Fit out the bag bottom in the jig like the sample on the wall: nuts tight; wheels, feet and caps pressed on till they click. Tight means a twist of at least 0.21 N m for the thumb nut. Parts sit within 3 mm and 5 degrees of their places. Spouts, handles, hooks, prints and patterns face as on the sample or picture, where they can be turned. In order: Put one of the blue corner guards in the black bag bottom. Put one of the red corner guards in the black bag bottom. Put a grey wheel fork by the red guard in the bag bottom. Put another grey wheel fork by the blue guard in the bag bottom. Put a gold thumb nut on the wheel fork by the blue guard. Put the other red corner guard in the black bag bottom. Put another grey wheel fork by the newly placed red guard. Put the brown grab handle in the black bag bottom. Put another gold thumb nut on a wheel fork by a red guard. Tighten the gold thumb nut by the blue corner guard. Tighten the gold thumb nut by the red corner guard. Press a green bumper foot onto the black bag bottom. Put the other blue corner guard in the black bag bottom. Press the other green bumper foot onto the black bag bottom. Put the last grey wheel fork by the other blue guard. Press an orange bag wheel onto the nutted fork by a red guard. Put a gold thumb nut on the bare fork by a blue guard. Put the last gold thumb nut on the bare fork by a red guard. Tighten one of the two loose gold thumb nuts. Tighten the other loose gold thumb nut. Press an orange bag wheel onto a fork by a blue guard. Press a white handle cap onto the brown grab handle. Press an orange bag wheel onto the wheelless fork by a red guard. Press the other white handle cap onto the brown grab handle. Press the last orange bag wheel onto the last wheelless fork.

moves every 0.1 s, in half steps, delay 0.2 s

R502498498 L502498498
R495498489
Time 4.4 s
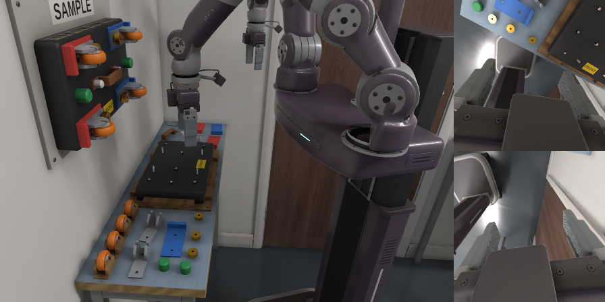C528 R529586588500600501475499597094e544483537 L476599453500600500475500597094e525497432

R485498472
R469498443
R452500413
R439502392
R435502385
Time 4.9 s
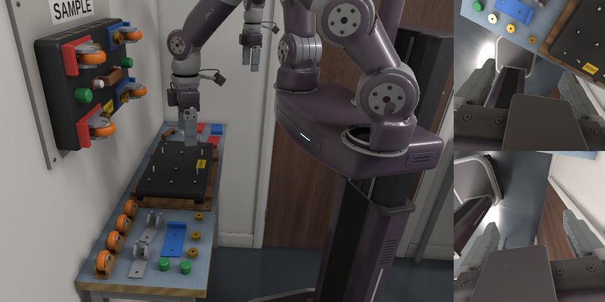C528 R523586578500600501475499597094e542481530 L476599453500600500475500597094e525497432

R433502385
R433504385
R435506385
R435506385
R435506387
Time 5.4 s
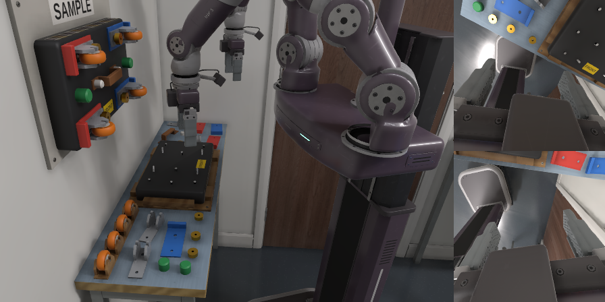C528 R504588549501600502475499597094e537478516 L476599453500600500475500597094e525497432

R435508389
R447512405
R464514434
R482510464
R494504485
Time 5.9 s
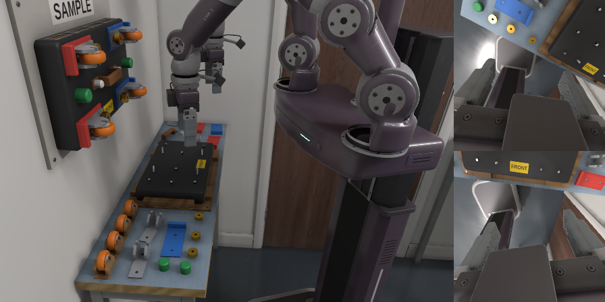C528 R489591524500600501475499597094e530479509 L476599453500600500475500597094e525497432

R502498496498500500500 L504498500
hold
R502498498
hold
hold
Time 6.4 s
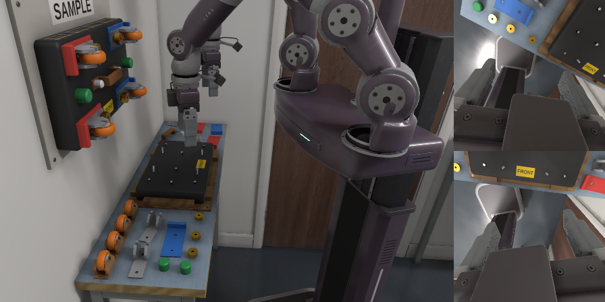C528 R488591523500600500475500597094e529479509 L476599453500600500475500597094e525497432

hold
R506496497
hold
R504496498
hold
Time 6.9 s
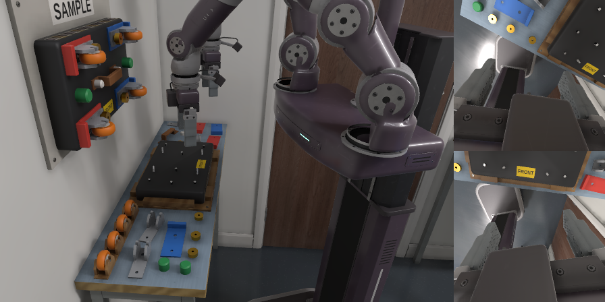C528 R488591522500600500475500597094e530479509 L476599453500600500475500597094e525497432

hold
B500499499
B502493494
B505482486
B508468477
B510457468
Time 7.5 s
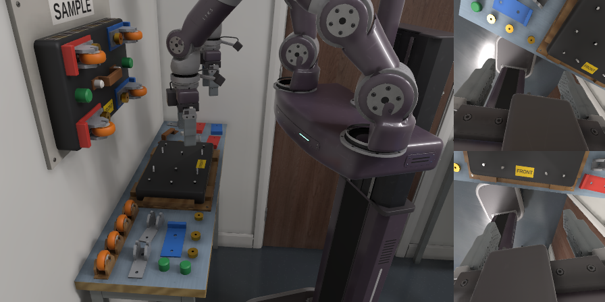C528 R488590525500600501477499597094e529479513 L475599456500600501477499597094e523497436

B512448461
B513441456
B514437454
B514437453
B514440454
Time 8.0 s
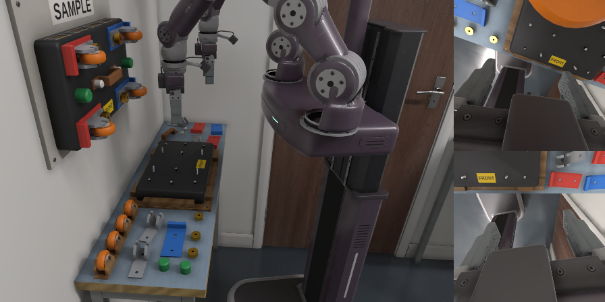C528 R486591564500600500491500600094e525479545 L463599498500600500491500600094e508497469

B513445458
B511453464
B509462472
B506474480
B503487490
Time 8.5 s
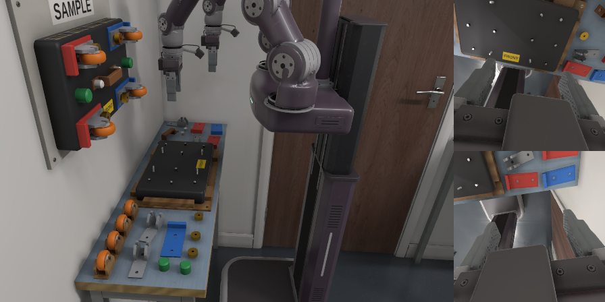C528 R490591602500600500505500600094e526479576 L458599539500600500505500600094e498497504

hold
hold
hold
hold
hold
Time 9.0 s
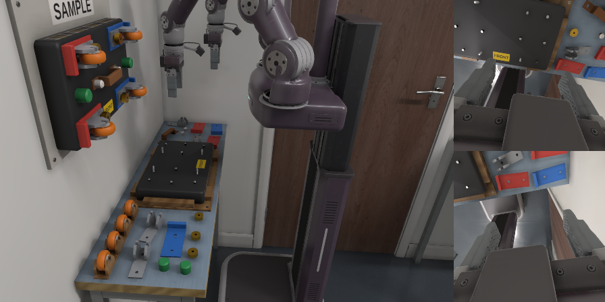C528 R491591605500600500507500600094e526479580 L458599542500600501506499600094e498497508

hold
hold
hold
hold
hold
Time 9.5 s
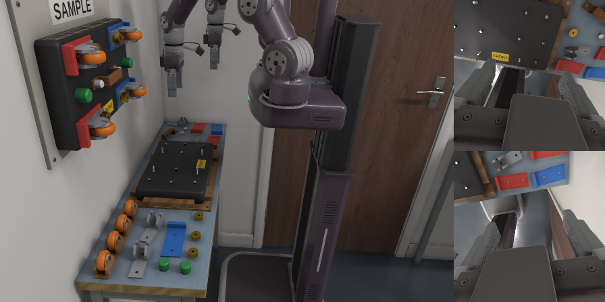C528 R491591606500600500507500600094e526479580 L458599544500600500507500600094e498497509

R502500500 L502500500
R502508500e500508500 L502506500e500508500
R502518498e500520500 L502518498e500520500
R502530496e502534500 L502532496e500534500
R502542496e498542500 L502542496e500542500
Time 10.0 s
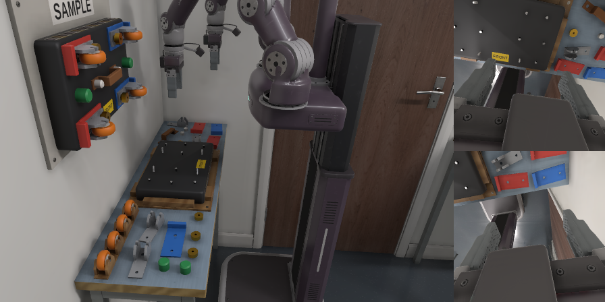C528 R491593606500600500507500600094e526481581 L458601544500600500507500600094e497499509

R502552498e494548505 L502552498e496550502
R502550500e494548505 L502552500e498548502
R502544500e500544500 L502544500e500546500
R504542498e500544500 L504542498e500544500
R504540496e502542498 L504540496e500542500
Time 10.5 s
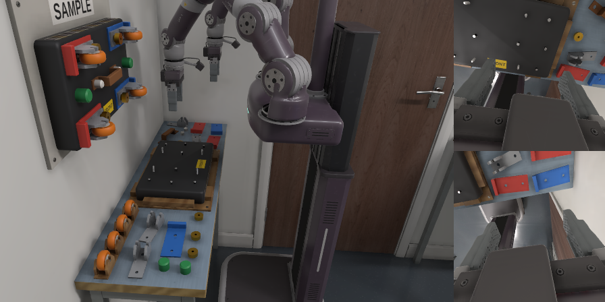C528 R491606606500600500507500600094e525493581 L458614544500600500507500600094e497511509

R502538496e500542500 L502540498e500542500
R502540498e500542500 L502540498e500544500
R502544498e498544502 L502544498e500544500
R502542498e500544500 L502540498e500542500
R502540498e500542500 L502540498e500542500
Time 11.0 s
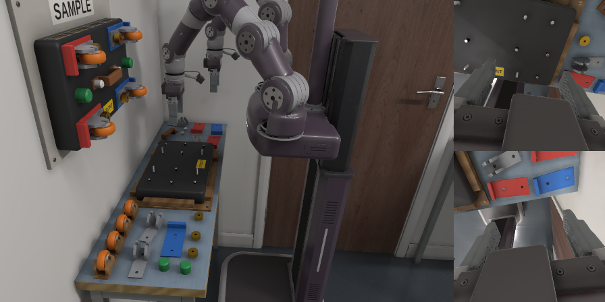C528 R491617606500600500507500600094e525504581 L458626544500600500507500600094e497522509

R502536498e502542498 L502538498e500542500
R504538498e502542500 L502540498e500542500
R502538498e502542500 L502538498e500542500
R502532498e506540495 L502532498e504538498
R502518498e509528493 L502518498e506528495
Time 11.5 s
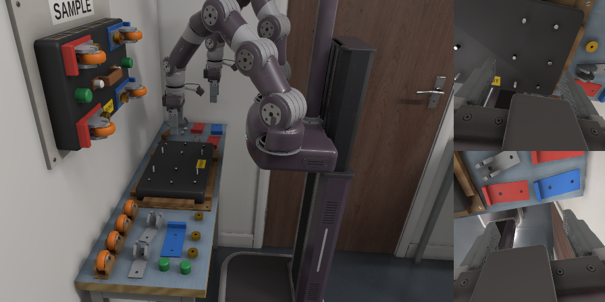C528 R491628606500600500507500600094e525515581 L458636544500600500507500600094e497533509

hold
hold
hold
hold
hold
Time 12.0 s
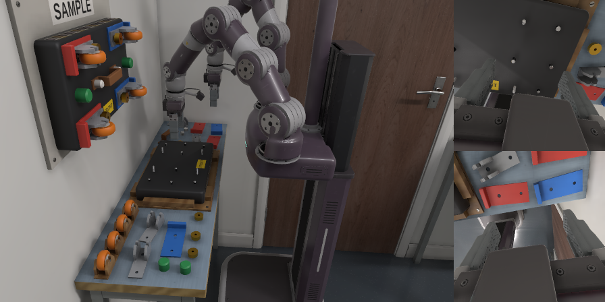C528 R491631606500600500507500600094e526519580 L458639544500600500507500600094e498537508

R490500503500516500467 L505500477500498500469
R479502506500538500500 L509500453502494500500
R467504512502568500500 L511500418506474501500
R459510515502596500500 L514502390512450501500
R454520517502612502500 L516504373516434498500
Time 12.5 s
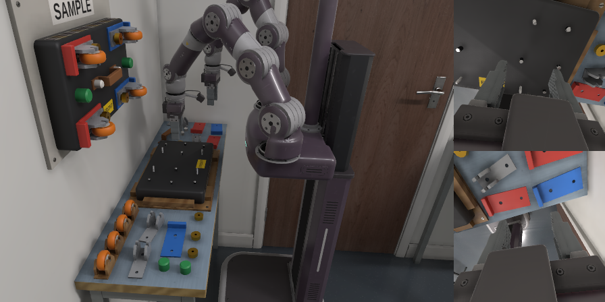C528 R487631608501600500533500594061e523520582 L459639535500600502499498600063e498533503

R452534518502616502500 L517504367518428496500
R452554520500616502500 L519506367519428494500
R454574519500612502500 L519510367519432492500
R464600516502592502500 L517514367517436490500
R473616511502568502500 L517516367517438490500
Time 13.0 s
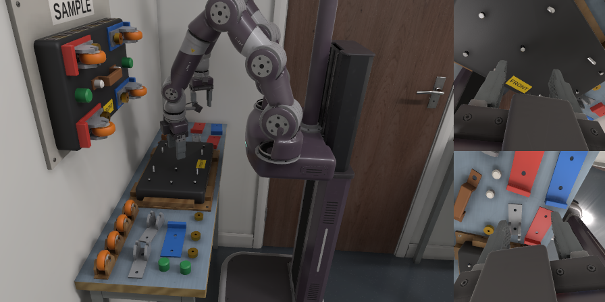C528 R474643613500600500598500522061e508530591 L462641501498598519441483579063e500526481

R487600506502536502500 L519520367519438488500
R496570500500512502500 L519526369518436484500
R502534498 L518534371520434480500
R502512498 L516542375520434478500
R502500500502500502500 L514558390516446480500
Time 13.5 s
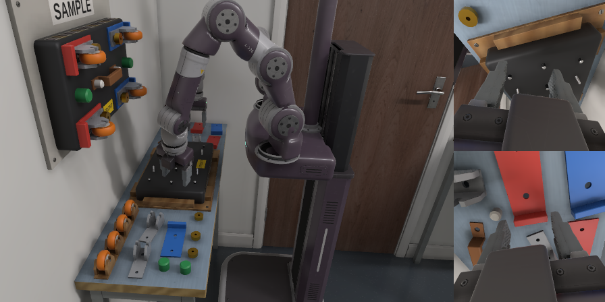C528 R470665615500600499600500490061e496545598 L465647467495594534406484531063e497531457

R502498500 L512570410510460485500
L508566445503478492500
L503550477
L502528496
L502510500
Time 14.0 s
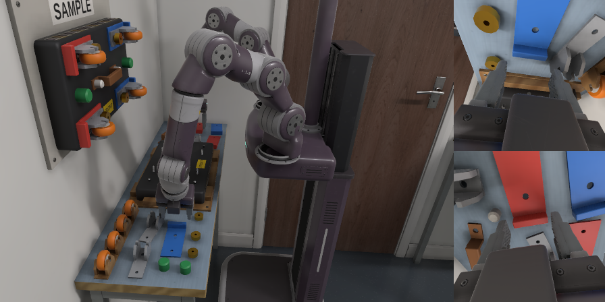C528 R470665615500600500599500490061e496545598 L467662448494591541400493500063e491545438

L502500500500500500500
hold
hold
hold
hold
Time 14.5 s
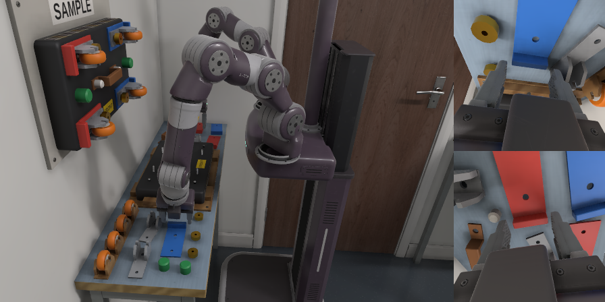C528 R470665615500600500600500490061e496545598 L467664448494591541400494500063e490546437

R500500502
L502496500
hold
R502498502
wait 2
R502508500 L502508500
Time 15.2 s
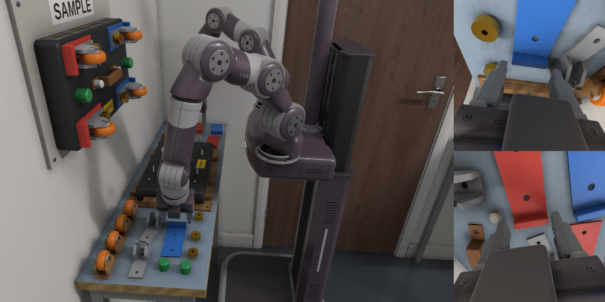C528 R470665615500600500600500490061e496545598 L467663448494591541400494500063e491546437

R504516502 L502516500
R504522502 L500520498
R504522500 L500520498
R502518500 L502518500
R502512500 L502512500
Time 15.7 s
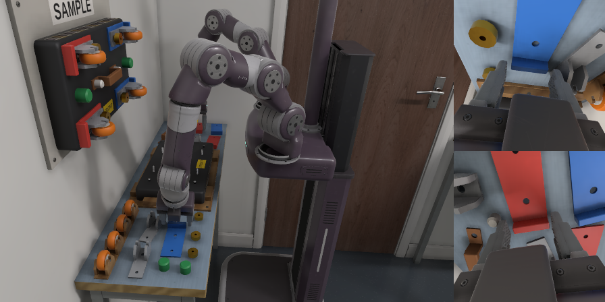C528 R470668616500600500600500490061e494548600 L467667448494591541400494500063e489549436

R502506500
L502500500
hold
hold
L500498500500500502460
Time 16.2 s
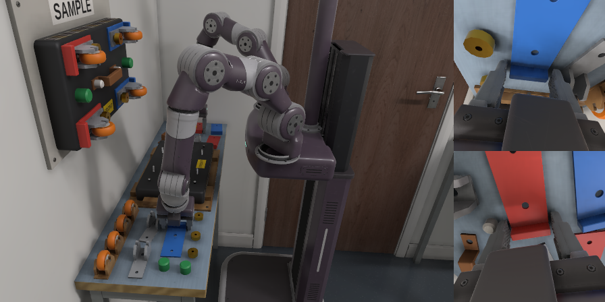C528 R470671615500600500600500490061e494550600 L467669448494591541400494500063e488551435

L500498500500500502460
L502498500500498500460
L502500500500498500490
L502496500500500500490
L502484502500500500490
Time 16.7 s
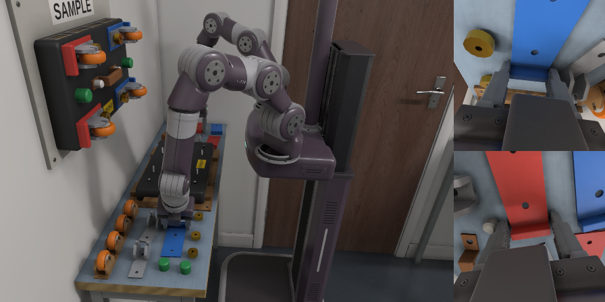C528 R470671615500600500600500490061e494550600 L467669448493591541400493500054e488551435

L501466506
L495446527
L490434553500502500500
L485436584500502498500
L480444605500502498500
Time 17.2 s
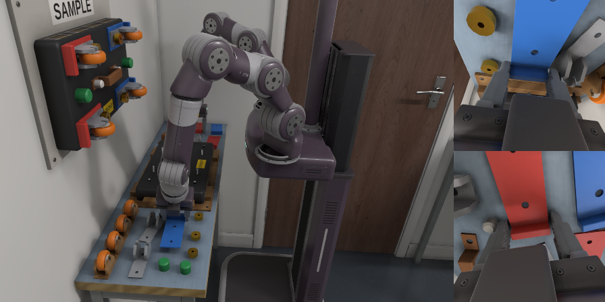C528 R470671615500600500600500490061e494550600 L466659453494591541400493500054e491542442

L477458619502502498500
L476468624502502498500
L476474626502502498500
R502498500 L474478626
L474484628504502500500
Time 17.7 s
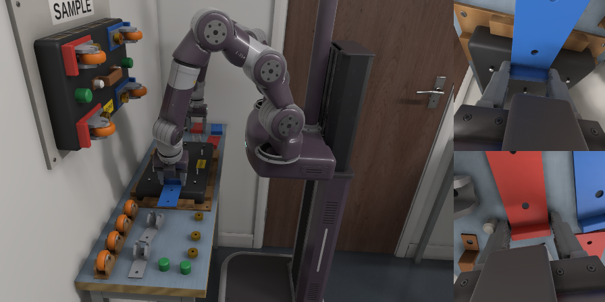C528 R470671616500600500600500490061e494550600 L460648487497592540400496502054e492533464

L474488628504502500500
L474490626502502498500
L474492626
L474494628502502500500
L474496628504502500500
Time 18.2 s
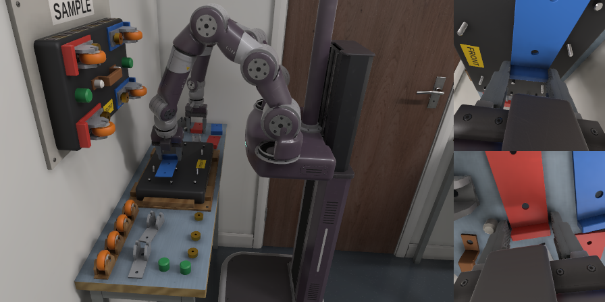C528 R470671616500600500600500490061e494550600 L454646517499592540400498503054e490535484

L472496628504502500500
L472500628502502498500
L474502626
L477506617502502500500
L482508589
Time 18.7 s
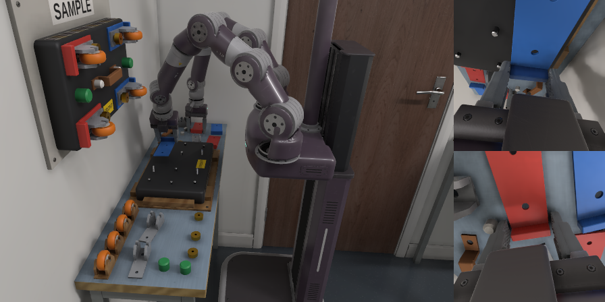C528 R470671616500600500600500490061e494550600 L448646550502592540400500505054e487543503

L488510556
L495506525
hold
L500498500
hold
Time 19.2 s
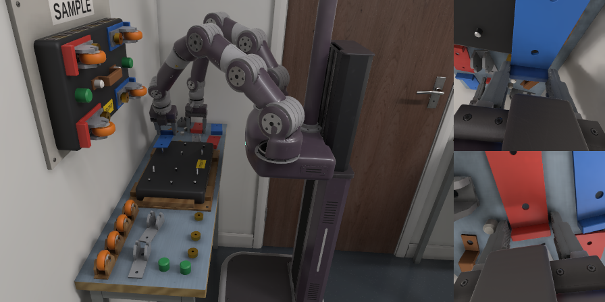C528 R470671616500600500600500490061e494549600 L445648564502591541400500506054e486549510

hold
L502502498502500500500
L504506498504498500500
L504508498
L502508498502500500500
L502508498
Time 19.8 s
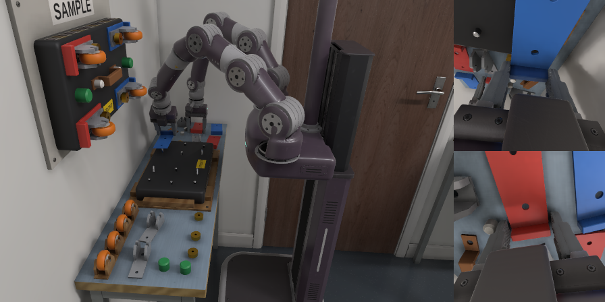C528 R470671616500600500600500490061e494550600 L445649564502591542400500505054e485550510

L502510498
L502510498
L502510498
L502508498
L502508498
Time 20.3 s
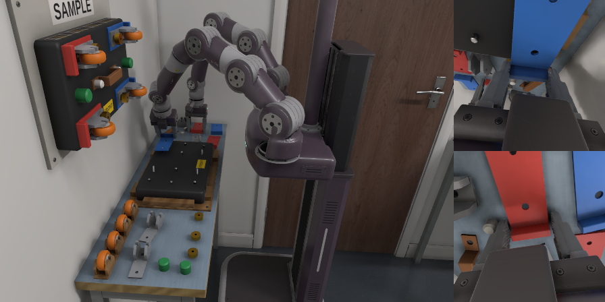C528 R470671616500600500600500490061e494550600 L445652564502590543400500505054e484552510

L502508498
L502508498
L502508500
L502508500
L502506498
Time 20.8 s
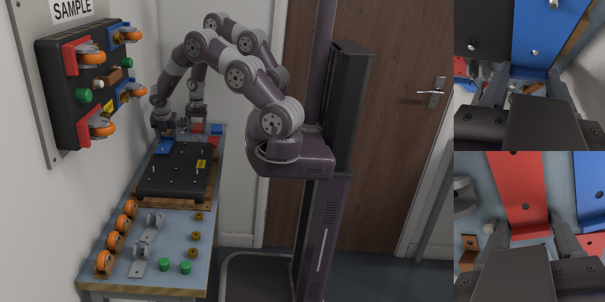C528 R470671616500600500600500490061e494550600 L445655564502590543400500506054e484554511

hold
hold
L500498498500500500500
hold
hold
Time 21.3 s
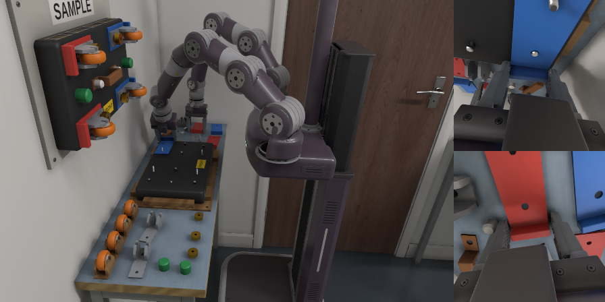C528 R471671616500600500600500490061e494550600 L445655564502590543400499505053e484554511

hold
L502498498500500500500
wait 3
R502498498500500502460 L502498498500500500510
R502498498500500502460
R502498498500500500460
R502498500500500500490
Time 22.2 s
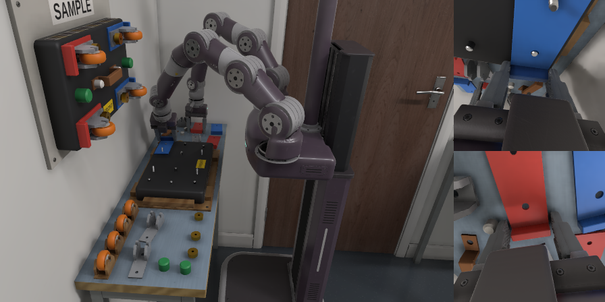C528 R470671616499600500599501490053e494549600 L445655564502590543400500505064e484554511

R500498500500500500490
R502498498500500500490 L504492498
L504482498500502500500
R502488496 L505476491
R501472494 L508472479
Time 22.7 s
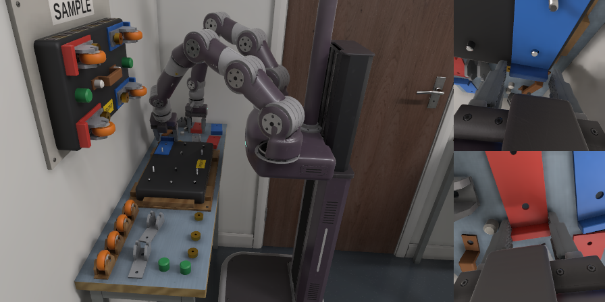C528 R470671616499600500600501490053e494549600 L445654564502590543400500505063e484553510

R503452475 L514476448498500498500
R506438447 L520482413494500499500
R506438415 L525490386490500501500
R507448388 L526494372488500501500
R510460376 L525500366486500500500
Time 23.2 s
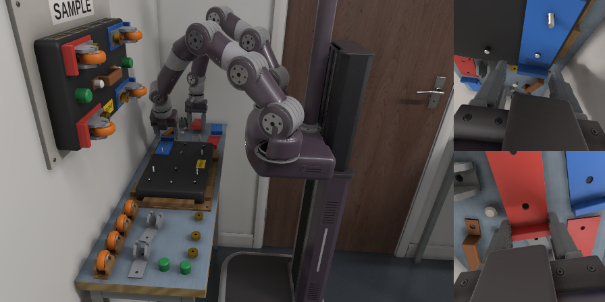C528 R471661609499600501599501490053e498539591 L448649551502591541400500505063e487543502

R509468370498498500500 L521502365484500500500
R509476368 L519504365486500500500
R511480366498498498500 L517506363486500500500
R511484366 L515508363486500500500
R511486364 L511508364486500500500
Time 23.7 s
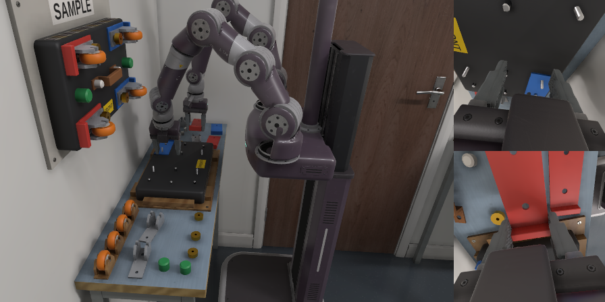C528 R472652576499600501600501491053e502531569 L452649517501595531400499505063e488536486

R511488366498498500500 L508508362486500500500
R509490366 L506510362486498500500
R509492366 L507510364486498500500
R511494364 L503510365486500500500
R511496364 L501512365484500500500
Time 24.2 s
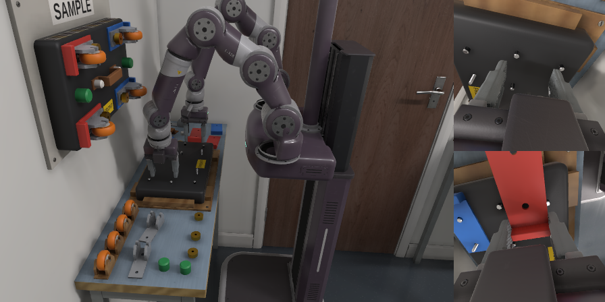C528 R474649538499600501600501492053e505530549 L454652478501598520400500504063e488535469

R511498366496498500500 L499512365484500500500
R511498366 L495512366484500502500
R511500366 L491512366484500502500
R509502368498498498500 L489514368484500500500
R510504372 L485516371484500500500
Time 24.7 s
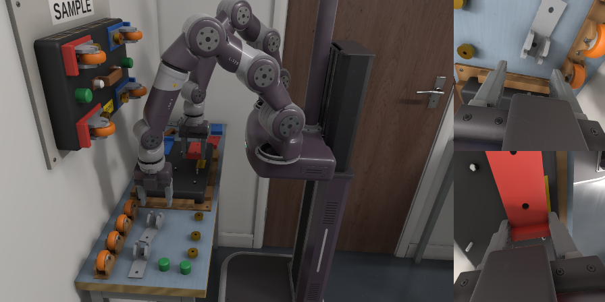C528 R476648507499600501600501493053e508536531 L452654447500600509400499504063e487539452

R508506394 L486518393
R508510427 L490516427492498501500
R506508461 L493512460
R502504486
hold
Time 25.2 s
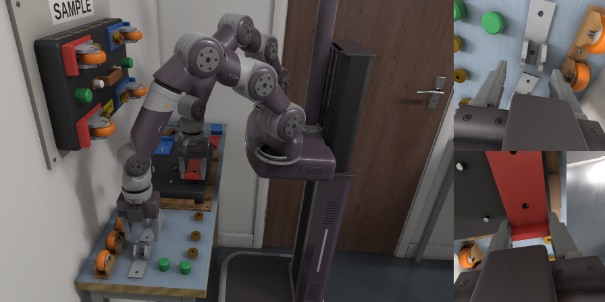C528 R477650480500600501600500494053e508544518 L448659420500600501400500503063e485546440

hold
L502498500500500500482
R502500500 L502500500
R502504500498500502500 L500504500500502500500
R502508500 L500506502498502500500
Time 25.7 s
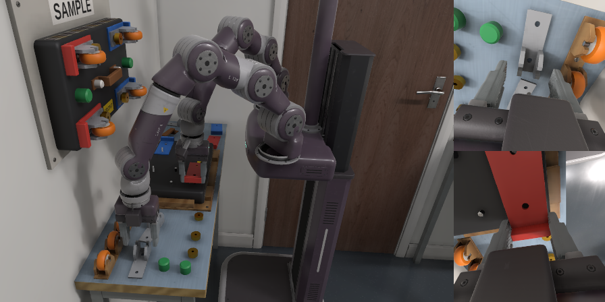C528 R477651479500600500600500494053e508544518 L448660419500600500400500503047e485547440

R502510502 L502508502
R502510502 L502508502
R502510502498500500500 L502508502
R500510502 L502508502
R500510502 L502508502
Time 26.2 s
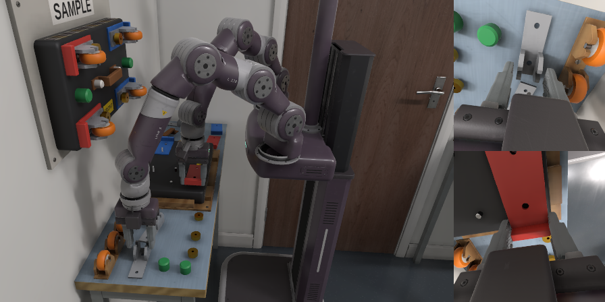C528 R477653479499600499600501494053e508546517 L448662419500600500400500504045e484548440

R502510502 L500508500
R502510502 L500508502
R502510502 L502508502
R502510502 L502508502
R502506502 L502506502
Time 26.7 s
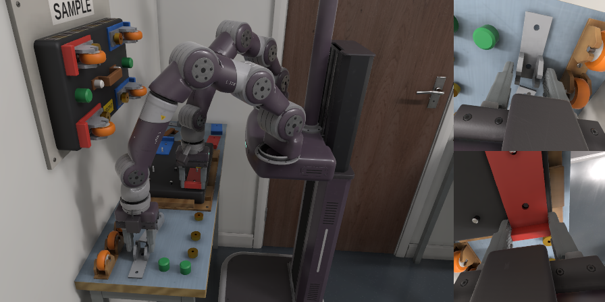C528 R477656479499600498600501494053e507548516 L448665419500600500400500504045e483550439

L502502502
hold
R502500502
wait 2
R502500500498500500510 L502498502500500500460
R502500500498500500506 L502498502500500500460
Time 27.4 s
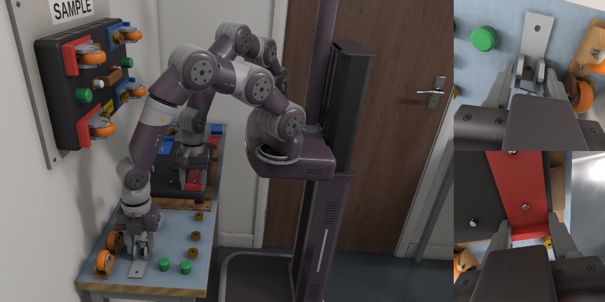C528 R477658479499600499600501494053e507548516 L448666419500600500400500504045e482551439

L500498502500500500460
R500498502
R500496502
R500484502
R502468502 L502494502
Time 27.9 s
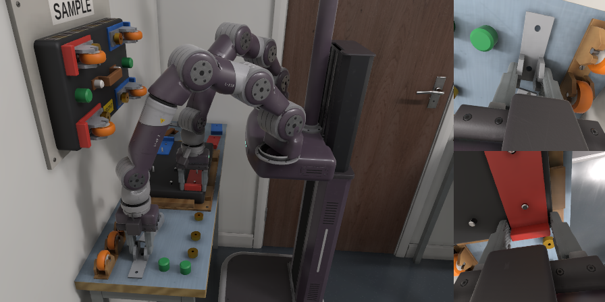C528 R477658479499600498600501494059e506548516 L448666419500600500400500504034e482551439

R502448502 L504478504
R501438508 L507460511500508502500
R501450530 L516444532500536500500
R501472558500498500500 L522440554500566500500
R496486593500494500500 L526448566500590500500
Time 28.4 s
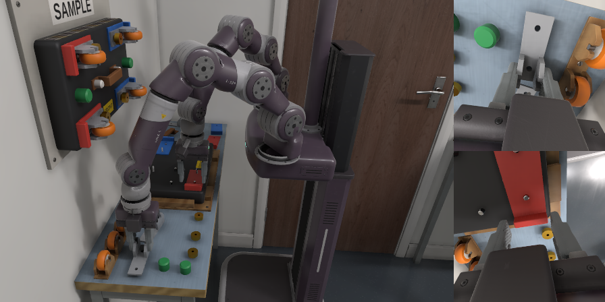C528 R477647480499600498600501494059e509541521 L449661421499600500400499509034e486545442

R493494620502492500500 L530462569500602498500
R493498632502492500500 L533470575502608498500
R493504636502492500500 L535474579502610498500
R496508637502492500500 L536476584502612498500
R496510637502492500500 L538478588500612500500
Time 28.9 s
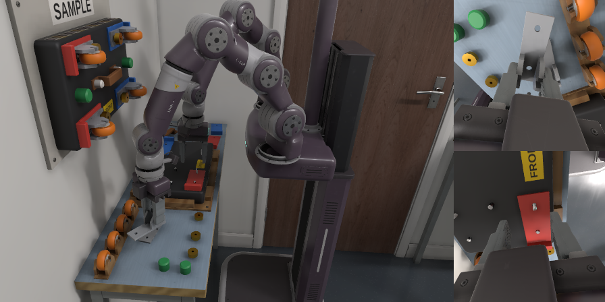C528 R475645507499600498600501499059e509532537 L456650438499600500441500581034e493534454

R494512638502492500500 L538482590502610500500
R494514638502492502500 L541484592502610498500
R493516636504492502500e494498539 L538486590502610498500e518476548
R495516635504492500500 L538488586502610500500
R493518636502492500500 L535492581502610500500
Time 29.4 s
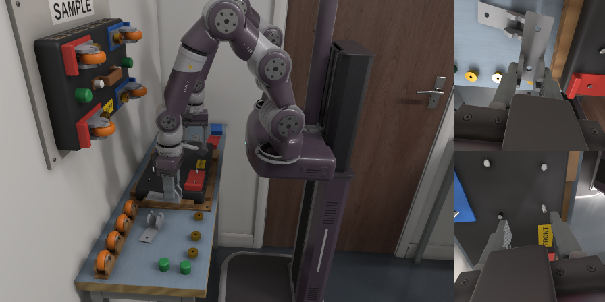C528 R474648542499600498600501506059e506530555 L466646460500600499536501593034e500527467

R493524636502492500500 L535496577502610500500
R493528632504492502500 L532498573502610500500
R495532619504492502500 L530500565502600500500
R498532587e468524556 L526504553500574500500e508498519
R498530551e479512527 L520508538500544500500e499504524
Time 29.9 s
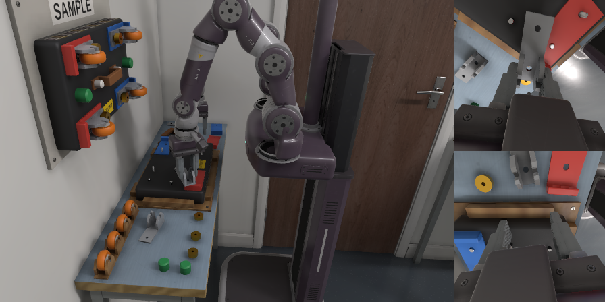C528 R473654577499600499599501514059e501534574 L474644480499600500597501522034e504524477

R498518520 L510506521502520500500
R501506506
hold
L502498498500500500500
R502500500500498500500
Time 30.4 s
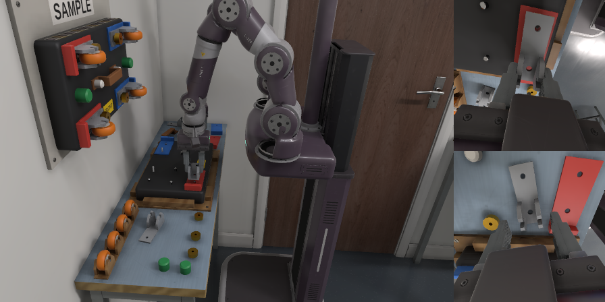C528 R472659586499600500599501515059e498537579 L478646487500600500600500494034e504524480

hold
L502500500
R502498498500500500486
R502502498 L502502500
R502506498 L502506502
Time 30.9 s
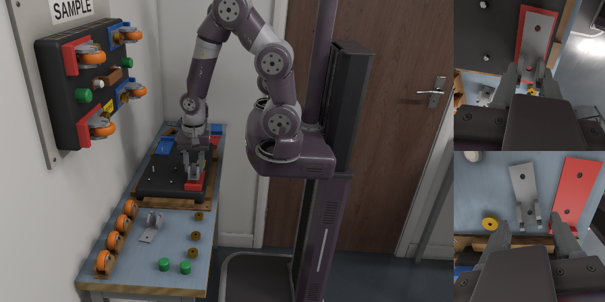C528 R472660586499600500599501516059e497537579 L477646487500600500600500494034e504524480

R500508498 L500510502
R500508498 L500510500
R502510500 L502508500
R502510500 L504508500
R502510500 L502510500
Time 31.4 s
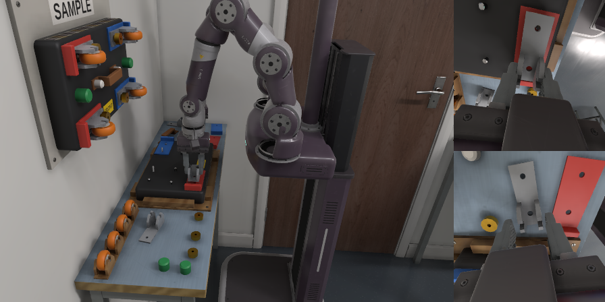C528 R472662586499600500599501516045e496539579 L477648487500600500600500494034e502526481

R502510498 L500510500
R502510500 L502510498
R500508500 L502508498
R502508500 L502508500
R502508498 L502508500
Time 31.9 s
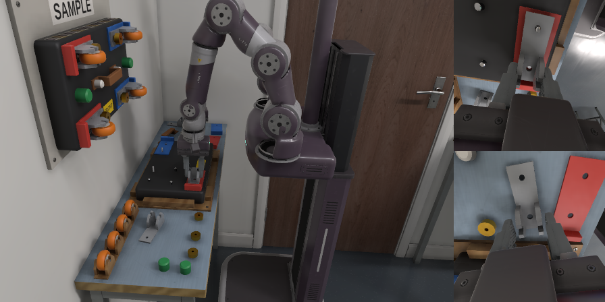C528 R472665586499600500599501516045e494542580 L477651487500600500600500494034e499528482

R502506500
L502502500
hold
hold
hold
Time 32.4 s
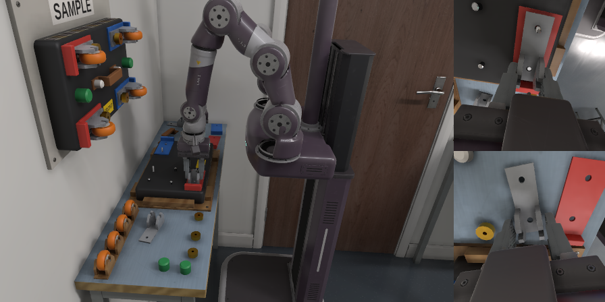C528 R472667586499600500599501516045e493543580 L477652487499600500600501494034e499529482

hold
R502498498
hold
hold
L502498500
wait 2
R502496498
hold
R502498500500500500460 L502498500500500500511
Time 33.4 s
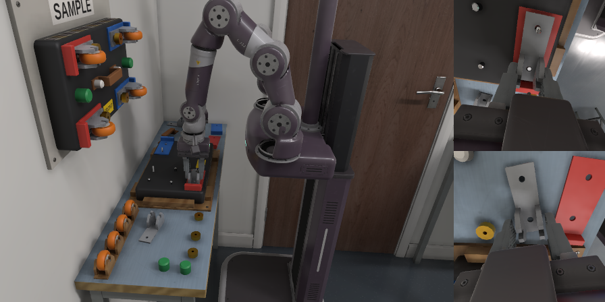C528 R472666586499600500599501516045e493543580 L477652488500600500600500494034e499529482

R502500500500500500460
R502498500500500500463
L502500498
R500490498 L502494498
R500472498 L502484500
R495450491500484500500 L504470498
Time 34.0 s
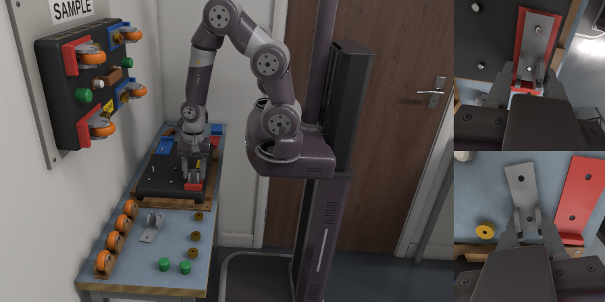C528 R472666586499600500599501516034e493542580 L477652487500600500600500494045e499528482

R484432480500450500500 L505458491
R474430469500418500500 L505460475
R470444463500398500500 L512480446
R467462461500388500500 L515508418
R463472458500386500500 L519536399
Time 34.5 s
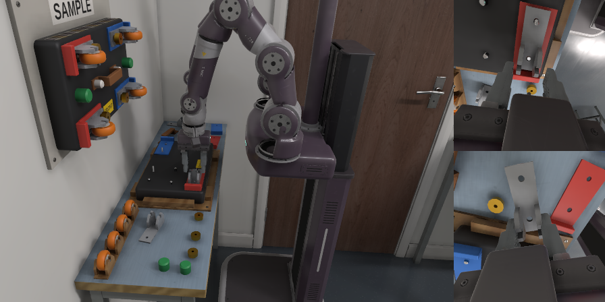C528 R468652581499600500584501554034e500533574 L478644484500600500600500494045e506523477

R463476456500386500500 L521562399
R461480454500388500500 L518582413
R461484454500388500500 L515584438
R463488454500386500500 L508568467
R465490456498386500500 L505542489
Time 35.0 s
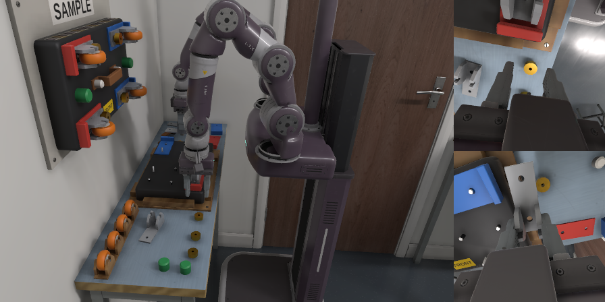C528 R458646570500600500497500600034e499532567 L482658461500600501600500494045e493534462

R465492458498386500500 L502518500
R469496461500388500500
R472500465500390500500
R474504469500404500500
R479508474498430500500
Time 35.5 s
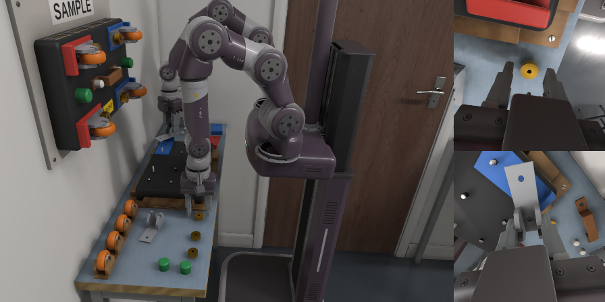C528 R448644559500600501413500549034e494536561 L482666458500600500600500494045e489539459

R486508483498458502500
R495504493
hold
R502498500500500500500
hold
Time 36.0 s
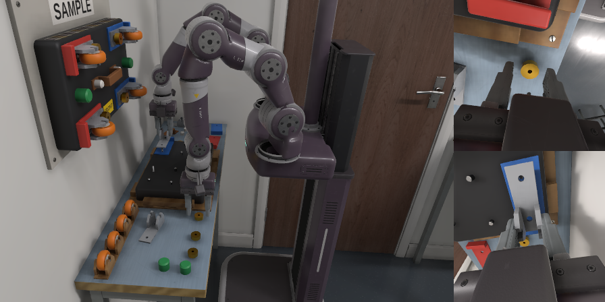C528 R444646554500600500400500506034e492538559 L482666458500600500600500494045e489539459

hold
R502500502 L502500500500500500493
R502504504 L504504500
R504508504500498502500 L504506500
R502508502 L502508500498500502500
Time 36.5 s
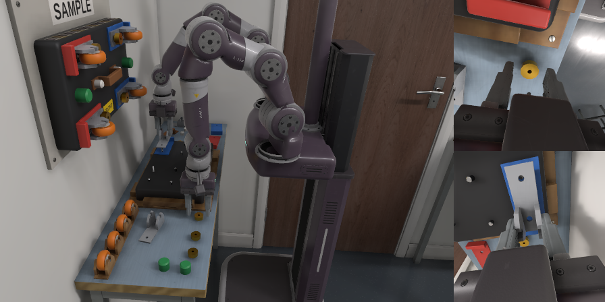C528 R444646554500600500400500506034e491538559 L482666458500600500600500494038e489540459

R502508500 L500510502
R502508500 L502510502500500500500
R502508500 L502510500
R502508502 L502510500
R502508502
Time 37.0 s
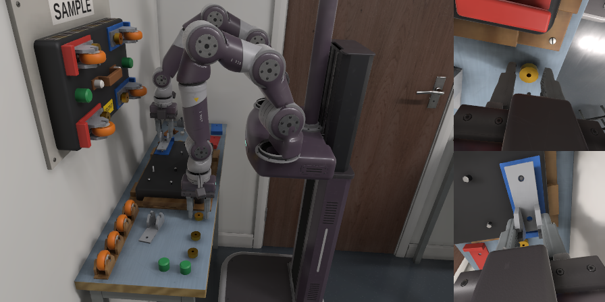C528 R444649554499600500400499505034e491540559 L483669458500600500600500494038e487542459

R502508502 L502502502
R502508500
R502510500
R502508500
hold
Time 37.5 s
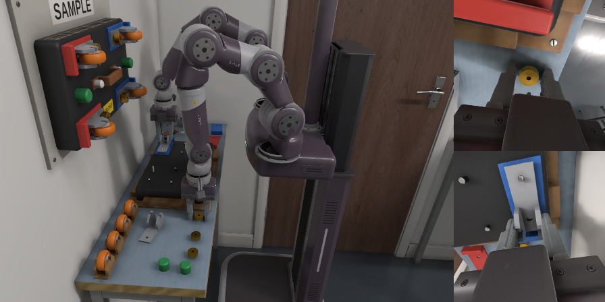C528 R444651554499600500400499505034e489541559 L483670458499600500600501494038e486543459

hold
R502498502
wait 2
R502498500
R502498500500500500531 L502498500500500500462
hold
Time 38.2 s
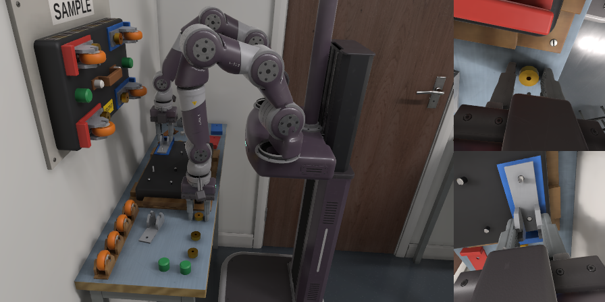C528 R444652554499600500400499505034e489541559 L483670458499600500600500494038e486543459

hold
hold
hold
hold
hold
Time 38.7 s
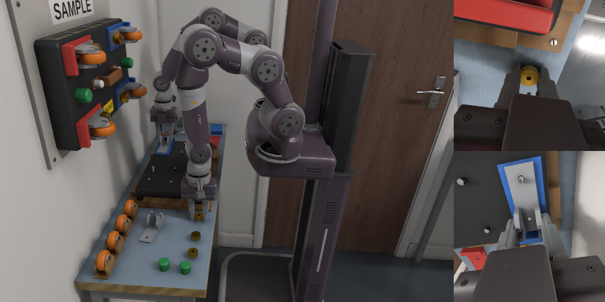C528 R444652554499600501400499505058e489541559 L483670458500600500600500494027e486543459

hold
R502496502 L500494502
R502486502 L500476502
R502474502e506494501 L499452508e524456513
R506464503e508494501 L491426523e538434530
R515462508498502500500e510492503 L482412538e556426546
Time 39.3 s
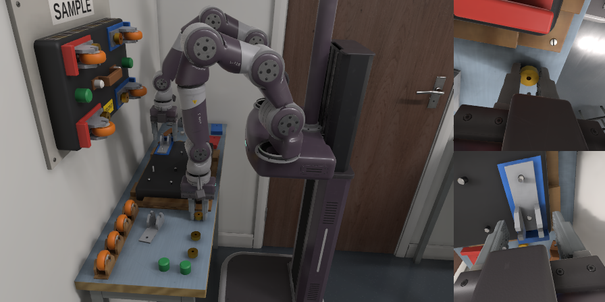C528 R444650554499600501400499505065e490540559 L482667458500600500600500494027e489539460

R541470522490502501500 L469412564
R571484536480504502500 L458420589
R596502549472506503500 L448434611
R609516556468506504500 L443450619
R611530558468506502500e538496568 L440466624
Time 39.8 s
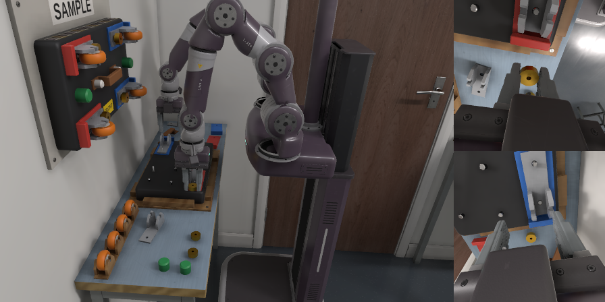C528 R457644560497599488400498508065e501532566 L474645477499600499600501494027e502524475

R609540556470506501500e528514573 L438478624
R602554551472506501500 L438488624
R590564544474504501500 L438494626
R562560529484502500500 L438500626
R532550513 L440508626
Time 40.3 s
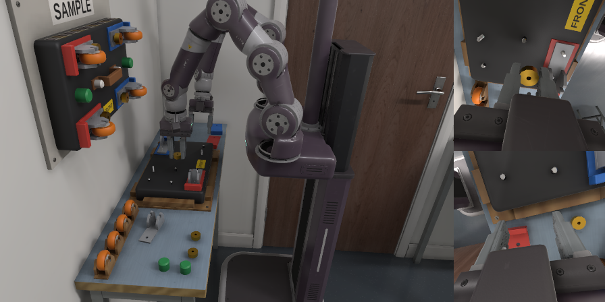C528 R482654573494593465401498514065e508538585 L460640505500600499600500494027e498529491

R512530503 L441522619
L444534609
L461540579
L479540545
L492526517
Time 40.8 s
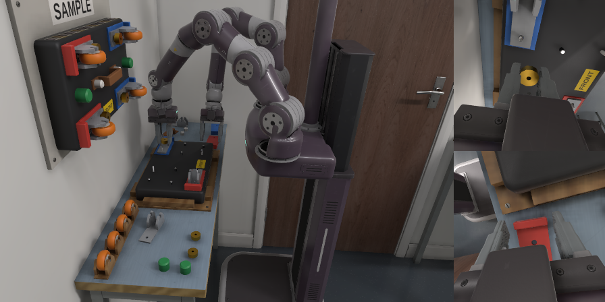C528 R488663576494592460401499514065e507544590 L445645536501600499600499494027e488544507

L498510504
hold
hold
hold
hold
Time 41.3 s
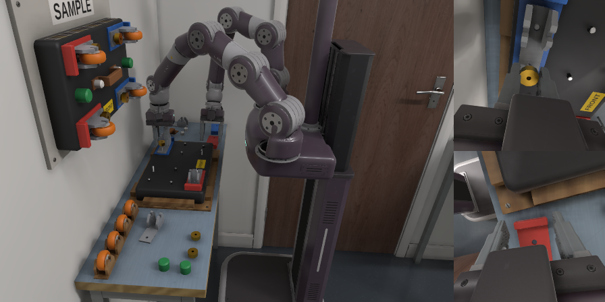C528 R488663576494592460401499514065e507544589 L444649540500600500600500494027e487547509

hold
L502498496
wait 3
R502500498
R502504496e504508498 Le498500500
R500506496498502500500e502510498
R502508496e504512498 Le500500500
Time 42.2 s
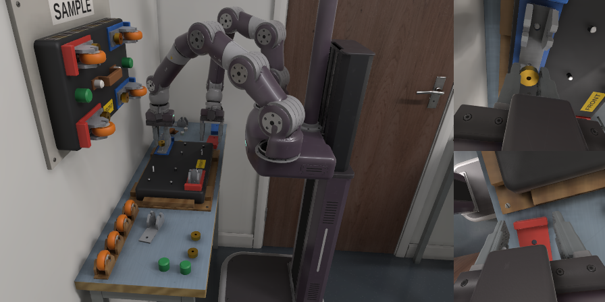C528 R488664576494592460401499514065e507544589 L444649540500600500600500494027e487547509

R502508498500500500500e502510498 L502500498
R502508498e504512498 L502504498e500500500
R502508498e502512498 L502508498e496502500
R502508498e502512498 L500508498e494504503
R502508498e498512502 L500510498
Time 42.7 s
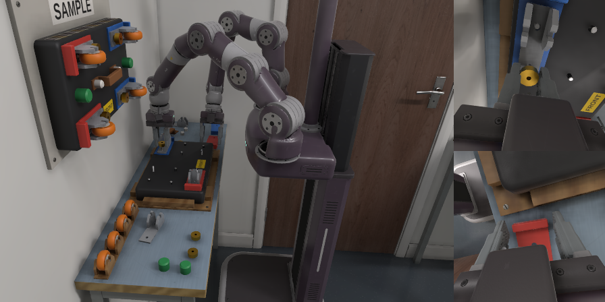C528 R488666576494591460401500514065e508547589 L444650540500600500600500494027e486547509

R502508500e496508500 L502510498
R502508498e500510500 L502508498e498504500
R502508498e500510498 L502508498
R502506498e500508500 L502506498
Re502506500 L502504498e500504500
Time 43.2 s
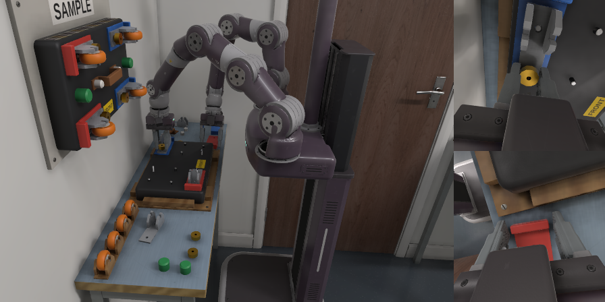C528 R487669576494591460401500514065e508550589 L443653540500600500600500494027e485549510

Le496502502
hold
hold
L502498498
hold
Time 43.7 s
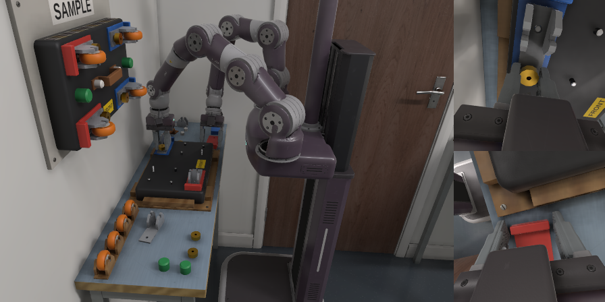C528 R488670576494591460401500514065e508550589 L444653540500600500600500494027e485549510

hold
hold
R502498498500500500460 L502498498500500500518
R502498498500500500460
R502498500500500500460
R502498500500500500490
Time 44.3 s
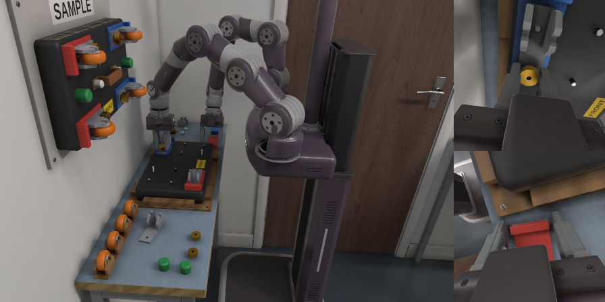C528 R488670576494591460401500514053e508550589 L444653540500600500600500494041e485549510

R500494498500500500490 L502494498
R500478496500500500490 L502484500
R497456488 L501474494502496502500
R488434465 L505472475505486507500
R475422440500498500500 L507474453507466511500
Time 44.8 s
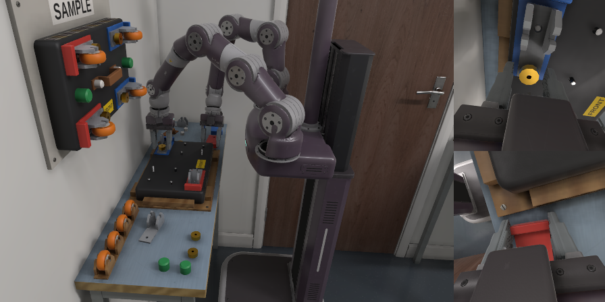C528 R487665575494591460401500515053e510547587 L443651540499600500600501495045e486547509

R460428412500496500500 L508482429515436512500
R450442395500496500500 L510490412523410509500
R444456384498496500500 L511498402528396503500
R444466382496496502500 L512502394530394497500
R442476380496496502500 L513504386531394488500
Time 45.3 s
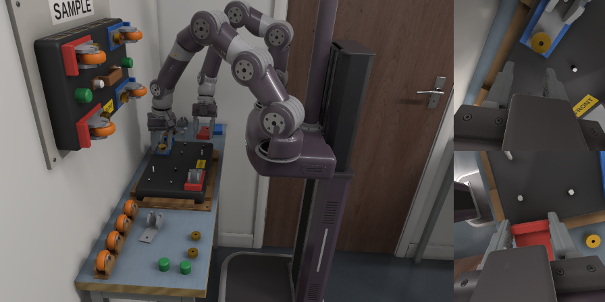C528 R478650556495592461401500512053e511535571 L445647524489599511589505546045e490536495

R442480378498496500500 L514508380532394482500
R442484376 L516510375534394478500
R442488376498498500500 L516514375533396472500
R442494378498498502500 L514514378530398464500
R442496378498496502500 L515516384527400457500
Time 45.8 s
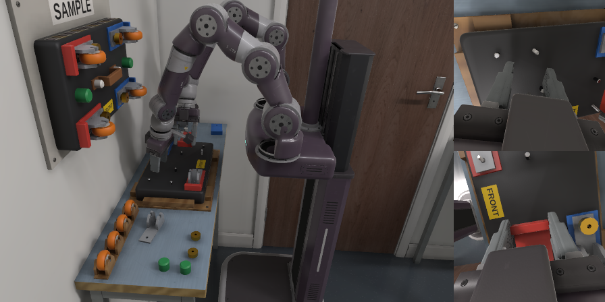C528 R461645522497592461400500509053e503537555 L448650490484595528502472596045e490534472

R442500378 L514516390524402449500
R442502380 L513516398520402443500
R442508382 L513516404513406436500
R450512393 L512518414505418439500
R463518424 L510520432499444454500
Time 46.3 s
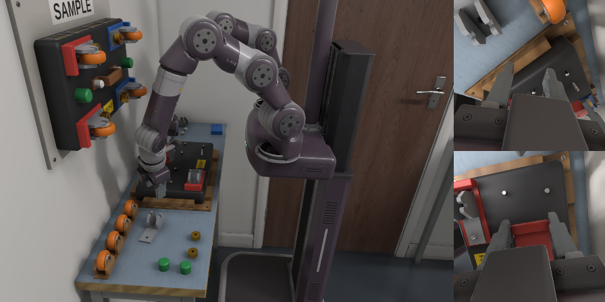C528 R446645494498592461400500507053e493547538 L450654463496592538423473557045e484541450

R479516456496500502500 L509518455497470470500
R492510483 L506508479496488486500
R500502496
hold
hold
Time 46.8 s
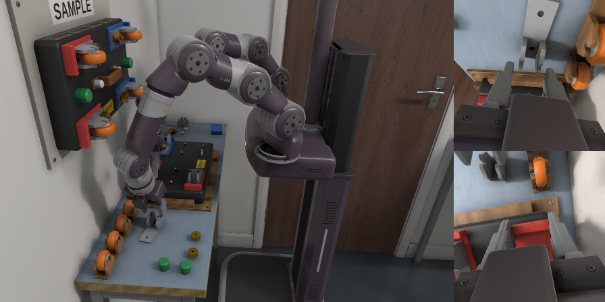C528 R439649479497591459400500507053e489555532 L452658450509591540403499524045e481547443

L502500502
hold
R500498504
hold
hold
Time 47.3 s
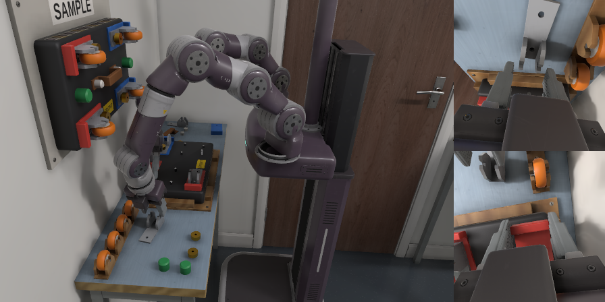C528 R439649479497591459400499507053e489555532 L452658450510592539403500525045e481547443

hold
R502500502
R504504502 L500502504502500500500
R504506502 L501506506
R504508502 L500508504
R502508502 L500508502
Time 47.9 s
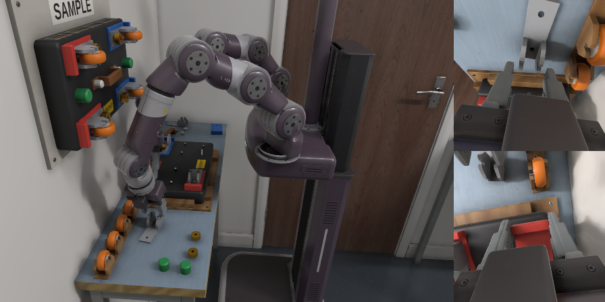C528 R439650479497591459400499507053e489556531 L452659451510591540403500525045e481548443

R502508502 L502508502
R502508502 L502508502
R502508502 L502508502
R502508502 L500508502
R502508502 L500508502
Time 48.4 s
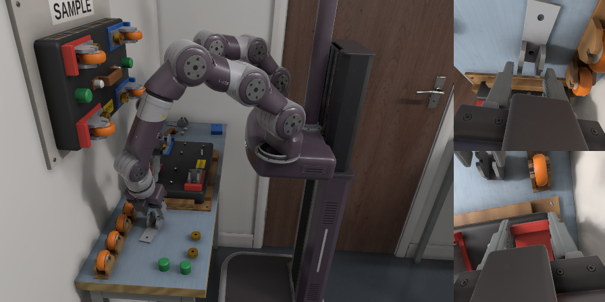C528 R439652479497591459400499507053e488557531 L452661451510591540403500525045e479550443

R502508504 L502508502
R502508504 L502508502
R502508502 L502508502
R502510502 L502508502
R502506502 L502506502
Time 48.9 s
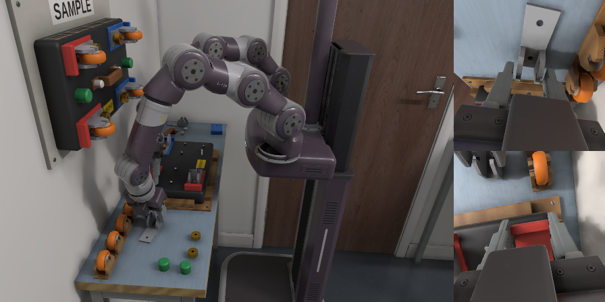C528 R439655479497591459400499507053e488559531 L451664451510591540403499525045e478552442

R502502502 L502504502
hold
hold
hold
hold
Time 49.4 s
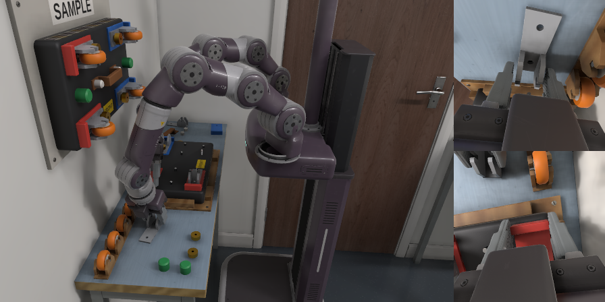C528 R439656479497591459400500507053e488560531 L452665451510591540403499525045e478553442

hold
L502496504
hold
hold
hold
R502498502 L500498502
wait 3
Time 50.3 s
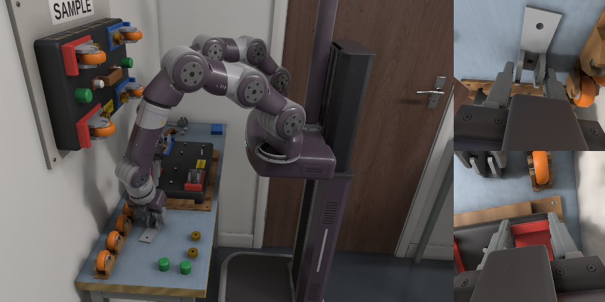C528 R439656479497591459400500507053e488560531 L451665451510591540403500525045e478553442

R502498502500500500510 L502498502500500500460
R502498502500500500506 L502498502500500500460
L502498502500500500466
hold
R500496502 L502496502
R500486502 L504480504
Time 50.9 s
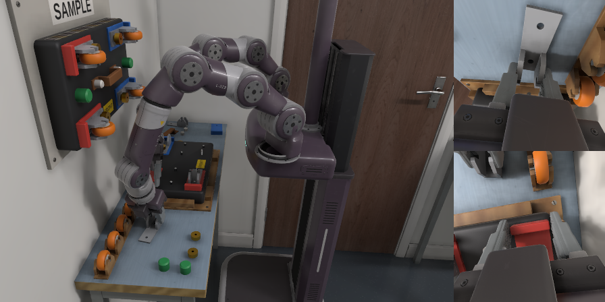C528 R439656479497591459400500507059e488560531 L451665451510591540403500525034e478553442

R502474504 L509462507502506500500
R503460512 L524446519509536505500
R503452528 L538440530514566517500
R501454560504506500500 L540448536511588529500
R500462593506510497500 L537460540508598539500
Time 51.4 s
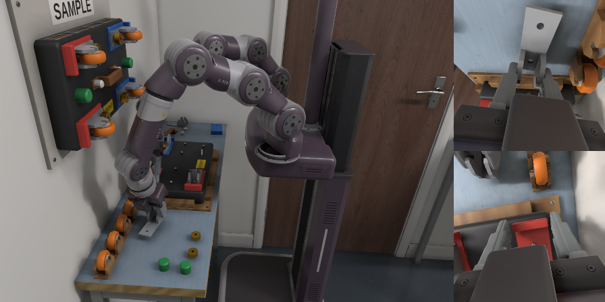C528 R439650481497591459400499507059e489554533 L454657453514590541409495540034e482546445

R501472617508512497500 L531468543503604544500
R501480629510514497500 L527472545499604546500
R501486633512514497500 L521476546495604545500
R499492635512514497500 L513478547491604543500
R499496635512512497500 L503480548486606540500
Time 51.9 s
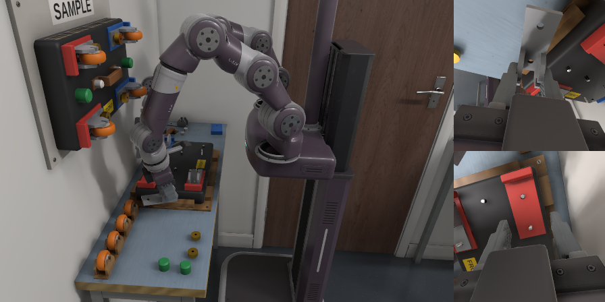C528 R439642507494593465401500517059e493543547 L463648464513594531481472594034e490533457

R501498637510512497500 L493482547482606536500
R501502635510512499500 L483484546477606529500
R501504635510512499500 L475486545472606523500
R501508635510512499500 L465490542467606514500
R501510635510512499500 L454492541460602505500
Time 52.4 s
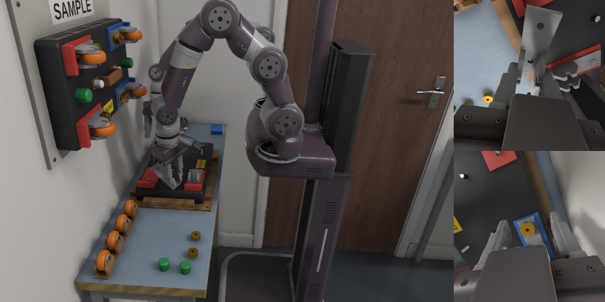C528 R439642542493596473404500528059e494539563 L461644476501600508573494568034e497527473

R499516633510512499500 L436496541447588492500
R499520633508510499500 L420500541440570487500
R499528631506508499500 L423504533452540489500
R500536627 L442508521473514495500
R503550614 L473506507
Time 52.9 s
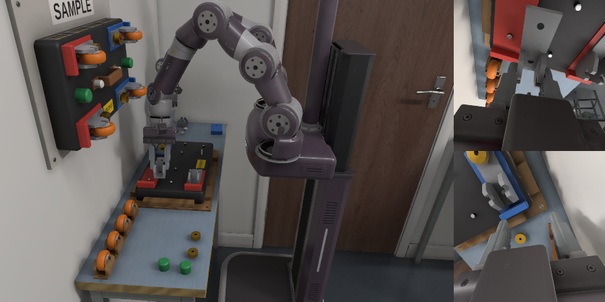C528 R439645576491598480407500537059e493542579 L446643487497594466600502496034e488537492

R503560596502502500500 L494502499498498502500
R503558564
R502548532
R501528510
R502510500
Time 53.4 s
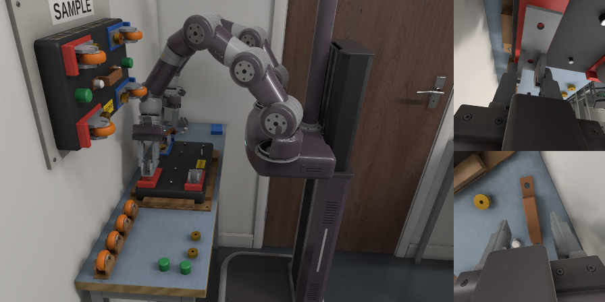C528 R440659600492598480408500538059e489554592 L440644490496591459600501494034e485541495

hold
hold
hold
hold
R502498498 L500498496
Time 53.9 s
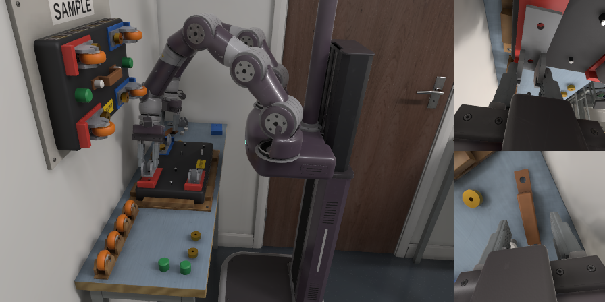C528 R440661601492598481408500539059e488555592 L440645489497591459600501494034e485541495

R502498496
L502498496
hold
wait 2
R502500498500500500474 L502502498
R502502498 L502504496498502498500
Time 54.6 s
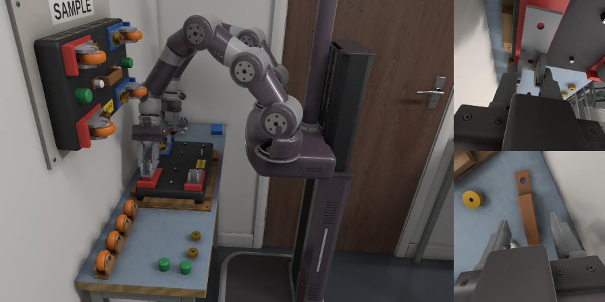C528 R440661601492598481408500539059e488555592 L440644489497591459600501494034e485541494

R502506498 L502508496
R502508498 L502508498
R502510498 L504510498
R502508498 L504510498
R502508498 L504510498
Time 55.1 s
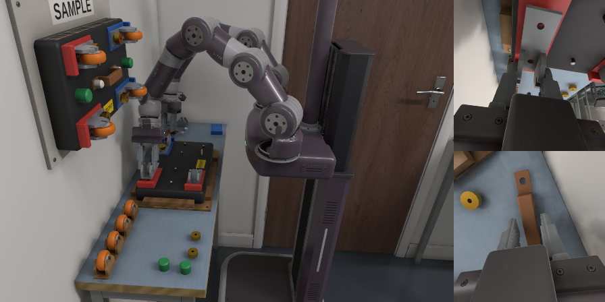C528 R440664600492598481408500539033e487556592 L440647489497591458600500493034e484542495

R502508500 L502510498
R502508500 L502510500
R502508498 L502510500
R502508498 L502508498
R502508498 L502510498
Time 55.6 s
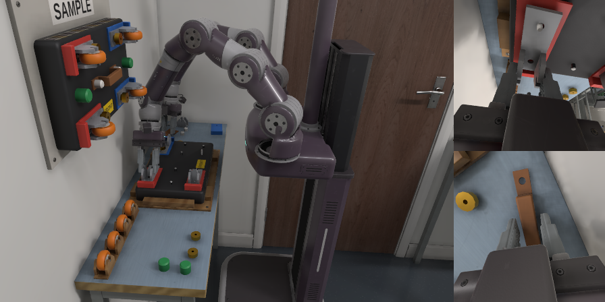C528 R440666600492598481408500539033e487558592 L440650489497591458600500493034e483544496

R502506500 L502508498
hold
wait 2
L502498498500500500500
hold
hold
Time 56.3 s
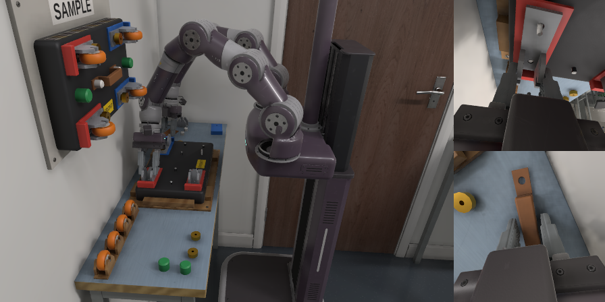C528 R440668601492598481408500539033e486559593 L440651489497591458600500493034e482545496

hold
R502498498502498500467 L502500500500500500511
hold
R502498498500500500500
hold
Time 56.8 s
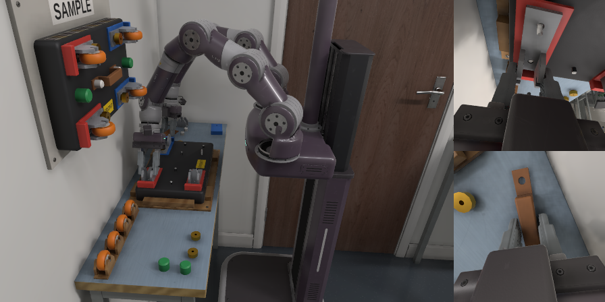C528 R440668600492598482407500538021e486559592 L440651489497591458600500493045e482545496

R502492498 L502494498
R502476498 L502482498
R503450492 L504470498500498500500
R507420477 L505460493498494502500
R515402454 L508458485497480510500
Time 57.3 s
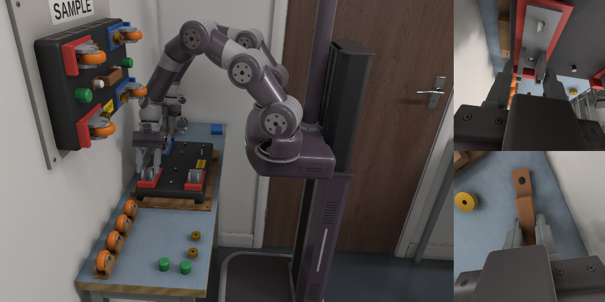C528 R440663600492598481408500538021e488556592 L440648489497591458600500494045e484543495

R522402427 L515470472497454523500
R527416402500496500500 L524484459496428533500
R531436386500490500500 L534494448496412539500
R534454377498486498500 L542498441499406542500
R538468373498484498500 L551504432499402542500
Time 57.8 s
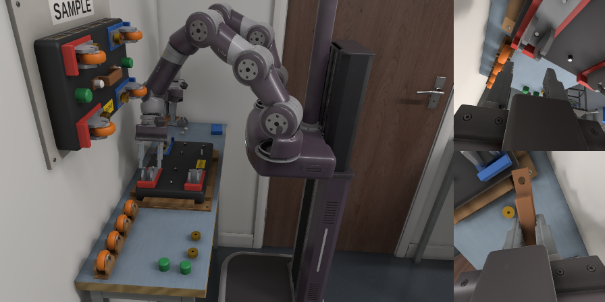C528 R445642580491598482407498536021e498537578 L445642481498589455589522539045e488538491

R538480371498484498500 L560510427501402540500
R537490369498484498500 L566514422501402540500
R539498369498482498500 L569516420503400540500
R538508371498480500500 L571520419510400537500
R538520375498480500500 L572526423518402534500
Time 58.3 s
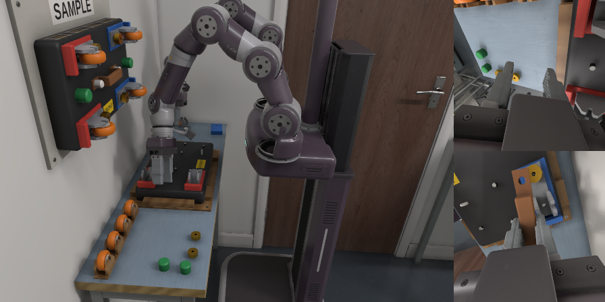C528 R453637547495598481402499522021e505532562 L459645461504590458515541590045e492534480

R535536383496480500500 L570532426526402533500
R529544404496482500500 L567538430529414529500
R518540444 L556542443532446518500
R509530475498496500500 L547546456532474513500
R503524492 L538548463527486509500
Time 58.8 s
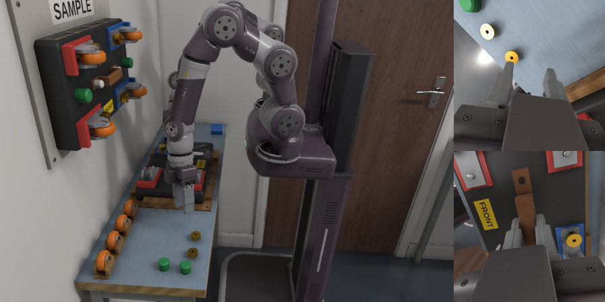C528 R460646521498598480400499507021e503536549 L476655442503599485439514578045e497533458

R504514496 L525548473517492506500
L514540484508498501500
R502498502 L506520495
hold
hold
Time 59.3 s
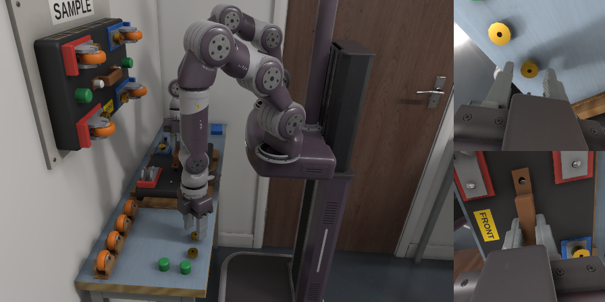C528 R461649519498598479400499506021e502538548 L482666436500600500434500575045e491540441

hold
hold
hold
L500496504
R502498504 L501496506500500502500
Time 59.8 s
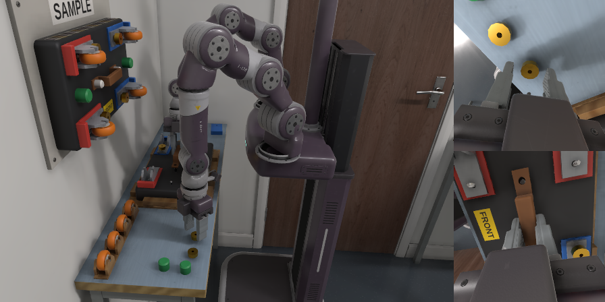C528 R461649520498598479400499506021e502538548 L482666436500600500434501575045e491539441

hold
hold
hold
R502500502 L502500500500500500493
R502504504 L502504500
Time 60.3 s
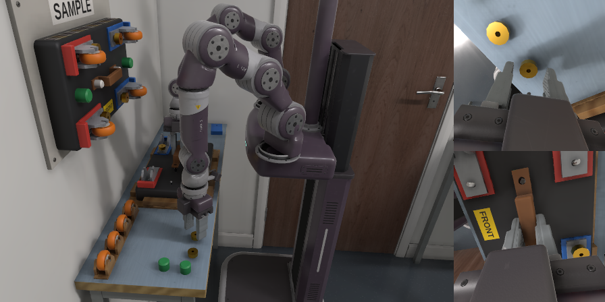C528 R461649520498598479400499507021e502538548 L481665436500600500434500575045e490539442

R500508504 L502506500
R500508504 L502506502
R502508502 L502508502
R502510502e500504498 L502508502500500500500e489508491
R502510502e494510497 L502508502
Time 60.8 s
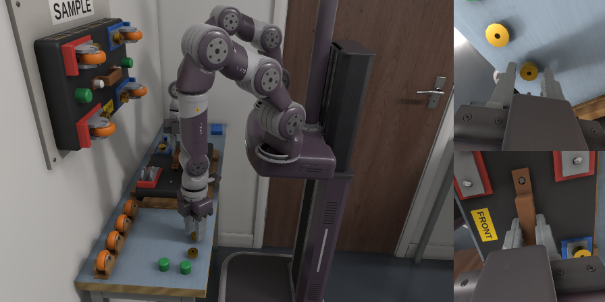C528 R460651520498598479400499506021e501539548 L481667436500600500434500575038e490541441

R502508502e492506497 L502506502
R502510502 L502508502
R502508502 L502506502
R502508502 L502506500
hold
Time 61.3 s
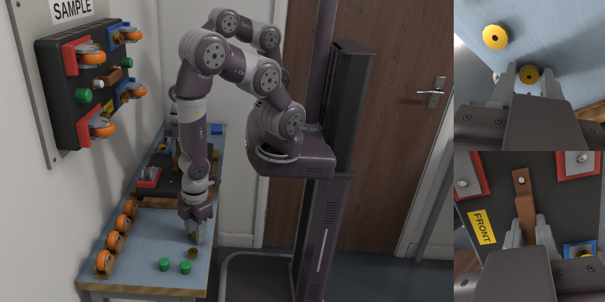C528 R461654520498598479400499506021e499541547 L482670436500600500434500575038e488543440

hold
hold
R502500502498500498518 L500498502500500500462
hold
R500500502500500500500
L502498502
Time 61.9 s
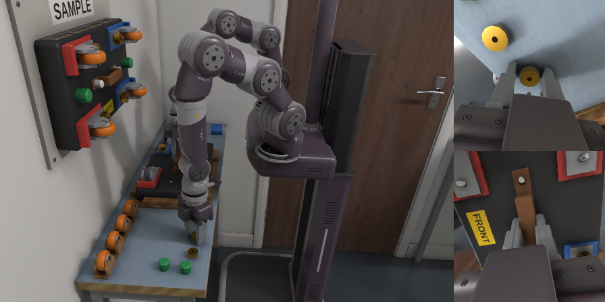C528 R461655520499598479400500506037e499542547 L481671436500600500434500575027e488544440

R502494500 L502492502
R502482502 L502478504
R500468504500496502500 L503456508
R493460511502482504500 L500424520500498500500
R484462522507462505500 L498402538500492500500
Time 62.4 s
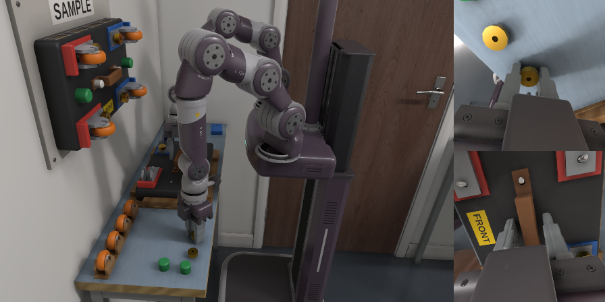C528 R461653520498598479400500506039e500540548 L481668436500600500434500575026e490540442

R468472538515432510500 L497400565500482500500
R454486552521406512500 L496414589500474500500e565438591
R443498561525394509500 L494434607502470500500
R441506563523404505500 L493452620504468500500
R450514554515440504500 L494470625504468500500
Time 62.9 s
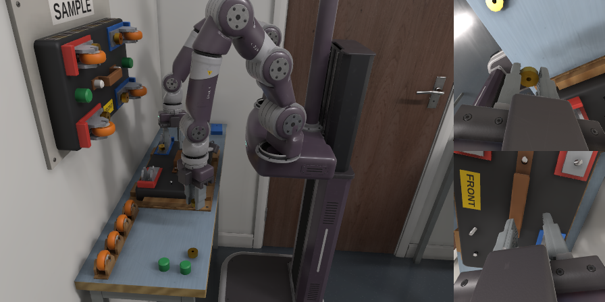C528 R453646529500600491412496452039e498540550 L481645451499600498424500565026e506522462

R466518538506474503500 L495484629502468500500
R484512520 L495496629502466500500
L494508627504466500500
R502500502 L495526619504466500500
R502498500500500500500 L498538603504470500500
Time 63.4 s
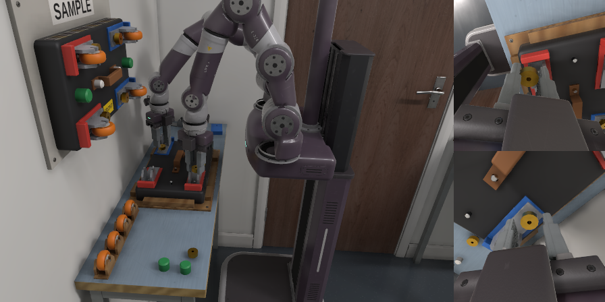C528 R443649539499600500436500423039e492544551 L479640483500600498408501540026e508521480

L500540566504482502500
L500534532
L501520510502498500500
hold
hold
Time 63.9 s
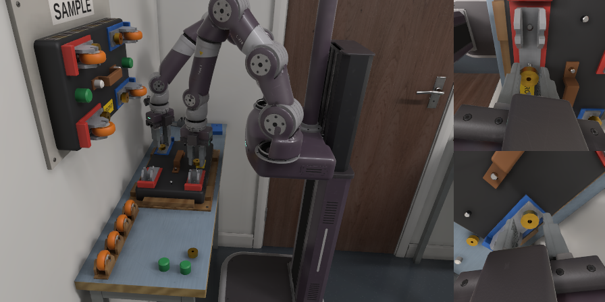C528 R443649539499600500436500423039e492544551 L478649502500600500403500524026e501527490

hold
hold
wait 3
R502500500 L502500500
R502504500 L502504500498500502500
R502506500 L500508502
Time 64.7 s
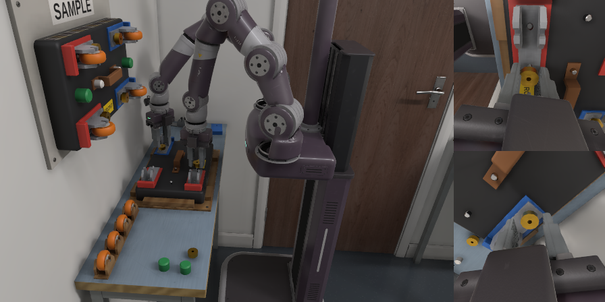C528 R443649539499600500436500423039e492544551 L479650502500600500403500524026e501527491

R502508500 L500508502
R502510500 L502510500
R502510500 L502510500
R502510500500500502500 L502510500
R502510500 L502510500
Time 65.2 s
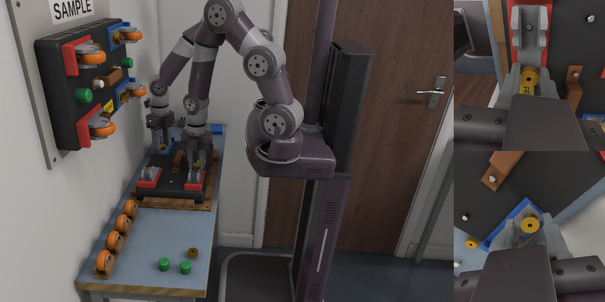C528 R443652539500600500436500423039e491546551 L478653502499600500403500524026e499529492

R502508500 L502508500
R502504500 L502504500
hold
hold
R500498500500500500461
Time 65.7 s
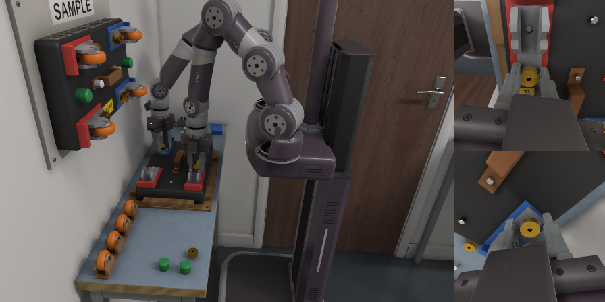C528 R443654539499600500436499423039e491547551 L478654502499600500403499524026e498530493

hold
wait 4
R502500500500502500500
R502500500500534500500 L502502500500532500500
R502500500500578500500 L502502500500578500500
R502500500500606500500 L502502500500608500500
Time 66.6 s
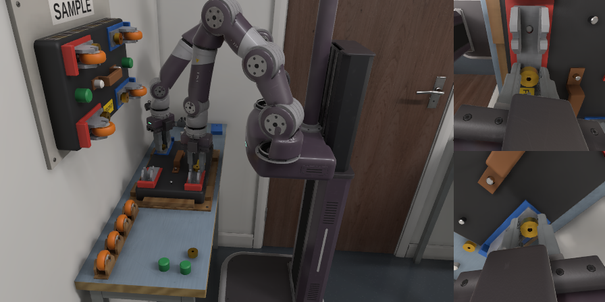C528 R443654539499600500434499425025e491547551 L478654502499600500403499525026e498530493

R502500502500614500500 L502502500500616500500
R502500502500616500500 L502502500500616500500
R502500502500616500500 L504502500498618500500
R502500502500616500500 L504502500498618500500
R504500502500618500500 L504502498498618498500
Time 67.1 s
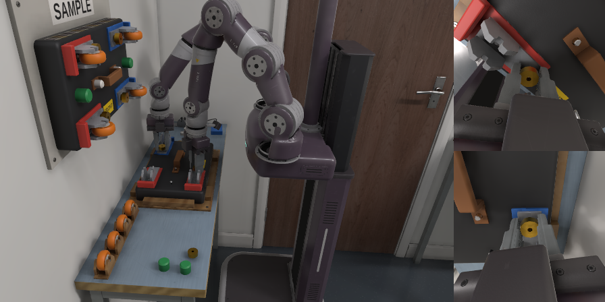C528 R443654539499600500401499511025e490547551 L478654502499600500465499594026e498530493

R504502502500618502500 L504502498498618498500
R504502502500616502500 L504502498498616498500
R504502500500616500500 L502502498498616500500
R504502500500616500500 L502502498498618500500
R504502500500616500500 L502502496498618500500
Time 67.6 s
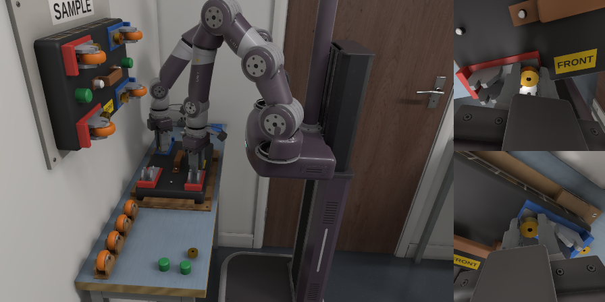C528 R443654539499600500460500592025e490547551 L478654502499600500564500577026e497530493

R504502500500616500500 L502502496500618500500
R504502498500616500500 L500502498500618500500
R504502498500616502500 L500502498500616500500
R504502498500616502500 L500502498500616500500
R504502498498616500500 L500502498498618500500
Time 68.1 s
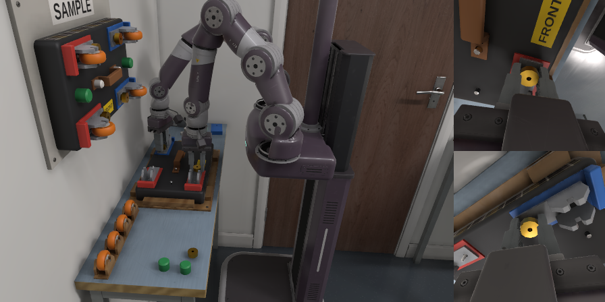C528 R443654539499600500559500581025e490547551 L479654502499600500599501483025e497530493

R504502496498616500500 L500502498498618500500
R502502496498616500500 L500502498500618500500
R502502496498616502500 L500502498500618500500
R502502496500614502500 L498502498498616500500
R500502496500584502500 L498502498498584500500
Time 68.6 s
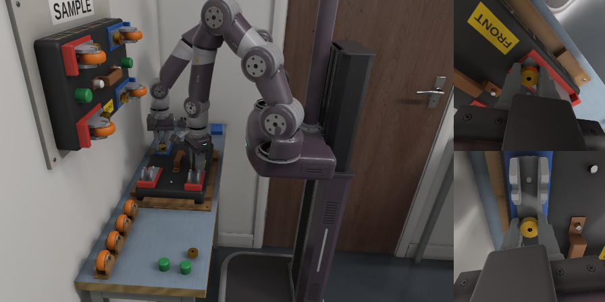C528 R443654539500600500599501489025e490547551 L479654502499600500535500406025e497530493

R500502496498538502500 L498502498500538500500
L498502498500510500500
R500502496500500502500
hold
hold
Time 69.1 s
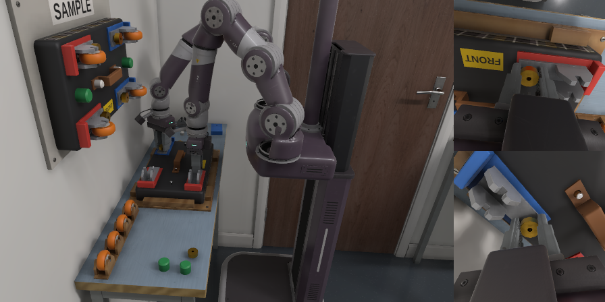C528 R444654539499600500583501444025e490547551 L479654502499600500487500401025e497530493

R500500498500500500500 L500500498
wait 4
R502498500500500500500 L502498500
hold
hold
hold
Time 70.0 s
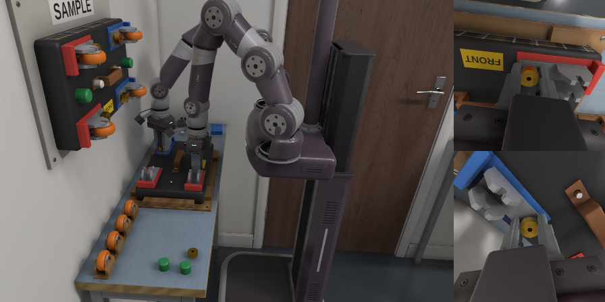C528 R444654539500600500582501443025e491547551 L479654502499600500487500401025e497530493

R500500498500450500512 L500500500500454500512
R498500498500404500500 L498502500500406500500
R498500498500384500500 L500502500500384502500
R500500500500384500500 L500500500500384502500
R502498500500384500500 L502498502500384500500
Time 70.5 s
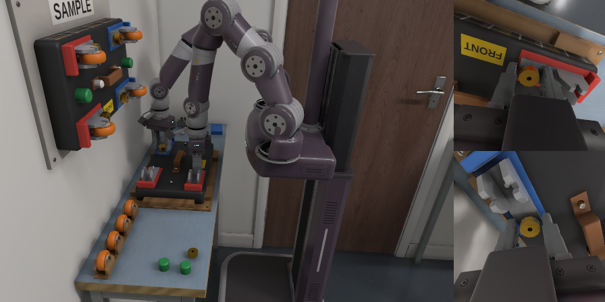C528 R443654539499600500599501484037e490547551 L478655502500600500529500404037e497531493

R502498500500384500500 L502498502500384500500
R500498500500384500500 L502498500500384500500
R500498500500384500500 L500498500500384500500
R500498500500384500500 L500498500500384500500
R502498500500384500500 L502498500500384502500
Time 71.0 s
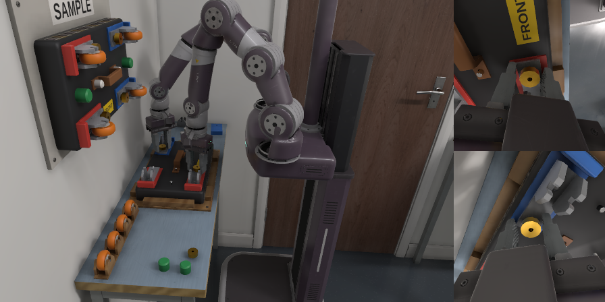C528 R443654539499600500564500577037e490547551 L478655502499600500597500477037e497531493

R502498500500384498500 L502498500500384502500
R502498500500384500500 L502498500500384500500
R502498500500384500500 L500500500502384500500
R502498500502384500500 L502500500502384500500
R502498498502384500500 L502498500500384500500
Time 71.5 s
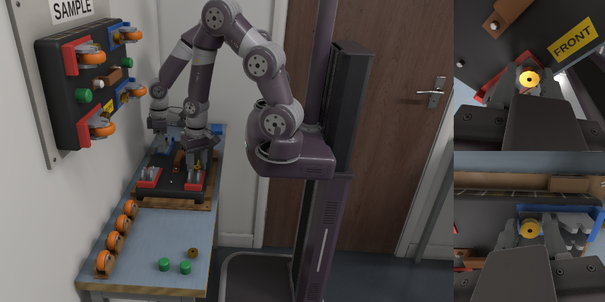C528 R443654539499600500465500594037e490547551 L478654502499600500568501573037e498531493

R504500498500384500500 L504498500500384500500
R504498500500384500500 L504498500500384500500
R504498502500384500500 L504498500500384500500
R502498502500384500500 L502498500500384500500
R502498502500384500500 L502498500500384502500
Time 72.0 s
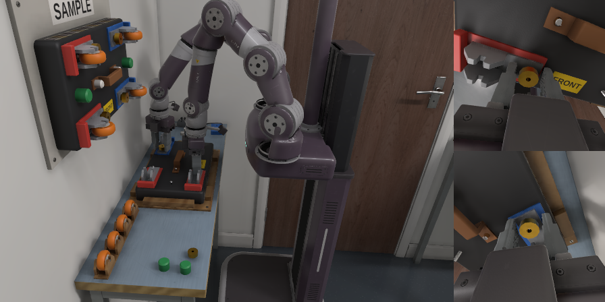C528 R443654539499600500401499516037e490547551 L478654502500600500471500596037e498531492

R502498502500384500500 L502498500500384502500
R504498500500392500500 L502498500500392500500
R504498500500430500500 L502498500502430500500
hold
hold
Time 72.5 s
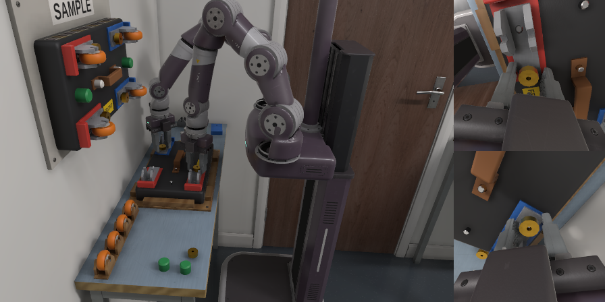C528 R443654539500600500432500426037e490546551 L478654502500600500404500528037e498531492

L502500500
hold
hold
R500500500500546502463 L502498500498546500463
R502500500500592502500 L502498500498592500500
R502498500500614500500 L502498502500614500500
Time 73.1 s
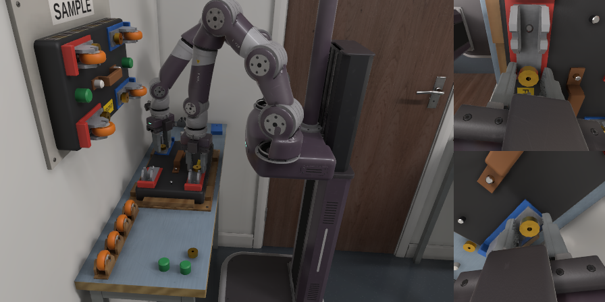C528 R443654539499600500428500431027e490546551 L479654502500600500406500534027e498531492

R502498500500616500500e498504500 L502498502500616500500e492498503
R502498500500618502500 L502498500500616500500
R502498500498616502500 L502498500500616500500
R502498500498616502500 L502498500500616500500
R502498500500616500500 L502498500500616500500
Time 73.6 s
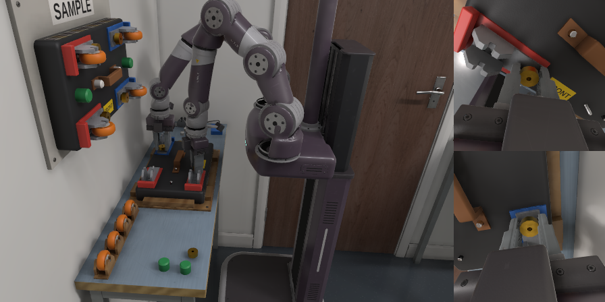C528 R443654539499600500404499527026e490547551 L479654502499600500482500598027e498531493

R502498500500616500500 L502498500500616500500
R502498500500616500500 L502498500500616500500
R502498500500616500500 L502500500498616500500
R502498500500616502500 L502500498498618500500
R502498500500616502500 L502500498500618500500
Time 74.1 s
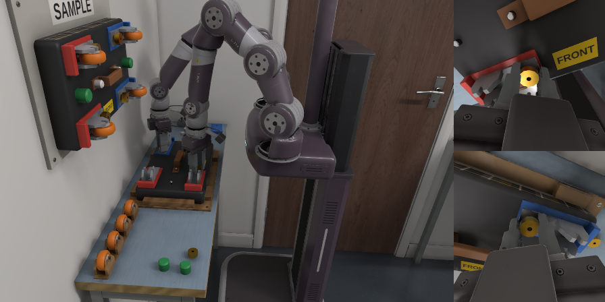C528 R443654539499600500475500597026e490547551 L479654502499600500576500565027e498531493

R502498500500616500500 L500500498500616500500
R502500500498616500500 L500500498500616500500
R502500500500616500500 L500500498500616502500
R502500500500618500500 L500500498500616502500
R502500500500618502500 L500500498500616500500
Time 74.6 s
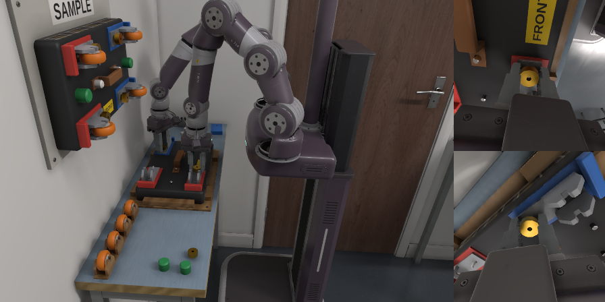C528 R443654539499600500571500570026e490547551 L479654502500600501594501467027e498531492

R502500500500616500500 L500500498500616502500
R502500500498616500500 L500500498500616502500
R502500500500616502500 L500500498500618502500
R502500500500608502500 L498500500500610502500
R502500500500570500500 L498500500500570502500
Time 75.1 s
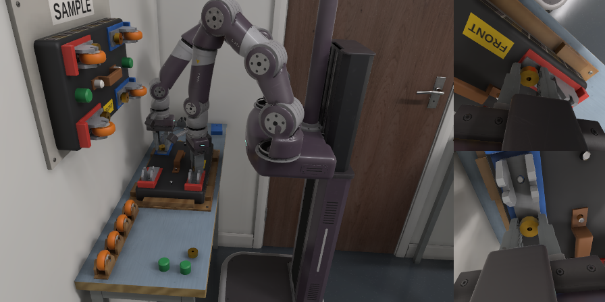C528 R443654539499600500593501463026e490547551 L479655502500600500508500400027e498531492

L498500500500528502500
hold
R502498500500500500500
L502498500500500500500
hold
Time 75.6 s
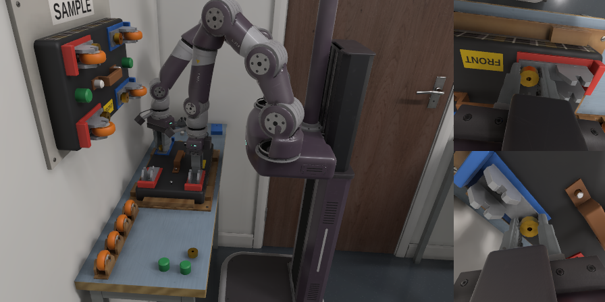C528 R443654539499600500583501445026e490547551 L479655502500600500487500401027e498531492

hold
hold
R500498500500454500511 L500498500500452502510
R500498502500406500500 L498500502500406502500
R500498502500386500500 L500500502500384500500
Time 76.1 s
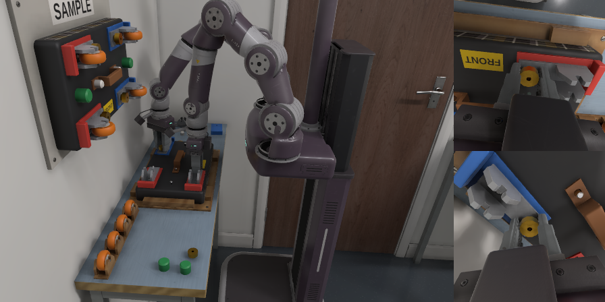C528 R443654539499600500589501454038e490547551 L479654502499600500498500400037e498531492

R500500500500384500500 L500498500500384500500
R500500500500384500500 L502498500500384500500
R500498500500384500500 L502498500500384500500
R500498500500384500500 L502500502500384500500
R502498500500384500500 L500498502500384500500
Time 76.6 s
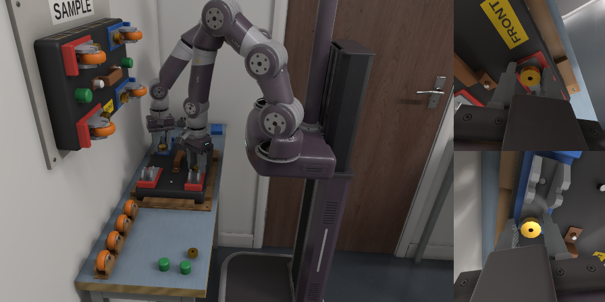C528 R443654539499600500584501554037e490547551 L478655502499600500586501448037e498531492

R502498500500384500500 L500498500500384500500
R502498498500384500500 L502498500500384500500
R502498498500384500500 L502500500500384500500
R502498500500384500500 L502500500500384500500
R502498500500384500500 L502498498500384500500
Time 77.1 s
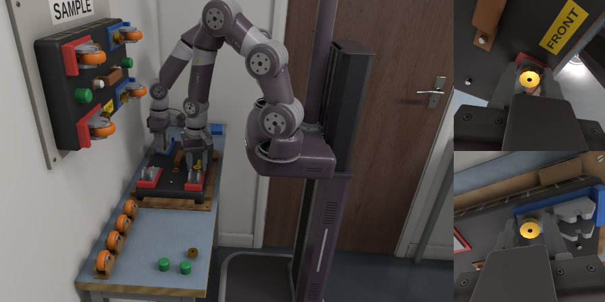C528 R443654539499600500496500600037e490547551 L478655502499600500588501548037e498531493

R502498500502384500500 L502498500500384500500
R502498500502384500500 L502498500500384500500
R502498500500384500500 L502498500500384500500
R502498500500384500500 L502498500500384502500
R502498500500384500500 L502498500500384502500
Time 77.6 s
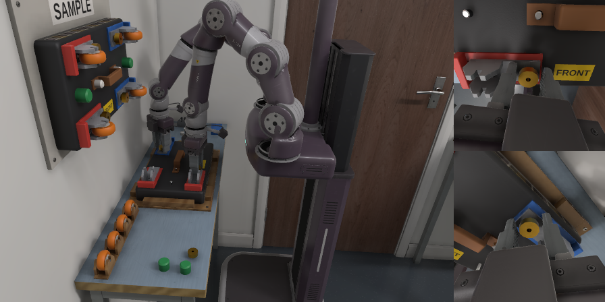C528 R443654539500600500411499546037e490547551 L478654502500600500502500600037e498531492

R502498500500384500500 L502498500500384500500
R504498502500384502500 L502498500500384500500
R504498502500384502500 L502500500500384502500
R502498502500392500500 L504500500500392502500
R502500500500430500500 L504498500500430500500
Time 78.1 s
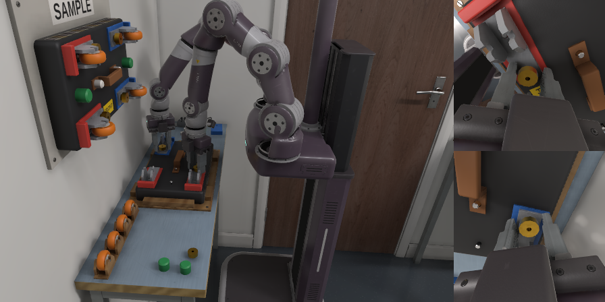C528 R443654539498600500416499446037e490546551 L478654502500600500415500552037e499531492

L502498500500472500500
R502498500500496500500 L500498500
hold
hold
R502498500500548500463 L502498500500548500463
R502498500500594500500 L502498500500594500500
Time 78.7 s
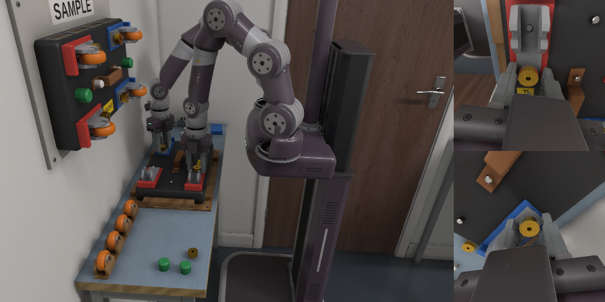C528 R443654539499600500436499423037e490546551 L478654502500600500403500523037e499531492

R502500500500614500500 L502500500500614500500
R502500500500616500500 L500500502500616500500
R502500500500616502500 L500500502500616500500
R502500500500616502500 L500500500500616500500
R502500500498616500500 L502500500500616500500
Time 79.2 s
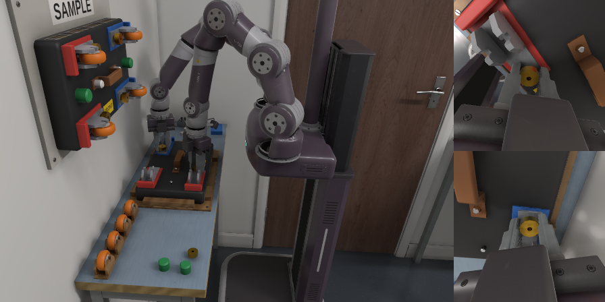C528 R443654539499600500400499496027e490546551 L479654502499600500452500588027e499531492

R502500500498616500500 L502500500500616500500
R502500500498616502500 L502500500500616498500
R500500500498616500500 L502500500500616498500
R500500500498616500500 L502500500500616500500
R500500500500616500500 L500500500500618500500
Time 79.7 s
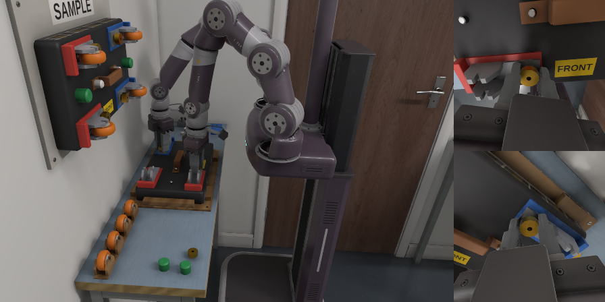C528 R443654539499600500447499585027e490546551 L479654502500600500552500585027e499531492

R500500500500616500500 L500500500500616500500
R500500500498616502500 L500500500500616500500
R500500500498616502500e502502502 L500500500500616500500e492498503
R500500500498616500500 L500500500500616500500
R500500500498616500500 L500500500500616500500
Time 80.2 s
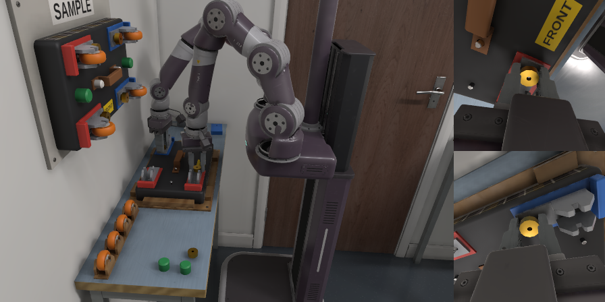C528 R443654539499600500546500589027e490547551 L479655502500600500600500497026e498531492

R500500500498616502500 L500500500500616500500
R502500502500618502500 L500500500500616500500
R502500502498616502500 L500500500500616500500
R502500502498616502500 L500500500500616500500
R502500502500608502500 L500500500500610500500
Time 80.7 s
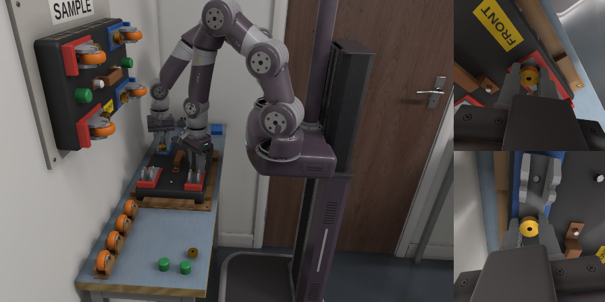C528 R443654539499600500600501504027e490547551 L479655502500600500548500412026e498531492

R502500502500570500500 L500500500500570502500
R502500502500528500500 L500500500500528502500
hold
hold
L502498500500500500500
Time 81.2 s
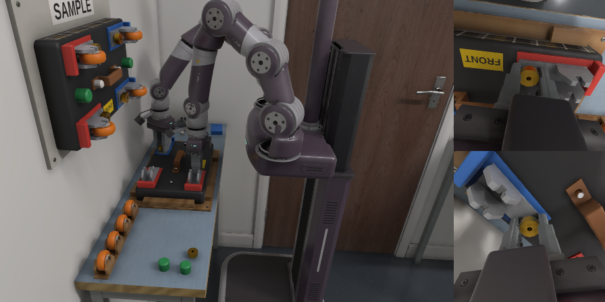C528 R443654539499600500583501444027e490547551 L479655502500600500487500401026e498531492

hold
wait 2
R502500502500452500510 L500498500500452500511
R500500502500406500500 L500500502500404500500
R500500502500384500500 L500500502500384500500
R500498500500382500500 L500498502500384500500
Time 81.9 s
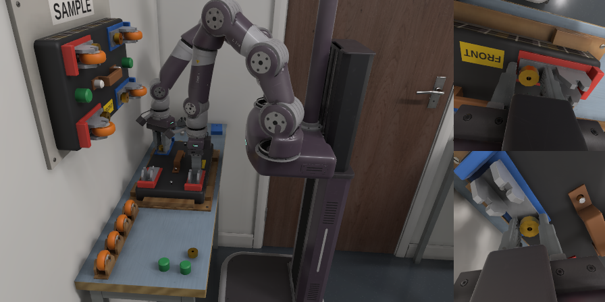C528 R443655539499600500596501473037e490547551 L478655502500600500519500402037e498531492

R502496500502382500500 L500498500500384500500
R502498500502384500500 L502498500500384500500
R500498500500384500500 L502498500500384500500
R500498500500384500500 L500498502498384500500
R500498500500384500500 L500500502498384500500
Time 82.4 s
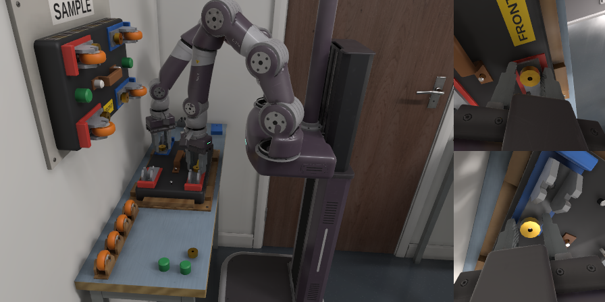C528 R443655539499600500571500570037e490547551 L478655502500600501594500467037e498531492

R502498498500384500500 L502500500500384500500
R502498498500384500500 L502498500500384502500
R502498500500384500500 L502498500500384500500
R502498500502384500500 L502498500500384500500
R502500500502384500500 L502500498500384500500
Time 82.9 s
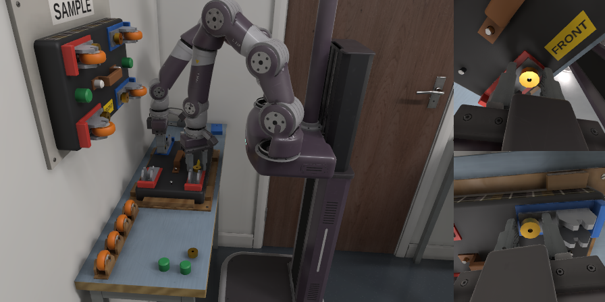C528 R443655539499600500475500597037e490547551 L478655502499600500576500565037e498531493

R502500500500384500500 L502500498500384500500
R502498500500384500500 L502498500500384500500
R504498500500384500500 L502498500500384502500
R504498500502384500500 L502498500500384502500
R504498500502384500500 L504498500502384500500
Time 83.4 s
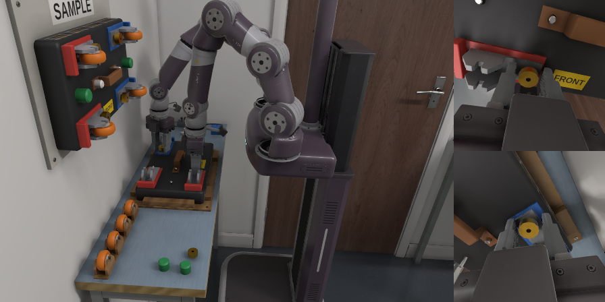C528 R443655539499600500404499527037e490547551 L478655502499600500482500598037e498531492

R504498500500384500500 L502498500502384500500
R504498502500384500500 L502498500500384500500
R502498502500392500500 L502498500500392500500
R502498502500432500500 L504498500500430500500
R502498500500474502500
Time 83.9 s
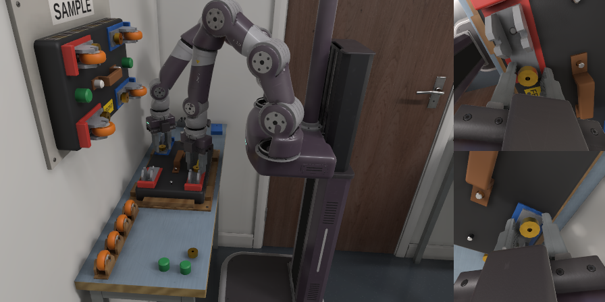C528 R443655539499600500427500431037e490546551 L478654502500600500406500535037e498531492

hold
R502498500500500500500
hold
hold
R502498500500546500463 L500500502500546500463
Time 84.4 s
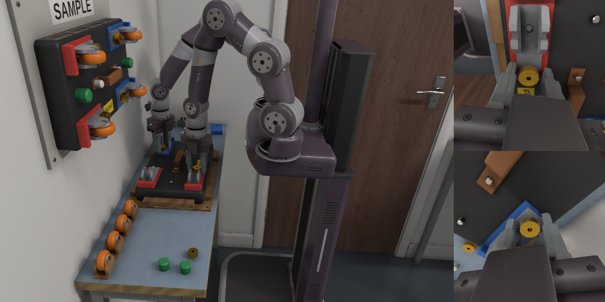C528 R443655539499600500436499423037e490546551 L478654502500600500403500524037e498531492

R502498500500594500500 L502500502500592500500
R502498500498614500500 L502498500500614500500
R502498500498616502500 L500498500500616502500
R502498500500616502500 L500498500500616502500
R502498500500616500500 L500498500500618500500
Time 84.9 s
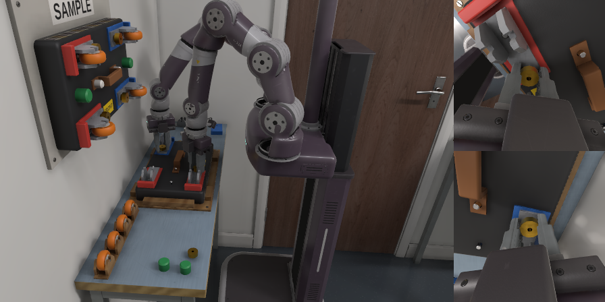C528 R443655539499600500401499486025e490546551 L479655502500600500443500582025e499531492

R502498500498616500500 L500498500500618500500
R502498500498616500500 L500498500500616500500
R502498500498616502500 L500498500500616500500
R502500500498616502500 L500498500502616500500
R502500500498618500500 L500498500502616500500
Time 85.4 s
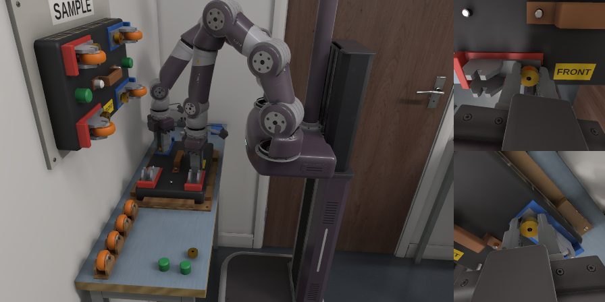C528 R443655539499600500447499584025e490546551 L479655502500600500553500585025e499531492

R502500500500618500500 L500498500500616500500
R502500500498616500500 L500498500500616500500
R502500500498616500500 L500498500500616500500
R502500500498616500500 L500498500500616500500
R502500500498616502500 L500498500500616500500
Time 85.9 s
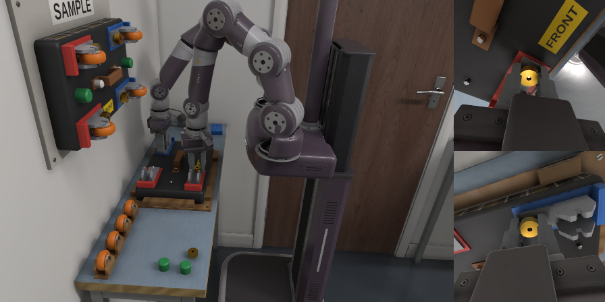C528 R443655539499600500537500593025e490547551 L479655502500600500600500508025e499531492

R502500498498616502500 L500498500500616500500
R502500498498616502500 L500498500500618500500
R502500498498616502500 L500498500500618500500
R502500498498616502500 L500498500500616500500
R502500498498616502500 L500498500500616500500
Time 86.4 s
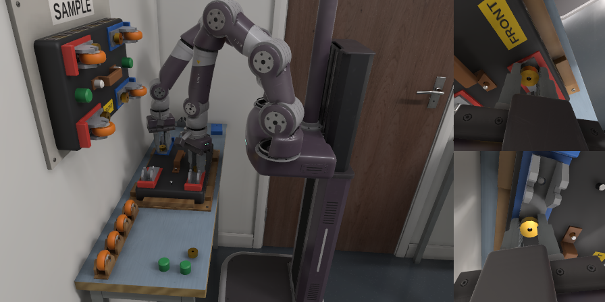C528 R443655539499600501599500514025e490547551 L479655502500600500556500417025e499531492

R502500498498608502500 L500498500500608500500
R502500498498570502500 L500498500500570500500
R502500498500528502500 L500498500502528500500
hold
R502500498500500502500
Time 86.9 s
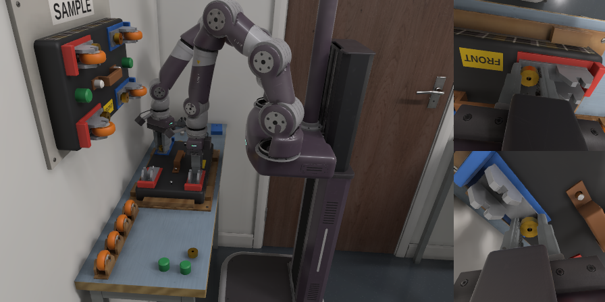C528 R443655539500600500583500444025e490547551 L479655502500600500487500401025e499532492

hold
R502498500500500500500
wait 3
R500498498500452502512 L498498500500454500512
R500500498500406502500 L498498502500406500500
R500498500500384500500 L500498502500384500500
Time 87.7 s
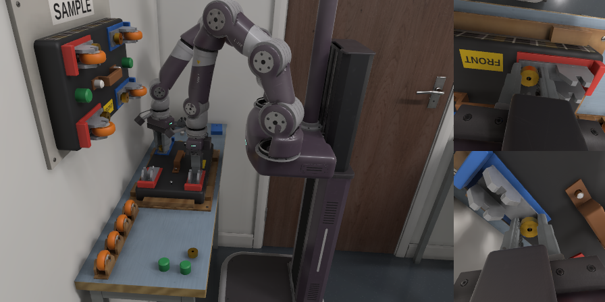C528 R443655539499600500589501454037e490547551 L479655502500600500498500400030e499532492

R500498502500384500500 L502500502500384500500
R500498500500384500500 L502500502500384502500
R500498500500384500500 L502498500500384502500
R500498500500384500500 L502498500500384500500
R502498500502384500500 L502498500500384498500
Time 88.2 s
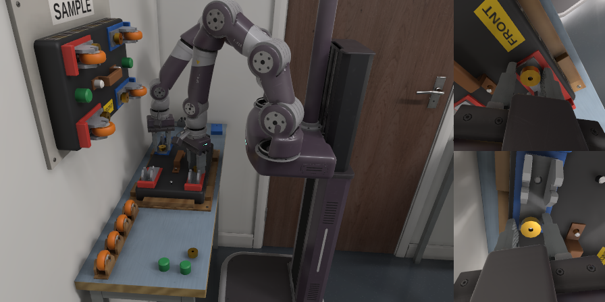C528 R443655539499600500590501544037e489547551 L478655502499600500580501439037e499531492

R502500500502384500500 L500500500500384500500
R502498500500384500500 L500498500500384500500
R500498500500384498500 L502498500500384500500
R502498498502384500500 L502498500500384500500
R502500498502384500500 L502500500500384500500
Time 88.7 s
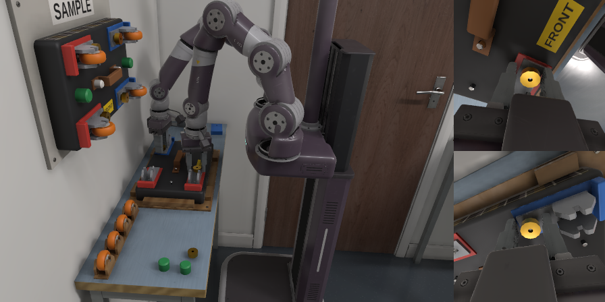C528 R443655539499600500506500600037e489547551 L478655502500600500592500539037e499532492

R502498500500384500500 L502500500500384500500
R502498500500384500500 L502498500500384500500
R502498500500384500500 L502498500500384500500
R504498500500384500500 L502498500500384500500
R504498502500384500500 L502500498500384500500
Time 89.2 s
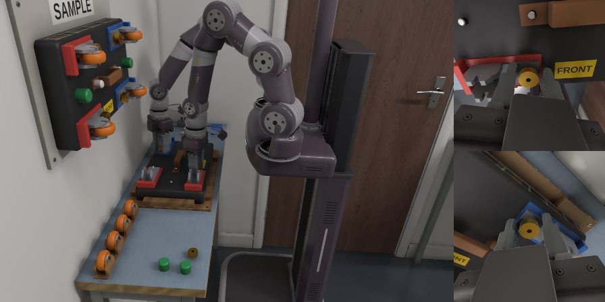C528 R443655539499600500417499555037e489547550 L478655502500600500513500599037e499532492

R504498502502384500500 L502498500500384500500
R504498502502384500500 L502498500500384502500
R502498500500384500500 L502498500500384502500
R502498502500392500500 L504498500502392500500
R502498502500430500500 L502498500502430500500
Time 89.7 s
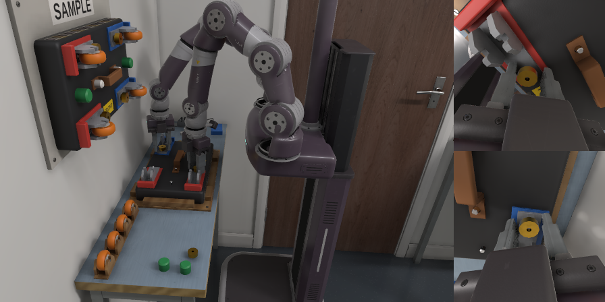C528 R443655539499600500410499455037e489546551 L478655502499600500420500561037e499532492

L502500500500472500500
hold
R502500500
hold
hold
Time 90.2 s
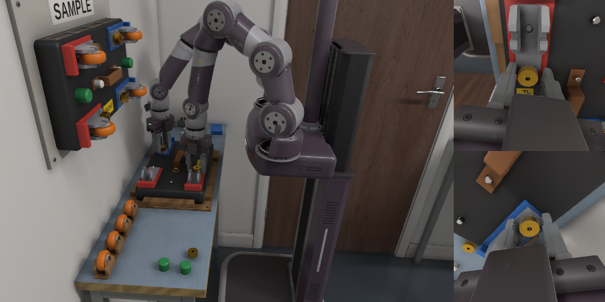C528 R443655539499600500436500423037e489546551 L478655502500600501403500523037e499532492

R502498500500546500463 L502498500500548500463
R502498500500592500500 L502498500500594500500
R502498500500614502500 L500498502500614502500
R502498500500616502500 L500498502500616502500
R502498500498616500500 L500498500500616502500
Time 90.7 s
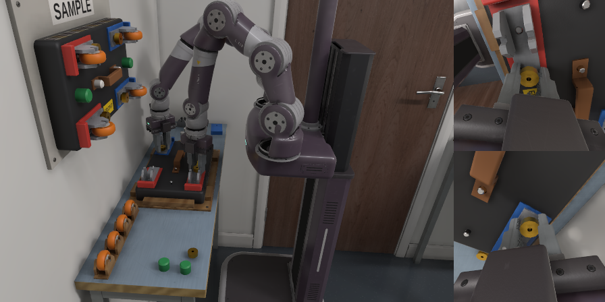C528 R443655539499600500410499456026e489546551 L478655502500600500421500561027e499532492

R502498500498616500500 L500498500500616500500
R502498500500616502500 L500498500500616500500
R502498500500616500500 L500498500500616500500
R502498500500616500500 L500498500500616500500
R502498500500616500500 L500498500500616500500
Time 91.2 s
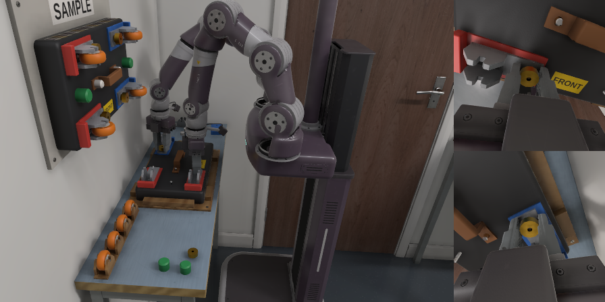C528 R443655539499600500417499556026e489546551 L478655502500600500513500599027e499532492

R502498500500616500500 L500498500500616500500
R502498500500616500500 L500498500500616500500
R502498500500618502500 L500498500500616500500
R502498500500618502500 L500498498500616500500
R502498500498616500500 L500498498500616500500
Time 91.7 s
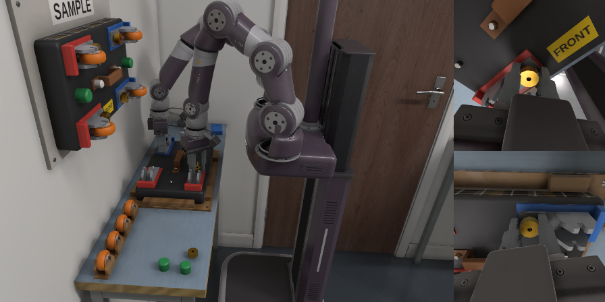C528 R443655539499600500507500600026e489546551 L479655502500600500592500538027e499532492

R502498500498616500500 L500498498500618500500
R502498500498616500500 L500498498500618500500
R502498500500616502500 L498498498500616500500
R502498500500616502500 L498498498500616500500
R502498500500616502500 L498498498500616502500
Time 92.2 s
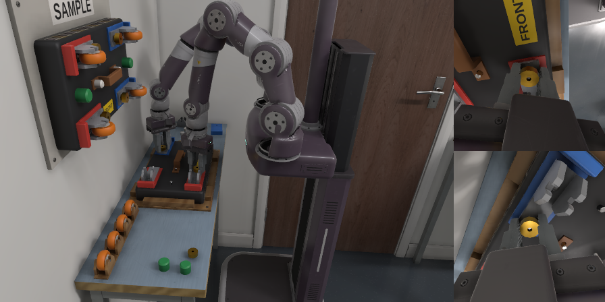C528 R443655539499600500590501544026e489546551 L479655502500600500579500439027e499532492

R502498500498616502500 L498498500500616502500
R502498500498608502500 L498498500500608502500
R502498500500570502500 L498498500500570502500
R502498500500528500500
hold
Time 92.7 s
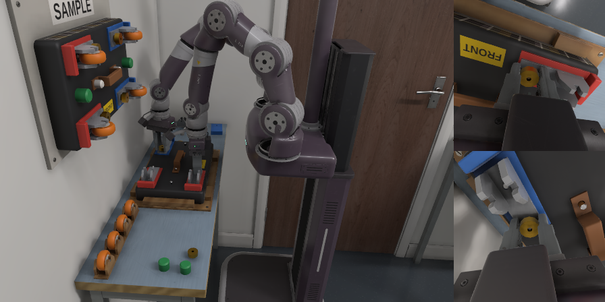C528 R443655539499600500586501449026e489546551 L479655502500600500492500400027e499532492

hold
L502498500500500500500
hold
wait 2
R500498500500454500510 L500498500500452502510
R500498500500406500500 L498498502500406502500
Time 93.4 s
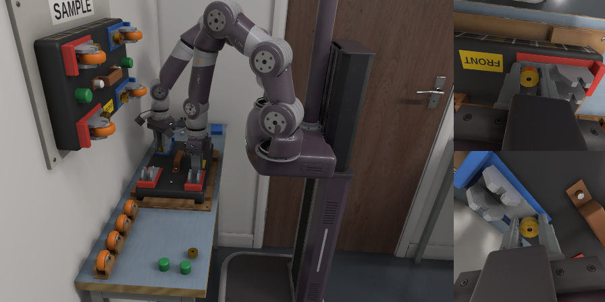C528 R443655539499600500583501444026e489546551 L479655502500600500487500401027e499532492

R500498500500384500500 L498498502500386500500
R500500500500384500500 L500498502500384500500
R500500502500384500500 L500498500500384500500
R502498502500384500500 L502500500500384500500
R502496500500384500500 L502500500500384500500
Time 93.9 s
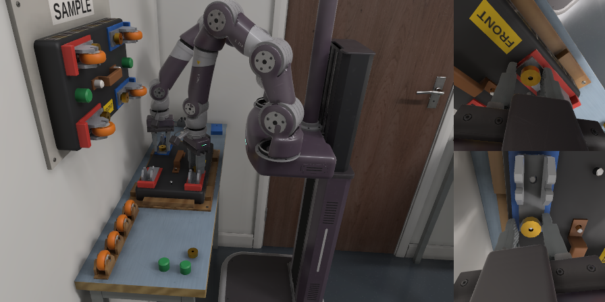C528 R443655539499600500594501535036e489547551 L478655502500600500573501431037e499532492

R500498498500384500500 L502498502500384500500
R500498498502384500500 L500498502500384500500
R502498500502384500500 L500498500500384500500
R502498500500384500500 L502498500500384500500
R502498500500384500500 L502498500500384500500
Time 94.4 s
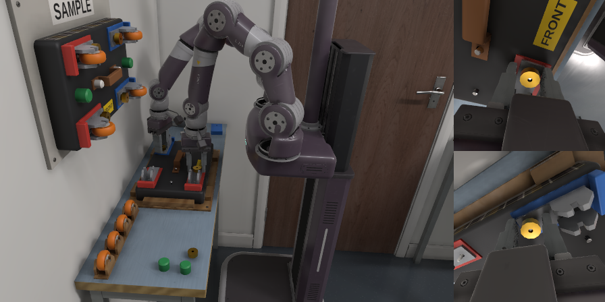C528 R443655539499600500517500599036e489547551 L478655502499600500596500529037e499532492

R502498500500386500500 L502500500500384500500
R502498500500384500500 L502500498500384500500
R502498500500384500500 L502498498500384500500
R502498500500384500500 L502498500500384500500
R504498500500384500500 L502498500500384500500
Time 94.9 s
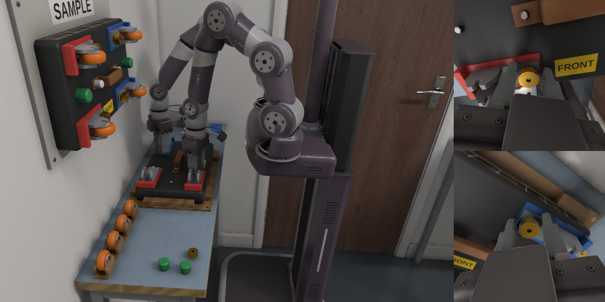C528 R443655539499600500417500556036e489547551 L478655502500600500513500599037e499532492

R504498500500384500500 L502498500500384500500
R504498500500384502500 L504498500500384500500
R504498500500392502500 L504498500500392500500
R502498500500430502500 L504498500500432500500
L502498500500474502500
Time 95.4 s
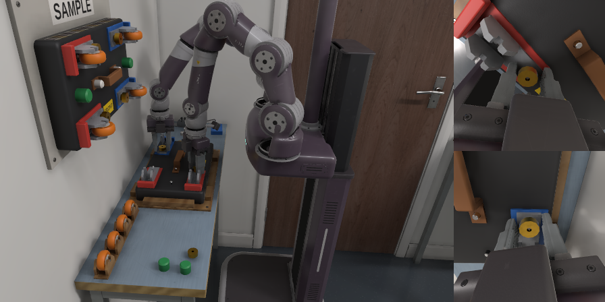C528 R443655539499600500406499467036e489546551 L478655502500600500429500570037e499532492

R502500500500496500500
L502498500500500500500
R502498500
hold
R500498502500508500463 L502500500500508500463
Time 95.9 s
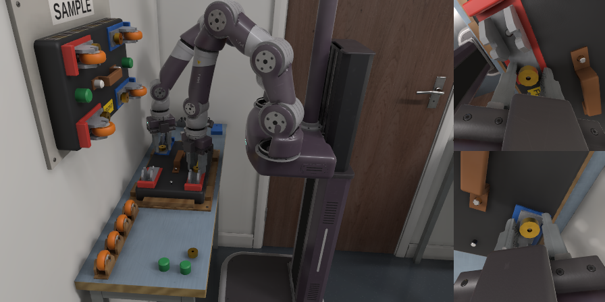C528 R443655539499600500410499456036e489546551 L478655502500600500421500561037e500532492

R502498502500548500500 L502500500500546500500
R502498500500590500500 L500498500500588500500
R502498500500612500500 L500498502500612500500
R502498500500614500500 L500498500500616500500
R502498500500616500500 L502498500500616500500
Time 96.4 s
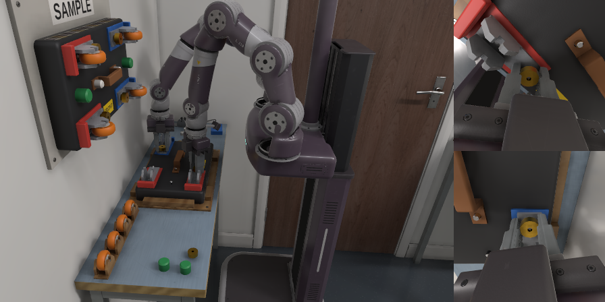C528 R443655539499600500400499507025e489546551 L478655502500600500462500592025e499532492

R502498500500616500500 L502498500500616500500
R502498500500616500500 L502498500500618500500
R502498500498616500500 L502498500500618500500
R502498500498616502500 L502498500500616500500
R502498500498616502500 L500498500500616500500
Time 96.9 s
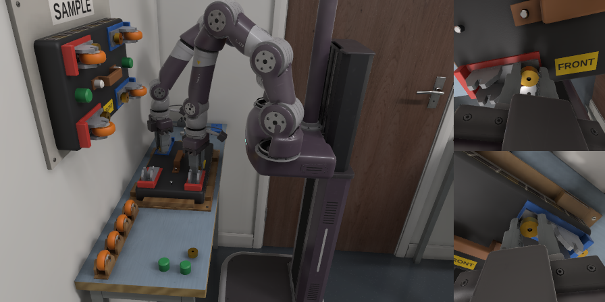C528 R443655539499600500456499590025e489546550 L478655502500600500562500579025e499532492

R502500500498616500500 L500498500500616500500
R502500500498616500500 L500498500500616500500
R502500500498616500500 L500498498500616500500
R502500498498618500500 L500498498500616500500
R502500498498618500500 L500500498500616500500
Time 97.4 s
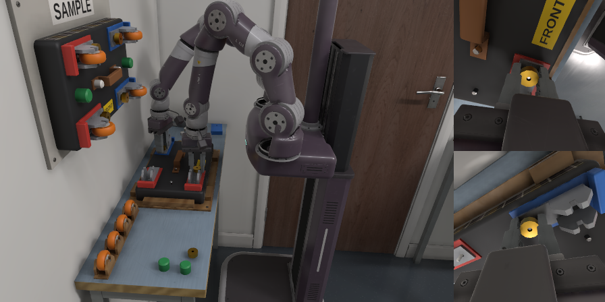C528 R443655539499600500556500583025e489546550 L479655502499600500599501487025e499532492

R502500498498612502500 L498500498500614500500
R502498500500476500500 L502498500500478500500
R500498500
hold
hold
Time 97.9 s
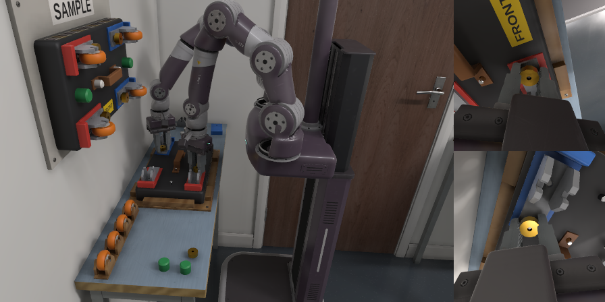C528 R443655539499600500579501561025e489546551 L479655502500600500590500457026e499532492

hold
R500498500500498500510 L500498500500498500513
R500498500500498500509
hold
hold
R502496500 L504496500
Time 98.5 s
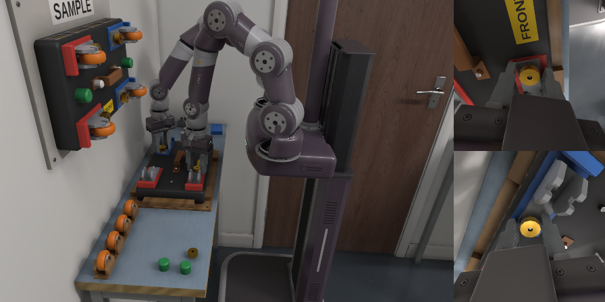C528 R443655539499600500579501562034e489547551 L478655502500600500591500458039e499532492

R502484500 L504484500
R504470504 L502468496
R512454513500502500500 L502452482500498500500
R521448528500506500500 L501444460500492500500
R541450556500514500500 L502446425500478500500
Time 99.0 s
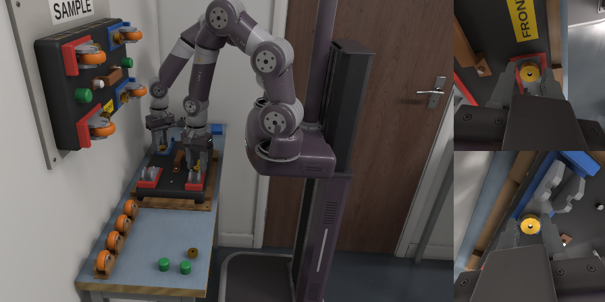C528 R443651539499600500578501562034e492543552 L479651501500600501591500458039e503528489

R558460582502522500500 L502456393500466500500
R567472597502528500500 L502470375498462500500
R572484605500530500500 L503482367498462500500
R573492608500528498500 L503490365496462500500
R575498610502526498500 L503496365496464498500
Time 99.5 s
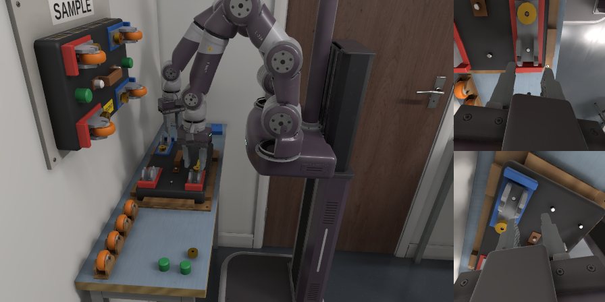C528 R456641558498600500588501548034e504531563 L478640477499600502598501481039e512521472

R575504610502526498500 L501504363496464498500
R575510608502526498500 L501510363496464500500
R574518606502526500500 L503518365496464500500
R574526606504526500500 L503526365496464498500
R570538605504528498500 L503538369496462498500
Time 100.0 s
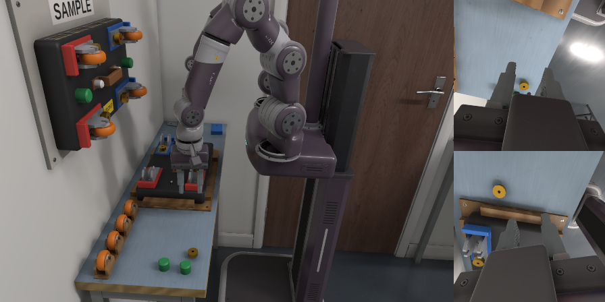C528 R475642586499600499597501526034e514527576 L477640442499600501599501513039e509524455

R565552597502528498500 L502552377496462500500
R556570582502524498500 L502572395498468500500
R543582563502516500500 L501584419498478500500
R528572537504508500500 L503576453496488498500
R514552519 L502556480
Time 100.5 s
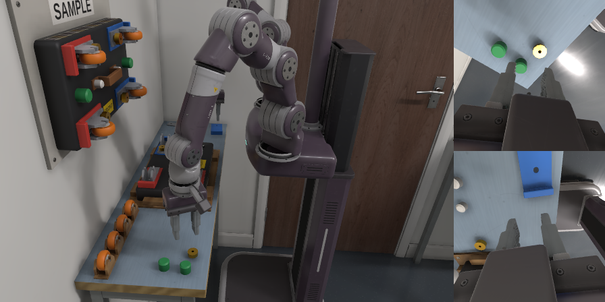C528 R491655609499600499600501503034e513536594 L477654412499600502591500542039e502538433

R505526507502500500500 L501528494
hold
hold
R502500500500500500531
L502500500
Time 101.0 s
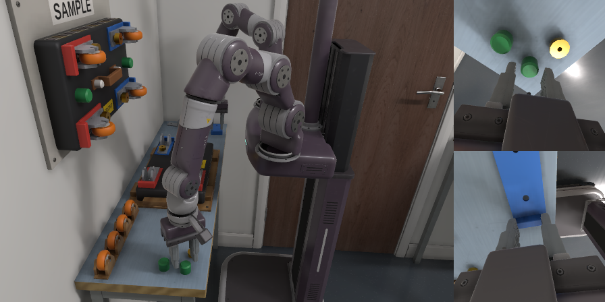C528 R494664613499600500600501501034e511541598 L477663407500600500589500545039e499544429

hold
hold
hold
R502504502 L502504502500500502500
R502514502 L502512502
R502522500 L502520502
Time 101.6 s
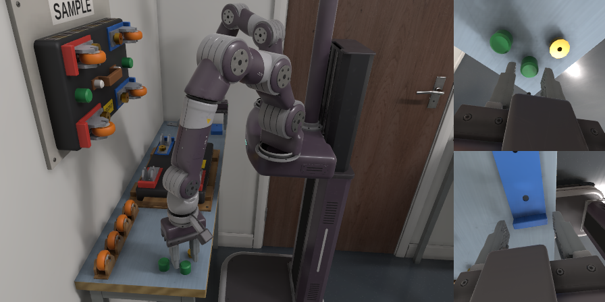C528 R494665613499600500600501501065e511542598 L477664407500600499589501545039e499544429

R502526500 L502524500
R500522500 L502522500
R500516500 L502516500
R502508500 L502508500
hold
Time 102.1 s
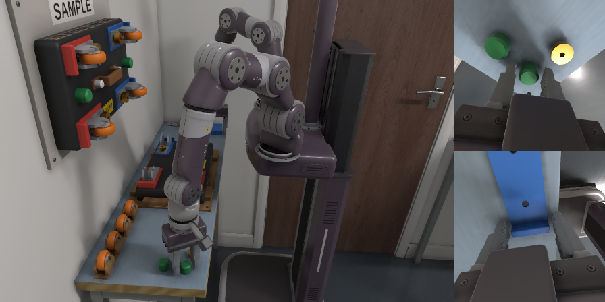C528 R494670613499600500600501501065e508546600 L477669408499600500589501545039e497548427

hold
L502498502500500500461
hold
hold
hold
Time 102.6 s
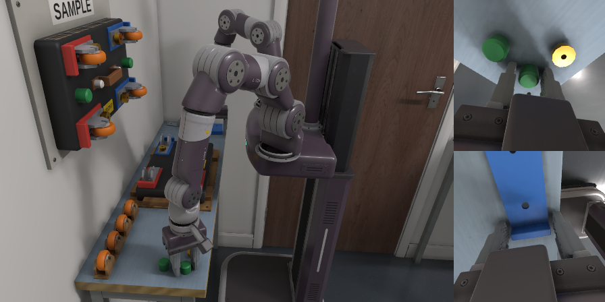C528 R494671613499600500600501501065e508547601 L477670408499600500589501545027e497549427

hold
L500488502
L499472506
R502500502 L495456527
L486448558
L480448587
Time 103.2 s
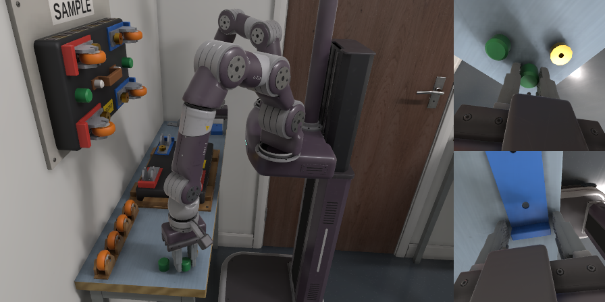C528 R494671613499600500600501501065e508547601 L477665410499600499589501545027e498544430

L474454608
L471464620
L470472626
L470476626
L470480626
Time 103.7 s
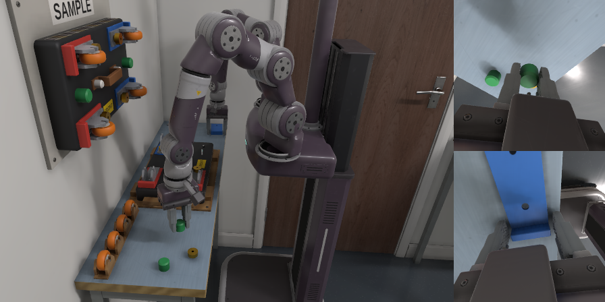C528 R494671613499600500600501501065e508547601 L470655437499600498589501545027e496534450

L470484626
L468486626
L468490624
L470496622
L477502601
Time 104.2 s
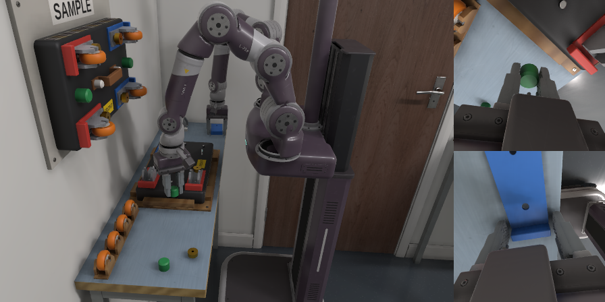C528 R494671613499600500600501501065e508547601 L462651470499600499589501545027e494531471

L484508570
L492508537
L498504514
hold
hold
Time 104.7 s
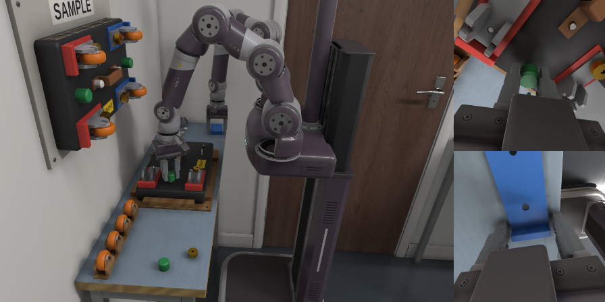C528 R494671613499600500600501501065e508547601 L459652486499600500589501545027e492534480

hold
hold
hold
L500498498
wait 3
L504502498
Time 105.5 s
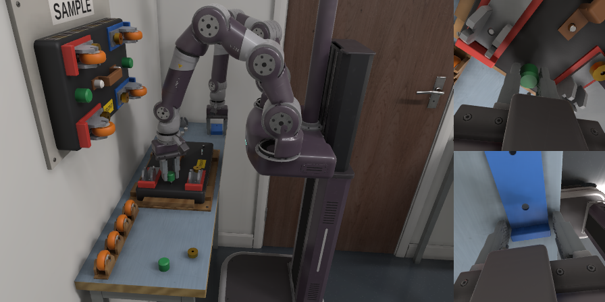C528 R494671613499600500600501501065e508547601 L458652486499600500589501545027e492534480

L506506497
L506508497
L504508500
L504510500
L502510500
L502510498
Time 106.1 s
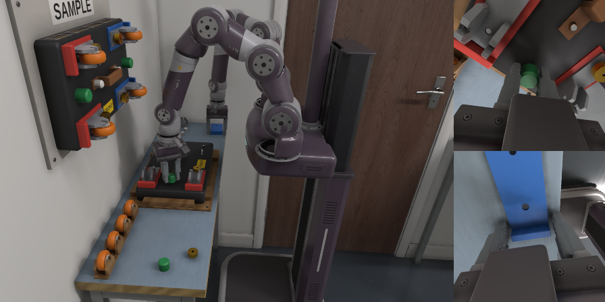C528 R494671613499600500600501501065e508547601 L459654486499600500589501545027e490535480

L502510498
hold
L502502500
hold
hold
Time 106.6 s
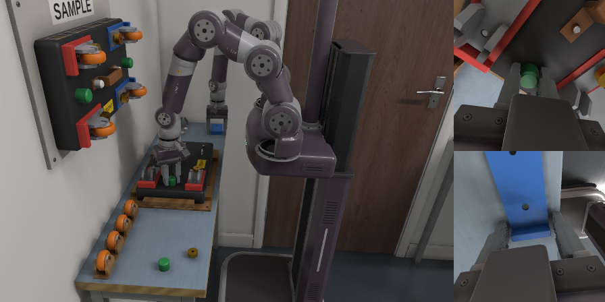C528 R494671613499600500600501501065e508547601 L459656486499600500589501545027e489537480

L502508498e502512498
L502514498
L502520498
L502522498
hold
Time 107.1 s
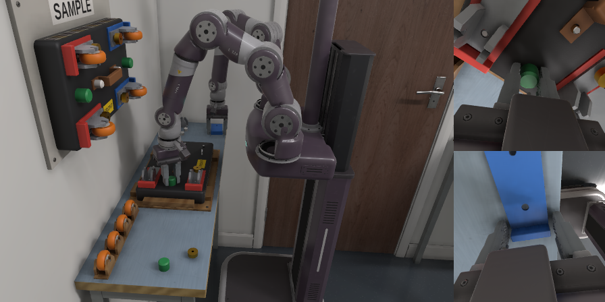C528 R494671613499600500600501501065e508547600 L459657486499600500589501545027e490537480

hold
L502512498
L502504498
L502502498
hold
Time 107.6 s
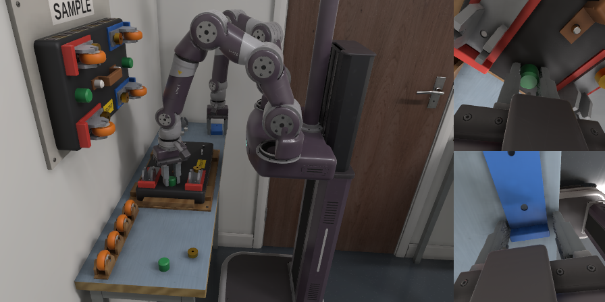C528 R494671613499600500600501501065e508547600 L459657486499600500589501545027e490538480

hold
L502498498
hold
hold
hold
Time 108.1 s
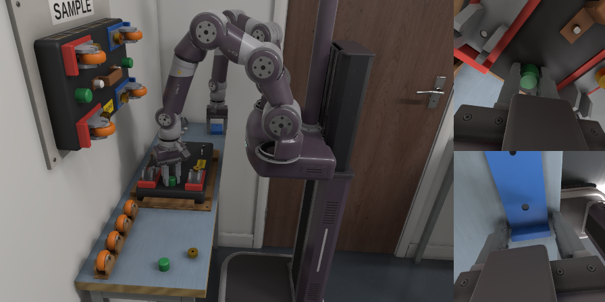C528 R494671613499600500600501501065e508547600 L459657486499600500589501545027e490537480

R502498498
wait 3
R502498498502498500460 L502498498500500500510
R502498498502498500460
R502498500500500500460
R500498500500500500490
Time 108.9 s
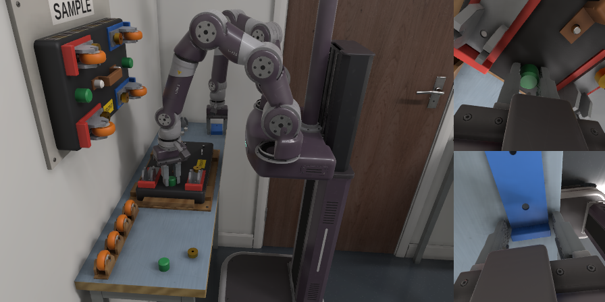C528 R494671613500600501600500502053e508547600 L459657486499600500589501545037e490537480

R500498500500500500490
R502488498500500500490 L502492500
R501470494 L502480500
R498452480500478500500 L503468492
R496442462500446500500 L504462481
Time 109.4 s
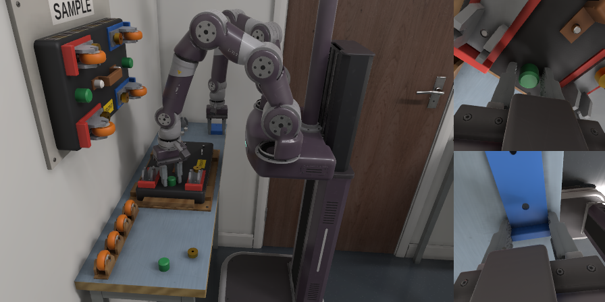C528 R494670613500600501600500502053e509545599 L459656486499600500589501545037e491536480

R492444451500420500500 L505468451
R490456447500404500500 L508482413
R489466443500396498500 L509494382
R489472437500394498500 L511504366
R488476433498394498500 L512512360
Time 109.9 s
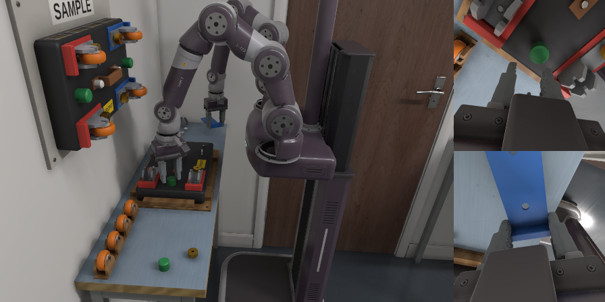C528 R491657603499600501581500559053e513534586 L460649473499600501589501545037e495532470

R486478431498394500500 L512518358
R486480431498394500500 L512522358
R488482429498394500500 L514524359
R488486431498394500500 L514530361
R488488433498394500500 L513536366
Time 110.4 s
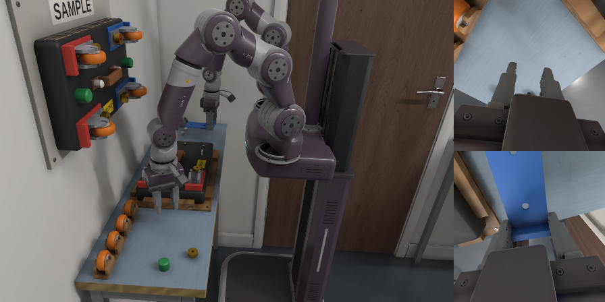C528 R487651585500600501499499600053e514530575 L462653437499600501589500545037e495537448

R489492435498394500500 L510540392
R489494439500394500500 L506540431
R492498445500394500500 L504530467
R492500449498398498500 L503514490
R493504457498416498500
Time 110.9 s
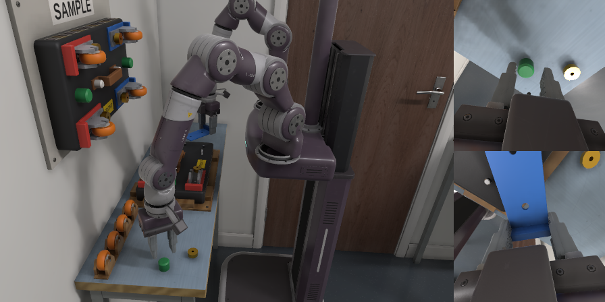C528 R484649568499600502418498557053e514529566 L463663410499600501589500545037e493547433

R494508464498444500500
R498508478498470500500
R499504490
hold
R502498502
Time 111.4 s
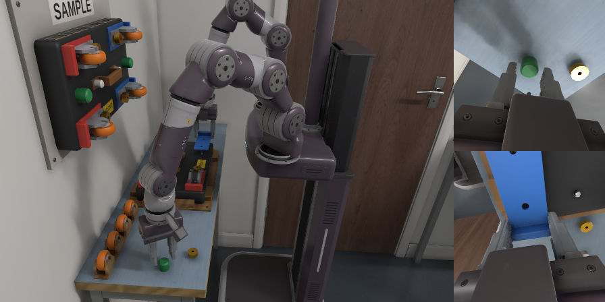C528 R482651559500600501400500506053e511530562 L464664410499600500589501545037e493547433

hold
hold
hold
R502500504 L502496502
L502496504
hold
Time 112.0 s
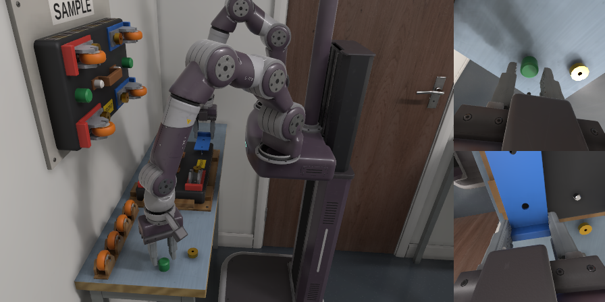C528 R482651559500600500400500506053e511530562 L464664410499600500589501545037e493547433

hold
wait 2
R504502502500500502500 L502502500
R504506502 L502506500
R504508502 L502508500
R502508502 L500508502
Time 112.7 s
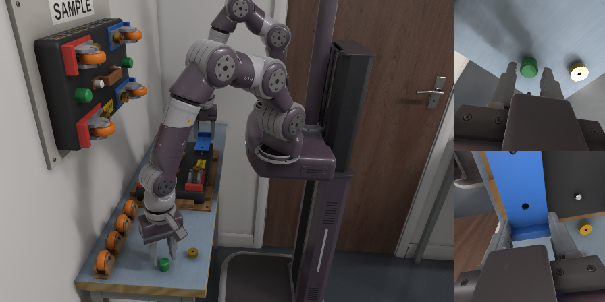C528 R482651559499600501400499506053e511531562 L464664410499600500589501545037e493548433

R502508502 L500510502
R502510502 L502510502
R502510502 L502510502
R502508502 L502508502
R502508502 L502508502
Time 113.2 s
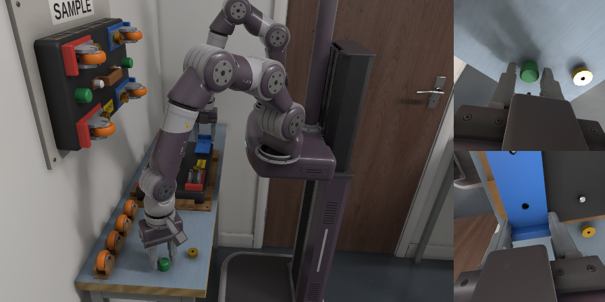C528 R482654559499600501400499506053e509533562 L463667410499600500589501545037e491550432

R502508502 L502510502
R502508500
R502508500
R502510502
R502508502
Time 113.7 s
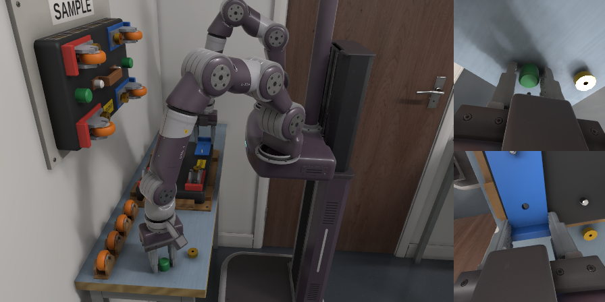C528 R482657559499600501400499506053e507534561 L463670410499600500589501545037e491552431

R502506502
hold
hold
R502498502500500500500
L502498502
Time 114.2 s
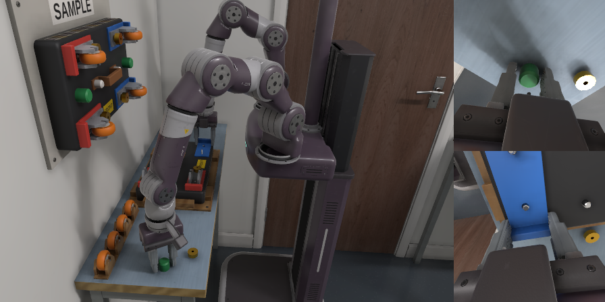C528 R482658559499600500400499506053e506535561 L463670410499600500589501545037e491552431

hold
hold
R502500502500500500512 L502498502500500500463
hold
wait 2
R500496502 L502494502
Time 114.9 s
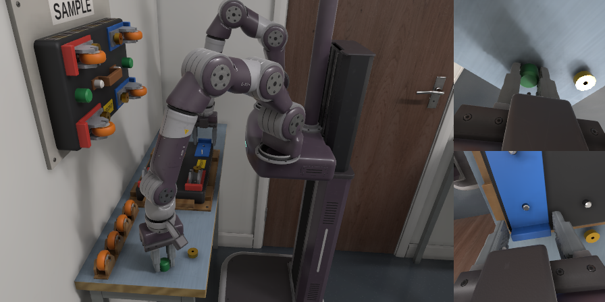C528 R482658559499600500400499506065e506535561 L464670410499600500589501545027e491552431

R502486502 L500480504
R502476504 L501460510
R501468508500502502500 L502438538
R496466519500508502500 L502426572
R485472542500536504500 L500430605
R473484565501564506500 L498444627
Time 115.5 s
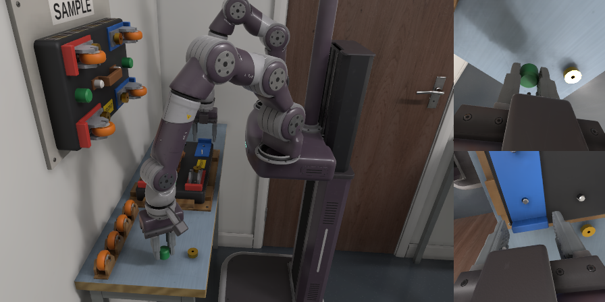C528 R482652560498600501400498509065e511531563 L464659417499600499589501545027e494542439

R462494587499586510500 L498458639
R455500602498598514500 L500468643
R454504612496602515500 L500476643
R451508618496598515500 L500480643
R450510622494596515500 L500484645
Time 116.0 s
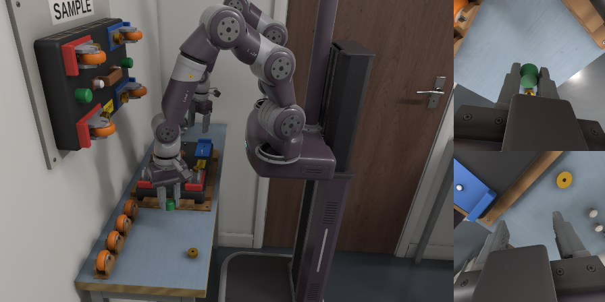C528 R472650583490600502433492574065e509532574 L463648452499600499589502545027e498531461

R450512622492594515500 L500488645
R452514622490592515500 L500490645
R452516622490584515500 L500494645
R453518618493560511500 L500496645
R456518608496534504500 L500498645
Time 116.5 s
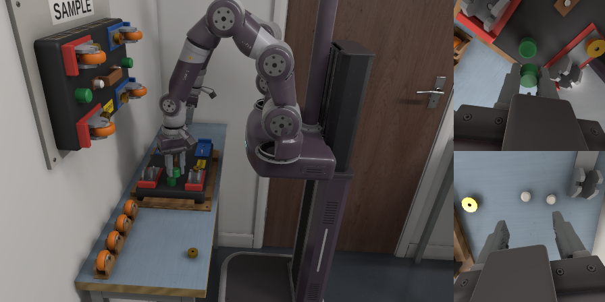C528 R460654615481598504509497600065e504540592 L463645489499600499589502545027e500529481

R465518582500514502500 L500500645
R478514553 L500502645
R491508523 L500506643
R499502506 L500508643
L500514641
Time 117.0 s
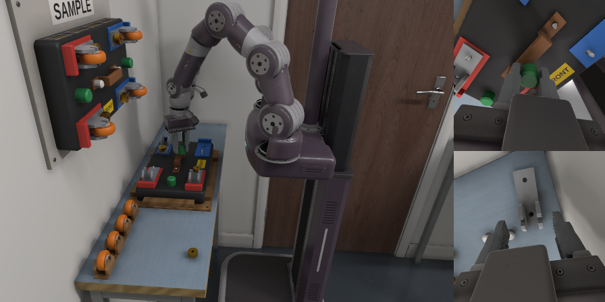C528 R452658634480598505524500597065e499549602 L463645527499600499589501545027e500535501

L499520633
L499524601
L501526562
L501516528
L501506508
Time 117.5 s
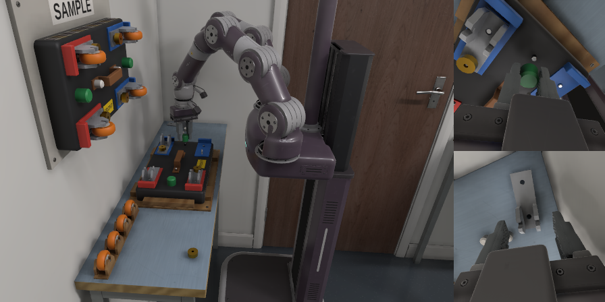C528 R452658634479598506524499597065e499549602 L464651555500600500589501545027e498546517

hold
hold
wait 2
R500496496
L502498496
R502496496
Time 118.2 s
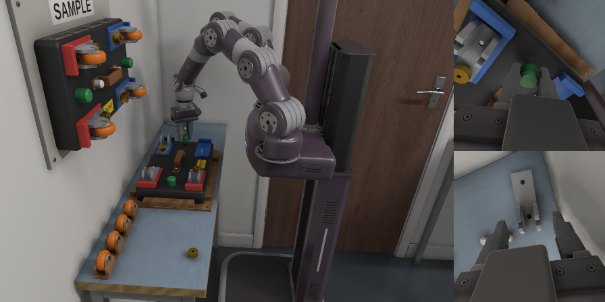C528 R452658634479598506524499597065e499549602 L464652556499600500589500545027e498547518

hold
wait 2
L502502498
L502504498
L502508496
L502510496
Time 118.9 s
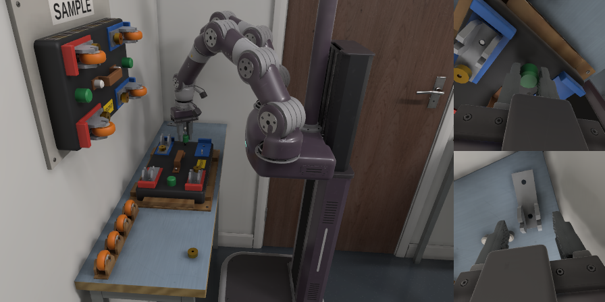C528 R452658633479598506524499597065e499549602 L464652556499600500589500545027e498548518

L502510498
L502508498
L502510498500500500500
L502510498
L502508498
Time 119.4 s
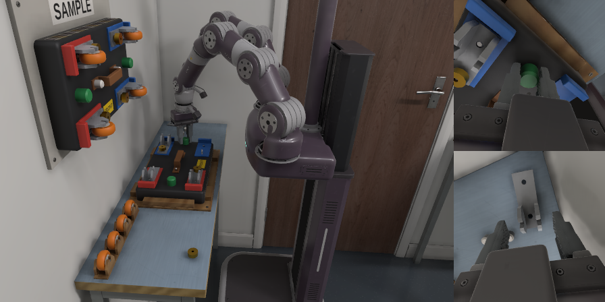C528 R452658633479598506524499597065e499549602 L463655556499600500589500545027e497549519

hold
hold
R500508498498500500480 L502508498
R502520498 L502514498
R502528498 L502520498
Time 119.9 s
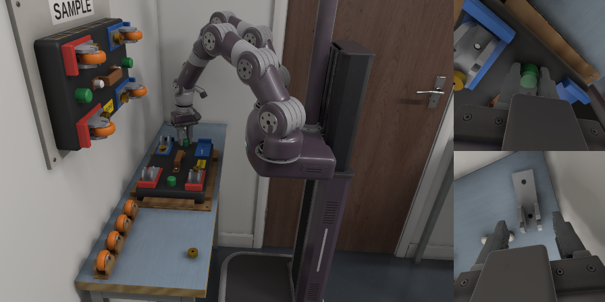C528 R452659633479598506524500597047e499549602 L463656556499600500589500545027e497550519

R500528498 L502524498
R498524500
R500516500
R500508500 L502514498
L504506498
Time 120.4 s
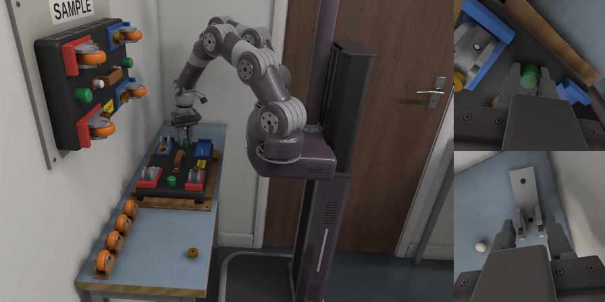C528 R452665633479598505524500597045e497554604 L463656556499600500589500545027e496551519

L504504498
hold
hold
R502496498
L502498498500500500500
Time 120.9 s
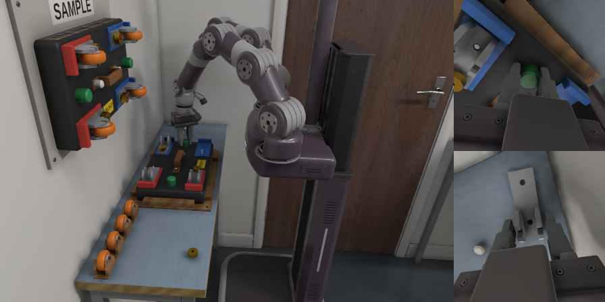C528 R452666633479598505524500597045e497554604 L463656556499600500589500545027e497550519

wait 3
R502498498500502500460 L502498498500500500532
R502498498500502500460
R502498498500500500460
hold
R502496498
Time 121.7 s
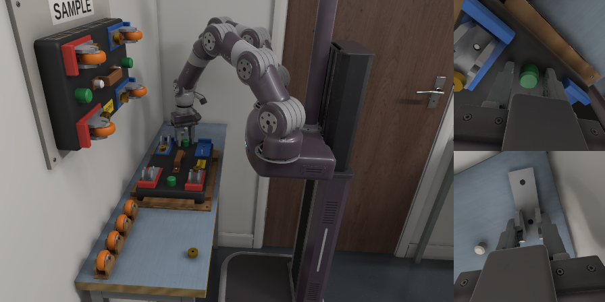C528 R452666633479598505525500597034e497554604 L463656556499600500589500545059e497550519

R502484498 L502488498
R503466494 L502476498
R509442477 L499460488500498502500
R519422456 L495448472503494506500
R530422426502494500500 L485448435506480513500
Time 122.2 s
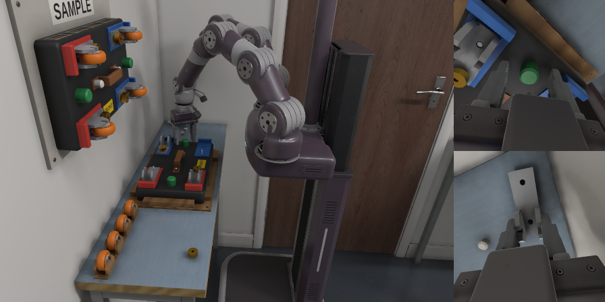C528 R452660632479598505525500597034e499549602 L463652556499600500589501545059e498547517

R537434401502484498500 L475456400509462523500
R543452386501460494500 L466468375511452525500
R545464380501436490500 L463476367510450521500
R547476378501420490500 L463486365512452517500
R548482378499416490500 L462490363512456515500
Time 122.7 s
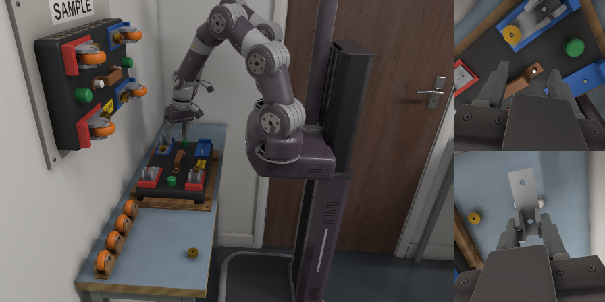C528 R462644604482598502491497600034e509533585 L454642527480598506566509574059e502533500

R548488376497414492500 L462494361512458513500
R548492374495412494500 L462498359511458509500
R548496376494408497500 L460502360511460507500
R548500378492402499500 L460504360511460505500
R545504386490402501500 L460508360508460501500
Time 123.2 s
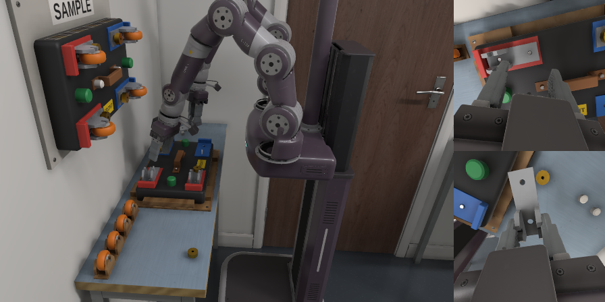C528 R473642575490599491429499570034e517528572 L445641496470595508538504593059e500530481

R543508399488404503500e503502472 L462514359508460497500
R531512422489428505500e494504479 L462522361505468489500
R522516447493458505500e494508483 L462530363500476484500
R513512472496482502500e497508490 L465544371494486479500
R505504489e500504496 L469558383492494479500
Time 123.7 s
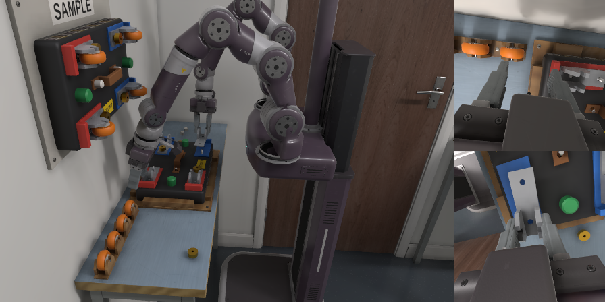C528 R481645552497598480400499509034e518529565 L434645460474596506509496600059e492536464

R502498498500498500500 L479562418492498485500
L491556457495500493500
L498534484
hold
L500500500
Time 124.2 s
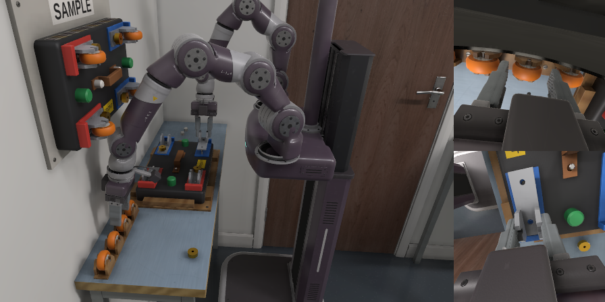C528 R482646550498598480400499506034e518529564 L429659442486599501506499600059e480549454

hold
R500500502
hold
hold
L500498504
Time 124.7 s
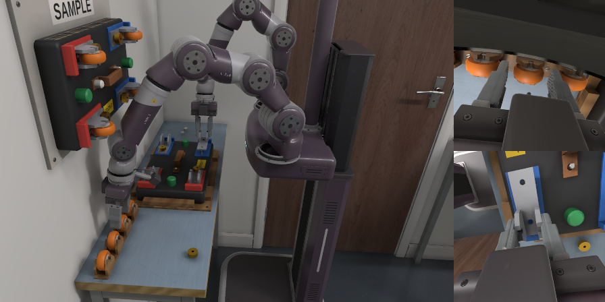C528 R481646551498598480400499506034e517529564 L428659442485599501506500600059e480549454

hold
hold
hold
hold
R502502502498500500500 L502502500
R502506502 L502506500
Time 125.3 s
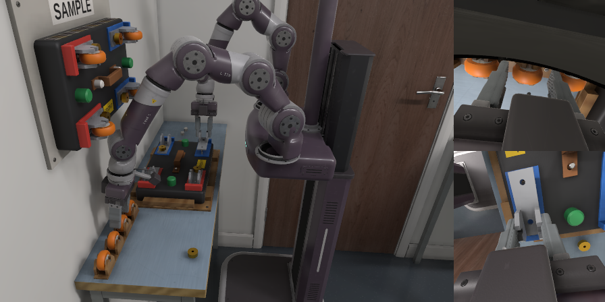C528 R482646551498598480400499506034e517529564 L428659443485599501506500600059e480550454

R502510502 L502508500
R502510502 L502510500
R502510502 L502510500
R502508502 L502508502
R502508500 L502508502
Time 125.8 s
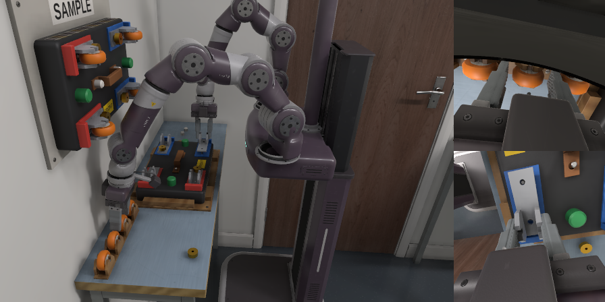C528 R482648551498598479400499506034e516531565 L428662442486599501506500600059e479551454

R502508500 L502508502
R502510500 L502508500
R502510502 L502506500
R502508502
R502506500 L502500502
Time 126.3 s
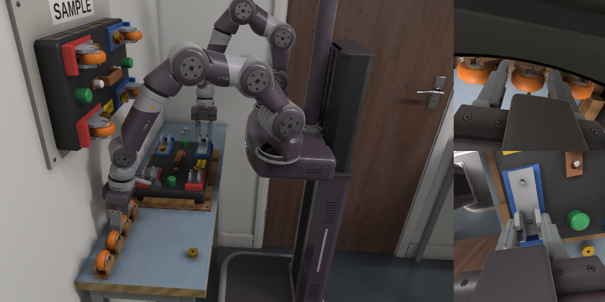C528 R482651551498598479400499506034e514533564 L428664442485599501506500600059e478553454

hold
R502502500
hold
hold
R502498502
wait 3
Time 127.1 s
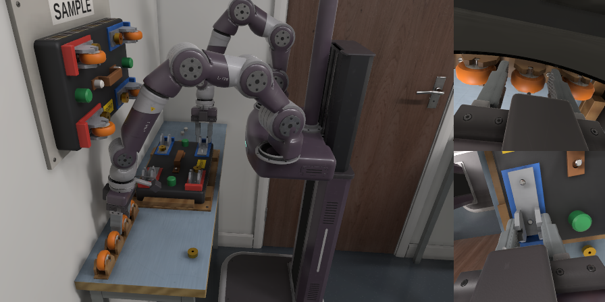C528 R482652551498598479400499506034e514533564 L428665442485599501506500600059e478553454

R502500500500500500511 L502498500500500500460
L502498500500500500460
L502498500500500500460
L502498502500500500490
R500496502 L502496502500500500490
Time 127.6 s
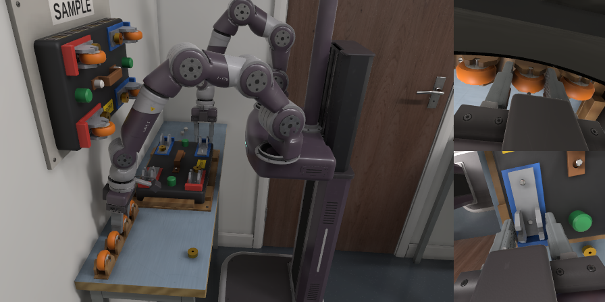C528 R482652551498598479400499506045e514533564 L428665442486599501506500600046e478553453

R502486502 L502484502500500500490
R502476502 L502470502
R500462502 L502448502
R495458509500496500500 L509430507
R477466529504480504500 L529428527
R458484551511460507500 L550438549
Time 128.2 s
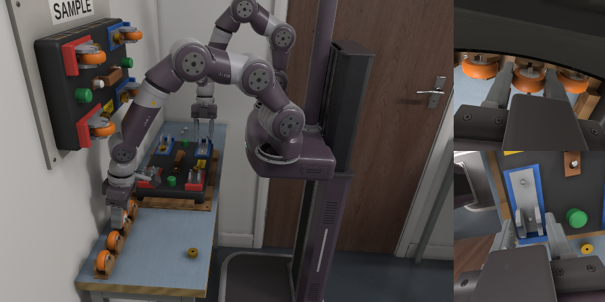C528 R481646551498598479400499506045e518529565 L429657443485599501506500600046e482546455

R438506572515446508500 L570448569
R425526583519440508500 L586458583
R423542585519438508500 L593466590
R427556581519440506500 L597472590
R439570569517446504500 L597478590
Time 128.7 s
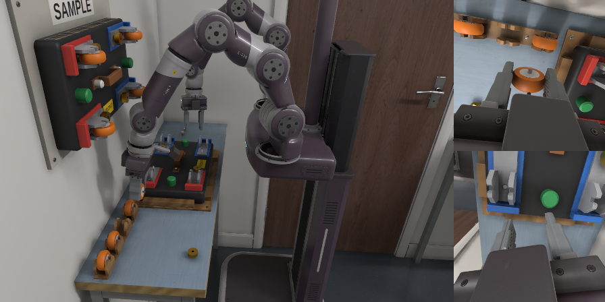C528 R467646567499599490406496465045e506534570 L445643458485599500506501600046e498531466

R454578552512456503500 L597484590
R473568531508476503500 L595490590
R489548513504492504500 L588498583
R498524502 L567504561
L544508537
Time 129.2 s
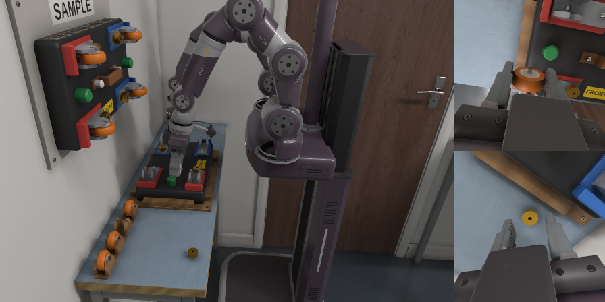C528 R455663581500600500425500434045e492548575 L469639480485599500506501600046e515523476

L522508518502498500500
R500500498
hold
hold
R502498500500500500493
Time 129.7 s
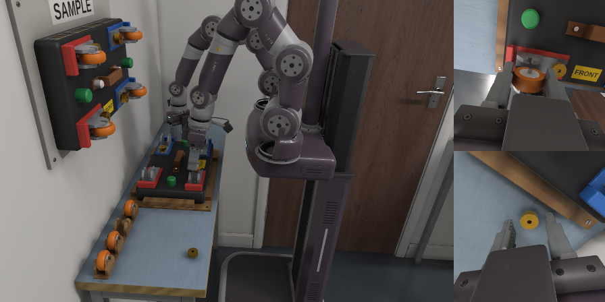C528 R455666581499600500425499434045e491549575 L477641487485599501505500600046e517523478

R502502500 L502502500
R502506500500498500500 L500506500
R502510500 L500510500
R502510500 L502510500
R502510500 L504508500
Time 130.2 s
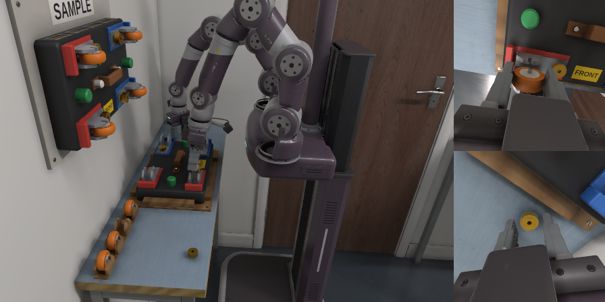C528 R455667581499600500425500433038e491550575 L476642487485599501505500600046e516524478

R502510500 L502508500
R502510500 L502508500
R502510500 L502510500
L502510500
L502508500
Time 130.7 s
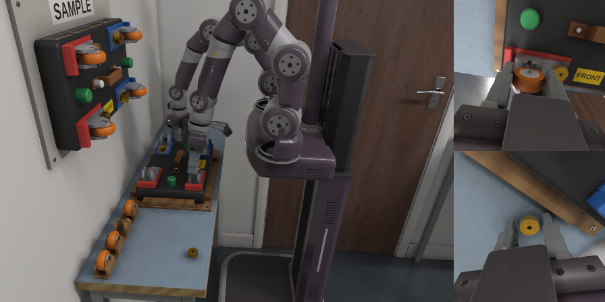C528 R455670581499600500425500433038e489552575 L476644487485599501505500600046e514525479

R502498500 L502508500
L502510500
L502510500
L502508500
L502510500
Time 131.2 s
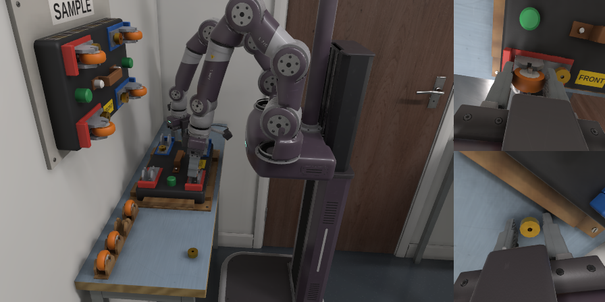C528 R455670581499600500425499433038e489553575 L476647487485599501505500600046e512527479

L502510500
L500510500
L502510500
hold
L502500500
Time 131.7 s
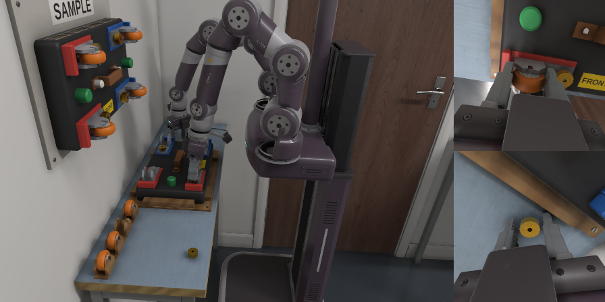C528 R455670581499600500425500433038e489553575 L476650487485599501505500600046e510529480

hold
hold
L500506500
L500512500
L500518500
L500520500
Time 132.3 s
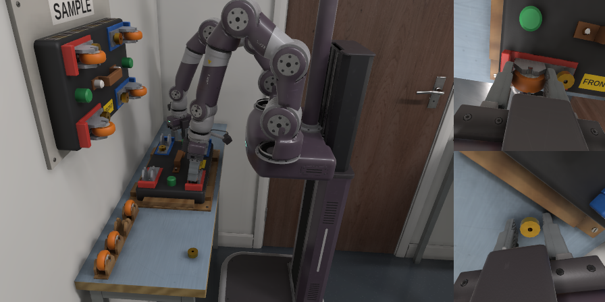C528 R455670581499600500425499433038e489553575 L476651487485599501505500600046e510530480

L500522500
L500520500502500498500
L500512500
L502502500
L502500500
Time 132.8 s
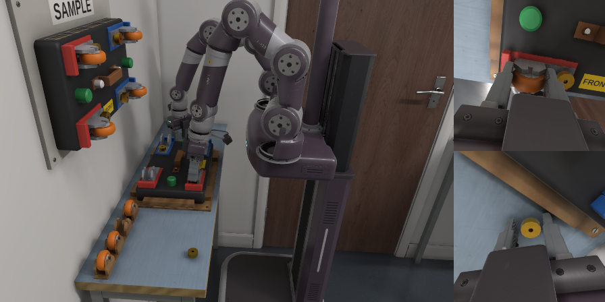C528 R455670581499600500425499433038e489553575 L476651487485599501505500600046e509529480

hold
hold
hold
R502500500500500500462 L502500502500500500513
hold
hold
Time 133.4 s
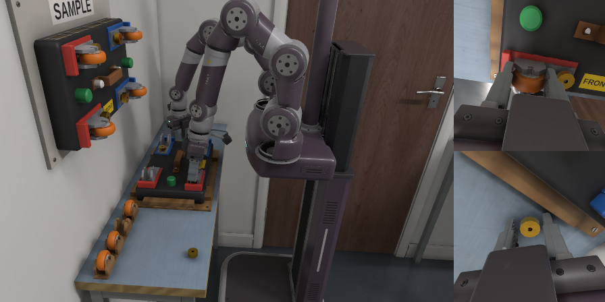C528 R455670581499600500425499434038e489553575 L476651487485599501505500600047e510529480

hold
R502496500 L502498500
R502482498 L502486500
R502464496 L502472500
R509432489 L504456498
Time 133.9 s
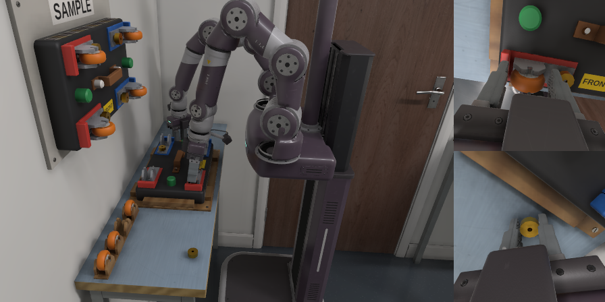C528 R455669581499600500425499434027e490552575 L476650488485599501506500600059e510529480

R515406476 L503448492502496500500
R529400454500502500500 L505458469504476498500
R542408431 L507476441506452495500
R554428411500504498500 L506490415509424495500
R561450398 L509500398511402493500
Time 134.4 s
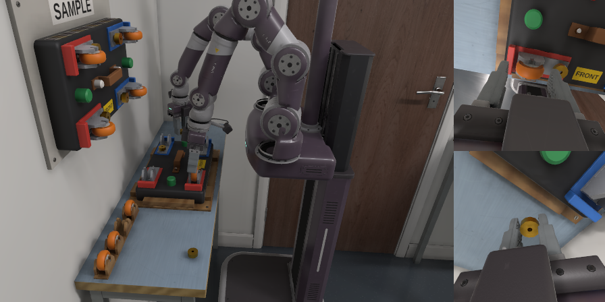C528 R459650575498600501425499434027e503536569 L477640484486599501494498600059e517522475

R566474392498504498500 L511512384509392491500
R568494392498504498500 L512520374507390491500
R565514398 L513528368505390491500
R556530409498502498500 L515534367503390492500
R539538437 L514542374501390492500
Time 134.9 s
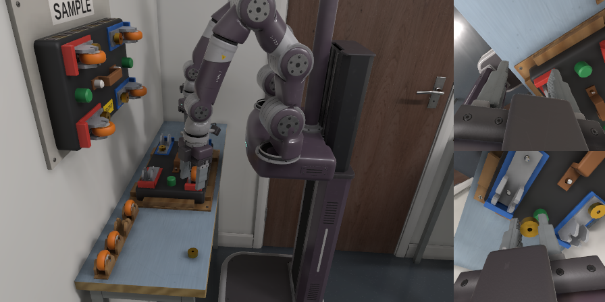C528 R474642548498600501423499437027e516529556 L478642455492600502419493558059e513524462

R522536467498502498500 L513550384501390492500
R509522489 L511564398499400492500
R504508498 L511576416497416494500
L508572447496450496500
L507556475496480498500
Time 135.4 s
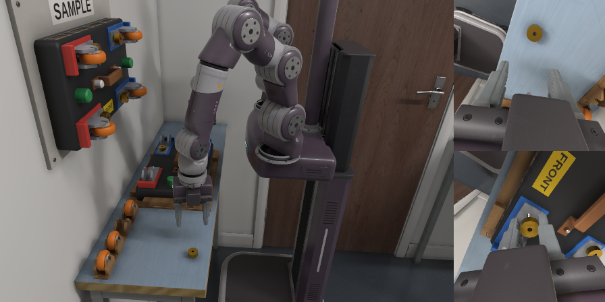C528 R481650536499600500422499438027e514533551 L480656425499600501405499470059e503537440

L503530494
hold
L502500502
hold
hold
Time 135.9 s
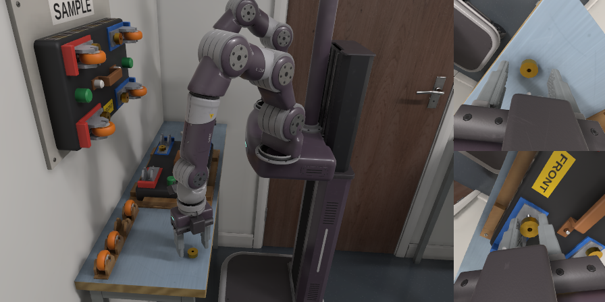C528 R481650536499600500422499438027e514533551 L481665420500600500410500455059e499543436

hold
R500500504
hold
hold
hold
R502500504 L502500500500500500480
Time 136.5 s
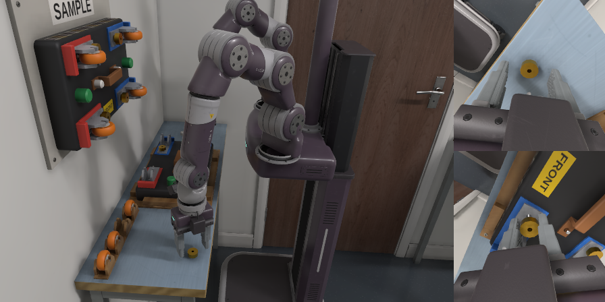C528 R481650536499600500422500438027e513533551 L481666420500600500410500455059e499543436

R502504504 L502504500
R502508504 L500506500
R502508504 L500508500
R502508502 L500510502
R502510502 L502510502500500502500
R502510502 L502510502
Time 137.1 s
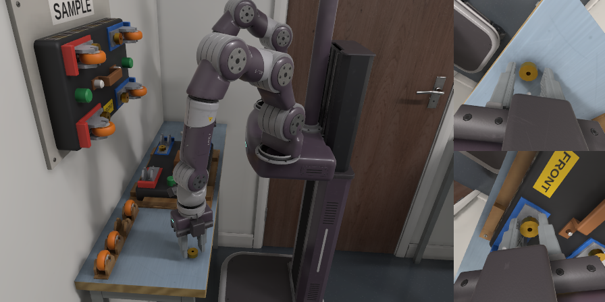C528 R481652537499600500422499438027e512534550 L481668420500600500410500455039e498545435

R502510504 L502510502
R502508504 L502508502
hold
hold
hold
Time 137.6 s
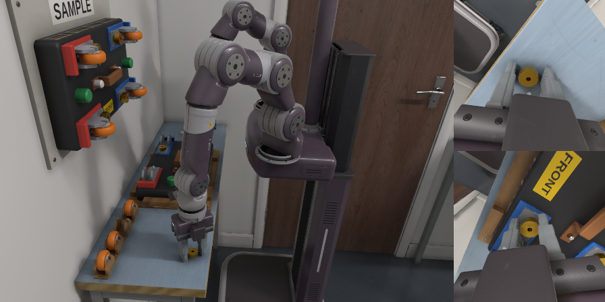C528 R481654537499600500422499438027e511535550 L481670419499600500410499455039e497547433

L500496502500500500461
hold
hold
hold
L500488504
L500468504
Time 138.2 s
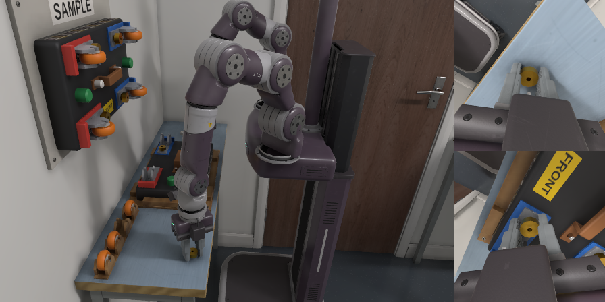C528 R481654537499600500422499438027e511535550 L481670419499600500410499455026e497547433

L496440517498498504500
L484412536499498510500
L471404564500498516500
L458414589500498520500
L450432608498496520500
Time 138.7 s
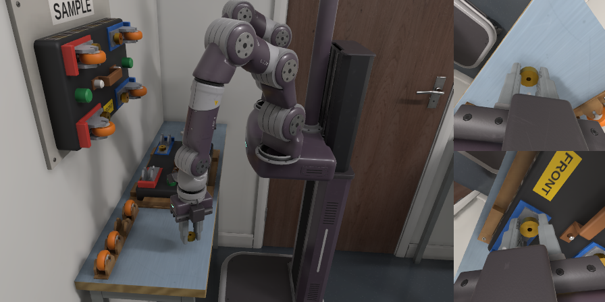C528 R481654537499600500422499438027e511535550 L478654426493600499411493454026e505533445

L445448617500496518500
L442464623502496514500
L440474626503498510500
L438482630502498504500
L439486632502496502500
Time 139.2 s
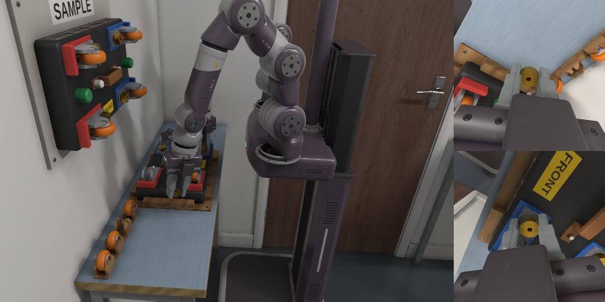C528 R481654537499600500422499438027e511535550 L464642456479598497415480452026e507524464

L439494632504496498500
L440504632505498491500
L440514628506498481500
L442524623505498473500
L453532602505500475500
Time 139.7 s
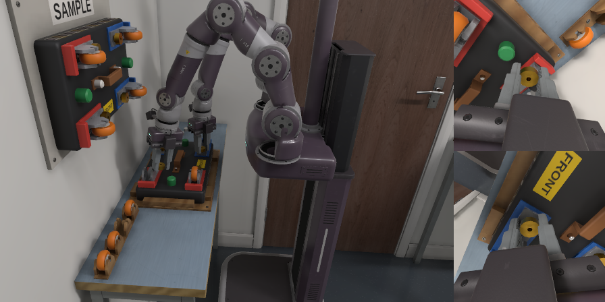C528 R481654537499600500422499438027e511535550 L449642489486599498415487449026e497529481

L471536568504500483500
L488530534
L498516514502500498500
L500504504
hold
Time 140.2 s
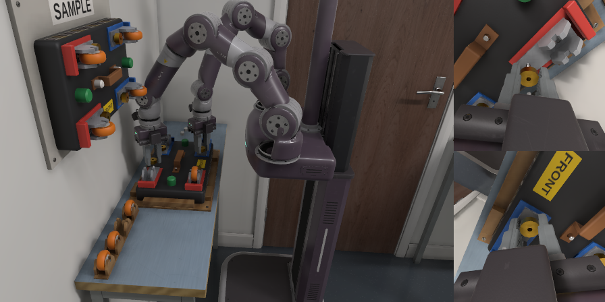C528 R481654537499600500422499438027e511535550 L442649504500600500414500449026e485540490

hold
L502500502
L502504502
L502508502
L500508500
L500510500
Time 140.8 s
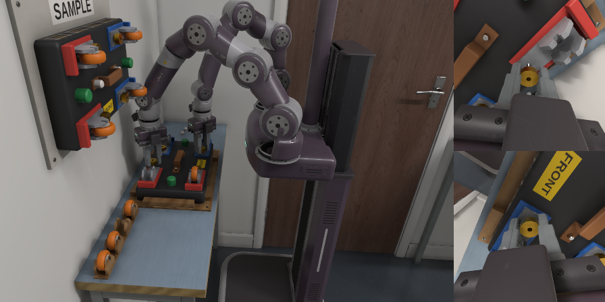C528 R481654537499600500422499438027e511535550 L442650504500600500414500449026e485541490

L502510502
L502510502
L500510502
L500506500
hold
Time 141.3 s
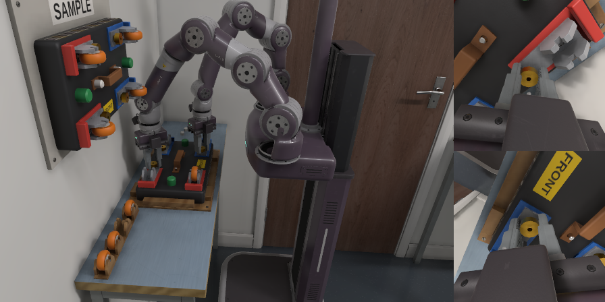C528 R481654537499600500422499438027e511535550 L442653504500600500414500449025e483543490

hold
R502500502500546500500 L500502500500548502500
R502502502500594500500 L500502500500594502500
R502502502500616500500 L502502502500616500500
R502502502498618500500 L502502502500616500500
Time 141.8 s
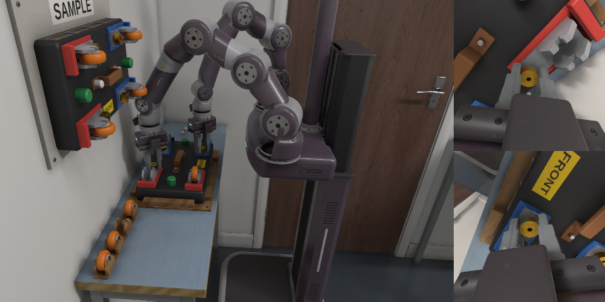C528 R481654537499600500411499455027e511535550 L442654504500600500405500469025e483543490

R502502502498618500500 L502502502500618500500
R502502502500618500500 L504502502500618500500
R502502502500616500500 L504502502500618500500
R502502502500616500500 L504502502500616500500
R502502502500618500500 L506502499500616500500
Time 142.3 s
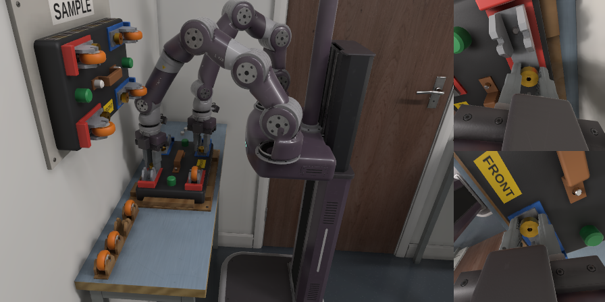C528 R481654537499600500417500555027e511535550 L441654504499600500425499566025e483543490

R502502502500618500500 L506502499500618500500
R502502502500618500500 L506502499500618500500
R504502502500618500500 L506502499500618500500
R504502502500618500500 L506502497500618500500
R504502502500618500500 L506502497500618500500
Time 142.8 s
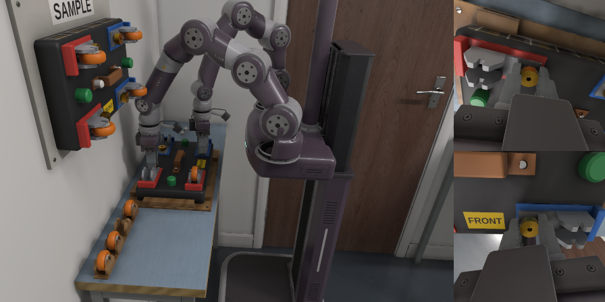C528 R481654537499600500506500600027e511535550 L441654505499600500519500598025e483543490

R504502502500618500500 L506502497498616500500
R502502502500618500500 L506502495498616500500
R502502502500618500500 L504502496498618500500
R502502500500618500500 L504502496498618500500
R502502500498616500500 L504502496498618500500
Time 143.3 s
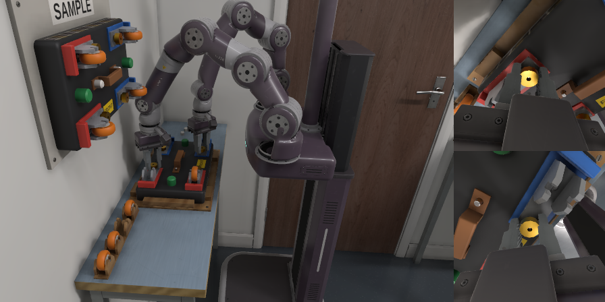C528 R481654537499600500589501545027e510535550 L441654505499600501595500532025e484543490

R502502500498616500500 L502502496498618500500
R502502500500618500500 L502502496498618500500
R502502500500610500500 L502502496500610502500
R502502500500572500500 L500502496500570502500
L500502496498528502500
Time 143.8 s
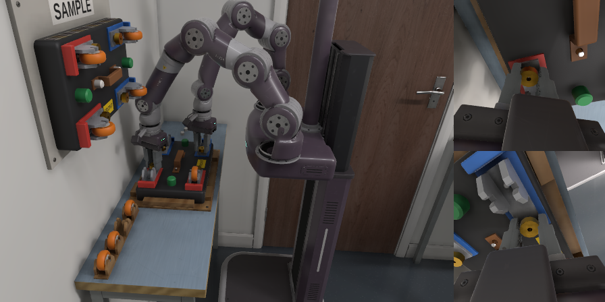C528 R481654537499600499584500446027e510535550 L442654505500600501575501434025e484543490

R502502500500506500500
hold
R500498500500500500500 L500498500500500500500
hold
hold
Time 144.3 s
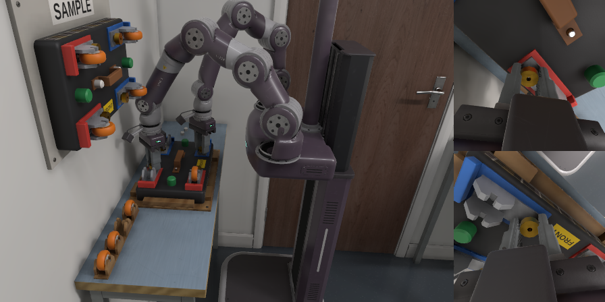C528 R481654537499600499570500429027e510535550 L442654505500600501560501420025e484543490

hold
R502498500 L502498500
hold
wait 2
R502498500500492500510 L502498500500492500512
R500500502500454500500 L500500498500454500500
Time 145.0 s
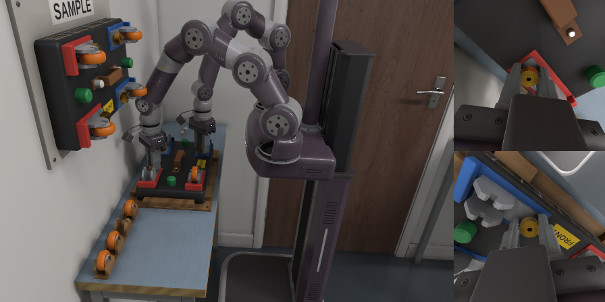C528 R481654537499600499570500429027e510535550 L442654505500600501560501420025e484543490

R500502502500412500500 L498502498500412500500
R500502502500390500500 L500502498500390500500
R500500500500384500500 L500500500498384500500
R502498500500384500500 L502498500498384500500
R502498500500384500500 L502498500500384500500
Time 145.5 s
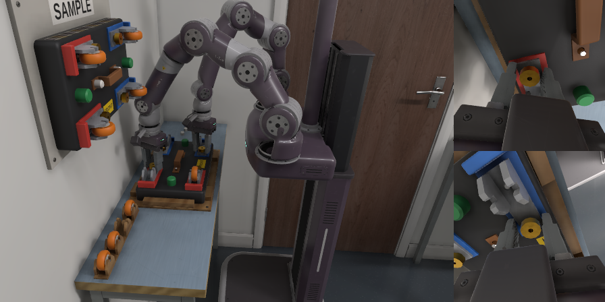C528 R480655537499600499599500484037e510535550 L441654504500600501595501470037e483543490

R500498500500384502500 L502498500500384500500
R500498500500384502500 L500498500500384500500
R502498500500384500500 L500498500500384500500
R502498498500384500500 L502498500500384500500
R502498498500384500500 L502498500500384500500
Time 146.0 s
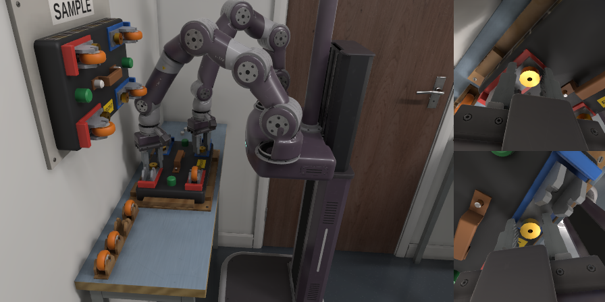C528 R480654537499600499563501577037e510535550 L441654505500600500574500568037e483544490

R502498500502384500500 L502498500500384500500
R502498500502384500500 L502498500500384500500
R502500500500384500500 L502498500500384502500
R502500500500384500500 L502498500500384502500
R502498500500386500500 L502498500500384500500
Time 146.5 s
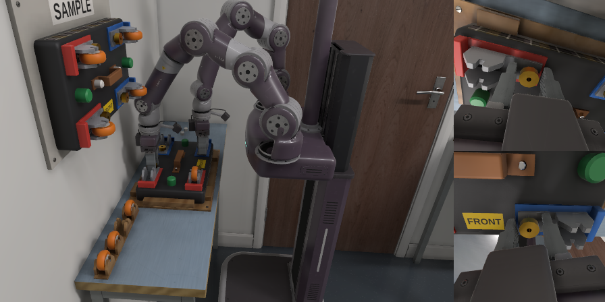C528 R480654537500600500464500593037e510535549 L441654504500600500478500598037e484544490

R502498500500384500500 L502496500500384500500
R502498500500384500500 L502498500500384500500
R504498500500384500500 L502498500500384502500
R504498502500384500500 L502498500500384502500
R504498502500384500500 L502498502500384500500
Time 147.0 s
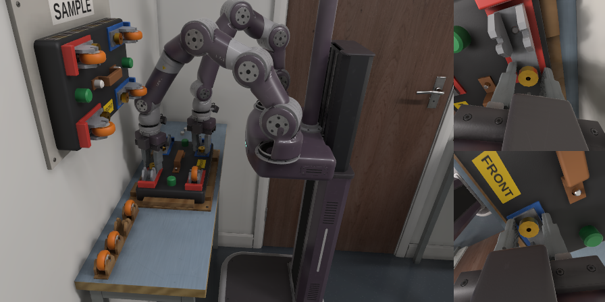C528 R480654537500600500401500516037e510535549 L441654504500600500404500530037e484544490

R502498502500392500500 L504498502500392500500
R502498500498430500500 L502498502500432500500
L502498500500474502500
R502498500500496502500
L502498500500500500500
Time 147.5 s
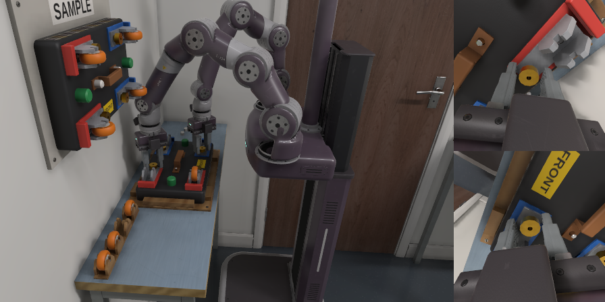C528 R481654537500600499422499438037e510535550 L441654505500600500413500450037e484543490

hold
hold
hold
hold
hold
L504498500
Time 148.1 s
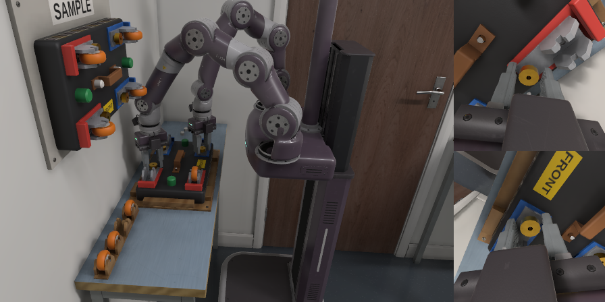C528 R481654537499600500422499438037e510535549 L441654505500600500414500449037e484543490

hold
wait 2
R502498500500546500463 L502500500500546500463
R502498500500594500500 L502500500500592500500
R502500500500614500500 L502500500500614500500
R502500500500616500500 L502500500500616500500
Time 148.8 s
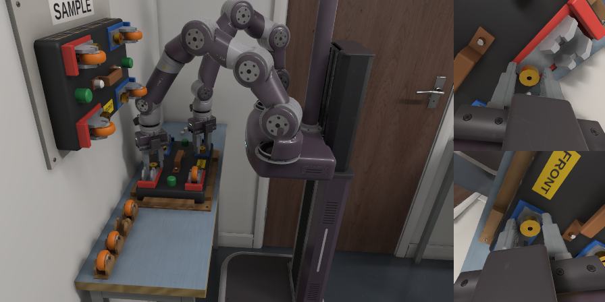C528 R481654537499600500410499456026e510535549 L441654505500600500405500469027e484543490

R502500500500616500500 L502500500500618500500
R502500500500616500500 L502500500500616500500
R502500500500616500500 L502500500500616500500
R502500500498616500500 L502500500500616500500
R502500500498616500500 L502500500500616500500
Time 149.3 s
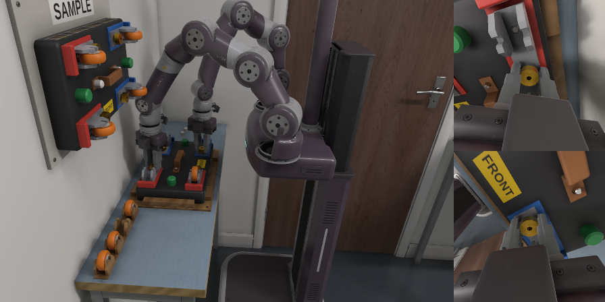C528 R481654537499600500417499555025e510535549 L441654505499600500425499566027e484543490

R502500500500616500500 L502500500500616500500
R502500500500618500500 L502500500500616500500
R502500500500618500500 L502500500500616500500
R502500500500616500500 L502500500500616500500
R502500500500616500500 L502500500500616500500
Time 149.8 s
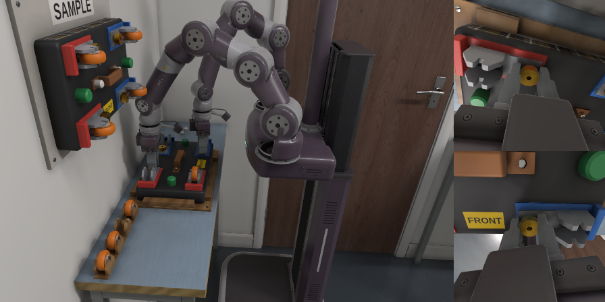C528 R481654537499600500507500600025e510535549 L441654505499600500520500598027e484544490

R502500500498616500500 L502500498500616500500
R502500502500616500500 L502500498500616500500
R502500502500616500500 L502500498500616500500
R502500502500616500500 L502500498500616500500
R502500502500616500500 L502500498498616500500
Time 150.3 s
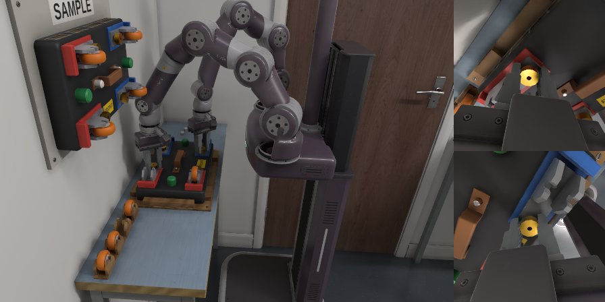C528 R481654537500600500590501544025e509535549 L441654505500600501595500532026e484544490

R502500502500616500500e502502504 L502500498498616502500
R502500502500616500500e504502502 L502500498500618500500e494496503
R502500502500608500500 L502500498500610500500
R502500502500570500500 L502500498500570500500
R502500502500528500500
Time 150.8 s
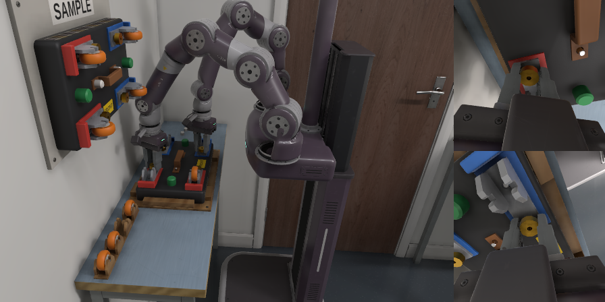C528 R481654537499600499583500445025e510535549 L441654505500600501575500434026e483543490

hold
hold
R502498500500500500500 L502498500500500500500
hold
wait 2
R502500500500452500512 L502498500500452500511
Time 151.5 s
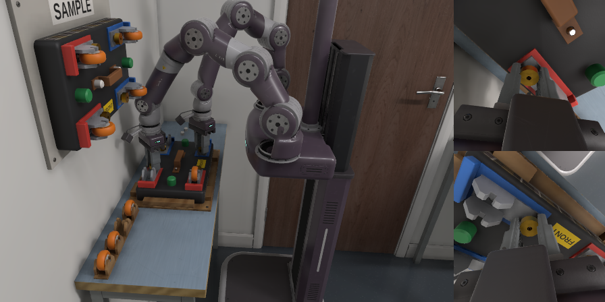C528 R481654537499600500569500428025e510535549 L441654505500600500559500419026e484543490

R502500502500406500500 L502500500500406500500
R502500502500384500500 L500500500500386502500
R500498500500384500500 L500498500500384500500
R500498500500384500500 L500498500500384500500
R500498500500384500500 L500498500500384500500
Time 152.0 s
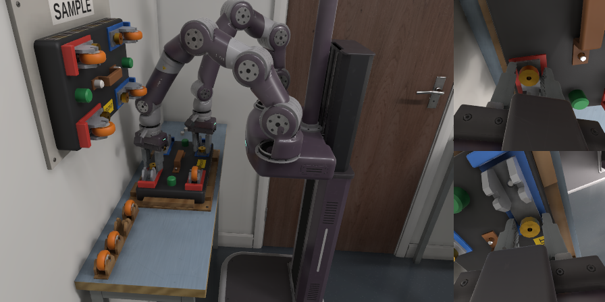C528 R481654537499600500600501494037e510535549 L441654505499600501598501480037e484543490

R500498500500384500500 L502498500500384500500
R500498500500384500500 L502498500500384500500
R502500500500384500500 L502498500500384500500
R502500500500384500500 L500498500500384500500
R502500500500384500500 L500498500500384500500
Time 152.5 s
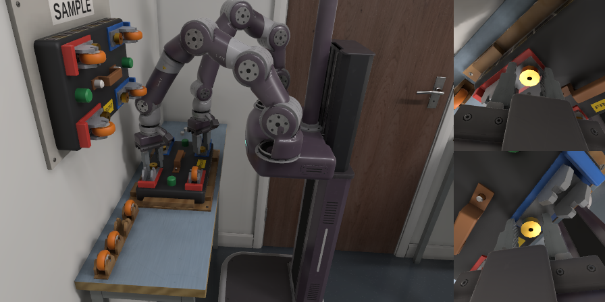C528 R480654537499600500546500589037e509535549 L441654504499600500558500582037e484543490

R502498500500384500500 L502500500500384500500
R502498498500384500500 L504500500500384500500
R502498498500384500500 L502498498500384500500
R502500500500384500500 L502498498502384500500
R502500500500384500500 L502498500502384500500
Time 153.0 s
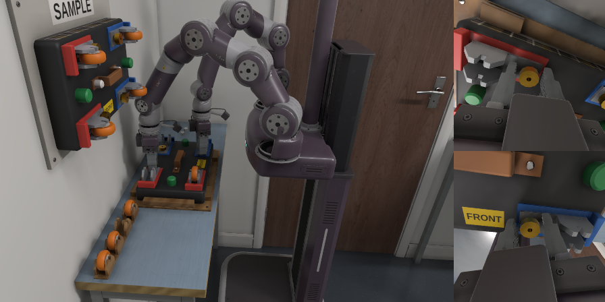C528 R480654537499600500455500589037e509535549 L441654504500600500468500595037e484544490

R504498500500384500500 L504498500500384500500
R504498500500384500500 L502498500498384500500
R504498500500384500500 L502498502500384502500
R502498500500384500500 L502498502500384502500
R502498502500384502500 L504498500500384500500
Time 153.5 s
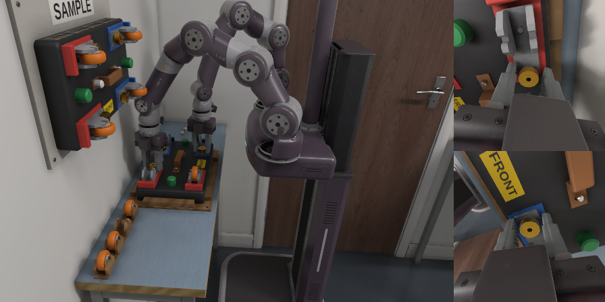C528 R481654536500600500400500506037e509535549 L441654504500600500402500520037e484544490

R502498502500392502500 L504500500500392500500
R502498500500430500500 L502500500500430500500
hold
R502500500500496500500 L502498500500496500500
hold
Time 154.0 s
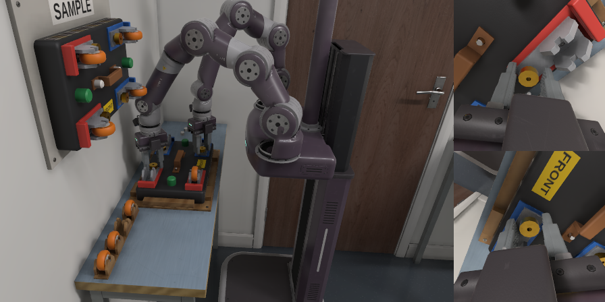C528 R481654536500600500422500438037e509535549 L441654504500600500414500449037e484544490

hold
R502498500500548500463 L502498500500548500463
R502498500500594500500 L502498500500594500500
R502498500500614500500 L502498500500614500500
R502498500500616500500 L502498500500616500500
R502498500500616500500 L502498502500616500500
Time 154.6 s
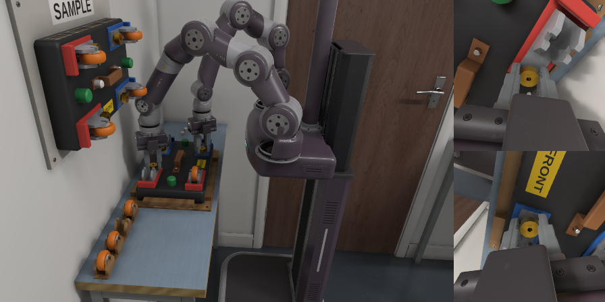C528 R481654536500600500403500476026e509535549 L441654504500600500401500489027e484544490

R502498500500616500500 L502498502500616500500
R502498500500616500500 L502498500500616500500
R502498500500616500500 L504498500500616500500
R502498500500616500500 L504498500500616500500
R504498500500616500500e504502502 L504498500500616500500
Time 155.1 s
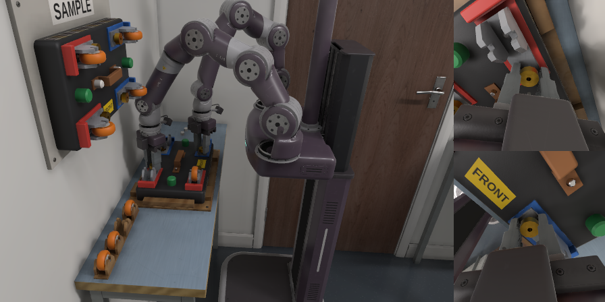C528 R481654537500600500430500572026e509534549 L441654504499600500441500581027e484544490

R504498500500616500500 L504498500500616500500e496500500
R504498500500616500500e500502502 L504498500500616500500
R502498500500616500500 L504498498500616500500
R502498500500616500500 L504498498500616500500
R502498498500616500500 L504500498500616500500
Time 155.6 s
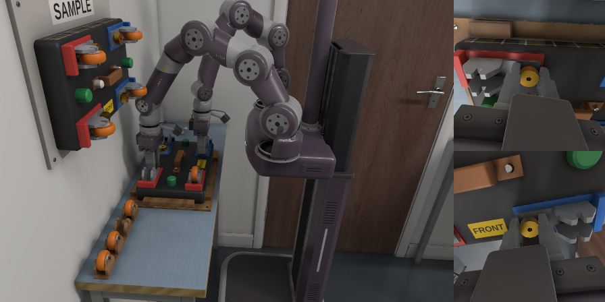C528 R481654537499600499537501593026e510535549 L441654505499600500549500587027e484544490

R502498498500616500500 L504500498500616500500
R502498498500618500500 L504500498500616500500
R502498498500618500500 L502500498498616500500
R502498498500616500500 L502500498498616500500
R502498500500616500500 L502500498500616500500
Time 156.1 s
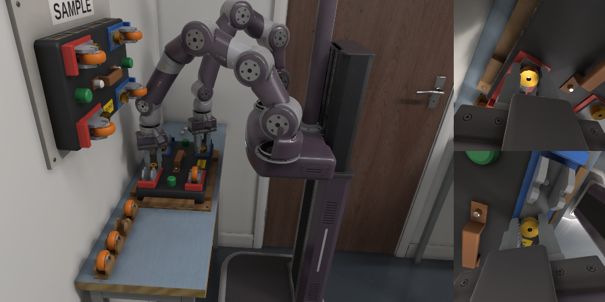C528 R481655537499600500597501524026e509535549 L442654505499600501599501511027e484544490

R500500500500616500500 L502500498500616500500
R500500498500608500500 L502500498500610500500
R500498500500570500500 L500500498500570500500
L500500498500528500500
hold
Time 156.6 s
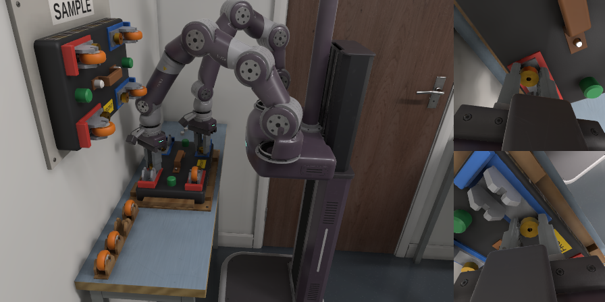C528 R481655537499600500573501432026e509535549 L442654505500600500563501423027e484544490

hold
L502498500500500500500
hold
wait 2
R502498500500454500510 L500498500500452500510
R500498500500408500500 L500498500500404500500
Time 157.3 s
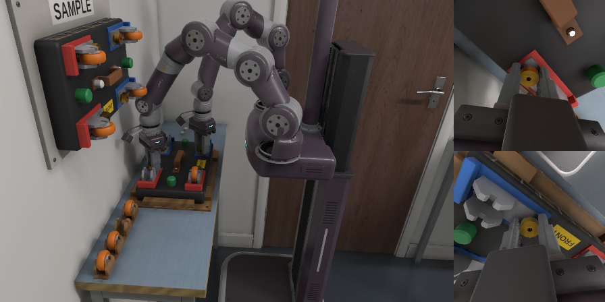C528 R481655537499600500570500429026e509535549 L442654505500600500559501419027e484544490

R500500500500386500500 L500498500500384500500
R500500500500384500500 L500498500500384500500
R502498500500384500500 L500498500500384500500
R502498500500384500500 L500498500500384500500
R500498500500384500500 L502498500500384500500
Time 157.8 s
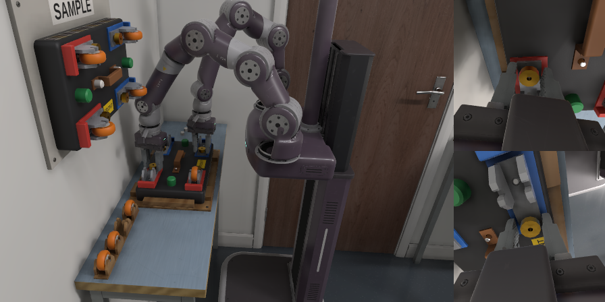C528 R480655537499600500600501504036e509535549 L441654504500600501600500491037e484544490

R500498500500384498500 L502500500500384500500
R500498500500384498500 L500500500500384500500
R502500500500384500500 L500498500500384500500
R502500500500384500500 L502498500500384500500
R502498500500384500500 L504498500500384500500
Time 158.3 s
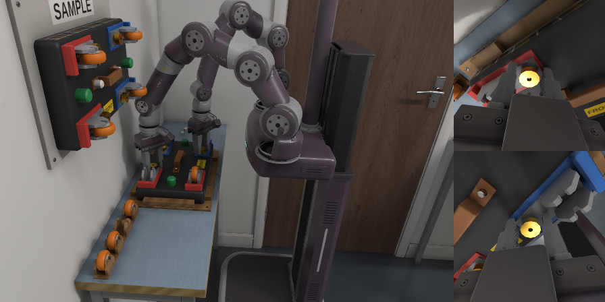C528 R480654537500600500546500589036e509535549 L441655504499600500558500582037e484544490

R502498500500384500500 L502498500500384500500
R502498500500384500500 L502498500500384500500
R502498500500384500500 L502498500500384500500
R504500500500384500500 L502498500500384500500
R504500500500384500500 L502498500500384500500
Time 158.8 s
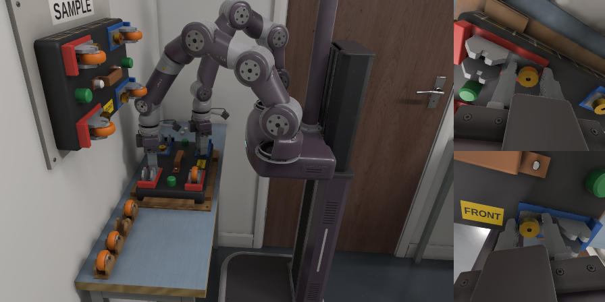C528 R480654537500600500447500584036e509535549 L441654504500600500458500591037e484544490

R502498500500384500500 L504498500500384502500
R502498500500384500500 L504498500500384502500
R504498502500384500500 L504498502500384500500
R504498502500384500500 L502498502500384500500
R502498502498392500500 L502498502500392500500
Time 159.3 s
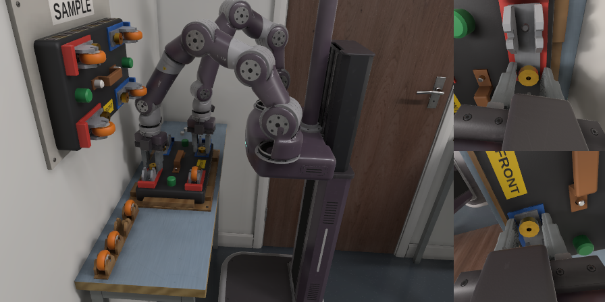C528 R481655536500600500400500496036e509534549 L441654504499600500400499509037e484544490

R502500502498430500500 L502498500500430502500
R502500500500472502500
R502498500 L502498500500496500500
hold
hold
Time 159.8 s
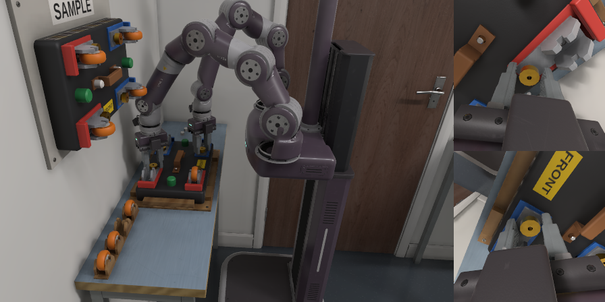C528 R481655537499600500422499438036e509534549 L441654505499600500414499449037e485544490

R502500500500546500463 L502500500500548500463
R502500500500594500500 L502500500500594500500
R502498500500616500500 L502498500500614500500
R502498500500616500500 L502498500500616500500
R502498500500616500500 L502498500500616500500
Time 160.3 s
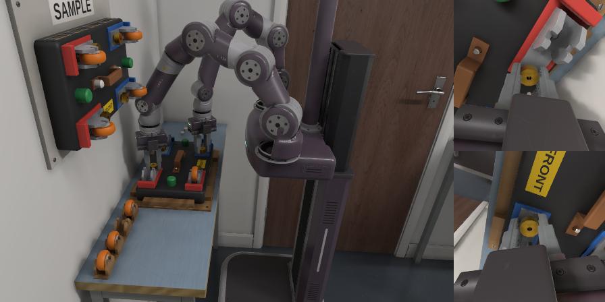C528 R481655537499600500403499476027e509534549 L441654505500600500401500489025e484544490

R502498500498616500500 L502498500500616500500
R502498500498616500500 L502498500500616500500
R502498500500616500500 L502498500500616500500
R502498500500616498500 L500498500500616500500
R502498500500616500500 L500498500500616500500
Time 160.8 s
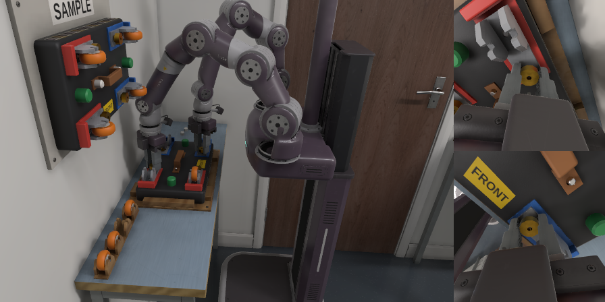C528 R481655537499600500430499572026e509534549 L442654504499600500441499581025e485544490

R502498500498616500500 L500498502500616500500
R502498500498616500500 L500498502500616500500
R502500500500616500500 L502498502500616500500
R502500500500616500500 L502498500500616500500
R502500500498616500500 L502498500500616500500
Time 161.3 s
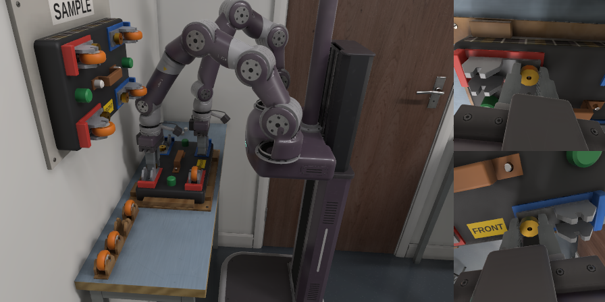C528 R481655537499600500537500593026e508534549 L441654504499600500550500587025e485544490

R502500500498616500500 L502498502500616500500
R502500502500618500500 L502498502500616500500
R502500502500618500500 L502498502500616500500
R502500502500616500500 L502498502500618500500
R502500502500616500500e506504503 L502500502500618500500e498502500
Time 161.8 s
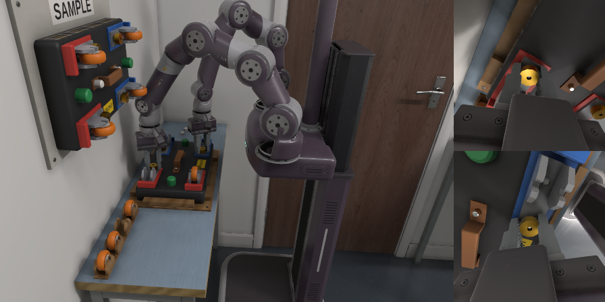C528 R481655537499600500597501524026e508534549 L441654504500600500599500511025e484544490

R502500502500616500500 L502500502500616500500
R502500502500608500500 L502500502500608500500
R502500500500570500500 L502500500500570500500
hold
hold
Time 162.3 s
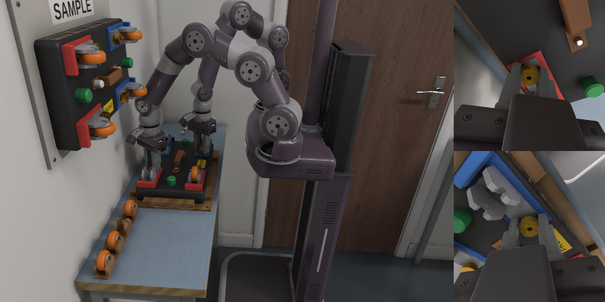C528 R481655537499600500573500432026e509535549 L441655505500600500563500422025e484545490

R502500500500500500500
hold
R502500500500492500510 L502498500500492500512
R502500502500452500500 L502498502500454500500
R502498502500410500500 L502498502500412502500
R500498500500388500500 L502498500500388502500
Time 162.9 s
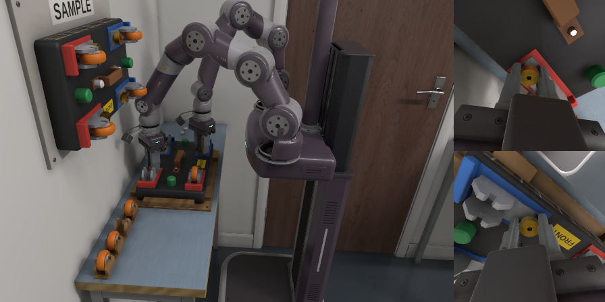C528 R481655537500600500573500432037e509535549 L441655505500600500564500423037e484545490

R500498500500384500500 L500498500500384500500
R500498500500384500500 L500500500500384500500
R500498500498384500500 L500500500500384500500
R500498500498384500500 L502498500500384500500
R502500500500384500500 L502498500500384500500
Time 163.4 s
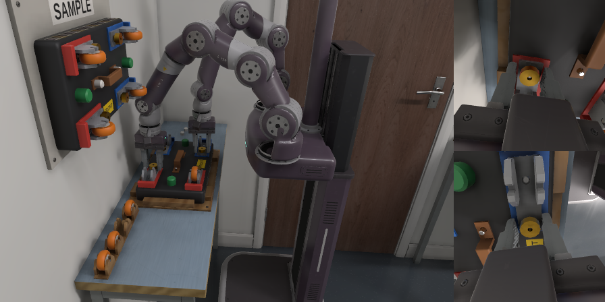C528 R481655537499600500597501525036e509535549 L441655505499600500599501511037e484545490

R502500500500384500500 L502498500500384500500
R502498498500384500500 L500498500500384500500
R500498498500384500500 L500498498502384500500
R500498500500384502500 L502498498502384500500
R502498500500384500500 L502498500500384500500
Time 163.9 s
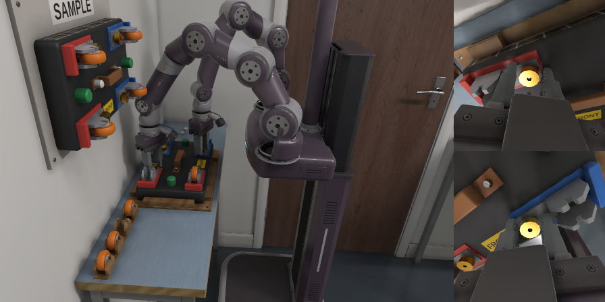C528 R480655537500600499527501596036e509535549 L441655505500600500540500592037e484545490

R504498500500384500500 L502498500500384500500
R502500500500384500500 L502498500500384500500
R502500500500384500500 L502498500500384500500
R502498500500384500500 L502498500500384500500
R504498500500384500500 L504498500500384500500
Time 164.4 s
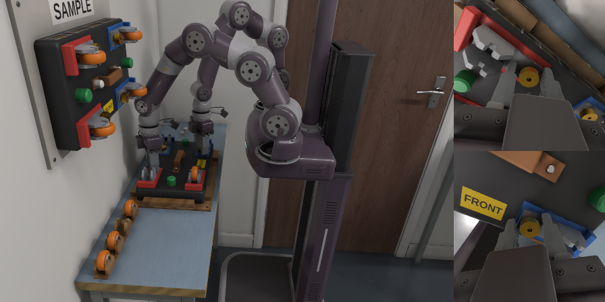C528 R480655537500600500430500571036e509535549 L441655504500600500440500580037e484545490

R504498500500384502500 L504498500500384502500
R502500500500384502500 L502498502500384502500
R502498502500384500500 L502498502500384500500
R502498502500392500500 L502498502500392500500
R502498502500430500500 L502498500500430500500
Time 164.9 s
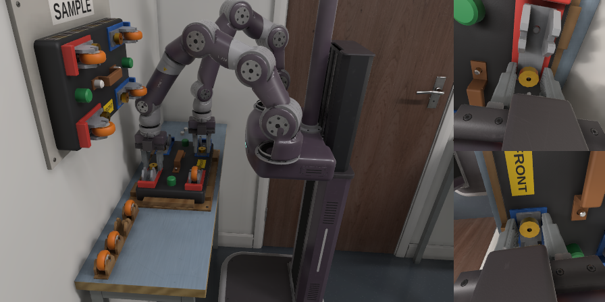C528 R481655536499600500403499475036e509535549 L441654504499600500401499489037e485545490

R502500500500472500500
hold
hold
R502498500500548500463 L502498500500546500463
R502498500500594500500 L502498500500592500500
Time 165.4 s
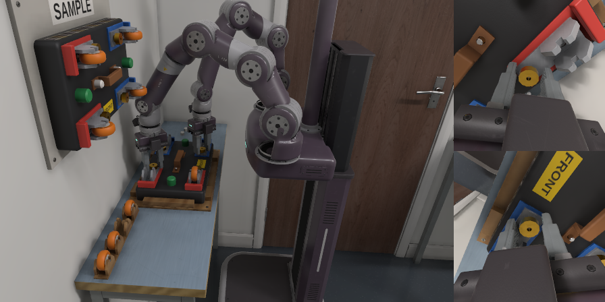C528 R481655537500600500422500438036e509535549 L441654504500600500414500450037e485545490

R502498500500616500500 L502500500500614500500
R502498500500616500500 L502500500500616500500
R502498500500616500500 L502498500500616500500
R502498500500616500500 L502498502500616500500
R502498500500616500500 L502498502500616500500
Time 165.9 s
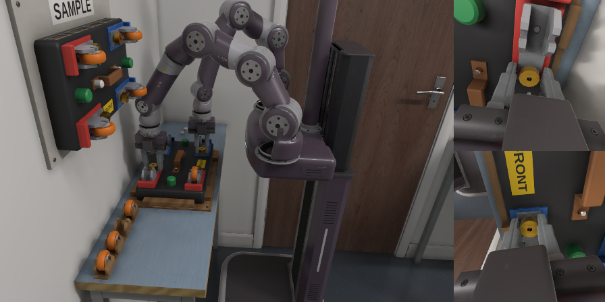C528 R481655537500600500401500517025e509535549 L441655504500600500405500531030e485545490

R502498500500616500500 L502498500500616500500
R502498500500616500500 L502498500500616500500
R502498500500616500500 L502498500500616500500
R502498500500616500500 L502498500500616500500
R502498500500616500500 L502498500500618500500
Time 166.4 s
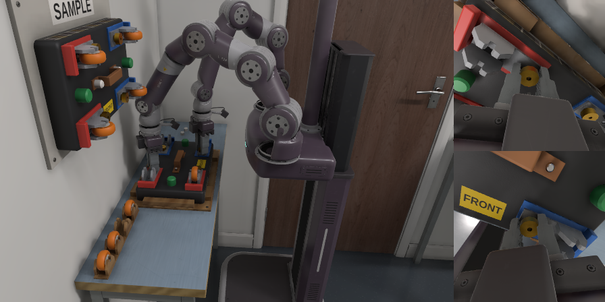C528 R481655537499600499465500594025e509535549 L441655504499600500479500598026e485545490

R502498500500616500500 L502498500500616500500e496498502
R502498500500616500500e500502500 L502498500500616500500
R502498500500616498500 L502498500500616500500
R502498500500616498500 L502498500500616500500e498500500
R502500500500616500500e498500500 L502498500500616500500
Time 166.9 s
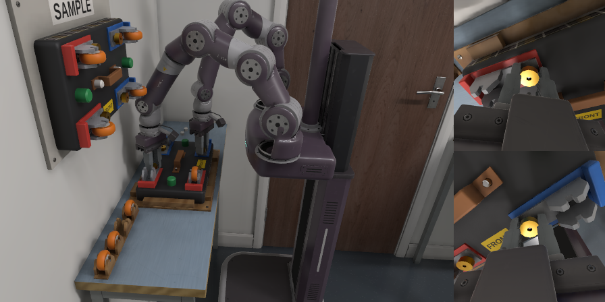C528 R481655537499600500564501577025e509535549 L441655505499600500574500567026e485545490

R502500500500616500500 L502498500500616500500
R502500500500618500500 L502498500500616500500
R502500500500618500500 L502498500500616500500
R502500500500616500500 L502498500500616500500
R502500500500608500500 L502498500500610500500
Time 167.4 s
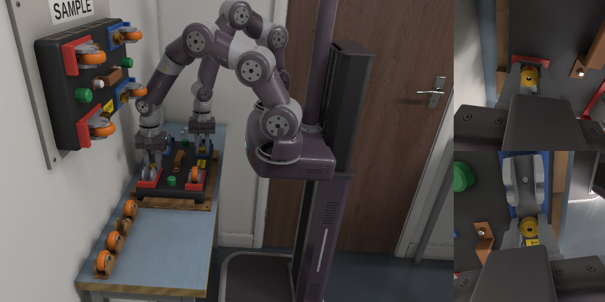C528 R481655537499600499598501483025e508535549 L442655505500600500595501470026e485545490

R502500500500570500500 L502498500500570500500
L502498500500528500500
hold
hold
R502498500500454500512 L500498500500452500511
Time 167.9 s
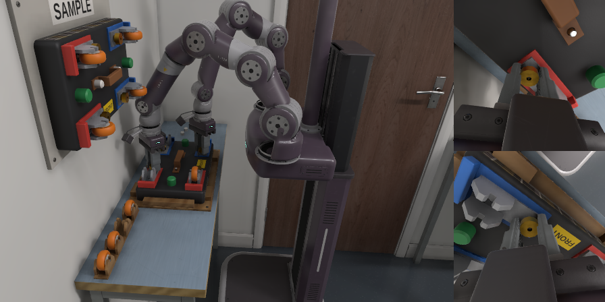C528 R481655537499600499570500428025e508535549 L442655505500600500559501419026e485545490

R500498500500408500500 L500498500500406500500
R500498500500386500500 L500498500500386500500
R500500502500384500500 L502498500500384500500
R500500502500384500500 L502498502500384500500
R500498500500384500500 L502498502500384500500e496498502
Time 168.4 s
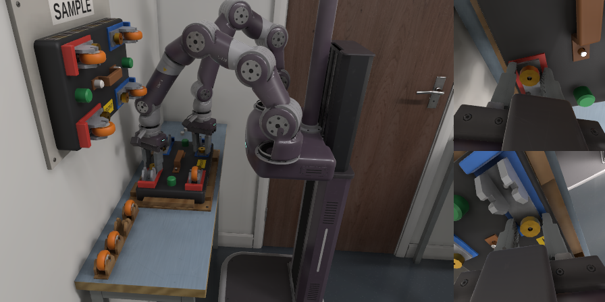C528 R481655537499600499599501483037e508535549 L441655505500600501595501470037e485545490

R502498500500384500500e504502502 L500498500500384500500e494498503
R502498500500384500500 L500500498500384500500
R502500500500384500500 L502500500500384500500
R500498498500384500500 L502496500500384500500
R502498498500384500500 L502498500500384500500
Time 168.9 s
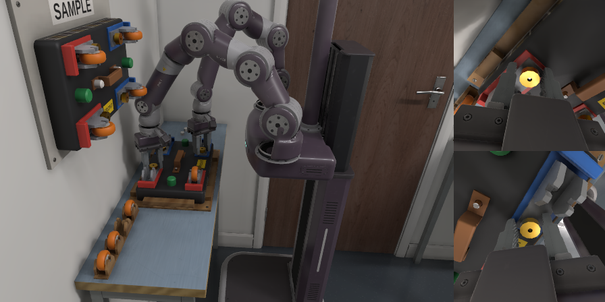C528 R480655537500600500564500577037e509535549 L441655505499600500574500567037e484544490

R502498500500384500500 L500498498500384500500
R502498500500384500500 L502498500500384500500
R502498500500384500500 L502498500500384500500
R502498500500384500500 L502498500500384500500
R502500500500384500500 L502500500500384500500
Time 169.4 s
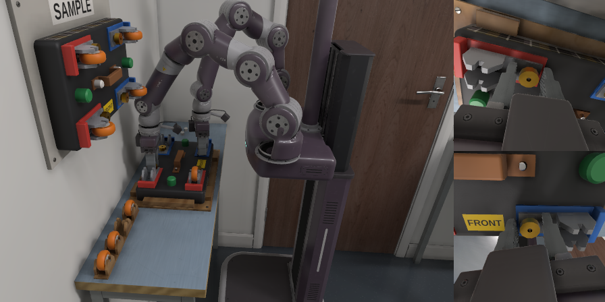C528 R480655537500600500465500594037e509535549 L441655504500600500478500598037e484545490

R504500500500384500500 L504500500500384502500
R504498500500384500500 L504498500500384502500
R502496500500384500500 L504496500500386502500
R502498500498384500500 L502498500500386500500
R502498502498384500500 L502498502502384500500
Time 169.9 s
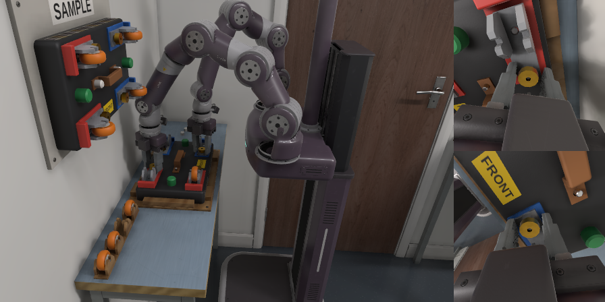C528 R481655536500600500401500517037e509535549 L441655504499600500405499530037e484544490

R502498502500392502500 L502498502500390500500
R502498502500430502500 L502498500500430500500
hold
R502498500500496500500 L502498500500496502500
hold
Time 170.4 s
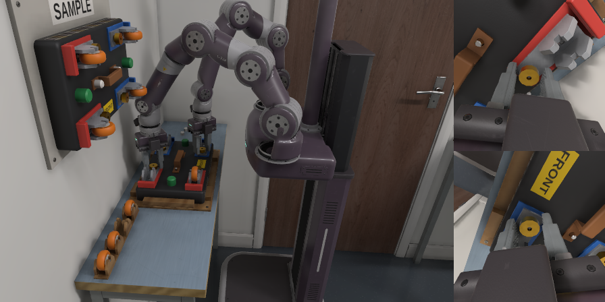C528 R481655537499600499421499438037e509535549 L441655504500600500413500450037e484545490

hold
R502500500500548500463 L502500500500548500463
R502500500500594500500 L502500500500594500500
R502500500500614500500 L502498500500614500500
R502500500500616500500 L502498500500616500500
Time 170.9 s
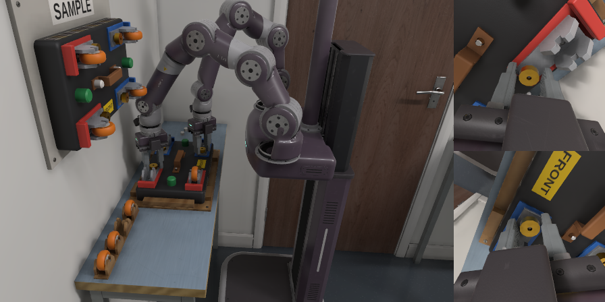C528 R481655537499600500410499457026e509535549 L441655505499600500405499470027e484544490

R502500500500616500500 L502498500498616500500
R502500500500616500500 L502498500498616500500
R502500500500616500500 L502498500500616500500
R502500500500616500500 L502498500500616500500
R502500500500616500500 L502498500500616500500
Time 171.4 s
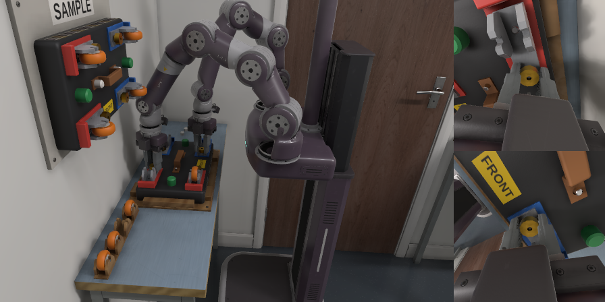C528 R481655537499600500417500556026e509535549 L441655505499600500426499567027e485544490

R502500500500616500500 L502498500498616500500
R502500500500616500500 L502498500498616500500
R502500500500618500500 L502498500498616500500
R502500500500618500500 L502498500498616500500
R502500500500616500500 L502498500498616500500
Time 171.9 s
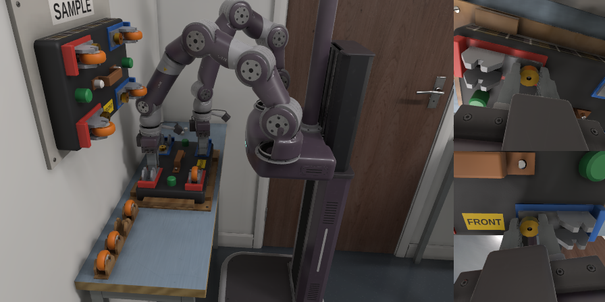C528 R481655537499600500507500600026e509535549 L442655505499600501521500598027e485544490

R502500500500616500500 L502498500498616500500
R502500500500616500500 L502498500498618500500
R502500500500616500500 L502498500498618500500
R502500500500614500500 L502498500498612500500
R502498500500466500500 L502498500500466500500
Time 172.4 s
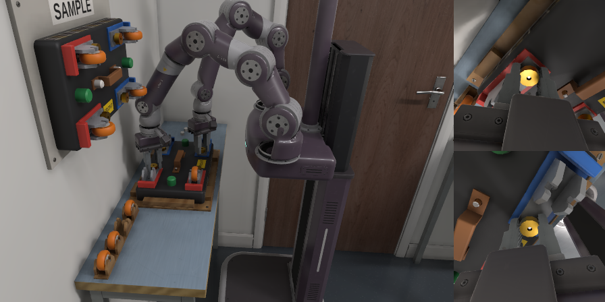C528 R481655537500600500589500545027e508535549 L441655504500600501595500530027e484545490

hold
hold
hold
hold
L502498500502548500500
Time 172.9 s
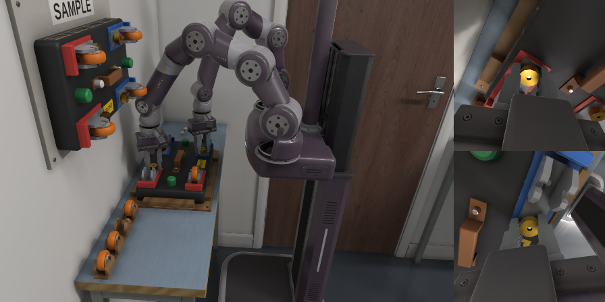C528 R481655537500600500587500549026e508535549 L442655504500600500594500535027e484545490

L502498500502594500500
L502498500500614500500
L502498500500616502500
L502498500500616502500
L502498500500610502500
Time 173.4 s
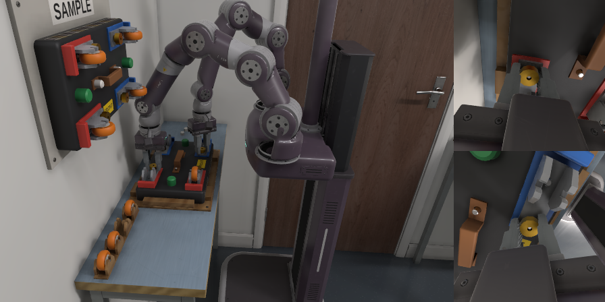C528 R481655537500600500587500549026e508535549 L441655504500600500596500473026e484545490

L502498500500572500500
L502498500500466500500
hold
hold
hold
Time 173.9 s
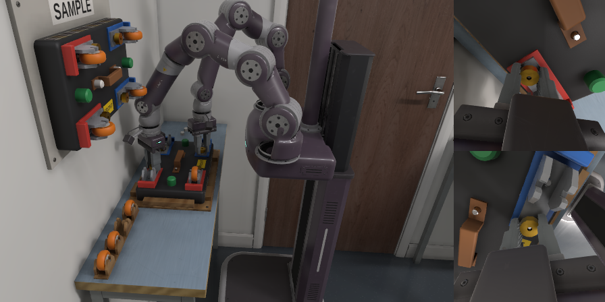C528 R481655537500600500587500548026e508535549 L441655504500600501580501440026e484545490

hold
R502498500500500500513 L502498500500498500511
hold
hold
hold
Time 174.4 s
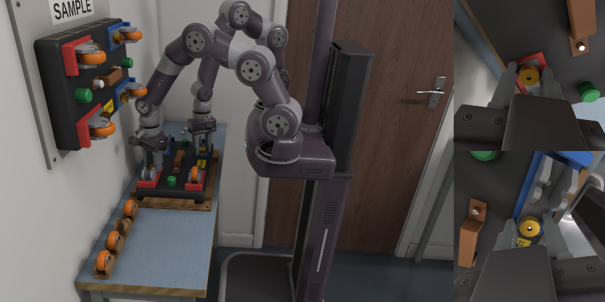C528 R481655537500600500587500548039e508535549 L441655504500600501581501442036e484545490

R502492500 L502492500
R502478500 L502478500
R499460510 L509464493500500504500
R493448529500504500500 L524456479503500512500
R485446560500512500500 L535458456508488517500
R475454595500520500500 L538466429516466518500
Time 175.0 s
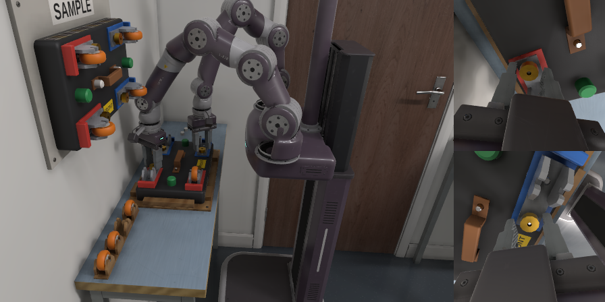C528 R480649538500600500588501548039e513530552 L442650503498600501581503442036e489539487

R465468621502526500500 L531478418523438511500
R463482631502528500500 L514488426524412499500
R461492635502528500500 L499496438525398489500
R459500637502526500500 L488500445524392485500
R461508639504526502500 L482500446522390483500
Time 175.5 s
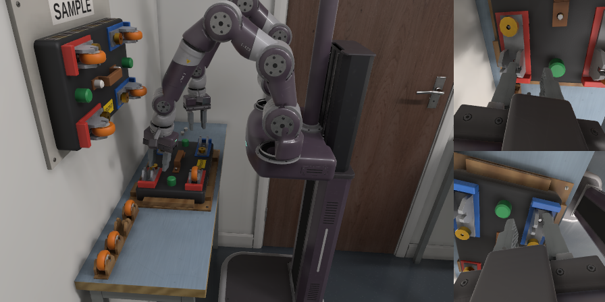C528 R473641565500600499595501530039e513527567 L449644486485598513598517490036e498532474

R463516637504526502500 L476502444520390484500
R463528635504526502500 L472504447516392484500
R465542631502528500500 L468506449515392486500
R467560620502526500500 L458510450507396493500
R473580602504522502500 L448518446498406502500
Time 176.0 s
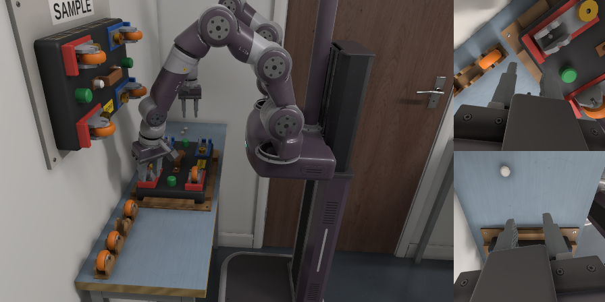C528 R463645600500600499600501507039e503536586 L442644472484597517562497578036e493534466

R482588572504514502500 L448528450493430507500
R490576539 L460540464491464509500
R498550514502502502500 L476550481493488507500
R500522502 L491552493
R502506500 L500542498
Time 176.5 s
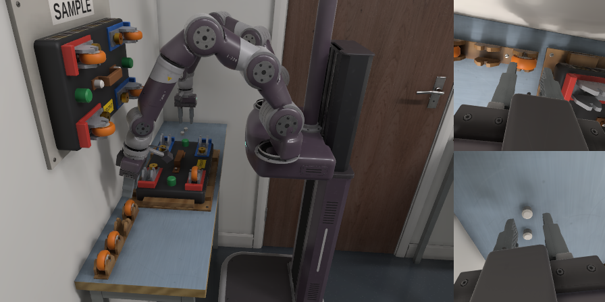C528 R458664620500600499600500494039e494552598 L430652461475597503506498600036e484541464

L504522500498502502500
hold
hold
hold
hold
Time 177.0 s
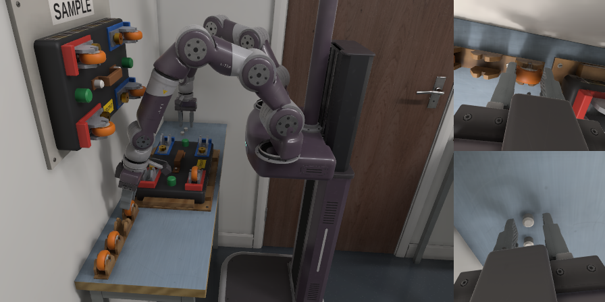C528 R458666620499600500600501493039e493552598 L429659460473596501506500600037e482545464

hold
R500496498
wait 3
L502498498500500500500
hold
hold
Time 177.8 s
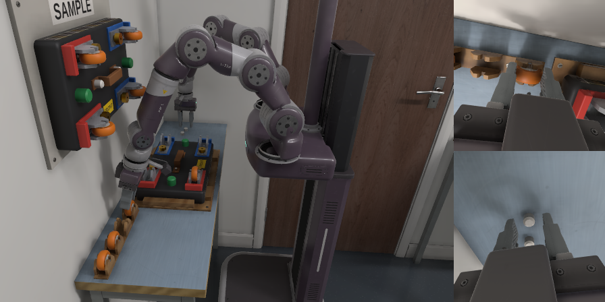C528 R458666620499600500600501493039e493552598 L429659460473596502506500600037e482545464

hold
L502498498500500500500
hold
hold
L502500500
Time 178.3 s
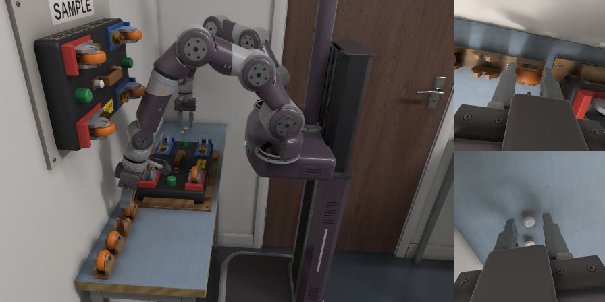C528 R458666620499600500600501493039e493552598 L429658460474596502505500600036e482544463

hold
R502498498500500500490 L502500500500500500523
hold
hold
R502498500
R502504500 L502504500500502500500
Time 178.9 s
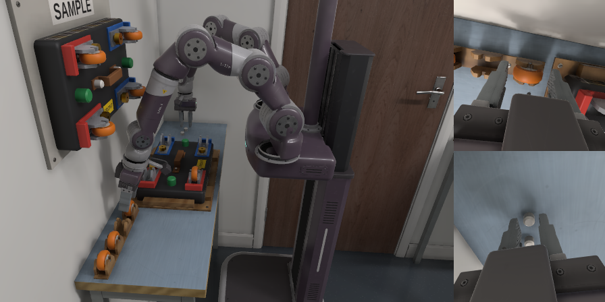C528 R458665620499600500600501493029e493552598 L429659460474596502505500600059e482544464

R500514498 L502520500
R500522498502498500500 L502530500
R500522498 L502528500
R502516498500500500500 L502516500
L504506500
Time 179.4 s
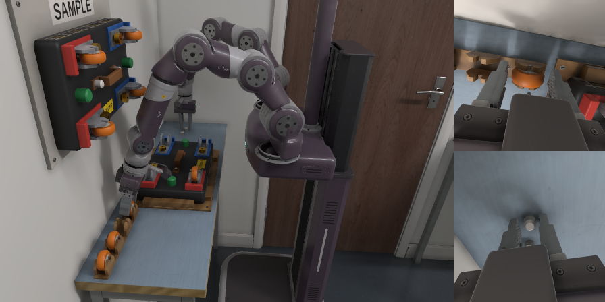C528 R457669620500600501600500494029e492555599 L429664460474597502506500600059e479548463

hold
hold
hold
L502498500500502500460
L502498500500500500460
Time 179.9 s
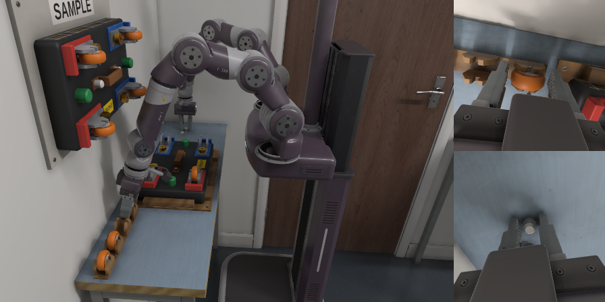C528 R458670620500600500600500494029e492556599 L429665460474597502506500600059e479549463

L502498500500500500490
R502500500 L502500500500500500490
L502492500500500500490
L502480500
L502456502
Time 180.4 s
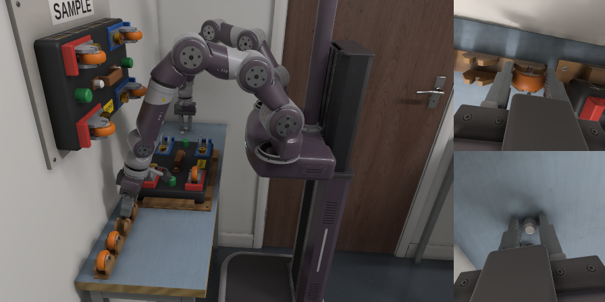C528 R458671620500600500600500494029e491556599 L429664460474597502506500600046e479549463

L505430507
L515414524
L532418555
L548432585
L559448608
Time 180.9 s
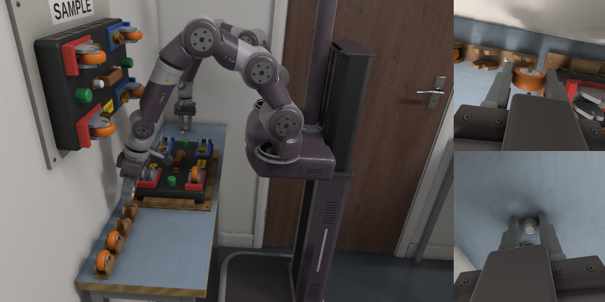C528 R458671620500600500600500494029e491556599 L432648466474596501506500600046e489536468

L566462619
L571474625
L571482627
L571486627502500500500
L573492627
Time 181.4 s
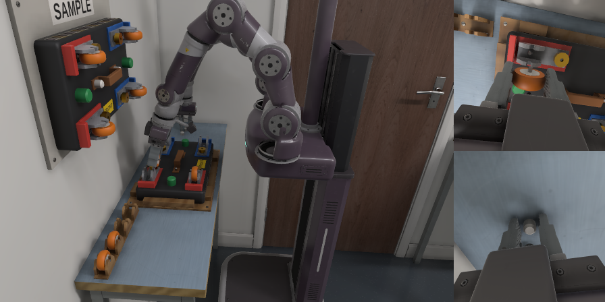C528 R458671620500600500600500494029e491556599 L449638496473596501506501600046e504527483

L573496627
L573498627
L573500627
L571504627504500498500
L571510625
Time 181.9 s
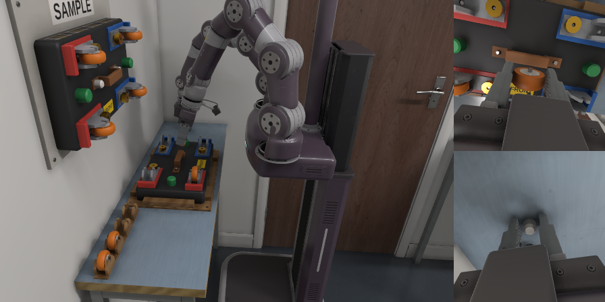C528 R458671620500600500600500494029e491556599 L467637528473596501506501600046e514527497

L563514608
L547518577
L527516545
L512510517
hold
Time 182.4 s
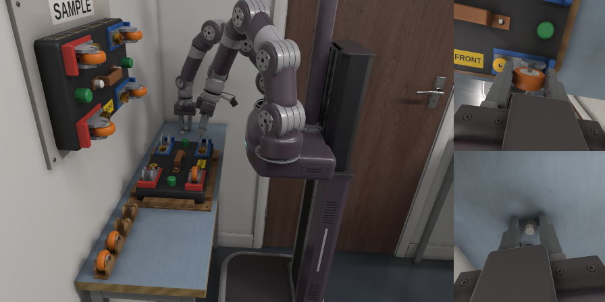C528 R458671620500600500600500494029e491556599 L481640552474596501505500600046e518533511

L504500498
L504498500
L502500500
L502504498
L502506496
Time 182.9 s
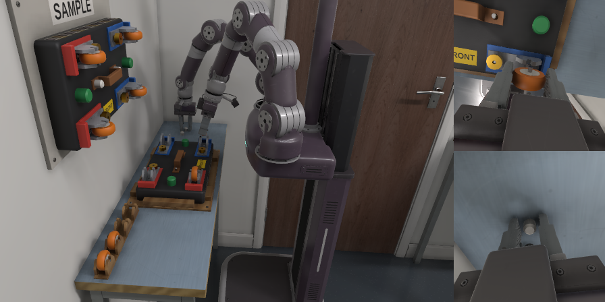C528 R458671620500600500600500494029e491556599 L481641553474597502506499600046e518533511

L502508496
L502508498
L502508500
L502508500
L502510498
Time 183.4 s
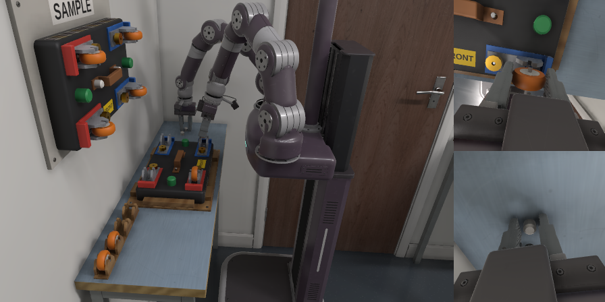C528 R458671620500600500600500494029e491556599 L481643552474597502506499600046e518534512

L502510498
L502510498
L502510498
L502508498
L502508498
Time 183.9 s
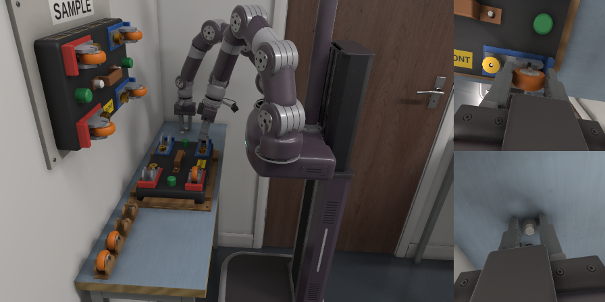C528 R458671620500600500600500494029e491556599 L481646552474597502506500600046e517536514

L502508498
L502508498
L502508498
L502510498
L502510498
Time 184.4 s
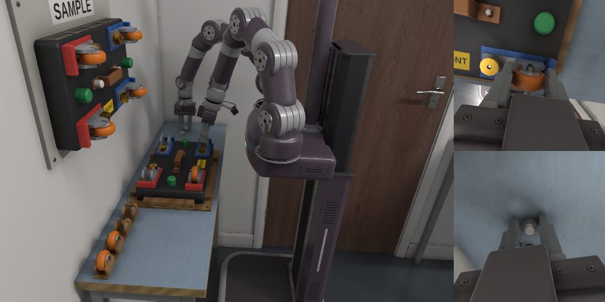C528 R458671620500600500600500494029e491556599 L481649552474597502506499600046e516538515

L502508498
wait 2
L502508498
L502514498
L500518498
L500522498
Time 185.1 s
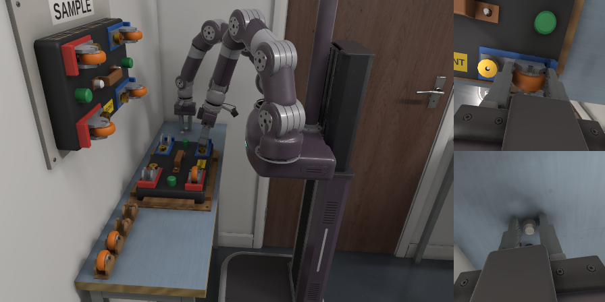C528 R458671620500600500600500494029e491556599 L481650552474597502506499600046e516539516

hold
L500520498
L502512498
L504504498
L504502498
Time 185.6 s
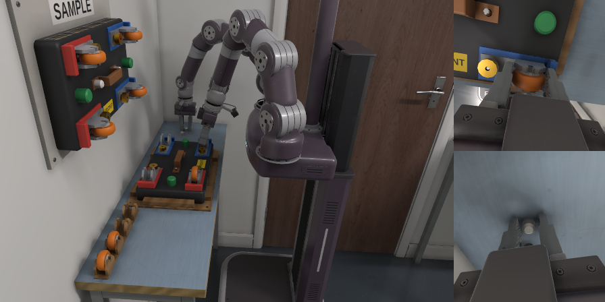C528 R458671620499600500600501494029e491556599 L481650552474596502506499600046e516539516

hold
R502496498
hold
L502498498500500500500
hold
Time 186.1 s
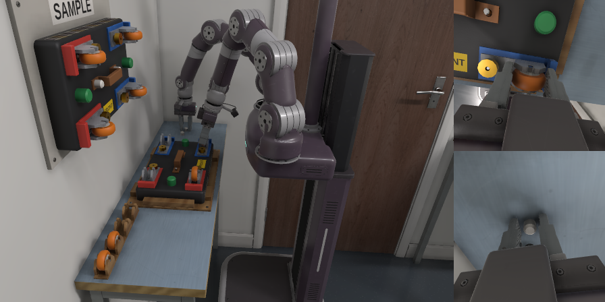C528 R457671620500600500600500494029e491556599 L481650552474596502506499600046e516539515

hold
hold
R502498498500500500471 L502498500500500500513
hold
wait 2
R502496498
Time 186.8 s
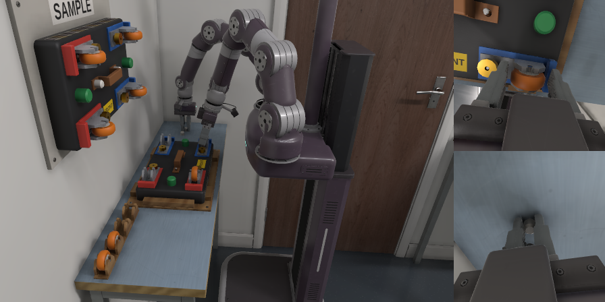C528 R457671620500600500600500494017e491556599 L481650553474596502506499600059e516539515

R502484496 L502488496
R501468492 L504474498
R504448467 L502458496
R507436439 L499448490
R508438409 L490454465
R509446388 L477468436
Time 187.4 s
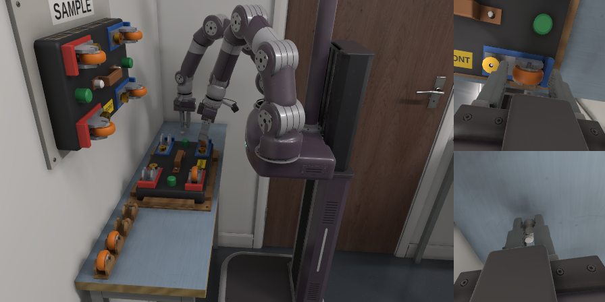C528 R458661614499600501600501494017e494548593 L481643552474596502506499600059e518534511

R510458376 L463480406
R510464372 L455486384
R512470372 L449490373
R511474370 L449494369498500500500
R511480370 L451496369
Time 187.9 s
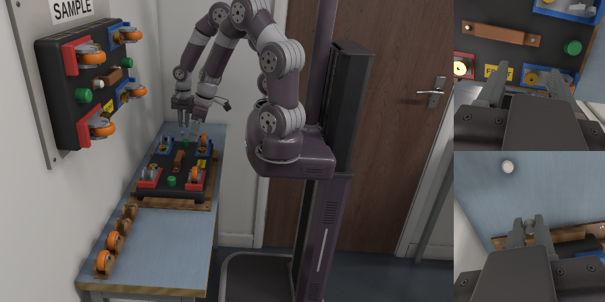C528 R459651583499600501600501494017e499537574 L470637528474597503506499600059e515527496

R511484368 L451498369
R511488368 L449498369
R511494370 L447500367
R509502384 L447502367
R507512407 L447506367
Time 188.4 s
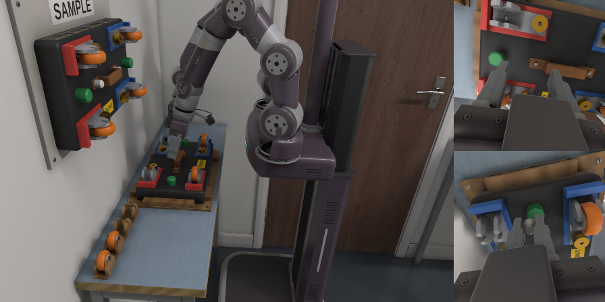C528 R461647549499600501600501494017e502534557 L457637494474597503506499600059e508524481

R505520441 L447508367496500504500
R503526475 L449510367497500506500
R504520496 L451514369497498508500
R502508500 L451520369499498508500
L451528371499500510500
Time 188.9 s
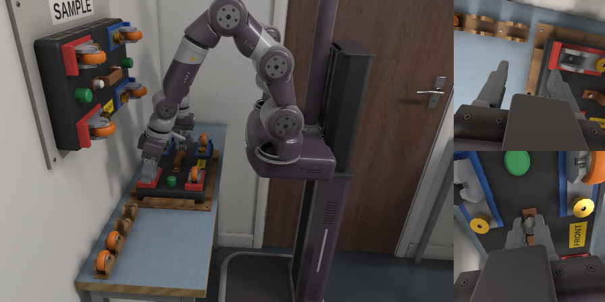C528 R462652536500600500600500494017e500538549 L442640461471596503506499600059e499528465

L451536373497500510500
L454550382497500510500
L460562396499498510500
L472564427499498508500
L486554463
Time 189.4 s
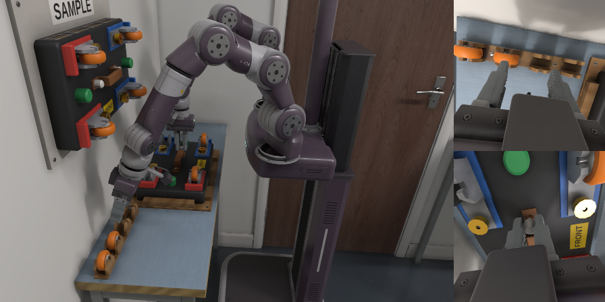C528 R462652535499600500600500494017e500538549 L429651430464593504507499600059e490544447

L497534488
hold
hold
hold
hold
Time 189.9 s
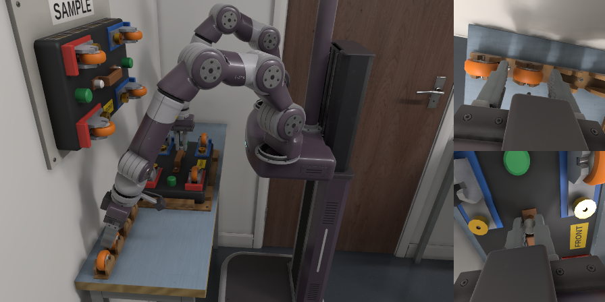C528 R462652536500600500600500494017e500538549 L427659425462593503506499600059e487551443

hold
R502498504
R503500506 L500498504
hold
hold
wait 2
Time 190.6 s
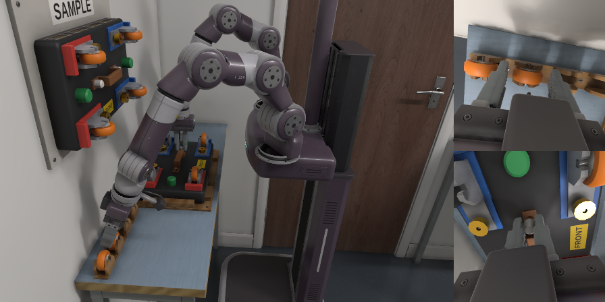C528 R462652536500600500600500494017e500538549 L427659425462593503506500600059e487551443

R504502500
R504506500
R502510502
R502510502
R502510502
R502508502
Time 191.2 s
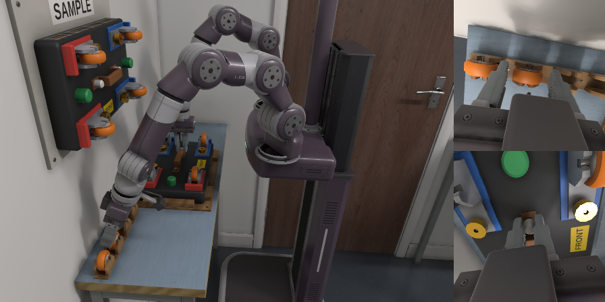C528 R462654536500600500600500494017e499539549 L427659425462593503506500600059e487551443

R502508502
R502508502
hold
hold
R502510502 L500510502
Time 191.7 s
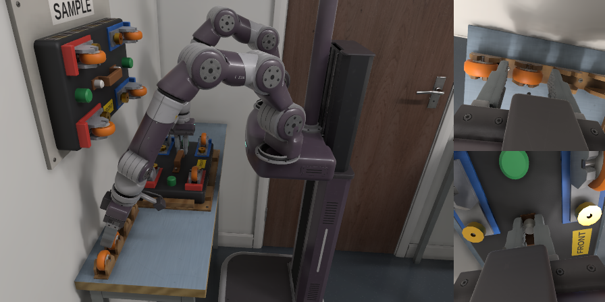C528 R462656536499600500600501494017e498540548 L427659425462593503506500600059e487551443

R502516502 L500522502498500502500
R502522502 L502526502
R502524502500500500500 L500520502
R502524502 L500512502
R502520504
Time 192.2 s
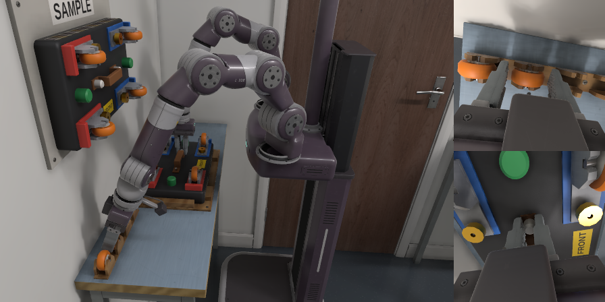C528 R462657536499600500600501494017e498541548 L427664425461592502506500600059e486555443

R502510504
R502500504
R502498504500500500500
hold
hold
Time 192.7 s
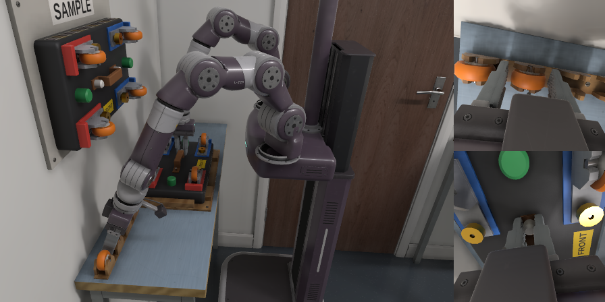C528 R462657536499600500600501494017e498541548 L427665425462592502506500600059e486556443

hold
R502498504500500500512 L502498502500500500460
L502498502500500500460
L502496502500500500460
L502498502500502500490
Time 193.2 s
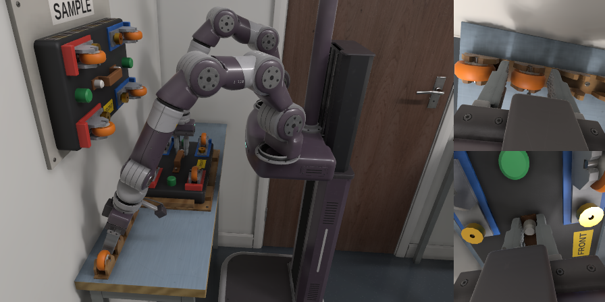C528 R462657536499600499600501494029e498541549 L427665425462592502506500600046e486556443

R502496500 L502496502500502500490
R502484500 L502486502500500500490
R502470504 L502470504
R501460512 L503448506
R499460524 L503432512500500498500
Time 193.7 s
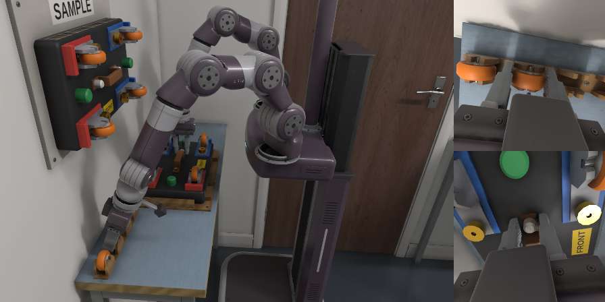C528 R462654536499600500600501494029e500539549 L427662425462592502506500600046e487554443

R495470559 L506430536501500492500
R491484596 L511438565503500488500
R488500624 L517448595502502486500
R485508637 L519456617500502486500
R486516641 L522466626501500490500
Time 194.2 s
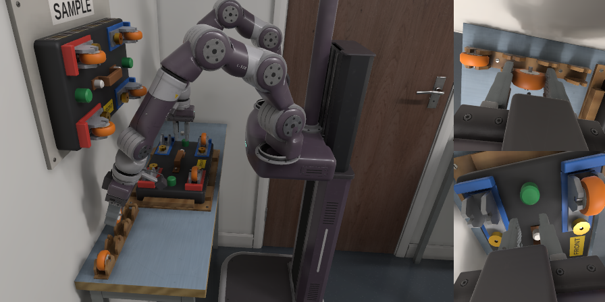C528 R460648554499600499600501494029e502535560 L429646437468595503506499600046e490539452

R486522641 L523472628501500494500
R488528640 L523478628
R487532636 L523482628502502504500
R488538624 L522490620501500510500
R490544610 L520494608500500514500
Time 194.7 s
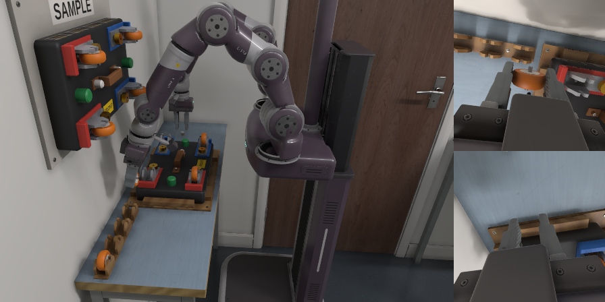C528 R457654590499600499600501494029e496540579 L435640469472596503506499600046e495531469

R493546583 L516500589500500514500
R496546553 L513506565501502512500
R499534524 L510510539503502508500
hold
hold
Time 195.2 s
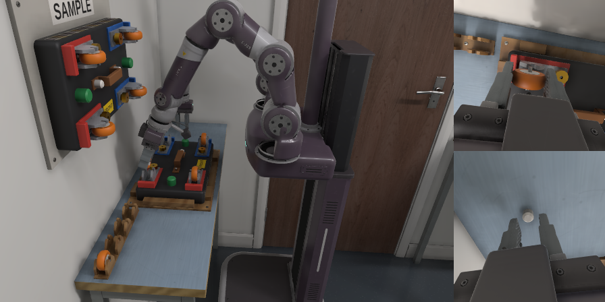C528 R455665609499600499600501494029e491551592 L439640489462592502507500600046e501531479

R500498498
L502498500
hold
hold
R502498498 L502498498
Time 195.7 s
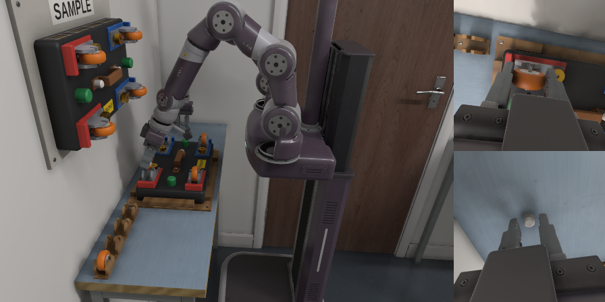C528 R455666609499600500600501494029e491551592 L439641490462592503507500600046e501531480

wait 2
R500498498 L502498498
R500500498 L502500498500498500500
R500504496502502500500 L502504496
R500506496 L502508496
R500506498500500500500 L502510496
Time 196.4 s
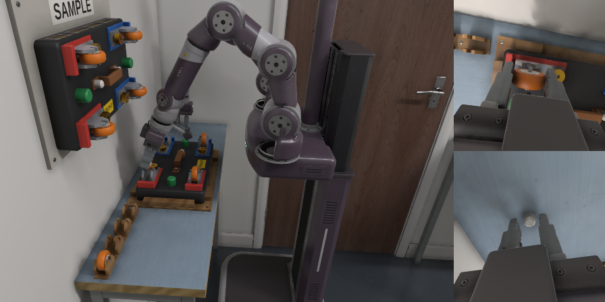C528 R455666608499600500600501493029e491551591 L439641490462592502506500600046e501532480

R502508500 L502510498
R502508500 L502508500
R502508498 L502508500
R502508498 L502510500
R502508500 L502510498
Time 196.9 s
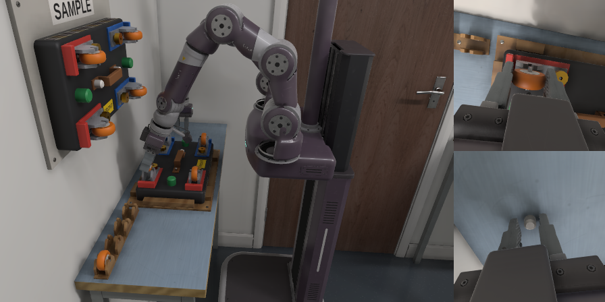C528 R454669608499600500600501493029e490553592 L439644489462592502506500600046e500534480

R502506500 L502508500
R502504500 L504510500
L502508500
L502508498
R502498498 L502510498
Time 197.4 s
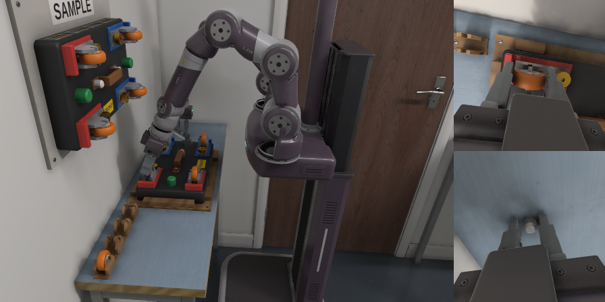C528 R454670608499600500600501493029e489555592 L439647489462592502506500600046e499536480

L502510498
L502510500
L502510498
L502510498
L502506498
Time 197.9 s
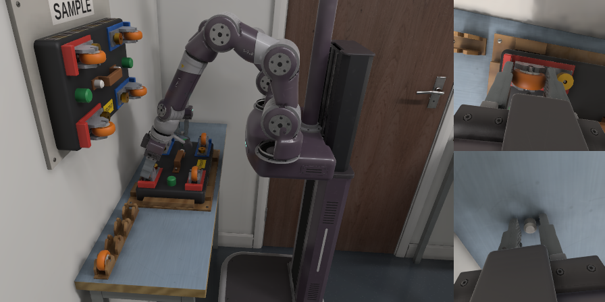C528 R454670608499600500600501493029e489555592 L439650489462592502506500600046e499539480

hold
hold
L502502498
L502498498
hold
hold
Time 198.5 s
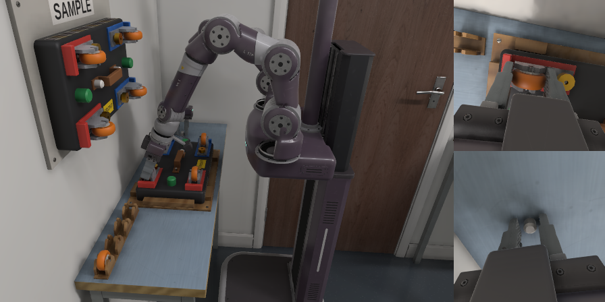C528 R454671608499600500600501493029e489555592 L439651489462592503506500600046e499540480

hold
hold
R502498498500500500471 L502498498500500500511
hold
hold
R502498500
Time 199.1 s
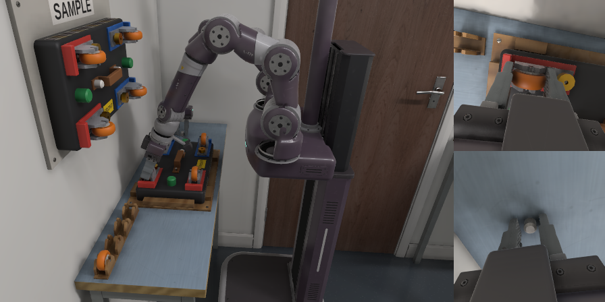C528 R454670608499600500600501493017e489555592 L439650489462592503506500600057e499539480

R502492500 L502494500
R502476498 L502484500
R502456484 L502468498
R503434459 L502452496
R506428429 L500448484496498498500
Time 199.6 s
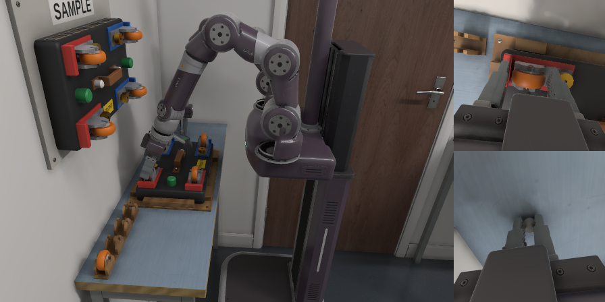C528 R454666607499600500600501493017e491551590 L439647489462592503506500600057e499537480

R509432400 L497458460491498493500
R511444382 L492472430489498489500
R510454372 L486482399487498489500
R509464370 L484488379487498495500
R511470370 L483492371490498501500
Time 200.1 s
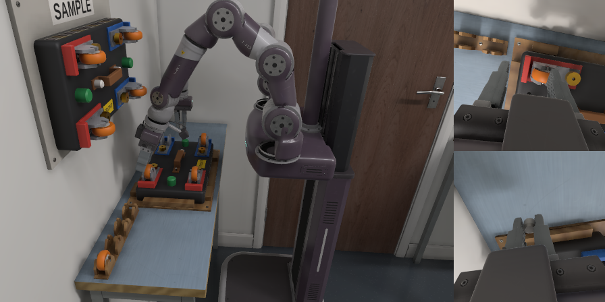C528 R456651582499600501600501493017e498538574 L437638476467594495505507600057e499529475

R511474368 L483496369493498505500
R511476368 L483502369497498506500
R511480366 L483508369499500506500
R511484366 L483514367501500508500
R509488366 L483524369505500507500
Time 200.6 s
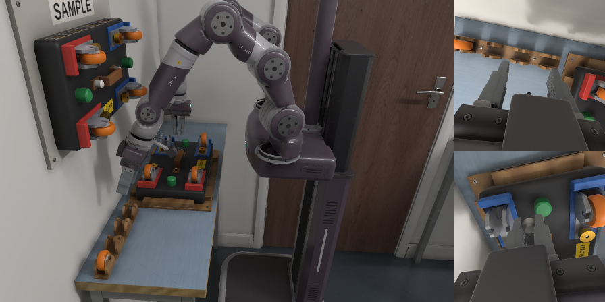C528 R458644548499600501600501493017e502534556 L432638443465593492504510599057e495531459

R511490366 L486534373509502505500
R511496370 L487550385510502503500
R510504378 L489568403510502503500
R507514403 L492574430508502501500
R505524439 L496562464
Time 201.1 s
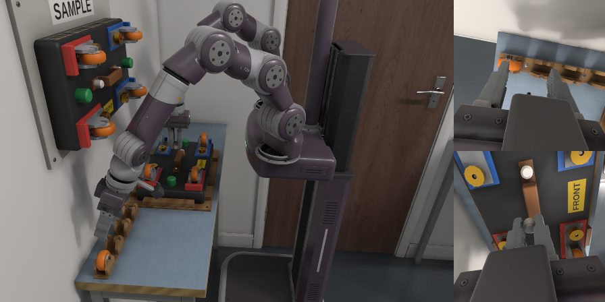C528 R459643514499600501600501493017e503537539 L427649412462593501506502600057e490546438

R503534473 L501540488
R503540494 L502518500
R504534500
R502518500
hold
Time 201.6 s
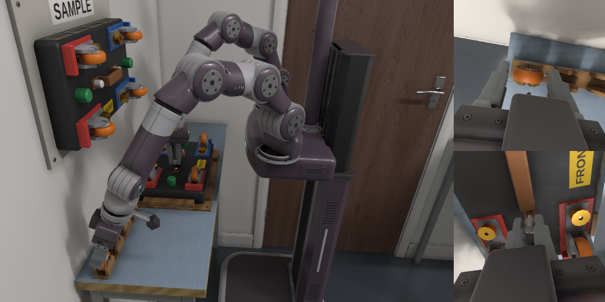C528 R460651505500600500600500493017e500544533 L426659407462593502507500600057e487555433

hold
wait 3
R502498504
L502496504
hold
hold
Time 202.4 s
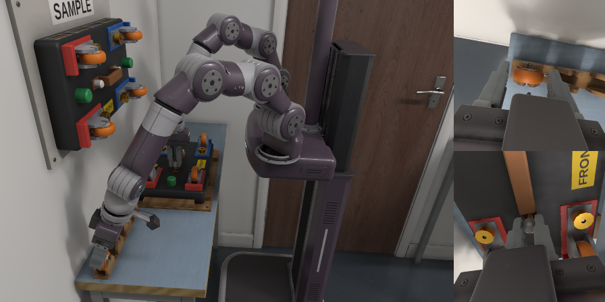C528 R460652505499600500600501493017e500544533 L426659407462592502506500600057e487555433

hold
hold
R502502502
R504506502500498500500
R504508502
R502508500
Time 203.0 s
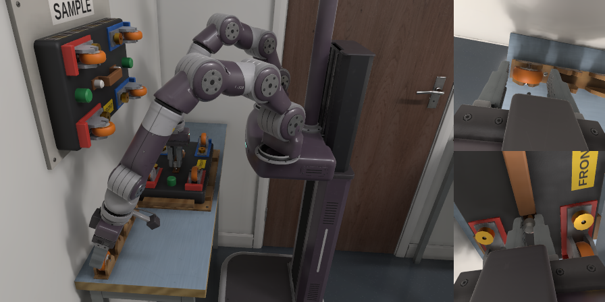C528 R460653506500600500600500494017e499544533 L426659407462592502506500600057e487555433

R502508502
R502510502
R502510502
R500508502
R502504502
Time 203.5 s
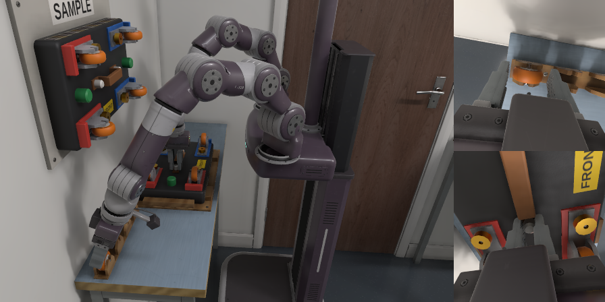C528 R460655505500600500600500494017e498546532 L426659407462592502506500600057e487555433

hold
hold
R502508502 L500512500
R502514502 L500524500502498500500
R502520502 L500526502
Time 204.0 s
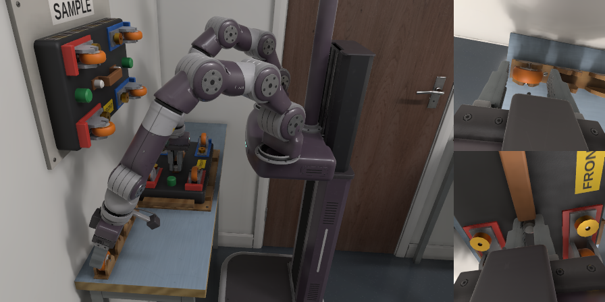C528 R460656505499600500600501494017e498546532 L426660407462592502506500600057e487555433

R502524502 L500522502
L500512502
hold
R502510502
R502502504
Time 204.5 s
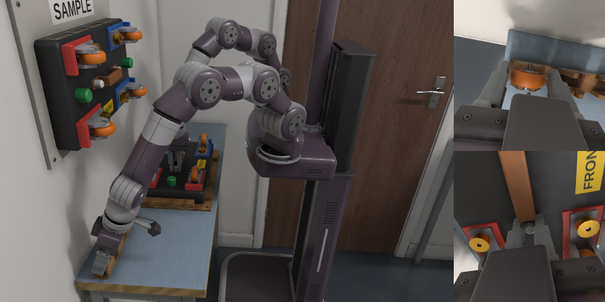C528 R460656505499600500600501494017e498547532 L426665408462592503506499600057e485559432

R502500504
hold
R502498502
hold
R502498502500500500528 L502498502500500500460
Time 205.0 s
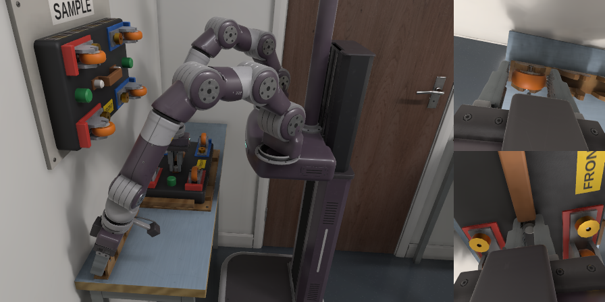C528 R460656505499600500600501494017e498547532 L426665407462593503506499600057e486559432

L502498502500500500460
L502498502500500500460
L502498502500500500490
R502496502 L502496502500500500490
R500484502 L502486502500500500490
R503472506 L502470502
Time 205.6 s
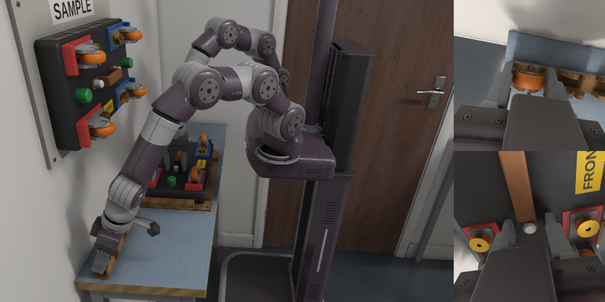C528 R460656505499600500600500494045e498547532 L426665407462593503506499600046e486559432

R506462519500498500500 L504444504498500500500
R509456541500494500500 L507424511496500500500
R515458577500484500500 L516420536490498497500
R522464606500474500500 L526426566483496492500
R524472624500470500500 L533440593479496490500
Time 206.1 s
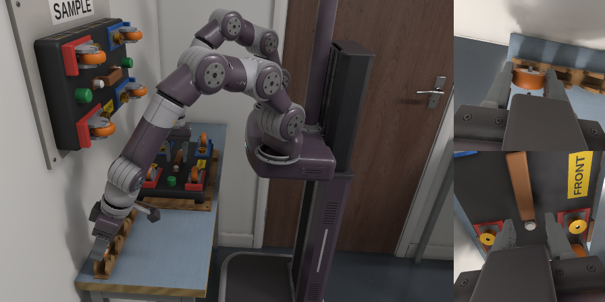C528 R462647513499600499600501499045e502539539 L428651410463593499505503600046e490547438

R525476628502470500500 L535452609479496490500
R525480628502472500500 L534464621483498492500
R527482630502472500500 L531470627489498493500
R527486632502472500500 L531476631493498495500
R527486634502472500500 L529480634
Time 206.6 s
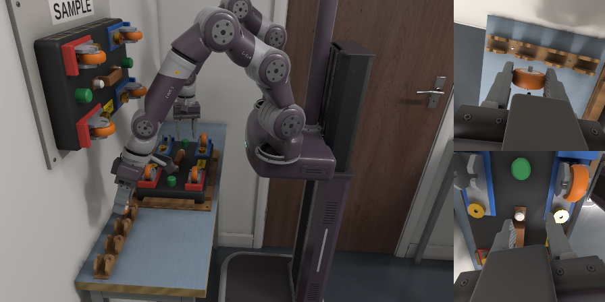C528 R468641546499600499597502525045e510529557 L436639437469594482502519598046e497532459

R527490634504472498500 L525486634500500498500
R527492634504472500500 L521490634
R527496632504470500500 L519492633
R526498624502468500500 L517494633504502498500
R521504596502476500500 L513494635506502499500
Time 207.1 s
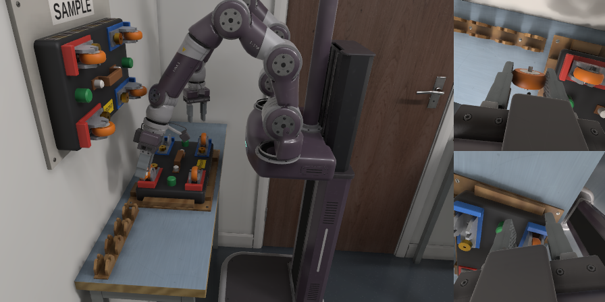C528 R475639580499600499587502549045e516526572 L442635471471594480502521598046e504529477

R515510565504486500500 L511498636508502501500
R508508533 L509498634510502501500
R503502512 L507500632510502501500
L505502634510502503500
L503504634513502505500
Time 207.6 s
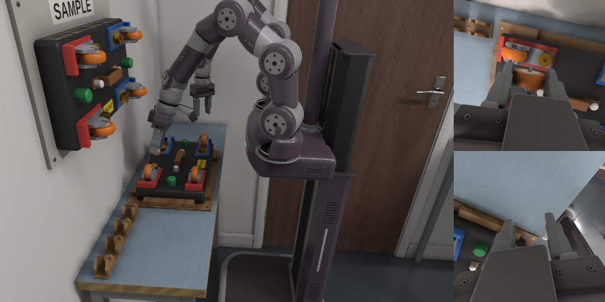C528 R478640595499600500581501559045e516527579 L445634506470594485503516599046e505531491

L499506635515504506500
L497508633517504506500
L495512629517504508500
L492516624517504508500
L493520595513502507500
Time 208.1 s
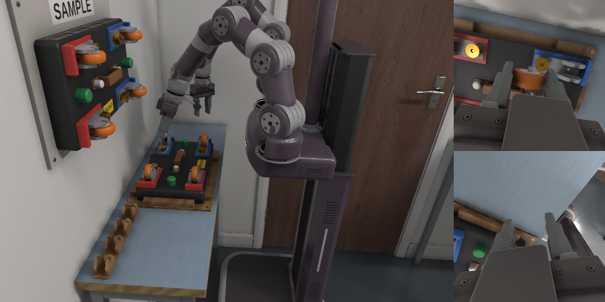C528 R478640595499600500581500559045e516527579 L445636540465594496504506600046e504538506

L495522559509502505500
L499514528
hold
L502500500
hold
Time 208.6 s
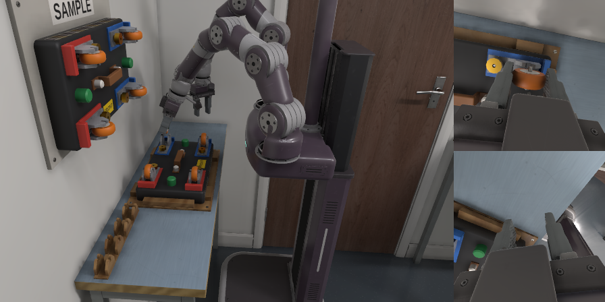C528 R478640595499600500581500559045e516527578 L443641555462593502506500600046e502544513

hold
hold
L502498496
R502498496
L502498496
hold
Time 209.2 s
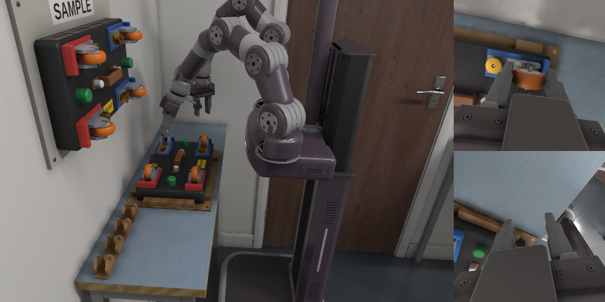C528 R478640595499600500581500559045e516527578 L443641555462593503506500600046e502545513

R502498498
hold
L502500498
L502504498
L502506498500498500500
L502508498
L502510498
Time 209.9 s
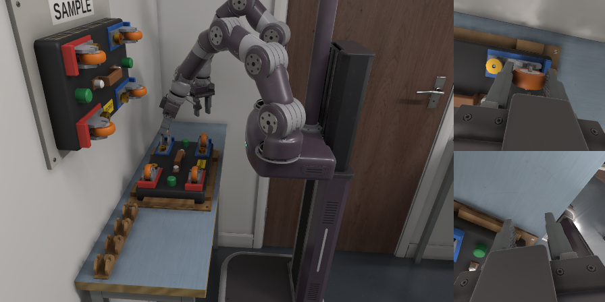C528 R478640595499600500581500559045e516527578 L443642554462593502505500600046e502545513

L502510498
L502510498
L502510498
L502510498
L502508498
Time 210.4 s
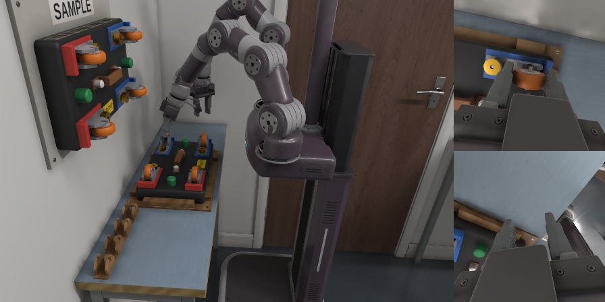C528 R478640595499600500581500559045e516527578 L443645554462593502505500600046e501547514

L502508498
L502508500
L502510500
L502510498
L502510498
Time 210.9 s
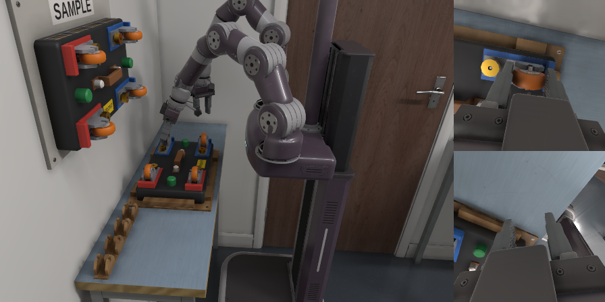C528 R478640595499600500581500559045e516527578 L443648555462593502505500600046e500549515

L502510498
L504510498
L502506498
hold
hold
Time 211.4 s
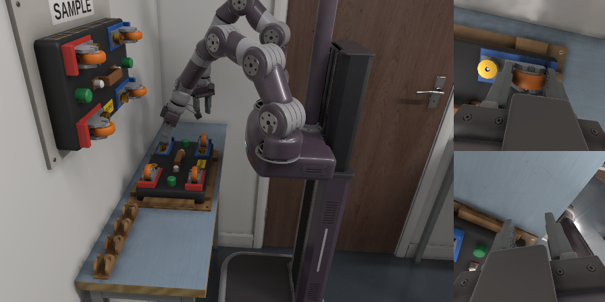C528 R478640595499600500581500559045e516527578 L443650555462593502505500600046e500550516

L500498498
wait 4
L502498498
hold
hold
hold
L502498498500500500513
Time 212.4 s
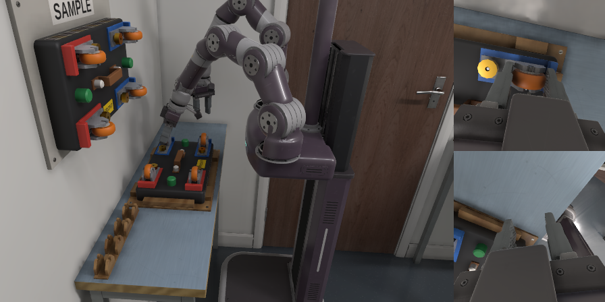C528 R478640595499600500581500559045e516527578 L443650555462593502505500600046e500550516

hold
hold
hold
L502494498
L502482498
L502462496
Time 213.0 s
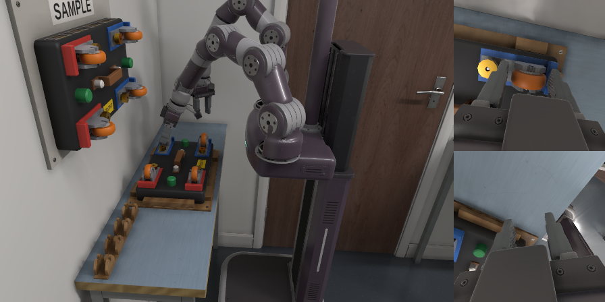C528 R478640595499600500581500559045e516527578 L443650554462593502505500600059e500550515

L503438492
L509422477500500498500
L520424443499500494500
L530436410501500490500
L539450385500500484500
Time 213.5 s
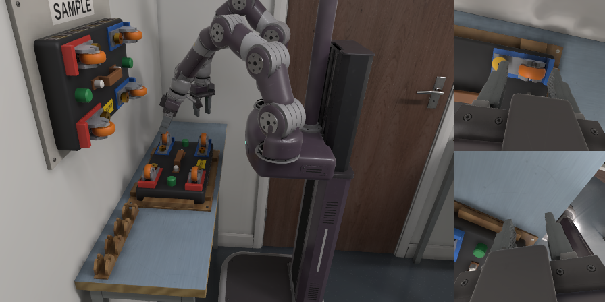C528 R478640595499600500581500559045e516527578 L445635549464593502505500600059e504539508

L544460372498500480500
L545468368498500480500
L547474368498500480500
L547480366498498482500
L547482366498498482500
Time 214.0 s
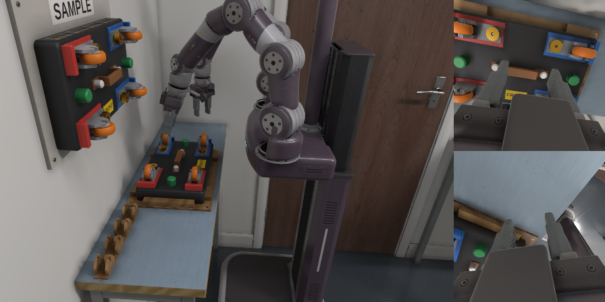C528 R478640595499600500581500559045e516527578 L455625517478598502506499600059e513525488

L547486364498500480500
L547490366496500480500
Re502500500 L547494366496500480500e514482462
L543500380496500482500
L532506412497500488500
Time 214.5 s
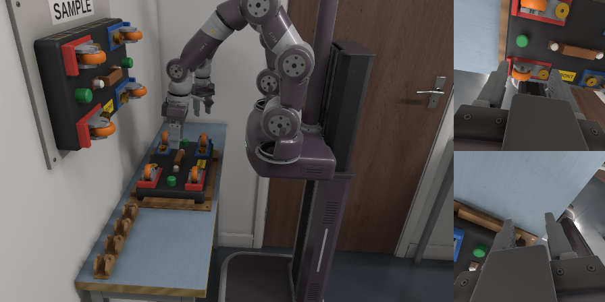C528 R478640595499600500581500559045e516527578 L467622480495600502505498600059e521520474

L522510445
L511506475
L505502491498500498500
hold
hold
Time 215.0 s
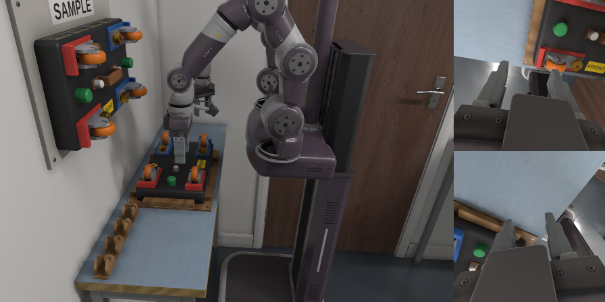C528 R478640595499600500581500559045e516527578 L470624470499600501506499600059e522519471

hold
hold
hold
hold
hold
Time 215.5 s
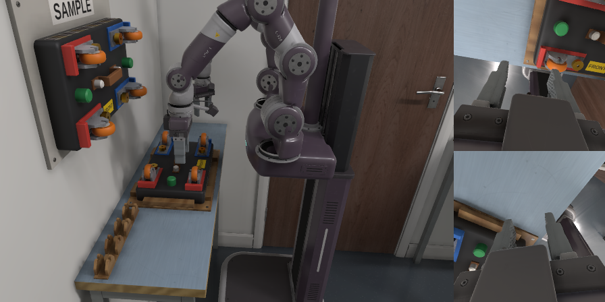C528 R478640595499600500581500559045e516527578 L470624470499600500506500600059e521519471

hold
hold
hold
hold
hold
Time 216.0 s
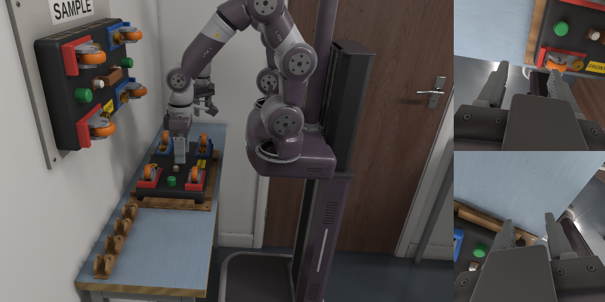C528 R478640595499600500581500559045e516527578 L470624470499600500506500600059e521519471

done
